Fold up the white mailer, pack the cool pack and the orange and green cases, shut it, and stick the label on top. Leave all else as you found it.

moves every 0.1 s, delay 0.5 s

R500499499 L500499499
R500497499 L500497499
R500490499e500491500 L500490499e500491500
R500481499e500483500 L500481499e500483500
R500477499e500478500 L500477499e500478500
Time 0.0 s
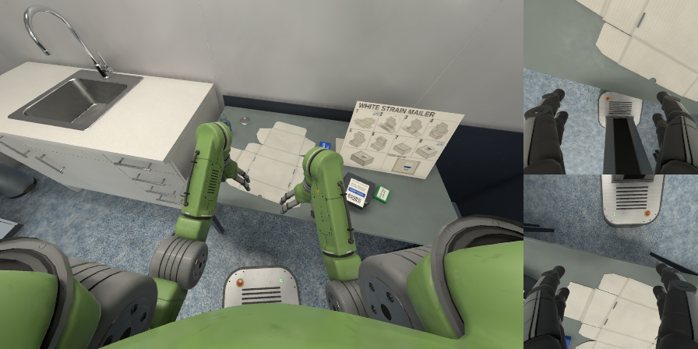C557 R538651316500600500400500496126t518426647i518574647m482574647r482426647e550616245 L469648336500600500600500504126t518574647i518426647m482426647r482574647e455611265

R500480499e500479500 L500479499e500479500
R500485499e500485500 L500485499e500485500
Re500493500 Le500492500
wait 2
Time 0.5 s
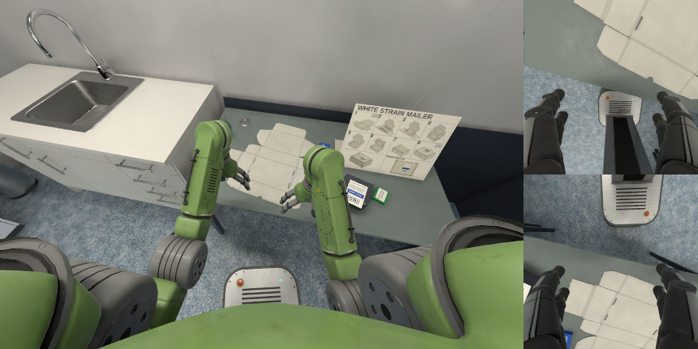C557 R538650316500600500400500496126t518426647i518574647m482574647r482426647e550616245 L469647336500600500600500504126t518574647i518426647m482426647r482574647e455612265

hold
hold
hold
hold
hold
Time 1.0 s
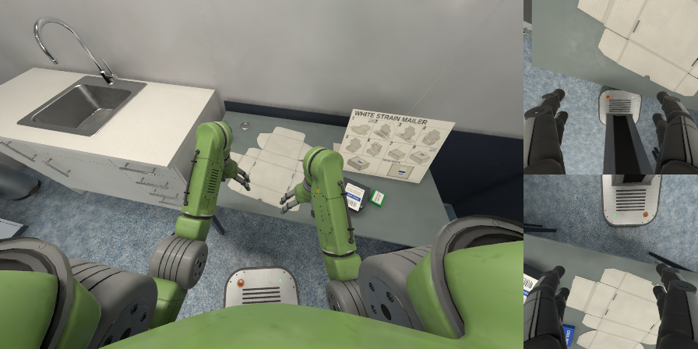C557 R538651316500600500400500496126t518426647i518574647m482574647r482426647e550616245 L469648337500600500600500504126t518574647i518426647m482426647r482574647e455611265

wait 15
R504496518t500504500i500496500m500496500r500504500 L486498502t500496500i500504500m500504500r500496500
R508493537t500509500i500491500m500491500r500509500 L471496505t500490500i500510500m500510500r500490500
R509491546t500511500i500489500m500489500r500511500 L464495507t500488500i500512500m500512500r500488500
R509491547t500510500i500489500m500489500r500511500 L464496508t500490500i500511500m500511500r500489500
R510491547t500507500i500489500m500489500r500511500 L465495507t500493500i500511500m500511500r500489500
R510491543t500506500i500489500m500489500r500511500 L468495506t500495500i500511500m500511500r500489500
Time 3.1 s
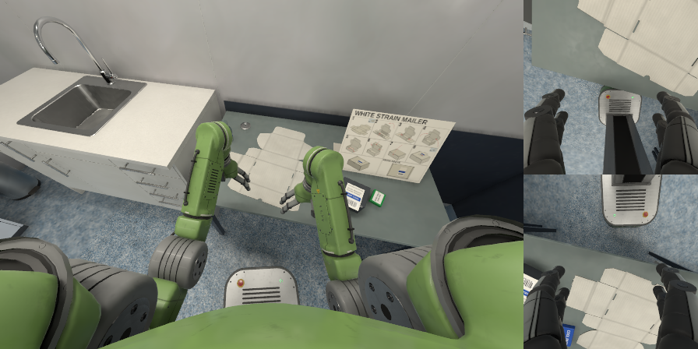C557 R538651316500600500400500496126t518426647i518574647m482574647r482426647e550616245 L469648337500600500600500504126t518574647i518426647m482426647r482574647e455611265

R507493527t500505500i500489500m500489500r500511500 L480496503t500495500i500511500m500511500r500489500
Rt500506499i500489499m500489499r500511499 L493498500t500494500i500511499m500511499r500489499
Rt500507500i500489495m500489495r500511495 Lt500493500i500511494m500511494r500489494
Rt500508499i500488489m500488489r500512489 Lt500492500i500512489m500512489r500488489
Rt500509498i500487485m500487485r500513485 Lt500491498i500512486m500512486r500488486
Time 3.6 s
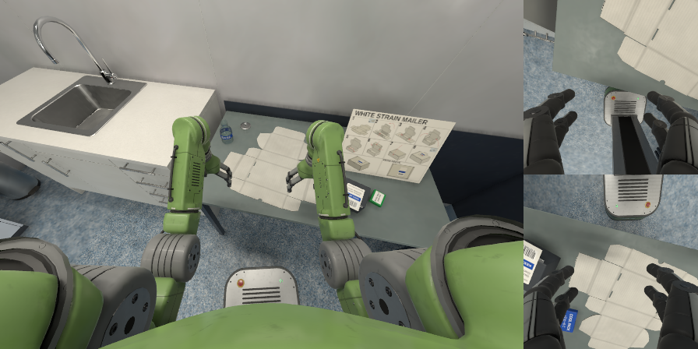C557 R543647338500600499400500496102t518441647i518558647m482558647r482442647e548611266 L452646340501600500600499504101t518559647i518442647m482442647r482558647e451608267

Rt500509495i500489489m500489489r500511489 Lt500491494i500511489m500511489r500489489
Rt500509491i500490494m500490494r500510494 Lt500491490i500510494m500510494r500490494
Rt500510488i500491498m500491498r500509498 Lt500491488i500510498m500510498r500490498
Rt500511490i500493500m500493500r500507500 Lt500489490i500510500m500510500r500490500
Rt500509494i500495500m500495500r500505500 Lt500491494i500505500m500505500r500495500
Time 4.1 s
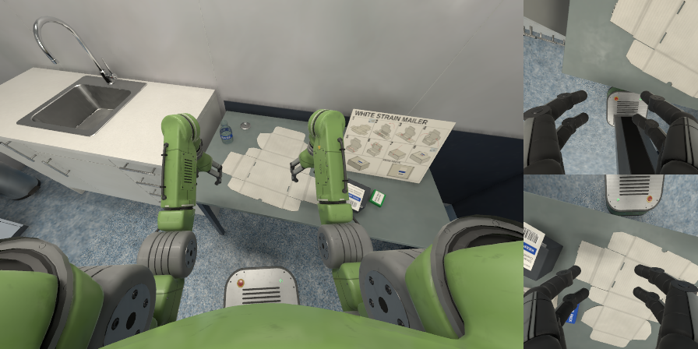C557 R544645345500600500400500496068t518453646i518537639m482537639r482463639e548610273 L447645341500600500600500504068t518547647i518463639m482463639r482537639e450607268

Rt500507497i500495500m500495500r500505500 Lt500492497i500504500m500504500r500496500
Rt500507499 Lt500493499
Rt500506500 Lt500494500
Rt500505500 Lt500495500
Rt500504500 Lt500498500
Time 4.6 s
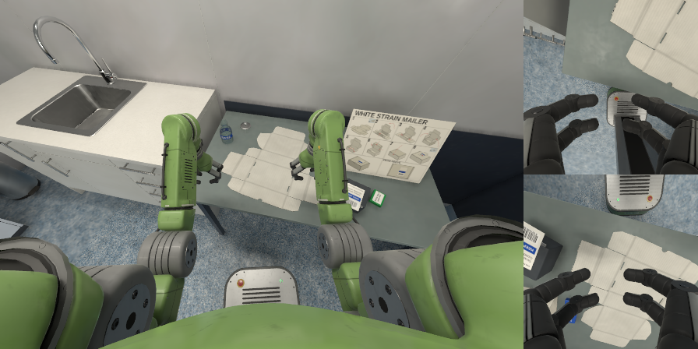C557 R544645345500600500400500496039t518468633i518523631m482523631r482477631e548610273 L447645341500600500600500504039t518532633i518478631m482478631r482522631e450607268

Rt500501499i500497499m500497499r500503499 Lt500496498i500507497m500507497r500493497
Rt500504497i500491496m500491496r500509496 L499501499500500501500t500499500i500501500m500501500r500499500
Rt500501500i500501500m500501500r500499500 L497504499500501504500t500495498i500506497m500506497r500494497
Rt500501501i500503501m500503501r500497501 L495506500501502507500t500499501i500497502m500497502r500503502
L493509500501503509500t500500501
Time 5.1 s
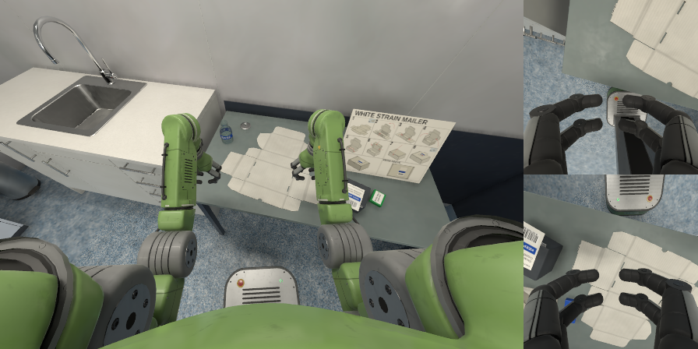C557 R544645345500600500400500496024t518479631i518518631m482518631r482482631e548610273 L447645341500600500600500504024t518521631i518482630m482482630r482518630e450607268

L492511500501503512500i500496502m500496502r500504502
L490512501501504515500
L488511502502505517500
L487510502503506520500
L487509503504508523500
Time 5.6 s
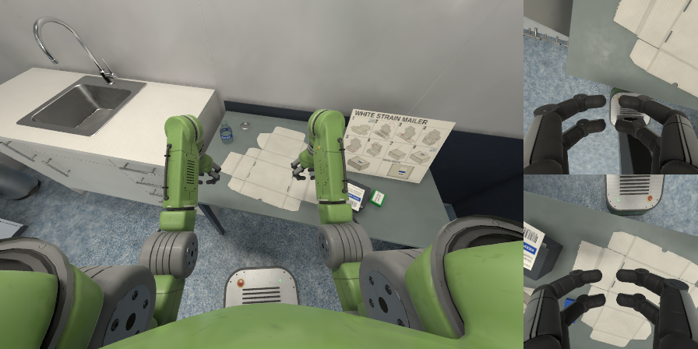C557 R544645345500600500400500496018t518482630i518516630m482516630r482484630e548610273 L446647341495600500600505503015t518517629i518486629m482486629r482514629e450608268

L487505504505509525500
L489500506506511527500
L492495507507513529500
L496488508509515531500
L502481509510516533500
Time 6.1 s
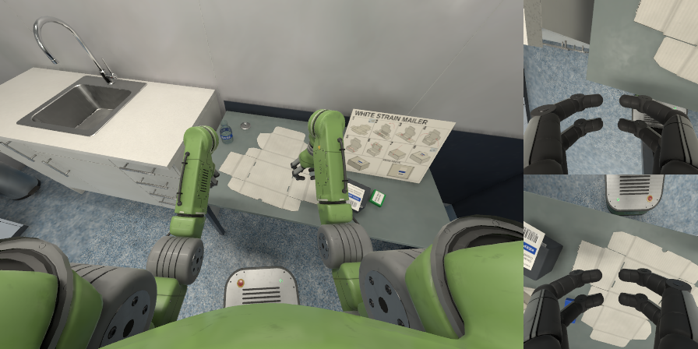C557 R544645345500600500400500496020t518482631i518518630m482518630r482482630e548610273 L439653343468595504594532496020t518518631i518482631m482482631r482518631e452613266

L511473509511519535500
L522465507513522536500
L534460503515524537500
L548455498516526538500
L562452491517529540500
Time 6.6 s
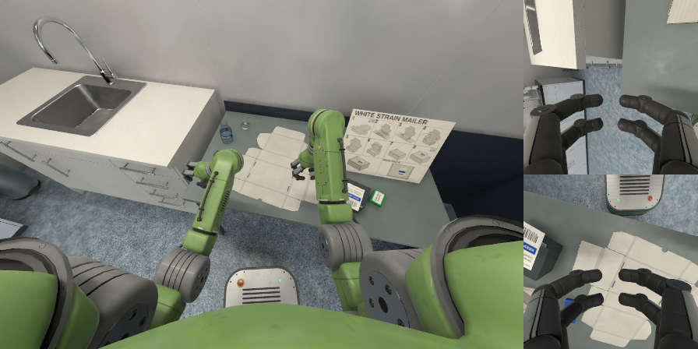C557 R544645345500600500400500496020t518482631i518518630m482518630r482482630e548610273 L433651347430566525565575485020t518518631i518482631m482482631r482518631e455620258

L572456484518532538500
L570468484515533531500
L554488494509531519500
L534508509502527505500
L518522521495525494500
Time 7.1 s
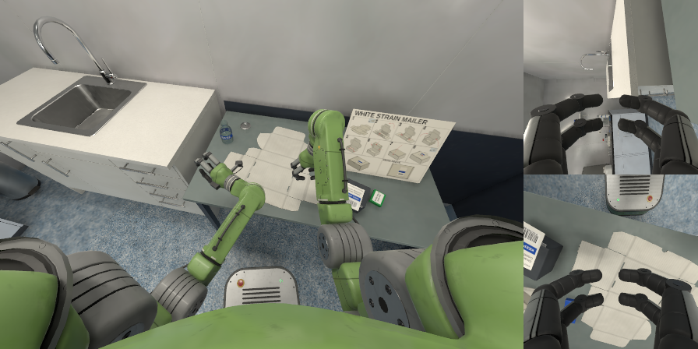C557 R544645345500600500400500496020t518482631i518518630m482518630r482482630e548610273 L447631351424505565501600494020t518518631i518482631m482482631r482518631e452625246

L509529525490524487500
L506531522488524482500
R500499499 L506530517488524477500
L506528512487524474500
L506524506487523472500
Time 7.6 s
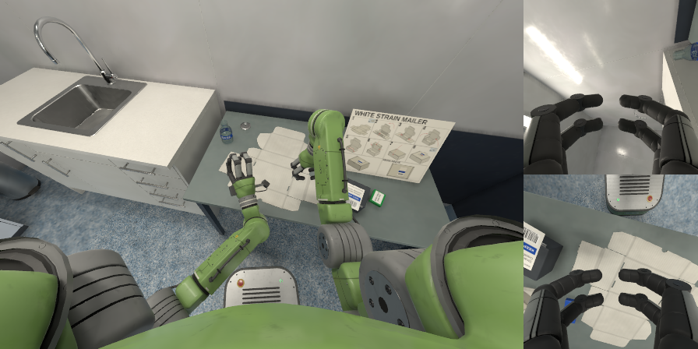C557 R544645345500600500400500496020t518482631i518518630m482518630r482482630e548610274 L479618349475465590465590526020t518518631i518482631m482482631r482518631e444627237

L507518501488522471500
L507510499489522474500
L505502500493521481500e508534494
L502494503498520490500e512516504
L501484506507522499500
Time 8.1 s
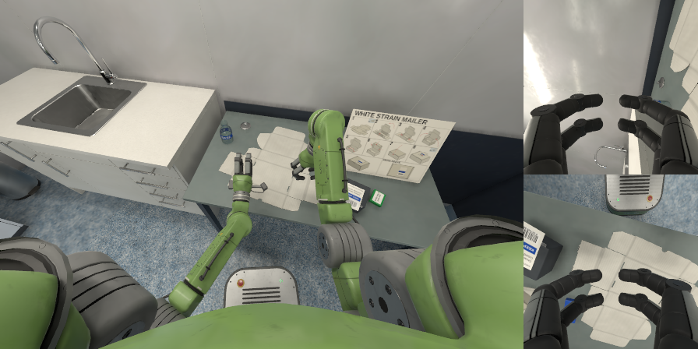C557 R544645345500600500400500496020t518482631i518518630m482518630r482482630e548610273 L485634360508485599507599514020t518518631i518482631m482482631r482518631e444628232

L494470509518521509500
L485469510523515517500
L481477507523510521500
L481477502524509521500
L487479496523511521500
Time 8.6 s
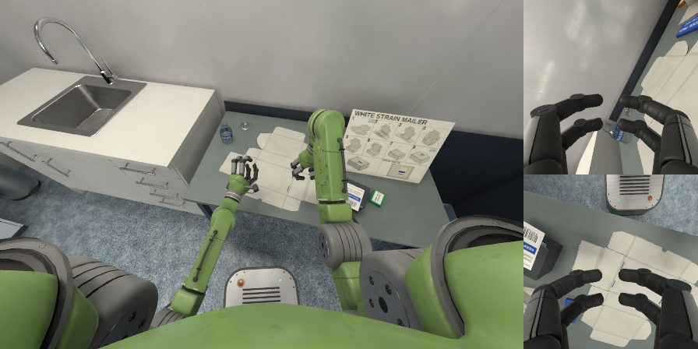C557 R544646345500600500400500496020t518482631i518518630m482518630r482482630e548610273 L489642361535496594539591489020t518518631i518482631m482482631r482518631e446640228

L500486491518515522500
L515497486511519523500
L526512483502523525500
L528525480494524528500
L522534480489523531500
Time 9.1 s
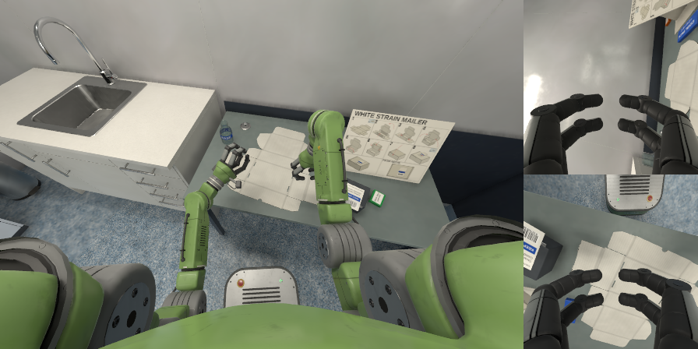C557 R544646345500600500400500496020t518482631i518518630m482518630r482482630e548610273 L483628364562479575512598518020t518518631i518482631m482482631r482518631e451644240

L512538480486519533500
L499538482484515534500
L487535485484510533500
L478530488485507533500
L471525490486504532500
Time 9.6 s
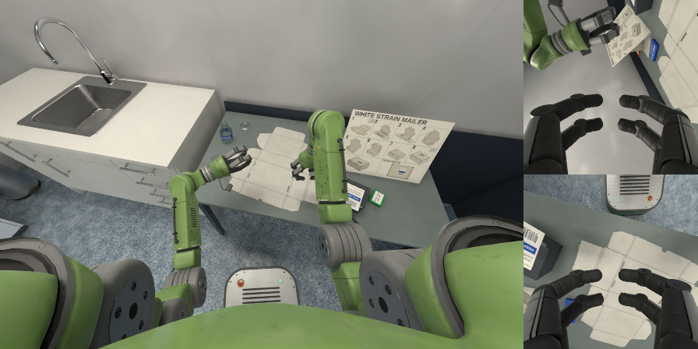C557 R544646345500600500400500496020t518482631i518518630m482518630r482482630e548610273 L491630356589501546481592534020t518518631i518482631m482482631r482518631e449643253

L466518493488501532500
L464512494490498530500
L462506495491496528500
L462502496492496526500
L464497497494495524500
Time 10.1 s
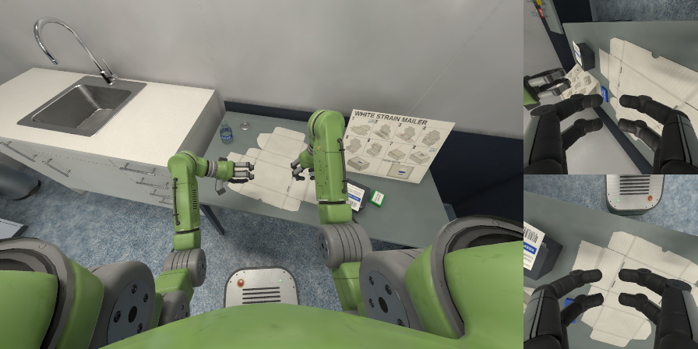C557 R544646345500600500400500496020t518482631i518518630m482518630r482482630e548610273 L488650347579559516438576521020t518518631i518482631m482482631r482518631e448638265

L467494498495495521500
L471493497496495519500
L475492497497495516500
L479491498498496513500
L483492499499497511500
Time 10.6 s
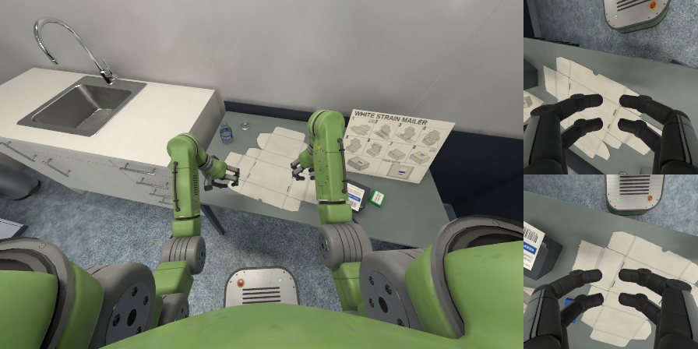C557 R544646345500600500400500496020t518482631i518518630m482518630r482482630e548610273 L467657345539592505408538508020t518518631i518482631m482482631r482518631e448630271

L487494499499498508500
L492496498499498505500
L496497499500499503500
hold
hold
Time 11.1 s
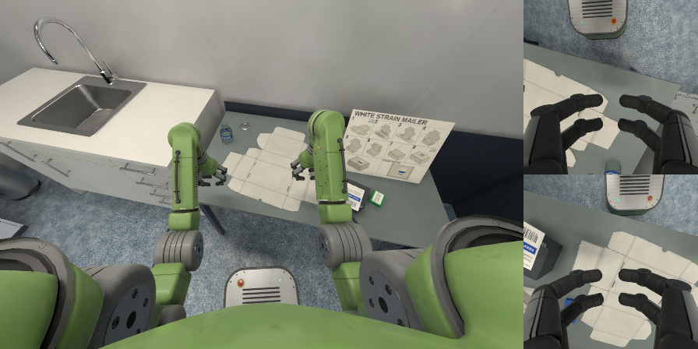C557 R544646345500600500400500496020t518482631i518518630m482518630r482482630e548610273 L451654344509600501400509499020t518518631i518482631m482482631r482518631e449620272

hold
hold
hold
L500499498
hold
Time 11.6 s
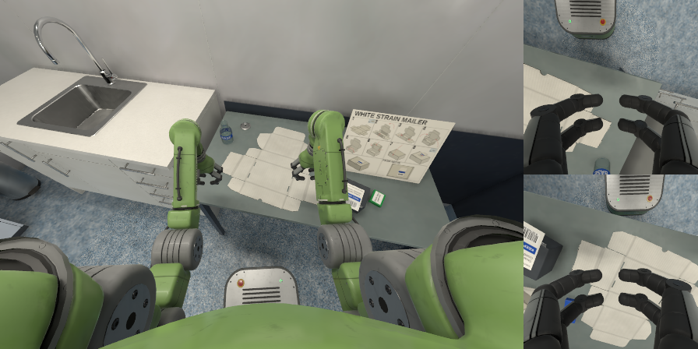C557 R544646345500600500400500496020t518482631i518518630m482518630r482482630e548610273 L447652344500600500400500496020t518518631i518482631m482482631r482518631e449618272

L500499498
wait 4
R501500499500498499500
R501502498501495499500
R502503498501492498500
R503504498500490497500
R504504498500488496500
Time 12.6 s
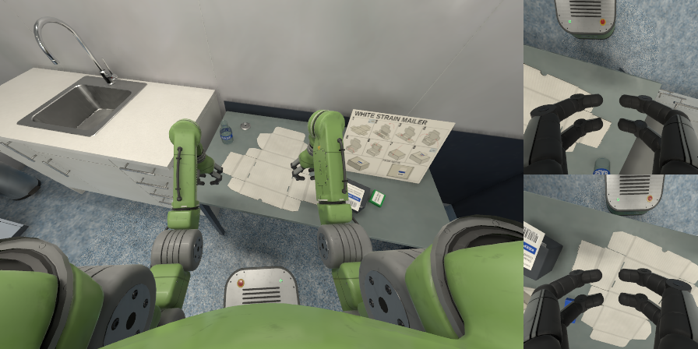C557 R544646345500600500400500496020t518482631i518518630m482518630r482482630e548610273 L447652344500600500400500496020t518518631i518482631m482482631r482518631e449617272

R504506498501486496500e499506498
R504507497501483495500e499510497 Le500499501
R505507497500480494500
R506507497500477493500
R507508497499475493500
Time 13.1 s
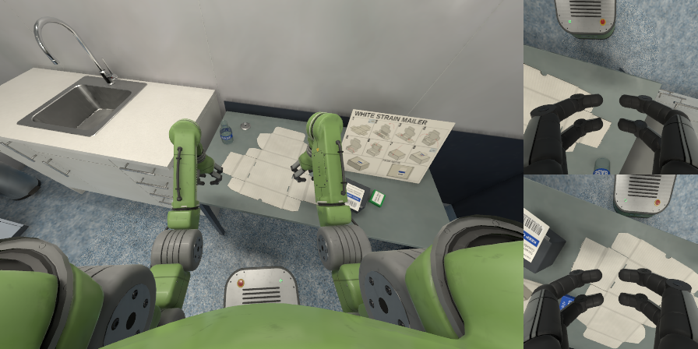C557 R546648345504600501402504481020t518482631i518518630m482518630r482482630e548611272 L447652344500600500400500496020t518518631i518482631m482482631r482518631e449617272

R508509497498474492500
R510509497498471490500
R513510497497468487500
R517510498496465483500
R522509500494461479500
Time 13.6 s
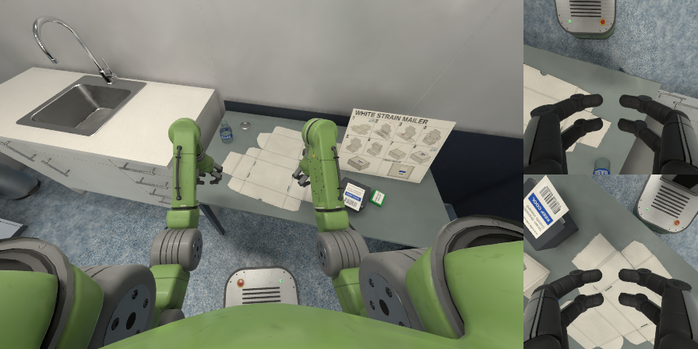C557 R549650344513599504414513450020t518482631i518518630m482518630r482482630e547614270 L447651344500600500400500496020t518518631i518482631m482482631r482518631e449616272

R524507501492458475500
R525505503490456472500
R524502505487455469500
R521498507484453466500
R516494508482453463500
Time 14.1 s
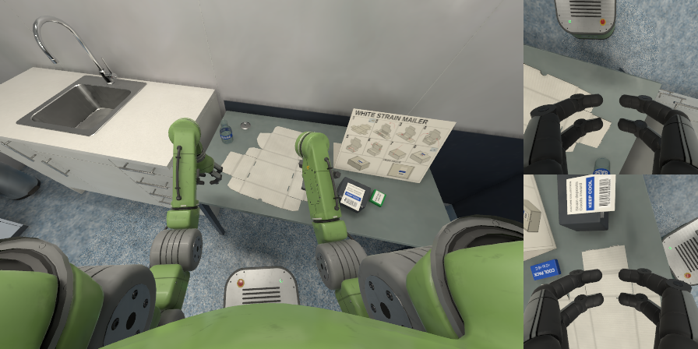C557 R556655344532594510461523411020t518482631i518518630m482518630r482482630e547616264 L447651344500600500400500496020t518518631i518482631m482482631r482518631e449616272

R510490509480453460500
R504487510478453457500
R497485511476453453500
R488485511475455449500
R479484511475456445500
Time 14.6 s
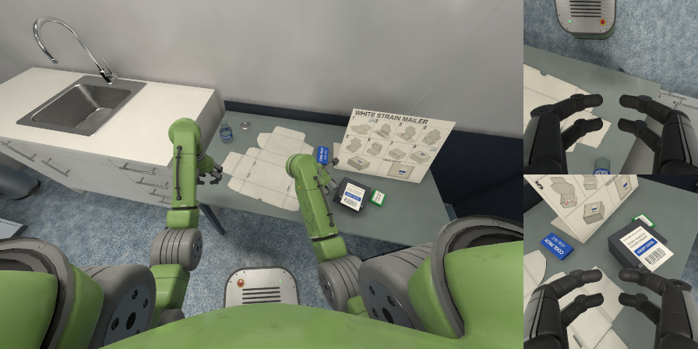C557 R569656347562572530547496412020t518482631i518518630m482518630r482482630e548618255 L447651344500600500400500496020t518518631i518482631m482482631r482518631e449616272

R469485511478457443500
R458490510483458442500
R447497506487459443500
R439502501490461444500
R438494501497464451500
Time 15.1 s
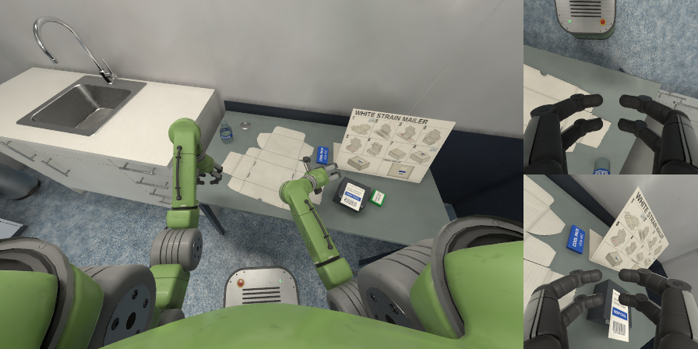C557 R568648354568535564557419484020t518482631i518518630m482518630r482482630e551618243 L447651344500600500400500496020t518518631i518482631m482482631r482518631e449616272

R444474508506468464500
R452456515512472476500
R457452516512475481500
R461458513509477481500
R466467510506478479500
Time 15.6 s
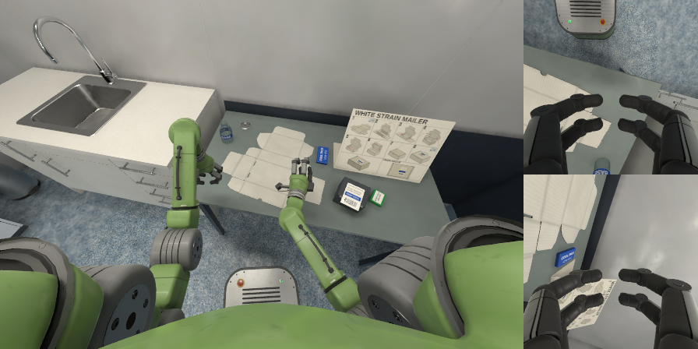C557 R541644359526505596455413517020t518482631i518518630m482518630r482482630e556617234 L447651344500600500400500496020t518518631i518482631m482482631r482518631e449616272

R473478507502480477500e491525509
R480489505498482476500e491504512
R483497503495482476500
R488508502491484478500
R487520500484486485500e494496519
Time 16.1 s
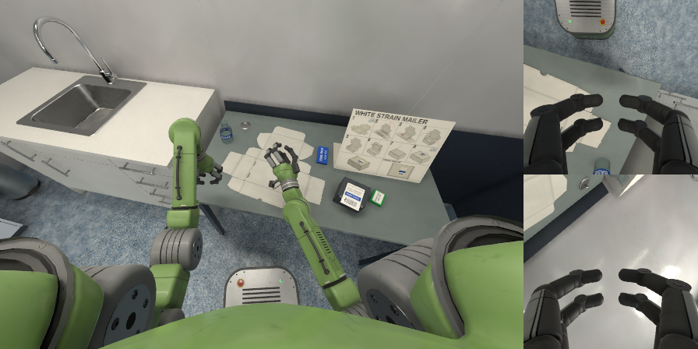C557 R515624366478488597422442475020t518482631i518518630m482518630r482482630e555622232 L447651344500600500400500496020t518518631i518482631m482482631r482518631e450616272

R485527497478486492500e495500522
R487531494475488495500e495499524
R492530491474490494500e496496524
R499529489474493493500e496494523 Le500501500
R505527488474495492500e497493523 Le500502501
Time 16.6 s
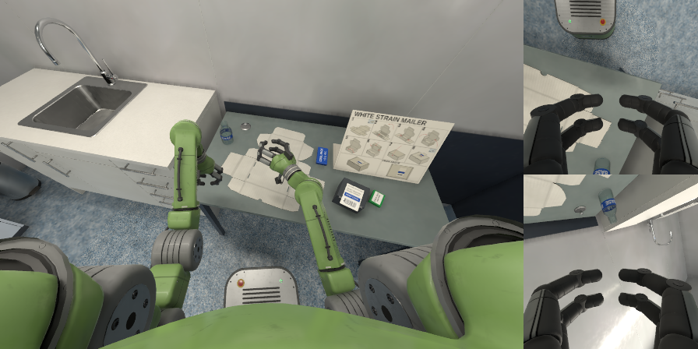C557 R505626368449512585416471454020t518482631i518518630m482518630r482482630e551627238 L447653344500600500400500496020t518518631i518482631m482482631r482518631e450618272

R511525486475497490500
R516520486477499489500e498495522
R521517486478500488500e498496521
R525515486479502487500e498494521
R528511487481503486500
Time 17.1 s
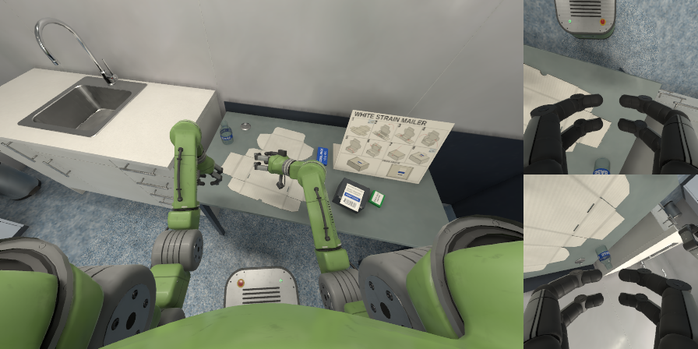C557 R501643363439551561421459455020t518482631i518518630m482518630r482482630e549626249 L447653344500600500400500496020t518518631i518482631m482482631r482518631e450618272

R531508488483504485500e499492518
R532504489485504485500e499493517 Le500501501
R533500490487505485500
R533498491488506485500e499493515
R533497492489506485500e499495514
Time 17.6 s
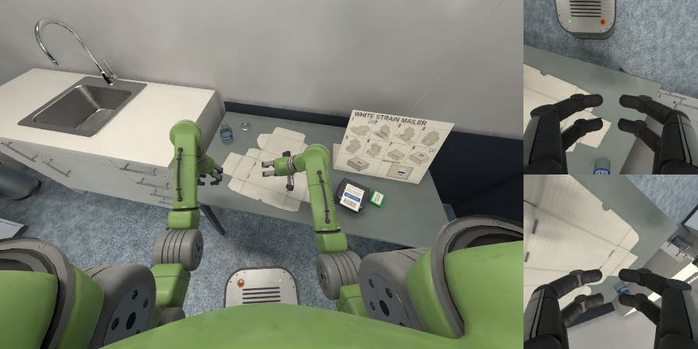C557 R511654356453581535412460472020t518482631i518518630m482518630r482482630e548623259 L447653344500600500400500496020t518518631i518482631m482482631r482518631e449618272

R532494493491505486500
R530492494493505487500e500493511
R528492494494505487500e500496511
R526492496495505488500
R522491497496504490500
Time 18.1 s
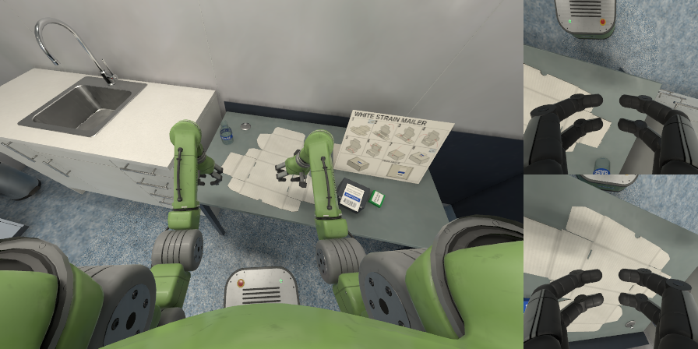C557 R529656350478596516403480489020t518482631i518518630m482518630r482482630e548618266 L447653344500600500400500496020t518518631i518482631m482482631r482518631e449618272

R517492498496502493500e500495508
R508493499497500497500e500498509
R499497500497498500500
R493500500498497503500
R491501500499497504500
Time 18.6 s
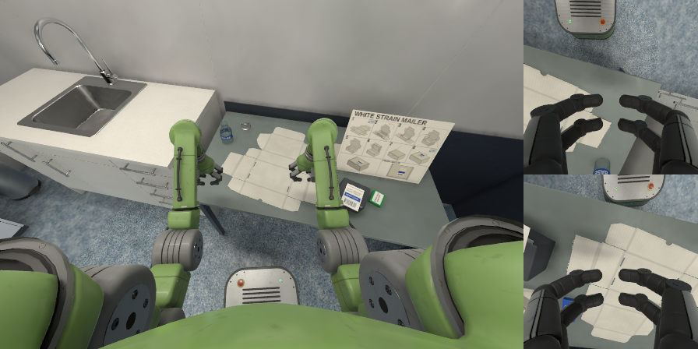C557 R545652348501600505400501499020t518482631i518518630m482518630r482482630e548615271 L447653344500600500400500496020t518518631i518482631m482482631r482518631e449618272

R493500500500498503500
R495500500500499502500
hold
hold
hold
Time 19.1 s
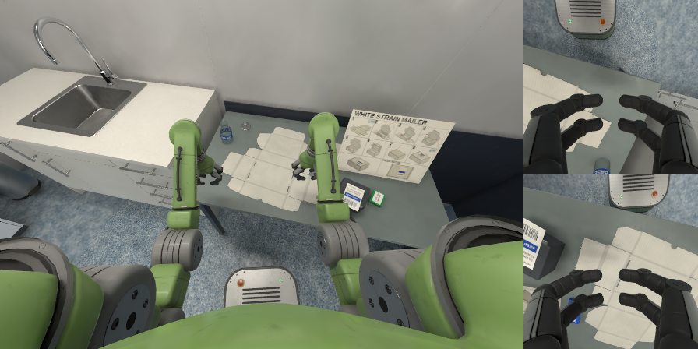C557 R546650348502600500400502498020t518482631i518518630m482518630r482482630e548613274 L447652344500600500400500496020t518518631i518482631m482482631r482518631e449618272

hold
R500499498
R500498498
R500498498
hold
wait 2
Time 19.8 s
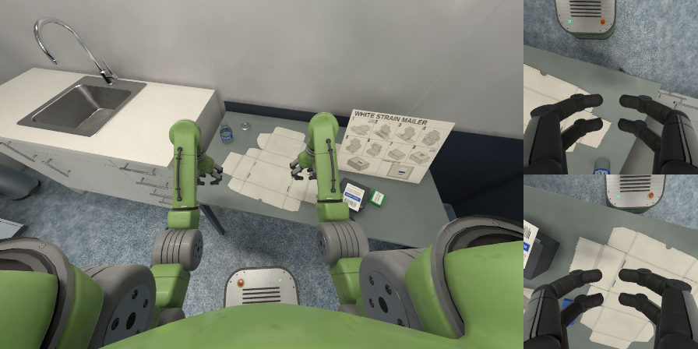C557 R544650348500600500400500496020t518482631i518518630m482518630r482482630e548612275 L447652344500600500400500496020t518518631i518482631m482482631r482518631e449618272

B502503496
B508510485
B517520468
B526530452
B533538440
B538542433
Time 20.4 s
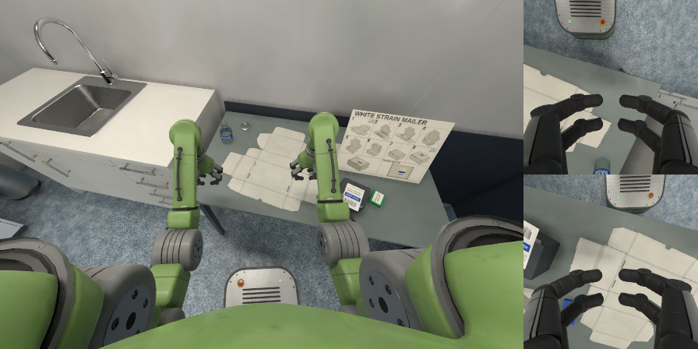C557 R544650348500600500400500496020t518482631i518518630m482518630r482482630e548612275 L447652344500600500400500496020t518518631i518482631m482482631r482518631e449618272

B540544429
B540543430
B536540435
B530534445
B523526457
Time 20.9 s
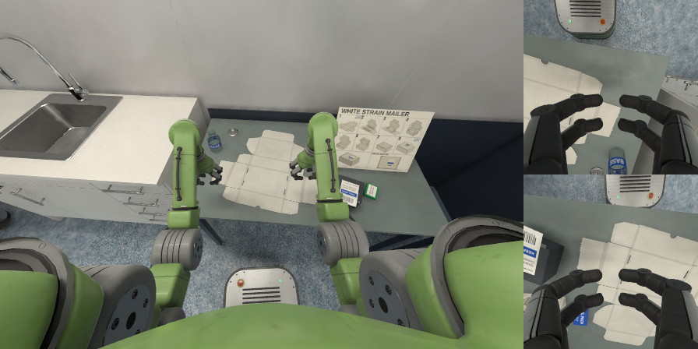C557 R544650348500600500400500496020t518482631i518518630m482518630r482482630e548612275 L446652344500600500400500496020t518518631i518482631m482482631r482518631e450618270

B514516474
hold
hold
hold
hold
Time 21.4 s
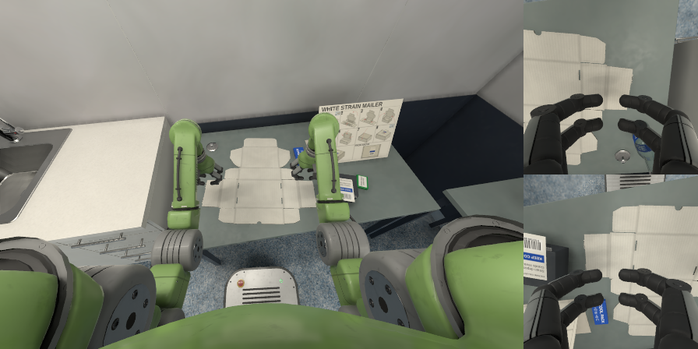C558 R545650347500600500400500496020t518482631i518518630m482518630r482482630e550612273 L448653343500600500400500496020t518518631i518482631m482482631r482518631e451617269

hold
hold
hold
hold
hold
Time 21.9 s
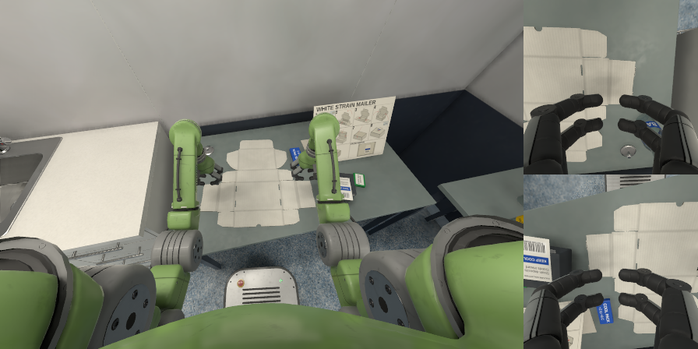C557 R544649348500600500400500496020t518482631i518518630m482518630r482482630e547612275 L447652344500600500400500496020t518518631i518482631m482482631r482518631e449618272

hold
R500508493500500501500 L502507493500500499500
R499518487500500502500 L503518487500500498500e500510485
R498530479500500502500e501510490 L504530478500500497500e500516475
R498538473500500503500e501504486 L505537472500500497500e501518467
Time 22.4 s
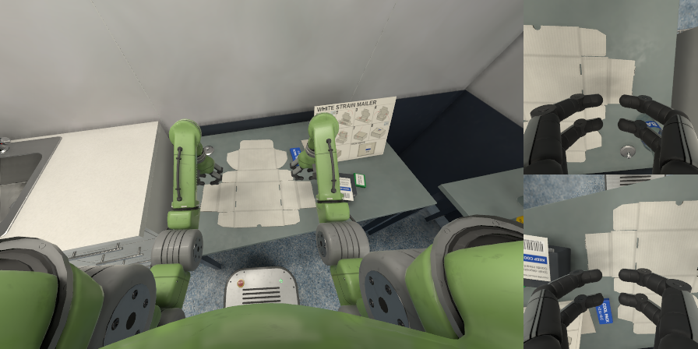C558 R545650347500600500400500496020t518482631i518518630m482518630r482482630e548612274 L447652344500600500400500496020t518518631i518482631m482482631r482518631e450618272

R498542469501500504500 L506541469501500496500
R498544467501500504500 L506542468501500496500
R498544468501500504500 L507543469500500496500
R498543471500500504500 L507542471500500496500
R498540474500500504500 L505538476500500496500
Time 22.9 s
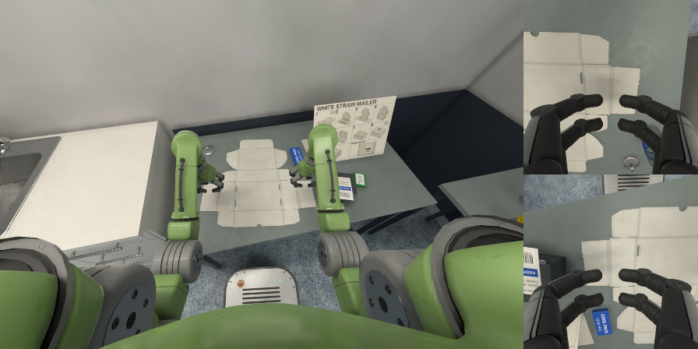C558 R544658342498600499400498496020t518482631i518518630m482518630r482482630e548615269 L448661337503600500400503496020t518518631i518482631m482482631r482518631e450621266

R498535479500501503500 L504531481
R499528485 L503525488
R499521492500500501500 L502519494500500499500
R499514497 L501511498
R500509499 L500506500
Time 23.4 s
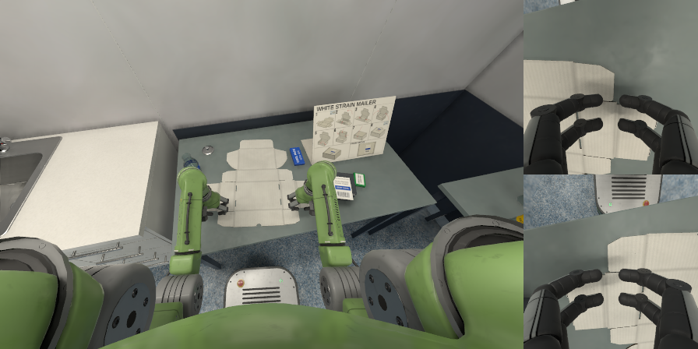C557 R542681327490600500401490496020t518482631i518518630m482518630r482482630e549625251 L452683322510599500401510496020t518518631i518482631m482482631r482518631e450632248

R500505499
Rr500499501
Rt500498502i500500501r500499502 Lr500501501
Rm500500501
R499505499 Lt500502502r500502502
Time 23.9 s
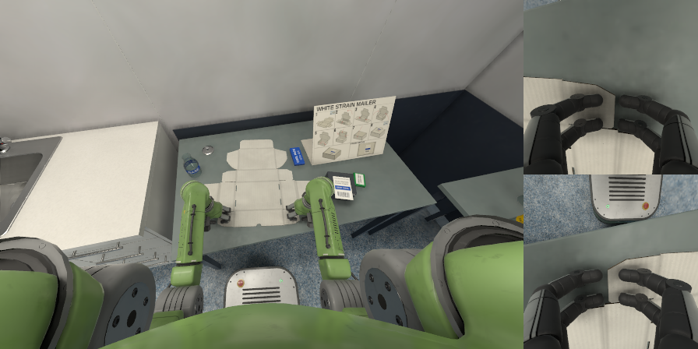C557 R542693322488599500401488497019t518483630i518518630m482518630r482483630e549629245 L453693319512599501401512496019t518517630i518482631m482482631r482517630e451636242

R496504499t500498503r500498502 L504504499
R492503499 L508503500
R488503499i500500501 L512502500
R486502499t500498502r500499502 L513502500t500501502
R489502499t500499502 L509502500
R492502499 L507501500t500497501
R493496499t500505498i500497498m500497498r500506497 L507494500t500495499i500503499m500503499r500495498
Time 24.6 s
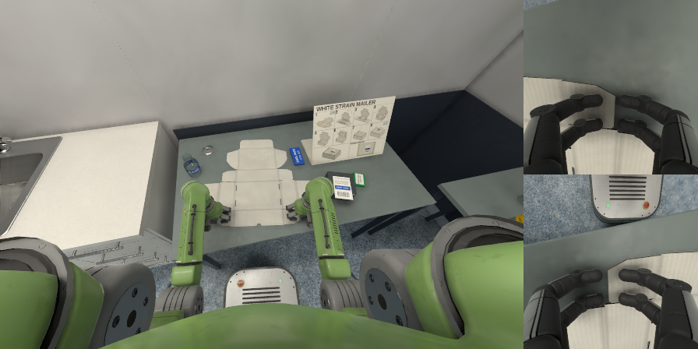C557 R541693322488599500401488497019t518482630i518518630m482518630r482482630e549629245 L453693319512599501401512496020t518518630i518482630m482482630r482518630e450636242

R491487499t500508496i500494497m500494497r500510495 L510485500t500492497i500506498m500506498r500491496
R486476500500500503500 L514475501501500497500t500491495
R480470499500500504500 L520470501501500496500i500503498m500503498
R473473498500500506500 L527473501501500494500
R468481498499500509500 L533481501500500491500
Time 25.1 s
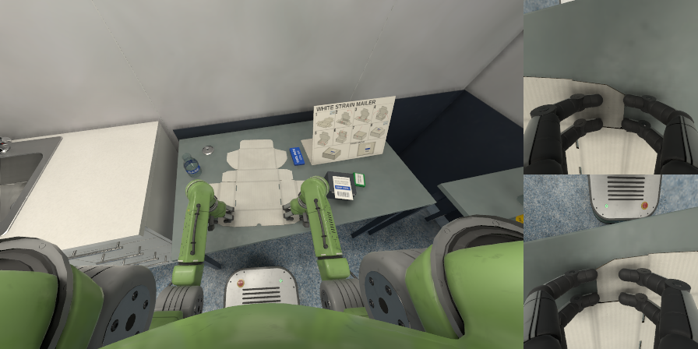C557 R538692322489599500401489497026t518476633i518518631m482518631r482476633e549629245 L456692319511599501401511496025t518524632i518482631m482482631r482523632e450635243

R465492498498500510500r500509498 L536492501499501490500
R465500498498500510500r500504501 L535501501499501490500
R467508498499500510500t500500503i500499499m500499499r500501502 L532509500500500490500t500500503i500501500m500501500r500499502
R472516498499500509500t500500503i500498499m500498499r500501502 L527516500500500491500t500501503i500502499m500502499r500500502
R479522498500500508500t500496504i500506503m500506503r500494505 L521522501500500492500t500504503i500494503m500494503r500506505
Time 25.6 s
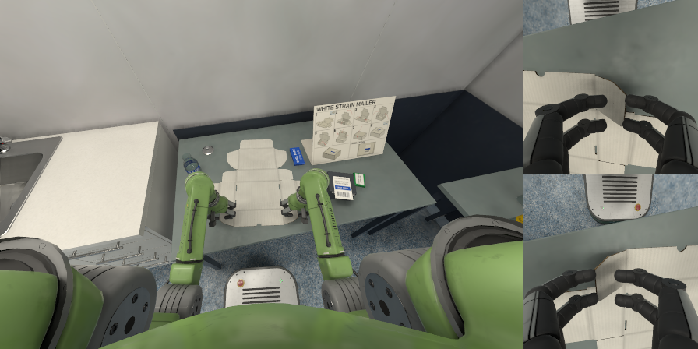C557 R532679322486599501401486497021t518476630i518512628m482512628r482476630e549624246 L462679320514599502401514497020t518523630i518488628m482488628r482523630e450631244

R485525499500500507500t500496502r500493505 L514525500500500493500r500507504
R492526498500500506500t500496502 L507526499500500494500r500507504
R497523499500500504500i500502500m500502500r500497501 L502523499i500498501m500498501r500505503
R500515499r500498501 L500514499501500498500
R500504500 L500504499i500501499m500501499
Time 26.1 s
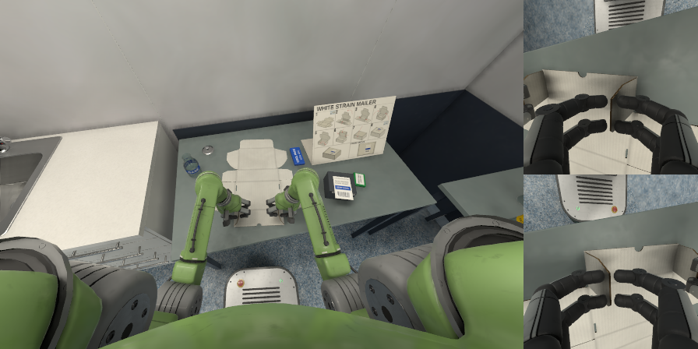C557 R516679321471596499404471497010t518486628i518511628m482512628r482487627e550624246 L479679319529596501404529497010t518514629i518488628m482488628r482513627e450631243

R499499499500500499500t500499501m500499500 L501498499500500501500
R499492499500500497500i500499500 L501490499499500504500
R499474499500500493500r500498501 L501472500499500508500
R501457500501500488500 L499457500499500512500
R508454504501500486500r500500499 L491455504500500514500
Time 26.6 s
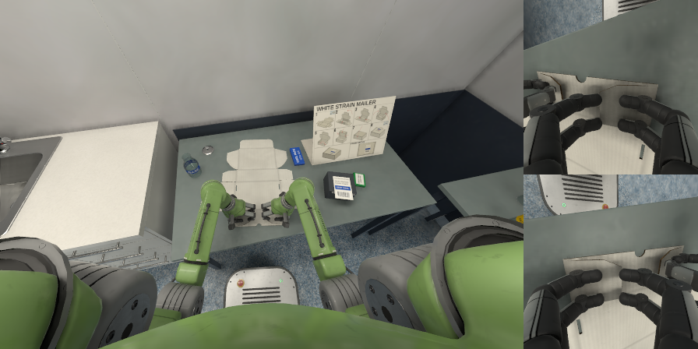C557 R511689321463593499407463497020t518482630i518519631m482519631r482483630e549628247 L483689320537593502407537497021t518518630i518481631m482481631r482518630e450635243

R516461512500500487500r500501499 L482462511500500513500r500498499
R525475523500500491500 L473475522499500509500r500497498
R530487534500500494500r500501500 L467488532499500505500
R532497541 L464498539
R531503545e498498521 L466504543500500502500e498503539
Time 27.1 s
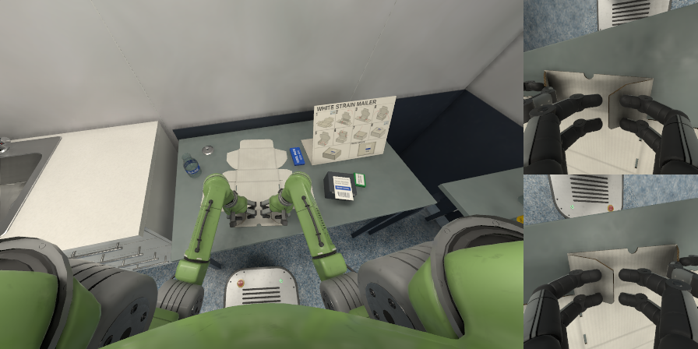C557 R511680320473596499404473497021t518481631i518518631m482518631r482481631e549624247 L483679320527596501404527497021t518518631i518482631m482482631r482521632e450631244

R528510546500500499500 L469509545
R525513547 L472513545
R522514549 L475515546
R520518549 L477518547
R516522548 L481522546
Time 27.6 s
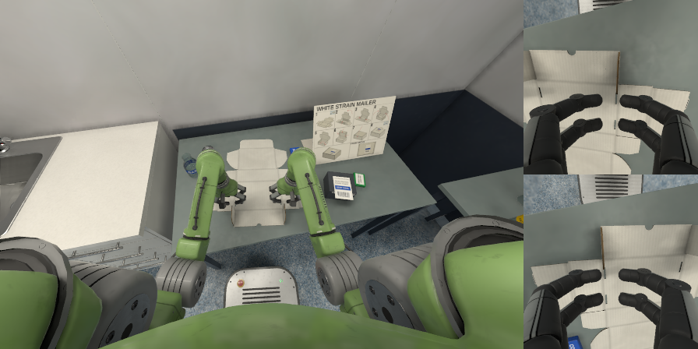C557 R524669334487599500401487497020t518481631i518518631m482518631r482482631e547619260 L469669332513599500401513497021t518518631i518482631m482482631r482518631e452625258

R511524544 L486525543
R506523534 L492523533
R502519524 L496517523
R500511512 L499509510
L500502502
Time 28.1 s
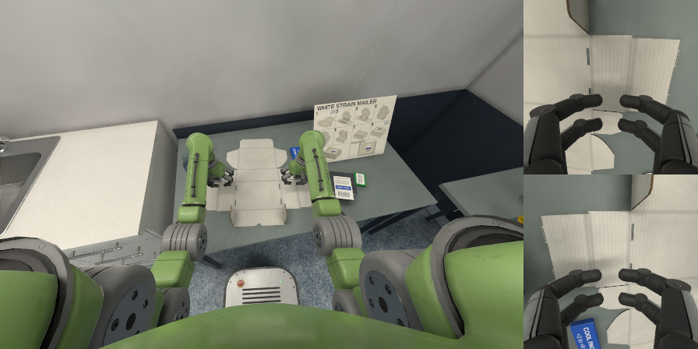C557 R537675359487599498401487497020t518481631i518518631m482518631r482482631e548617283 L454675356512599499401512497021t518518631i518482631m482482631r482518631e449624280

L501500498
R499499498
hold
hold
R499500500 L500500501
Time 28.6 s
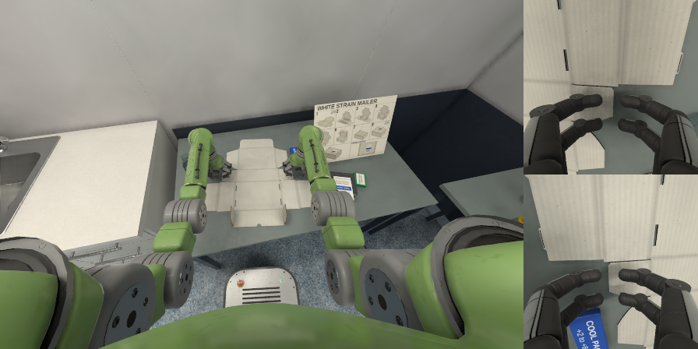C558 R541685374487599498401487497020t518481631i518518631m482518631r482482631e549616297 L450685371512599499401512497021t518518631i518482631m482482631r482518631e447622294

R499501500
hold
hold
hold
R499505499 L501506499
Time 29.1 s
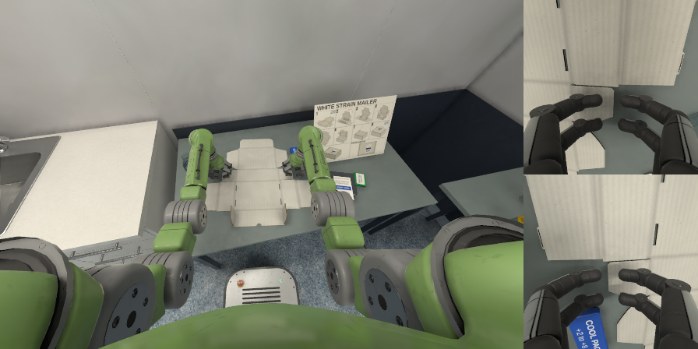C558 R541685375488599499401488497020t518481631i518518631m482518631r482482631e549616298 L450685372512599500401512497021t518518631i518482631m482482631r482518631e447622294

R498511500 L502512499
R498515500 L502516499
R498515500 L503515500
R493510498 L508510499
R487503498 L513503499
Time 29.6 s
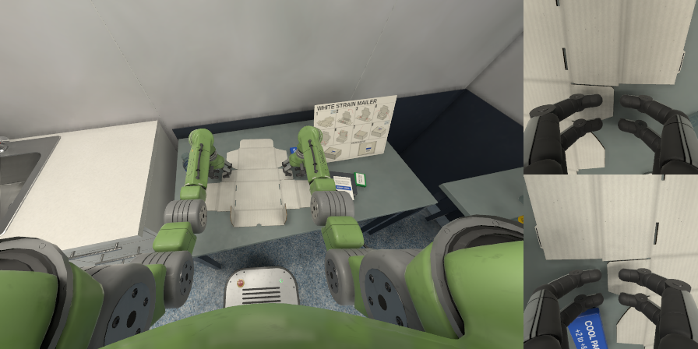C558 R540686375488599499401488497020t518481631i518518631m482518631r482482631e549616298 L450685372512599500401512497021t518518631i518482631m482482631r482518631e447622294

R487503497t500500501 L513502499
R490503498 L510502499
R492502498 L508502499t500497500r500497500
R492499498t500506499r500505499 L508498499t500494499r500495499
R490488498r500507499 L511487499t500493499r500493499
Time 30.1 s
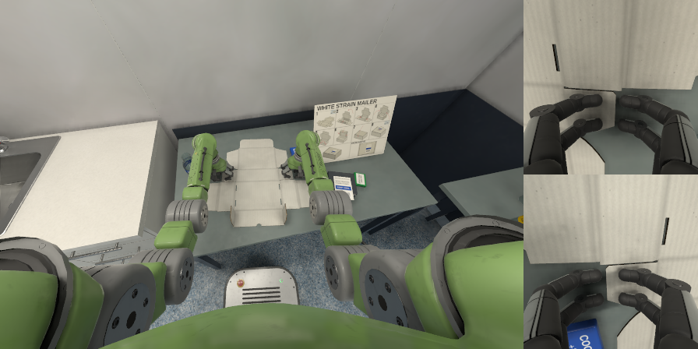C558 R539692376488599500401488497020t518482630i518518631m482518631r482482630e548618299 L452692373512599500401512497020t518518630i518482630m482482630r482518630e448623295

R485476498500500502500t500509498r500508498e496499497 L515475499500500498500t500491498r500491498
R479469498501500504500t500512496r500511496 L520469500501500496500t500488496r500489496
R473471497500500506500t500515494r500514495 L527471499501500493500t500486494r500486495
R466480496499500508500t500517493r500516494 L534480499500500491500t500484493r500485494
R463492496499500510500t500515494r500514495 L537492500499500491500t500485495r500486495
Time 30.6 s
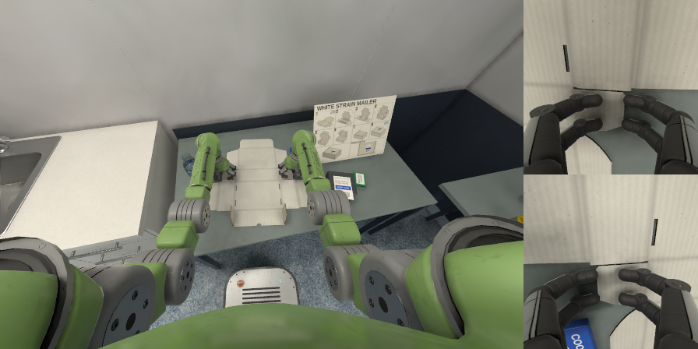C557 R536691376489599500401489497026t518476632i518518631m482518631r482476632e547617300 L455691373511599500401511497026t518524632i518482630m482482630r482524632e449623296

R465503497498500510500 L534503500499500491500
R468507498499500510500r500500502 L532507500500500490500t500500502r500500502
R472514497499500509500t500497503r500496504 L528514499500500491500t500504504r500505504
R478518497500500508500t500493504r500495504 L523518499500500492500t500505503r500507504
R485524497500500507500t500492504r500494504 L515524498501500493500t500506503r500507503
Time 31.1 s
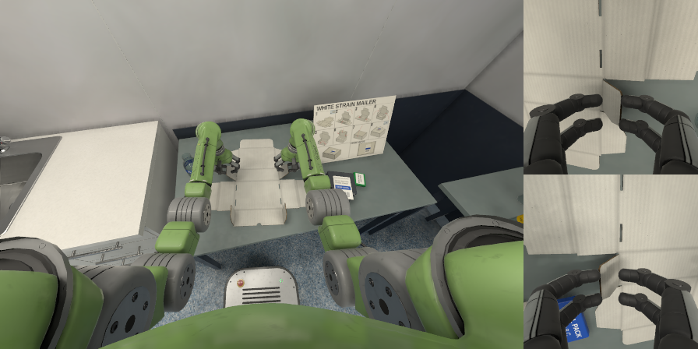C557 R527676377483599501401483496018t518484628i518518631m482518631r482484628e544614300 L463676374517599502402517497018t518516628i518482630m482482630r482516628e451619297

R491526498500500506500r500494503 L509526498501500494500t500506502r500506502
R496522498500500504500t500497501r500494502 L504521499
R500515499 L500514499500499498500t500503501m500501500r500503501
Rr500496502 L499506500t500502501i500501500r500503501
R500503498t500498501r500495502 L500502499500500500500
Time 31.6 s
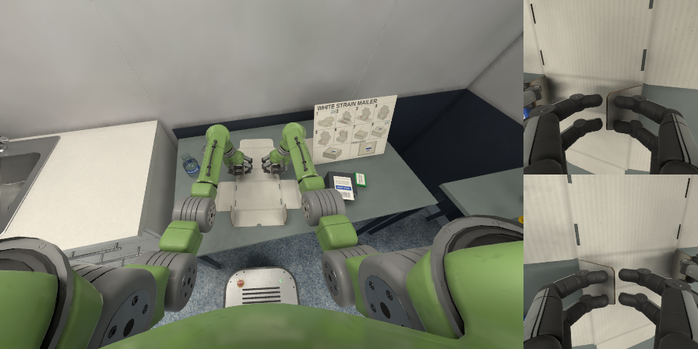C558 R512680374468595499405468497014t518488628i518518631m482518631r482489628e542615298 L479680373531595500405531497014t518511628i518482630m482482630r482512629e454620295

R499492498500500497500 L501492499500501503500t500503502
R498478498500500493500t500498502 L502478499500500507500r500503502
R501462499501500489500t500499501r500497501 L499461499500500511500r500501501
R507454499501500487500t500501500 L493454497499500514500r500499500
R519461498500500487500t500501499r500501499 L482460497499500513500t500499499
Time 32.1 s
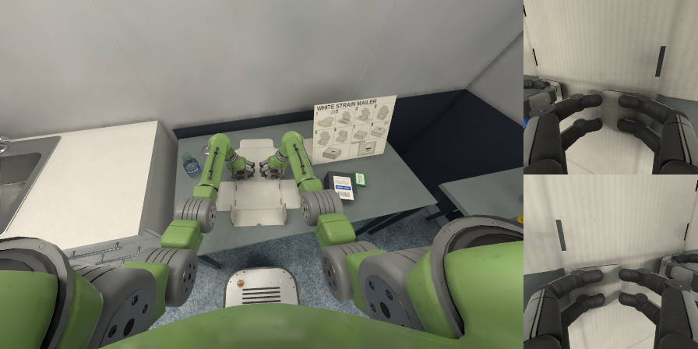C557 R509689375463593499407463497019t518484629i518518631m482518631r482484630e542618300 L482688374537593502407537497019t518516630i518482631m482482631r482517630e454622297

R529473500500500489500r500502499 L471473498499500511500
R531489501499500493500r500503499 L468488499499500507500
R528499501 L472499499
R517502500500500498500 L484502498500500501500
L494500498
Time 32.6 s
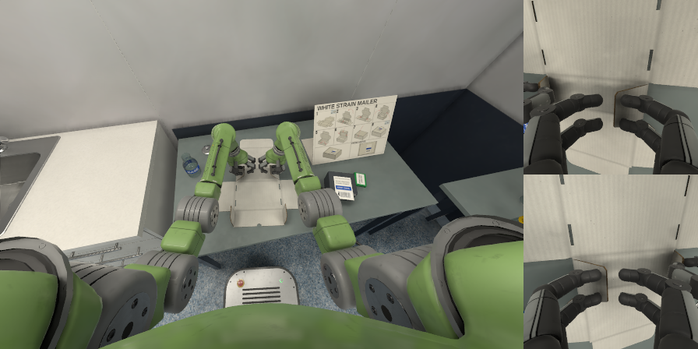C558 R510676374477597500403477496021t518481631i518518631m482518631r482479632e539614298 L481676373523597501403523497021t518519632i518482631m482482631r482520631e457618295

hold
hold
hold
hold
R500505499t500504500i500495500m500495500r500505500 L500505500500500501500t500495500i500505500m500505500r500494500
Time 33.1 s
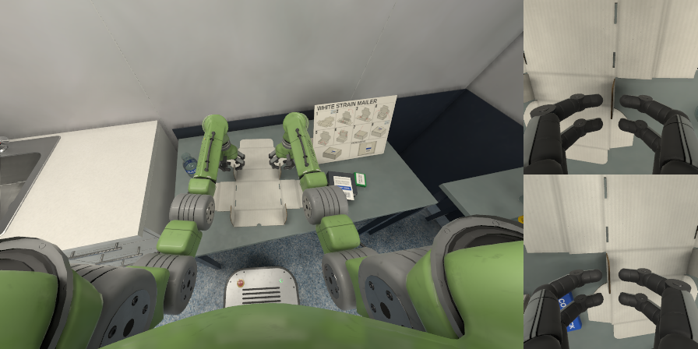C558 R524670375487599499401487497020t518482630i518518631m482518631r482482631e542611298 L467670373513599500401513496020t518518631i518482631m482482631r482519631e454615295

R500512499 L501512500
R500521499500500499500t500504500i500495500m500495500r500505500 L501521499500500502500t500496500i500505500m500505500r500494500
R499525500500500498500t500503501i500495500m500495500r500505500 L501525499500500503500t500497500i500505500m500505500r500494499
R499524499500500497500t500503500i500495500m500495500r500505500 L501524499t500497500i500505500m500505500r500494499
R499518499t500503500i500495500m500495500r500505500 L501518499t500497500i500505500m500505500r500495500
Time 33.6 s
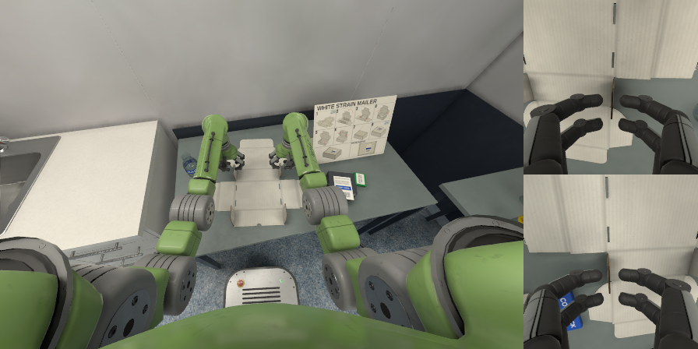C558 R524670375488599500401488497020t518482630i518518631m482518631r482482631e542611298 L467670373512599501401512496020t518518631i518482631m482482631r482519631e454615295

R500509499t500504500i500495500m500495500r500505500 L500509499501500501500t500496500i500505500m500505500r500495500
R500503498t500504500i500495500m500495500r500505500 Lt500496500i500505500m500505500r500500501
R499500498t500504500i500500499m500500499r500500499 L498500498t500496500i500500499m500500499r500501500
R495500498t500500499i500497498m500497498r500503498 L495501498t500500499i500502498m500502498r500497498
R485501498t500502498i500494496m500494496r500506496 L486501498t500498498i500505497m500505497r500493496
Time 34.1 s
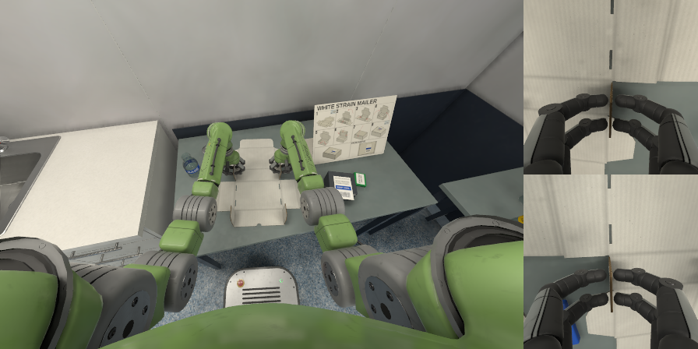C558 R524680375491600499400491497007t518488631i518511631m482511631r482489631e541614299 L467680373509600500400509496006t518512631i518489631m482489631r482510630e455619296

R477500498t500504497i500491495m500490495r500509495 L477500498t500496496i500509495m500509495r500490494
R478500498t500504497i500491495r500510495 L477499498i500509495m500509495
R483499498 L483499498
R491499499 L492499499
Lt500496498i500508496
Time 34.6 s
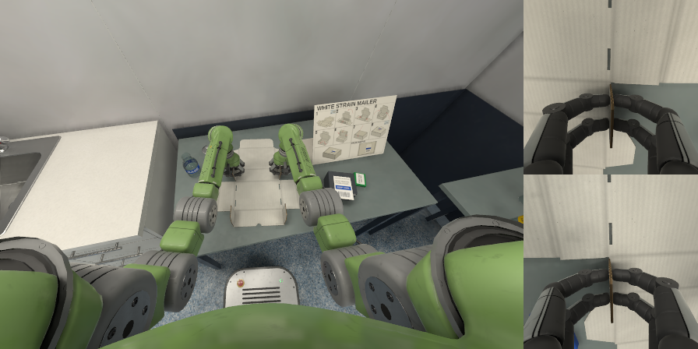C558 R523683375491600500400491497000t518492631i518508631m482508631r482492631e541615299 L466683373508600501400508497000t518508631i518492631m482492631r482509631e455620295

hold
hold
hold
hold
R501498498 L500498498
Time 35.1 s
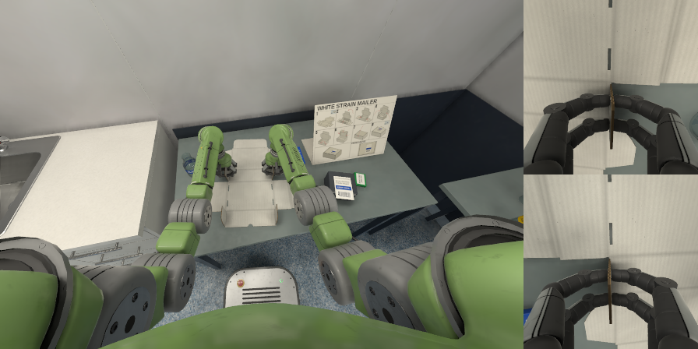C558 R514683375492600500400492497000t518492630i518506630m482506630r482492631e537614300 L458683372508600501400508496000t518508630i518493630m482493630r482508630e452620295

hold
hold
hold
Rt500503498i500494497m500494496r500507496 Lt500497498i500506497m500506497r500493497
R501498499t500501499i500498499m500498499r500503499 L500498499t500499499i500502499m500502499r500497499
Rt500499500i500501500m500501500r500499500 Lt500501500i500499500m500499500r500501500
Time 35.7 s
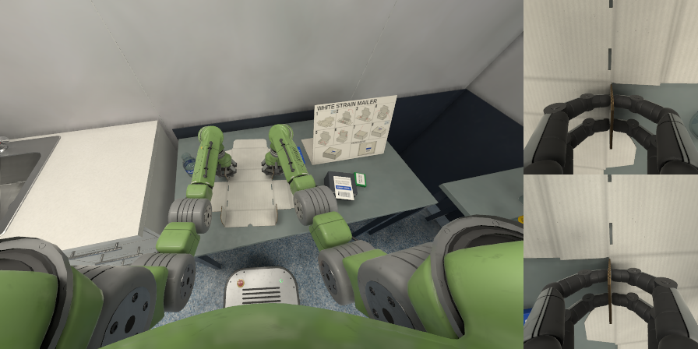C558 R514683374491600500400491497000t518492630i518506630m482506630r482492631e537614299 L458683372508600500400508496000t518508630i518493630m482493630r482508630e451620294

R500497499t500499500i500501500m500501500r500499500 L500497499t500501500
R500495499t500498500i500502500m500502500r500498500 L500495499t500502500i500498500m500498500r500502500
R500491499t500498500i500502500m500502500r500498500 L500491499t500503500i500498500m500498500r500502500
R500482498t500494500i500507500m500507500r500494500 L500482498t500506500i500493500m500494500r500506500
R500475498t500493500i500509500m500509500r500492499 L500475498t500507500i500491500m500491500r500508500
R500475499 L501475499m500493500
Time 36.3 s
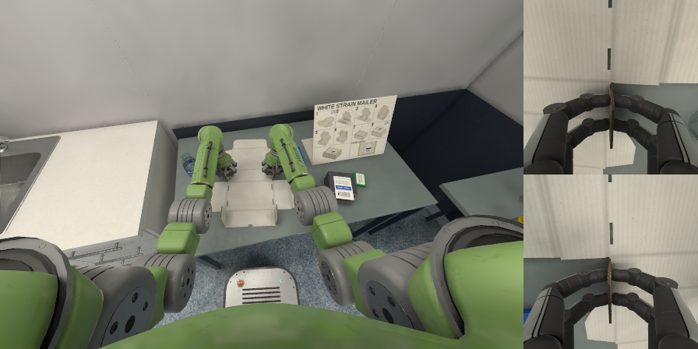C558 R514682374491600500400491497000t518491630i518507631m482507631r482491631e537614299 L458682372508600501400508496000t518509630i518492631m482492631r482508631e451620294

R501481499 L501481499
R501489499r500499500 L500489499
L500496499
R500499499
hold
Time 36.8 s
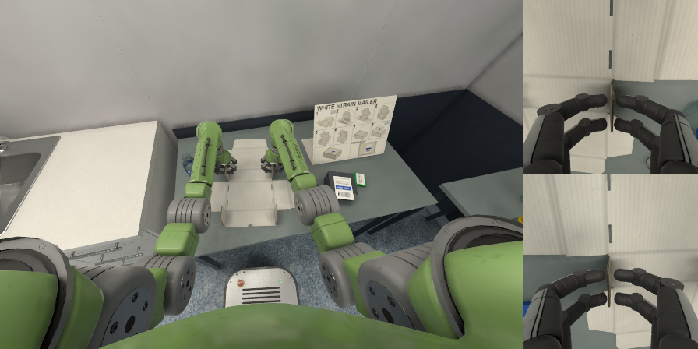C558 R514675374491600500400491497013t518485630i518514631m482514631r482485631e537612299 L458675372508600501400508496013t518515630i518486631m482486631r482514631e451618294

R501499498 L499499498
R510501492 L491501492
R520503486 L481502484500500499500
R533505477500500501500e507504492 L470505474e487517481
R542506471 L461506468500500499500e485520475
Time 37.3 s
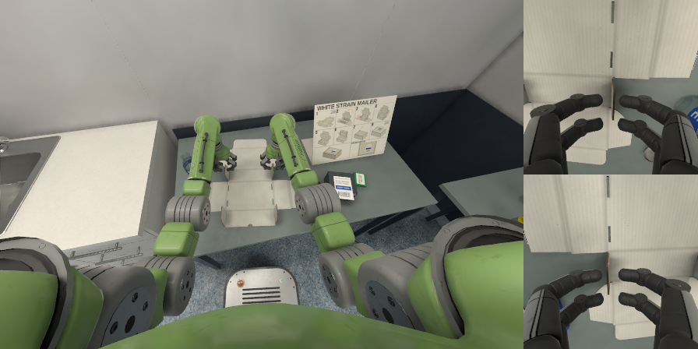C558 R514670374491600499400491497020t518482630i518518631m482518631r482482630e537610299 L458670372508600501400508497020t518518630i518482631m482482631r482518631e451616295

R547507467501500502500 L456507464500500499500
R547507467 L456507464500500499500
R546509469499500501500 L457509466500500499500
R544512471499500501500 L459512468499500499500
R537519477 L466519474
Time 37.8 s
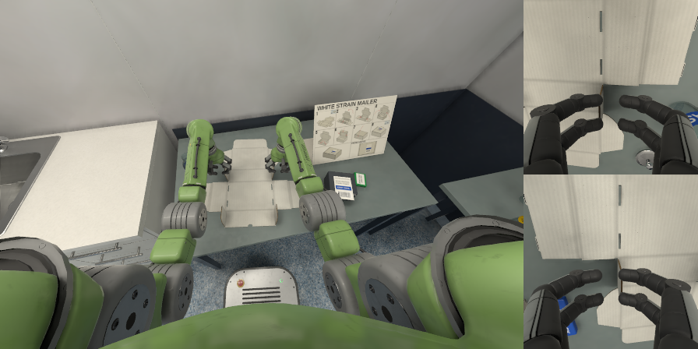C558 R522672369491600499400491497020t518482630i518518631m482518631r482482630e541612293 L450672366509600501400509497020t518518630i518482631m482482631r482518631e448620289

R528526483 L475526481
R516530490 L486531490500500500500
R506530496 L495530496
R499524499 L502523499
R495514499 L506513500
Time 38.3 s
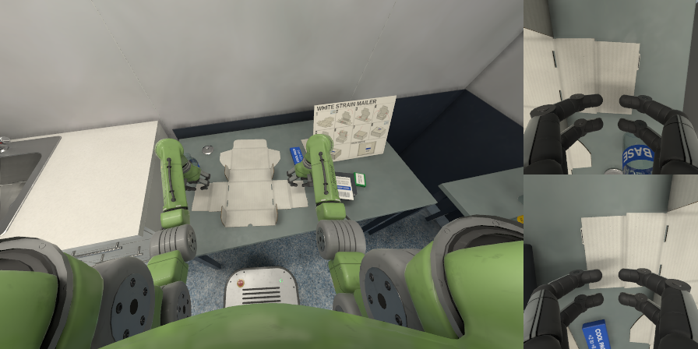C557 R546677354488599500401488497020t518482630i518518631m482518631r482482630e550618277 L428677349512599501401512497020t518518630i518482631m482482631r482518631e441627276

R490506498 L511506499
R487502498 L513502499
R490502498 L510502499
R493501499t500501501 L507501499t500499500
R493495499t500503500r500503500 L507494499t500497500
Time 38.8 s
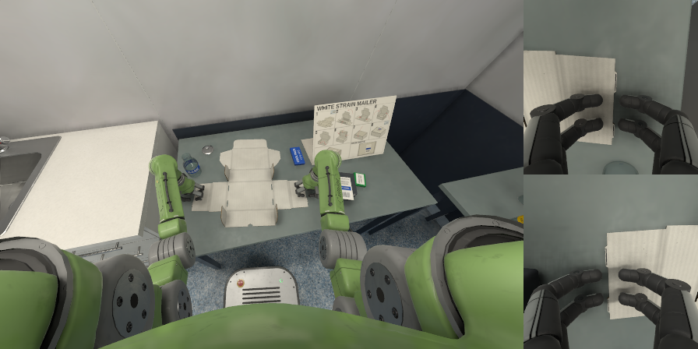C558 R553692349488599499401488497020t518482630i518518631m482518631r482482630e552624272 L421692344512599500401512497020t518518630i518482631m482482631r482518631e440633271

R491487498t500504500r500504500 L510486499t500496500r500496499
R487477498500500502500t500507498r500506498 L514476500500500498500t500493498r500494498
R481470498500500503500t500509496r500509497 L520471500t500493497i500501500m500501500r500494497
R474472498500500504500t500509495i500497499m500497499r500509495 L527473500500500496500t500490495i500504498m500504498r500490495
R468480498500500506500t500511494i500494497m500494497r500512494 L533480500500500494500t500489495i500506498m500506498r500488495
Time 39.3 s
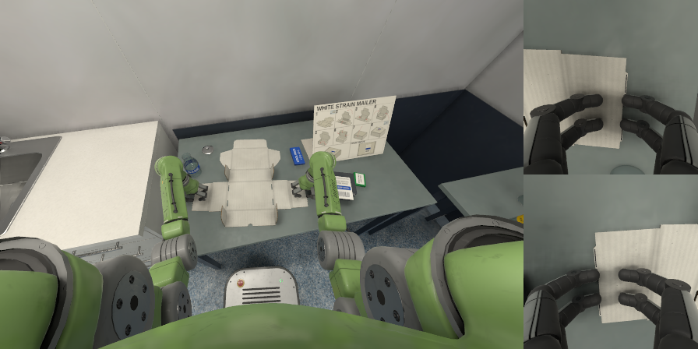C557 R550692349489599500401489496023t518479631i518518631m482518631r482479631e551624273 L424692345511599501401511497023t518521631i518482631m482483631r482521631e441633272

R463490498499500508500i500495498 L537491501500500492500
R462500498498500509500 L538501501499500491500m500502499
R464509498498500510500t500502502i500498499 L535509500499500489500i500502499m500501499r500498501
R468515498499500511500 L532516500500500488500t500500503i500502499m500502499r500499502
R473522498499500511500t500499503r500499504 L527523500500500489500t500502504i500500499m500500499
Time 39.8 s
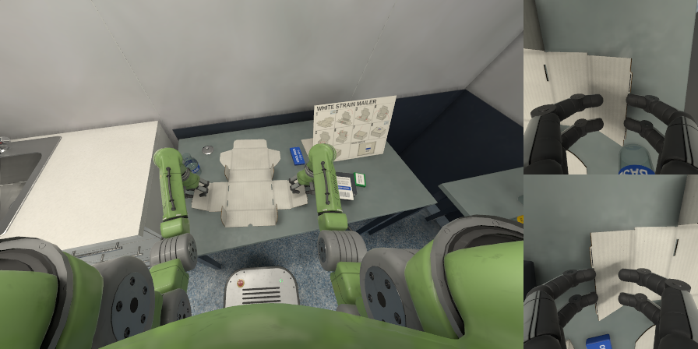C557 R545679349488599500401488496027t519474633i518517630m482517631r482474633e550620272 L429679345512599501401512497027t518526633i518483630m482484630r482526633e443629272

R478522499500500510500t500497503i500506503m500506503r500494505 L521523501501500490500t500504503i500493503m500494503r500507505
R485523497500500507500t500496503i500507503r500493505 L515522499501500493500t500505503m500493503r500508505
R491519497500500504500t500495503i500506502m500506502 L509518498500500496500t500505503i500494502m500494502r500506503
R495501498501500500500t500497502i500502501m500502501r500495503 L506500499500500501500t500503502i500498501m500498501r500504502
R497482499501500495500 L503480499500500506500t500502501e504498500
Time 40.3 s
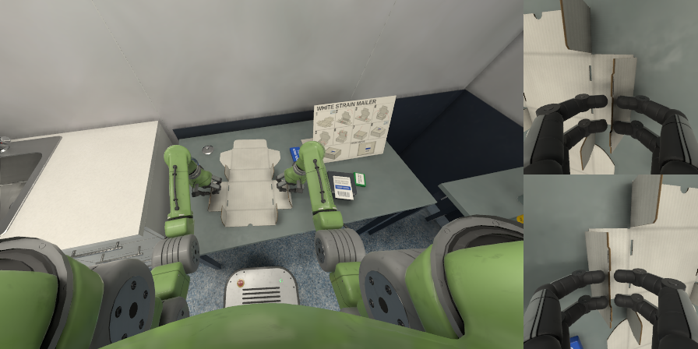C557 R527678348474596499404473497010t518485628i518512628m482512628r482487626e548619272 L447678346527596501404527497010t518514628i518489628m482488628r482513627e445628270

R499463499500500490500r500497502 L501462499500500510500
R502452499500500488500t500501500r500499501 L498453499500500512500i500501500
R504456499500500489500t500501499 L497457499500500511500t500499499m500500499r500499499
R505467500500500492500t500501499r500502499 L496468499499500508500t500498499r500498499
R503483500500500496500r500503498 L497483500499500504500
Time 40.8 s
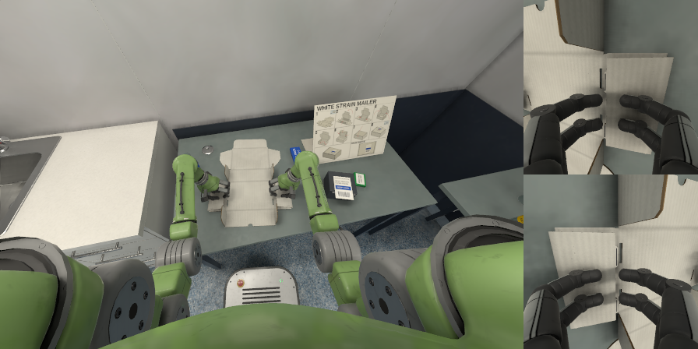C557 R520686348465594499407465497021t518481631i518518631m482518631r482481631e547622272 L455686346535594501407535497021t518519631i518481631m482482631r482519631e446631269

R501494500r500503498 L499494500
L500499499
hold
hold
hold
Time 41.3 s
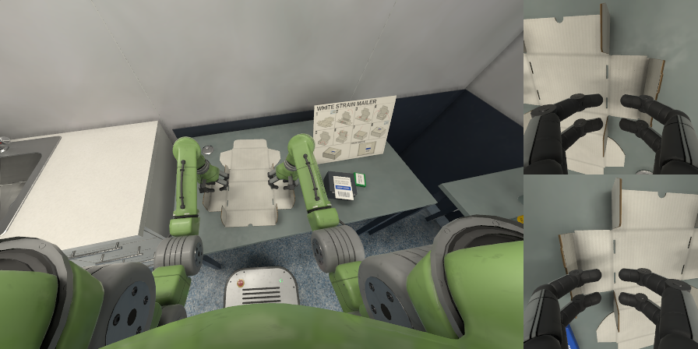C557 R521666348482598500402482497021t518482631i518518631m482518631r482479632e545613273 L453666346518598501402518497020t518519631i518482631m482482630r482519631e448623271

R497499489499500500500 L509495499500500504500t500505500i500494500m500495501r500505500
R492498478498500500500e500505487 L519491500500500507500t500511500i500489499m500489500r500510499
R487497464497500500500 L531492501500500510500t500515503i500484503m500484504r500515503
R485497454496500500500 L539497502500500511500t500514508i500485508m500484508r500515508
R483496450495500501500 L541508504500500508500t500509506
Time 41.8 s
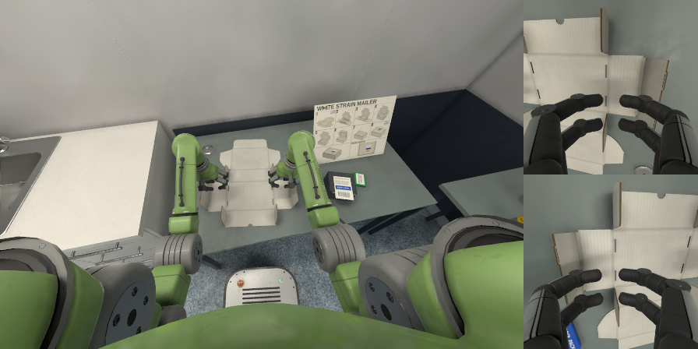C557 R521666348482598499402482497021t518482631i518518631m482518631r482481631e545613272 L453666345517599501402517497020t518518631i518482631m482482630r482519631e448623270

R483498449494500501500 L539520505500500505500i500495504m500495504
R485502449493500500500 L534528505
R487507450493500498500 L526530505
R491514455494499497500 L517528503
R494520461495499497500 L509526501
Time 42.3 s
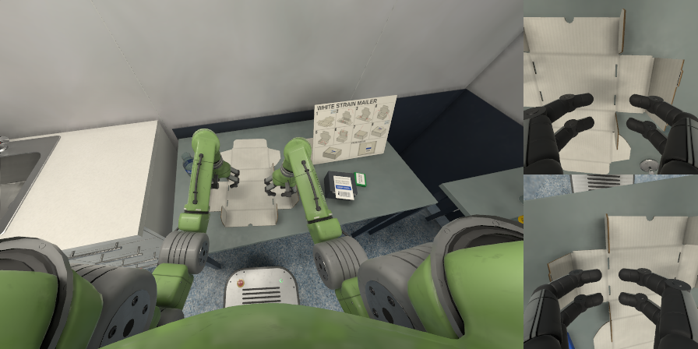C557 R516664335482598496402482497021t518482631i518518631m482518631r482481631e546613263 L464663346504600500400504497051t518534635i518467635m482467635r482533635e454621272

R497527473496499498500 L503523500t500501501
R499531485497500499500 L501521499
R499527495 L500520499
R500519499 L500519499
R500509500 L500517499
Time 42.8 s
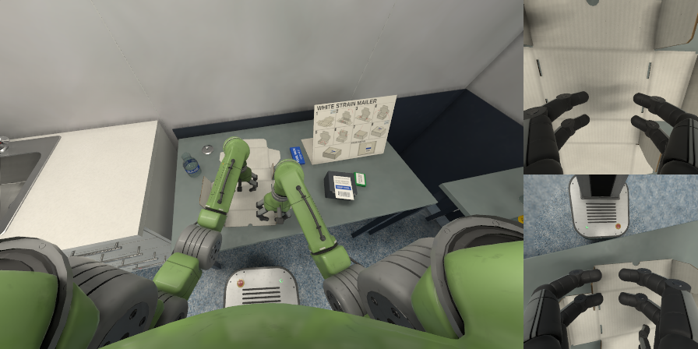C557 R509666309484598487401484499021t518482631i518518631m482518631r482481631e549614247 L479676349499600500400499497059t518537638i518462639m482462639r482538639e459625276

R500503499 L500515499
L500513499
L499515498
L499515498t500499501i500499501
hold
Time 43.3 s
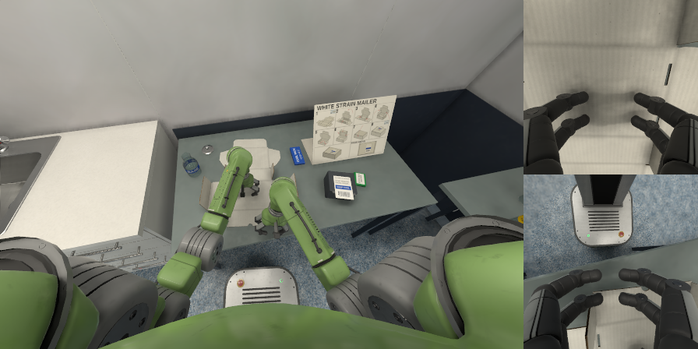C557 R508680302486598482401486499021t518482631i518518631m482518631r482481631e551618244 L481687349500600500400500497060t519538639i518462639m482462639r482538639e459629275

L499515498i500499502
Lt500498502
hold
Li500499503m500500502
R500501503
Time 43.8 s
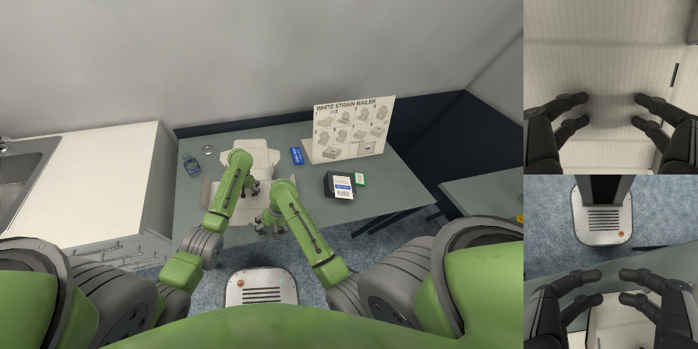C557 R508681303486598483401486499021t518482631i518518631m482518631r482481631e551619246 L481689351500600501400500497060t519539638i518462637m482462638r482538638e459630277

R499501504 Lt499498502
R499501504 Li500498503
Re498522503 Lt499497502
Re499522502
Re499522502
Lr500500501
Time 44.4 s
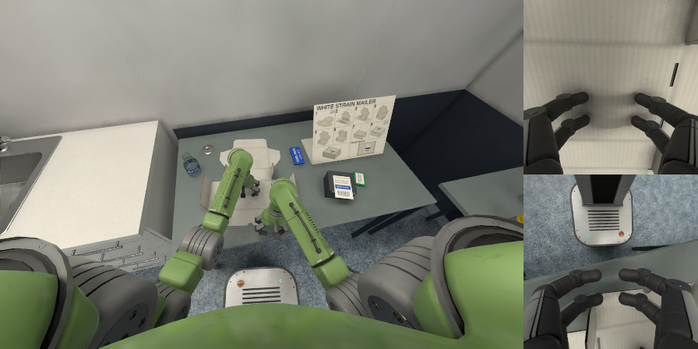C557 R508681303486598483401486499021t518482631i518518631m482518631r482481631e551619246 L481689351500600501400500497060t519539638i518463638m482462638r482538638e460629277

hold
R500500503 Li500497503
R500499508
R499498513 Li500497502
R499492519500500501500e494505512 Le499504496
R499486523501501503500
R500483526502501504500
R500484528501500504500 Li500497502
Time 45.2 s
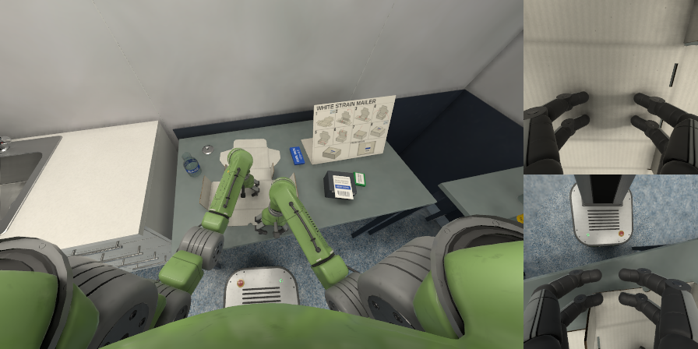C557 R508681304486598483401486499021t518482631i518518631m482518631r482481631e551619246 L481689351500600501400500496060t518538639i518462639m482462639r482538639e460629277

R499487530501500504500e493501520 Lt500498502r500501500e499504495
R499490532502500505500
R500495533502500505500
R500500534501500505500 Li500497502
R500504533502500505500
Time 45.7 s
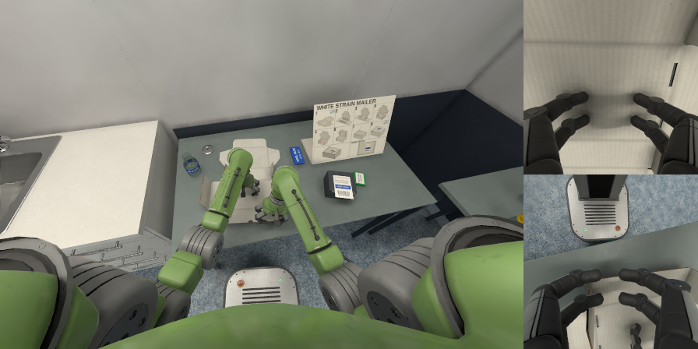C557 R508674313482597485402482500021t518482631i518518631m482518631r482482630e548619252 L481688351500600501400500496060t518538639i518462639m482462639r482538639e460629278

R500507531503500505500
R500508528504500505500r500498502
R500508526505500505500 Lt500499501
R500508521506500504500
R499508516507500503500 Lr500500499
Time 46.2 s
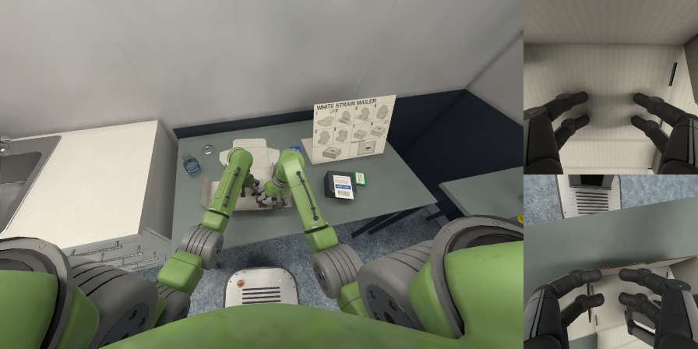C557 R508670329474596488403474500021t518482631i518518631m482518631r482483630e545619262 L481688351500600501400500496060t518537639i518462639m482462639r482538639e460628277

R499507509
R499506504t500497503r500500499
R499497503499500499500t500496504
R499486504497500497500
R499479513497500496500t500496503 Lm500500501
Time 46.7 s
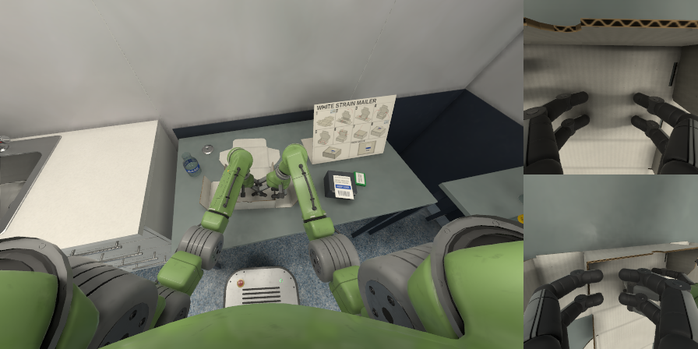C557 R508672341467594496406467498018t519484629i518518631m482518631r482482631e544622270 L481688351500600501400500497060t519538639i518462638m482462639r482538639e460628277

R499480523499500495500 Lm500500501
R499486538502500495500t500500499 Lm500500501
R499493548505500496500t500502498 Lt500500501m500499500
R500497555507500497500 Lt500500502m500499500r500500501
R500499557508500497500 Lm500500501
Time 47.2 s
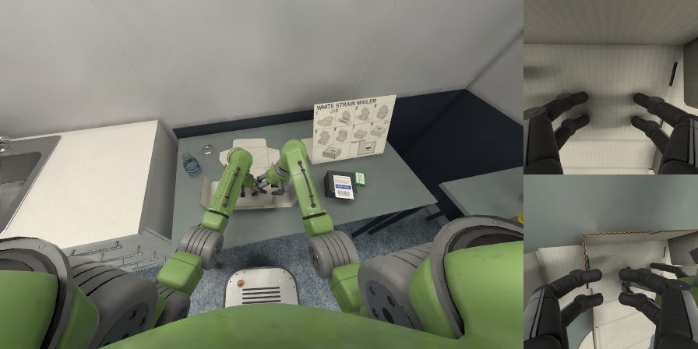C557 R508668343470595496405470498021t519481631i518518631m482518631r482482631e544621271 L481688351500600501400500497060t519538638i518462638m482462639r482538638e459628277

R498502557509501496500
R497506556509501496500
R495513551508501496500 Lm500500501
R494519545507500496500 Lt499500502i500497503
R495527533506500497500
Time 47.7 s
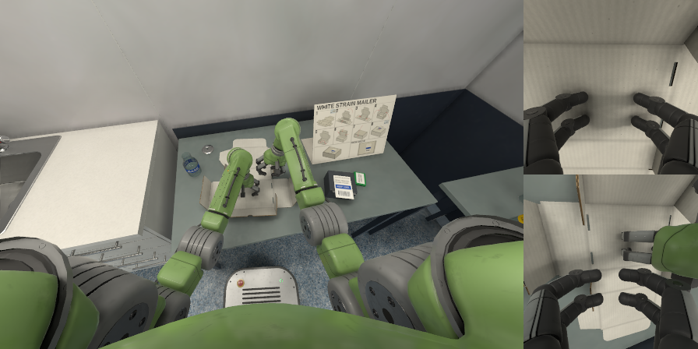C557 R508663365477597502403477496021t519482631i518518631m482518631r482482631e540614288 L481688351500600501400500497060t519538638i518462638m482462638r482538638e460628277

R497532520505501498500
R499532509
R499525503
R500515500
R500506500
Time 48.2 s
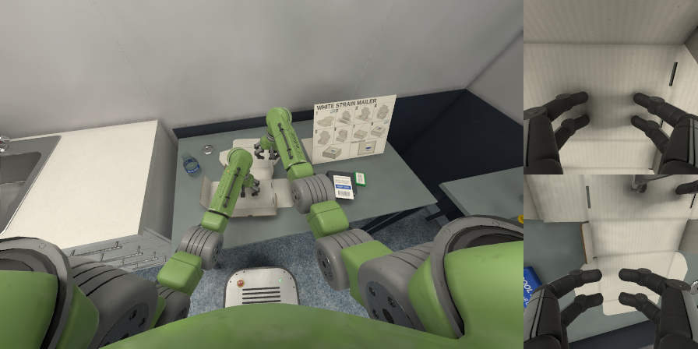C557 R506668391484598513401485494020t519482630i518518631m482518631r482482631e535609307 L481688351500600501400500497060t518538638i518462638m482462638r482538639e460628277

R500502501
hold
Lt500500502i500496503
hold
R500501500
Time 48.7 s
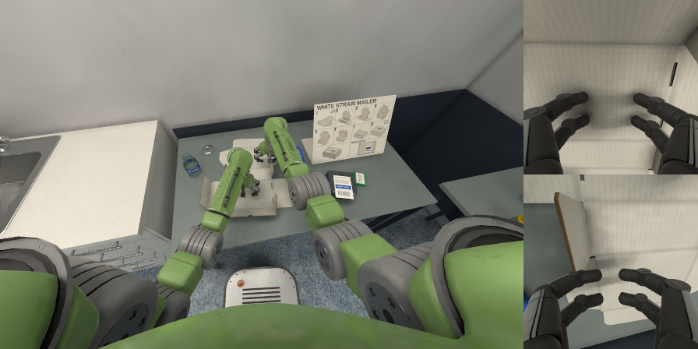C557 R505680394485598517401486495020t519482630i518518631m482518631r482482631e533611310 L481688351500600501400500497060t518538638i518462638m482462639r482538639e460628277

hold
R500502500
hold
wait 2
R499499495500499500500
R499496489500498501500 Lt500500501
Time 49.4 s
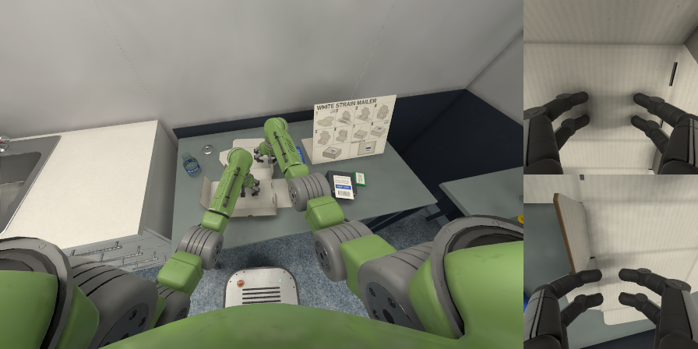C557 R506680394485597517401486495020t519482630i518518631m482518631r482482631e534612310 L481688351500600501400500497060t518538638i518462638m482462639r482538639e460628277

R500490483499498502500
R501485479497499503500
R502485474497499504500
R502488472497500504500 Lm500499501
R503492470497500504500t500500501
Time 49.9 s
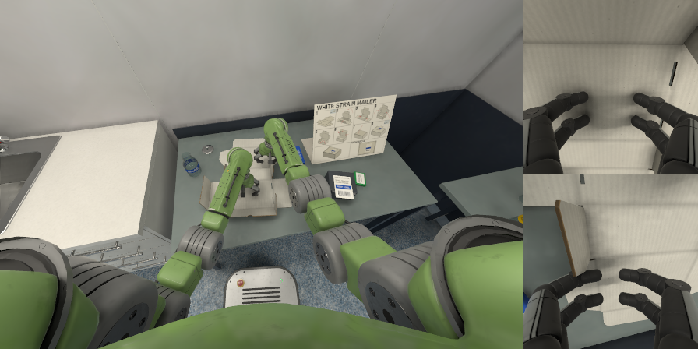C557 R505680393485597517401486494020t519482630i518518631m482518631r482482631e534612309 L481688351500600501400500497060t518538638i518462638m482462639r482538639e460628277

R503496469496500504500
R503500468496500505500
R502503469496500505500t500499501e508514475 Le499504496
R502506470496500505500e508512477
R502509471495500505500t500498501e507508479 Le499507497
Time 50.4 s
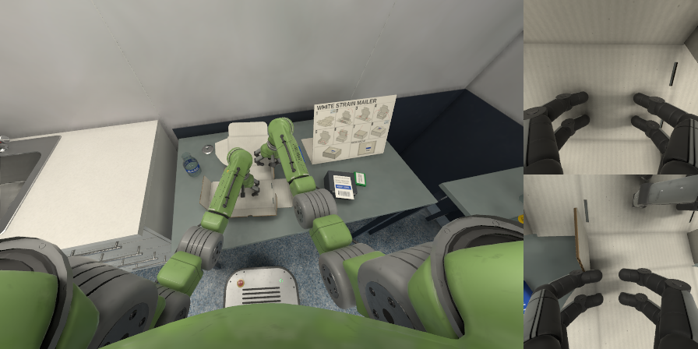C557 R506671381479597514402480492020t518482630i518518631m482518631r482482631e537616299 L481688351500600501400500497060t519538638i518462638m482462639r482538638e460628277

R502509474493499505500e507504484
R502508477492499505500
R501506483493500504500
R501509486494500502500
R500510493t500501500r500498502
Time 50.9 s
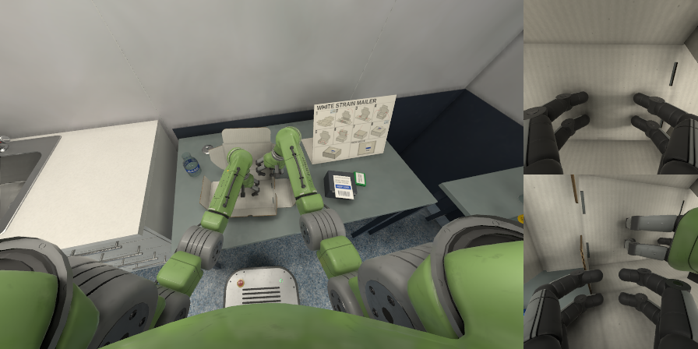C557 R507670365471595509404472493019t518483630i518518631m482518631r482482630e541621287 L481689351500600501400500497060t519538638i518462638m482462639r482538638e459628277

R500510498
R500509499498500500500r500496504 Lt499499502
Rr500494505
Rr500492506
Li500496503
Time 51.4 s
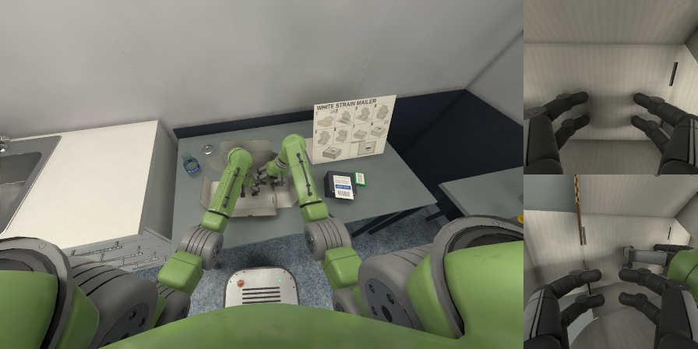C557 R507673355466594500406466495021t518481631i518518631m482518631r482484629e543622281 L481688351500600501400500497060t518538638i518462638m482462639r482538638e459629277

Rr500490507 L499514497t500498499i500501498m500502497r500497497
Rr500489507 L499506496t500492493i500508493m500508492r500492492
Rr500488507 L498494494499500500500t500488493i500512493m500512493r500489493
Rr500487508 L496474490500499498500i500512495m500511495r500490495
Rr500486508 L494459484499499496500i500510498m500509498r500491498
Rr500485509 L492459473497499494500i500506499
Rr500485508 L490464465496499492500t500498500i500506500m500505500r500495500
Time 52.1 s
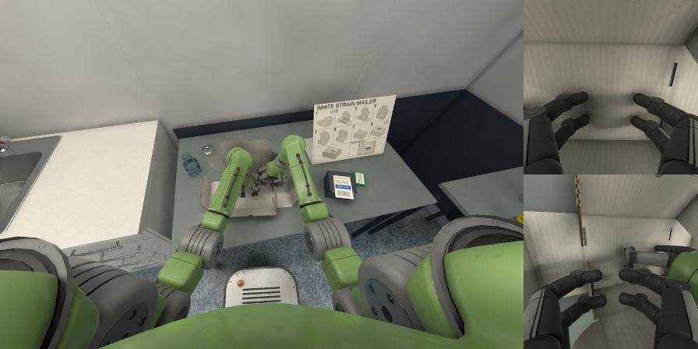C557 R507673355466594500406467495020t518482631i518518631m482518631r482487628e543622281 L481689351500600501400500496060t518537638i518462638m482462638r482537638e460628277

Rr500484508 L489470460495500491500t500497500i500505500m500505500r500495500
L488475458495500491500t500493500e489490467
Rr500484508e501502501 L487484455494500491500t500496499i500502499m500502499r500498499e490492464
Rr500483507 L486493455494499492500t500499499m500501500r500499500
L487501463495499494500i500501500m500501500
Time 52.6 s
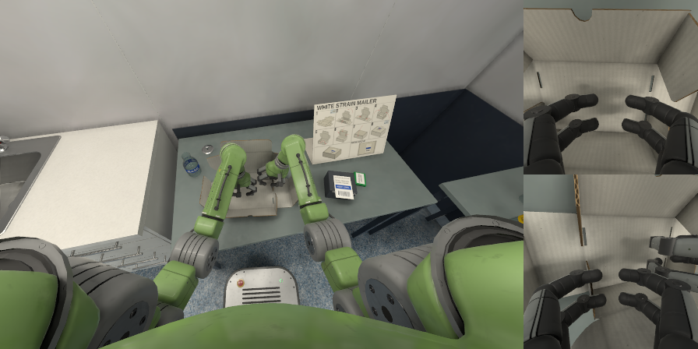C557 R507673355467594500406467495020t518482631i518518631m482518631r482486629e543622280 L479676343505600498400505495033t518526631i518477631m482477631r482523630e457625270

L489506474496500496500t500499500i500504499m500504499r500496499
Rr500484507 L494508492i500500501m500500501r500500501
R501511499 L498508505498500499500t500498500i500499500m500499500r500501500
Rr500484507 L500505508
Li500499500m500499500r500501500
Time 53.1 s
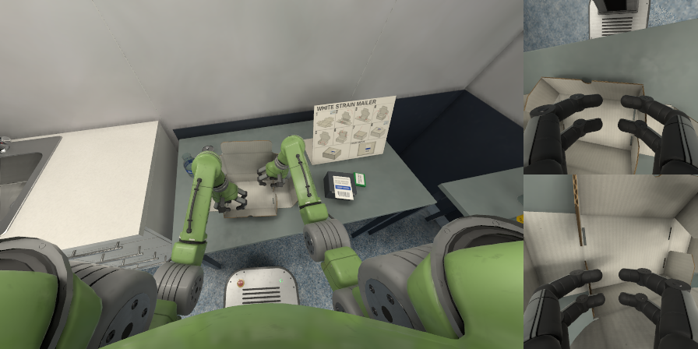C557 R507673355467594501406467495020t518482631i518518631m482518631r482484630e543623280 L473666320521597492402520493022t518520630i518482630m482482630r482518630e451622252

Rr500483507 L500500502
L500500501
hold
hold
L501501502
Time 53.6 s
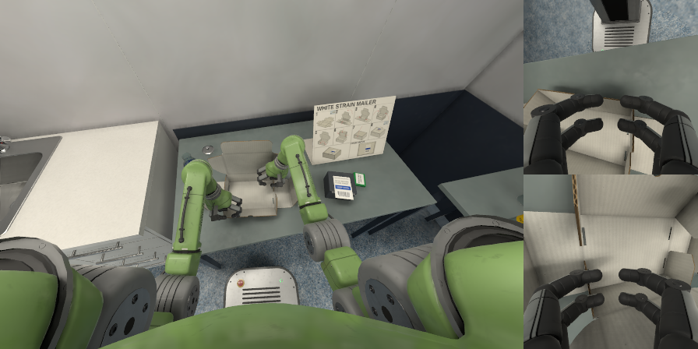C557 R507673355467594501406467495020t518482631i518518631m482518631r482483631e543623280 L469669316525596488403524492020t518519630i518482630m482482630r482518630e451622248

L501502502
L501502502
Rr500483507
hold
hold
L499503505
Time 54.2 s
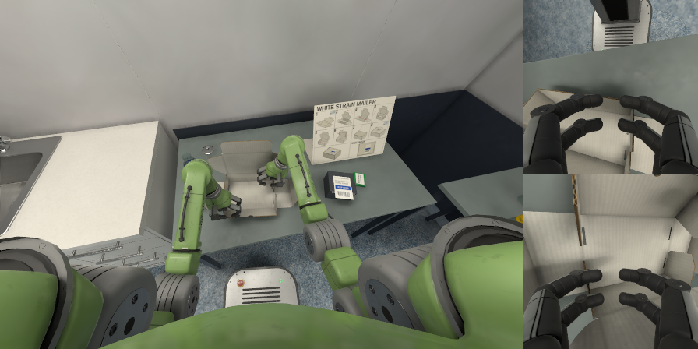C557 R507673355467594501406467495020t518482631i518518631m482518631r482483631e543623280 L469669316525596488403524492020t518519630i518482630m482482630r482518630e451622248

L498506511
Rr500483507 L497505519501500499500
L496503525502500497500
L497505527502499497500
L498506528502499496500
L498508527503500496500r500503503
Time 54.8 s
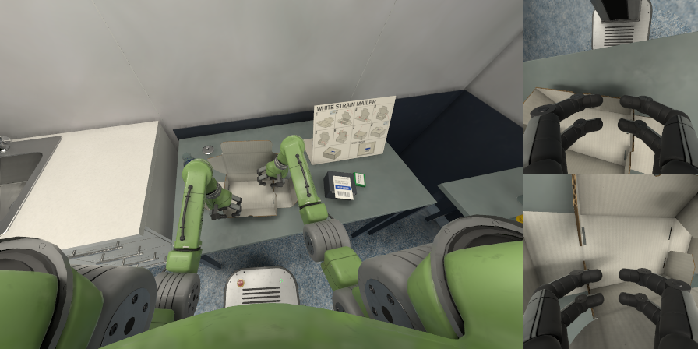C557 R507673355467594501406467495020t518482631i518518631m482518631r482483631e543623280 L469670317525596488403524492020t518519630i518482630m482482630r482518630e451622249

L498508526504500496500r500504503
L499506524506500497500r500504503
L500505523507500497500
L499504520506500498500r500503502
L499504518504499499500r500500499e499507509
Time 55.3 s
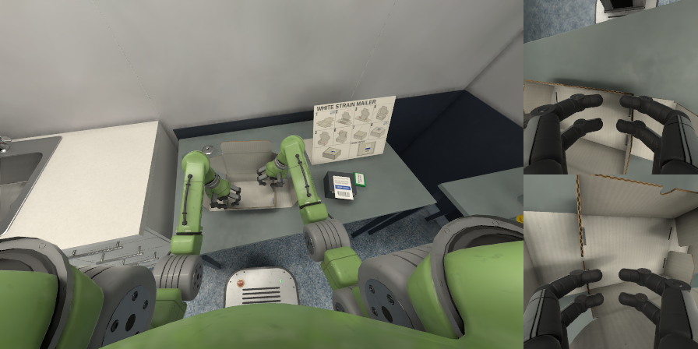C557 R507673355467594501406467495020t518482631i518518631m482518631r482482631e543623280 L468671330530595492405529492020t518519630i518482630m482482630r482516629e450624259

L499506515t500501502r500499499
R501510498 L500508512501500500500
R500506498 L501510509t501503503r500499499
R500499498 L501512507t501505504
R504489498 L501514503t500506505
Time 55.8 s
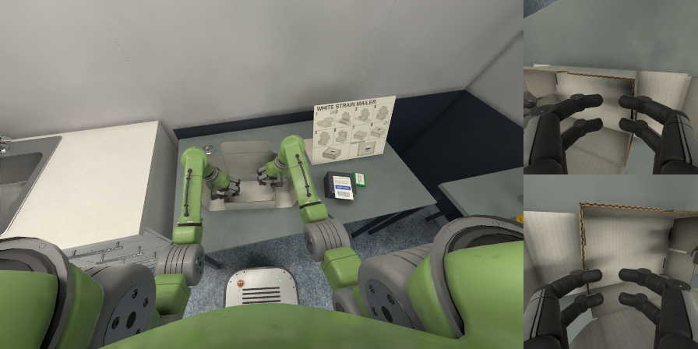C557 R507673355467594501406467494020t518482631i518518631m482518631r482482631e543623280 L467673343534594501406534495019t518517629i518482630m482482630r482520632e450627267

R511481498499501500500r500490504 L502513499t500507506
R525480498502501499500r500503499 Lt500508507r500504504
R539487497504500497500r500512495 Lr500505505
R549496497505500496500r500513494 Lt500509507r500506505
R552502496506500495500 L501513497t500510507r500507505
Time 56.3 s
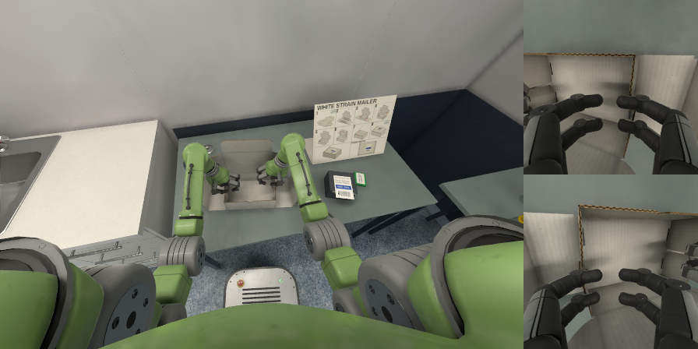C557 R507671355467594500406467495020t518482631i518518631m482518631r482473635e543622280 L466674348533594502406533496016t519514627i518482630m482482630r482516628e449627270

R549507496506500495500r500505498 L501513497t500510507r500508505
R541510497505500495500r500502499 Lt500511508r500509506
R525514499503500496500 Lr500509506
R509515500 Lt500511507
R500509501 Lt500511507r500509505
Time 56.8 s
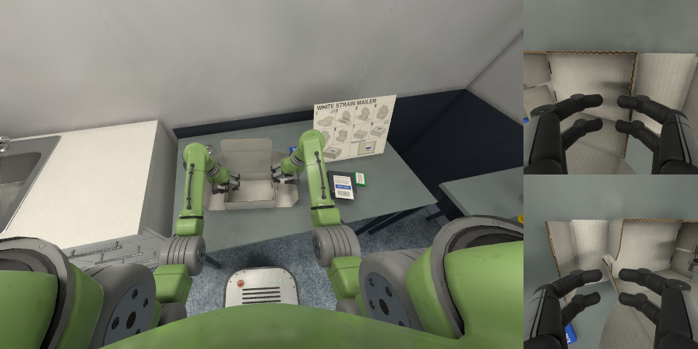C557 R525664353471595506404471494020t518482631i518518631m482518631r482479632e547621276 L466674348532595503405532496017t519515628i518482630m482482630r482514628e449627271

R499503501 Lt500512507
Lr500509505
R499501501
hold
Lt500512507
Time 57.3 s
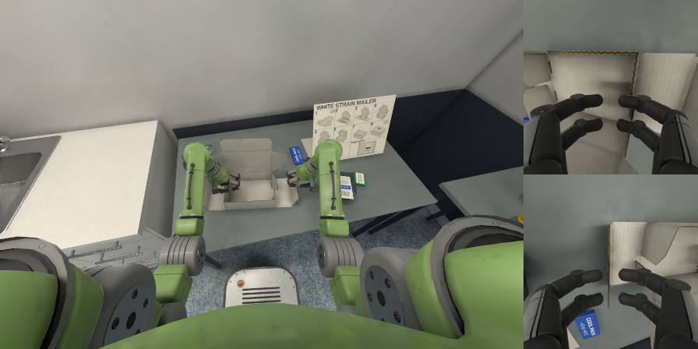C557 R540670352476596512403477492020t518482631i518518631m482518631r482482631e550625270 L466673349532595503405532496018t519516630i518482630m482482630r482516630e449627271

R498500502
R497500502 Lt499513506r500508505
hold
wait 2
Lr500509505
R499502501t500502500i500497500m500497500r500503500 Lt500509506
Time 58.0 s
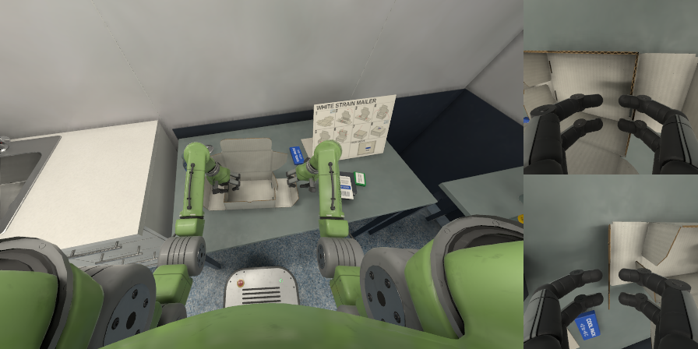C557 R539670352476596512403477492020t518482631i518518631m482518631r482482631e550625270 L466673349532595503405532495019t518517631i518482630m482482630r482518631e449627271

R499508501500501501500t500505500i500495500m500494500r500505500
R499515501500501503500i500494500r500505500 Lt500508506
R497523501t500504500i500494500m500494500r500505500 Lt501508506
R495527501t500503500i500494500m500494500r500505500
R495521501t500503500i500494500m500494500r500505500 Lt501508505
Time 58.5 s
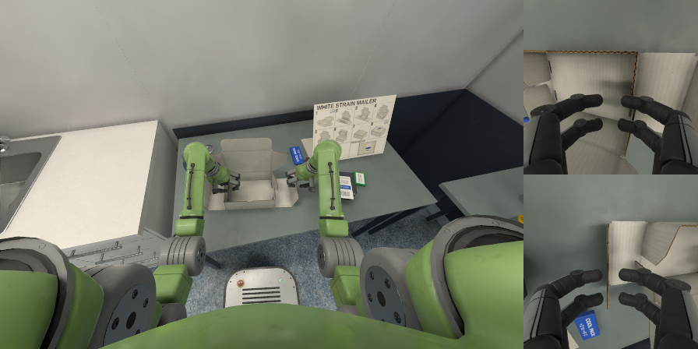C557 R539670352476596512403477492020t518482631i518518631m482518631r482482631e550625270 L466673349532595503405532496022t518520631i518482630m482482630r482518631e449627271

R497511501t500504500i500494500m500494500r500506500 Lt501507505
R497503501501500498500t500504499i500498499r500503499
R495501500501500494500t500504499i500500499m500499499r500500499 Lt501506504
R492502500500501488500t500501498i500496497m500496497r500504497
R489502500500503483500t500503497i500491496m500492495r500508496 Lt500506504
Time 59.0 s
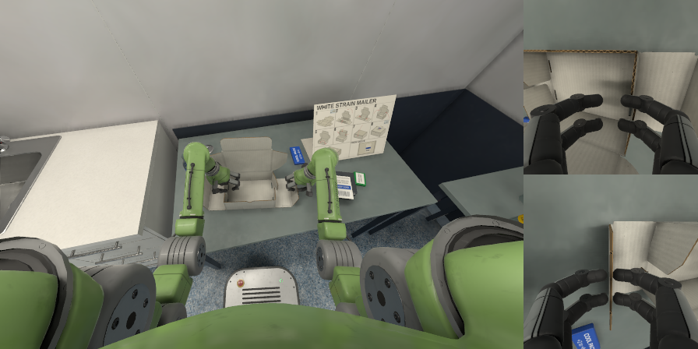C557 R538680352474596512404474493005t518489631i518510631m482509631r482489631e550628269 L466673349531595504405532496022t518520632i518482630m482482630r482518631e449627271

R487501500501503481500t500505496i500488494m500489493r500511494
R485501500501503480500 Lt500506504
R483500500500503481500i500491495r500511494 Lt500505504
R480497500500503482500
R479490500501502486500
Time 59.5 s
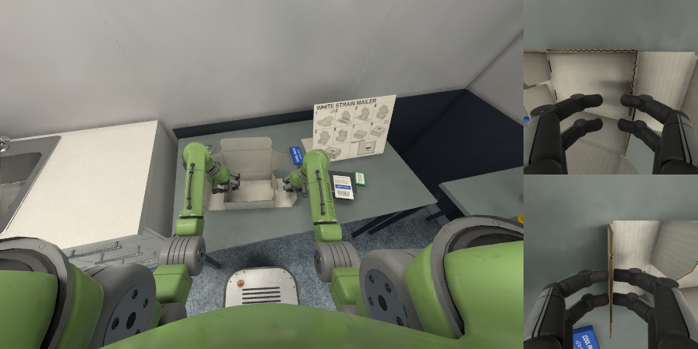C557 R536681352485598513401486494000t518492630i518507630m482506631r482491630e548629268 L466673349531595504405532496021t519519631i518482630m482482630r482518630e449627271

R478484500501501492500
R481479501501500501500 Lt500506503
R485476501500500509500m500486490r500511494
R489477501500499515500
R492480502499499519500 Lr500510506
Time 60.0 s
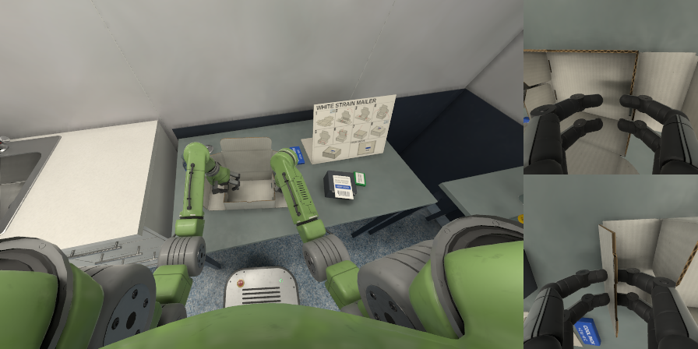C557 R529680352520597514402520498000t518489631i518505631m482507632r482491631e542628270 L466673349531595504405531496020t518518631i518482630m482482630r482517630e449627271

R494484502499498521500 Lt501506504
R494485502500498521500
R494487502500498521500i500489492m500485489
R494489502499498520500
R494492502499498517500 Lt500507505
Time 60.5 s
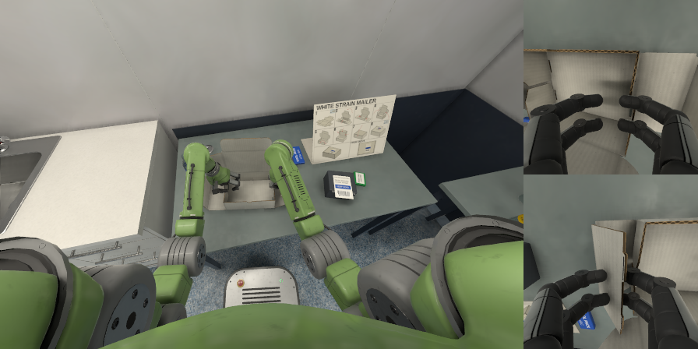C557 R523669351511598514401512496002t518488630i518506632m482509633r482491631e540624272 L466673349532595504405532496020t518518630i518482630m482482630r482517630e449627271

R495495502499498513500
hold
R497499502500500503500
Rt500506497i500489492r500511495
hold
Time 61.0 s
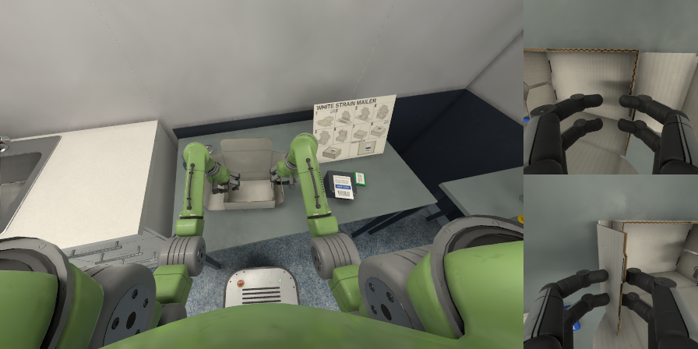C557 R520662351477597513403478493001t518490630i518507632m482507632r482491630e545622271 L466673349532595504405532496019t519518630i518482630m482482630r482518631e449627271

Lr500510506
hold
Lt500508505
hold
hold
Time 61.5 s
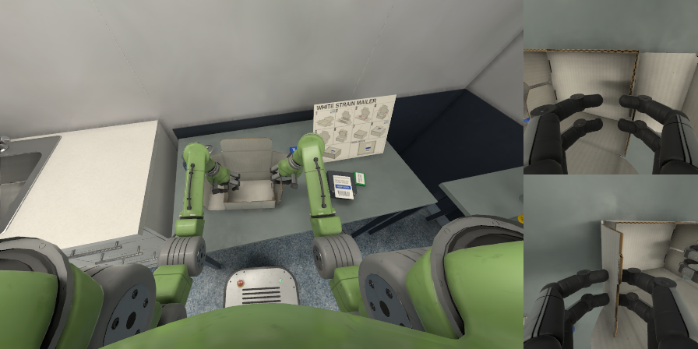C557 R519661351469594512405470492000t518491630i518506631m482506631r482490630e546622270 L466673349532595504405532496019t518518630i518482630m482482630r482518631e449627271

R500501501500499501500t500504498i500492495m500491494r500508497 Lt500508506
R503501498500499503500t500501500i500498499m500497499r500503500
R514499490501499507500t500499500i500501500m500501500r500499500
R526498483501498511500t500498500i500501500m500501500
R536499481501497515500t500498499i500501499m500502499r500499499
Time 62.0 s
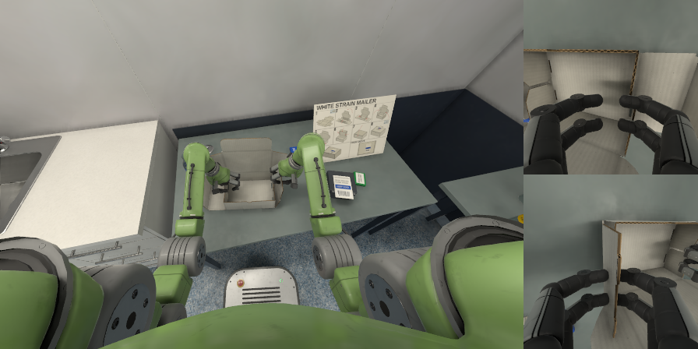C557 R519661351469594512405470492000t518491630i518506631m482506631r482490630e546622270 L466673349532595504405532496020t518518630i518482630m482482630r482518631e449627271

R541501485501497517500t500497499i500502499m500503499r500498499 Lt501506504
R542506492500497518500t500494500i500508499m500508499r500494499
R538512497499497518500t500489501i500513499m500513500r500489500 Lr500510506
R529518501499497518500t500486502i500516500m500517500r500485500
R519524501499497518500t500490501m500512500r500490500
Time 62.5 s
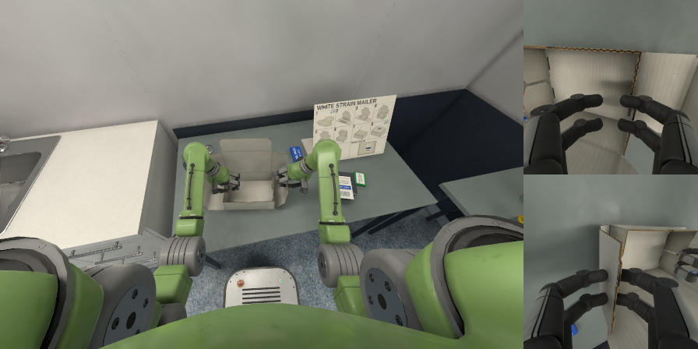C557 R527660346458590513409459490003t518489631i518508632m482507632r482488631e549623265 L466673349532595504405532496021t518519631i518482630m482482630r482518631e449627271

R506529501499497517500r500495500
R493531500499497515500
R480527500500498512500t500500499m500501500
R470521500500499509500 Lt500506504r500510505
R466510499500499505500
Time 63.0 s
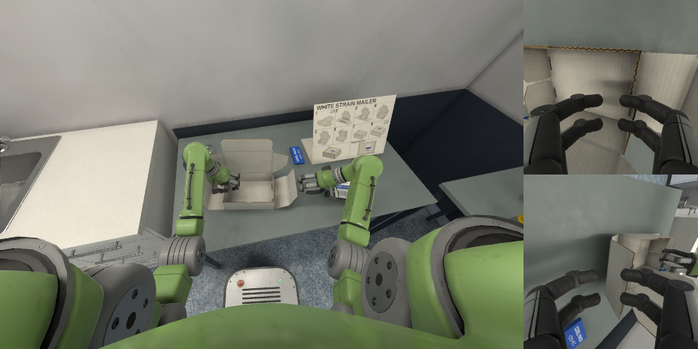C557 R545665343430571510428432485031t518475632i518523631m482523631r482476631e556623266 L466673349532595504405532496020t519518631i518482630m482482630r482518631e449627271

R465500499
R466491499
R467486499500501499500 Lt500507504
R467485499499501497500
R467486500500501494500
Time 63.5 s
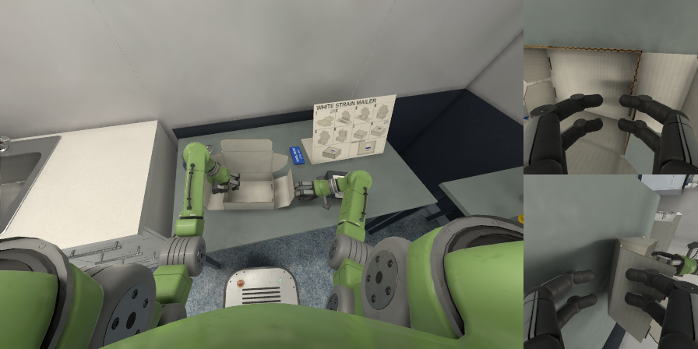C557 R537678342415552506447417483038t518473631i518527631m482527631r482473630e559628270 L466673349531595504405532496020t519518631i518482630m482482630r482518631e449627271

R471490501500502491500
R476496500500502488500
R482501501501503485500
R487505501501503482500r500501500e495503491 Le499503498
R491507501501503482500
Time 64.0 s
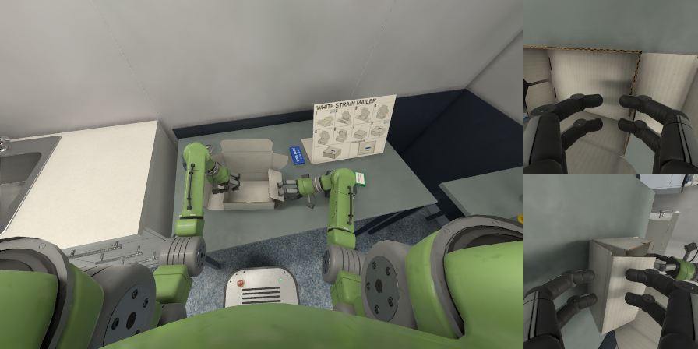C557 R520672341417555506445418484037t518473631i518526630m482527631r482473630e553629265 L466673349532595504405532496020t518518630i518482630m482482630r482518631e449627271

R494508502501503482500
R495508502500503482500
R496508502500503481500 Lr500509505
R497509501501503481500r500501501
R498509502501503481500 Lt500508505
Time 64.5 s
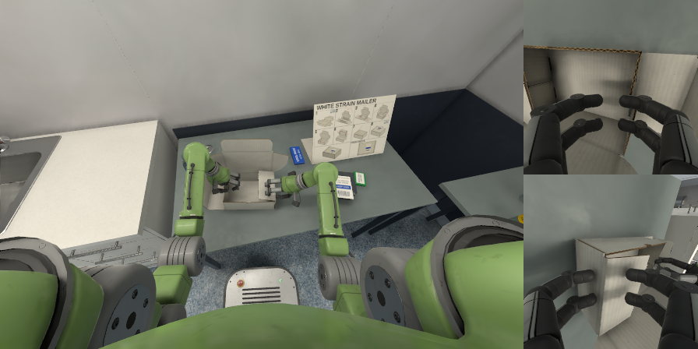C557 R511671341434574511425436486038t518473631i518527631m482527631r482473630e549628259 L466673349532595504405532496020t518518630i518482630m482482630r482518631e449626271

R498511502500503482500r500501500
R498512502500503482500r500501500
R499513501501503485500 Lt501508505
R499511502501502489500
R499508502
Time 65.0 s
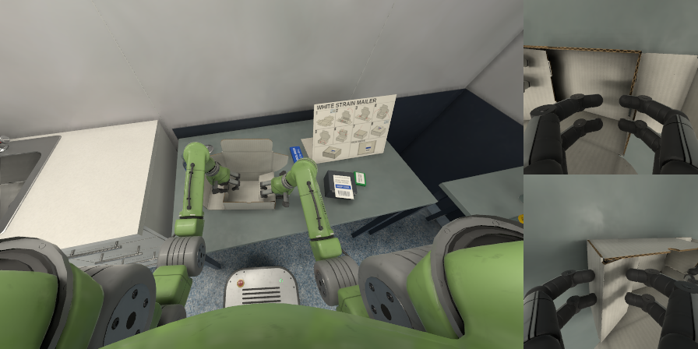C557 R510676342463592515407464490038t518473631i518527631m482527631r482473631e547628258 L466673349532595504405532496020t518518630i518482630m482482630r482518631e449626271

R499504501 Lr500508505
hold
hold
R500501501t500506500m500494500 L501508496498501497500t500498501i500505500m500505500r500497501
Rt500511500m500489500 L502500496498502497500t500496500r500496500
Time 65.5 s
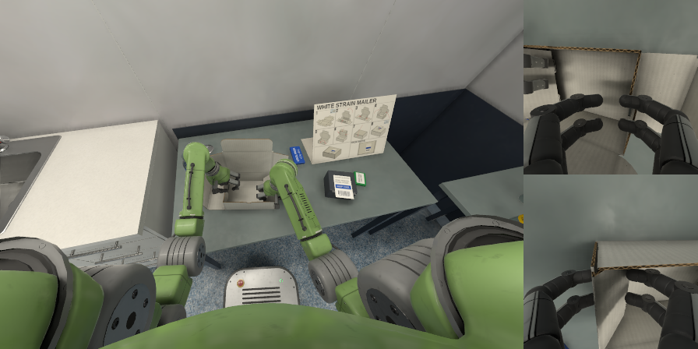C557 R511681342488598517401489495038t518473631i518527631m482527631r482473631e545628260 L466673349532595504405532496020t519518630i518482630m482482630r482518631e449626271

R501501500500501499500t500501500m500488500 L507488499498503496500i500505500m500505500r500494499
R501502498t500500499i500495498m500496498r500505498 L513477502500503495500t500497501i500505500m500505500r500494500
R503503497t500505496i500484493m500488492r500515493 L525476505500503493500i500505500m500505500r500495500
R504503496500501500500t500514492i500476487m500481486r500523487 L538481507500502491500t500497500i500505500m500505500r500495500
R504503497t500514493i500478488m500480487r500523488 L548486510500501489500t500496500i500505500m500505500r500494500
R503502498t500511495i500483491m500483490r500519490 L551491511500500488500t500496500i500505500m500505500r500495500
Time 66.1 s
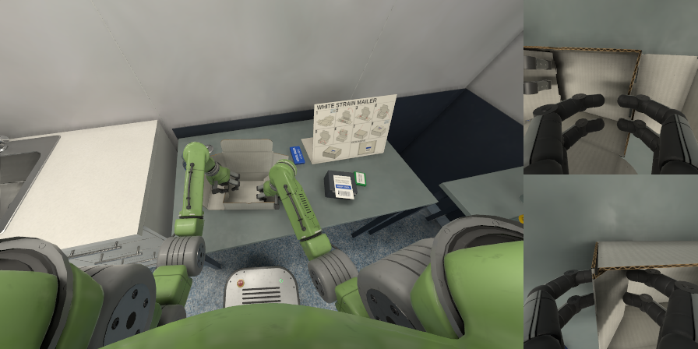C557 R511681342488598517401489494035t518477631i518528631m482522631r482473631e545628259 L467673347532595502405533496013t519515630i518485631m482485631r482516631e449626270

R502501499500501500500i500488494m500485491r500514493 L553493511500500488500t500496500r500496500
R502501498t500506498r500512494 L553495510501500490500t500495500r500497499
R502501498501501501500 L553500507501499492500t500498498i500503498m500504498r500496497
R502502497 L550506504501499494500t500498498i500505497m500505497r500494497
R502502498 L543512501
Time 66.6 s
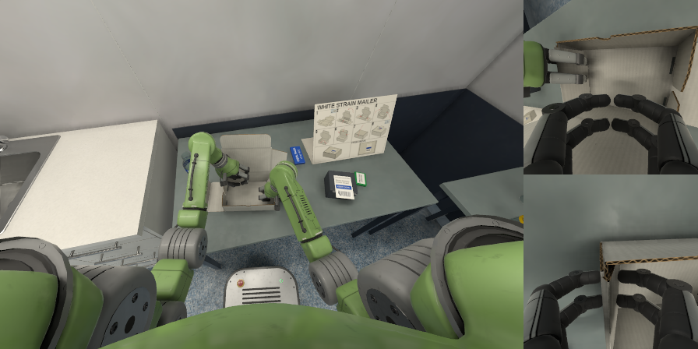C557 R512683340490598517401490496014t518485626i518514626m482513627r482485626e546628258 L485662351546589500411546500000t519509631i518493631m482493631r482507631e453621276

Rm500485490 L532517500
Rt500504499i500489493r500511495 L517519499
L505519499i500504498r500496497
L497516499
R500501499500500500500 L494518499i500505498m500506497r500496498
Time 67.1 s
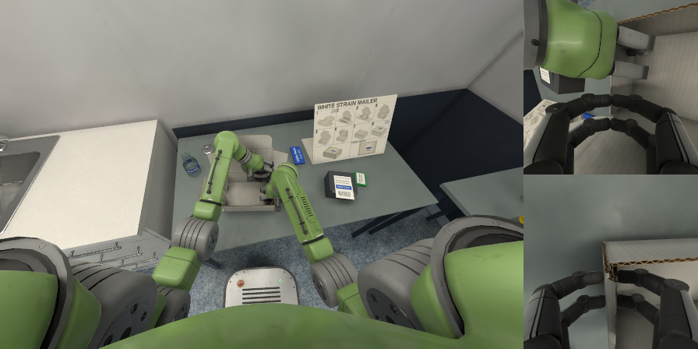C557 R513683340489598518401489498012t518486626i518514626m482513627r482486626e546628256 L510662355558582500418558500000t519507631i518495631m482494631r482506631e458621280

L494521498t500497498i500509495m500510495r500493497
R499501499i500493496m500489492 L495524498t500497498i500511494m500512494r500492496
L497526497t500497499i500511495
L498529496m500513495
L499529496r500494497
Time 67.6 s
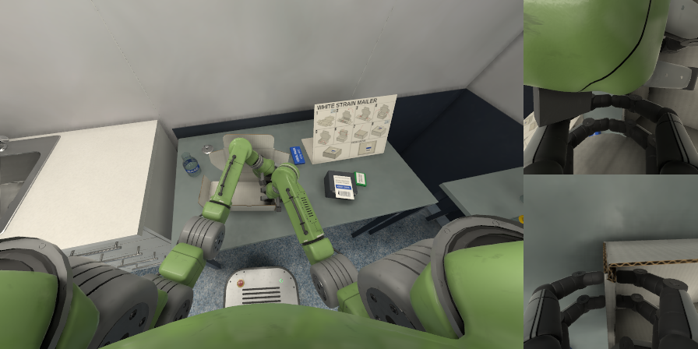C557 R514683340489598518401490498010t518486626i518512626m482511627r482486626e546629257 L519669356559581501419559500000t519506629i518495631m482493631r482504630e461624282

L499530496
L499530496
hold
hold
hold
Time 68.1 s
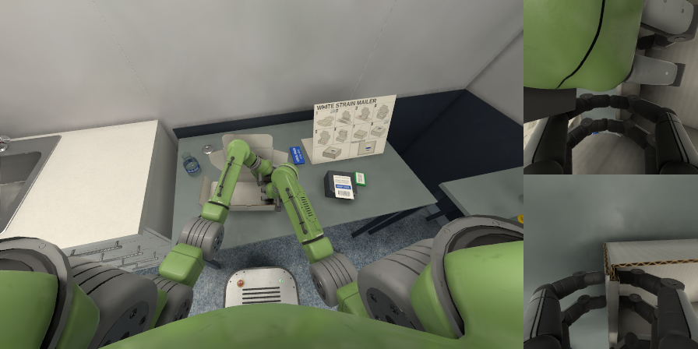C557 R514684341490598518401490498006t518487626i518509625m482509626r482487626e546629259 L517670358559581503419559501000t519504627i518493630m482490630r482502629e460625283

hold
Ri500495496m500490492 L500523496
L500516496
Re501499498 L500503496e500503500
Ri500494495 L500488496e500499501
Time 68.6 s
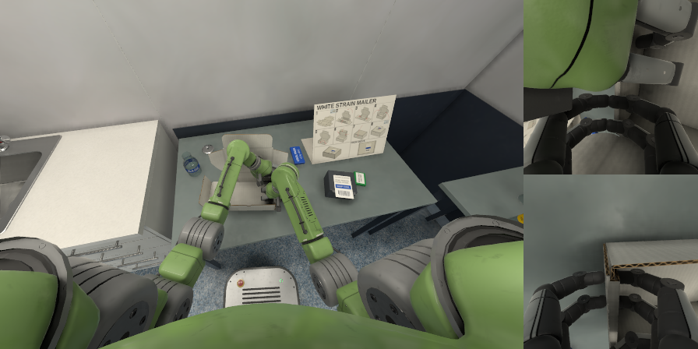C557 R514684341490598518401490498006t518487626i518509625m482509626r482487626e546629259 L517671358559581503419559501000t519503627i518492629m482490630r482501628e460625283

L501472497e501493502
R502500499m500489492 L501461498m500511494
R512500498e502502497 L500471498r500491495
R524500498e504504494 L500487498
R532500499e505502493 L500497499
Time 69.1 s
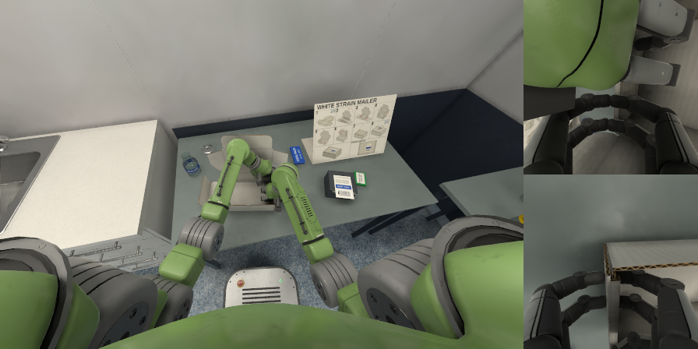C557 R514683340490598517401490498006t518487626i518510625m482509626r482487625e546628257 L516670356558581501419558500000t519506629i518495630m482492631r482503630e460624281

R533500500e504500494
R527500500e503500496
R519500499e502501498 Lt500499499i500504498m500505497r500496498
R509500499e501501500 Li500503498r500497498
Re500500501 Lt500499499m500504497r500497498
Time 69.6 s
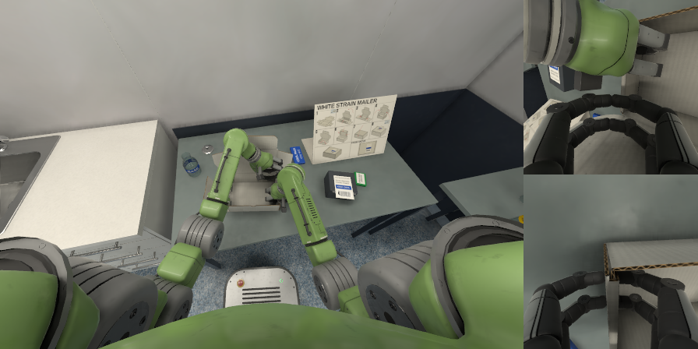C557 R520684340490598517401490498006t518487626i518510625m482509626r482487626e547629255 L517658356559581501419559500000t519506630i518495631m482493631r482504631e461622282

R500500499 Lt500499499r500497498
Li500503498r500497498
hold
Lm500504498
R500500498 L500499499r500498498
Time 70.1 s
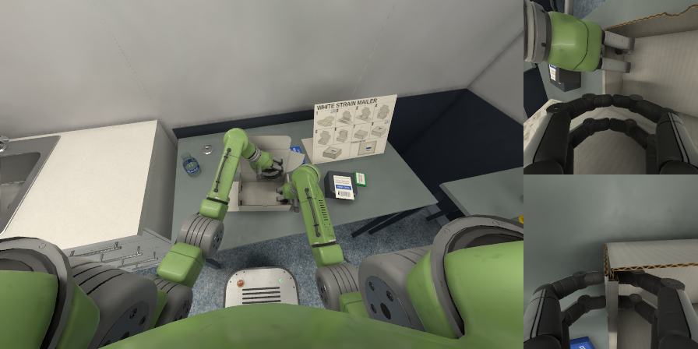C557 R530684340489598517401490498006t518487626i518509625m482509626r482487626e548629253 L517658355559581501419559500000t519507630i518495631m482493631r482505631e460622282

R501500497 L499498498i500502498m500503498
hold
hold
R500499499
hold
Rt500502501i500495497m500491494r500507497 L498500498r500498499
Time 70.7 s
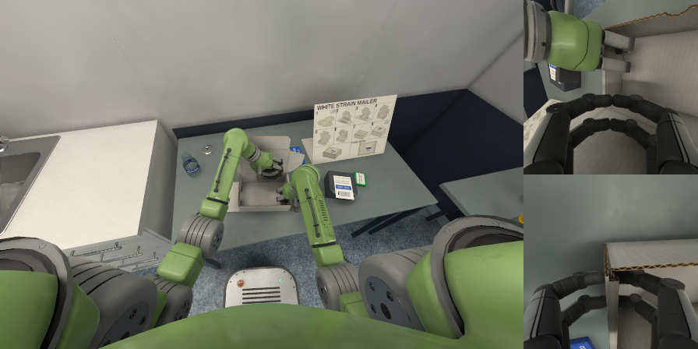C557 R531684339490598517401490498006t518487626i518510625m482509626r482487626e548629252 L517658355559581501419559500000t519508630i518495631m482493631r482506630e460622282

Rt500501500i500498499m500497498r500503499 L489500496501500502500t500502500i500498500m500498499r500502500
Rt500499500i500501500m500501500r500499500 L476500494502500505500t500508501i500491501m500491500r500510501
R500498499t500498499m500501500 L460500491504500508500t500512502i500486501m500487500r500514501
R500497499i500501500m500501500r500498500 L449501489505499510500t500509500i500488500
R500493499t500499500 L445502488505499511500i500493500r500506500
R501487499 L444502488505499511500t500500499i500498500m500498500
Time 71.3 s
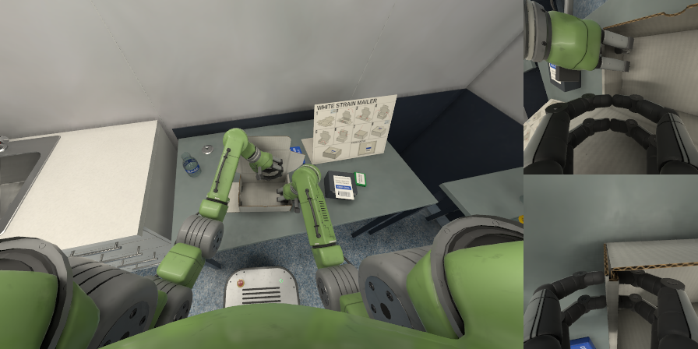C557 R531684339490598517401490498006t518487626i518509625m482509626r482487626e548629252 L516658355559581501419559500000t519508630i518495630m482493631r482506630e460622281

R502477499 L444502489505499511500
R502469500r500501500 L443503490504500511500m500501500r500499500
R500469502499500500500r500502500 L443505493502500510500
R497474504497500500500t500499501i500502501m500503501r500501501 L445507496501499509500
R493483507496500500500t500498503i500504503m500505502r500498503 L448511498501499507500i500501500m500501500r500499500
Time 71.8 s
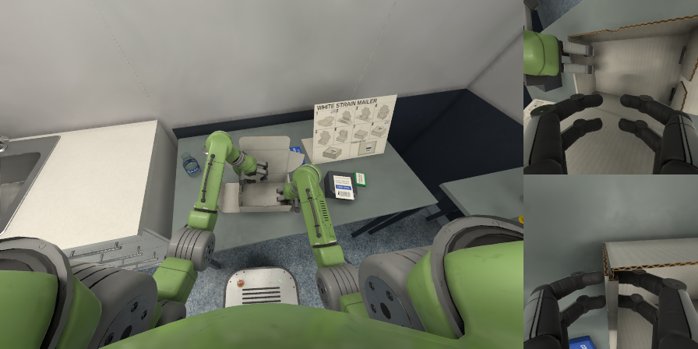C557 R531683339489598517401490498010t518485626i518511625m482511627r482486626e548629252 L495659351547588507412547503022t519519631i518481631m482481631r482519631e455623273

R489490510495500500500i500505504m500505503r500497504 L454514499500499506500
R486495512495500500500t500498503i500504503r500497503 L468519499500499505500
R486497512494500500500i500503502m500502502r500497502 L483521499
R485498512494500500500m500502501 L494515499500500502500
R485498512495500500500 L499505499
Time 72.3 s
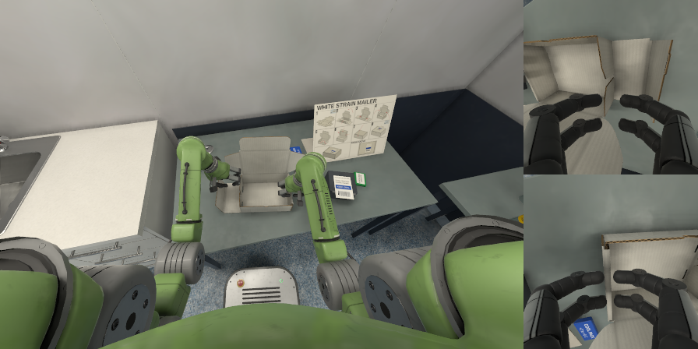C557 R531669340489598516401489498011t518485626i518511626m482512627r482487626e548624256 L466661348531594513405531504022t519519630i518481631m482481631r482519631e449625266

R483502511496500501500
R481509510496500501500
R478521509497500502500
R477533507499500503500
R483542504
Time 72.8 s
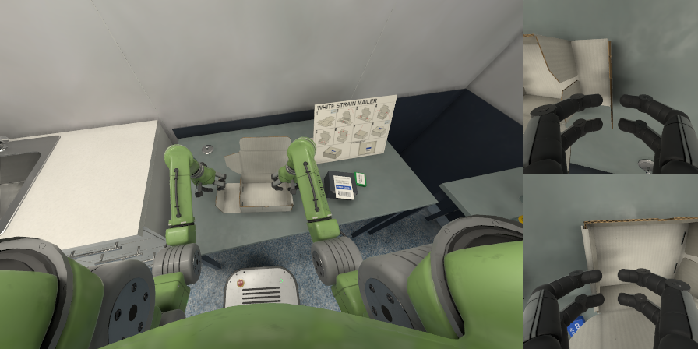C557 R525666346490599506401490499019t518482630i518517630m482517630r482483630e545619268 L451670347525596514403525503021t519519630i518482631m482482631r482518631e447628265

R490545501
R497539500
R500530499
R501520499
R501514498
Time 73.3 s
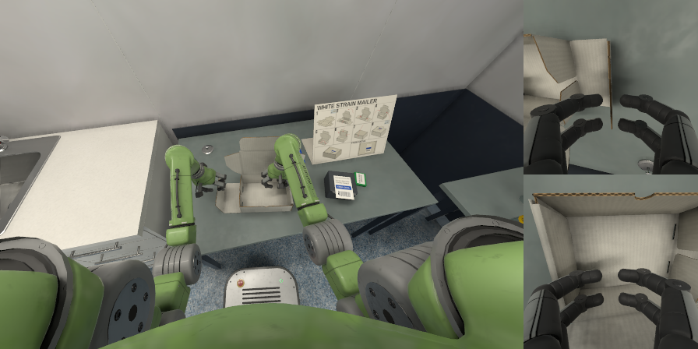C557 R514675351487599499401487500019t518482630i518517630m482518630r482482630e541619277 L451670347524596514403524503021t519519630i518482631m482482631r482518631e447628264

R500513497t500498503r500497503
Rt500497505r500496504
Rt500496506i500501501r500495505
Rt501495507r500495506
Rr500494506
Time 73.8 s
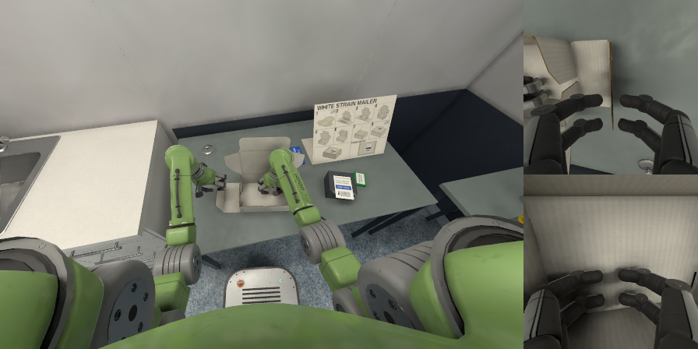C557 R511691353487599500401487500017t518484628i518517630m482518630r482484628e540625279 L451670347524596514403524503021t519519630i518482631m482482631r482518631e447628265

Rt500494507r500494506
Rt500494507r500493506 L500500502
Rt500493508r500493507
Rr500492507
Rt500493508
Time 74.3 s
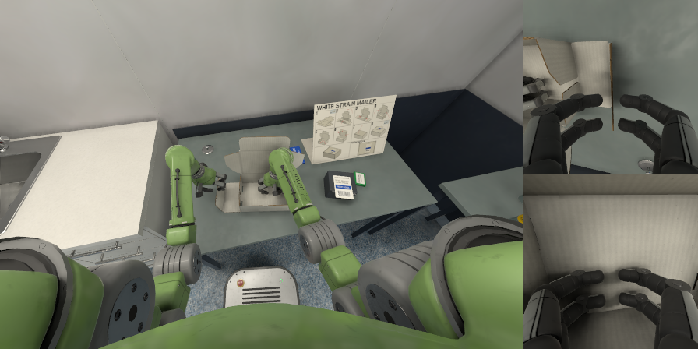C557 R511691354488599501401488500017t518485627i518518631m482518630r482485628e540625280 L451670348525596514403524503021t519519630i518482631m482482631r482518631e447628266

R501515496t500492507r500492506
Rt500492507r500491506
L501503499t500495500i500505500m500505500r500495500
L502508495500499500500
Rt500491508r500490506 L504517493500498500500i500505500m500505500r500495500
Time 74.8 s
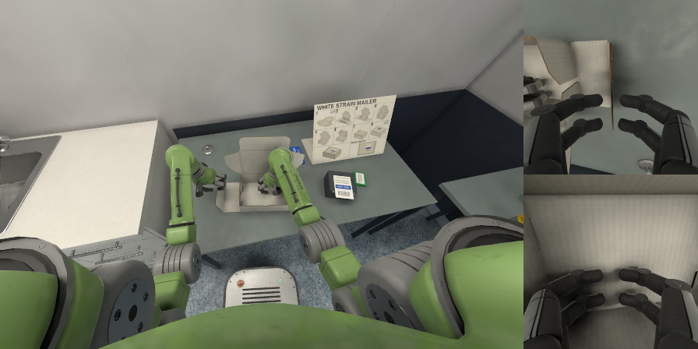C557 R511690354488599501401488500018t519483630i518518631m482518630r482484630e540625280 L451670348525596514403524503021t519519630i518482631m482482631r482518631e447628266

L506525494t500497500i500505500m500505500r500495500
L506525498i500505500m500505500r500495500
Rt499491508r500489506 L504518500t500497500i500505500m500505500r500495500
L503509501500499502500t500496500i500506500m500505500r500495500
Rt499490508 L504503502500499504500t500496500i500501500m500505500r500499500
L506501502499499509500t500496500m500504500
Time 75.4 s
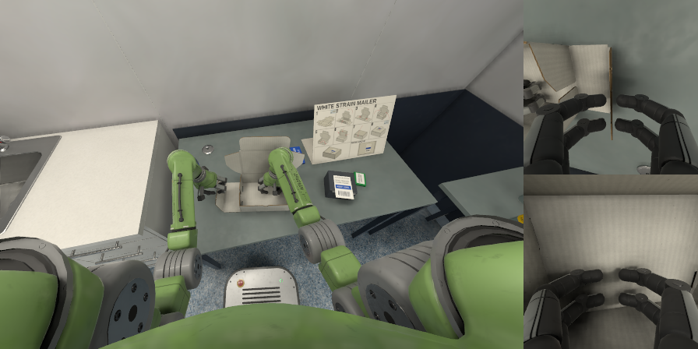C557 R511690354488599501401488500019t519483630i518518631m482518630r482483630e540625280 L452675346524596514403524502011t519514630i518487631m482487631r482513631e448630264

Rr500489505 L510501502499498514500t500498500m500500499
L513502502499498518500t500499498i500506497m500504497r500494497
L514502501499497519500t500496497i500510495m500508495r500491495
L515501501499497519500t500494496i500512493m500511493r500489493
Rt500490507 L518500502499497519500i500510494m500511494r500489494
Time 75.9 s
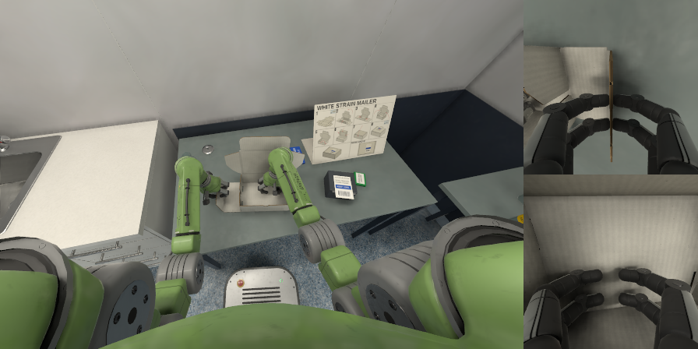C557 R511690354488599501401488500019t518483630i518518631m482518630r482483631e540625280 L454681346520597515402521501001t519509631i518492631m482493631r482509631e449632262

Rr500489505e502505496 L520494502500498516500i500509495e513500510
L522487502500498511500
L520481502500499503500
L516477502500500494500
L512477502501501487500m500514490
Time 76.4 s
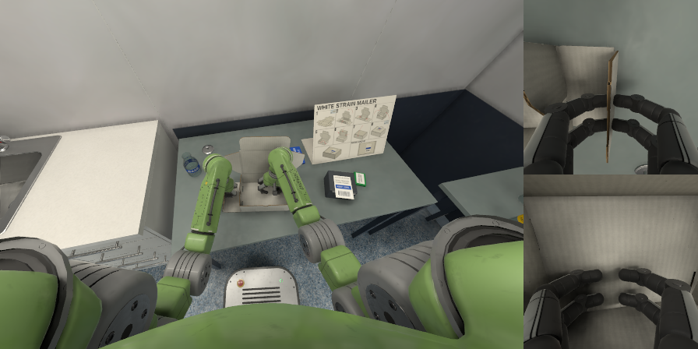C557 R511690354488599501401488500020t518482631i518518631m482518630r482482631e540625280 L459681346488598514401488496000t519509630i518494630m482493630r482508631e453632262

L509479502501501482500
L507482502501502480500
L505485502501502479500
Rt500492507r500491504 L505487502500502479500
L506488502500502479500i500511492r500489494
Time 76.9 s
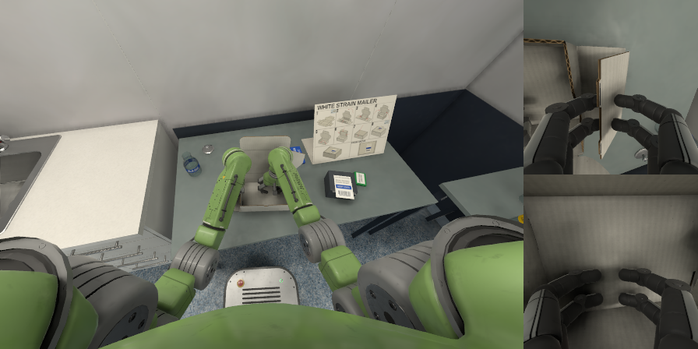C557 R511690354488599501401488500021t518481631i518518631m482518630r482481631e540624280 L467672346479597513402479496002t519511631i518493632m482491633r482509631e458629267

L506491502500502482500
Rr500491505 L506494502501502486500
L505497502500501490500t499494497i500511492m500514490
Rt500492507
hold
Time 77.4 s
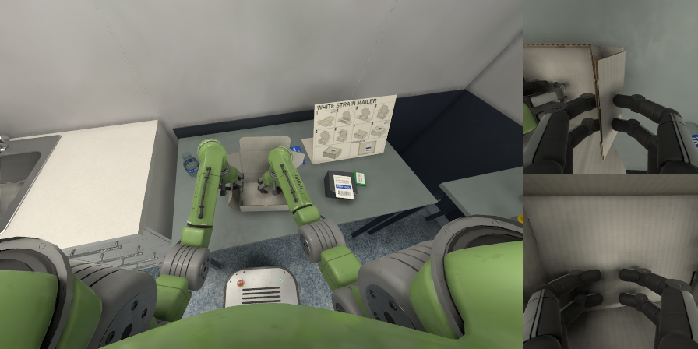C557 R511690354488599501401488500020t518482630i518518631m482518630r482481631e540624280 L470663346513598514401513500001t519510630i518493632m482491632r482509631e454626265

Lm500513491
L501501501
hold
Rt500492506
Rr500491505
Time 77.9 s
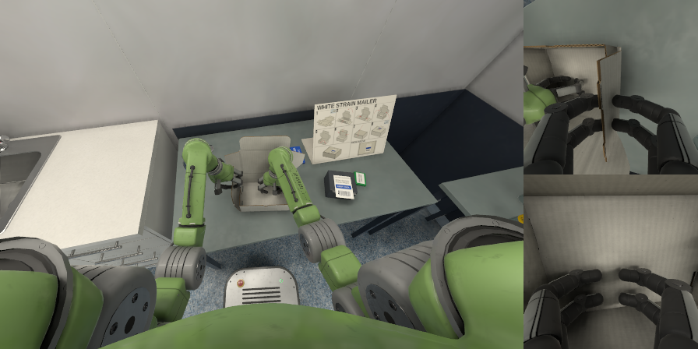C557 R511690354488599501401488500020t518482630i518518631m482518630r482482631e540624280 L472660346530594514405530502000t518509630i518493632m482493631r482509631e451625265

L501501501t500497499i500506497m500507496r500494498
L499501500500501499500t500500499i500501500m500501500r500499500
Rt499493506 L492500494501501496500t500501500i500499500m500499500r500501500
L480499485502502491500t500502499i500498499m500498499r500501499
L468498480503503486500t500502500i500498499m500498499r500502499
L460500480502503484500t500503499i500497499m500498499r500502499
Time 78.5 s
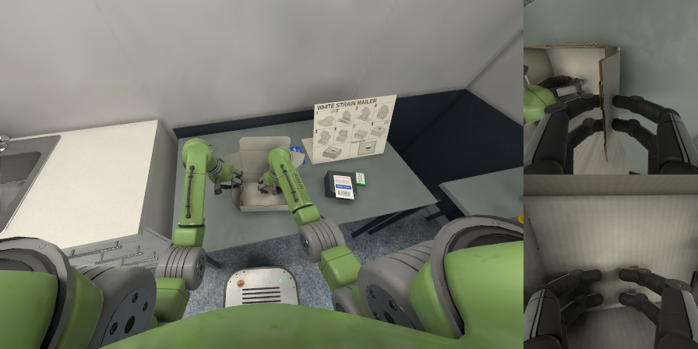C557 R511690354488599501401488500020t518482630i518518631m482518630r482482630e540624280 L472660346530594514405530502000t518509630i518493631m482493631r482509631e451625264

L459504487501503483500t500508501i500491500m500491500r500508500
Rt500492506 L460510494501503482500t500513501i500486499m500486499r500512500
L466516498500503481500t500513501i500485499m500485499r500513500
L476523499500503482500m500490500
Rr500491506 L490528501500503483500
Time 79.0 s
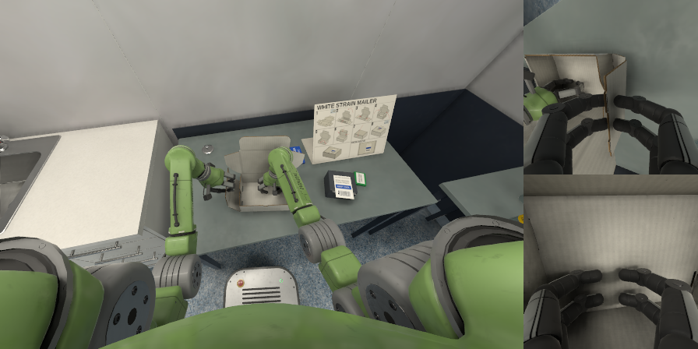C557 R511690354488599501401488500020t518482630i518518631m482518630r482482630e540624280 L462659339544588516410544506005t518512630i518490631m482490631r482512631e448626257

Rt500493506 L504531501500503484500
L517529501500503486500m500499500
L527524501500502490500
L533514502500501494500
L536503502
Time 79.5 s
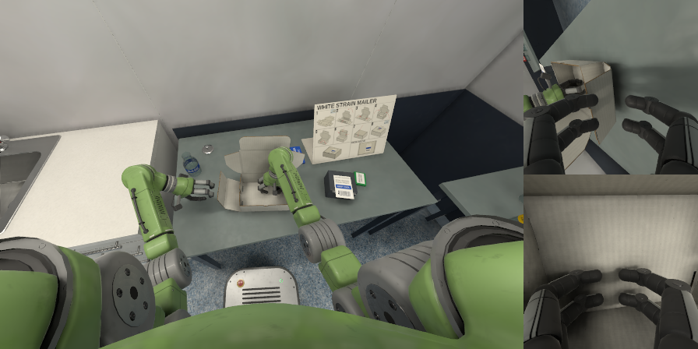C557 R511690354488599501401488500020t518482630i518518631m482518630r482482630e540624280 L446665336570570514428569511035t518526631i518475630m482475630r482525631e441626261

L535493502
L534486501500499501500
L533484501500499503500i500500501
L533485502500499505500
L530490503500498508500
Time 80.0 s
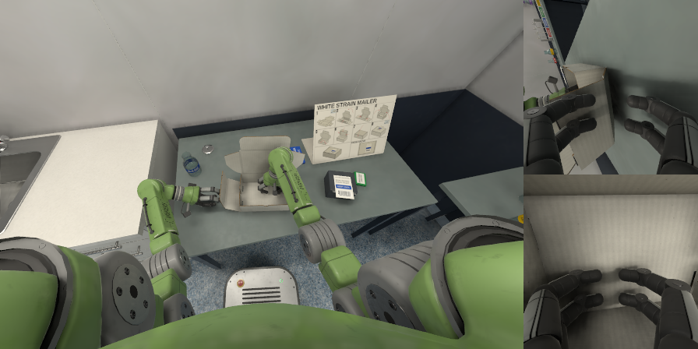C557 R511690354488599501401488500020t518482630i518518631m482518630r482482630e541624280 L455677336584552511446583514039t518528631i518473630m482473631r482527631e440631264

L525495502500498512500
L519500502499498515500
L514504502499497517500
L510507502500496518500
Rr500491507 L506508502500497519500t501499499
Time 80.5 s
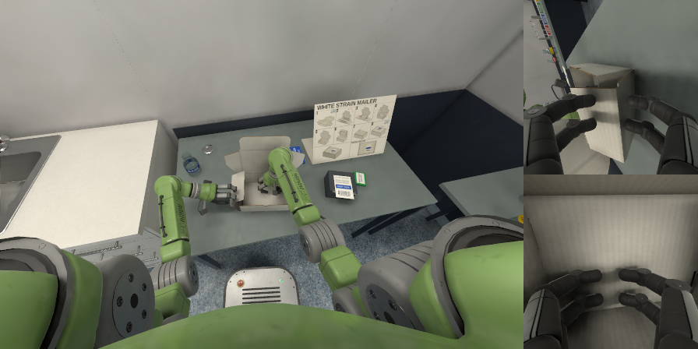C557 R511690354488599501401488500020t518482630i518518631m482518630r482482630e540624280 L473671336582556511443581513038t518528631i518473630m482473631r482527630e447631257

L504508502499497519500
L503508503499497519500
R502512495 L502508502500497519500
R502505494 L502509502500497519500
R503490493498499501500 L502511502499496519500
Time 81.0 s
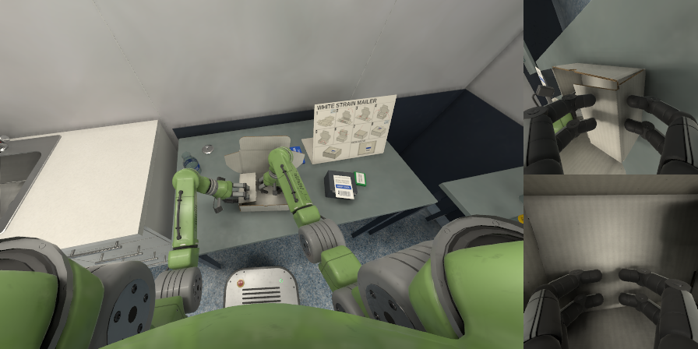C557 R511690354488599501401488500020t518482630i518518631m482518630r482482630e540624280 L481671337563576515422562509038t518528631i518473631m482473631r482527630e450630252

R503469492t501495504r500492504e502494495 L502513501499496518500
R502457496500499500500t500501499r500498500 L502512499500497515500
R502460498500499498500t500505496r500506495 L501509498501499510500t499500501
R501475499500499498500t500506496r500508495 L500505499501500505500
R500489500t500504497r500506496
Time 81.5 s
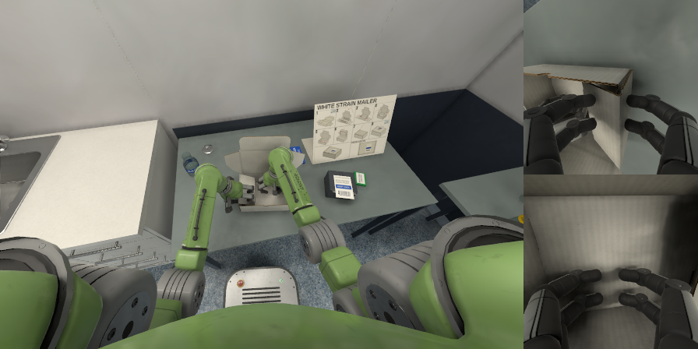C557 R511689353488599501401488500021t518481632i518518631m482518630r482481632e540624279 L481676337533593517406532504038t519527630i518473630m482473631r482527630e452630251

hold
hold
hold
hold
R498490500500500499500t500501500i500497500m500497500r500503500 Lt500497500m500503500r500497500
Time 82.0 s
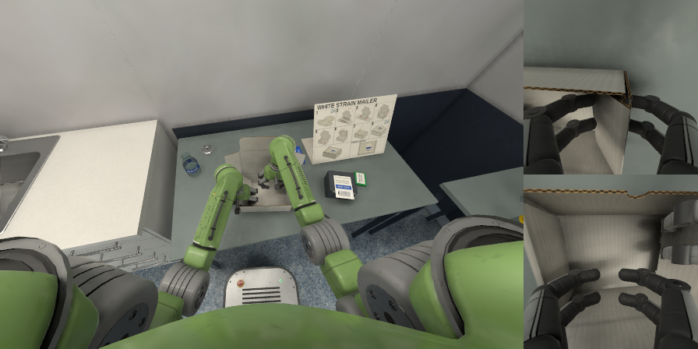C557 R512673351489599500401489498021t519481632i518518631m482518630r482480632e540619278 L481681337510598518401510500038t518527631i518473630m482473631r482527630e453630253

R495481502t500503500i500495500m500495500r500505500 L499500499t500492500m500509500r500492500
R489478503500501505500t500504500i500495500r500505500 L498501499t500496500m500512500r500491500
R483482501500501511500t500504500i500495500m500495500r500505500 L498502499t500502499m500509500r500499500
R478487501500500515500t500504500i500495500m500495500r500505500 L498503499t500497497i500511496m500509495r500493496
R476491500499499518500t500503500i500495500m500495500r500505500 L497503499t500490494i500520490m500516488r500483490
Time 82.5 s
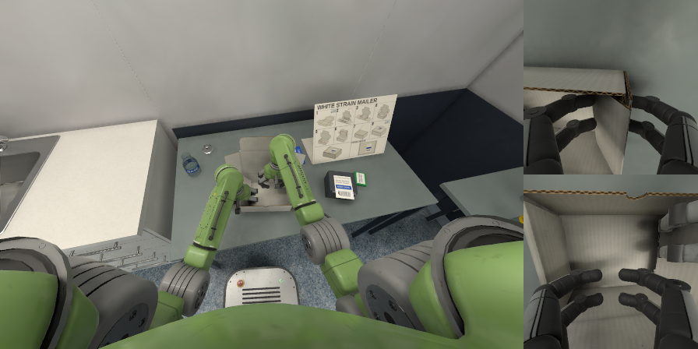C557 R512673351489599500401489498020t519482631i518518631m482518630r482482631e540618278 L481681337510598518401510500038t518527631i518473631m482473631r482527630e453630252

R475493500499500520500t500504500i500495500m500495500r500505500 L497503500t500484492i500525486m500521484r500476486
R475493500500500520500t500504500i500495500m500495500r500505500 L498502500t501488494i500518490m500519487r500479488
R473494499500500518500t500504500i500496500m500495500r500505500 L498501499t501491496i500514493m500517490r500483490
R470496499500500516500t500504500m500497500 L498501499t500494498i500511494r500486492
R464501499500500512500t500501499i500497498m500497498r500504498 L498501499
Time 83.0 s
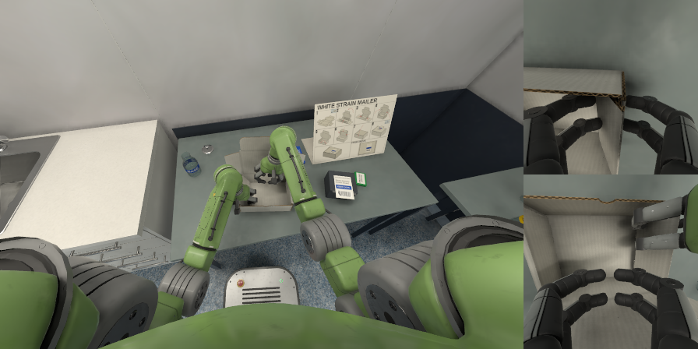C557 R504664352477597500403477499008t519487631i518511631m482511630r482488631e540615279 L480682337510598518401510500032t518523630i518475630m482482631r482522630e453630252

R460507499500500508500t500503498i500494497m500494497r500506497 L498501499t500495497
R463513499t500502498i500495497m500495497r500505497 L498502500
R470517499 L498502500
R484518499 Lm500514492
R496518499m500496498 Lr500487493
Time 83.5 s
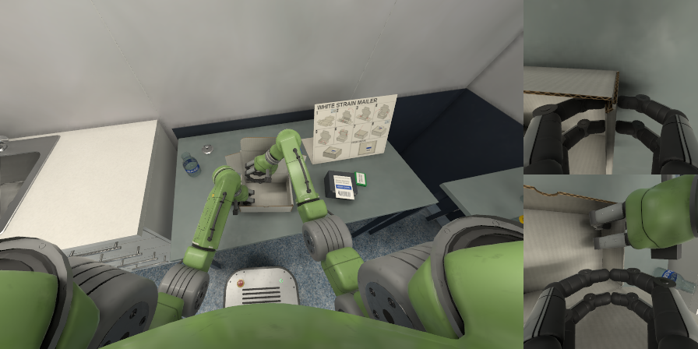C557 R489660353447585499415447499000t519492631i518506632m482506632r482493632e541617279 L478683337510598518401510500011t519514627i518487625m482488627r482514626e452631252

R504516499r500504497
R506517498t500504497i500492495m500491495r500507496 Li500509495
R506520498499500500500t500510494i500483488m500481488r500515490 Lm500512492
R505523498t500514490i500475480m500473480r500522483
R504526497m500472480r500522483 Lm500510493
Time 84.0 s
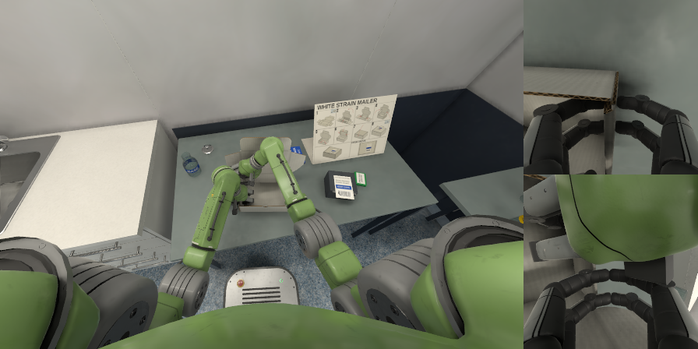C557 R473667353442581499419442499000t519493631i518505631m482506631r482494632e537620281 L478683337510598518401510500010t519513626i518488625m482488627r482513626e453631252

R503528497i500475482
R502529496m500473482 L501500499m500511492r500488494
R502528496
R501527496
hold
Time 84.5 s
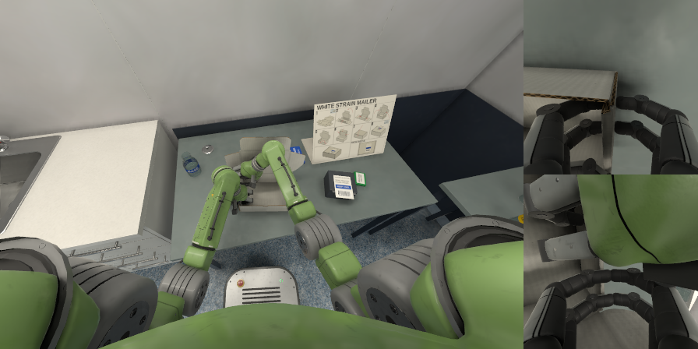C557 R474670355441580501420441498000t519496628i518506629m482508630r482498629e537622282 L477684338510598518400510500006t519512625i518490625m482490627r482512625e452631253

hold
hold
hold
R501521496 L501499500t500499499i500504497m500506496r500493497
R501514496 Lt500500499i500501500m500501500r500499500
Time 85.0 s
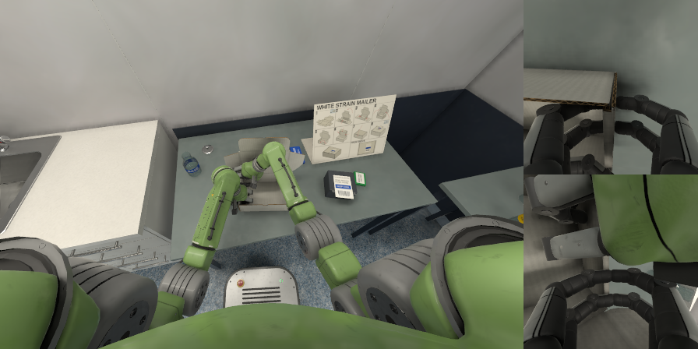C557 R475671355440580502420441498000t519496628i518506629m482508629r482498629e537622282 L477684339510598518400510500006t519512625i518490625m482490627r482512625e452631254

R501504495 L501498500t500501500i500499500m500499500r500501500
R503493495 L501497500t500502500i500498500m500498500r500502500
R512483495r500522482 L500494499
R523474494 L499488498
R536475491500500500500t500514489m500474480 L498478498r500499500e501498503
R546479490500500499500 L496469499r500498500e501496506
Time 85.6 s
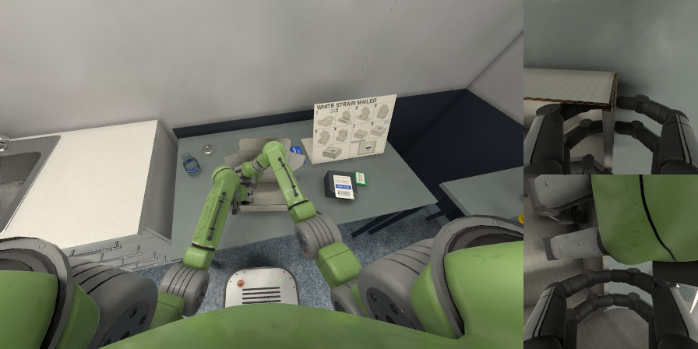C557 R475671354441581501419441498000t519496628i518505629m482508629r482498629e537622282 L478683338510598518401510500007t519513625i518490626m482490628r482513626e452631253

R552483488500500496500e514496487 L490466498498500501500
R553487487500499493500 L482466497497500502500r500499500
R554491486499499491500 L471470495495500503500t500501502i500497502m500496501r500502502
R554492485499500490500t499510492i500480486m500479485r500518486 L461472493493500504500t500502504i500496504m500495502r500504504
R554492485500500490500t500506495i500486491m500485490r500512491 L454474491491499505500t500503504i500496504r500504504
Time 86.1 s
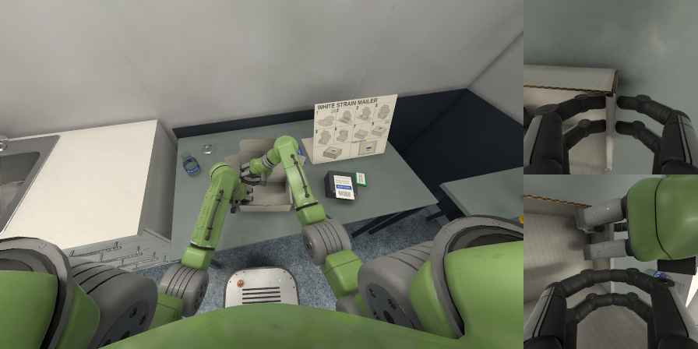C557 R487661351441581500419441499000t519495629i518505630m482506630r482497630e541620277 L477677337510598518401510500011t519515625i518488626m482488628r482514626e453630252

R554492484500500489500t500502498i500493496m500491495r500506495 L453476491491499505500i500497503m500497502r500503503
R553493485500500488500t500498500i500499499m500498498r500500498e506496491 L460481492492500505500i500498501e497488507
R553494486499500487500t500498500i500500499r500500499 L470485494494500504500t500500501
R552496488499499485500e504498495 L483492497r500501500
R550497489500499483500m500498499e503499496 Le499493501
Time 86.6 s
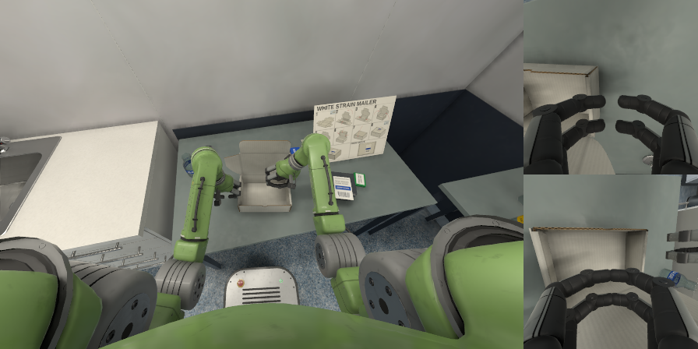C557 R514657344452588500412452499000t518495629i518504630m482506630r482496630e548618269 L463662335506599510400506500015t519516628i518485628m482484629r482515628e452625255

R549498489500500481500t500503498i500495496m500494496r500505496e501502495 L500500499r500501500
R547498489500500480500t500509494i500486490m500485489r500514490
R538500491500500483500t500511493i500483488m500483487r500516488
R528500494500500487500t500506497i500490494m500490493r500510494
R515500497t500501499i500497498m500496497r500504498
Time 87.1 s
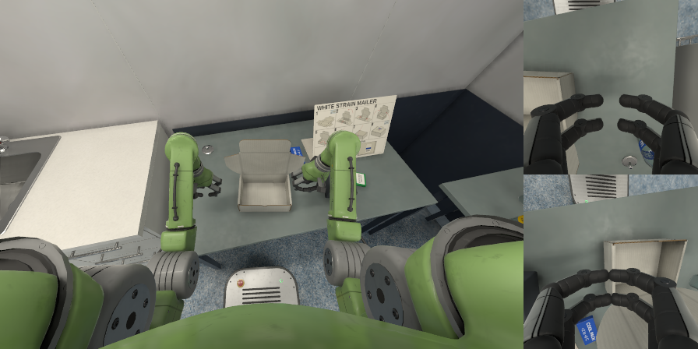C557 R542654337472596500404472498000t519491629i518505630m482507630r482494630e551615264 L447653332500600500400500499019t519518630i518483630m482483630r482517630e450616259

R505499498500500497500t500498501i500501501m500501500r500499501
Rt500498501i500502501
Ri500501500r500499500
Rt500502498i500496497m500495497r500504497
Rt500510494i500486490m500486490r500513490
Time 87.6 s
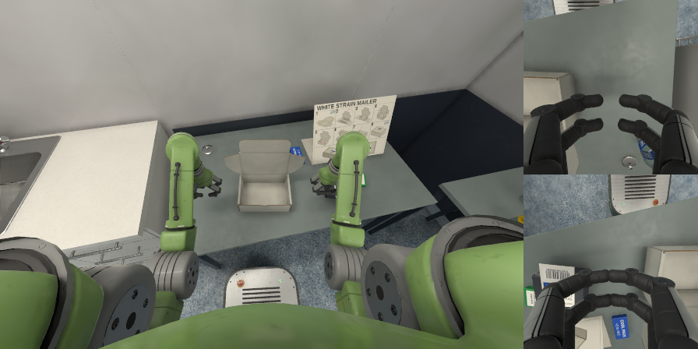C557 R562654333498600501400498498000t519493628i518503628m482506629r482495628e551617262 L447653332500600500400500499019t519518631i518483630m482483630r482518630e450616259

Rt500515489i500479483m500480483r500520483 L500500498
Rt500499502i500504503m500503502r500496503
Rm500504503 L500499498
Ri500505503
Rm500501501r500499501
Rt500501500i500500501
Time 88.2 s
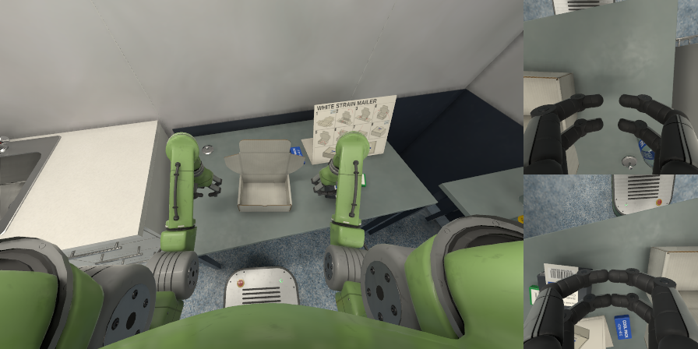C557 R562654333500600500400500498000t519492628i518503628m482506628r482494628e551617261 L447653332500600500400500499019t519518631i518483630m482483630r482518630e450616259

Rt500502500i500499500m500498500r500502500 Lt500503503i500497503m500497503r500502503
Rt500500501i500501499m500502500r500498500 Lt500513510i500486511m500486511r500514511
Rt500500499i500498498m500499499r500501499 Lt500533517i500466517m500466517r500534517
Rm500498498r500502498 Lt499545513i500457513m500457513r500543513
Ri500497499 Lt499537505i500463505m500463505r500536505
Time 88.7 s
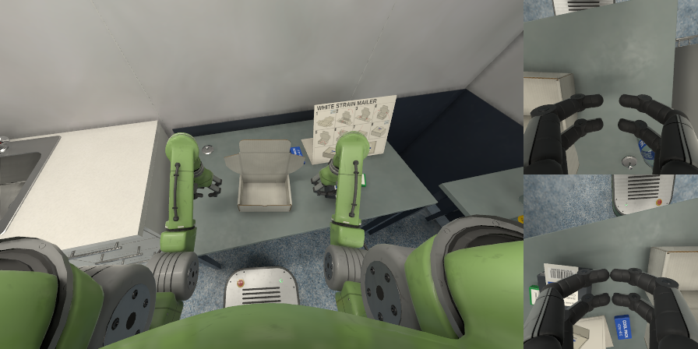C557 R562654333500600500400500498001t519491630i518508631m482509630r482491630e551617261 L447653331500600500400500499019t519518631i518483630m482483630r482518630e450616258

Rt500501500m500498499 Lt500524499i500475499m500475499r500524499
Rr500501500
Lt500504499r500506499
Rt500502500i500498499m500498500r500502500
Rt500499502i500500502m500501503r500500502
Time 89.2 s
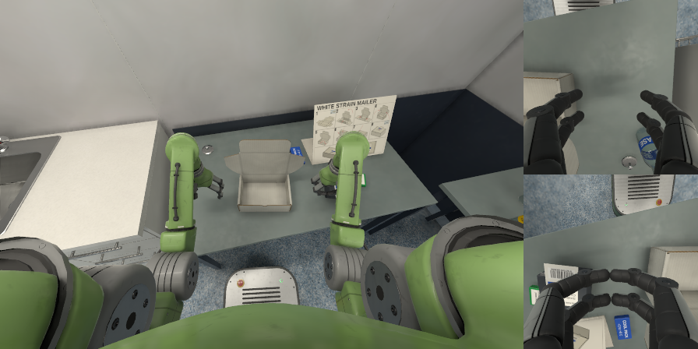C557 R562654333500600500400500498000t519492629i518507630m482507629r482492629e551617261 L447653331500600500400500499098t519558649i518444648m482444649r482556649e450616258

Rt500486512i500514513m500515513r500486513
Rt500465519i500540520m500540520r500460520
Rt499446514i500556514m500555514r500444514
Rt499453504i500551503m500550503r500450503
Rt500471498
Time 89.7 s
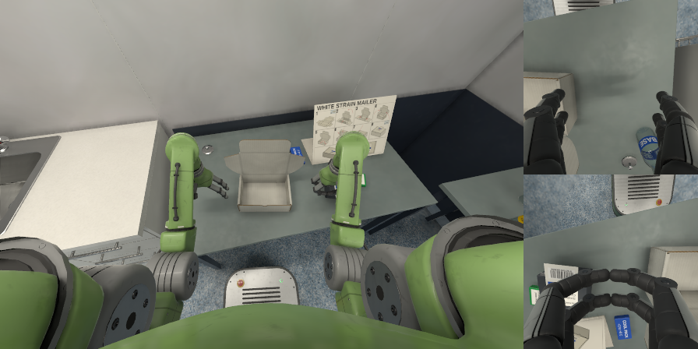C557 R562654333500600500400500498000t519493630i518506630m482507629r482493629e551617261 L447653331500600500400500499126t518574647i518426647m482426647r482574647e450616258

Rt500487497i500515497m500514497r500486497
hold
hold
Rt500499500
B501497502
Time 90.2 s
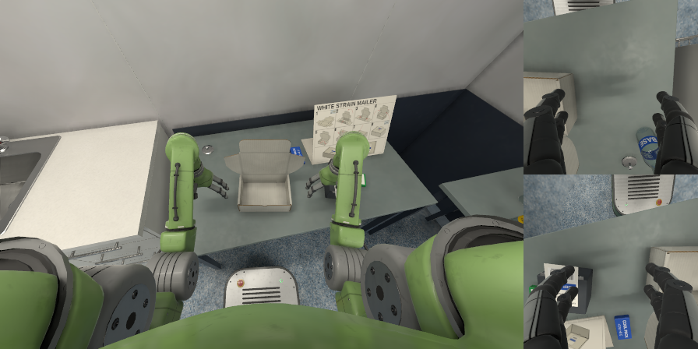C557 R562654333500600500400500498114t518435649i518565649m482566649r482435648e551617261 L447653331500600500400500499126t518574647i518426647m482426647r482574647e450616258

B504486506
R501500500 B508471512
B512458518
B515450522
B516446524
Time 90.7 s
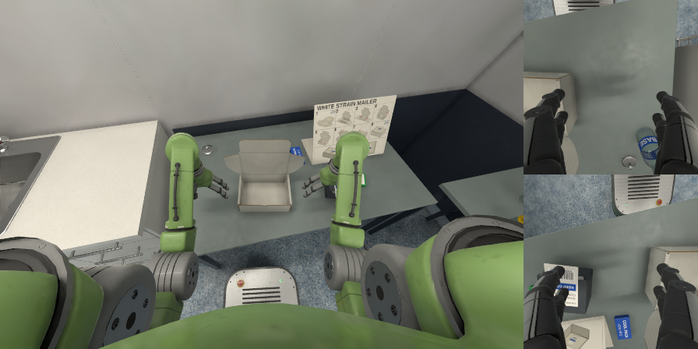C557 R562654333500600500400500498126t518426647i518574647m482574646r482426646e551617261 L447653331500600500400500499126t518574647i518426647m482426647r482574647e450616258

B515449523
B512456519
L495500498 B509469514
R494497497500500499500 B505484508
hold
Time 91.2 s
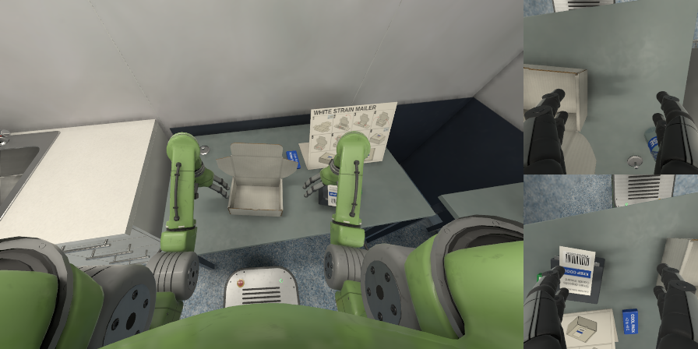C557 R563654333500600500400500498126t518426647i518574647m482574646r482426646e549618261 L448653332500600500400500499126t518574647i518426647m482426647r482574647e448616258

hold
hold
hold
hold
hold
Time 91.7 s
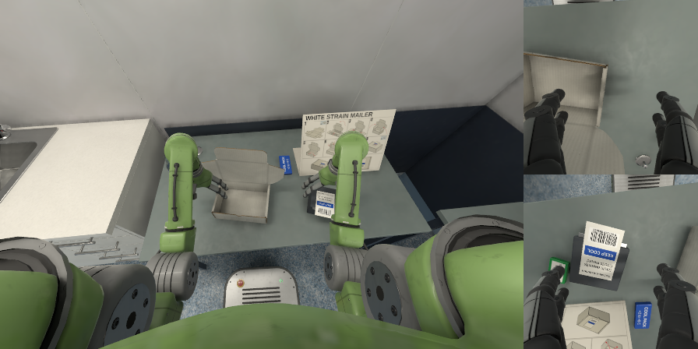C558 R561654333500600500400500498126t518426647i518574647m482574646r482426646e548617260 L446653331500600500400500499126t518574647i518426647m482426647r482574647e447616257

hold
hold
hold
R497499500500504500500
R496500502500508500500
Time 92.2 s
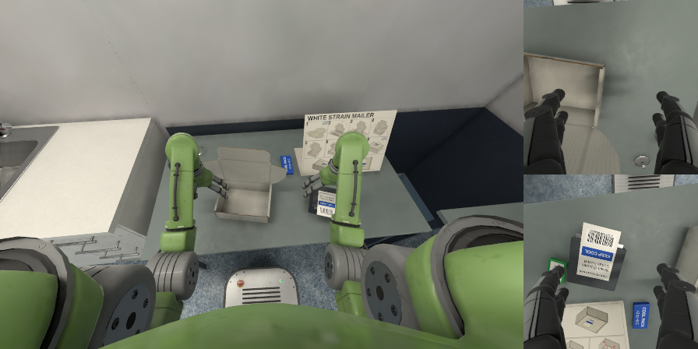C557 R562654333500600500400500498126t518426647i518574647m482574646r482426646e551617262 L447653332500600500400500499126t518574647i518426647m482426647r482574647e450616258

R495501503500513500500
R494501504500517500500
R492501505500519500500
R491500505501520500500
R491500505501519500500
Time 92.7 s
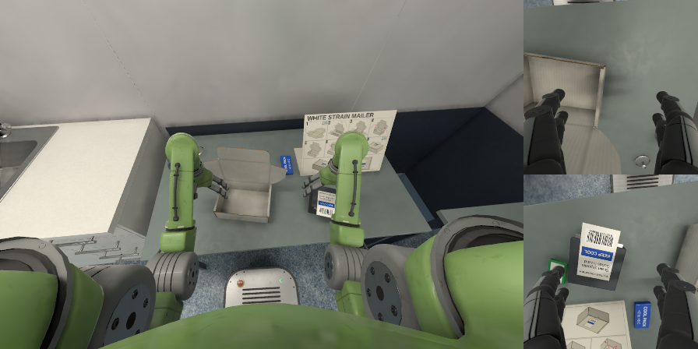C557 R562654334500600500400500502126t518426647i518574647m482574646r482426646e551617262 L447653331500600500400500499126t518574647i518426647m482426647r482574647e450616258

R492501504500519500500
R493501504500519500500e499501506
R492501505500519500500e499503506
R492501506500519500500e499500506
R491501507500519500500e499496506
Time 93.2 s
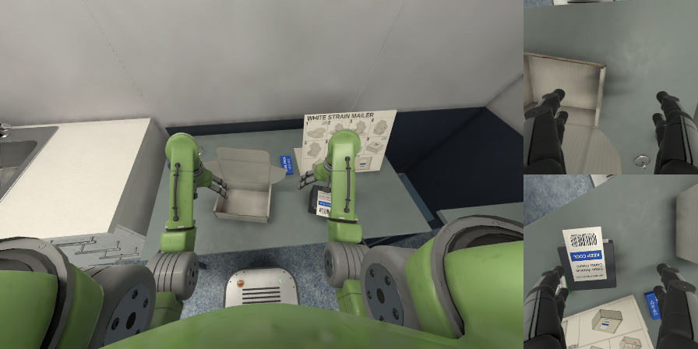C557 R558654336500600500406500533126t518426647i518574647m482574646r482426646e551615263 L447653331500600500400500499126t518574647i518426647m482426647r482574647e450616258

R490501509501519500500e498497508
R489502511501519500500e498500510
R489502512500519500500e498502513
R488503513500519500500e497500514
R488502515501519500500e497497514
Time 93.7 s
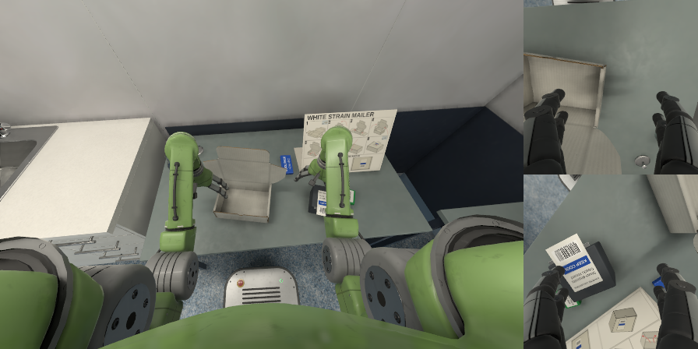C557 R554655339500600499423501564126t518426647i518574647m482574646r482426646e550614266 L447653331500600500400500499126t518574647i518426647m482426647r482574647e450615258

R487502515501519500500e497496514
R488502517501519501500e497496517
R487503521501519501500e496494521
R487504531501518500500
R486505540500516500500
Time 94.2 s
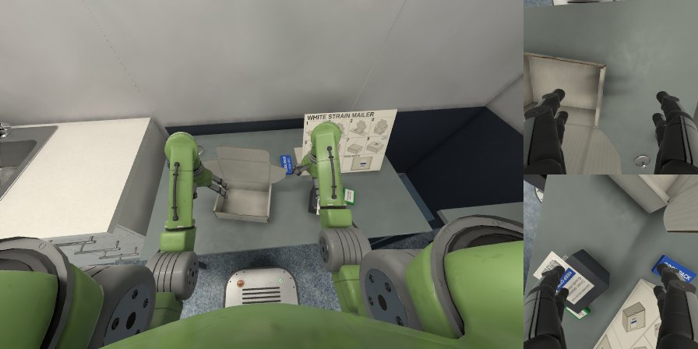C557 R548656346501600499450501586126t518426647i518574647m482574646r482426646e549613271 L447653331500600500400500499126t518574647i518426647m482426647r482574647e450615258

R486506547500513500500
R485508551501510500500
R486510552502507500500
R488511550502504500500
R492512539
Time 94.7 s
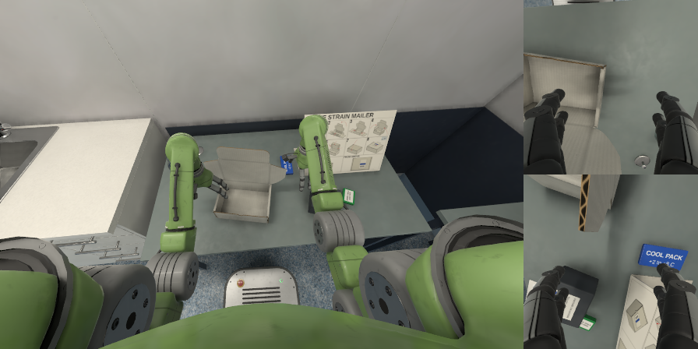C557 R540659362500600499484501599126t518426647i518574647m482574646r482426646e546610287 L447653331500600500400500499126t518574647i518426647m482426647r482574647e450616258

R495511527
R498507513
R500502504
hold
hold
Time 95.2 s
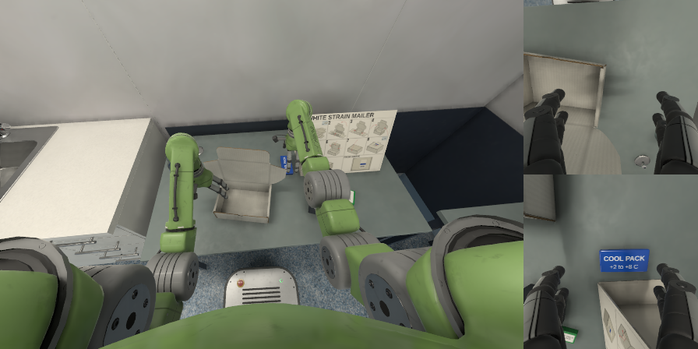C558 R534664385500600498496502600126t518426647i518574647m482574646r482426646e543603307 L447654331500600500400500499126t518574647i518426647m482426647r482574647e450616258

hold
hold
hold
R501499499
hold
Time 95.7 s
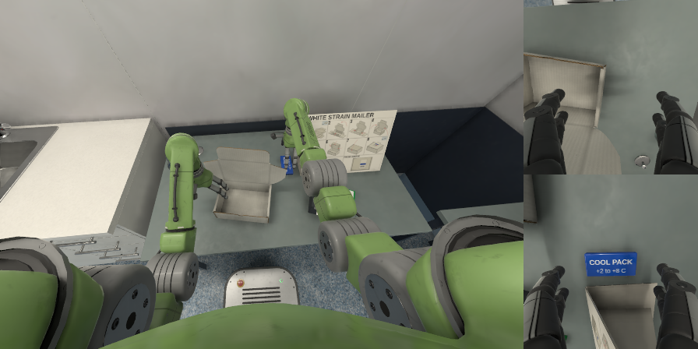C558 R533667390500600499496501600126t518426647i518574647m482574646r482426646e542601314 L447653331500600500400500499126t518574647i518426647m482426647r482574647e450616258

hold
R500499498
hold
R500504499
R500513499
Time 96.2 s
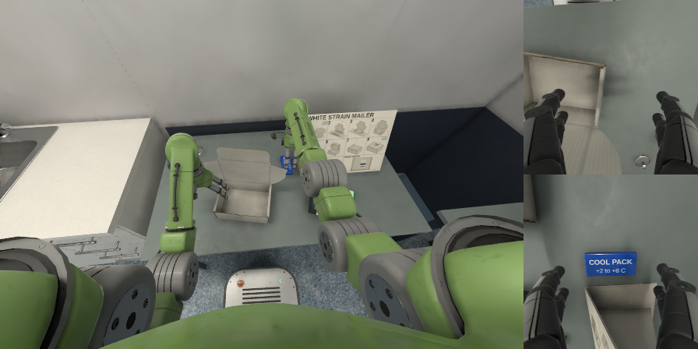C558 R534667390500600500496500600126t518426647i518574647m482574646r482426646e542601314 L447654331500600500400500499126t518574647i518426647m482426647r482574647e450616258

R500523499500501500500
R500530499
R500531499
R500529499
R500522499
R500515498
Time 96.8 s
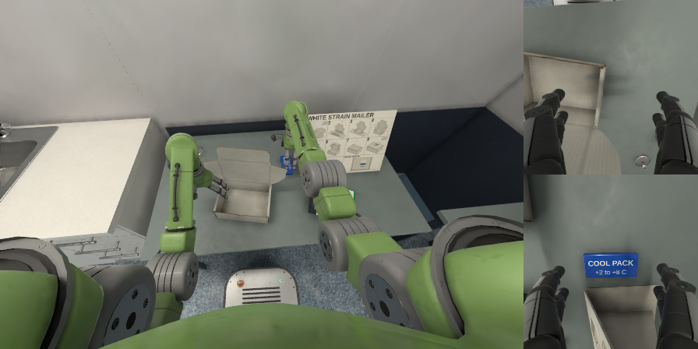C558 R534671390500600499496501600126t518426647i518574647m482574646r482426646e542602314 L447653331500600500400500499126t518574647i518426647m482426647r482574647e450616258

R500508499
R500503499
R500500499
hold
hold
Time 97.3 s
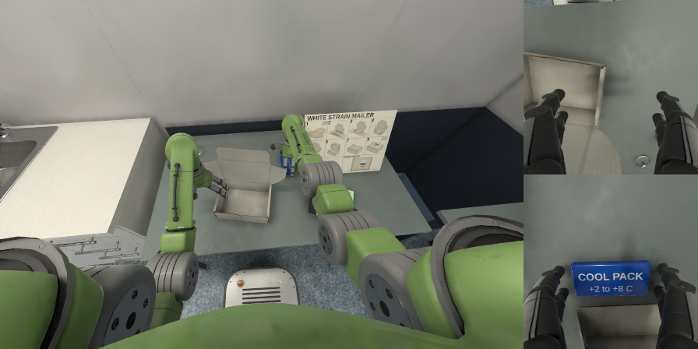C558 R533686390500600499497501600126t518426647i518574647m482574646r482426646e542605316 L447653331500600500400500499126t518574647i518426647m482426647r482574647e450616258

hold
R500499498
hold
R500498498
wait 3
Rt500505500i500495500m500495500r500506500
hold
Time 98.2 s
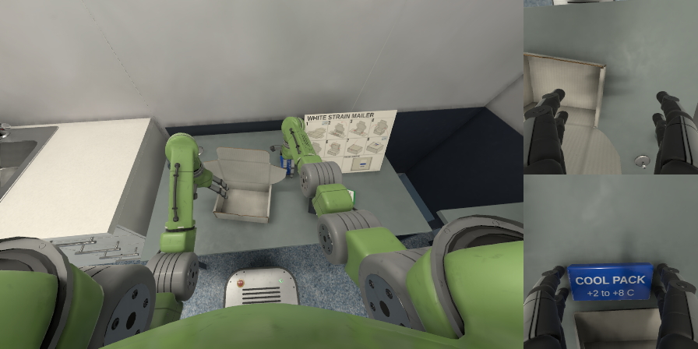C558 R533687390500600500497500600126t518426647i518574647m482574646r482426646e542606316 L447653331500600500400500499126t518574647i518426647m482426647r482574647e450616258

R500498499t500504500i500496500m500495500r500505500
Rt500503500i500496500m500495500r500505500
R500497499t500503500i500496500m500495500r500505500
Rt500503500i500496500m500501500r500501500
Rt500500501m500496501r500504501
R500499498t500506502i500489503m500486503r500513503
Rt500513503i500480504m500477504r500522504
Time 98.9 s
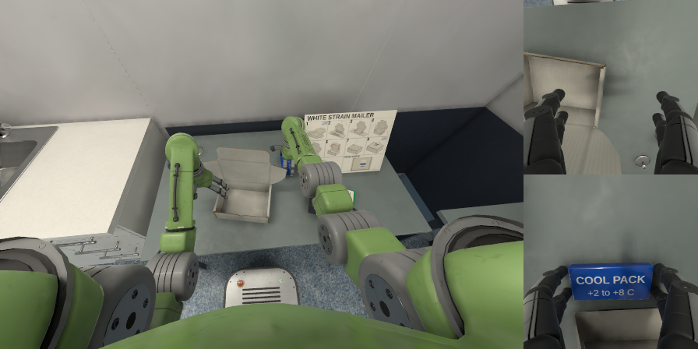C558 R533687390500600500497500600122t518431647i518569647m482569647r482432647e542606316 L447653331500600500400500499126t518574647i518426647m482426647r482574647e450616258

R500496499t500515502i500477503m500476503r500525503
R500483499i500478503r500525503e501500498
R501469499r500525503
R501460498
R500459498
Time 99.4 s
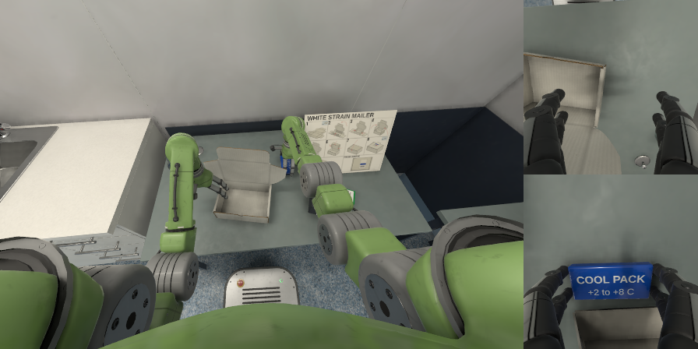C558 R533687390500600500497501600117t518433647i518566647m482566647r482434646e542606315 L447653331500600500400500499126t518574647i518426647m482426647r482574647e450616258

R500466499
R500476499
R500487499
R500495499
hold
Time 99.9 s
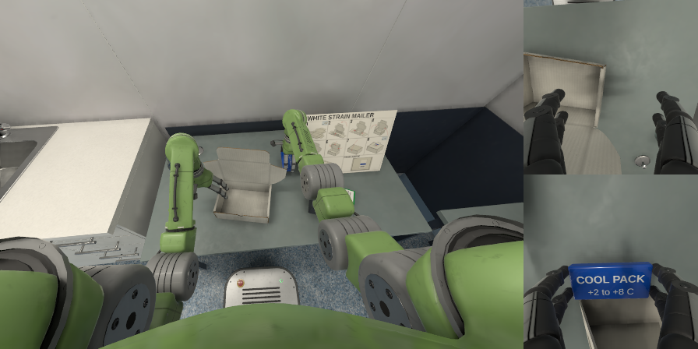C558 R533676390500600500497500600115t518434647i518565647m482565647r482435647e542605313 L447654331500600500400500499126t518574647i518426647m482426647r482574647e450616257

hold
R502495488 L489499498
R505491476 L475499498
R510489461 L460499497
R514488451 L452500497
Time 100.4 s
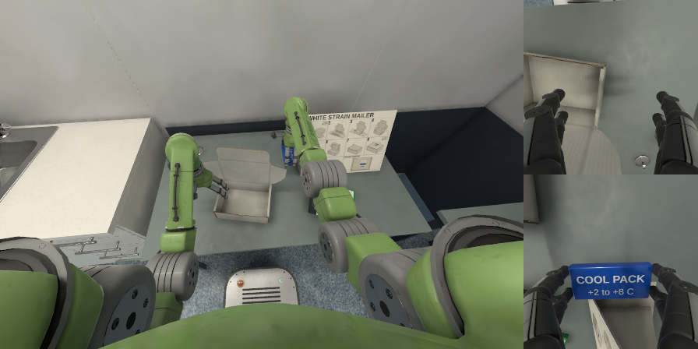C558 R533666390500600500497500600115t518434647i518565647m482565647r482435647e542601313 L447654331500600500400500499126t518574647i518426647m482426647r482574647e450616258

R517490446499497500500 L458500497
R518493447499494500500 L472499498
R519496448499489500500e509513454 L486499499
R518498450499485500500e507513456
R516499452499482500500e506510458
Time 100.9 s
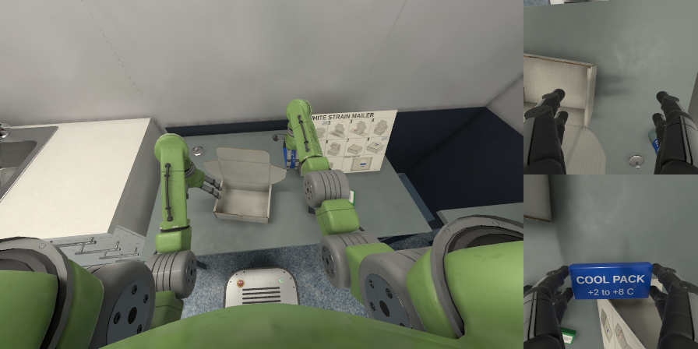C558 R535663382500600500497500600115t518434647i518565647m482565647r482435647e543605304 L438654331500600500400500499126t518574647i518426647m482426647r482574647e448616258

R512499454498481500500e504510461
R504500458498480499500
R496500462499480499500
R489500466499480500500
R486501469499480500500
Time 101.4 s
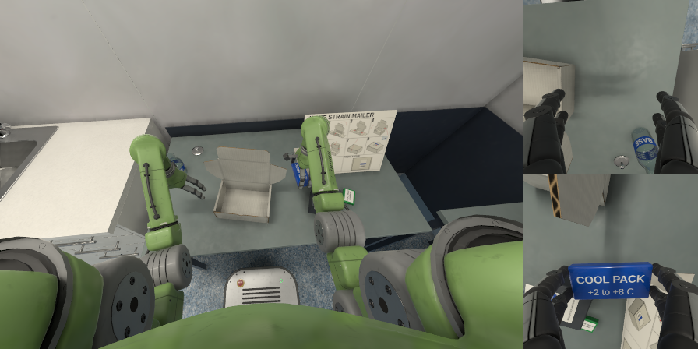C557 R544659355500600501482499598115t518434647i518565647m482565647r482435647e548612279 L425653330501600500400501499126t518574647i518426647m482426647r482574647e445616261

R480501475499480500500
R474501481499480500500
R466502490499480500500
R459502497499480500500
R455502502500481501500
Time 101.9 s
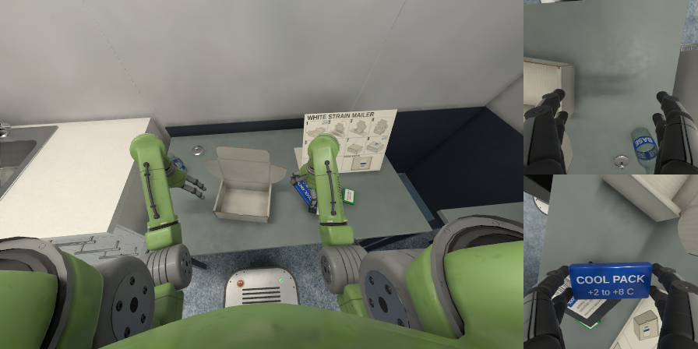C557 R545659335500600501450500586115t518434647i518565647m482565647r482435647e548615260 L425653331500600500400500499126t518574647i518426647m482426647r482574647e445616261

R454502503500481501500
R453502504500481501500
R451501506500482501500
R448500508500483501500
R447501509500483501500
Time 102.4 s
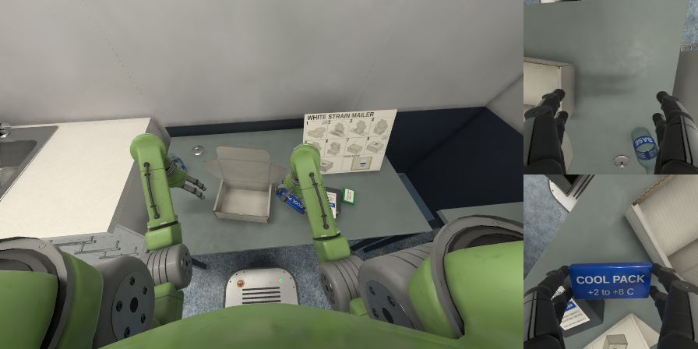C557 R529660328501600500422501563115t518434647i518565647m482565647r482435647e547616255 L425653331500600500400500499126t518574647i518426647m482426647r482574647e445616261

R449503509500485501500
R452507509500486501500
R464515507501490501500
R477525504501494501500
R490533501501497501500
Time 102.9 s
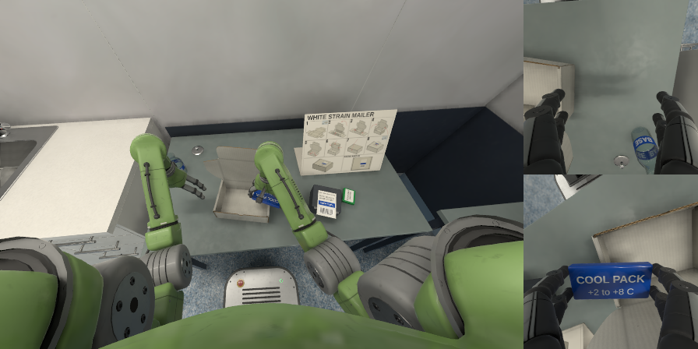C557 R504661331501600500406501533115t518434647i518565647m482565647r482435647e540616265 L425653331500600500400500499126t518574647i518426647m482426647r482574647e445616261

R498536500
R502533499
R502526500
R502518500
R502512499
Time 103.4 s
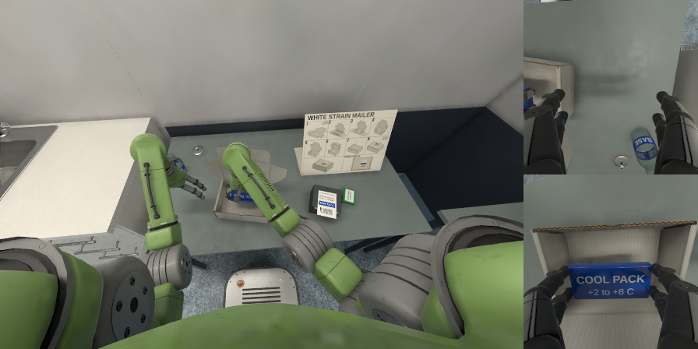C557 R482668335501600499401501512115t518434647i518565647m482565647r482435647e529617275 L425653331500600500400500499126t518574647i518426647m482426647r482574647e446616261

R502506499
R501501499
hold
hold
L501499499
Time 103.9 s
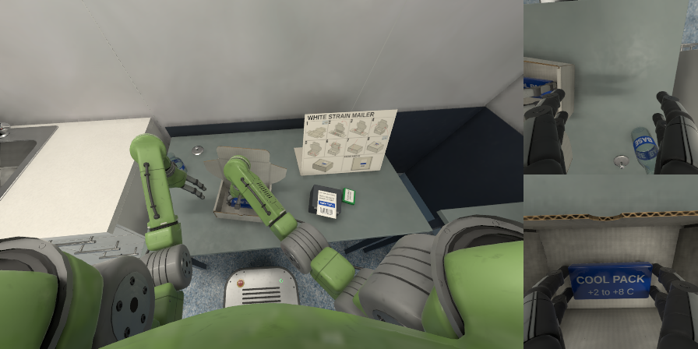C557 R481683335500600500401500511115t518434647i518565647m482565647r482435647e529623274 L425653331500600500400500499126t518574647i518426647m482426647r482574647e446616261

hold
L502499499
R501500500 L502498499
hold
L501499499
R501499499
hold
Rt500507501i500489502m500489502r500513502
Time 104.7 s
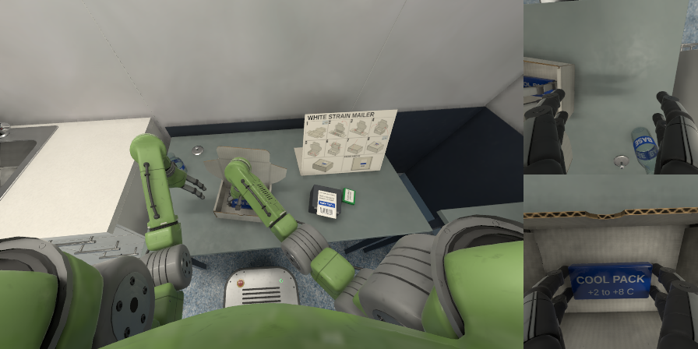C557 R481685335500600500401500511115t518434647i518565647m482565647r482435647e529624274 L425653331500600500400500499126t518574647i518426647m482426647r482574647e446616261

R501500499t500501500i500500501m500500501r500500501
Rt500499500i500501500m500501500r500499500
R501501499t500498500i500501500m500501500r500498500
Rt500498500i500501500m500501500r500498500
R501501499t500498500i500502500m500502500r500498500
Rt500496500i500505500m500505500r500495500
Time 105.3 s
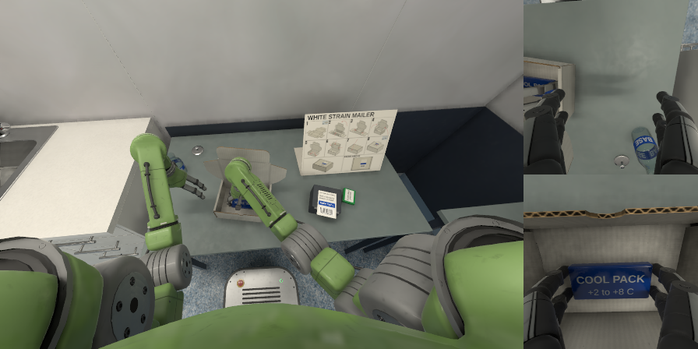C557 R482685335500600500401500511116t518434647i518565647m482566647r482434647e529624274 L425653331500600500400500499126t518574647i518426647m482426647r482574647e446616261

Rt500496500r500496500
R500493499
R500484499
R501471499
R501459498
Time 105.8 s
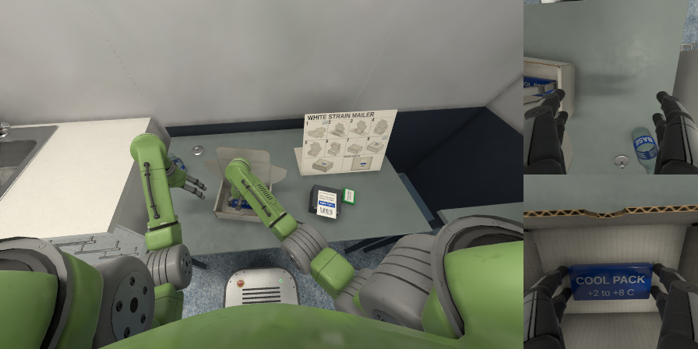C557 R482686335500600500401500511123t518430647i518569647m482569647r482431647e529624274 L425653331500600500400500499126t518574647i518426647m482426647r482574647e446616261

R505454497500498500500
R513458496500496500500
R526467495499493500500
R539477494499490500500
R549484492499487499500
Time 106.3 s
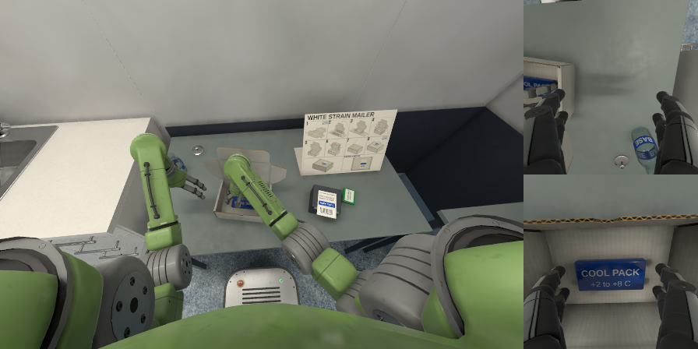C557 R482675335500600500401500511126t518427647i518573647m482573647r482427647e529620274 L425653331500600500400500499126t518574647i518426647m482426647r482574647e446616261

R553488491500486499500
R555489491500485499500
R556490491500485499500
R556490492499485499500
R555490493499485499500
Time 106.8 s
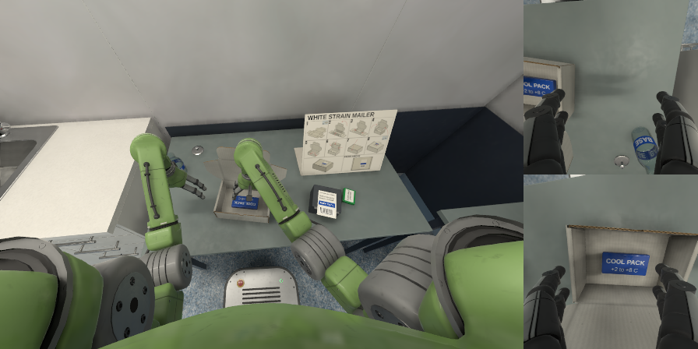C557 R494660333499600500400499499126t518427647i518573647m482573647r482427647e534615271 L425653331500600500400500499126t518574647i518426647m482426647r482574647e446616261

R555491496499485499500
R555493500500486499500
R555495504500487499500
R556496507500487499500
R556495509500487499500
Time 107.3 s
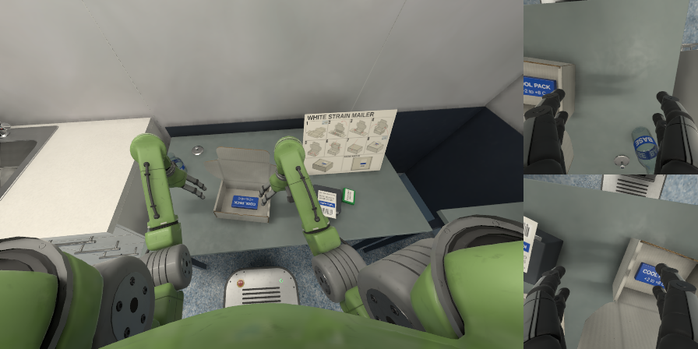C557 R522654329499600500404499473126t518427647i518573647m482573647r482427647e545615260 L425653331500600500400500499126t518574647i518426647m482426647r482574647e445616261

R556495510500488499500
R556496509500488499500
R556496509500487499500
R556495509500487499500
R556495509500488499500
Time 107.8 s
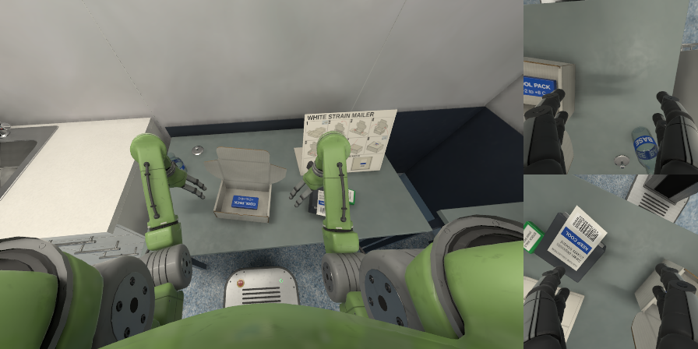C557 R550651331499600500413500450126t518427647i518573647m482573647r482427647e549615258 L425653331500600500400500499126t518574647i518426647m482426647r482574647e445616261

R555495509501488499500
R555495510501487499500e523494522
R549495508501488499500e522492519
R539496506501491499500e518493515
R525498503501495499500e512497509
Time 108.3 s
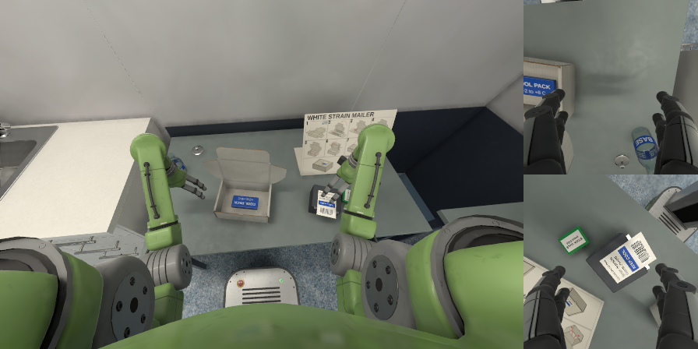C557 R579649336499600499427499432126t518427647i518573647m482573647r482427647e555614267 L425653331500600500400500499126t518574647i518426647m482426647r482574647e445616261

hold
hold
R499499499500500499500
hold
R500499499
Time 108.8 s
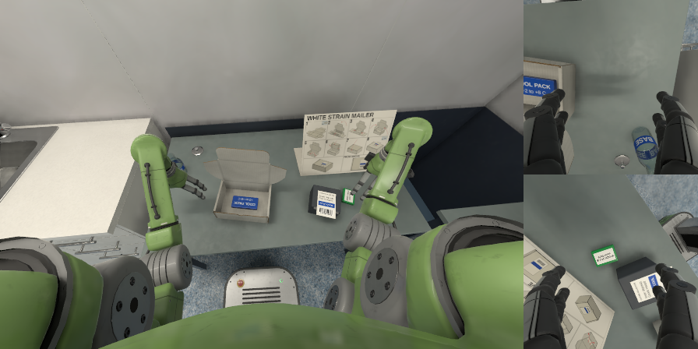C557 R603648340499600500441499419126t518427647i518573647m482573647r482427647e565611277 L425653331500600500400500499126t518574647i518426647m482426647r482574647e445616261

R500498499 L500498499
R500493499e500494500 L500493499e500495502
R500485499e500486500 L500486499e499488502
R500477499e500480501 L500478499e499480502
R499474498e500477501 L499474499e500476502
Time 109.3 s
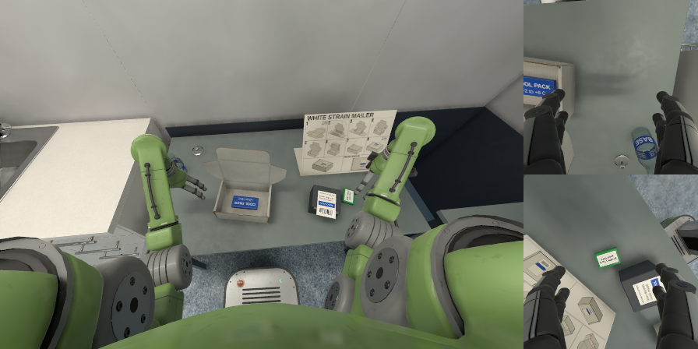C557 R604647340500600500442500419126t518427647i518573647m482573647r482427647e567611278 L425653331500600500400500499126t518574647i518426647m482426647r482574647e445616261

R499475498e500476500 L499475499e500476501
R499476499e500476500 L500476499e500476501
R500477499e500477501 L500477499e500476501
R500476499e500477501 L500476499e500476501
R500476499e500477501 L500477499e500477501
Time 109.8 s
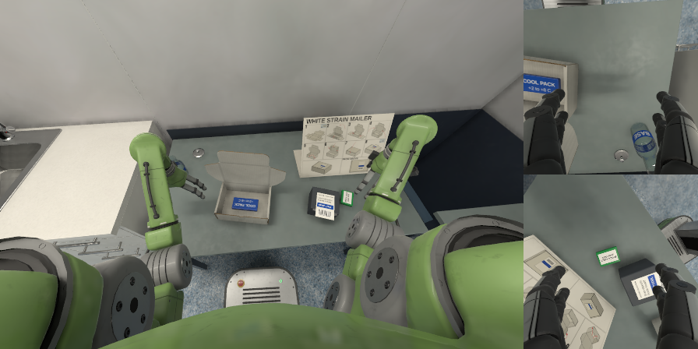C557 R604646340500600500442500419126t518427647i518573647m482573647r482427647e567610278 L425652331500600500400500499126t518574647i518426647m482426647r482574647e445616261

R500477499e500477501 L500477499e500478501
R499478499e500478501 L499478499e500478501
R499477499e500478500 L499478499e500478501
R499480499e500480500 L499481498e500480501
R500486499e499485500 L500486498e500485500
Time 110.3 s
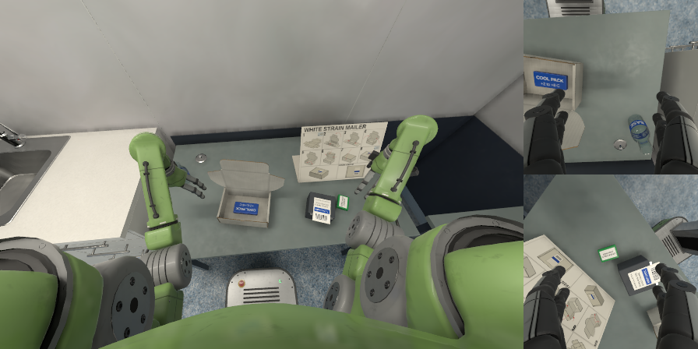C557 R604646340500600500442500419126t518427647i518573647m482573647r482427647e567611278 L425652331500600500400500499126t518574647i518426647m482426647r482574647e445617261

Re500494500
Re500498500 Le500498501
hold
hold
hold
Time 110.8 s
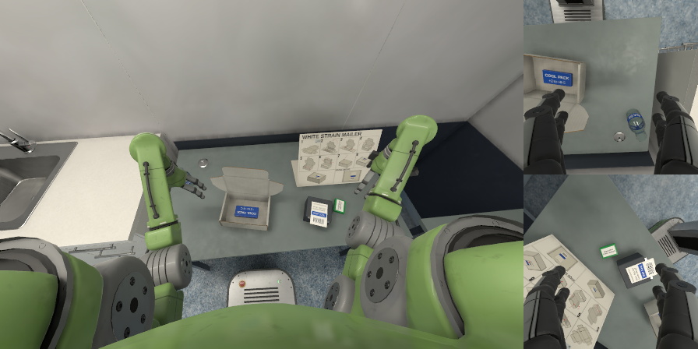C557 R604646340500600500442500419126t518427647i518573647m482573647r482427647e567610278 L425652331500600500400500499126t518574647i518426647m482426647r482574647e445616261

hold
B502495505
B505486514
B509475525
B513466534
B517458543
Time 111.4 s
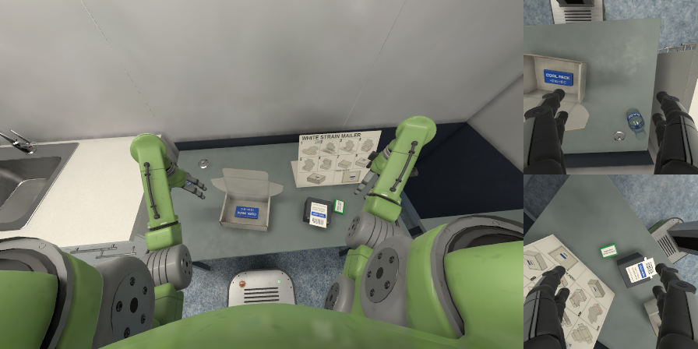C557 R604647340500600500442500419126t518427647i518573647m482573647r482427647e567610277 L425653331500600500400500499126t518574647i518426647m482426647r482574647e445616261

B521451550
B523446555
B524443559
B525441562
B525441562
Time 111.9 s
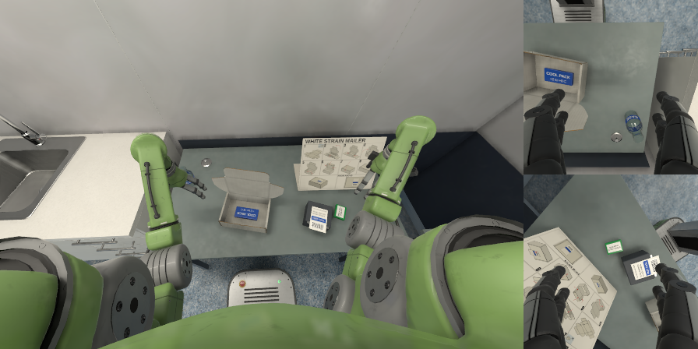C557 R605646341500600500442501419126t518427647i518573647m482573647r482427647e569610279 L426653331501600500400501499126t518574647i518426647m482426647r482574647e448616262

B525442560
B523446556
B521451551
B517457544
B514465536
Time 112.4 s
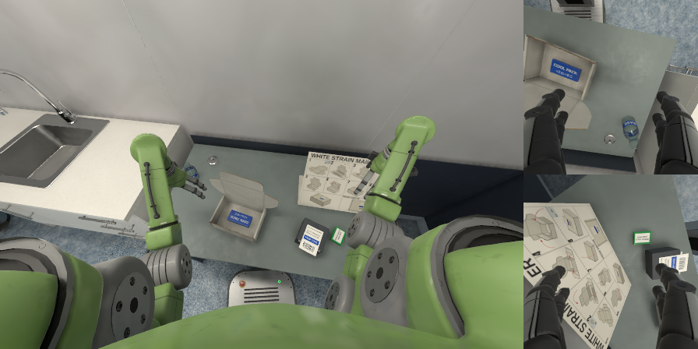C557 R604647340500600500442500419126t518427647i518573647m482573647r482427647e566610278 L425653331500600500400500499126t518574647i518426647m482426647r482574647e445616261

L496500498 B510474526
B506485516
hold
hold
hold
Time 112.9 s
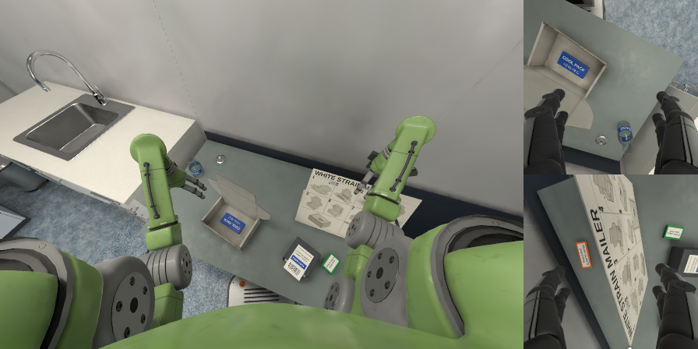C558 R603647340500600500442500419126t518427647i518573647m482573647r482427647e565609277 L424652330500600500400500499126t518574647i518426647m482426647r482574647e444616260

hold
hold
hold
hold
hold
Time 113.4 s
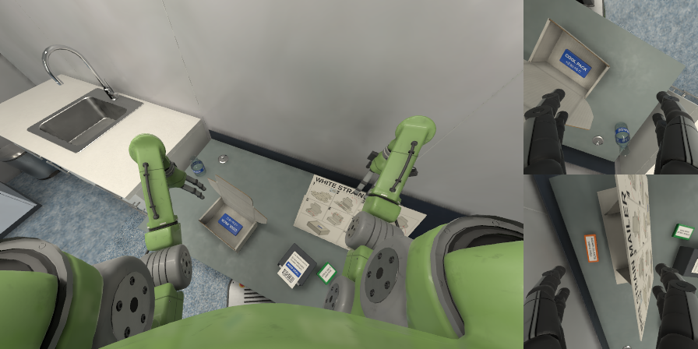C558 R603647340500600500442500419126t518427647i518573647m482573647r482427647e566609277 L424653330500600500400500499126t518574647i518426647m482426647r482574647e444616260

hold
hold
R500499500i500501500r500501500
R506500507500499500500t500506500i500495500m500494500r500506500
R513502515t500512500i500489500m500489500r500512500e510496516
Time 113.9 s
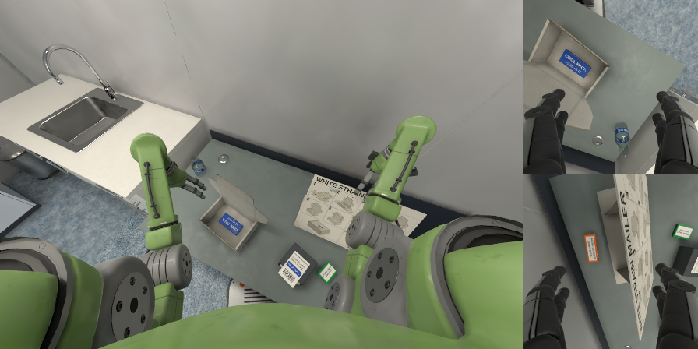C557 R604647340500600500442500419126t518427647i518573647m482573647r482427647e566610278 L425653331500600500400500499126t518574647i518426647m482426647r482574647e445616261

R521506524500498500500t500511500m500489500r500512500e515491522
R526512529500497500500t500509499i500491499m500490499r500511499e519493527
R523521527501497499500t500506499i500490499m500490499r500511499
R517530520501498499500t500505500i500490500m500490500r500505500
R509536511t500506500i500496500m500495500r500505500
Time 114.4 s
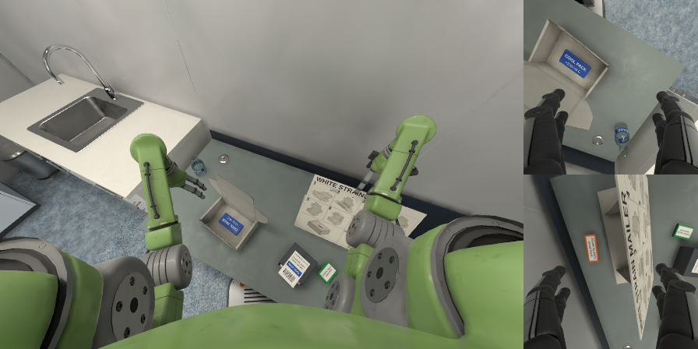C557 R605647342500600500442500418126t518429647i518572647m482571647r482429647e568609279 L425653331500600500400500499126t518574647i518426647m482426647r482574647e446616261

R504540504t500503500
R501541501t500500501i500492500m500492500r500510500
R500539500t500498500i500498500m500499500r500501500
R500537500t500502500m500499500r500500501
R500537500t500504500i500501500m500503500r500497500
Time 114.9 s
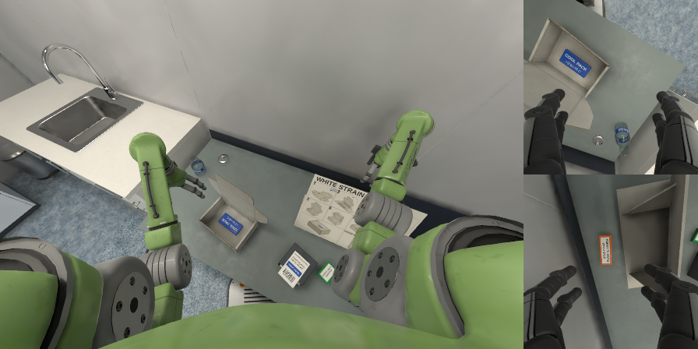C558 R616655354499600499445499416095t518444646i518554647m482553646r482447646e576608290 L425652331500600500400500499126t518574647i518426647m482426647r482574647e445615260

R500537500t500504500
R499535500
R499527499
R499519499
R500509499
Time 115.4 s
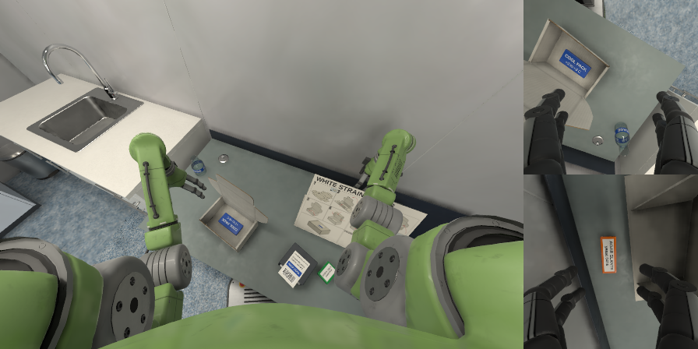C557 R618676356499600499446499416088t518446647i518550647m482548647r482452647e577617291 L425652331500600500400500499126t518574647i518426647m482426647r482574647e445615261

hold
hold
hold
hold
hold
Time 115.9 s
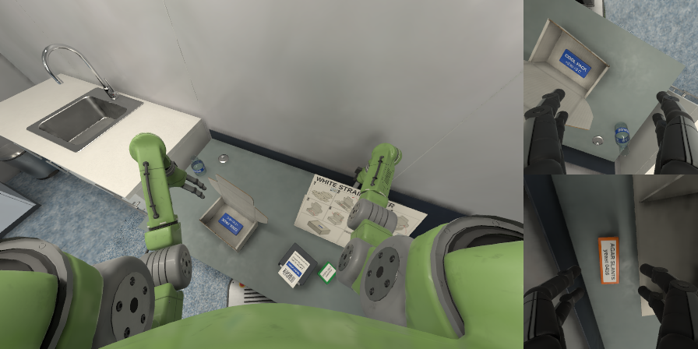C558 R618692356500600499446499416084t518450647i518550647m482550647r482450646e577622292 L425652331500600500400500499126t518574647i518426647m482426647r482574647e445615260

R498499499
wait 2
R499498499
hold
R499501499t500503500i500498500m500497500r500503500
R499510499t500505500i500496500m500495500r500505500
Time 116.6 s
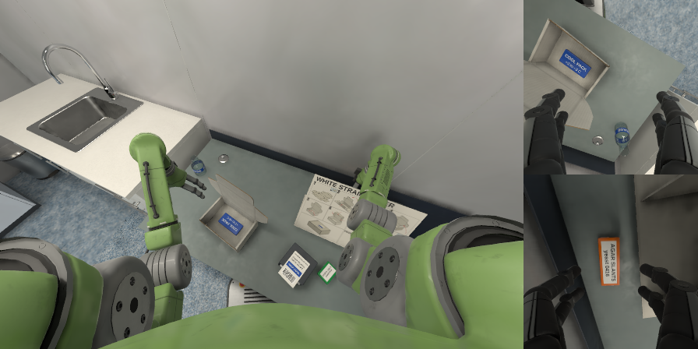C557 R617693356500600500446500416084t518450647i518550647m482550647r482450646e576622291 L425652331500600500400500499126t518574647i518426647m482426647r482574647e445615261

R499521499499500501500i500496500r500505500
R499533499497500502500t500503500i500496500m500495500r500505500
R500539500i500495500m500495500r500505500
R500538500498500501500t500501500m500495500r500505500
R499533499t500503500i500495500m500495500r500505500
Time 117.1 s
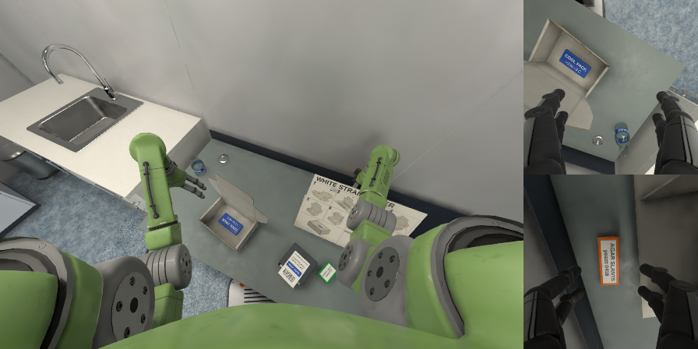C557 R617694356500600500446500416082t518452647i518549647m482549647r482452646e576622291 L425652331500600500400500499126t518574647i518426647m482426647r482574647e445615261

R499521499t500504500i500495500m500495500r500505500
R499511498t500505500i500495500m500495500r500505500
Rt500505500i500495500m500495500r500505500
Rt500505500i500495500m500495500r500505500
R499499499t500505500i500495500m500495500r500505500
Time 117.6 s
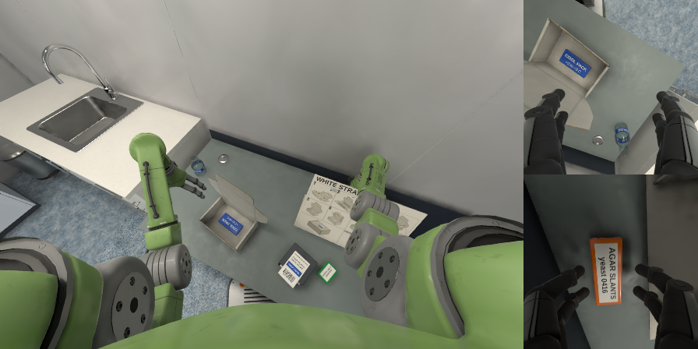C558 R617712356497600495446494416071t518456647i518543647m482541647r482459646e580621297 L425652331500600500400500499126t518574647i518426647m482426647r482574647e445615260

R499499499t500505500i500495500m500495500r500505500
Rt500505500i500495500m500495500r500505500
Rt500505500i500495500m500499500r500500501
Rt500502500i500494500r500499500
Rt500504499i500494499m500494499r500506499
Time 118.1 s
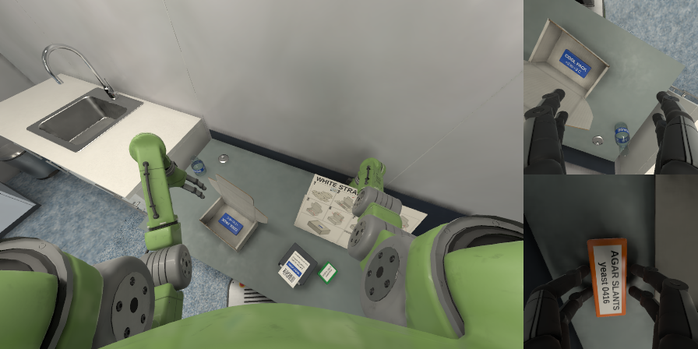C557 R617717356497600496446495416056t518463647i518535647m482534647r482466646e582620300 L425652331500600500400500499126t518574647i518426647m482426647r482574647e445615261

R499495499t500509497i500487496m500485496r500515496
R499490499t500515496i500480494m500479494r500522494
R499477498t500515496i500480494m500479494r500522494
R499465497
R498455497501500499500
R498452497502500499500
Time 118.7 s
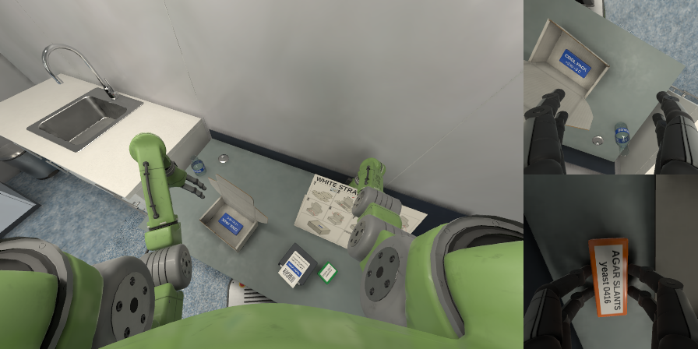C557 R617717356497600496446495416047t518468647i518531647m482532647r482468647e582620300 L425652331500600500400500499126t518574647i518426647m482426647r482574647e445615260

R498448496
R499445496501499499500e495494492
R499444497501499499500e497492495
R498445497501500500500
R498443497
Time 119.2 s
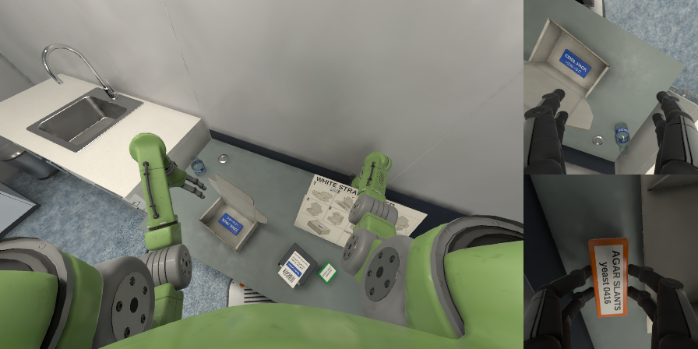C558 R617703356498600497446496416045t518469646i518530646m482530646r482470646e578622294 L425652330500600500400500499126t518574647i518426647m482426647r482574647e445615260

R499444496500500500500
R499443497
R498445497
R499454498
R499467498
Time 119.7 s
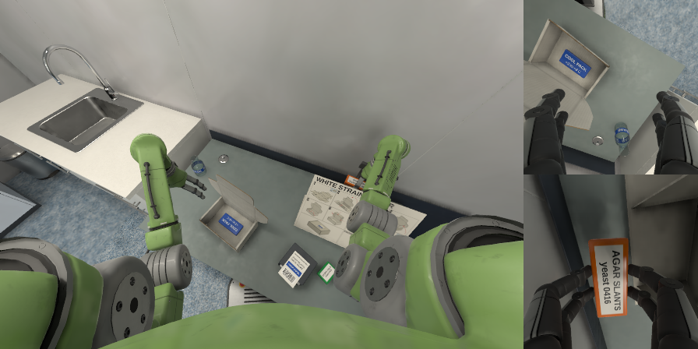C557 R616677355500600500446500416045t518469646i518530646m482530646r482470646e575620289 L425653331500600500400500499126t518574647i518426647m482426647r482574647e445616261

R499482498
hold
hold
hold
B499502499
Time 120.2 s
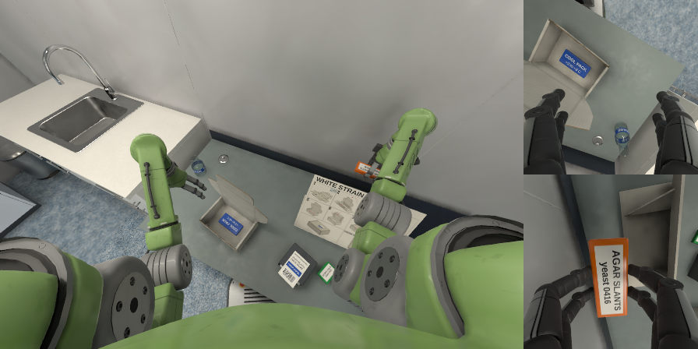C557 R616649354501600501446501416045t518469646i518530646m482530646r482470646e576607290 L425653331500600500400500499126t518574647i518426647m482426647r482574647e445616261

B497507494
B493515488
B490524481
B486533475
B484541469
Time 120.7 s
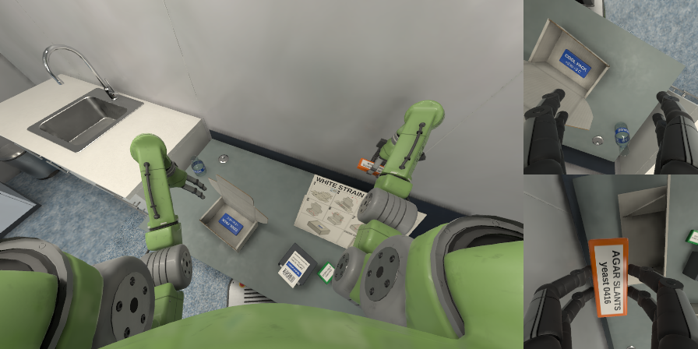C557 R616645353500600500446500416045t518469646i518530646m482530646r482470646e576604290 L425653331500600500400500499126t518574647i518426647m482426647r482574647e445616260

B481548465
B479553461
B477558456
B476562452
B475564451
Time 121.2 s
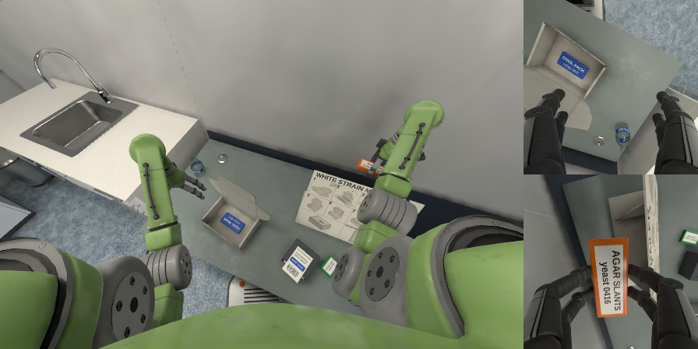C558 R614646353500600500446500416045t518469646i518530646m482530646r482470646e574604289 L424652330500600500400500499126t518574647i518426647m482426647r482574647e443616259

B474566450
B474568449
B474568448
B475565450
B476563452
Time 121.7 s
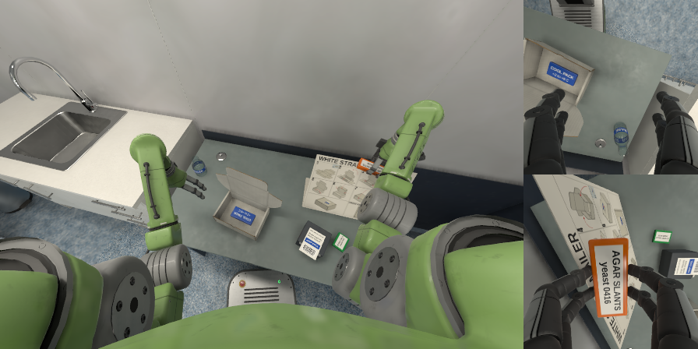C557 R615645353500600500446500416045t518469646i518530646m482530646r482470646e575604291 L425653331500600500400500499126t518574647i518426647m482426647r482574647e445616261

B477559456
B479554459
B481548463
B483542468
B486534474
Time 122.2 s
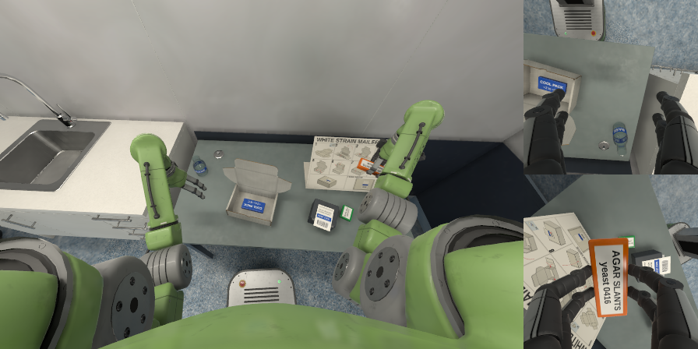C557 R616645354500600500446500416045t518469646i518530646m482530646r482470646e576604291 L425653331500600500400500499126t518574647i518426647m482426647r482574647e445616261

B489526480
B492518486
B496510492
hold
hold
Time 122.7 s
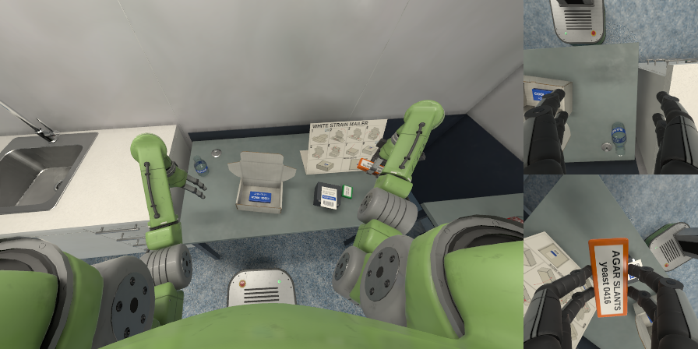C557 R616645354500600500446500416045t518469646i518530646m482530646r482470646e577604291 L425653331500600500400500499126t518574647i518426647m482426647r482574647e446616261

hold
hold
hold
hold
hold
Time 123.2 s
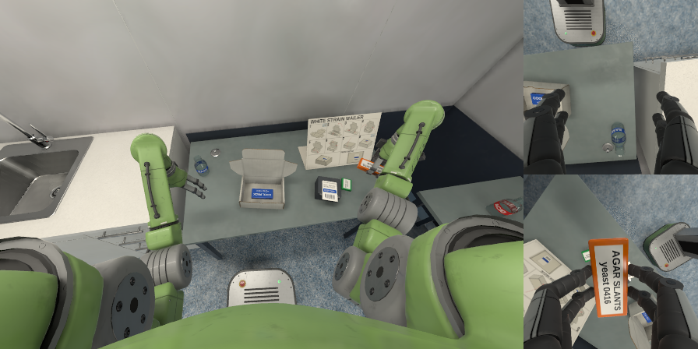C557 R616645354500600500446500416045t518469646i518530646m482530646r482470646e577604291 L426653331500600500400500499126t518574647i518426647m482426647r482574647e446616262

hold
hold
hold
hold
R499502498e500504501 L499503498e500504501
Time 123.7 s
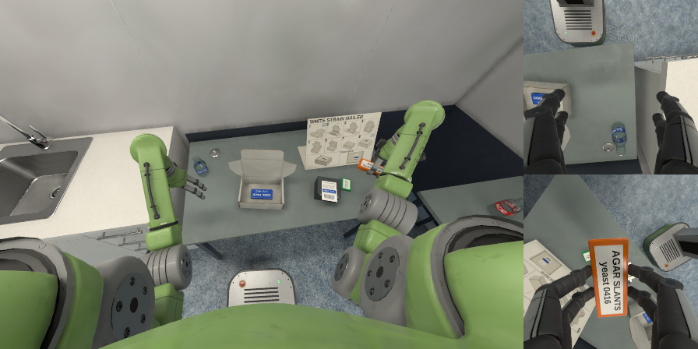C557 R616645353500600500446500416045t518469646i518530646m482530646r482470646e576604290 L425653331500600500400500499126t518574647i518426647m482426647r482574647e445616260

R499508498e500510501 L499510498e500510501
R499516498e500517501 L499517499e500517501
R499522499e500522501 L499523499e500522501
R499528500e500526500 L499528499e500527501
R500526500e500525501 L500527499e500527501
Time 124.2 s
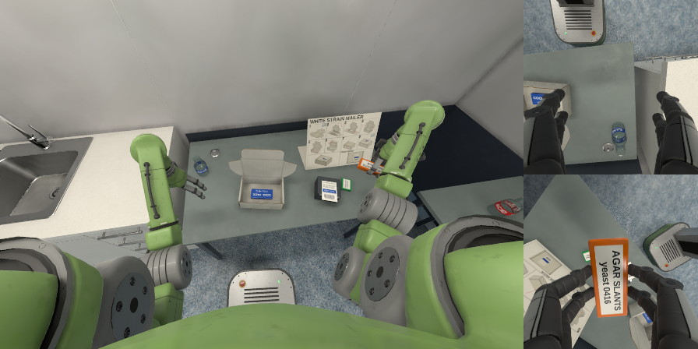C558 R616645353500600500446500416045t518469646i518530646m482530646r482470646e576604290 L425653331500600500400500499126t518574647i518426647m482426647r482574647e445616260

R500524499e500524501 L500524499e500525501
R499521498e500523500 L499522499e500523501
R499521498e500523500 L499522498e500522501
R499520499e500522501 L499521498e500522501
R499521499e500522501 L499522499e500523501
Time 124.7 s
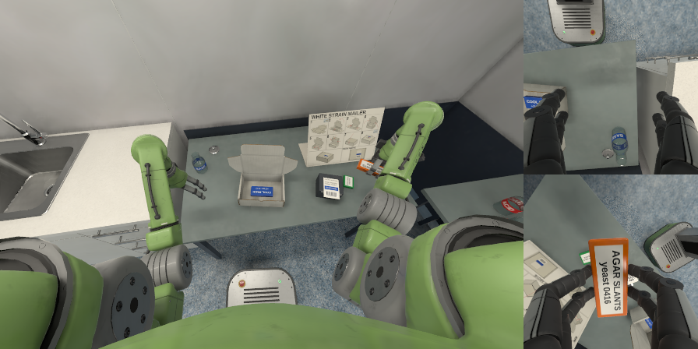C557 R616646354500600500446500416045t518469646i518530646m482530646r482470646e576605291 L425654331500600500400500499126t518574647i518426647m482426647r482574647e445617260

R499521499e500522501 L499522500e500522501
R500520499e500522501 L500521499e500521501
R500516499e501519501 L500517499e500519501
R500510498e501514502 L500511499e499514502
R499503498e500507502
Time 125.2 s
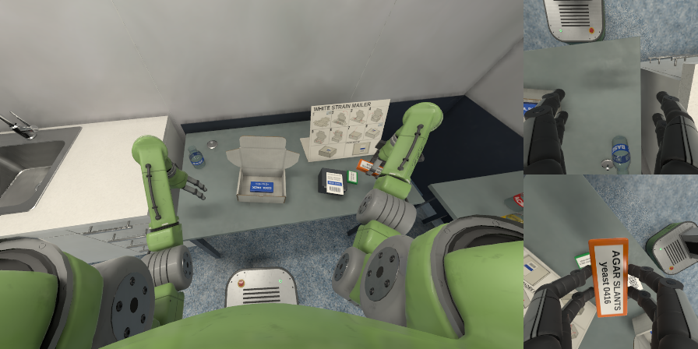C557 R616647353500600500446500416045t518469646i518530646m482530646r482470646e576605291 L425654330500600500400500499126t518574647i518426647m482426647r482574647e445617260

R499500499e500502502
Re500499501
hold
L499500499
R497500499500501500500
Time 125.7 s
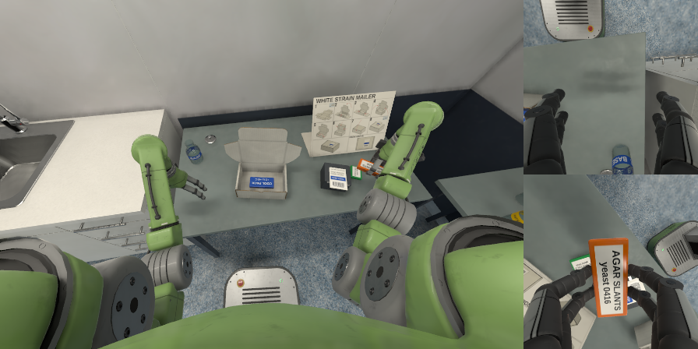C558 R616646353500600500446500416045t518469646i518530646m482530646r482470646e576605291 L425653331500600500400500499126t518574647i518426647m482426647r482574647e445617260

R490500499500505500500
R481501499500509500500
R471503499500514500500
R465504500500518500500
R462505500500520500500
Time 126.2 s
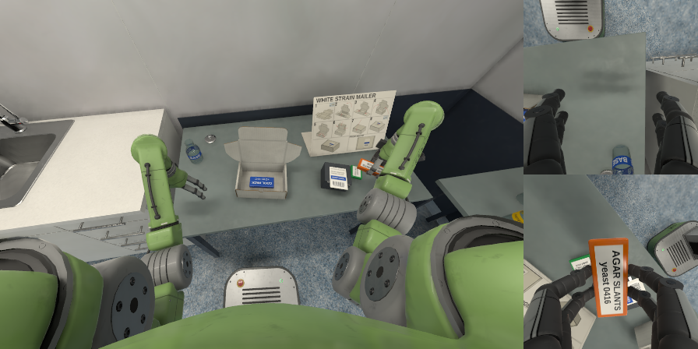C557 R616646353500600500446500416045t518469646i518530646m482530646r482470646e576605291 L425653331500600500400500499126t518574647i518426647m482426647r482574647e445617261

R462505500500520500500
R463505500500519501500
R463505500500519501500
R463505500500519501500
R462505500500520500500
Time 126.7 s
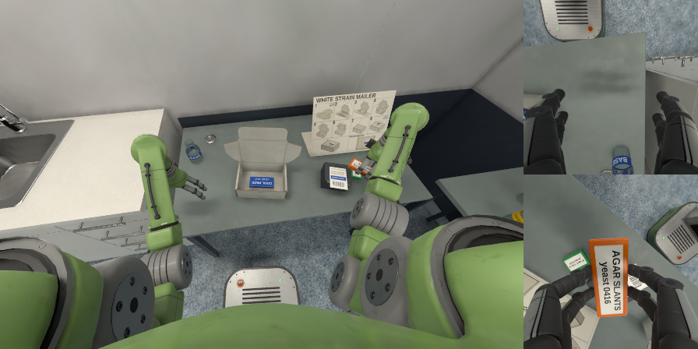C557 R605647354500600500431500428045t518469646i518530646m482530646r482470646e570605288 L425653331500600500400500499126t518574647i518426647m482426647r482574647e445617261

R462505500500520500500e486505495
R463506499500519500500e488507496
R463506499500519501500e488507497
R463505500500519501500e489503498
R461506500500517501500e488504499
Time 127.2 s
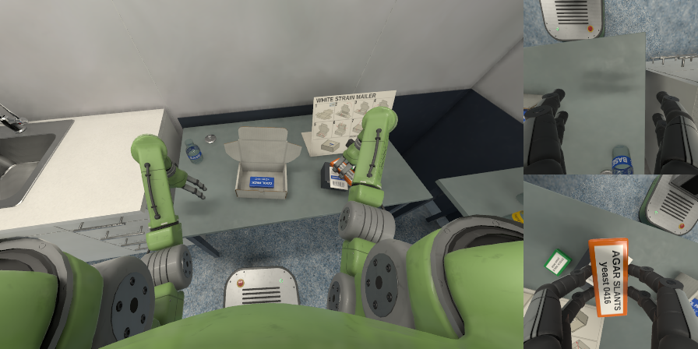C557 R585650354500600500410500457045t518469646i518530646m482530646r482470646e561606283 L425653331500600500400500499126t518574647i518426647m482426647r482574647e445617261

R457506500500514501500e487506500 Le500499501
R452507500500509500500e486505500
R448507500500504500500e485502501
R446508501e484502504 Le500499501
R445508503500501501500e483499507
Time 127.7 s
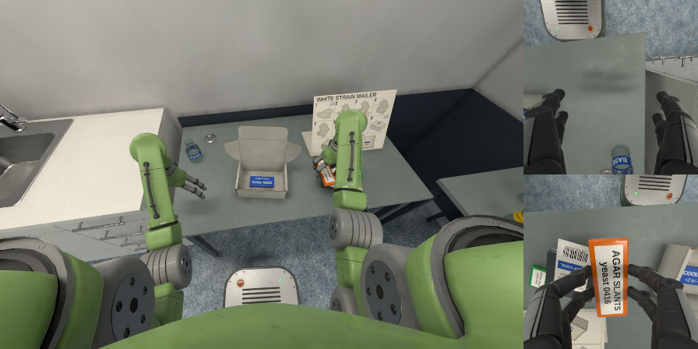C557 R566652355501600500400501491045t518469646i518530646m482530646r482470646e554607280 L425652331500600500400500499126t518574647i518426647m482426647r482574647e445616261

R444508505e482496510
R445507508
R445507509
R448507509
R455511508
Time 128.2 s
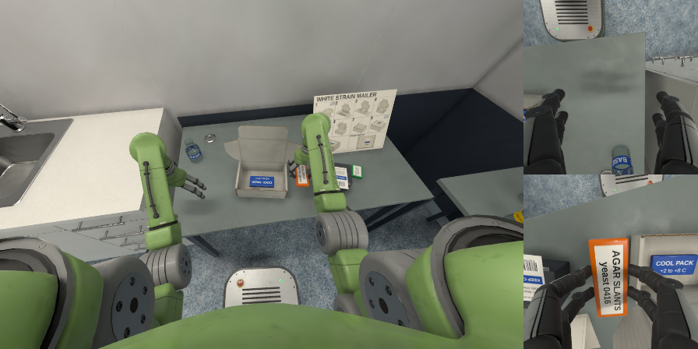C557 R540656356501600500400501505045t518469646i518530646m482530646r482470646e546609280 L425652331500600500400500499126t518574647i518426647m482426647r482574647e446615261

R466517506
R480526503t500514497i500480494m500480495r500522493
R492531501
R499531500
R502526499
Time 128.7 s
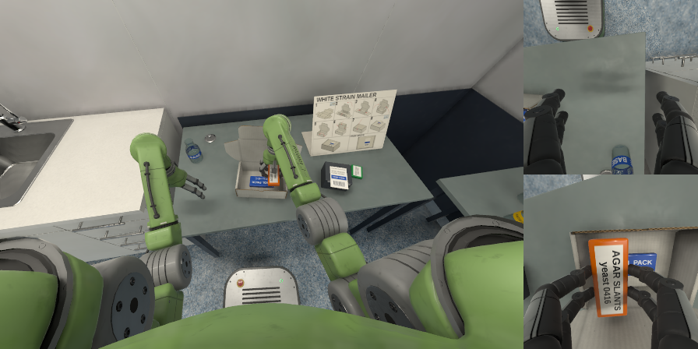C557 R511661360501600499400501506045t518469646i518530646m482530646r482470646e536607287 L425652331500600500400500499126t518574647i518426647m482426647r482574647e446615261

R502518499
R501510499
hold
R501500500
hold
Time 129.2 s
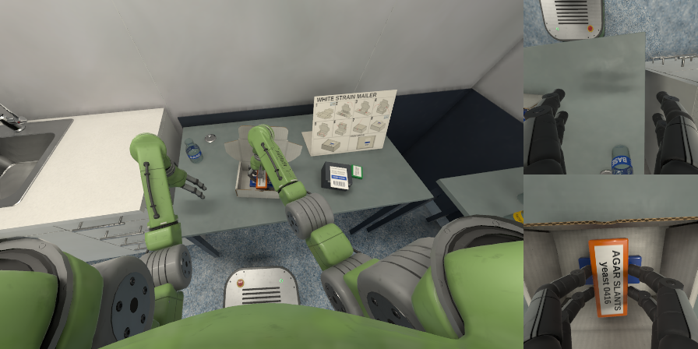C557 R501674362501600499400501506045t518469646i518530646m482530646r482470646e531611291 L425652331500600500400500499126t518574647i518426647m482426647r482574647e446615260

hold
Rt500509498i500487497m500487497r500514496 Lt500496500i500504500m500504500r500496500
R501499499t500502500i500497500m500497500r500503500 L501498499t500491500i500510500m500510500r500490500
Rt500499500i500501500m500501500r500499500 Lt500489500i500512500m500511500r500489500
R501497499t500499500i500501500m500501500r500499500 L501498499t500490499i500511499m500510499r500490499
R501488498t500498500i500501500m500501500r500498500 L500498499t500493499i500511499m500510499r500490499
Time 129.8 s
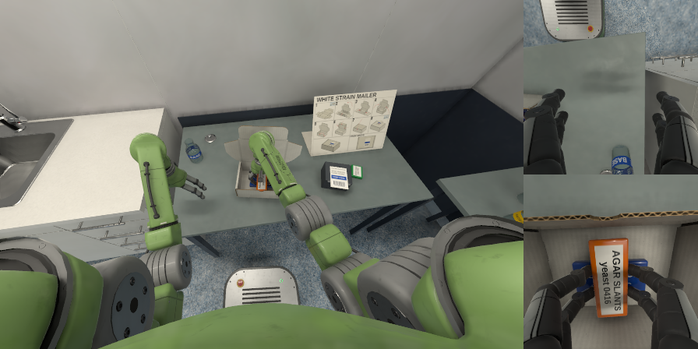C557 R501680362500600500400500506045t518469646i518530646m482530646r482470646e531613291 L425652331500600500400500499126t518574647i518426647m482426647r482574647e446615261

R501477498t500498500i500502500m500502500r500498500 Lt500494500i500512500m500511500r500489500
R503465497500499500500t500494500i500507500m500506500r500493500 L501500499t500495500i500513500m500512500r500488500
R508460496500497500500t500489500i500513500m500512500r500488500 L501501499t500494500i500513500m500512500r500488500
R519466495500494500500t500485500i500516500m500516500r500484500 Lt500493500i500512500m500512500r500488500
R532478493499490500500t500483500i500518500m500518500r500483500 Lt500492500i500512500m500512500r500488500
R545489491499486500500t500482500i500518500m500518500r500482500 Lt500491500i500512500m500512500r500488500
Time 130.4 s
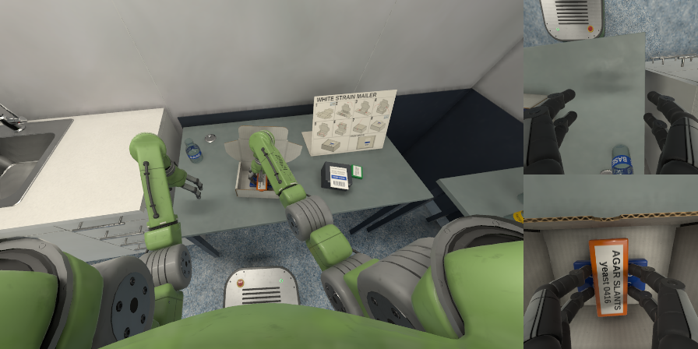C558 R501678362500600500400500506049t518467647i518532647m482533647r482468647e531613290 L425652331500600500400500499100t518559646i518443646m482442647r482558647e446615260

R554496491500483500500i500513500m500513500r500487500e521511486 Lt500491500i500512500m500512500r500488500e500499501
R558499492500483500500 Lt500491500i500512500m500512500r500488500
R557499495500483499500 Lt500489500i500512500m500512500r500488500
R557500500499482499500 Lt500488500i500505500m500511500r500489500
R556501506499482499500 Lt500488500i500505500m500505500r500495500
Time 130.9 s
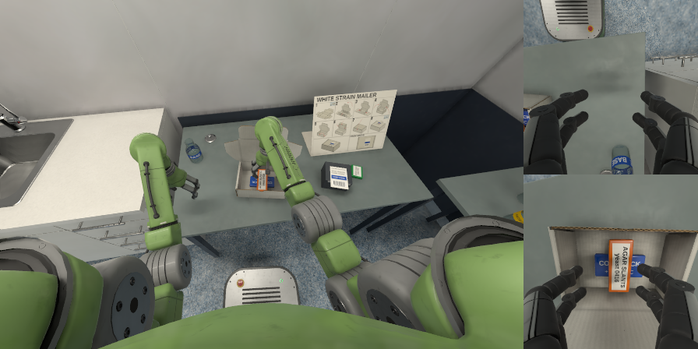C557 R509662360500600500400500497083t518450647i518549647m482549647r482451647e535608287 L425652331500600500400500499072t518549647i518461646m482460647r482540647e446615261

R556500511500482499500 Lt500488500m500504500r500496500
R556499513500482499500 Lt500497499i500505499m500506498r500495498
R556499513500483499500 Lt500490496i500518493m500519493r500481493
R556499513501483499500 Lt500496500i500500501m500499500r500500501
R556499513501482499500 Lt500493499i500507498m500507498r500493498
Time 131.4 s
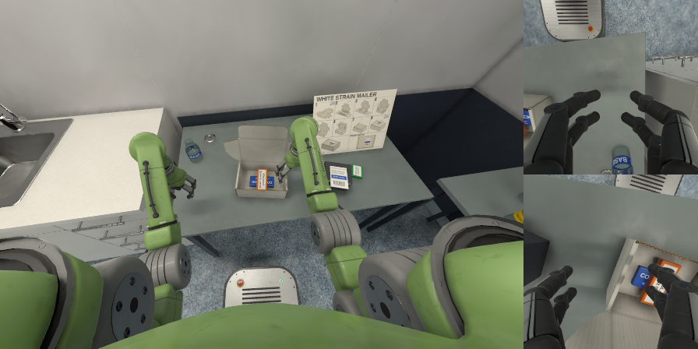C557 R537660357500600500406500467108t518438647i518562647m482562647r482438647e546612282 L425652331500600500400500499039t518533647i518478646m482477647r482523647e445614261

R555499513501482499500 Lt500503502i500491503m500491503r500509503
R555499513501483500500 L500500499t500501501
R556499513500483500500 Li500493502
R555499514501483499500
R555500514501482499500
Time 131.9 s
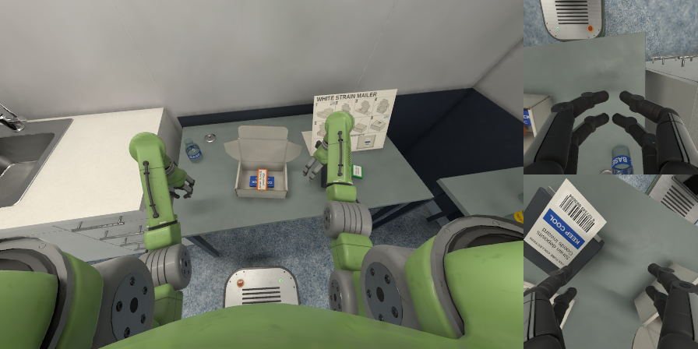C557 R567660364500600500421499439108t518438647i518562647m482562647r482438647e555612289 L425652331500600500400500499013t518518645i518490643m482490643r482510644e445614260

R555501513501482499500
R553501513501483499500
R543502511501486499500
R531502508501490499500
R516501504
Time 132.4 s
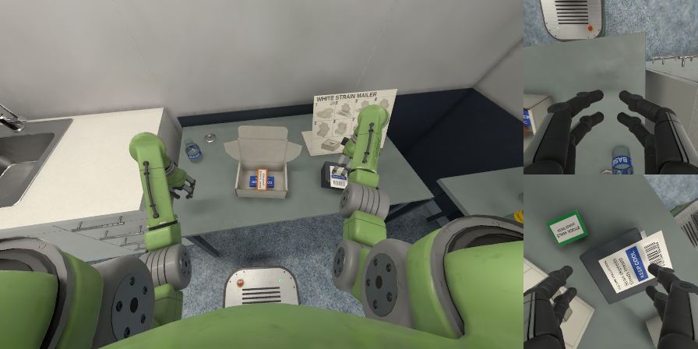C558 R596660371499600499445499417108t518438647i518562647m482562647r482438647e569609300 L425652331500600500400500499022t518519646i518481646m482482646r482518646e445614260

hold
R498499500501500499500
hold
R499499499
hold
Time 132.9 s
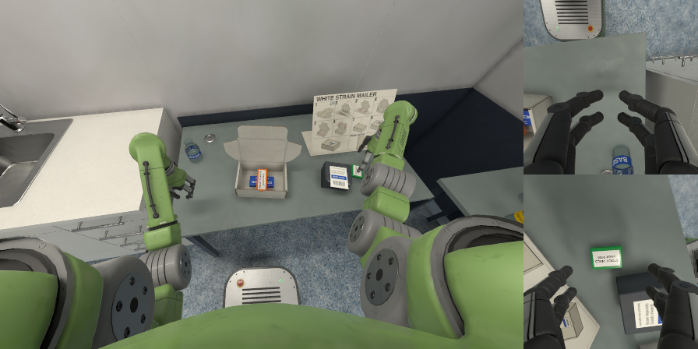C558 R620662376499600499469499405108t518438647i518562647m482562647r482438647e583601309 L425652331500600500400500499022t518519646i518481646m482482646r482519646e445614260

L499500499
L498500499
hold
hold
L499500498
hold
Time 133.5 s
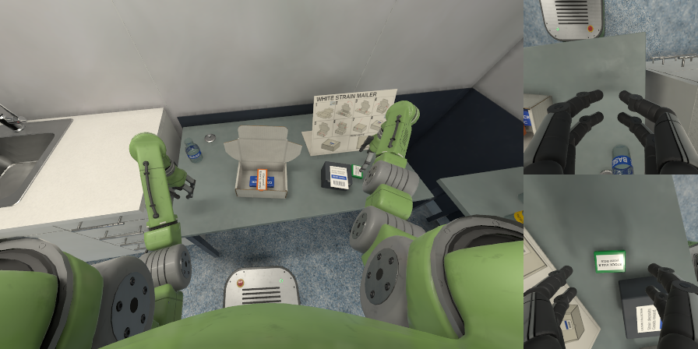C558 R622662377500600500470500404108t518438647i518562647m482562647r482438647e584601310 L425652331500600500400500499022t518519646i518481646m482482646r482519646e445614260

R499505499t500507500i500497500m500496500r500504500
R498516498500498500500
R498528498m500496500r500504500
R499537498501498499500i500497500m500496500r500504500
R499539498501498499500m500496500r500504500
R498535498t500501500i500497500m500496500r500504500
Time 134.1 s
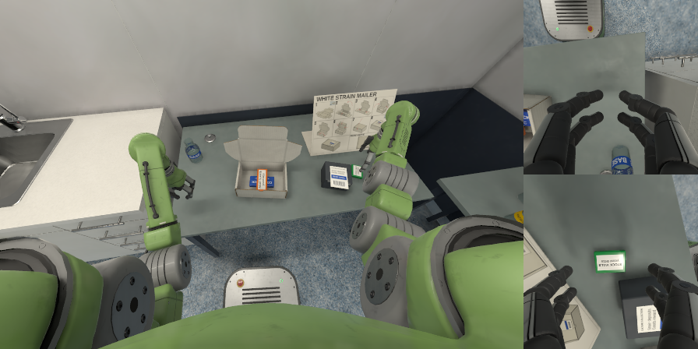C558 R622662377500600500470500404108t518438647i518562647m482562647r482438647e584601310 L425652330500600500400500499022t518519646i518481646m482482646r482519646e445615260

R499525499t500502500i500497500m500496500r500504500
R499513499t500502500i500497500m500496500r500504500
Rt500503500i500497500m500496500r500504500
Rt500503500i500497500m500496500r500505500
R499499498500500500500t500503500i500496500m500495500r500505500
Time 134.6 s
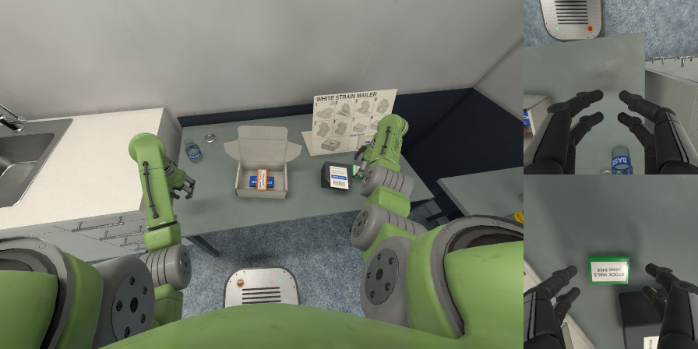C558 R622678377500600500473500404097t518445647i518558647m482556647r482444647e584605310 L425652330500600500400500499022t518519646i518481646m482482646r482519646e445615260

Rt500503500i500496500m500495500r500505500
Rt500503500i500496500m500495500r500505500
Rt500503500i500496500m500495500r500505500
Rt500503500i500496500m500495500r500505500
Rt500503500i500496500m500495500r500505500
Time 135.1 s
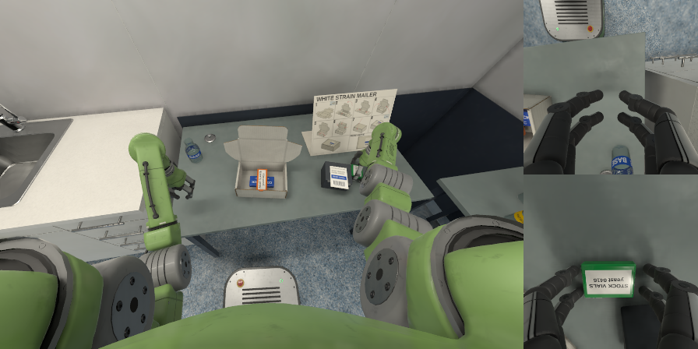C558 R622685377500600500474500403090t518448647i518554647m482550647r482450647e584606311 L425652330500600500400500499022t518519646i518481646m482482646r482519646e445615260

R499489499t500503500i500496500m500501500r500499500
R499472499t500503500i500496500m500501500r500499500
R499458499t500504500i500495500
R499453498t500504500i500495500
R499456499t500505500i500495500
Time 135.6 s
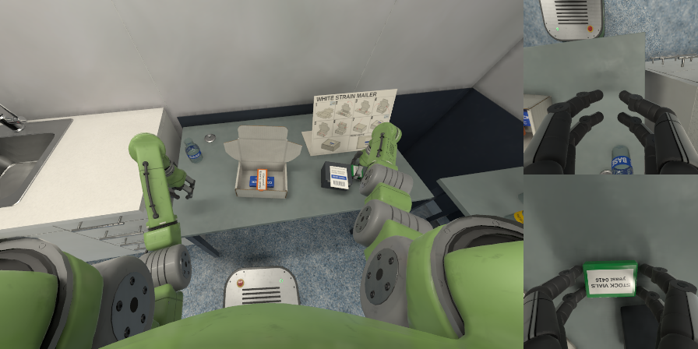C558 R622685377500600500474500403080t518453647i518549647m482544647r482455647e584606311 L425652330500600500400500499022t518519646i518481646m482482646r482519646e445615260

R499465499t500505500i500495500
R499477499t500505500i500495500
R499490499t500505500i500495500
Rt500505500i500495500
Rt500505500i500495500
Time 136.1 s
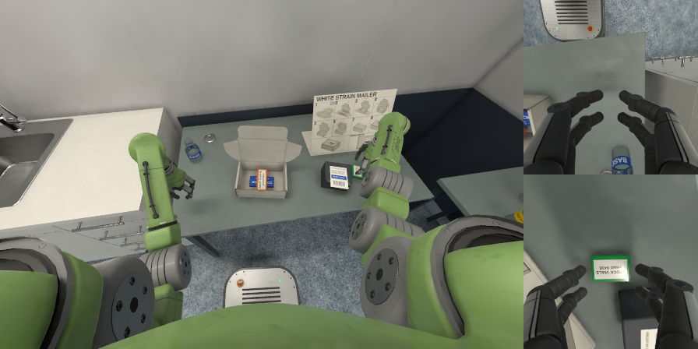C558 R621670377500600500474501403068t518458647i518542647m482545647r482455647e583605309 L425652330500600500400500499022t518519646i518481646m482482646r482519646e445615260

Rt500505500i500495500
Rt500505500i500495500
Rt500506500i500494500
Rt500506500i500494500
Rt500506500i500494500
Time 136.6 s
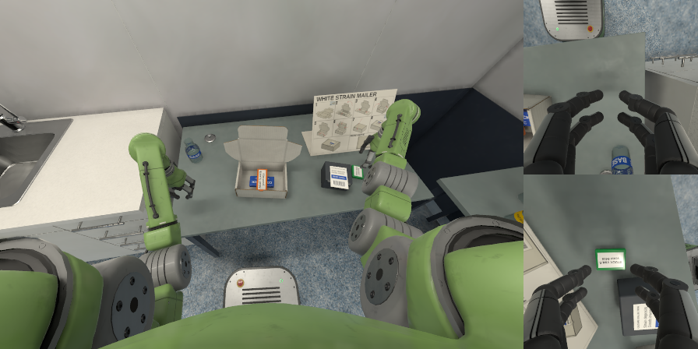C558 R621660377500600500474500403054t518466647i518535647m482545647r482455647e583601309 L425652330500600500400500499022t518519646i518481646m482482646r482519646e445615260

Rt500506500i500494500
Rt500506500i500494500
Rt500506500i500494500
Rt500506500i500494500
Rt500506500i500494500
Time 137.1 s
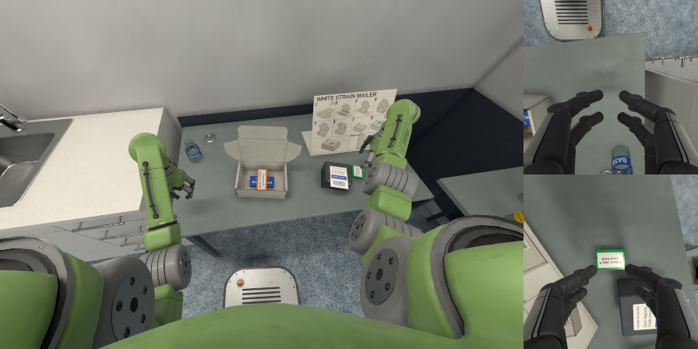C558 R621660377500600500474500403037t518475647i518527647m482545647r482455647e584601309 L425652330500600500400500499022t518519646i518481646m482482646r482519646e445615260

Rt500506500i500494500
Rt500506500i500494500
Rt500506500i500494500
Rt500506500i500494500
Ri500494500
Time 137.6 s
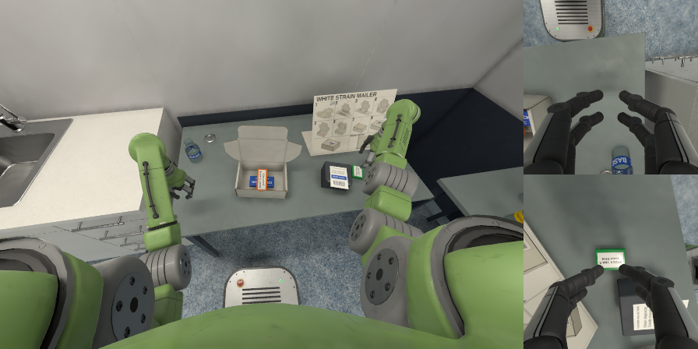C558 R621660377500600500474500403018t518484647i518519647m482545647r482455647e583601309 L425652330500600500400500499022t518519646i518481646m482482646r482519646e445615260

Rt500501499i500498499m500499500r500501500
Rt500507496i500490495m500489499r500511499
Rt500502499i500496499m500497500r500503500
Rm500495500r500505500
Rm500495500r500505500
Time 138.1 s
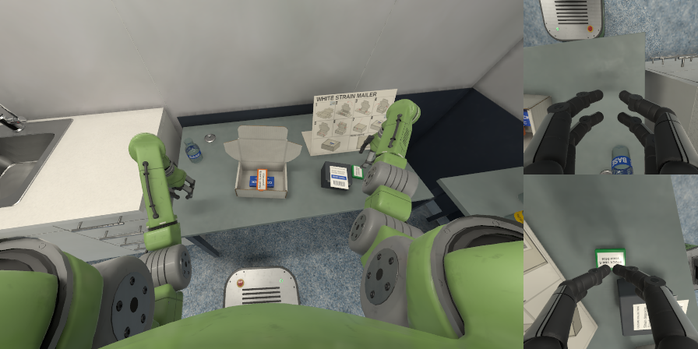C558 R621660377500600500474500403000t518494647i518510647m482545647r482455647e583601309 L425652330500600500400500499022t518519646i518481646m482482646r482519646e445615260

Rm500495500r500505500
Rm500495500r500505500
Rm500495500r500505500
Rm500495500r500505500
Rm500495500r500505500
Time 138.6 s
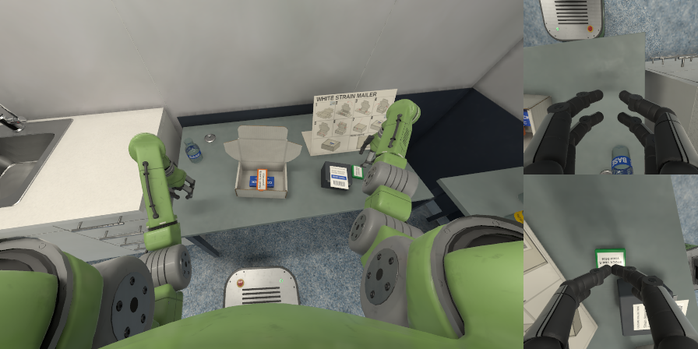C558 R621660377500600500474500403000t518495647i518508647m482540647r482460647e583601309 L425652330500600500400500499022t518519646i518481646m482482646r482519646e445615260

Rm500495500r500505500
Rm500495500r500505500
Rm500495500r500505500
Rm500495500r500505500
Rm500495500r500505500
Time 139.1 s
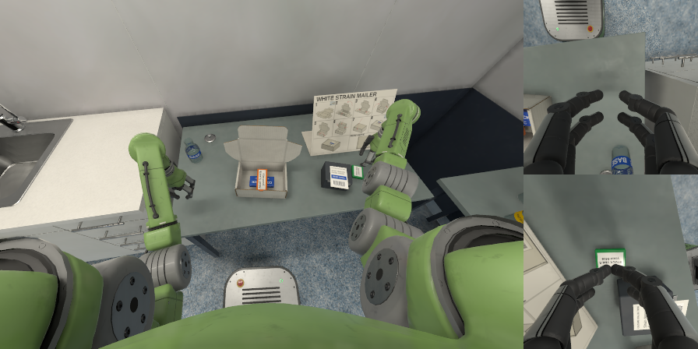C558 R621660377500600500474500403000t518494647i518508647m482532647r482468647e583601309 L425652330500600500400500499022t518519646i518481646m482482646r482519646e445615260

Rm500495500r500505500
Rm500495500r500505500
Rt500495500i500505499m500491500r500509500
R500500499t500488500i500511499m500498500r500502500
R500501499t500483500i500516500m500506500r500494500
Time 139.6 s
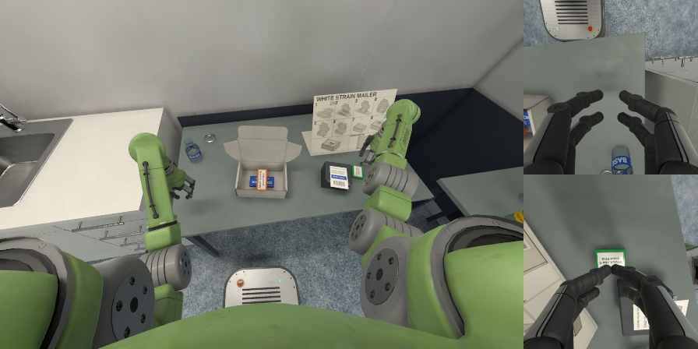C558 R621660377500600500474500403000t518494647i518508647m482525647r482475647e583601309 L425652330500600500400500499022t518519646i518481646m482482646r482519646e445615260

R500502498t500482500i500518500m500513500r500487500
R499503498t500482500i500518500m500517500r500483500
R499504498t500482500i500518500m500518500r500482500
R499505499t500483500i500518500m500518500r500482500
R500505499t500483500i500519500m500518500r500482500
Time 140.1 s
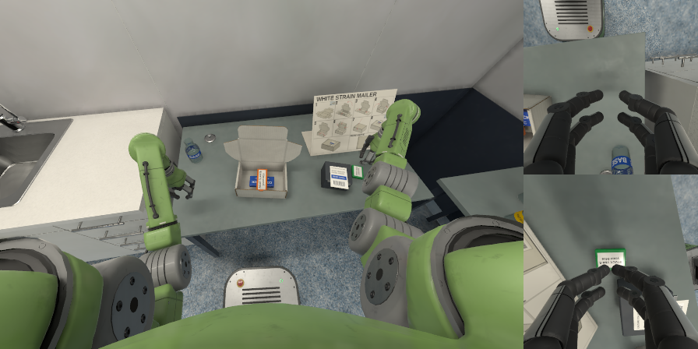C558 R622661377500600500474500403006t518489647i518511647m482516647r482484647e584601309 L425652330500600500400500499022t518519646i518481646m482482646r482519646e445615260

R500504499t500485500i500516500m500516500r500484500
R500504499
R499504498t500496499
R499504498500501500500
R500504498
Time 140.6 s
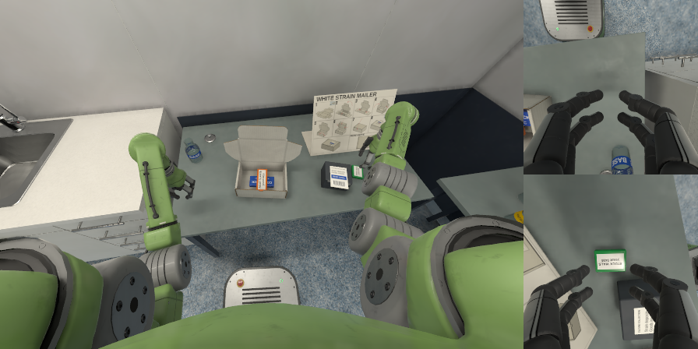C558 R622663377500600500474500404063t518460647i518539647m482539647r482461647e584602309 L425652330500600500400500499022t518519646i518481646m482482646r482519646e445615260

R500505499
R499505499
R499504499
R499504498
R500504498
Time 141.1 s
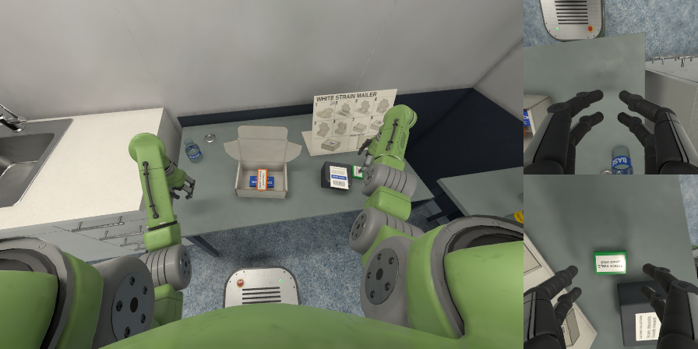C558 R622666376500600500473500404093t518445647i518554647m482554647r482446647e584603309 L425652330500600500400500499022t518519646i518481646m482482646r482519646e445615260

R500504499
R500504499
R499505499
R499504499
R500503499
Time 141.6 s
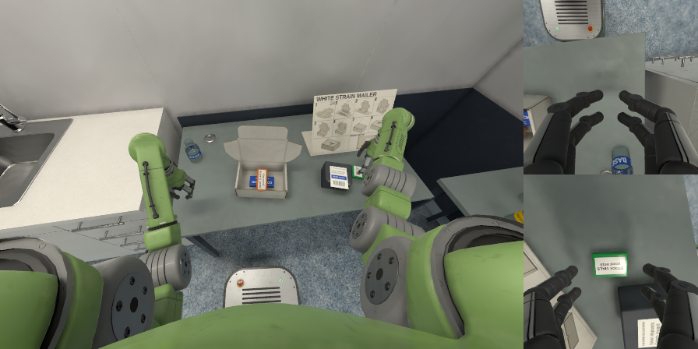C558 R622669376500600500473500404093t518445646i518554647m482554647r482445647e584603309 L425652330500600500400500499022t518519646i518481646m482482646r482519646e445615260

R500504498
R500505498
R499505498
R499504499500501500500
R499504499
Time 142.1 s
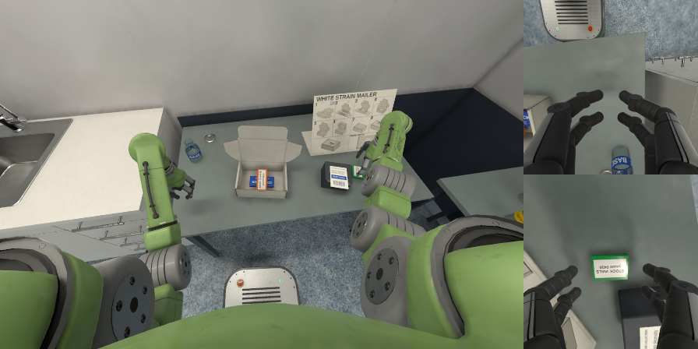C558 R622672376500600500473500404093t518445646i518554647m482554647r482445647e584604309 L425652330500600500400500499022t518519646i518481646m482482646r482519646e445615260

R500504499
R500505498
R500505499
R499507499
R499509498
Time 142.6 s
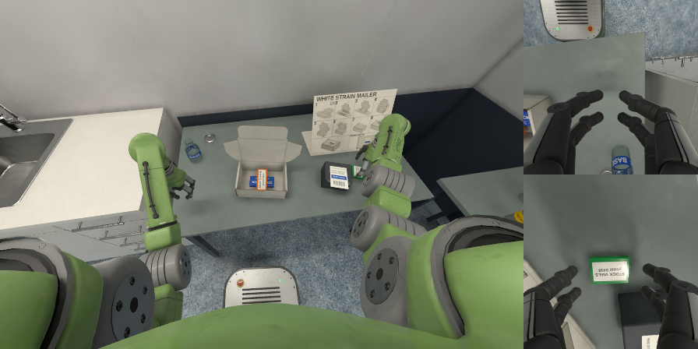C558 R623675376500600500473500404093t518445646i518554647m482554647r482445647e584605309 L425652330500600500400500499022t518519646i518481646m482482646r482519646e445615260

R499511498
R499512499
R499509499
R499507499
R499503499
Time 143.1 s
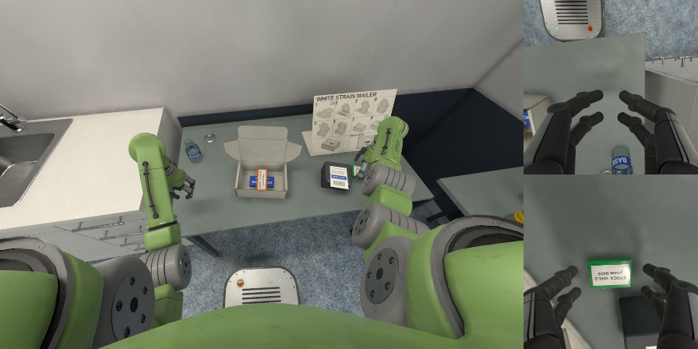C558 R623678376500600500472500404093t518445646i518554647m482554647r482445647e585605310 L425652330500600500400500499022t518519646i518481646m482482646r482519646e445615260

R499500499
hold
hold
Rt500506501m500499500r500501500
R499498499t500509501i500496500m500496500r500504500
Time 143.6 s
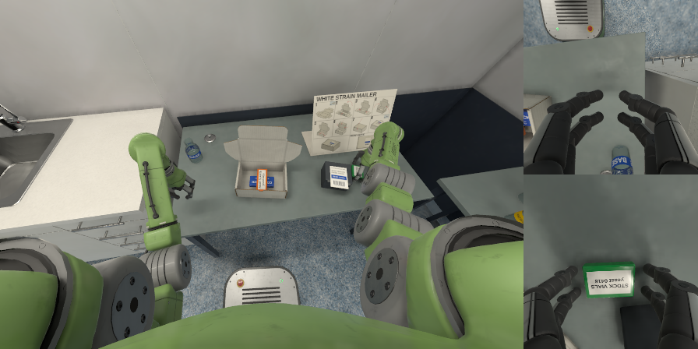C558 R623684376500600499472499404093t518445646i518554647m482554647r482445647e585605311 L425652330500600500400500499022t518519646i518481646m482482646r482519646e445615260

R499497499t500507500
Rt500501500m500496500r500504500
R499497498i500496500m500496500r500504500
Rt500499500m500496500r500504500
R499499499t500501500i500496500m500496500r500504500
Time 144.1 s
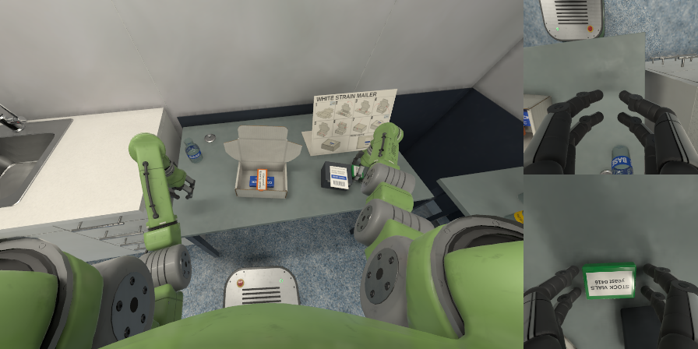C558 R623684376500600500472500404089t518449647i518554647m482554647r482446647e585605311 L425652330500600500400500499022t518519646i518481646m482482646r482519646e445615260

R499500499t500502500i500496500m500496500r500504500
R499500499t500503500i500496500m500495500r500505500
Ri500496500m500495500r500505500
Rt500502500i500496500m500495500r500505500
R499498498t500503500i500496500m500501500r500499500
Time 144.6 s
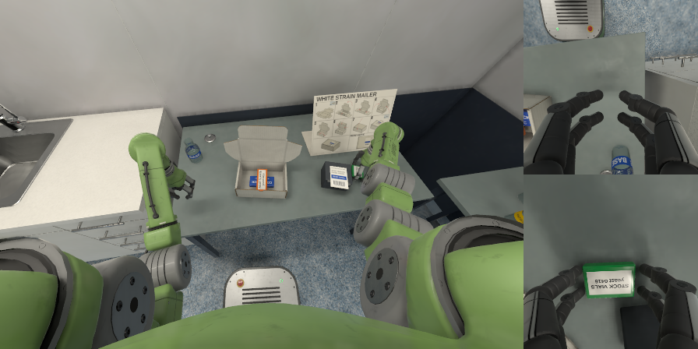C558 R623684376500600500472500404080t518452647i518548647m482548647r482452647e585605310 L425652330500600500400500499022t518519646i518481646m482482646r482519646e445615260

R499494498t500502500m500496500r500504500
R499488499t500507499i500488499m500487499r500513499
R499475499t500513498i500480497m500479497r500522497
R499464498t500514498i500479496m500478496r500523496
R499457499i500480497r500522497
R499458499500500500500m500479497
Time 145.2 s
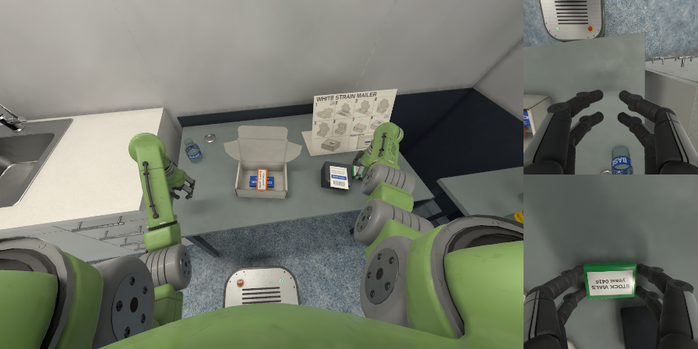C558 R623684376500600500472500404073t518455647i518544647m482544647r482456647e585605311 L425652330500600500400500499022t518519646i518481646m482482646r482519646e445615260

R499466499
R499476499
R499487499
R500494499
hold
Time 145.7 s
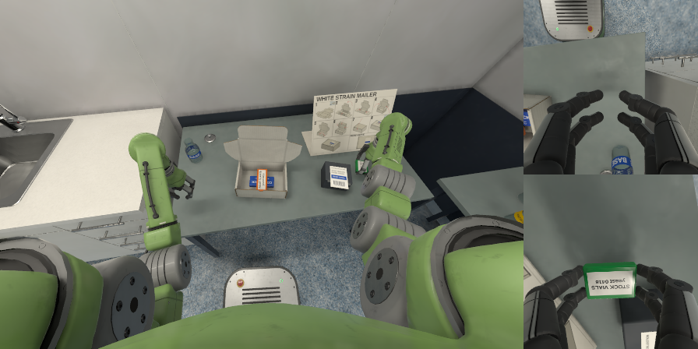C558 R623671376500600500472500404070t518456646i518542647m482542646r482457647e584604309 L425652330500600500400500499022t518519646i518481646m482482646r482519646e445615260

hold
R488499496500503500500
R475499493500508500500
R460499490500512500500
R450498487500515500500
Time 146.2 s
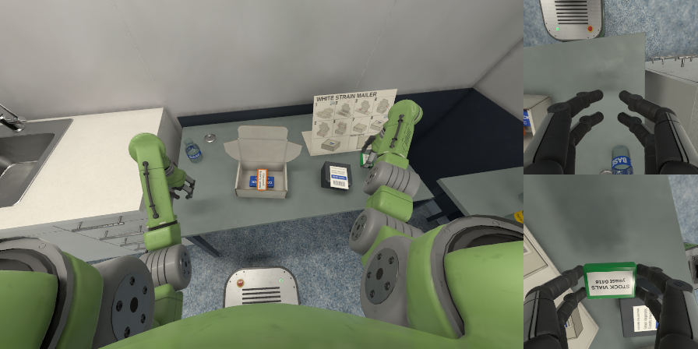C558 R623660376500600500472500404070t518456646i518542647m482542647r482457647e584600309 L425652330500600500400500499022t518519646i518481646m482482646r482519646e445615260

R445499486500517500500
R444500486500518500500
R445500486499518501500
R444500486499517501500
R445499487499517501500
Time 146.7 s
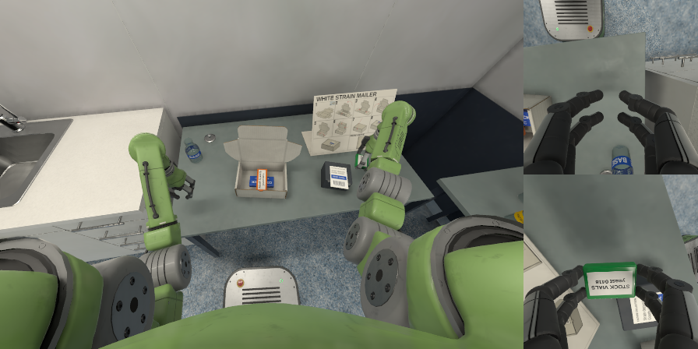C558 R614660374500600500463500407070t518456646i518542647m482542647r482457647e578605305 L425652330500600500400500499022t518519646i518481646m482482646r482519646e445615260

R445499487500517501500
R444500486500518501500
R444500486499518501500
R445500486499517501500
R445500487499517501500
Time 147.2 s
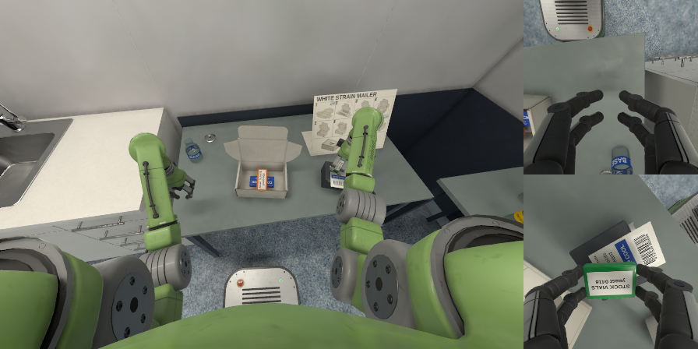C557 R586660367501600501436501423070t518456646i518542647m482542647r482457647e563611294 L425652330500600500400500499022t518519646i518481646m482482646r482519646e445615260

R445500488500518501500
R445500489500518501500
R445500493499517501500
R445499498499517501500
R445499504500517501500
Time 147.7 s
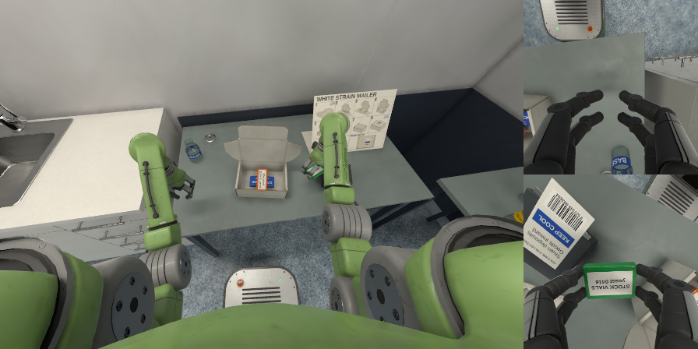C557 R554660360501600500414501449070t518456646i518542647m482542647r482457647e550610283 L425652331500600500400500499022t518519646i518481646m482482646r482519646e445615261

R446500508500517501500
R449502509500516501500
R455506508501514501500
R467514505501511500500
R479522502500507500500
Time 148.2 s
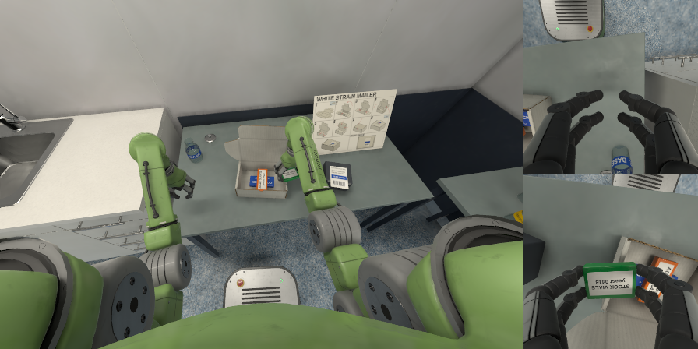C557 R528660357501600500403501476070t518456646i518542647m482542647r482457647e542608283 L425652331500600500400500499022t518519646i518481646m482482646r482519646e445615261

R491525501500503501500
R499524500
R502518499
R501512499
R501505499
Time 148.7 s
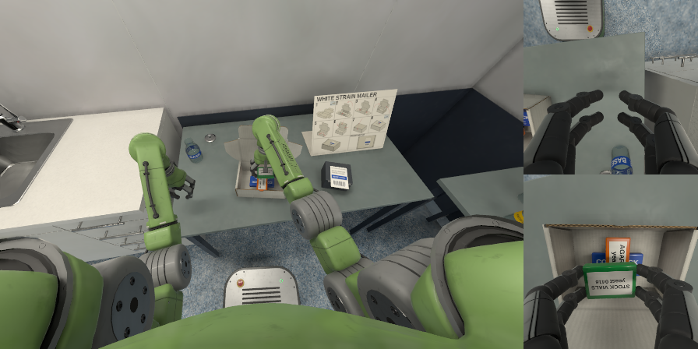C558 R504663361501600500400501503070t518456646i518542647m482542647r482457647e532604290 L425652330500600500400500499022t518519646i518481646m482482646r482519646e446615260

R501501499501500500500
hold
hold
hold
hold
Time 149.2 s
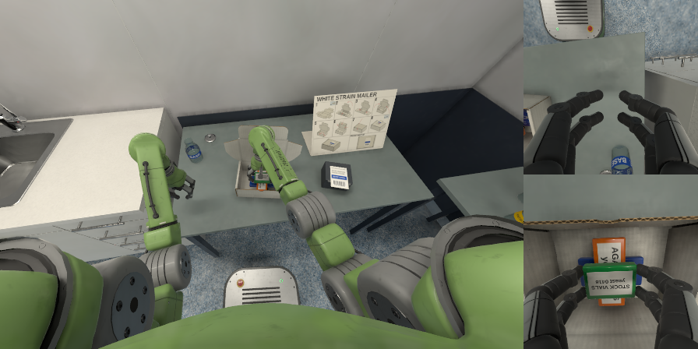C557 R501674362500600499400500505070t518456646i518542647m482542647r482457647e531608291 L425652330500600500400500499022t518519646i518481646m482482646r482519646e446615260

hold
R501499499
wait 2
Rt500507500i500490499m500489499r500511499
R501498499t500501500i500500501m500500501r500500501
Rt500499500i500501500m500501500r500499500
R501497499t500498500i500501500m500501500r500499500
R501494499t500498500i500501500m500501500r500498500
R501488499t500497500i500502500m500502500r500498500
R500478498t500497500i500505500m500504500r500496500
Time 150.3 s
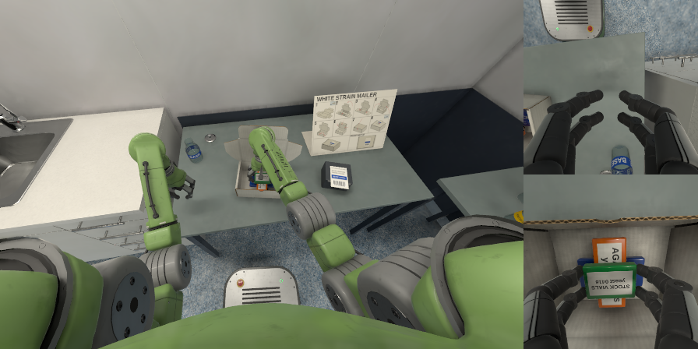C557 R502675362500600500400500505070t518456647i518542647m482543647r482457647e531609291 L425652330500600500400500499022t518519646i518481646m482482646r482519646e446615260

R500470497r500497500
R500471497
R501478498
R501488499
hold
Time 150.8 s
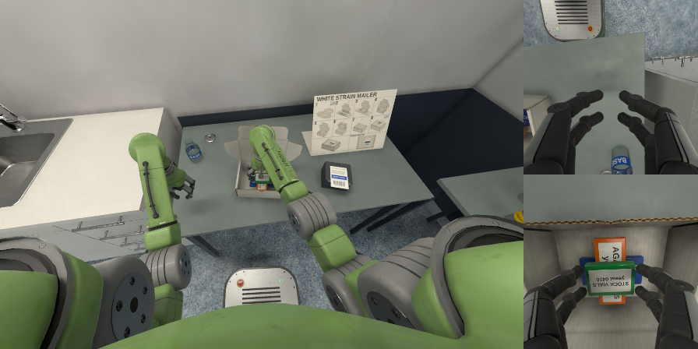C557 R502672362500600500400500505076t518453647i518545647m482545647r482454647e531608290 L425652330500600500400500499022t518519646i518481646m482482646r482519646e446615260

hold
hold
R512497497500496500500t500504500i500498500m500498500r500502500 L503498504500504500500
R526495494500492500500t500510500i500492500m500492500r500508500 L505497509500509500500
R541493492500488500500t500512500i500489500m500489500r500511500 L508496515500514500500
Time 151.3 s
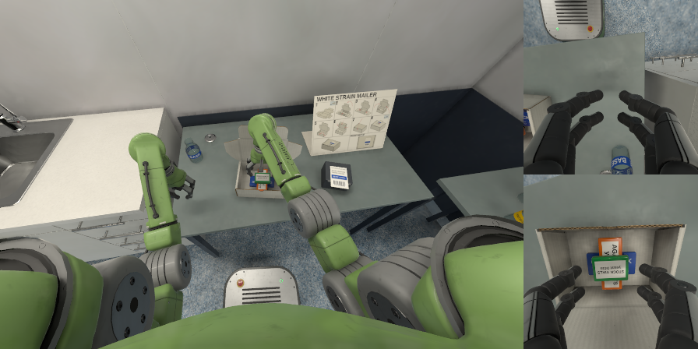C557 R502660361500600500400500505082t518451647i518549647m482548647r482451647e532603290 L425652331500600500400500499022t518519646i518481646m482482646r482519646e446615261

R551491490500486500500t500510500i500489500m500489500r500511500e521510485 L510495520500518500500e499498510
R557491489500484500500t500510500i500488500m500488500r500512500e522512485 L511495522500519500500
R557491489499483500500t500511500i500488500m500488500r500512500e520510487 L511495523500520500500e499496513
R554490491499483500500t500512500i500488500m500488500r500513500 L510495523501520500500
R550490493500482499500t500511500i500487500m500487500r500513500 L510495522501520500500
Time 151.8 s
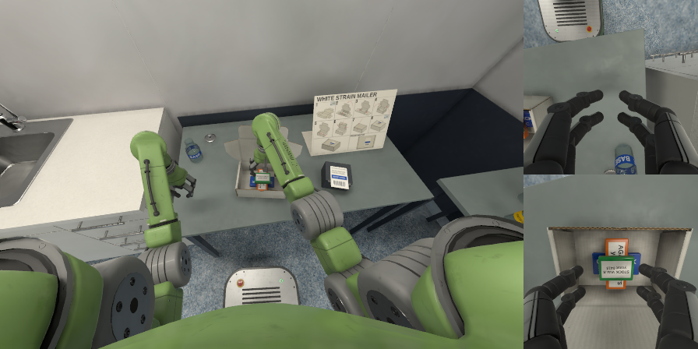C557 R507659360500600500400500500075t518455647i518546647m482546647r482454647e534603288 L426652333500600500400500505022t518519646i518481646m482482646r482519646e446614262

R541490497500482499500t500503499i500495499m500495499r500505499 L510495522501519500500e501493520
R533490501500481499500t500508497i500488496m500488496r500512496 L510495522500519500500e501490520
R527490505500480499500t500501500i500499500m500499500r500501500e507502511 L510495522500520500500e501488519
R523491506500480499500t500505499i500493498m500493498r500507498 L510496522501520500500e502488518
R521490507500481500500t500498502i500502502m500502502r500498502e503499507 L510495522501519500500e502492520
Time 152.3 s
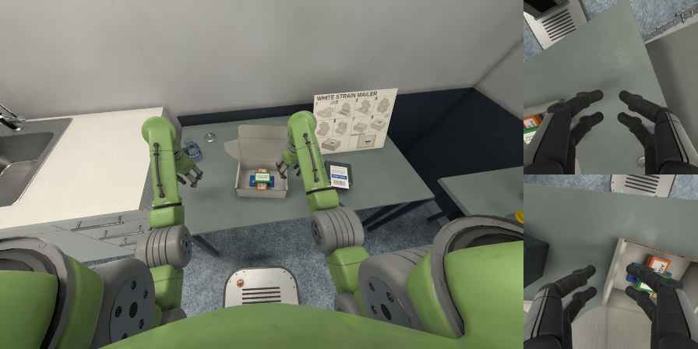C557 R534654355499600500404499472039t518473647i518528647m482528647r482472647e545607280 L431649344500600500408500538022t518519646i518481646m482482646r482519646e445610272

R521489507500481500500t500502500i500496499m500496499r500504499 L510494522501519500500
R519490508500480500500t500507498i500490497m500490497r500511497 L510495521501520499500
R515490509500480501500t500500501i500502501m500502501r500498501 L510494520501520498500
R508491512501481502500t500497501i500505502e506491512 L509494519502519497500
R501491515502482504500 L509493519503518496500
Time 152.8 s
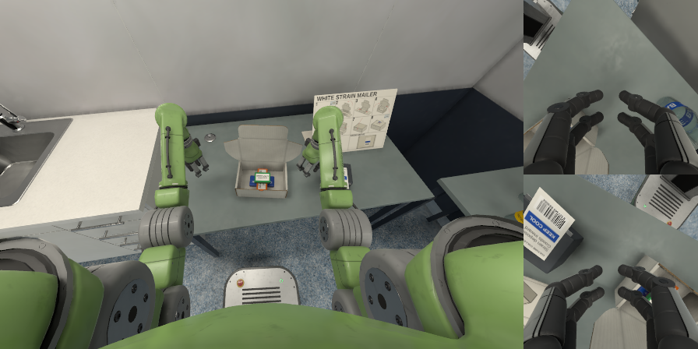C558 R551649357500600500420500440021t518482646i518518646m482518645r482482646e550608282 L436647356500600499427501568022t518519646i518481646m482482646r482519646e445605283

R496491517503482506500 L509493518503518494500
R494492518503482506500 L510492517502518493500
R492492518503482506500 L509492517502518493500
R492492518503482507500 L510492518502518493500
R490492518503482507500 L511493517502518493500
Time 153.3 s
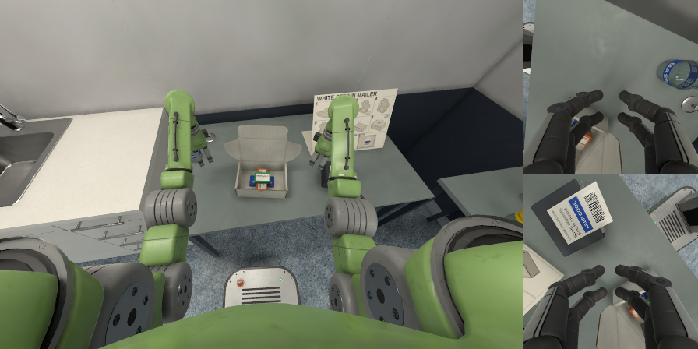C558 R559645362498600500446499416017t518483646i518516646m482516646r482484646e553604288 L441644368503600500456501590022t518519646i518481646m482482646r482519646e446603293

R488493516503484506500 L513492515503516494500
R485495511502489504500 L516494509502511496500
R484497505502494502500 L517497503501506498500
R488498501501497501500 L512498500
hold
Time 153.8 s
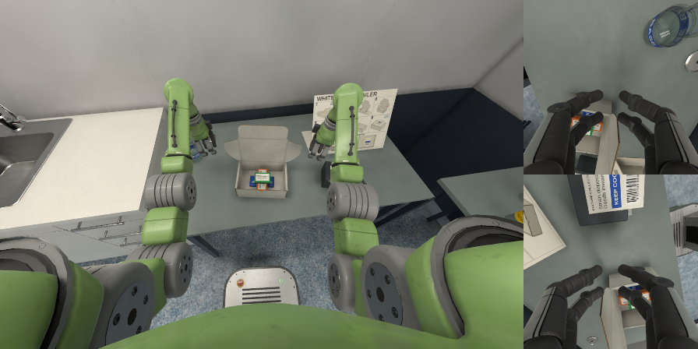C558 R556640373485599502480499402021t518481646i518519647m482519647r482482647e556600299 L447641379516599500491502600022t518519646i518481646m482482646r482519646e445597305

hold
hold
R497499501t500502500i500497500m500497500r500503500 L506500499t500498500i500502500m500502500r500498500
R493499502499500500500t500505500i500495500m500495500r500505500 L513499499499500500500t500496500i500505500m500504500r500495500
R483499501i500495500m500495500r500506500 L522499498t500496500
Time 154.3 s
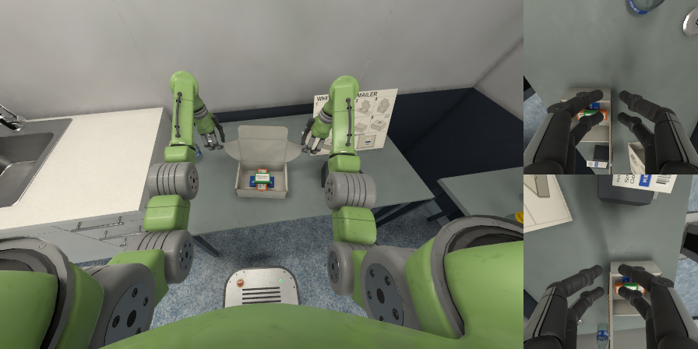C558 R549639377480598502495501400021t518481646i518519647m482519647r482481647e554599302 L454639382520598499505500600022t518519646i518481646m482482646r482519646e446596307

R474499500499500500500t500505500i500495500m500495500r500506500 L528499498t500496500i500505500m500504500r500495500
R473499500t500505500i500495500m500495500r500506500 L526500497t500496500i500505500m500504500r500495500
R478498500t500505500i500495500m500495500r500506500 L519499497t500496500i500505500m500504500r500495500
R488499499t500505500i500495500m500494500r500506500 L510499498t500496500i500505500m500504500r500495500
R495499499t500505500i500495500m500494500r500506500 L504499498t500496500i500505500m500504500r500495500
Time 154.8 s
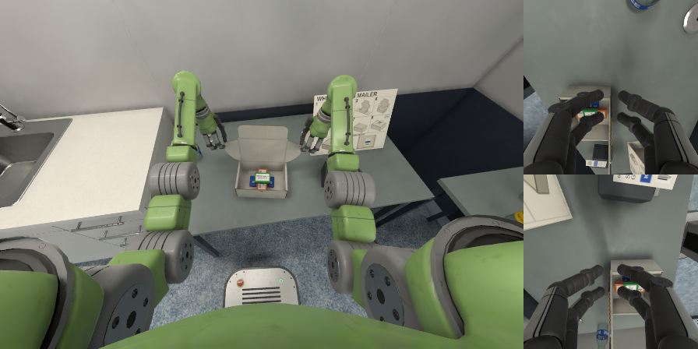C558 R548639378479598501495500400017t518483646i518516647m482516647r482484647e554598303 L457639383520598499505500600018t518517646i518483647m482483646r482517647e447595308

Rt500502500i500495500m500497500r500501499 Lt500496500i500505500m500504500r500495500
R500500498500501500500t500502498i500495497m500494497r500507496 L500499498500499499500t500496500i500501500m500504500r500498500
R499500496501507500500t500506496i500490494m500489494r500512494 L500499496500493499500t500499500i500502499m500501500r500498499
R499499493502513500500t500509495i500487493m500486493r500515493 L500500493501487500500t500497498i500508496m500506497r500493496
R498499491502517500500t500509496i500489495 L500500490502483500500t500493496i500513494m500511494r500488494
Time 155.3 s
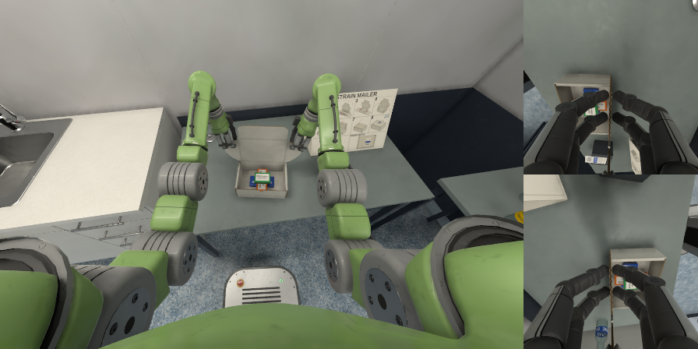C558 R537639378480598500495499400002t518491647i518509647m482509647r482492647e549598304 L468639382520598498505501600004t518510646i518490647m482489646r482509647e453595308

R498499490502518500500 L501499489502482499500t500491495i500514493m500513493r500486493
R498499490502519501500r500513494 L501499490502481499500i500512494m500513494r500487494
R497499491502519501500 L502499491502481499500t500491496i500512495
R497500491502519501500 L502500492502481500500i500511495
R496500492502519500500 L503500492502481499500r500488495
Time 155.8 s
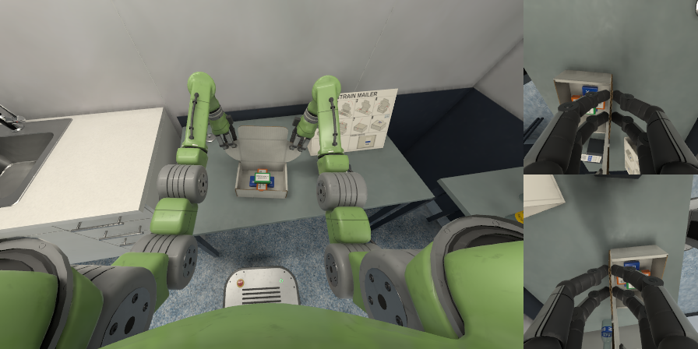C558 R537639377480598503485500401000t518492646i518507646m482508647r482493647e549599300 L468639381521598501496500600000t518508647i518492647m482491647r482507647e452597305

R496500492502519501500 L503500491501481499500
R495500492502519501500 L504500491502481499500
R495500492502519501500 L504500492502481498500
R495500492502519501500e498502493 L505500492502481498500e503510488
R495500493502519502500e498500494 L505500492502481498500e503510489
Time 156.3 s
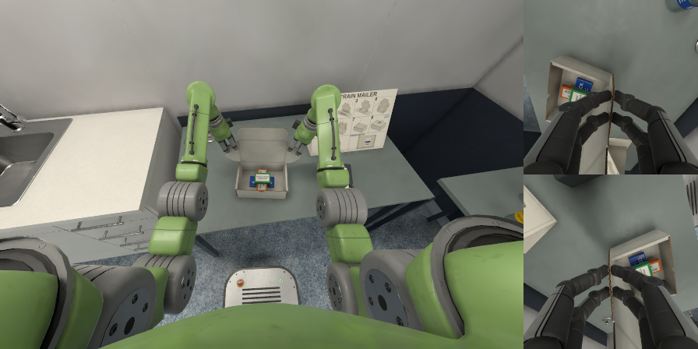C558 R536639374481597514453503412000t518492646i518506646m482508647r482494646e548603292 L468639377520597512463496593000t518509646i518494646m482492646r482506646e453602296

R494501493502519502500 L505501493502481498500
R494500493502519502500 L505501493502481498500
R494501494502519502500 L506501493502481498500
R494500495503519502500 L506501494502481498500
R494501495503519502500 L506501495501481497500
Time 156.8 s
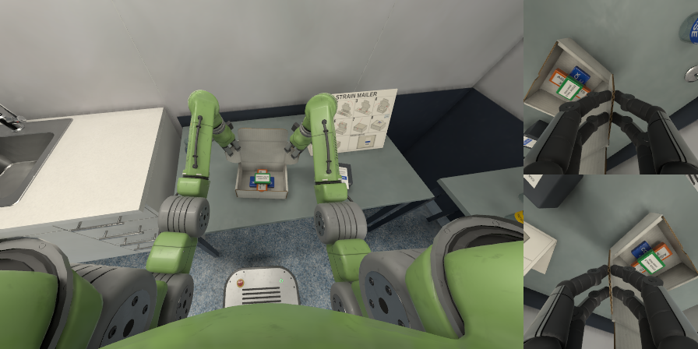C558 R534639371487597522426505433000t518492646i518506646m482508647r482494647e547606284 L470639374516596521433495574000t518509646i518494646m482492646r482506647e454606288

R494501495502519502500 L506501495502482497500
R493501495502519502500 L506501495502482497500
R493501496502518503500 L506501495502481497500
R494501496503518503500 L506502495502481497500
R494503493505516503500 L506504492505484497500i500510496
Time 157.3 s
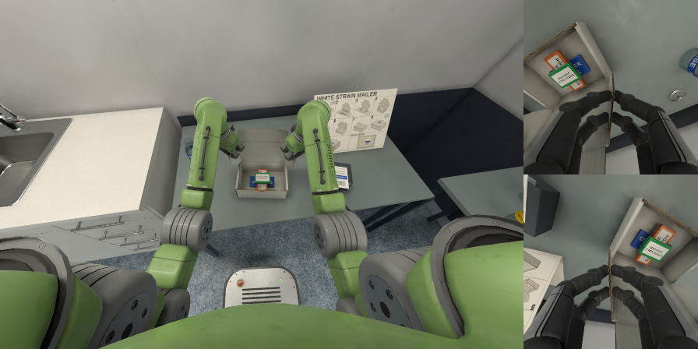C557 R531639368493595530407505462000t518492646i518506646m482508647r482494647e545608278 L472639371510595529412495547000t518508646i518494646m482492646r482506647e456609282

R495507488508513502500 L504507488508488498500
R496512481512507501500 L502513482512493498500
R498517477516503500500 L501518477515496498500
R498521476518501500500 L499522476517499498500
R499524477518500499500 L499525478518500499500
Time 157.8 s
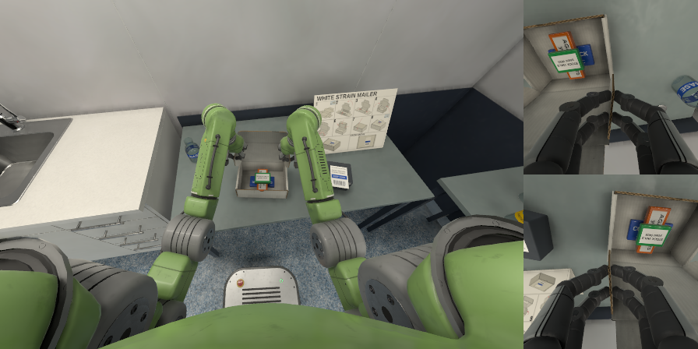C557 R528640366500594535400501495000t518492646i518506646m482508647r482494647e543608274 L475640369504594534401499514000t518508646i518494646m482492646r482506647e458611278

R499526480518500499500 L499527481519500499500
R500527483518499499500 L499528483519501499500
R500526486518499499500 L498527486518501500500
R500526489518500498500 L498527489518500500500
R500523492517500498500 L499525491516500500500
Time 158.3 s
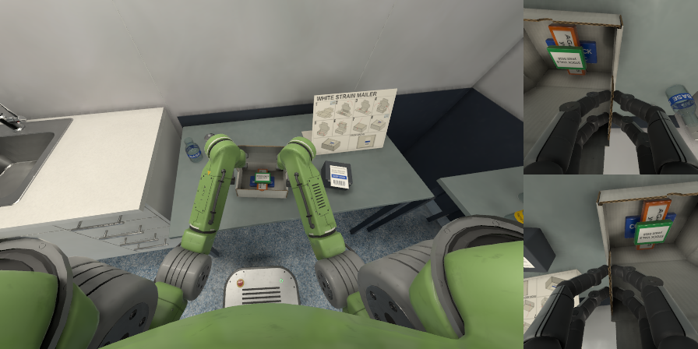C557 R527645359503583556400498509000t518492646i518507646m482507646r482493646e547618255 L476645361503583555400502501000t518508646i518494646m482492646r482506646e454622258

R499520494513499499500 L499521493513501500500
R499512497507499500500i500491496 L499514497507501500500
hold
hold
Lt500490495i500511494m500512495r500489495
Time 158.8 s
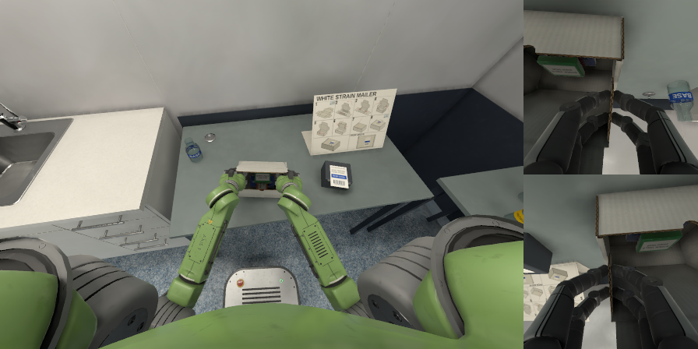C557 R526656351505559580400497508000t518492646i518506646m482507646r482494646e557626233 L475656354504559581400504502000t518508646i518494647m482492645r482506646e446632233

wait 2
Rt500505498i500495498m500493498r500507498 Lt500495498i500506498m500506498r500494498
Rt500499500i500499500m500499500r500501500 L499503500t500500501i500500501m500501500r500500501
R500501500i500501500m500501500r500499500e500505500 L499502500t500501500i500499500m500499500r500501500e501499501
R500500500t500499500i500502500m500502500r500499500e500506500 Lt500502500i500499500m500499500r500501500e500499501
R499499499500500500500t500499499i500503499m500502499r500498499e501505499 L500501498t500502499i500498499m500498499r500502499e501499501
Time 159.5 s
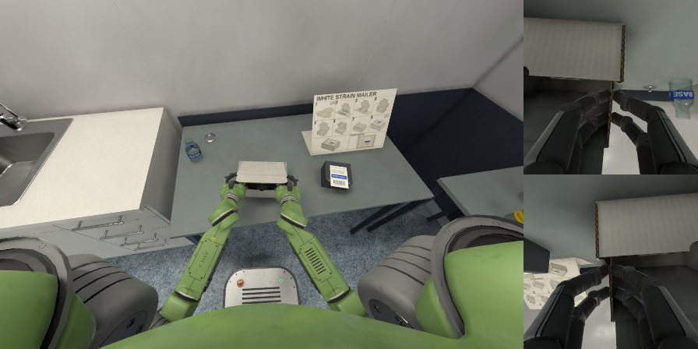C557 R526660349505548588400497507000t518492646i518507646m482507646r482493646e561629228 L475660352505547588400504504000t518508646i518494647m482492645r482506646e443633226

R499498495t500498500i500503500m500503500r500498500 L500498494t500503499i500497499m500498499r500503499
R499493486t500493499i500508500m500507500r500491499 L499493486t500506500i500491500m500493501r500510500
R500487478t500493500r500492500 L497488479i500492500m500494501
R504483473498500499500t500496500r500494500 L493484474498500501500r500506501
R511481473495500499500r500498500 L487481473495500501500
R522481475490499499500t500501500m500501500 L476480478490500502500
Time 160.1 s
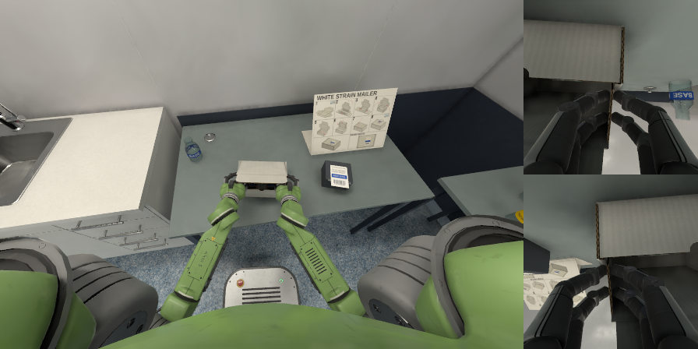C557 R526660349505549587400497507004t518489647i518508646m482509646r482491647e561629227 L475660351505549587400503504003t518511647i518492647m482490646r482508646e443632226

R530481480486499499500e498492484 L468481483487501502500e517512492
R529484486487499499500 L470484489487501502500e521522502
R523488491489499500500 L477488494490501502500e518514509
R513494496 L487495497494501502500e510504508
R504498500498500499500 L495498499
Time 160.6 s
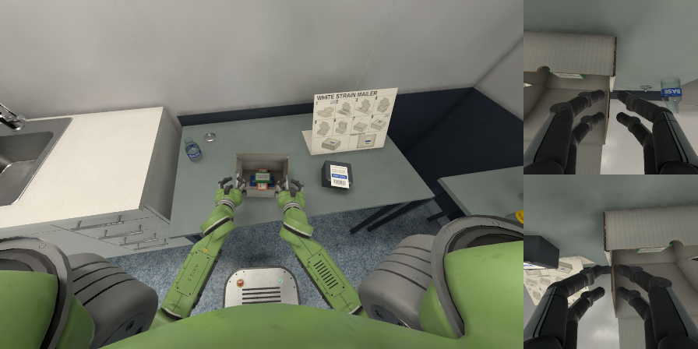C557 R528653338505551586400498507018t518482647i518516646m482516646r482483646e568624221 L472654341505552585400503504017t518516647i518483647m482483646r482517647e438627217

L499500500499500500500
R500499500500500500500
hold
hold
hold
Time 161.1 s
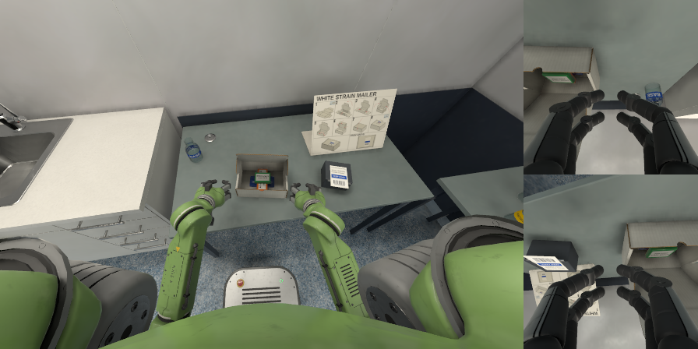C557 R540648331504567575400499505018t518483647i518516646m482516646r482483646e561623212 L460648335504566575400500505018t518517647i518483647m482483646r482517647e446632216

hold
R500501501 L500500501
hold
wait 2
R496496500499503503500e502505506 L499500502498503502500t500495500i500505500m500504500r500495500
R493491499499506506500e503510512 L497501505497507504500
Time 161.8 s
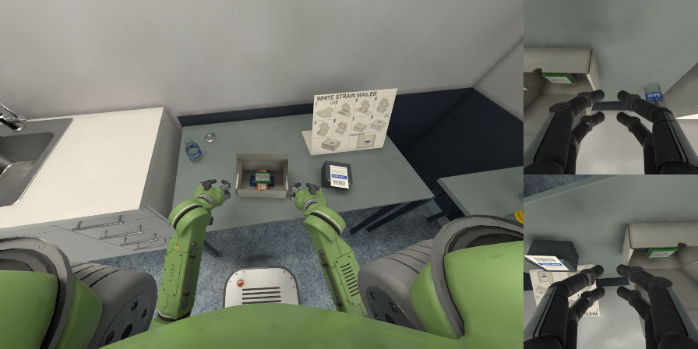C557 R540647331504567574400500505018t518483647i518516646m482516646r482483646e561623213 L459648335504567574400500505018t518517647i518483647m482483646r482517647e446632217

R489486499498510509500e503512519 L495501509495512506500t500495500i500505500m500504501r500494500
R486482500497512512500e501513525 L493501512493514507500t500495500i500506500m500504500r500494500
R485480500497514514500e497512529 L493500513492516508500t500495500i500505500m500505500r500494500
R485480500497514514500e494511529 L493501512492516508500t500495500i500506500m500506500r500494500
R485480499497514514500e492507528 L493501512492516508500t500496500i500505500m500505500r500495500
R484479499497514514500 L493500512492516508500m500505500
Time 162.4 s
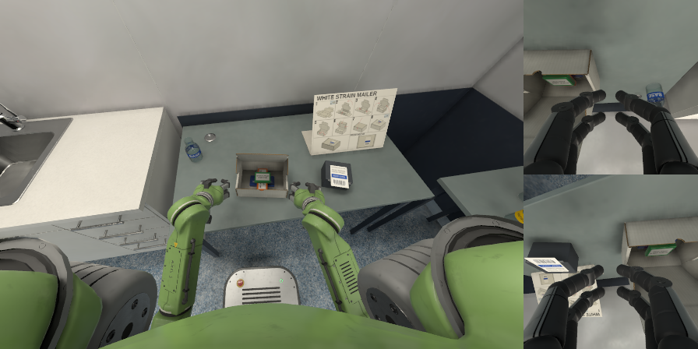C557 R539645331504568574401496509018t518483647i518516646m482517646r482483646e561624215 L459647336506569573401498510011t518513647i518486647m482486646r482514647e448632220

R485480498497514514500 L493500512492516508500t500492496i500512494m500511495r500488494
R485481498497514514500 L493501512492516508500t500495498i500507497m500506497r500493497
R484481500497514514500 L493501512492516508500i500507497
R483482503497514513500 L494500512492516508500t500495498r500493497
R480485507497515513500 L495501512492516508500m500506498
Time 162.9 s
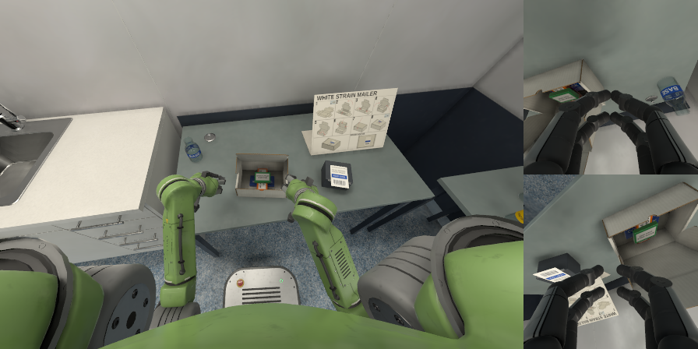C557 R531636330505572569409474533018t518483647i518516646m482517646r482483646e560630229 L456649342514579560408487538000t518506647i518493647m482492647r482506647e451633235

R477488511497515512500 L496502512493517507500t500496498r500494497
R476489514497515512500 L500503512494517506500i500506497m500505498
R475490515497515512500 L504504512494517504500
R475490515497516512500e478490528 L508505513494518502500
R475490515498516512500e476492529 L510506514495519501500
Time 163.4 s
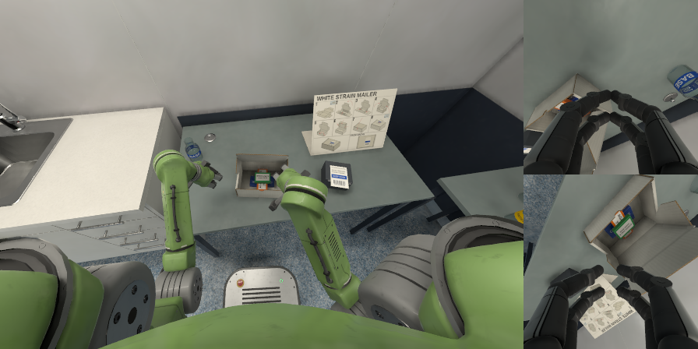C557 R523626330504576564430456556018t518483647i518516646m482517646r482483646e555626240 L452650348517589543426483565000t518506647i518494647m482493647r482505647e449630253

R475490516498516512500e476491527 L512507514495519500500e499496515
R475491516497516512500e478489527 L512506514495519500500t500497498r500495498e500494529
R474490515497515512500e478489526 L512506514495519500500i500505498e500493531
R475490515498515511500 L512507514495519500500
R480492512498512510500 L513509512495517500500
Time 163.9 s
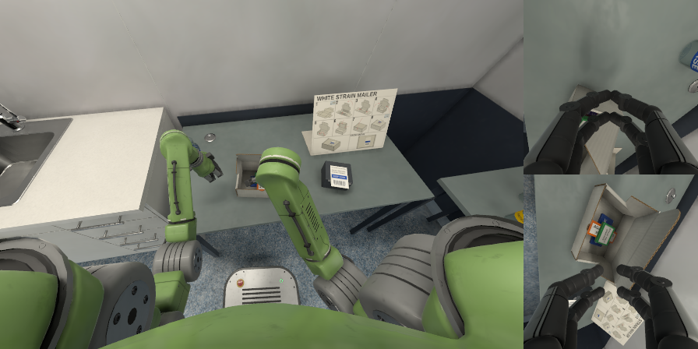C557 R510621337504581558459448575018t518483647i518516646m482517646r482483646e544619254 L453652354520595526452486587000t518506647i518493647m482493647r482505647e448625268

R487494508499509507500 L514512511496516500500m500504497
R494496503499505504500 L516517508498512500500
R498498500 L516521504499507500500m500504498
L513521500499503501500t500497498r500496497
L509519499
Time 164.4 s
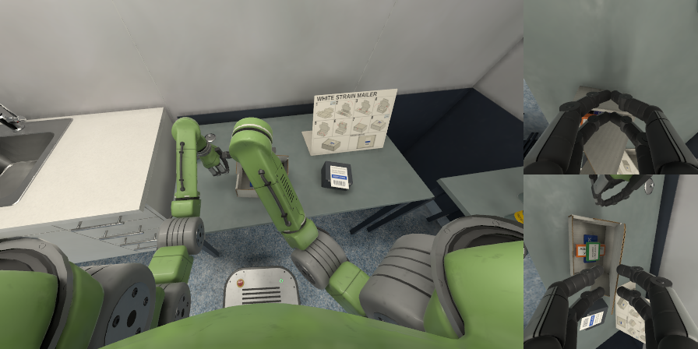C557 R497617346504585553493447585018t518483647i518516646m482517646r482483646e532613268 L460657361526596509485495599000t518506646i518494647m482493647r482505647e448621283

L504514499501500500500r500496498
L502514497i500504498m500504499
L501514497t500497499
L501514498
Lr500497500
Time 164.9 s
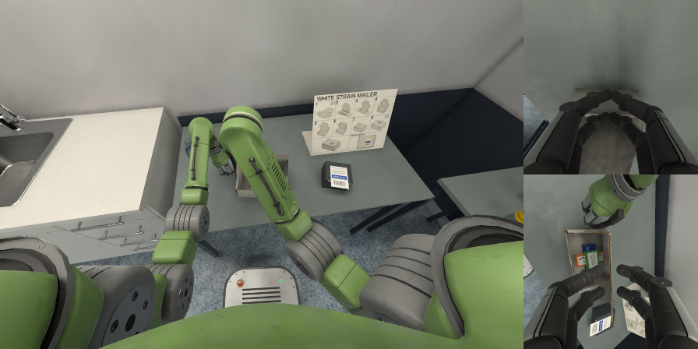C558 R493615348503586551504449586018t518483647i518516646m482517646r482483646e530610270 L467666365526597498504501600000t518506646i518494647m482492646r482505646e451621290

Lm500504500r500497500
hold
Lm500504500
R501500502 Lr500498500
Lt500498499
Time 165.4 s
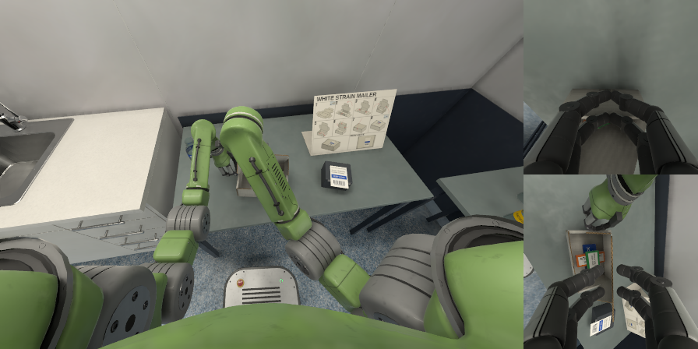C557 R493615349503586551504449586018t518483647i518516646m482517646r482483646e530610272 L468667367528596500504498600000t518506646i518494647m482492645r482504645e451622291

R501500502
Lm500503500
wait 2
R501505504t500505500i500496500m500496500r500504500
R501511508 Lr500499500
R501517513t500505500i500496500m500496500r500504500
R501521515t500505500i500496500m500496500r500504500
R501518512t500505500i500496500m500496500r500504500
R501511508t500505500i500496500m500496500r500504500
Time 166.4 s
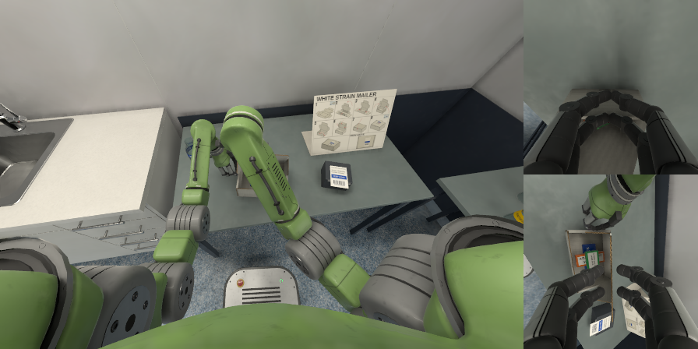C557 R493615349502586551504449586018t518483647i518516646m482517646r482483646e530610272 L468667367528596500504499600000t518507646i518494647m482491644r482504644e450622291

Rt500501500i500496500m500495500r500504500
Rt500499500i500496500m500495500r500504500
Ri500501500m500501500r500504500
R500502500t500503499i500498499m500497499r500502499 Li500503498
R500505496505500500500t500507497i500492496m500492496r500507496
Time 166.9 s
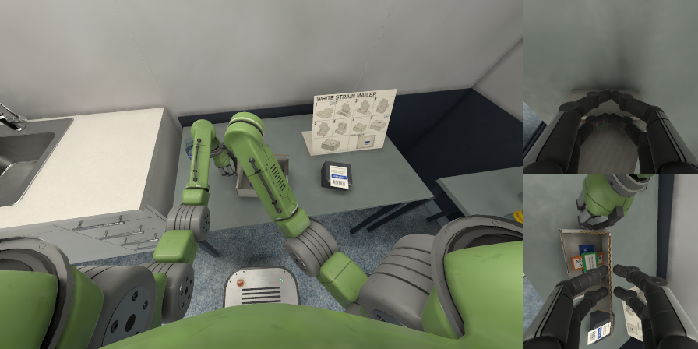C557 R493623354503586551504449586004t518491647i518511646m482511646r482489646e530614273 L468667367528596500505499600000t518507646i518494647m482492644r482505644e450622291

R500508492512500500500t500510496i500487494m500487494r500511494
R500510490516500500500t500509496i500486494m500486493r500512494e512531474 Le502504497
R500511489518500499500r500511495
R500512490519500499500
R500512492519500499500m500487494 Lm500502501
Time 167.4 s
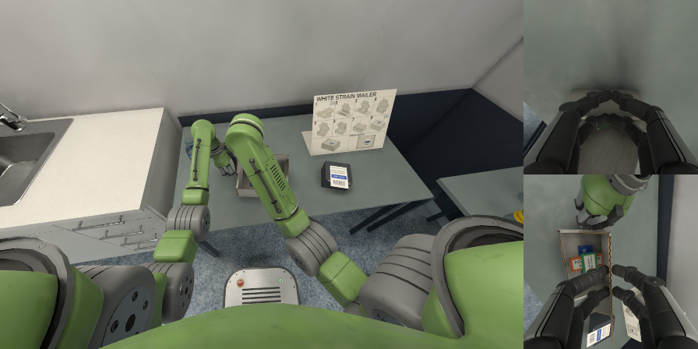C557 R493624355502586551504448586002t518492647i518509647m482509647r482492647e530615274 L468667367528596500505499600000t518507646i518494646m482492644r482505644e450622291

R501514494519500499500
R501515495519500499500
R501516496519500499500 Lr500499501
R501517498519500499500
R501519500519500499500
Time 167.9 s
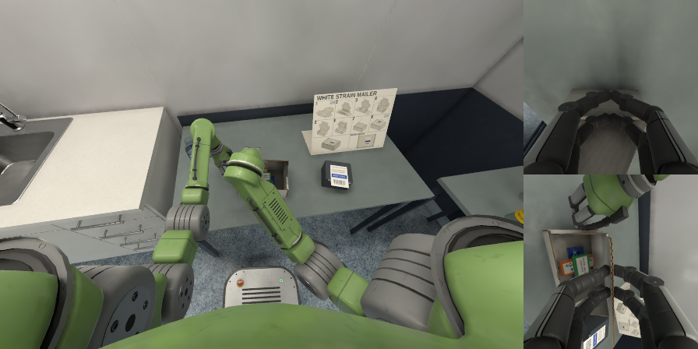C557 R493627351503568573503427568000t518494646i518508646m482508646r482493645e537627261 L468666367528596500504499600000t518506646i518493646m482492644r482505644e450621292

R501520501519500499500r500509497
R501521503519500499500
R500521505519500499500
R499519506515500499500r500508496
R498516507510500499500
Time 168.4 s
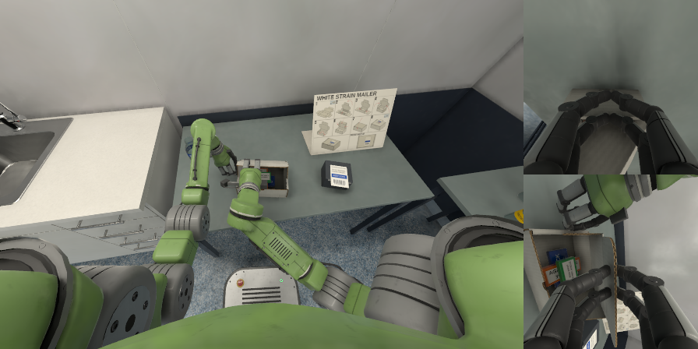C557 R493632347504540591502408540000t518494646i518508646m482508646r482494645e549635250 L468666367528596500504498600000t518506646i518493646m482492644r482505644e451621292

R497512507505500500500
Li500504499
hold
Lm500500501
R498505507
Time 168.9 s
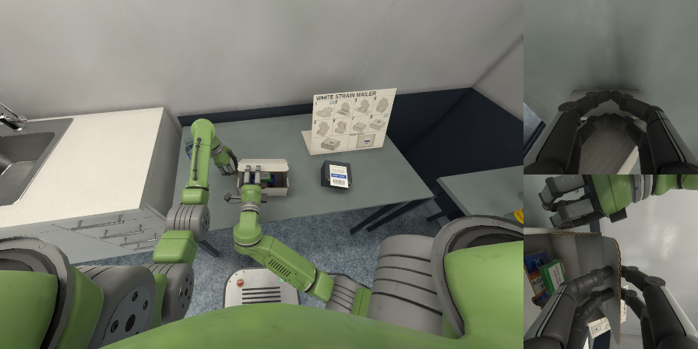C557 R493638347504508600501400508000t518498644i518511647m482512647r482498644e556640246 L467666367528596501504498600000t518506646i518493646m482493644r482506644e450621292

Li500504498r500499500
R499501502500500500500
Lm500499501
Lr500499501
hold
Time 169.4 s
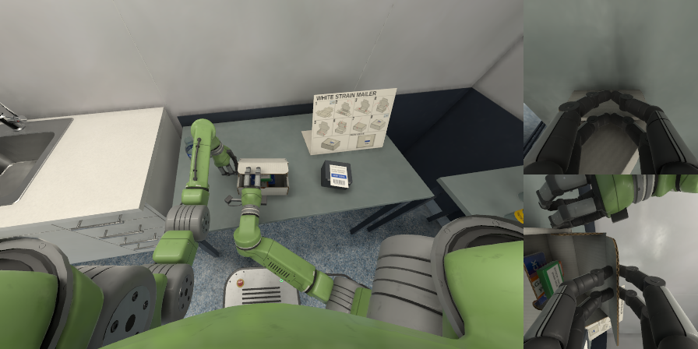C557 R493639347504503600500400502000t518497644i518511647m482511647r482498643e556641245 L467666367527596501504498600000t518506646i518493646m482494644r482506644e450621292

R500501502500500500500 Lm500499501
hold
R499501502
hold
R500501501
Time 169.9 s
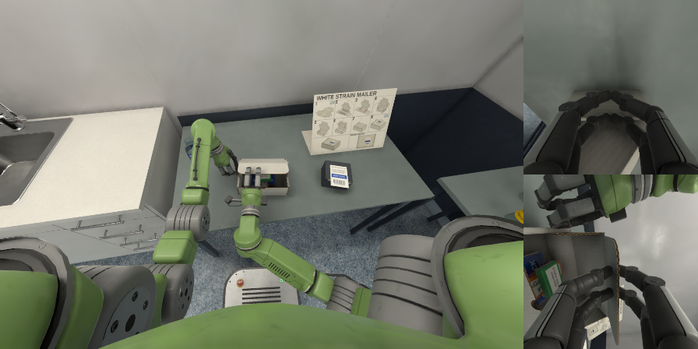C557 R493639346505502600500400502000t518497644i518511647m482511647r482497644e557641245 L468667367528596500504498600000t518506646i518494646m482493643r482506643e450621292

hold
R500501502 Lr500500501
Lm500499501
Ri500486494m500486495
R499504504498500500500t500502499i500494498m500493498r500503499
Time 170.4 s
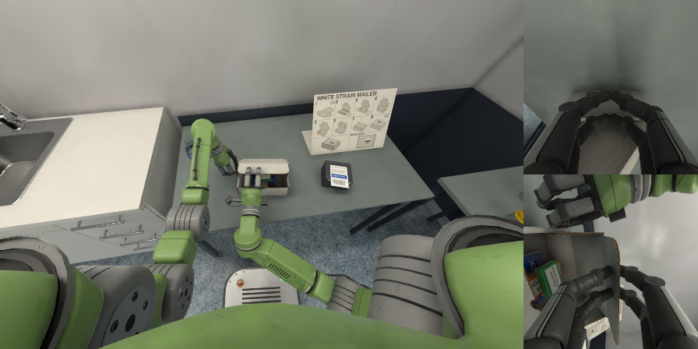C557 R493639346504502600500400502000t518497644i518510647m482511647r482497644e557641245 L468667367528596500504499600000t518506646i518494646m482493643r482505643e450621291

R497507507496500500500t500499500i500501500m500500499r500499500 Lm500499502
R497508508495500500500m500501499
R498506506494500501500t500497500i500500499m500501499r500497500 L500511497r500500502
R500503503493500501500t500497500i500501499m500501499r500497500
R501502501493500500500t500496500i500503499m500503500r500496500
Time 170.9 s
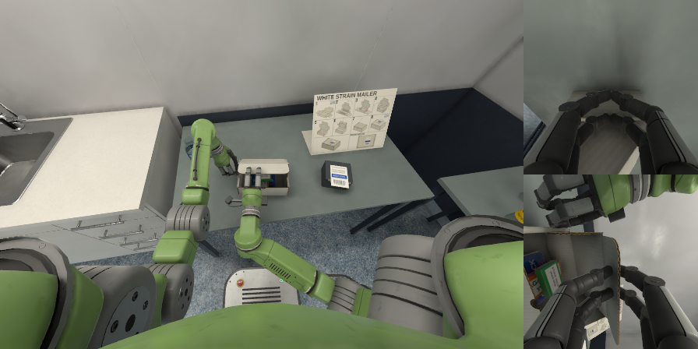C557 R494639345504502600500400502000t518497644i518511647m482511647r482497644e557641244 L468667367528596500504499600000t518506646i518494646m482493643r482505643e450621291

R501503500492500500500t500489502i500508500m500508500r500488502 Li500503499
R500504501491500500500t500483502i500514499m500514500r500482503
R500506502488500501500t500484501i500515498m500512499r500483502
R500508502486500501500i500507499m500506499
R500510503485500500500t500495500i500501500m500501499r500494500
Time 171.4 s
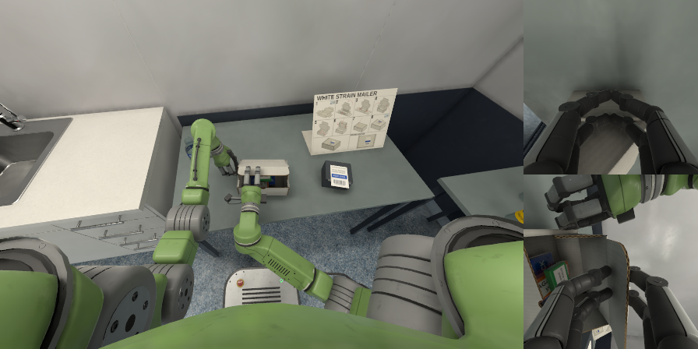C557 R493641347504512599501401512004t518494644i518514647m482515647r482495644e556640245 L468667366528596500504499600000t518506646i518494646m482492643r482505643e451621291

R501511504485500500500m500498500 Lr500501502
R501510506485500501500m500497500
R501510507485500501500i500497500m500497500
R500508507485500500500m500496500 Lm500499502
R500506506486500500500
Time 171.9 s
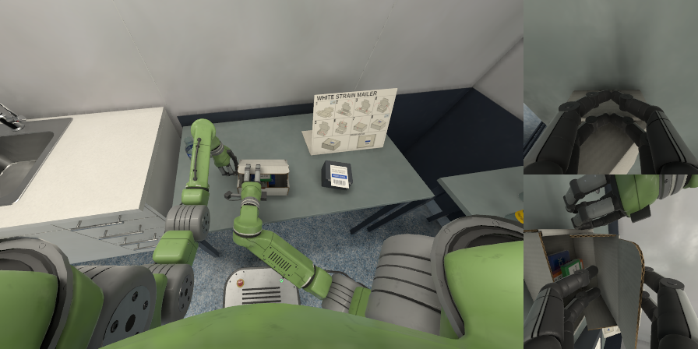C557 R493645347504531595501405531039t518474646i518529646m482529647r482475646e554639246 L468667367528596500504499600000t518506646i518493646m482492643r482505643e450621291

R500502501487500501500
R500496495487500501500i500498501m500497500
R500489490486500501500i500498500
R500482486485501500500i500497500m500496499
R500475487484501500500
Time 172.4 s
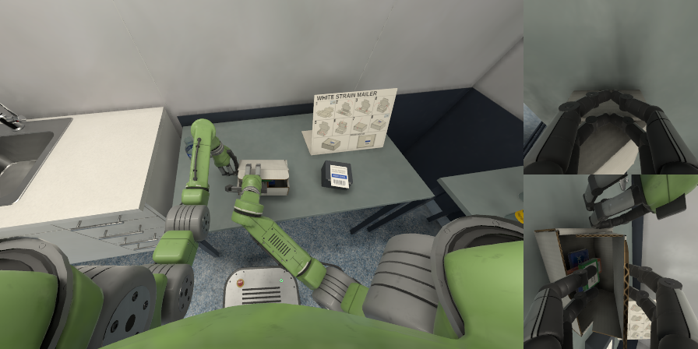C557 R493650350504555584502416555039t518473646i518528646m482528647r482473646e548637250 L468667367528596500504499600000t518506646i518493646m482492643r482505643e450621291

R500470492483500501500i500500499m500499500
R501466500482500501500i500501500m500501500
R501463508483500501500i500502500 Lm500498502
R503466517483500500500
R504473523484500500500m500501500 Lr500502502
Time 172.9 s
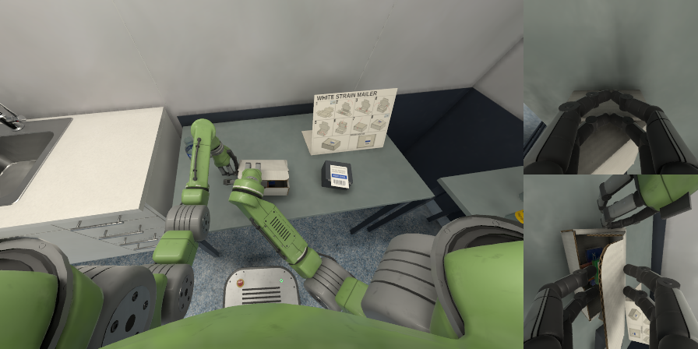C557 R493645345503574568503432574037t518473646i518526647m482526647r482473646e543632255 L468667367528596500504499600000t518506646i518493646m482492643r482505643e450621291

R505486524486500501500
R505498522490500501500
R503504515494500500500
Lr500502502
Li500504498
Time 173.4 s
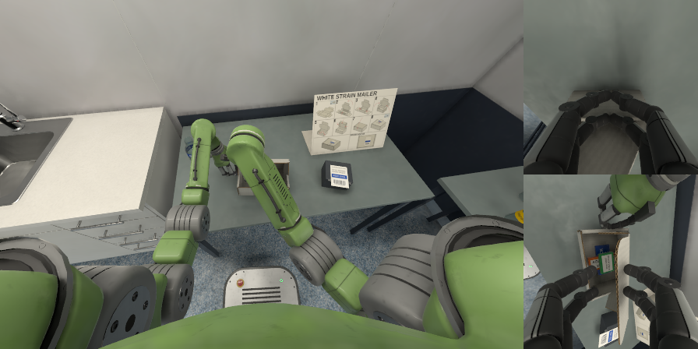C557 R494629348502591542503458591038t518473646i518527647m482526647r482473646e533617269 L468667367528596500504499600000t518506646i518493646m482492643r482505643e451621291

hold
R501500500
hold
R500500500501500500500t500503501i500496500m500496500r500503501
R500501498504500500500t500504501i500495500m500495500r500504501
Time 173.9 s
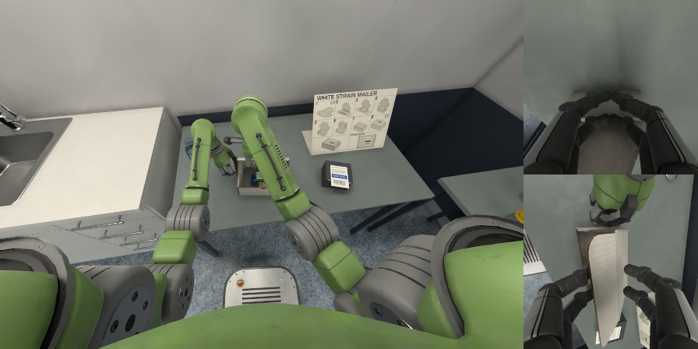C557 R495628355502595530504470595038t518473646i518527647m482527647r482473646e529607280 L468667366528596500504499600000t518506646i518493646m482492643r482505643e451621291

R500501497509500500500t500505500i500495500m500495500r500504500
R499501495515499500500t500506500i500495500m500495500r500506500
R499502494518499500500t500506500i500495500m500495500r500506500
R499502493519499500500t500505500i500495500m500495500r500505500
R499502493519499500500t500506500i500495500m500495500r500506500
R499502493520499499500t500506500i500495500m500495500r500506500
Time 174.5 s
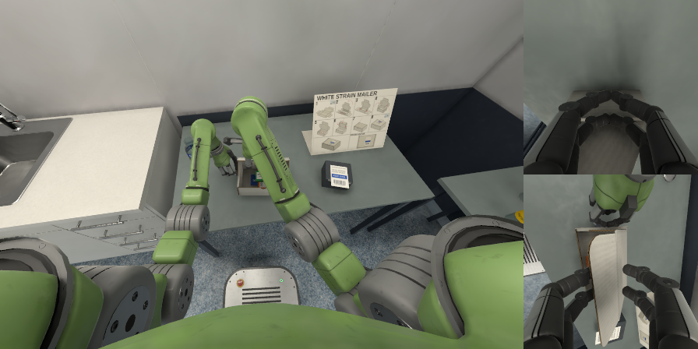C557 R495628355502594533503467594033t518475647i518524647m482524647r482475647e530608279 L468667366528596500504499600000t518506646i518494646m482492643r482505643e451621291

R500501494518499499500t500506500i500495500m500495500r500505500
R500501497512499500500t500506500i500495500m500495500r500506500
R501501499505499500500t500506500i500495500m500495500r500506500
Rt500506500i500495500m500495500r500506500
Ri500495500m500495500r500506500
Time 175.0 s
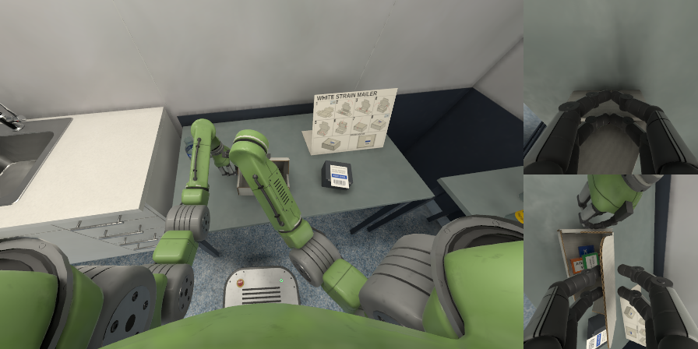C557 R494628352501580560502440580017t518484647i518517647m482517647r482483647e534622267 L468667366528596500504499600000t518506646i518494646m482492643r482505643e451621291

R500500501t500502499i500498499m500498499r500502499
Rt500505497i500493497m500493497r500506497
Rt500509495i500488494m500488494r500510494
R500501500502500500500t500510495i500486494m500487494r500512494 Li500503499
R500502499505500500500i500487494
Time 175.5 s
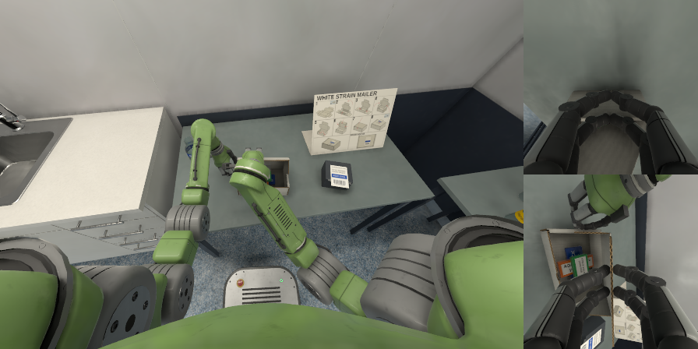C557 R494628351500568573500427568001t518493647i518510647m482510647r482491647e538629260 L468667366528596500504499600000t518506646i518494646m482492643r482505643e450621291

R500504497509500500500
R500507497514500500500
R500509496518500500500
R500510497520500500500
R501511498520500500500
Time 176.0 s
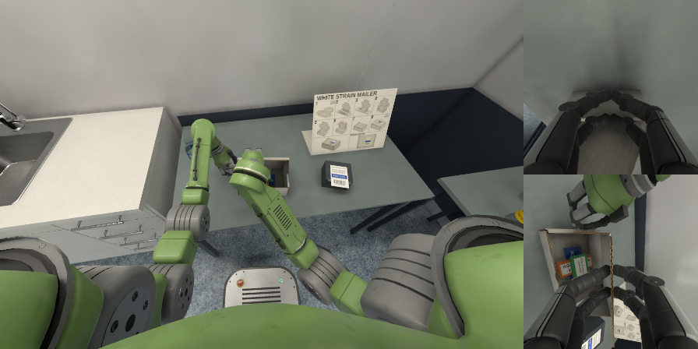C557 R494628351500566575500425566000t518494646i518509646m482509646r482494646e538629260 L468667366528596500504499600000t518506646i518493646m482492643r482505643e451621291

R501512499520500500500
R501513501520501500500
R501514502520501500500m500486494r500509496
R501515503520500500500
R501516504520500500500
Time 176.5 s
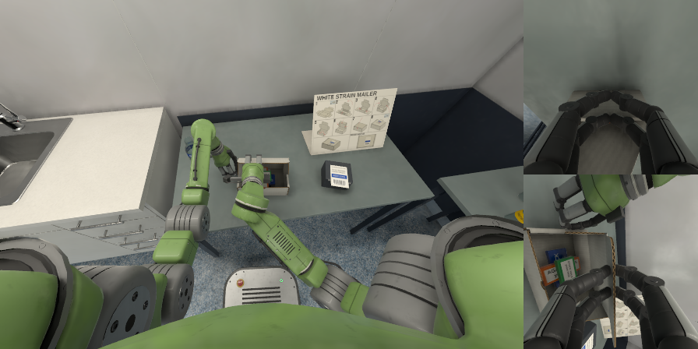C557 R494630350500543590500410543000t518495646i518509646m482509646r482495646e547635251 L468667367528596500504499600000t518506646i518493646m482493643r482506643e450621291

R501516505520500499500
R501516506519500499500t500507497m500485493r500507497
R501516507519500500500
R501516508519500501500
R500515508518500500500
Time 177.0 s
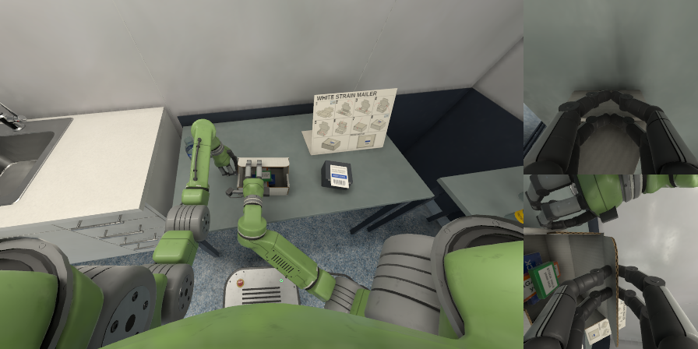C557 R494634350501508600501400508000t518496646i518510647m482510647r482496645e556640245 L468667367528596500504498600000t518506646i518493646m482493643r482506643e451621292

R500512507515500500500i500485493
R500509505510500500500
R500505504505500500500
hold
hold
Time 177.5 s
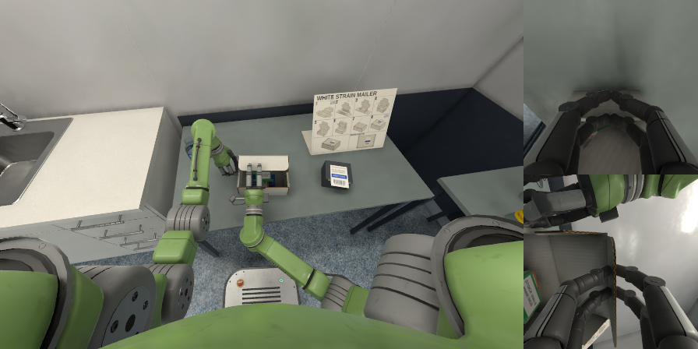C557 R494639351501473596500404473000t518496646i518510647m482510646r482495645e555645245 L468667367528596500504498600000t518506646i518493646m482493643r482506643e451621291

R500502502499500501500t500507497i500487494m500487494r500507497
R500501502t500503499i500494498m500494498r500503499
R500502502498500500500t500499500i500501500m500501500r500499500
R500504502497500500500
R500505502496500500500t500498500i500501500m500501500r500498500 Li500504498
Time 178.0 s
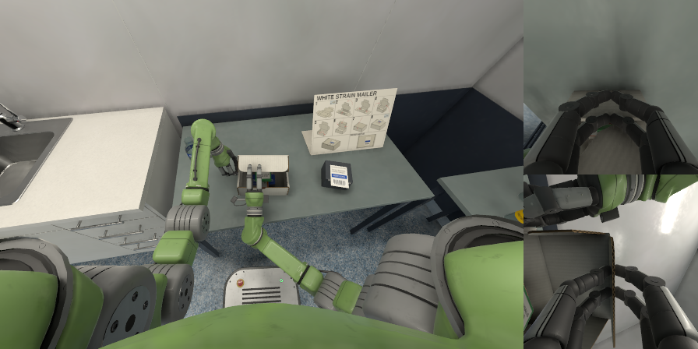C557 R494641352500461592499408461000t518495646i518509646m482509646r482495646e551646247 L468667367528596500504499600000t518506646i518493646m482493643r482506643e450621291

R500504502496500500500t500497500i500501499m500500499r500497500
R500503501493500500500t500496500i500502499m500501499r500496500
R501503501490500500500t500489500i500507499m500507499r500490501
R501504501486501500500t500484500i500514499m500514499r500485501
R501504500483501500500t500485500i500516498m500516498r500484500
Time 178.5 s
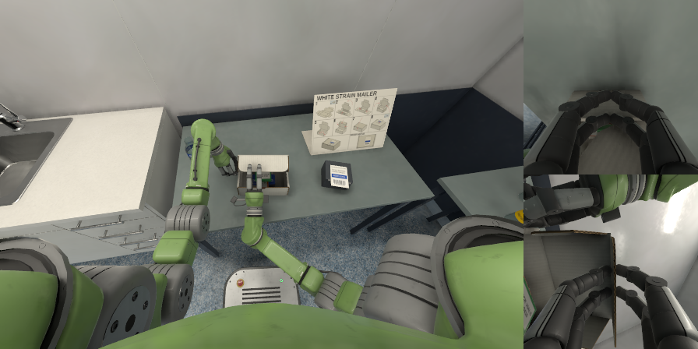C557 R494642352500463593500407463003t518494646i518513647m482513647r482494646e552646247 L468667367528596500504499600000t518506646i518493646m482493643r482506643e450621291

R500504499481500501500i500513498m500513498r500489500
R501505500481500501500t500496500i500508499m500508499
R501505500481500500500i500503500m500503500
R500506500480500500500i500498500m500498500
R500506501480500500500i500495500m500495500
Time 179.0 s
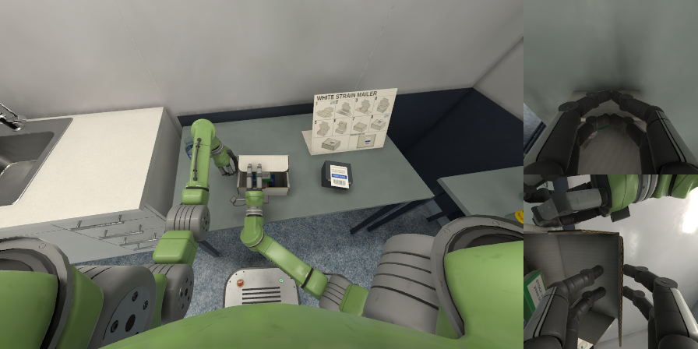C557 R494644352501479598499402479031t518480646i518526647m482526647r482482646e554645245 L468667367528596500504499600000t518506646i518494646m482493643r482506643e451621291

R500507503480500500500i500493501m500493500
R500507504480500500500i500492501m500492501r500499500
R500507506480501500500i500492501m500491501
R501506507480501500500i500491500m500491500
R501504508480500500500i500492500m500492500
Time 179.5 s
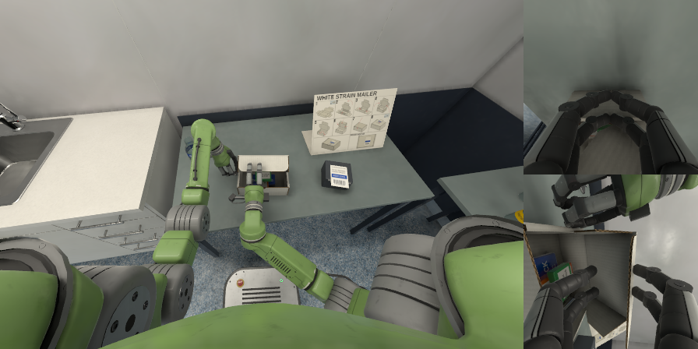C557 R494647351501513599500401513049t518473646i518538645m482538645r482474646e556642244 L468667367528596500504499600000t518506646i518494646m482493643r482506643e450621291

R501503507481500500500i500493500m500493500
R501501505482500500500i500494500
R501496499483501499500m500500501
R501490494484501499500m500502500
R501483489485501500500i500501500m500503500
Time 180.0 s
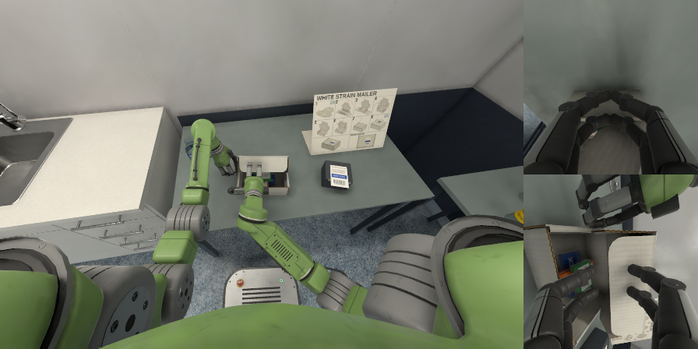C557 R494650352500545589501411545042t518473646i518531646m482530646r482473646e551640247 L468667367528596500504499600000t518506646i518494646m482493643r482506643e450621291

R501477488485501500500i500502500m500504500
R502472492484501500500i500503500m500504501
R502468498483501500500i500503501
R502463505483501500500m500499500
R503460510485501500500i500500501m500498500
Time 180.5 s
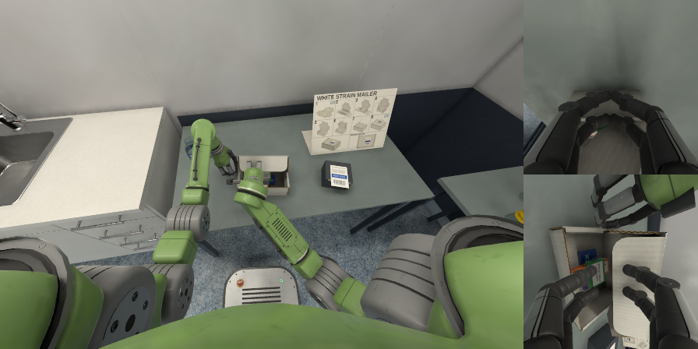C557 R494648350500569572500428569036t518473646i518525646m482526646r482473646e544635254 L468667367528596500504499600000t518506646i518494646m482493643r482506643e451621291

R503464511488500500500i500499500
R502473509491500500500
R502485505m500499500
hold
Li500503499
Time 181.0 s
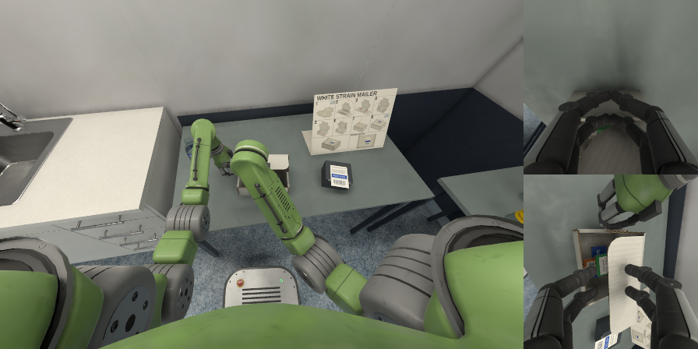C557 R494632347500587550500450587039t518473646i518528647m482529647r482473646e535624265 L468667366528596500504499600000t518506646i518494646m482492643r482505643e451621291

R500500500
R500501501499500500500
R501505506497500500500
R502510511494500500500
R502516517491500500500
R502521521490500500500
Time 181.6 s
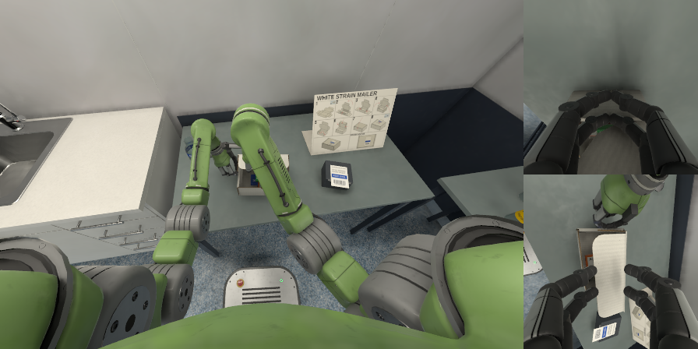C557 R495623350500591541500459591038t518473646i518527647m482527647r482473646e531611274 L468667366528596500504499600000t518506646i518494646m482492642r482505642e451621291

R502525520492500500500
R502527516495500500500
R501528508501500500500
R501529500507500500500
R501530491512500500500
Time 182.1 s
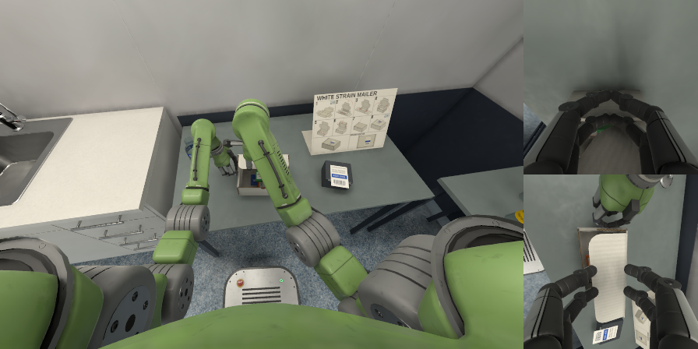C557 R495627354500594533500467594038t518473646i518527647m482527647r482473646e530609279 L468667366528596500504499600000t518506646i518493646m482492642r482505642e451621291

R501530484515500500500r500501501
R501530482518500500500
R501529484519500500500r500501501 Li500504498
R501526487518500500500t501500501
R501523489516500500500r500502500
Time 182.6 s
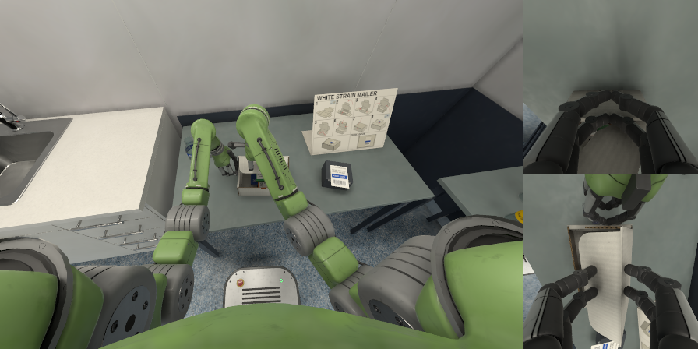C557 R496640360501596529501471596038t518473646i518527647m482527647r482472646e530614282 L468667366528596500504499600000t518506646i518493646m482492642r482505642e451621291

R501518491
R501513492500499500500
R500510493490499500500r500502499
R500509494484500500500i500497499
R500510494483500500500t499501499m500497499
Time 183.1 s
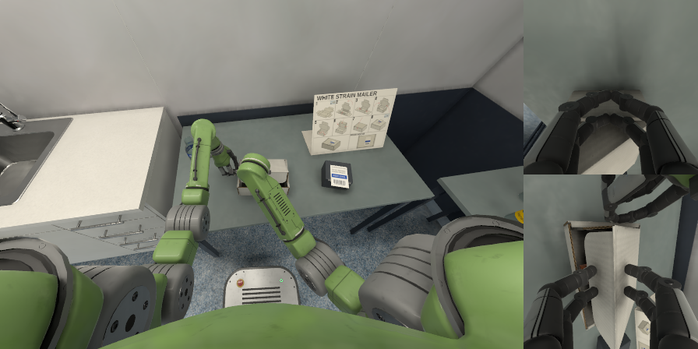C557 R496654353501583555501445583039t518473646i518527647m482527647r482472647e539631262 L468667367528596500504499600000t518506646i518494646m482493642r482506643e451621291

R501513493484500500500i500496499r500499500
R501515493487500500500i500496499m500496499r500499500
R500514496491500500500
R500509498i500496499m500497500
Ri500497500m500497500
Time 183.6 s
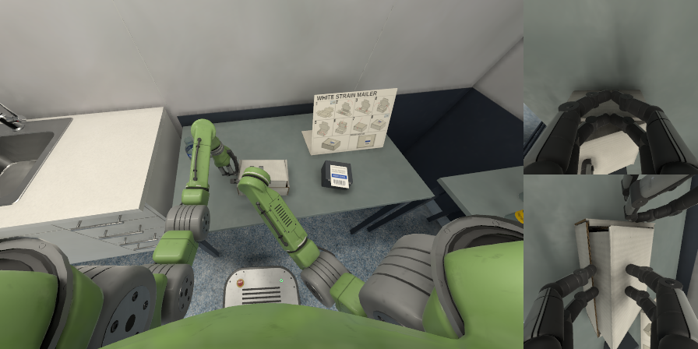C557 R496661349500586552500448586041t519473647i518529647m482529647r482474647e541632259 L468667367528596500504499600000t518506646i518494646m482493642r482505643e450621291

hold
hold
R500495500t500504500i500495500m500495500r500505500 L501504497498499502500
R501486500 L499496498498498502500
R504472499501500500500t501500500i500499500m500499500r500501500 L492484499499497502500
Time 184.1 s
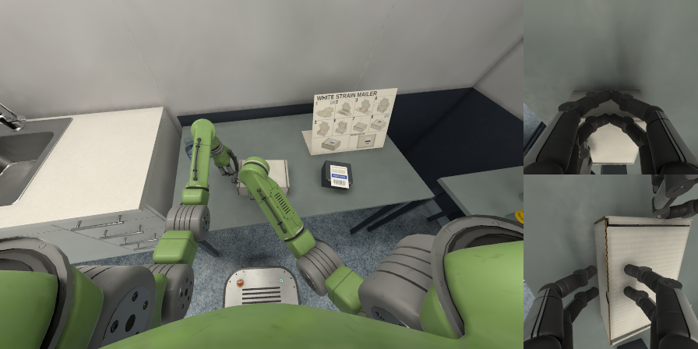C557 R496667345500594534500466594038t518473646i518527646m482527646r482473646e538630264 L468667366528596500504499600000t518506646i518494646m482492642r482505642e450621291

R509463496502500500500t500504499i500494499m500494499r500506499 L481474498500496501500i500503499
R509465495503500500500t500502500i500500501m500499500r500501500 L468472495500495501500m500502500r500498500
R508476495i500497499m500496499r500504499 L459479491499494501500t500503500i500497501m500493502r500507502
R504488497i500502501m500502501r500499501 L453488488498492500500t500501500i500499501m500497502r500503502
R502497499 L453494486497491500500m500499501
L461498487497492500500i500501500
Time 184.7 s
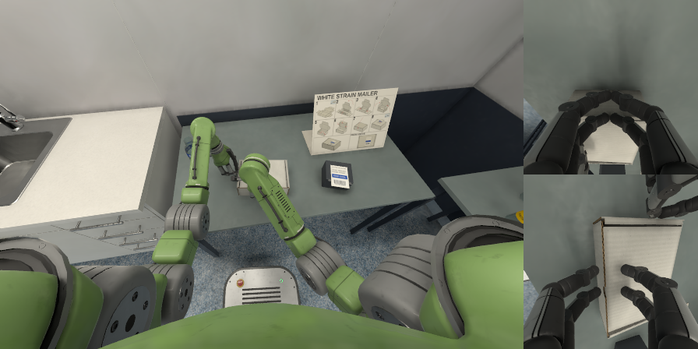C558 R496661344500594534500466594030t518476646i518522646m482523646r482477646e538628263 L467664365527596499502501600000t518506646i518494646m482491645r482507644e450619290

R500500500i500501500m500501500 L473499490498494500500t500499500i500502500m500503500r500497500
Re499501501 L486499494t500498500r500497500e495494497
Lt500502500m500503500r500496500
L501499499500500501500i500502499m500503500r500497500
R501500499 Lm500504500r500497500
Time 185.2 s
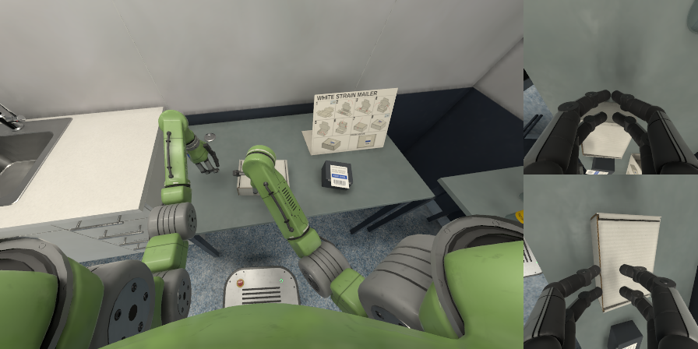C557 R500651343500593537500463593027t518478646i518521647m482521647r482479647e539625263 L446655361526596500489503599000t518508646i518492647m482488646r482510646e443614288

Lt500501500m500504500
Lt500491496i500515493m500514493r500486493
R501499498 Lt500480489i500529482m500527482r500471481
R501499497 L501499498t500473483i500537472m500536472r500462471
Lt500480488i500528480m500528481r500470479
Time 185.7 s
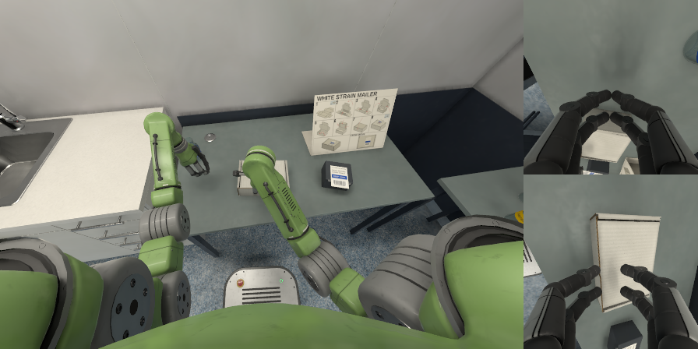C557 R499651343500593537500463593028t518478646i518522647m482522647r482478647e539626263 L438656359526596500484505599000t518509646i518493647m482491646r482507647e440613286

Lt500488493i500519488m500518489r500480488
Lt500495497i500509495m500508495r500489494
Lt500502500i500500499m500499500r500500499
Li500499500 B500500496
Lm500500499 B500500485
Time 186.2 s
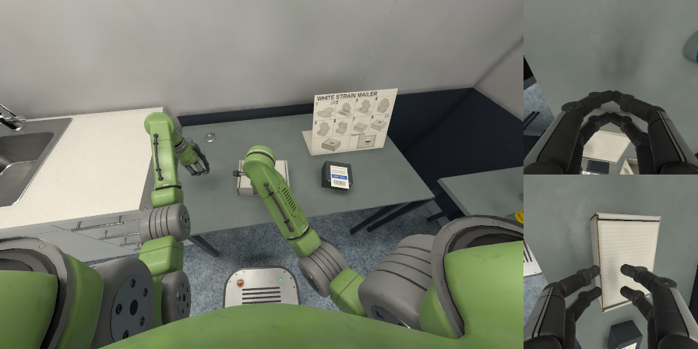C557 R500651343500593537500463593028t518478646i518522647m482522647r482478647e539625262 L438656359526597500484505599000t518507645i518497645m482495645r482504646e440613286

B500500470
R501500499 Lt500490495i500515492m500515492r500485492 B500500454
Lt500480488i500528481m500528482r500472481 B500500442
Lt500478486i500530477m500530479r500470477 B500500432
Lt500486492i500521486m500521487r500478486 B500500428
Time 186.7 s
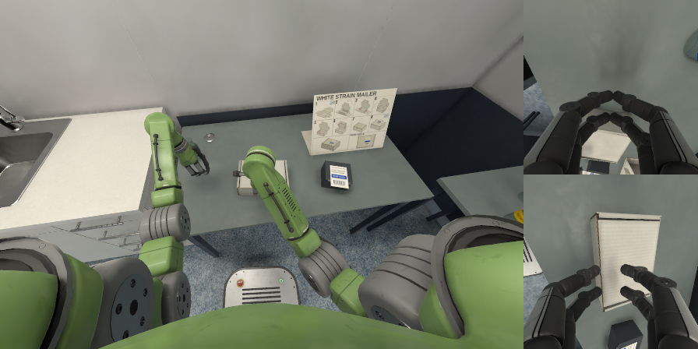C557 R500651343500593537500463593028t518478646i518522647m482522647r482478647e539625263 L438656359526597500484505599000t518510645i518496645m482492645r482506645e440613286

Lt500493496i500511493m500511494r500488493 B500500428
Lt500500499i500501499m500501499r500498499 B500500433
Lt500503501i500497501m500497501r500503501 B500500441
Lt500503501 B500500453
B500500466
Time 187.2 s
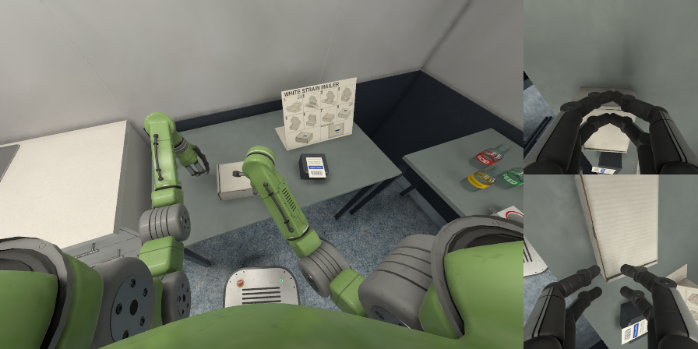C557 R500651343500593537500463593028t518478646i518522647m482522647r482478647e538625263 L438656359526597500484505599000t518507644i518498644m482494643r482504643e439613284

Lt500490495i500514493m500514493r500486492 B500500483
Lt500479489i500528482m500528483r500472482
Lt500477486i500531477m500532478r500468477
Lt500484491i500522485m500523486r500477485
Lt501491495i500513492m500513493r500486492
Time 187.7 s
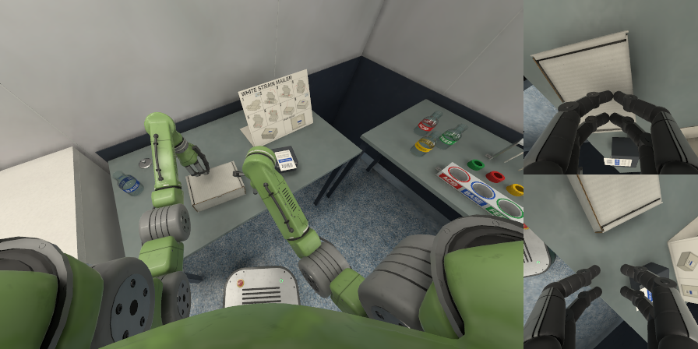C557 R499651343500593537500463593028t518478646i518522647m482522647r482478647e539625263 L438656359526597500484505599000t518511645i518495645m482491644r482507645e439613285

Lt501499499i500504498m500504498r500496498
Lt500504501i500496502m500496502r500503502
Lr500503502
Lt500502501r500502501
Lt500493497i500509495m500510495r500491495
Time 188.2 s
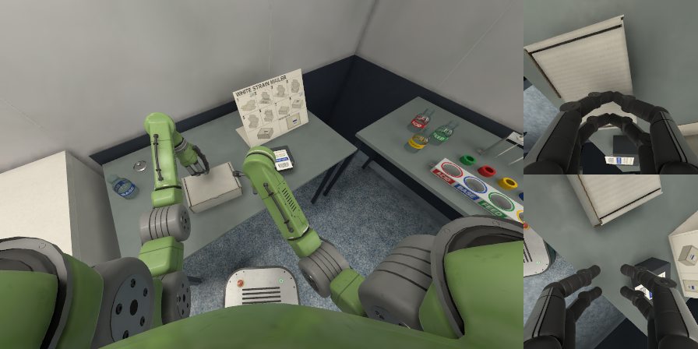C557 R500651343500593537500463593028t518478646i518522647m482522647r482478647e539625262 L438656359526597500484504599000t518508643i518498643m482494643r482504643e440613286

Lt500482492i500524485m500525486r500476485
Lt500475486i500533476m500533477r500467476
Lt500482490i500525483m500526484r500474483
Lt500489494i500517490m500517490r500483490
Lt500496497i500508496m500507496r500493496
Lt500504501i500498501m500497501r500502501
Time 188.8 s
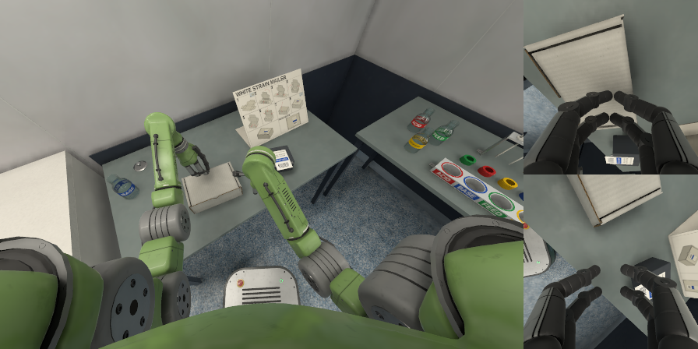C557 R499651343500593537500463593028t518478646i518522647m482522647r482478647e539625262 L438656359526597500484504599000t518510644i518496644m482492644r482505644e440613286

Lt500504501i500496502m500496502r500504502
hold
Lt500494497i500508496m500509496r500491496
Lt500482491i500524485m500525485r500476485
Lt500475486i500533476m500533477r500467476
Lt500483490i500524483m500525484r500475483
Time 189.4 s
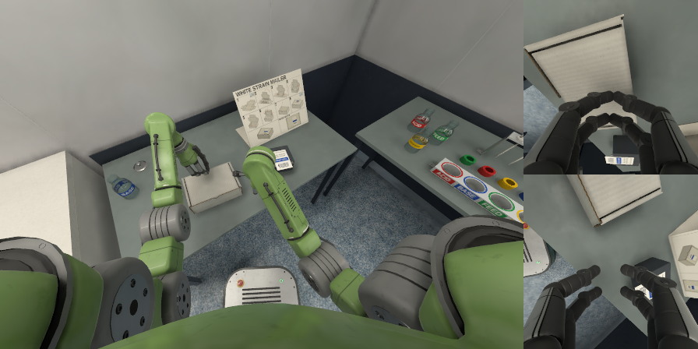C557 R499651343500593537500463593028t518478646i518522647m482522647r482478647e539625262 L438656359526597500484504599000t518511644i518496644m482491644r482506644e440613286

Lt500490495i500516491m500516492r500484491
Lt500497498i500506497m500507497r500494497
Lt500504502i500496502m500497502r500504502
Lt500504502i500496502m500496502r500504502
Lt500503501
Lt500494497i500509496m500509496r500491496
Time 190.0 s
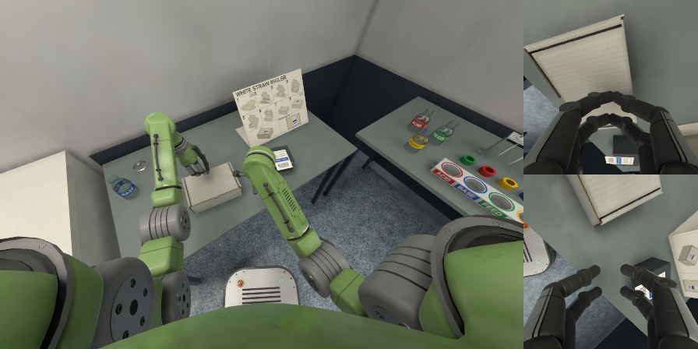C557 R499651343500593537500463593028t518478646i518522647m482522647r482478647e539625262 L438656359526597500484504599000t518508643i518498643m482493643r482504643e440613286

Lt500482491i500524485m500525486r500475485
Lt500475485i500533475m500533476r500467475
Lt500483490i500524483m500525484r500475483
Lt500490495i500516491m500516491r500484491
Lt500497498i500506497m500506497r500494497
Lt500504502i500496502m500496502r500504502
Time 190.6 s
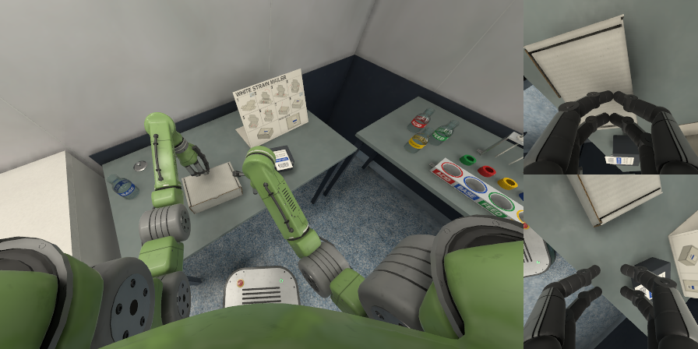C557 R499651343500593537500463593028t518478646i518522647m482522647r482478647e539625262 L438656359526597500484504599000t518509643i518497644m482493643r482505643e440613286

Lt500504501i500496502m500496502r500504502
R501499500 L500499498
R507500505503499500500 L494499494500498500500t500492496i500512494m500512494r500488494
R515500511506498501500 L485500488501496500500t500480490i500527482m500527483r500473483
R526501519510496502500 L473500479502493500500t500476486i500532476m500533477r500468476
R534501526513494502500 L465501471502490501500t500483491i500524484m500525485r500476484e493502474
R537502527515494502500 L460501467501489501500t500490495i500515491m500516492r500485492
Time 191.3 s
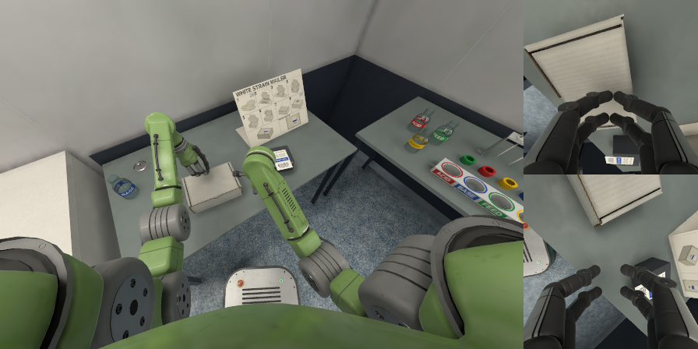C557 R499651343500593537500463593028t518478646i518522647m482522647r482478647e539625262 L438656359526597500484504599001t518512644i518494645m482490644r482507644e440613286

R535504523516494502500 L460502468501489501500t500497498i500506497m500506497r500494497
R531506516516493502500 L466506473501490501500t500504501i500496502m500496502r500504502
R527508509517493502500 L476513479501492501500t500505502i500496502r500504502
R525510505517493502500 L488519488500495500500
R523511503517494502500 L498522495500497500500t500492496i500512494m500512494r500488494
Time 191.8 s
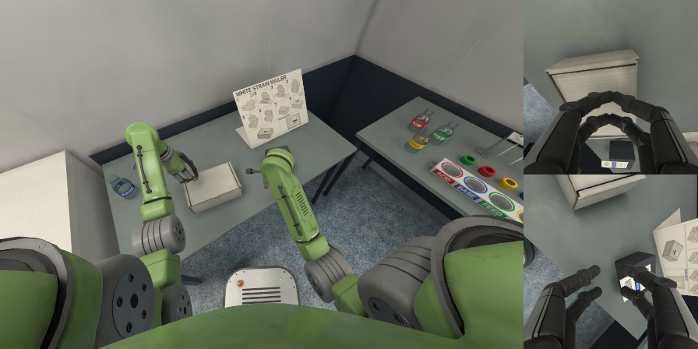C557 R511652353495586550495450586028t518478646i518522647m482522647r482478647e543630259 L426656349525597505472502596000t518508643i518498643m482493642r482503642e438614278

R520516503515495501500 L503521499t500479489i500527482m500527483r500473483
R516521503512495501500 L505517500t500475486i500532476m500532477r500468476
R509521502508497501500 L503511501t500483491i500524484m500525485r500476484
R503518501 L502509500t501490495i500515491m500515492r500485492
R500511501 L502510499t501497498i500506497m500506498r500495498
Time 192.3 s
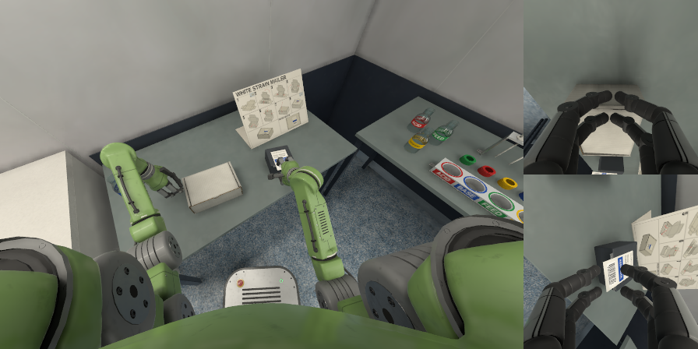C557 R525655361484568571488427567028t518478646i518522647m482522647r482478647e550637246 L412662339524596510459500591002t518512644i518494645m482490644r482507644e436618269

Lt500504501i500496502m500496503r500505503
Lt500504502i500496503m500495504r500506504
L502509499t500503501i500496502
Lt500492496i500511494m500507498r500494497
Lt500480490i500527482m500520489r500481488
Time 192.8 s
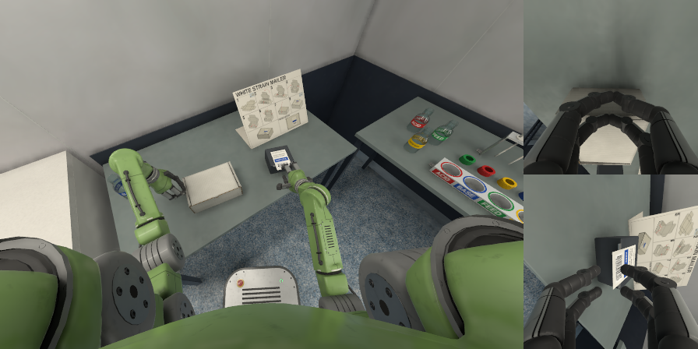C557 R530665363479557580486418555028t518478646i518522647m482522647r482478647e550640237 L413667341524596512458499591000t518508643i518498643m482493641r482503641e436622269

R499501502 Lt500476486i500532475m500527481r500474480
Lt500483491i500524484m500521488r500480487
Lt500490495i500515491m500512496r500488495
Lt500497498i500506497m500504501r500497501
Lt500504502i500496503m500495506r500506506
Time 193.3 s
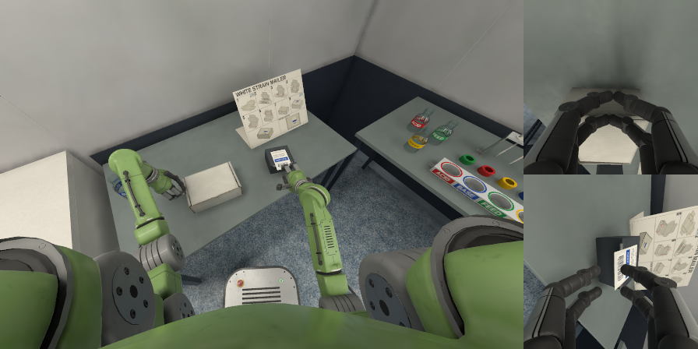C557 R530665363480557580486418555028t518478646i518522647m482522647r482478647e550640237 L413667341524596512458499591000t518509643i518497643m482493641r482504641e436622268

Lt500505501i500496502
Lm500495505
Lt500491496i500513493m500508498r500492497
R500500501 Lt500479489i500528481m500520488r500479487
Lt500476486i500532476m500527481r500473480
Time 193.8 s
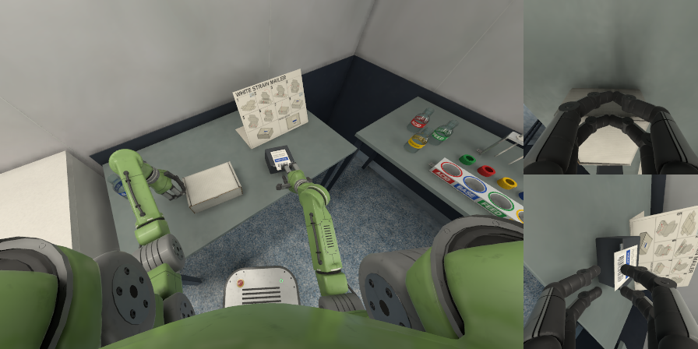C557 R530665363480557580486418555028t518478646i518522647m482522647r482478647e550640237 L413668341524596512458499591000t518509643i518497643m482493640r482504640e436622268

Lt500482490i500524483m500521487r500478486
Lt500490495i500516491m500513495r500487494
Lt500497499i500507497m500504501r500495501
Lt500504501i500497502m500495505r500504505
Lt500504501i500495502m500494505r500505505
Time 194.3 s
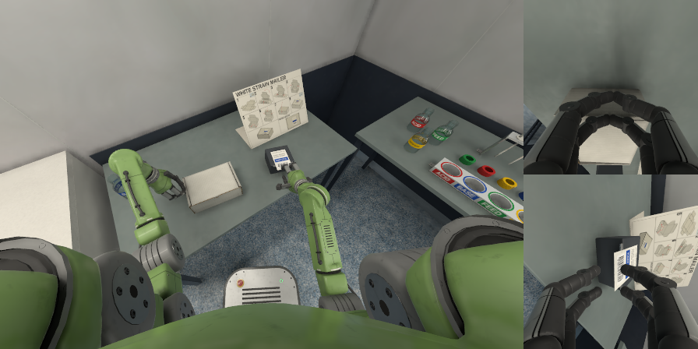C557 R530665363480557580486418555028t518478646i518522647m482522647r482478647e550640237 L413668340524596512458499591000t518508642i518498643m482494639r482504640e436622268

Lt500503501
Lt500494498i500508496m500504500r500496500
Lt500482491i500524485m500517491r500483490
Lt500475486i500534475m500527482r500474481
Lt500481490i500526482m500523487r500478486
Lt500488494i500518490m500514494r500486494
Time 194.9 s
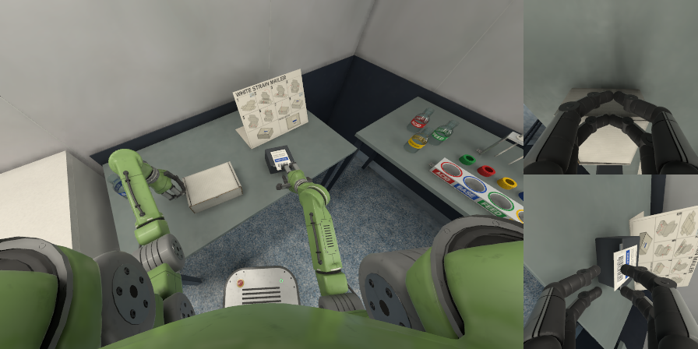C557 R530665363480557580486418555028t518478646i518522647m482522647r482478647e550640238 L413667341524596512458499591000t518511644i518495644m482493640r482504641e436622268

Lt500495498i500508496m500506500r500495500
Lt500502501i500499502m500497505r500504505
Lt500504501i500496502m500495505r500506505
hold
Lt500495497i500507496m500504500r500496500
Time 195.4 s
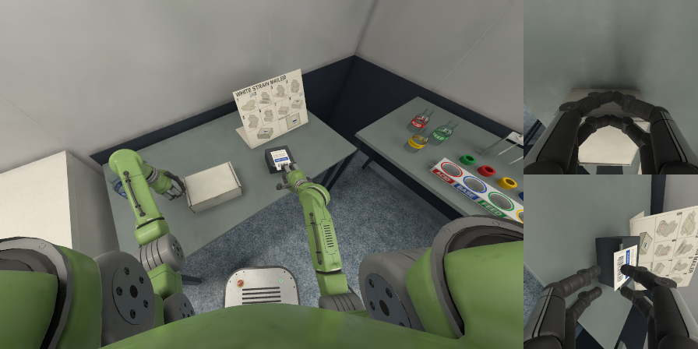C557 R530665363480557580486418555028t518478646i518522647m482522647r482478647e550640237 L413668340524596512458499591000t518508643i518498643m482494639r482503639e436622268

Lt500483491i500523485m500517491r500483490
Lt500476486i500532475m500527482r500473481
Lt500482490i500525482m500522487r500478486
Lt500490494i500517490m500514494r500486493
Lt500497498i500507496m500505500r500495499
Lt500504501i500497501m500496504r500503504
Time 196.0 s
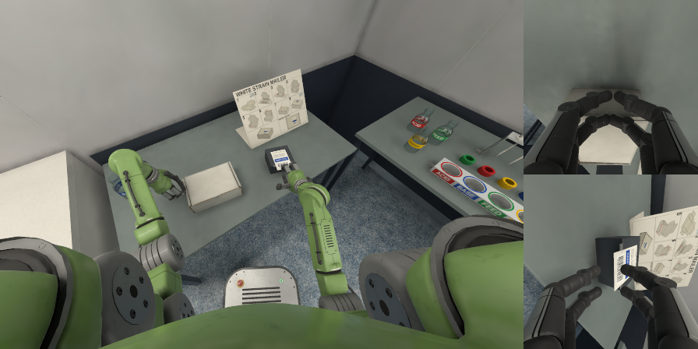C557 R530665363480557580486418555028t518478646i518522647m482522647r482478647e550640238 L413667341524596512458499591000t518510644i518496644m482493641r482504641e436622268

Lt500505502i500495503m500494505r500505505
Lr500505505
Lt500494498i500508496m500504500r500496500
Lt500482491i500525484m500517491r500483490
Lt500474486i500533475m500527482r500474481
Lt500481490i500526483m500523487r500478486
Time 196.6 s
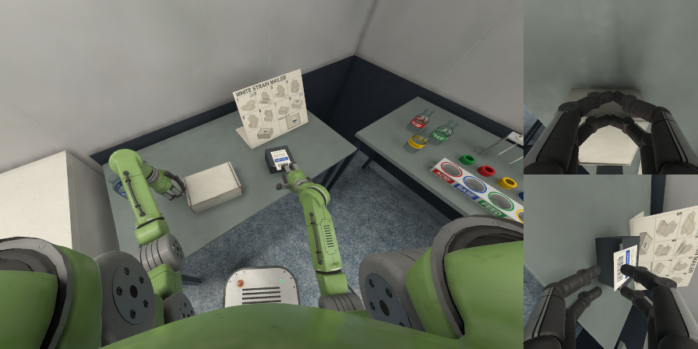C557 R530665363480557580486418555028t518478646i518522647m482522647r482478647e550640238 L413668340524596512458499591000t518510643i518497643m482494640r482504640e436622268

Lt500489494i500517490m500514494r500486494
Lt500496498i500508496m500506500r500495500
Lt500503501i500498502m500497505r500504505
Rt500501500i500498500m500498500r500503500 Lt500504501i500496502m500495505r500506505
R499501505t500504500i500495500m500495500r500506500 Lm500495505
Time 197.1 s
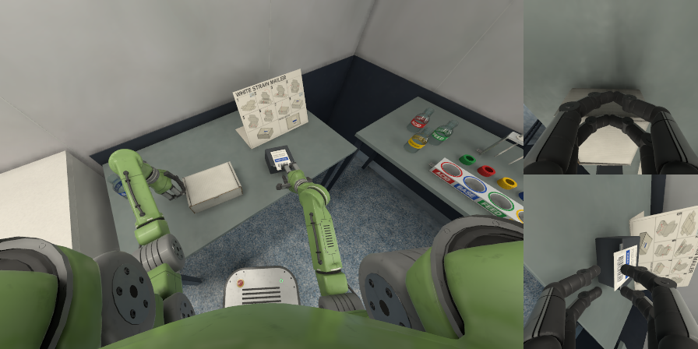C557 R530665363480557580486418555028t518478646i518522647m482522647r482478647e550640237 L413668340524596512458499591000t518508643i518498642m482494639r482503639e436622268

R497503512t500504500i500495500m500495500 Lt500493497i500510495m500505499r500495499
R495505519t500504501i500495500m500495500r500506500 Lt500481491i500525484m500518490r500482489
R494507522t500504501i500495500m500495500r500506500 Lt500476486i500532476m500526482r500473481
R496505518t500505500i500495500m500495500r500506500 Lt500482490i500525483m500521488r500478487
R498503510t500506500i500495500m500495500r500506500 Lt500489494i500516490m500513495r500487494
Rt500506500i500494500m500495500r500506500 Lt500497498i500507496m500504500r500495500
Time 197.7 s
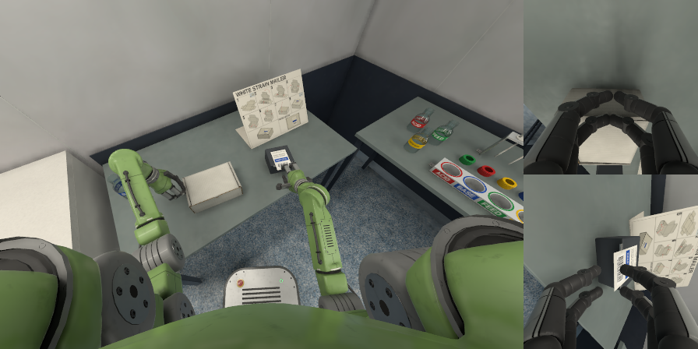C557 R530665364480557580486418555025t518480646i518520647m482520647r482481647e550640238 L413667341524596512458499591001t518512644i518495645m482493641r482505641e436622268

Rt500506500i500494500m500495500r500506500 Lt500504501i500497502m500495505r500504505
Rt500506500i500494500m500494500 Lt500504501i500496502m500494505r500505505
Rt500503499i500498499m500498499r500503499 Lt500503501m500495505
Rt500504497i500492496m500493496r500508496 L503508499t500493497i500510495m500505499r500495499
Rt500508495i500486493m500487493r500514492 Lt500481491i500525484m500518491r500482490
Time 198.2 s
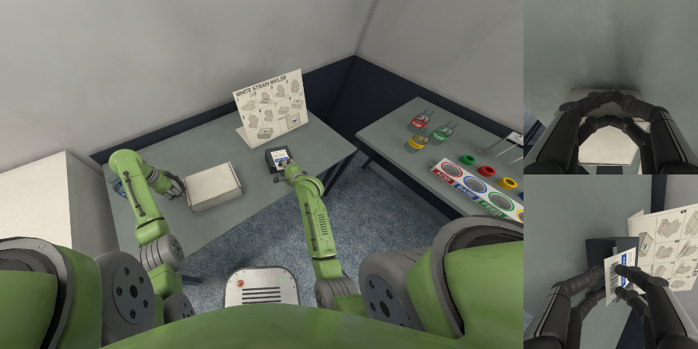C557 R528668372480557579486418555010t518487647i518513647m482513647r482489647e549641246 L413668340524596512458499591000t518508643i518498643m482494639r482504639e436622268

Rt500510495i500482491m500483492r500517491 Lt500476486i500532476m500527482r500474481
R501501498 Lt500482490i500525482m500522487r500479486
R503500491 Lt500490494i500516490m500513495r500487494
R505497482 Lt500497499i500507497m500505501r500496501
R506487478 L503506498499500501500t500504501i500497502m500496505r500505505
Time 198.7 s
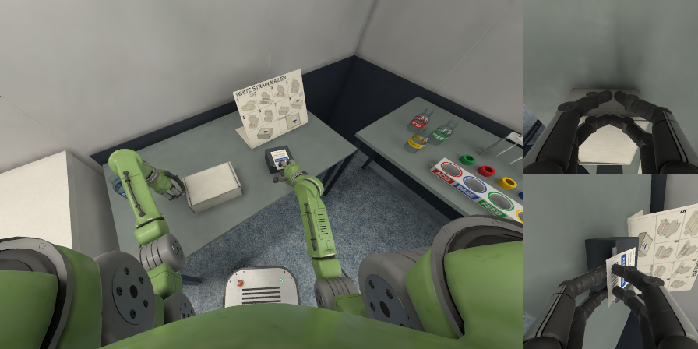C557 R528667372479557580486418555000t518493647i518509647m482509647r482494647e549641247 L413667341524596512458499591000t518511643i518496644m482493640r482504640e436622268

R505474483i500483492 L503507498t500504501i500496502m500495505r500506505
R502462492m500483491r500514493 Lt500503501m500495505
R500454500i500484492 Lt500493497i500510495m500505499r500495499
R499458504r500513494 Lt500481491i500525484m500518490r500482489
R499468505 Lt500476486i500532476m500527482r500473481
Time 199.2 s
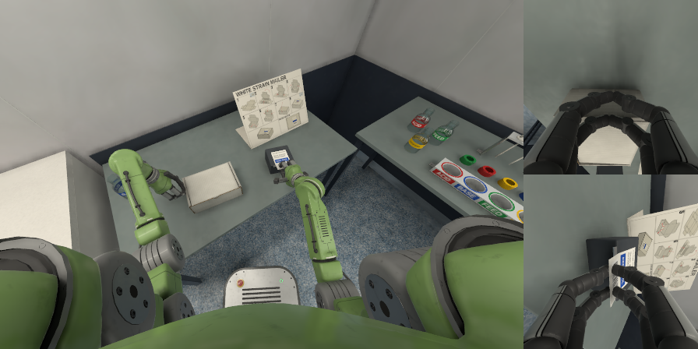C557 R528667369479557580486418555000t519495646i518509646m482509647r482495646e550641243 L413668340524596512458499591000t518509643i518498643m482493639r482503639e436622268

R500482503 Lt500482490i500525483m500521488r500478487
R500493501 Lt500489494i500516490m500513495r500487494
Lt500497498i500507496m500504500r500495500
Lt500504501i500497502m500495505r500504505
Lt500504501i500496502m500494505r500505505
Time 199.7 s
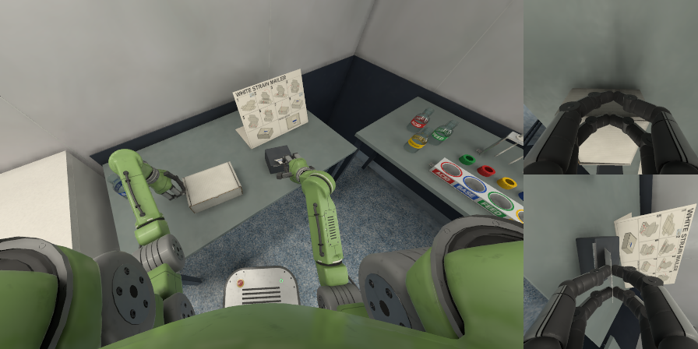C557 R529648365480557580486418555000t518496645i518507646m482508646r482497645e550638244 L413668340524596512458499591000t518509643i518498643m482493640r482504640e436623268

Lt500503501i500496502m500495505r500505505
L503508499t500493497i500509495m500505499r500495499
R501501501 Lt500481491i500525484m500518490r500482490
Lt500476486i500532475m500527482r500474481
Lt500482491i500525483m500522488r500479487
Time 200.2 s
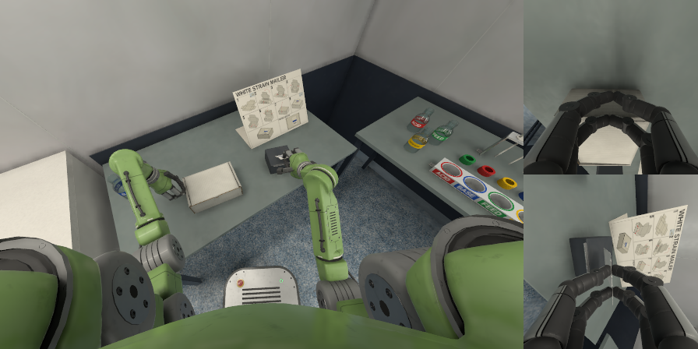C557 R529643366480557580486418555000t518496645i518507646m482508646r482497646e549637246 L413668340524596512458499591000t518510643i518497643m482493640r482504640e436623268

Lt500490495i500516491m500513495r500487495
Lt500497499i500507497m500505501r500496501
Lt500504501i500497502m500496505r500505505
Lt500505501i500496502m500495505r500506505
hold
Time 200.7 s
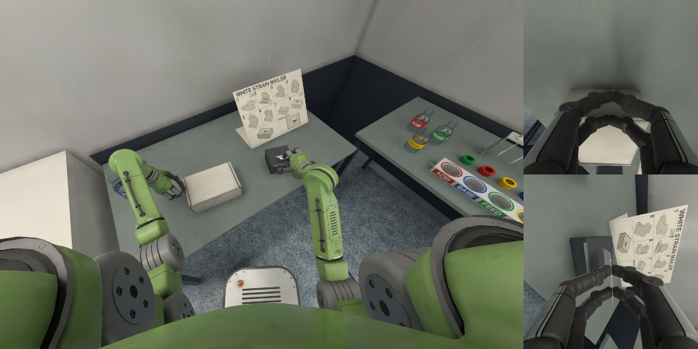C557 R529643366480557580486418555000t518496645i518507646m482508646r482497646e549637246 L413668340524596512458499591000t518508642i518498643m482494639r482503639e436623268

Lt500496499i500505497m500501501r500499501
Lt500483493i500522487m500514493r500485492
Lt500475486i500533476m500526483r500474482
Lt500480488i500528480m500524485r500476484
Lt500487493i500519488m500516493r500484492
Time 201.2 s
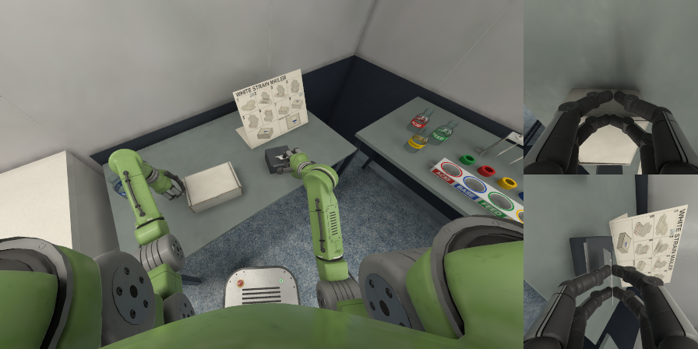C557 R529643366480557580486418555000t518496645i518507646m482508646r482497646e549637246 L413667341524596512458499591001t518512644i518495645m482493641r482505641e436622268

Lt500494497i500510495m500507499r500493499
Lt500501500i500501500m500498503r500501503
Lt500504501i500496502m500494505r500505505
Rt500506497i500483491m500482491r500512494 Lt500503501r500505505
hold
Lt500491497i500512494m500507499r500494498
Lt500480490i500527483m500520489r500481488
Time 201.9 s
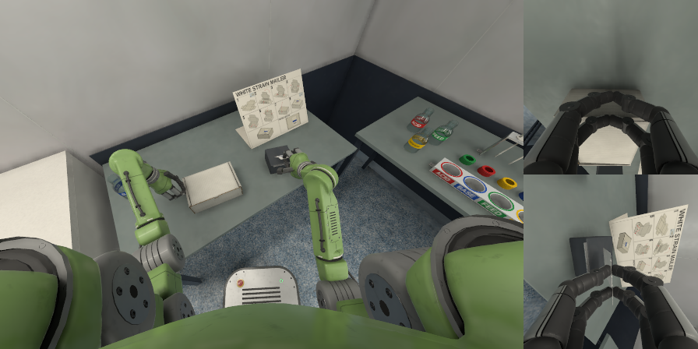C557 R529643366480557580486418555000t518496645i518507646m482508646r482497646e549637246 L413668340524596512458499591000t518508643i518498643m482494639r482504640e436623268

Lt500476486i500532476m500527482r500474481
Lt500483490i500524483m500521488r500480487
Lt500490495i500516491m500513496r500488495
Lt500497498i500506497m500504501r500497501
Lt500504501i500496502m500495505r500506505
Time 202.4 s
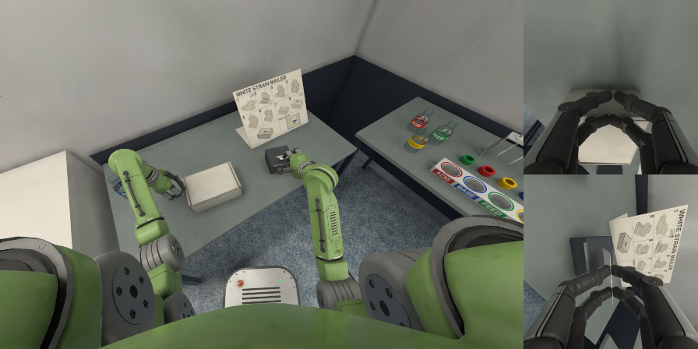C557 R529643366480557580486418555000t518495645i518506646m482508646r482496646e549637246 L413667341524596512458499591000t518510644i518496644m482493641r482504641e436622268

Lt500504501i500496502
Lm500495505
Lt500491497i500512494m500506499r500493499
Lt500480490i500527482m500519489r500480488
Lt500476486i500532476m500526482r500473481
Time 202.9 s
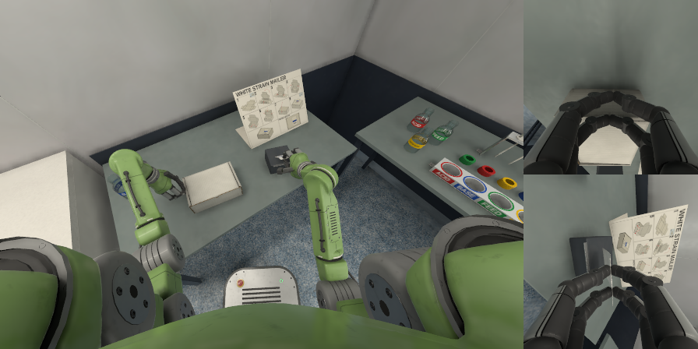C557 R529643366480557580486418555000t518495645i518506646m482508646r482496646e549637246 L413668340524596512458499591000t518509643i518497643m482493640r482504640e436623268

Lt500483490i500524483m500521488r500479487
Lt500490495i500515491m500512496r500487495
Lt500497498i500506497m500503501r500496501
Lt500504501i500496502m500494505r500505505
Lt500504501i500496502m500494505
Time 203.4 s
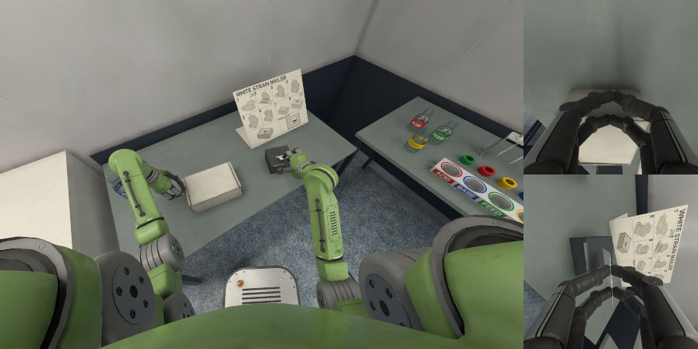C557 R529643366480557580486418555000t518495645i518506646m482508646r482496646e549637246 L413668340524596512458499591000t518508643i518498643m482494640r482504640e436622268

Lt500503501
Lt500494498i500509496m500504500r500496500
Lt500482492i500524485m500517491r500483491
Ri500485492m500482490r500511495 Lt500475486i500533475m500527482r500473481
Lt500481489i500526481m500522486r500478485
Lt500488493i500518489m500514494r500486493
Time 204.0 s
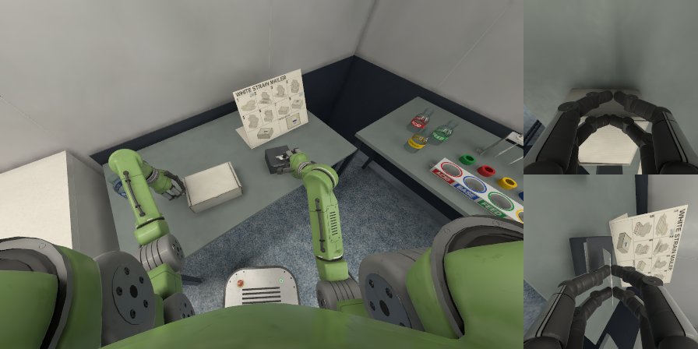C557 R529643366480557580486418555000t518495645i518506646m482508646r482496646e549637246 L413667341524596512458499591001t518512644i518494645m482493640r482504640e436622268

Lt500496498i500509496m500505500r500495500
Lt500503501i500499501m500496505r500503505
Lt500504501i500496502m500494505r500505505
Lm500495505r500505505
Lt500497499i500504498m500501502r500499502
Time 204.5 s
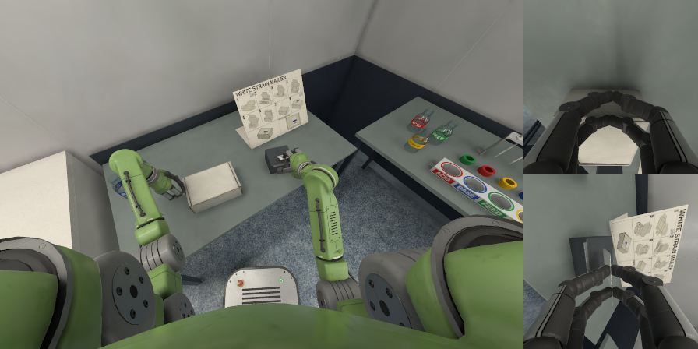C557 R529643366480557580486418555000t518495645i518506646m482507646r482496646e549637246 L413668340524596512458499591000t518507643i518498643m482494639r482504639e436623268

Lt500485492i500521487m500515493r500486492
Lt500475486i500533476m500526483r500474482
Lt500481490i500525483m500522487r500478486
Lt500489495i500516491m500513495r500487494
Lt500496498i500507496m500505500r500496500
Lt500503501i500497502m500496505r500505505
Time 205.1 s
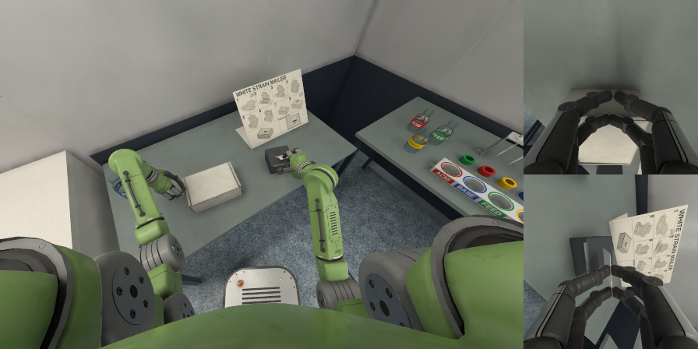C557 R529643366480557580486418555000t518495645i518506646m482507646r482496646e549637246 L413667341524596512458499591000t518511644i518495645m482493641r482504641e436622268

Lt500504501i500496502m500494505r500506505
Lm500495505
Lt500497499i500504498m500499502r500500502
Lt500485493i500521488m500513494r500487493
Lt500476487i500533477m500525484r500475483
Lt500479488i500529479
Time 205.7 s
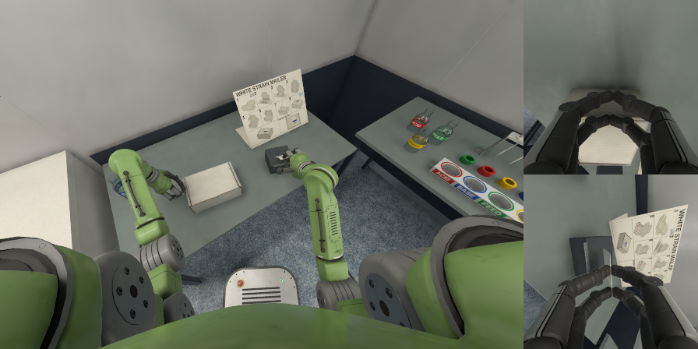C557 R529643366480557580486418555000t518495645i518506646m482507646r482496646e549637246 L413667341524596512458499591000t518510644i518496644m482493640r482504640e436623268

Lt500486492i500521487m500516492r500483491
Lt500493497i500512494m500508499r500492498
Lt500501500i500502499m500499503r500500503
Lt500504501i500496502m500494505r500505505
hold
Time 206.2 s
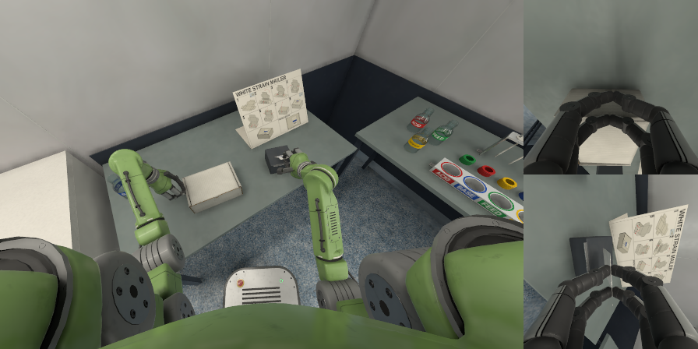C557 R529643366480557580486418555000t518495645i518506646m482507646r482496646e549637246 L413668340524596512458499591000t518508643i518498643m482494639r482504639e436622268

hold
Lt500491496i500512493m500507498r500493498
Lt500480490i500527482m500519489r500481488
Lt500476486i500532475m500527482r500474481
Lt500483490i500525483m500521488r500479487
Lt500490495i500516491m500512496r500488495
Lt500498499i500507497m500504501r500496501
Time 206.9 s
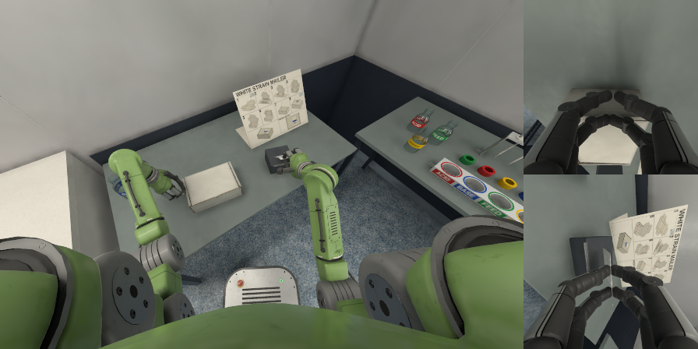C557 R529643366480557580486418555000t518495645i518506646m482507646r482496646e549637246 L413667341524596512458499591001t518511644i518494645m482493641r482504641e436622268

Lt500505501i500497502m500495505r500505505
Lt500504501i500496502m500494505r500505505
hold
R492501498 Lt500501501i500497501m500493505r500507505
R481501496500499500500 L503508499t500503501i500493501m500489505r500512505
R466501492500498500500 L503507499t500505502i500489502m500485506r500517506
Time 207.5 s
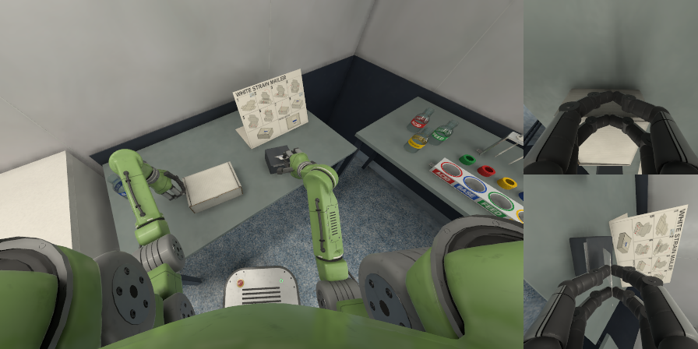C557 R529643366480557580486418555000t518495645i518506646m482507646r482496646e549637246 L413668340524596512458499591000t518509643i518497644m482494640r482504640e436623268

R454500489500497500500 Lt500505502m500484506r500519506
R447500488500496500500 L503506499t500503501m500483507r500519507
R445501488500496500500 Lt500500501i500498500
R445502487500496500500 L503508499t500499500m500484508r500517508
R446501486499496501500 L504510499i500501500m500485508r500516508
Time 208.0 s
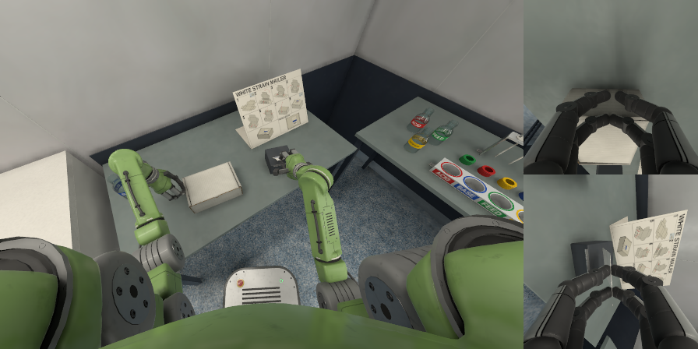C557 R524644365479557579485418555000t518495645i518506646m482507646r482496646e550637245 L413667341524596512458499591007t518514645i518490646m482493641r482505641e436622268

R446501487499496501500 Lt500499500i500501500m500485508
R446501488500496500500e485502515 Lm500484508r500517508
R446502488500496500500e481503516 Lm500483508r500517508e502505499
R445502488499496500500 Li500501500m500482508r500518508
R446501489499496501500 Lm500481508r500519507
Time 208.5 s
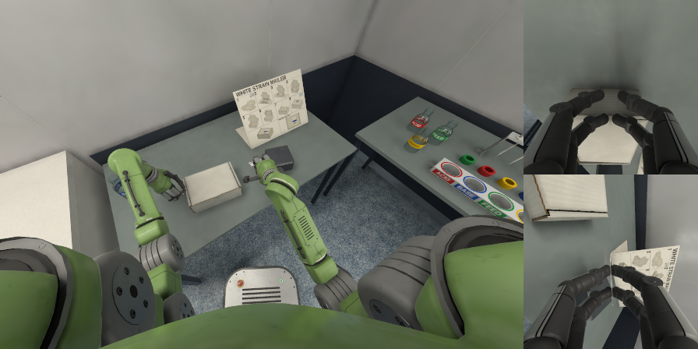C557 R496644358475557578482418554000t518495645i518506646m482507646r482496646e550637248 L413667341524596512458499591018t518517646i518483647m482490643r482510643e436622268

R447502489500496501500 Lm500480507r500521507
R455506490500496500500i501484492m500481490r501511496 Lm500478507r500522506
R463511492499497500500 Lt500499500m500477507r500523506
R478517493497498500500 Lm500476507r500524506
R492522492495499499500 Lm500475506
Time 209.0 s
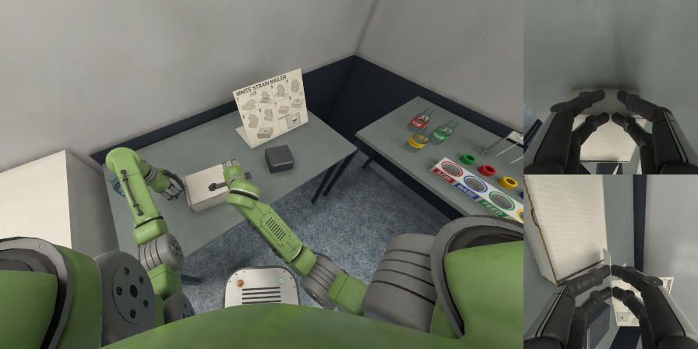C557 R467643352470557576478418553000t518495645i518506646m482507646r482496646e541637257 L413665341524596513458498591016t518516647i518484647m482491645r482509646e436621269

R502524491492499497500 Lm500474506r500525506
R505523490489499495500 Lm500473506r500525505
R505519492488500495500 Lm500472506r500527505
R504514495489500495500m501483490r501513494 Lm500471506r500527505
R502507498493500497500 Lm500470506r500526505
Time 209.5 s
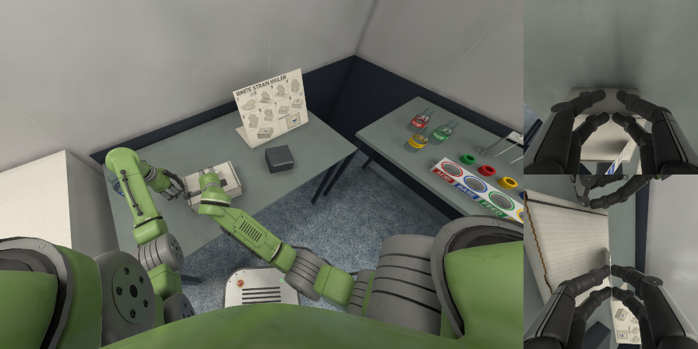C557 R448649346467559574476419554000t518495645i518506646m482507646r482495647e531635261 L413665341524596513458498591014t518515646i518485647m482491646r482510646e436621269

Lm500470506
R501501501 Lm500470506
Lm500470505
Lm500470505
Lm500470505r500521505
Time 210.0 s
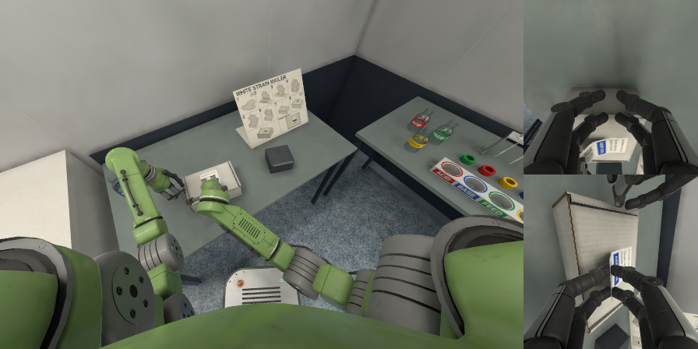C557 R450659341472573562469432567000t518494645i518506646m482506645r482495647e530634262 L413665341524596513458498591014t518515646i518485647m482489646r482515646e436621269

Lm500471505r500520505
R502500501
Lr500519505
hold
Lr500518505
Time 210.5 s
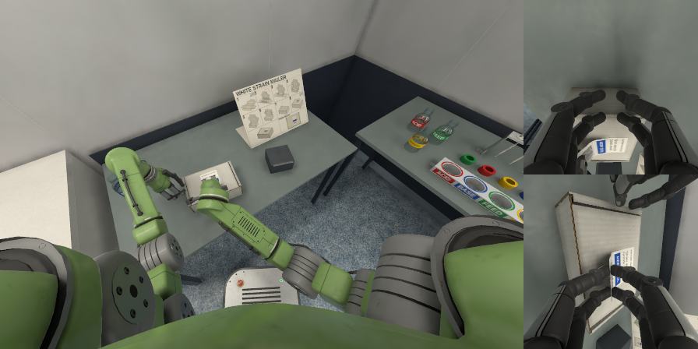C557 R450659341472574561469433567000t518494645i518506646m482506645r482495647e529634262 L413665341524596513458498591014t518515647i518485647m482485646r482517647e436621269

hold
Rt500505498i500490495m500489494r500509496 Lm500473506
R501500502498500499500t500501500i500498499m500497499r500502499 Lr500517505
R501499503497500498500t500499500i500501500m500501500r500499500
R500499505495501498500t500498500i500501500m500501500r500499500 Lr500516505
R499499505494501497500t500498500i500502500m500502500r500498500 Lm500474506
R499499506492500496500t500497500i500503500m500502500r500497500 Lr500515505
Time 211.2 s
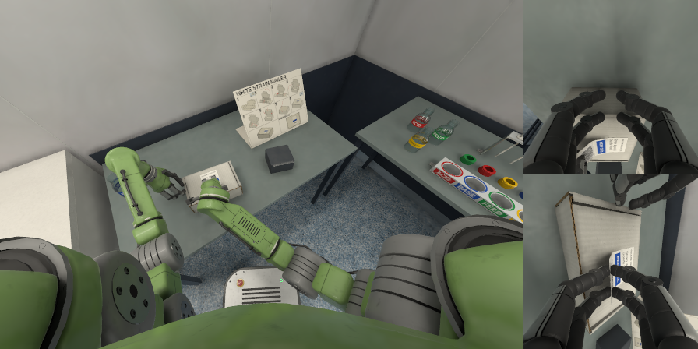C557 R450659341472574561469433567000t518494646i518506646m482506645r482495647e530634262 L413665341524596513458498591014t518515647i518485647m482484646r482517647e436621269

R499499506489500495500t500492500i500507500m500507500r500490500
R498501507486501494500t500487500i500510500m500510500r500485499 Lm500475505r500515504
R498501507485500494500t500487500r500485499
R498502506484500493500t500490501i500506501m500505501r500489499 Lr500514504
R499502506483500493500t500493501m500503501r500493500
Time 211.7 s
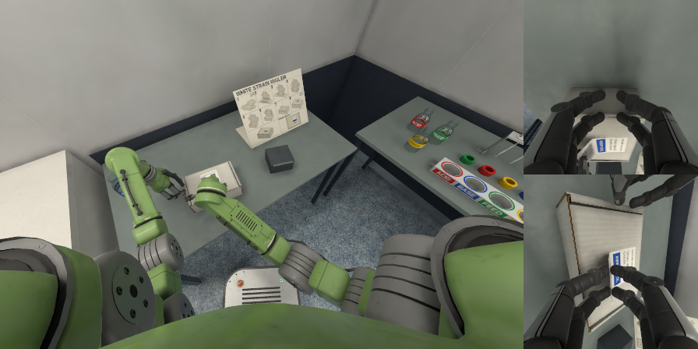C557 R450659342475579557468438572000t519492646i518508646m482508646r482493647e526632265 L413665341524596514458498591014t518515647i518485647m482484647r482517647e436621269

R499503506483500492500t500504500i500495499m500495499r500506499 Lm500476505
R499504505483500492500t500512497i500488496m500488496r500514497 Lr500513503
R499504504483500492500t500515496i500483494m500484494r500520495
R499506504483500493500r500515496 Lm500477505r500512503
R499507505483501493500t500504499i500494498m500495498r500507499
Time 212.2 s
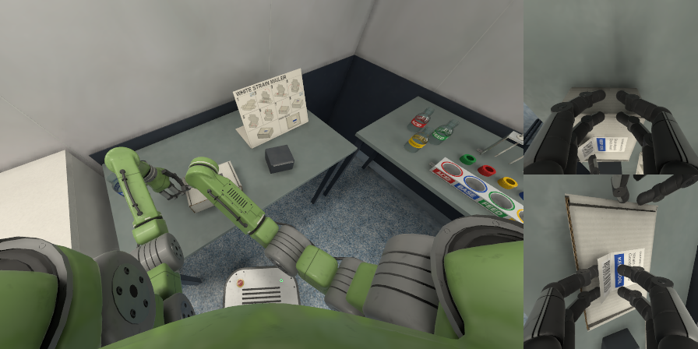C557 R449660344484592536462461584025t519477646i518518646m482518646r482477646e517623275 L413665341524596514458498591014t518515647i518485647m482484647r482517648e436621269

R499509505483500493500t500498502i500501501m500500501r500500502 Lr500511503
R499511504484500493500t500497503i500503502m500503502r500497503 Lr500510503
R500513503487500494500t500496503i500505503m500505503r500496503
R500514502492500496500i500505503m500505503 Lr500509502
R500512503496500498500i500504502m500504502r500501501
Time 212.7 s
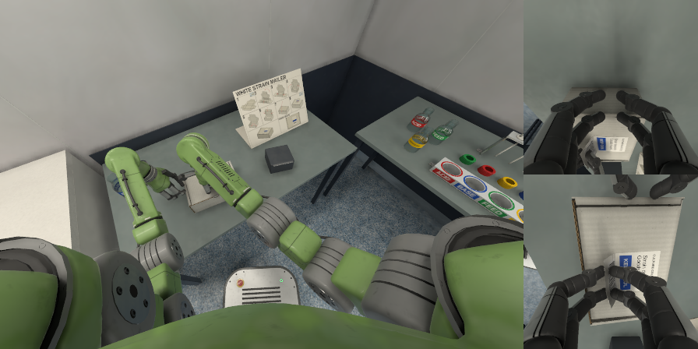C557 R448661345497600507459493591000t519489642i518504642m482506642r482491642e506608290 L412665341524596514458498591014t518515647i518485647m482484647r482517648e436621269

Rt500504499i500504501m500503501 Lm500477505r500508502
R501509502i500504502m500503501 Lr500507502
Rt500505499i500504502r500505499 Lm500477505r500506502
Rm500503502
Rt500503499i500501501m500502501r500503499 Lr500505502
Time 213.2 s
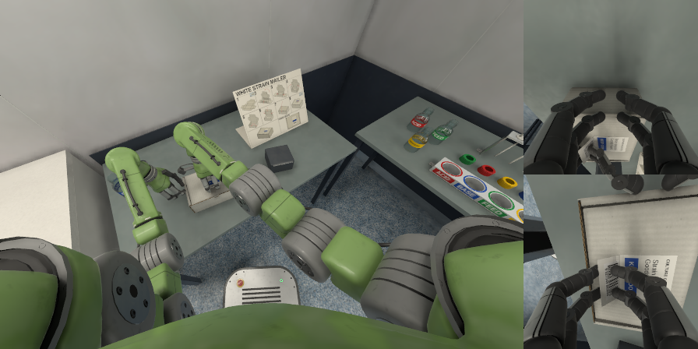C557 R448663345508598482460520589013t518479647i518508644m482509644r482482646e497593303 L412665341524596514458498591014t518515647i518485647m482484647r482518648e436621269

R501507501t500501500i500501500m500499500r500501500
R502506500499501500500t500499500m500500499r500499500 Lr500504502
R502506499t500499500i500502500m500501499r500498500 Lr500504502
R503505498499500499500t500498500i500503500m500502500r500498500 Lm500478505r500504502
R503504497498500499500t500498500i500504501m500503501r500497500 Lm500479505r500504502
R503504496t500494500i500513502m500511502r500492500 Lr500504502
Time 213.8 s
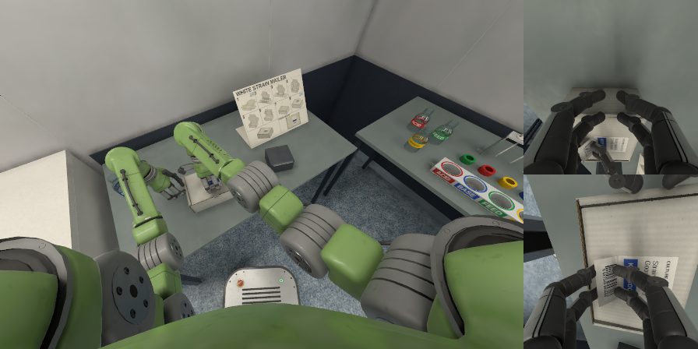C557 R448663346509598481460521589017t518477648i518511645m482512646r482480647e496592304 L412665341524596513458498591014t518515647i518485647m482484647r482518647e436621269

R503503495498500499500t500487499i500523502m500521502r500485500 Lm500480505r500504502
R503502495t500485498i500522501m500525501r500483499 Lm500481505
R503501496499500499500i500523502m500526502r500483499 Lm500482505
R502503496499500499500t500499500i500520502m500523502r500493500 Lm500483505r500503502
R502505498t500505501i500517502m500519502r500502501e500505500 Lr500502501e504505497
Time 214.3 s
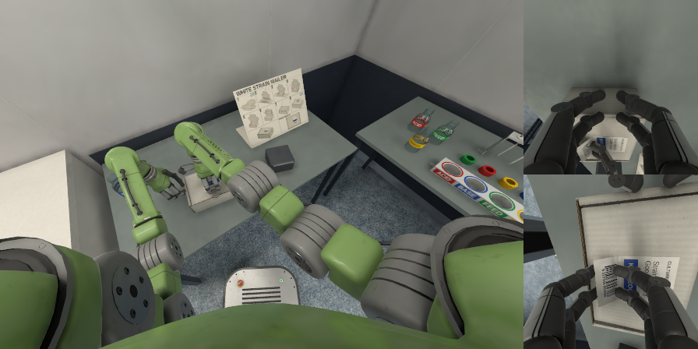C557 R448663345509597480460522589020t518476648i518512644m482513644r482479647e497592303 L413665341525596513458499591014t518515647i518485647m482483647r482516647e436621269

R501506499m500516502r500505501 Lm500483505
Rt500503500r500504500 Lr500501501
R501507500498500499500 Lm500484506
Ri500511502m500513502 Lr500500501
Ri500510502m500512502 Lm500484506
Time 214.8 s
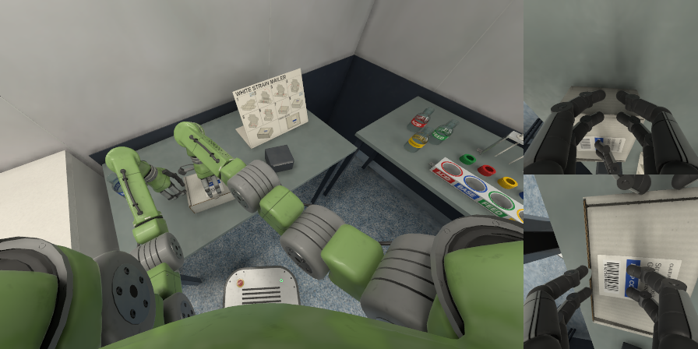C557 R449662343510597478460524588054t518461646i518531645m482532645r482462646e496591303 L413665341525596513458498591014t518515647i518485647m482483647r482517647e436621269

Lm500484505r500499500
R501508501500500500500i500509502m500511502 Lm500484505r500498500
R501509502503501501500e505516494 Lm500485505e503505498
R500510503506502503500i500509502m500510502 Lr500497499
R500511504510502505500m500510502 Lr500497499
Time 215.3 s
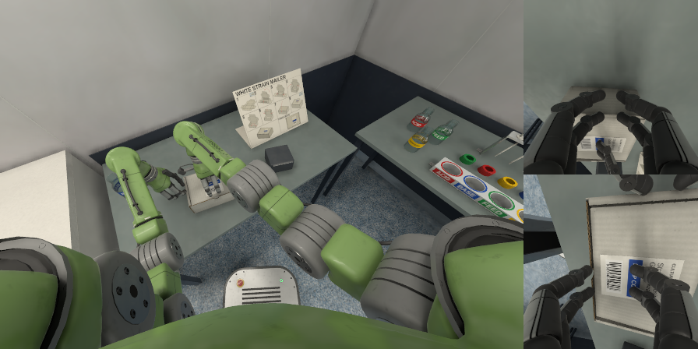C557 R449662343510597477460525588053t518467646i518535646m482535645r482467647e496591304 L413665341525596513458498591014t518515647i518485647m482483647r482518648e436621269

R500512506513502505500i500508502m500510502 Lm500486505r500497499
R500512506513501505500m500509502 Lr500498499
R499511507510501504500m500508502
R497510510i500505501m500506501
R495509515i500504501m500505501 L502514499r500501500
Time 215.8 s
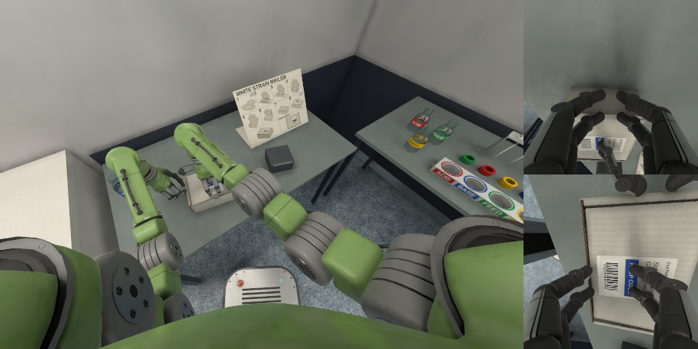C557 R448662344506599484461517591052t518467646i518535647m482535646r482467647e498596301 L413665341525596513458499591014t518515647i518485647m482484647r482517647e436621269

R493508520i500506501m500507501
R492507522498500499500
R494502517m500507501
R497497511
R499493506i500505500
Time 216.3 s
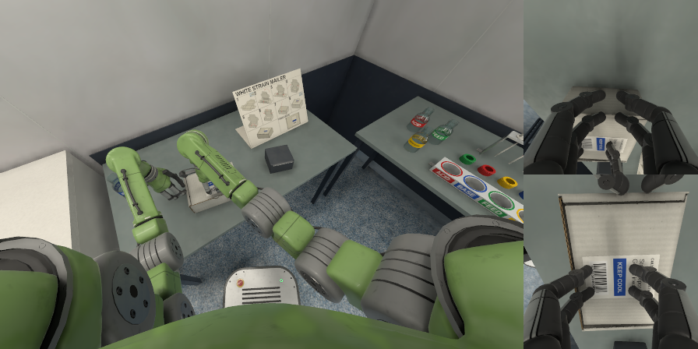C557 R447664348499600502462498593050t518467646i518533647m482533647r482466647e503607294 L413665341525596513458499591014t518515647i518485647m482486646r482514646e435621270

R499490503i500498499m500496499
R500493501i500494499m500493499
Ri500494499 Lm500487505
Lm500487505
Rm500498499 Lm500488505
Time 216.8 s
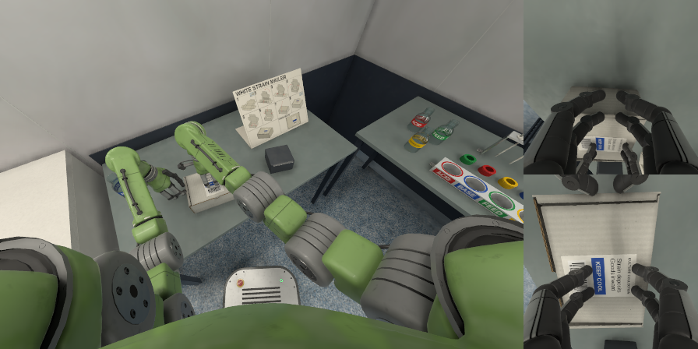C557 R445663355500600500462500593057t518467646i518539648m482540648r482467647e499599300 L413665341525596512458499591014t518515647i518485647m482483647r482515646e436620269

hold
hold
R499501500
Lm500489506
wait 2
R509497499502499501500 L502507498t500504500i500496500m500484505r500504500
R521492498505499502500 L501499498t500510500i500491500m500477504r500510500
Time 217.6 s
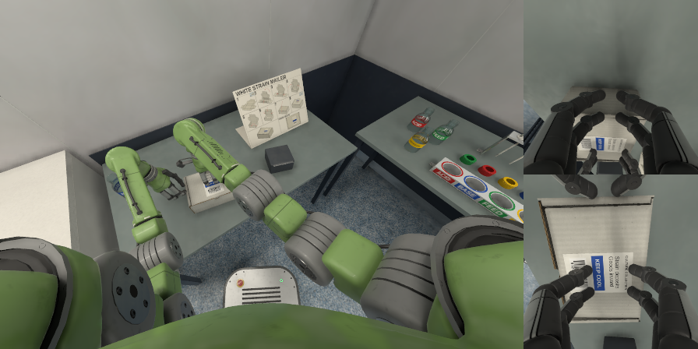C557 R444660355500600500462500593051t518467646i518533647m482533646r482467647e498597300 L413665341525596512458499591014t518515647i518485647m482483646r482515646e436620269

R536487496509499504500e534536475 L494487495t500515500i500486500m500469502r500514500
R547482494512498505500 L486475488t500514500i500486500m500466499r500514500e496490501
R554483492512498505500 L481466479499497503500m500489497
R555486494511499505500 L480468471497493503500m500507497
R555491497510499504500 L484473468496490502500m500513498
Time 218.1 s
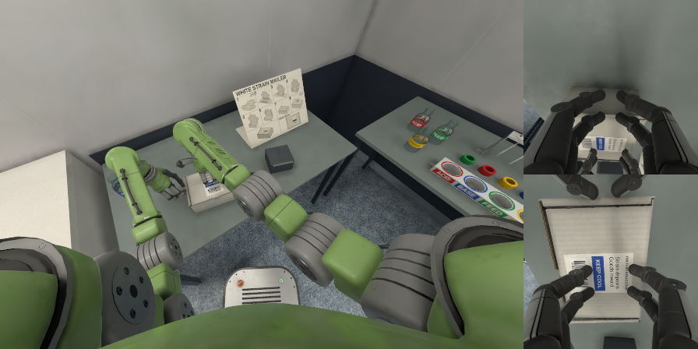C557 R445660355499600501462498592051t518467646i518533647m482533646r482467647e500599299 L413665341525596512458500591016t518516647i518484647m482484647r482516646e436620269

R555494500509500503500 L489479469496489502500m500510499
R555496501509500503500e533521476 L495488480497492502500
R553495501508500503500e530519476 L499495493
R544496500507500503500 L501499499499500500500
R532496500505500502500
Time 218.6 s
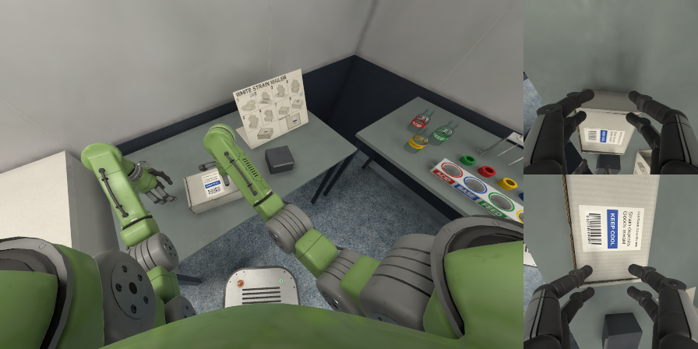C557 R468653353490597520461477589051t518467646i518533647m482533646r482467647e521617283 L405654332522597510454501589049t518533647i518468647m482457648r482532646e435615266

R517499499
hold
hold
hold
hold
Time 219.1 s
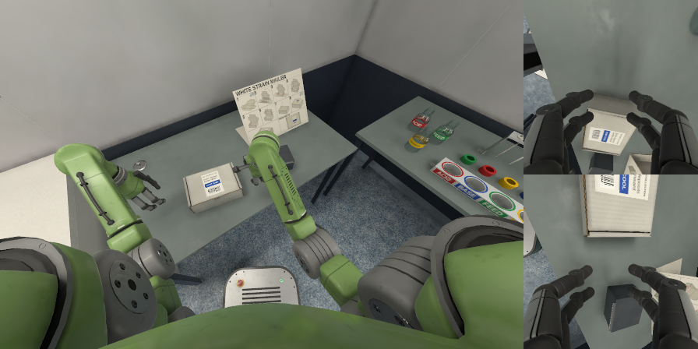C557 R494649353483592535462461584051t518467646i518533647m482533646r482467647e537626271 L402647324519598509444503583050t518533647i518467647m482466647r482533646e436609261

hold
R502499498
hold
hold
hold
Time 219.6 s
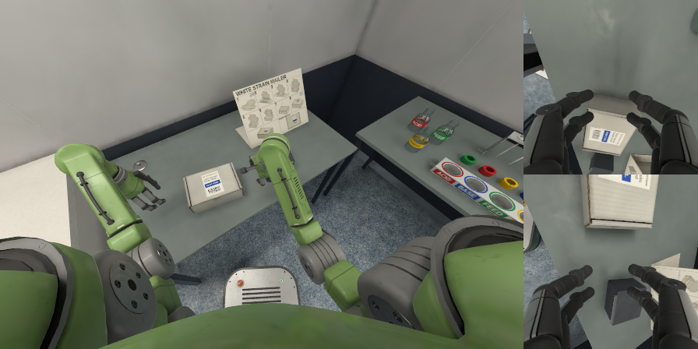C557 R499649353483591537463460583051t518467646i518533647m482533646r482467647e539627268 L402648324519598509445503583050t518533647i518467647m482466647r482533646e437609261

R489500499499501499500
R476502499498501499500
R461503499497501498500
R451504499495501498500
R444504499495500498500
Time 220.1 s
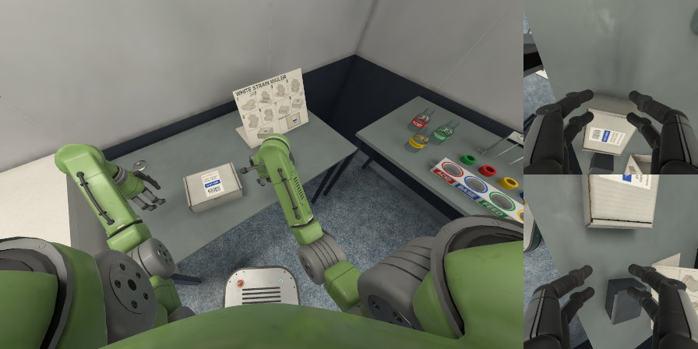C557 R499649353483591537463460583051t518467646i518533647m482533646r482467647e540627268 L402648324519598509445503583050t518533647i518467647m482466647r482533646e437609261

R444505499495500498500
R445507498495501498500
R447509496495501499500 L501499499
R452514495495500499500
R458518495496500499500
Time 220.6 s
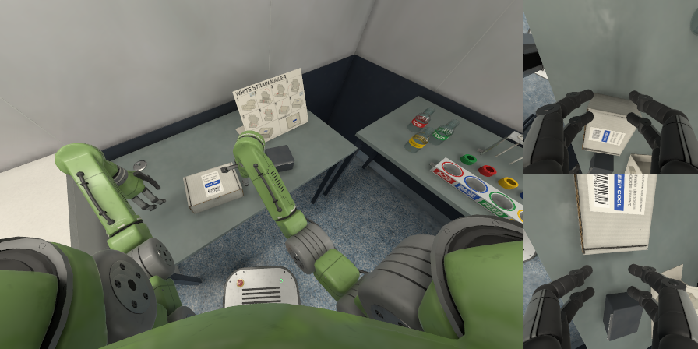C557 R481651353487594531463466586051t518467646i518533647m482533646r482467647e532623274 L402648324519598509445503583050t518533647i518467647m482466647r482533646e437609261

R470520496498500500500
R482520496499500501500
R493515497
R499508498
R502501498
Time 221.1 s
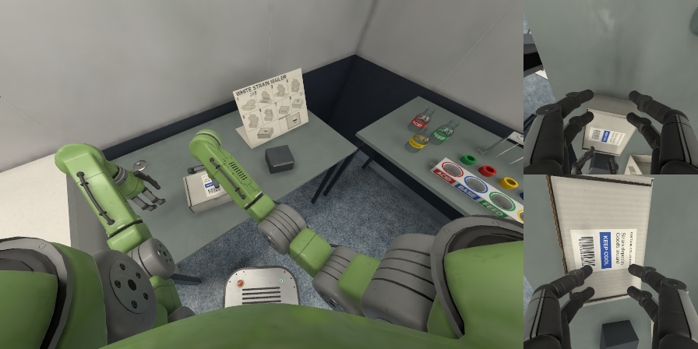C557 R454656352492597522462476589051t518467646i518533647m482533646r482467647e514614284 L402648324519598509445503583050t518533647i518467647m482466647r482533646e437609261

R503496497
R505494490
R507496484
R507504486
R504510493
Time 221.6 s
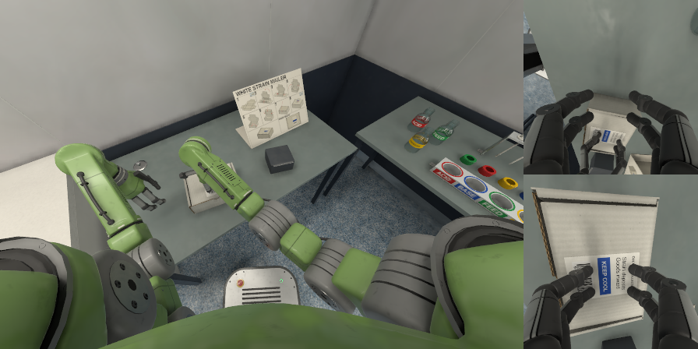C557 R446663351491597521462478590049t518468646i518533647m482533646r482468646e508613286 L402648324519598509445503583050t518533647i518467647m482466647r482533646e437609262

R502509498
R501506500
R501501501
R501495500t500498501r500498501
R501489500r500498501
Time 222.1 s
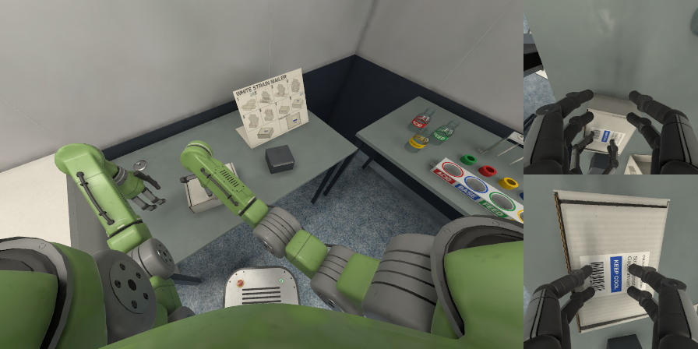C557 R449663346491597521462477590050t518467646i518533647m482533646r482468646e511615282 L402648324519598509445503583050t518533647i518467647m482466647r482533646e437609261

R501485499
R502489499
Rt500501500
Rr500501500
hold
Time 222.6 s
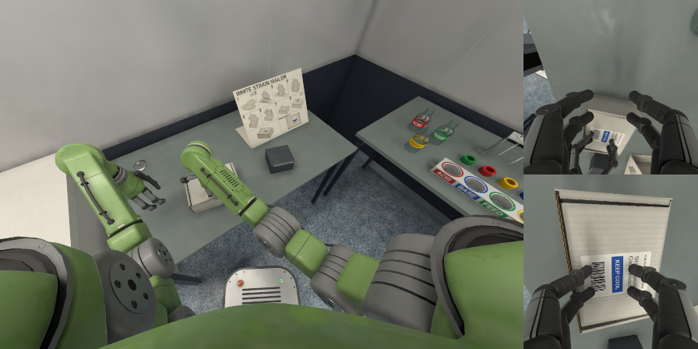C557 R449662345491598520462478590051t518467647i518533647m482533646r482467647e511615282 L402648324519598508445504583050t518533647i518467647m482466647r482533646e437609261

R502499500
R509495501501500500500
R519490502502500501500
R532484504503500501500
R542481506504500502500
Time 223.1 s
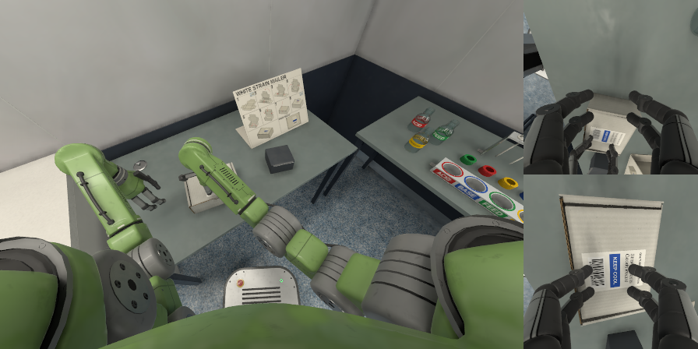C557 R449659346491597521462477590050t518467647i518533647m482533646r482467647e511613282 L402648324519598509445503583050t518533647i518467647m482466647r482533646e437609261

R549483507504500502500
R551487506504500501500
R552491505504500501500
R552493504503500501500
R552493504503500501500
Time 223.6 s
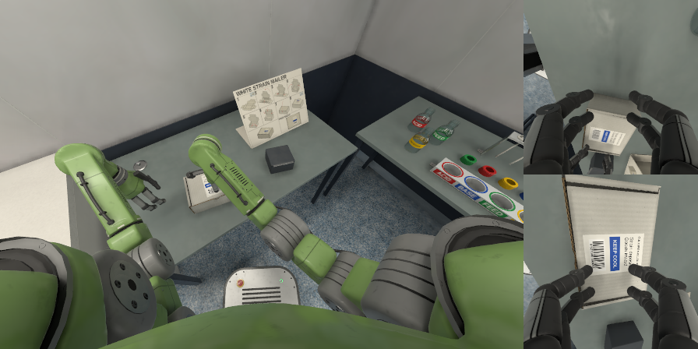C557 R458654347490597524463474589050t518467647i518533647m482533646r482467647e516615281 L402648324519598509445503583050t518533647i518467647m482466647r482533646e437609261

R551493504504500501500
R542495503
R529497501502501500500
R515498500
hold
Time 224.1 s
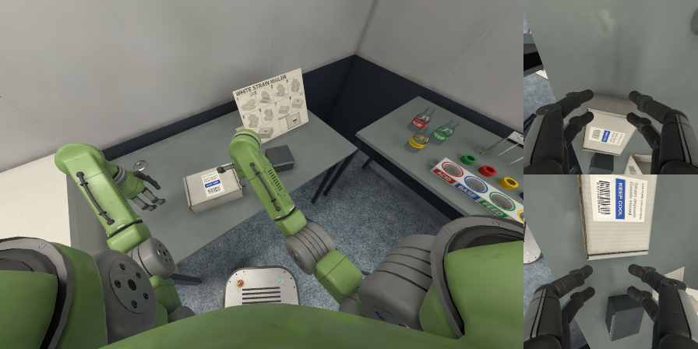C557 R484648351486594531463467587050t518467647i518533647m482533646r482467647e531620274 L402648324519598509445504583050t518533647i518467647m482466647r482533646e437609261

hold
hold
hold
hold
hold
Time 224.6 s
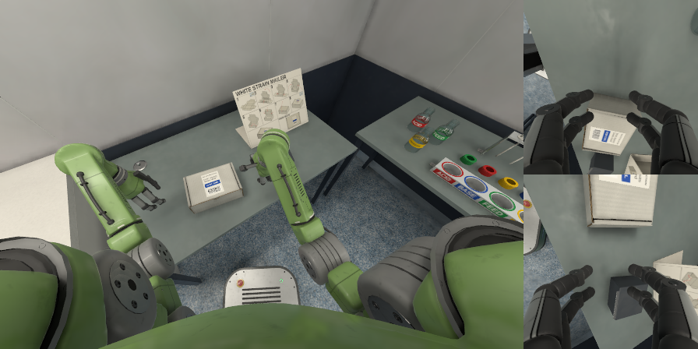C557 R500646352485593535464462585050t518467647i518533647m482533646r482467647e539622268 L402648324519598509445503583050t518533647i518467647m482466647r482533646e436609261

hold
hold
hold
hold
hold
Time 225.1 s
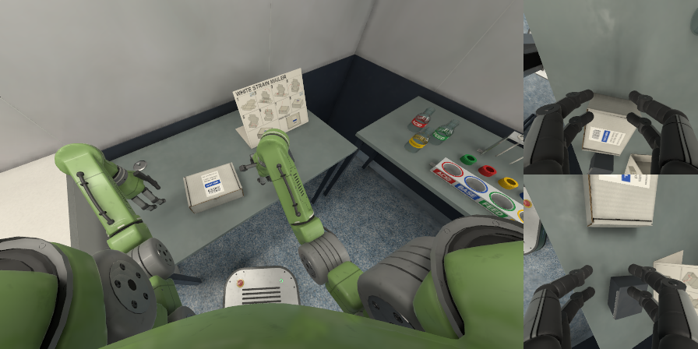C557 R500646352486593534464463586050t518467647i518533647m482533646r482467647e539622268 L402648324519598509445503583050t518533647i518467647m482466647r482533646e436609261

hold
hold
hold
hold
hold
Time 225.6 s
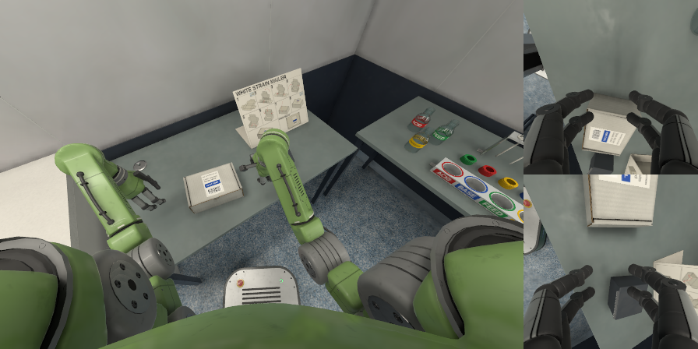C557 R500646352486593534464463586050t518467647i518533647m482533646r482467647e539622268 L402648324519598509445503583050t518533647i518467647m482466647r482533646e437609261

done
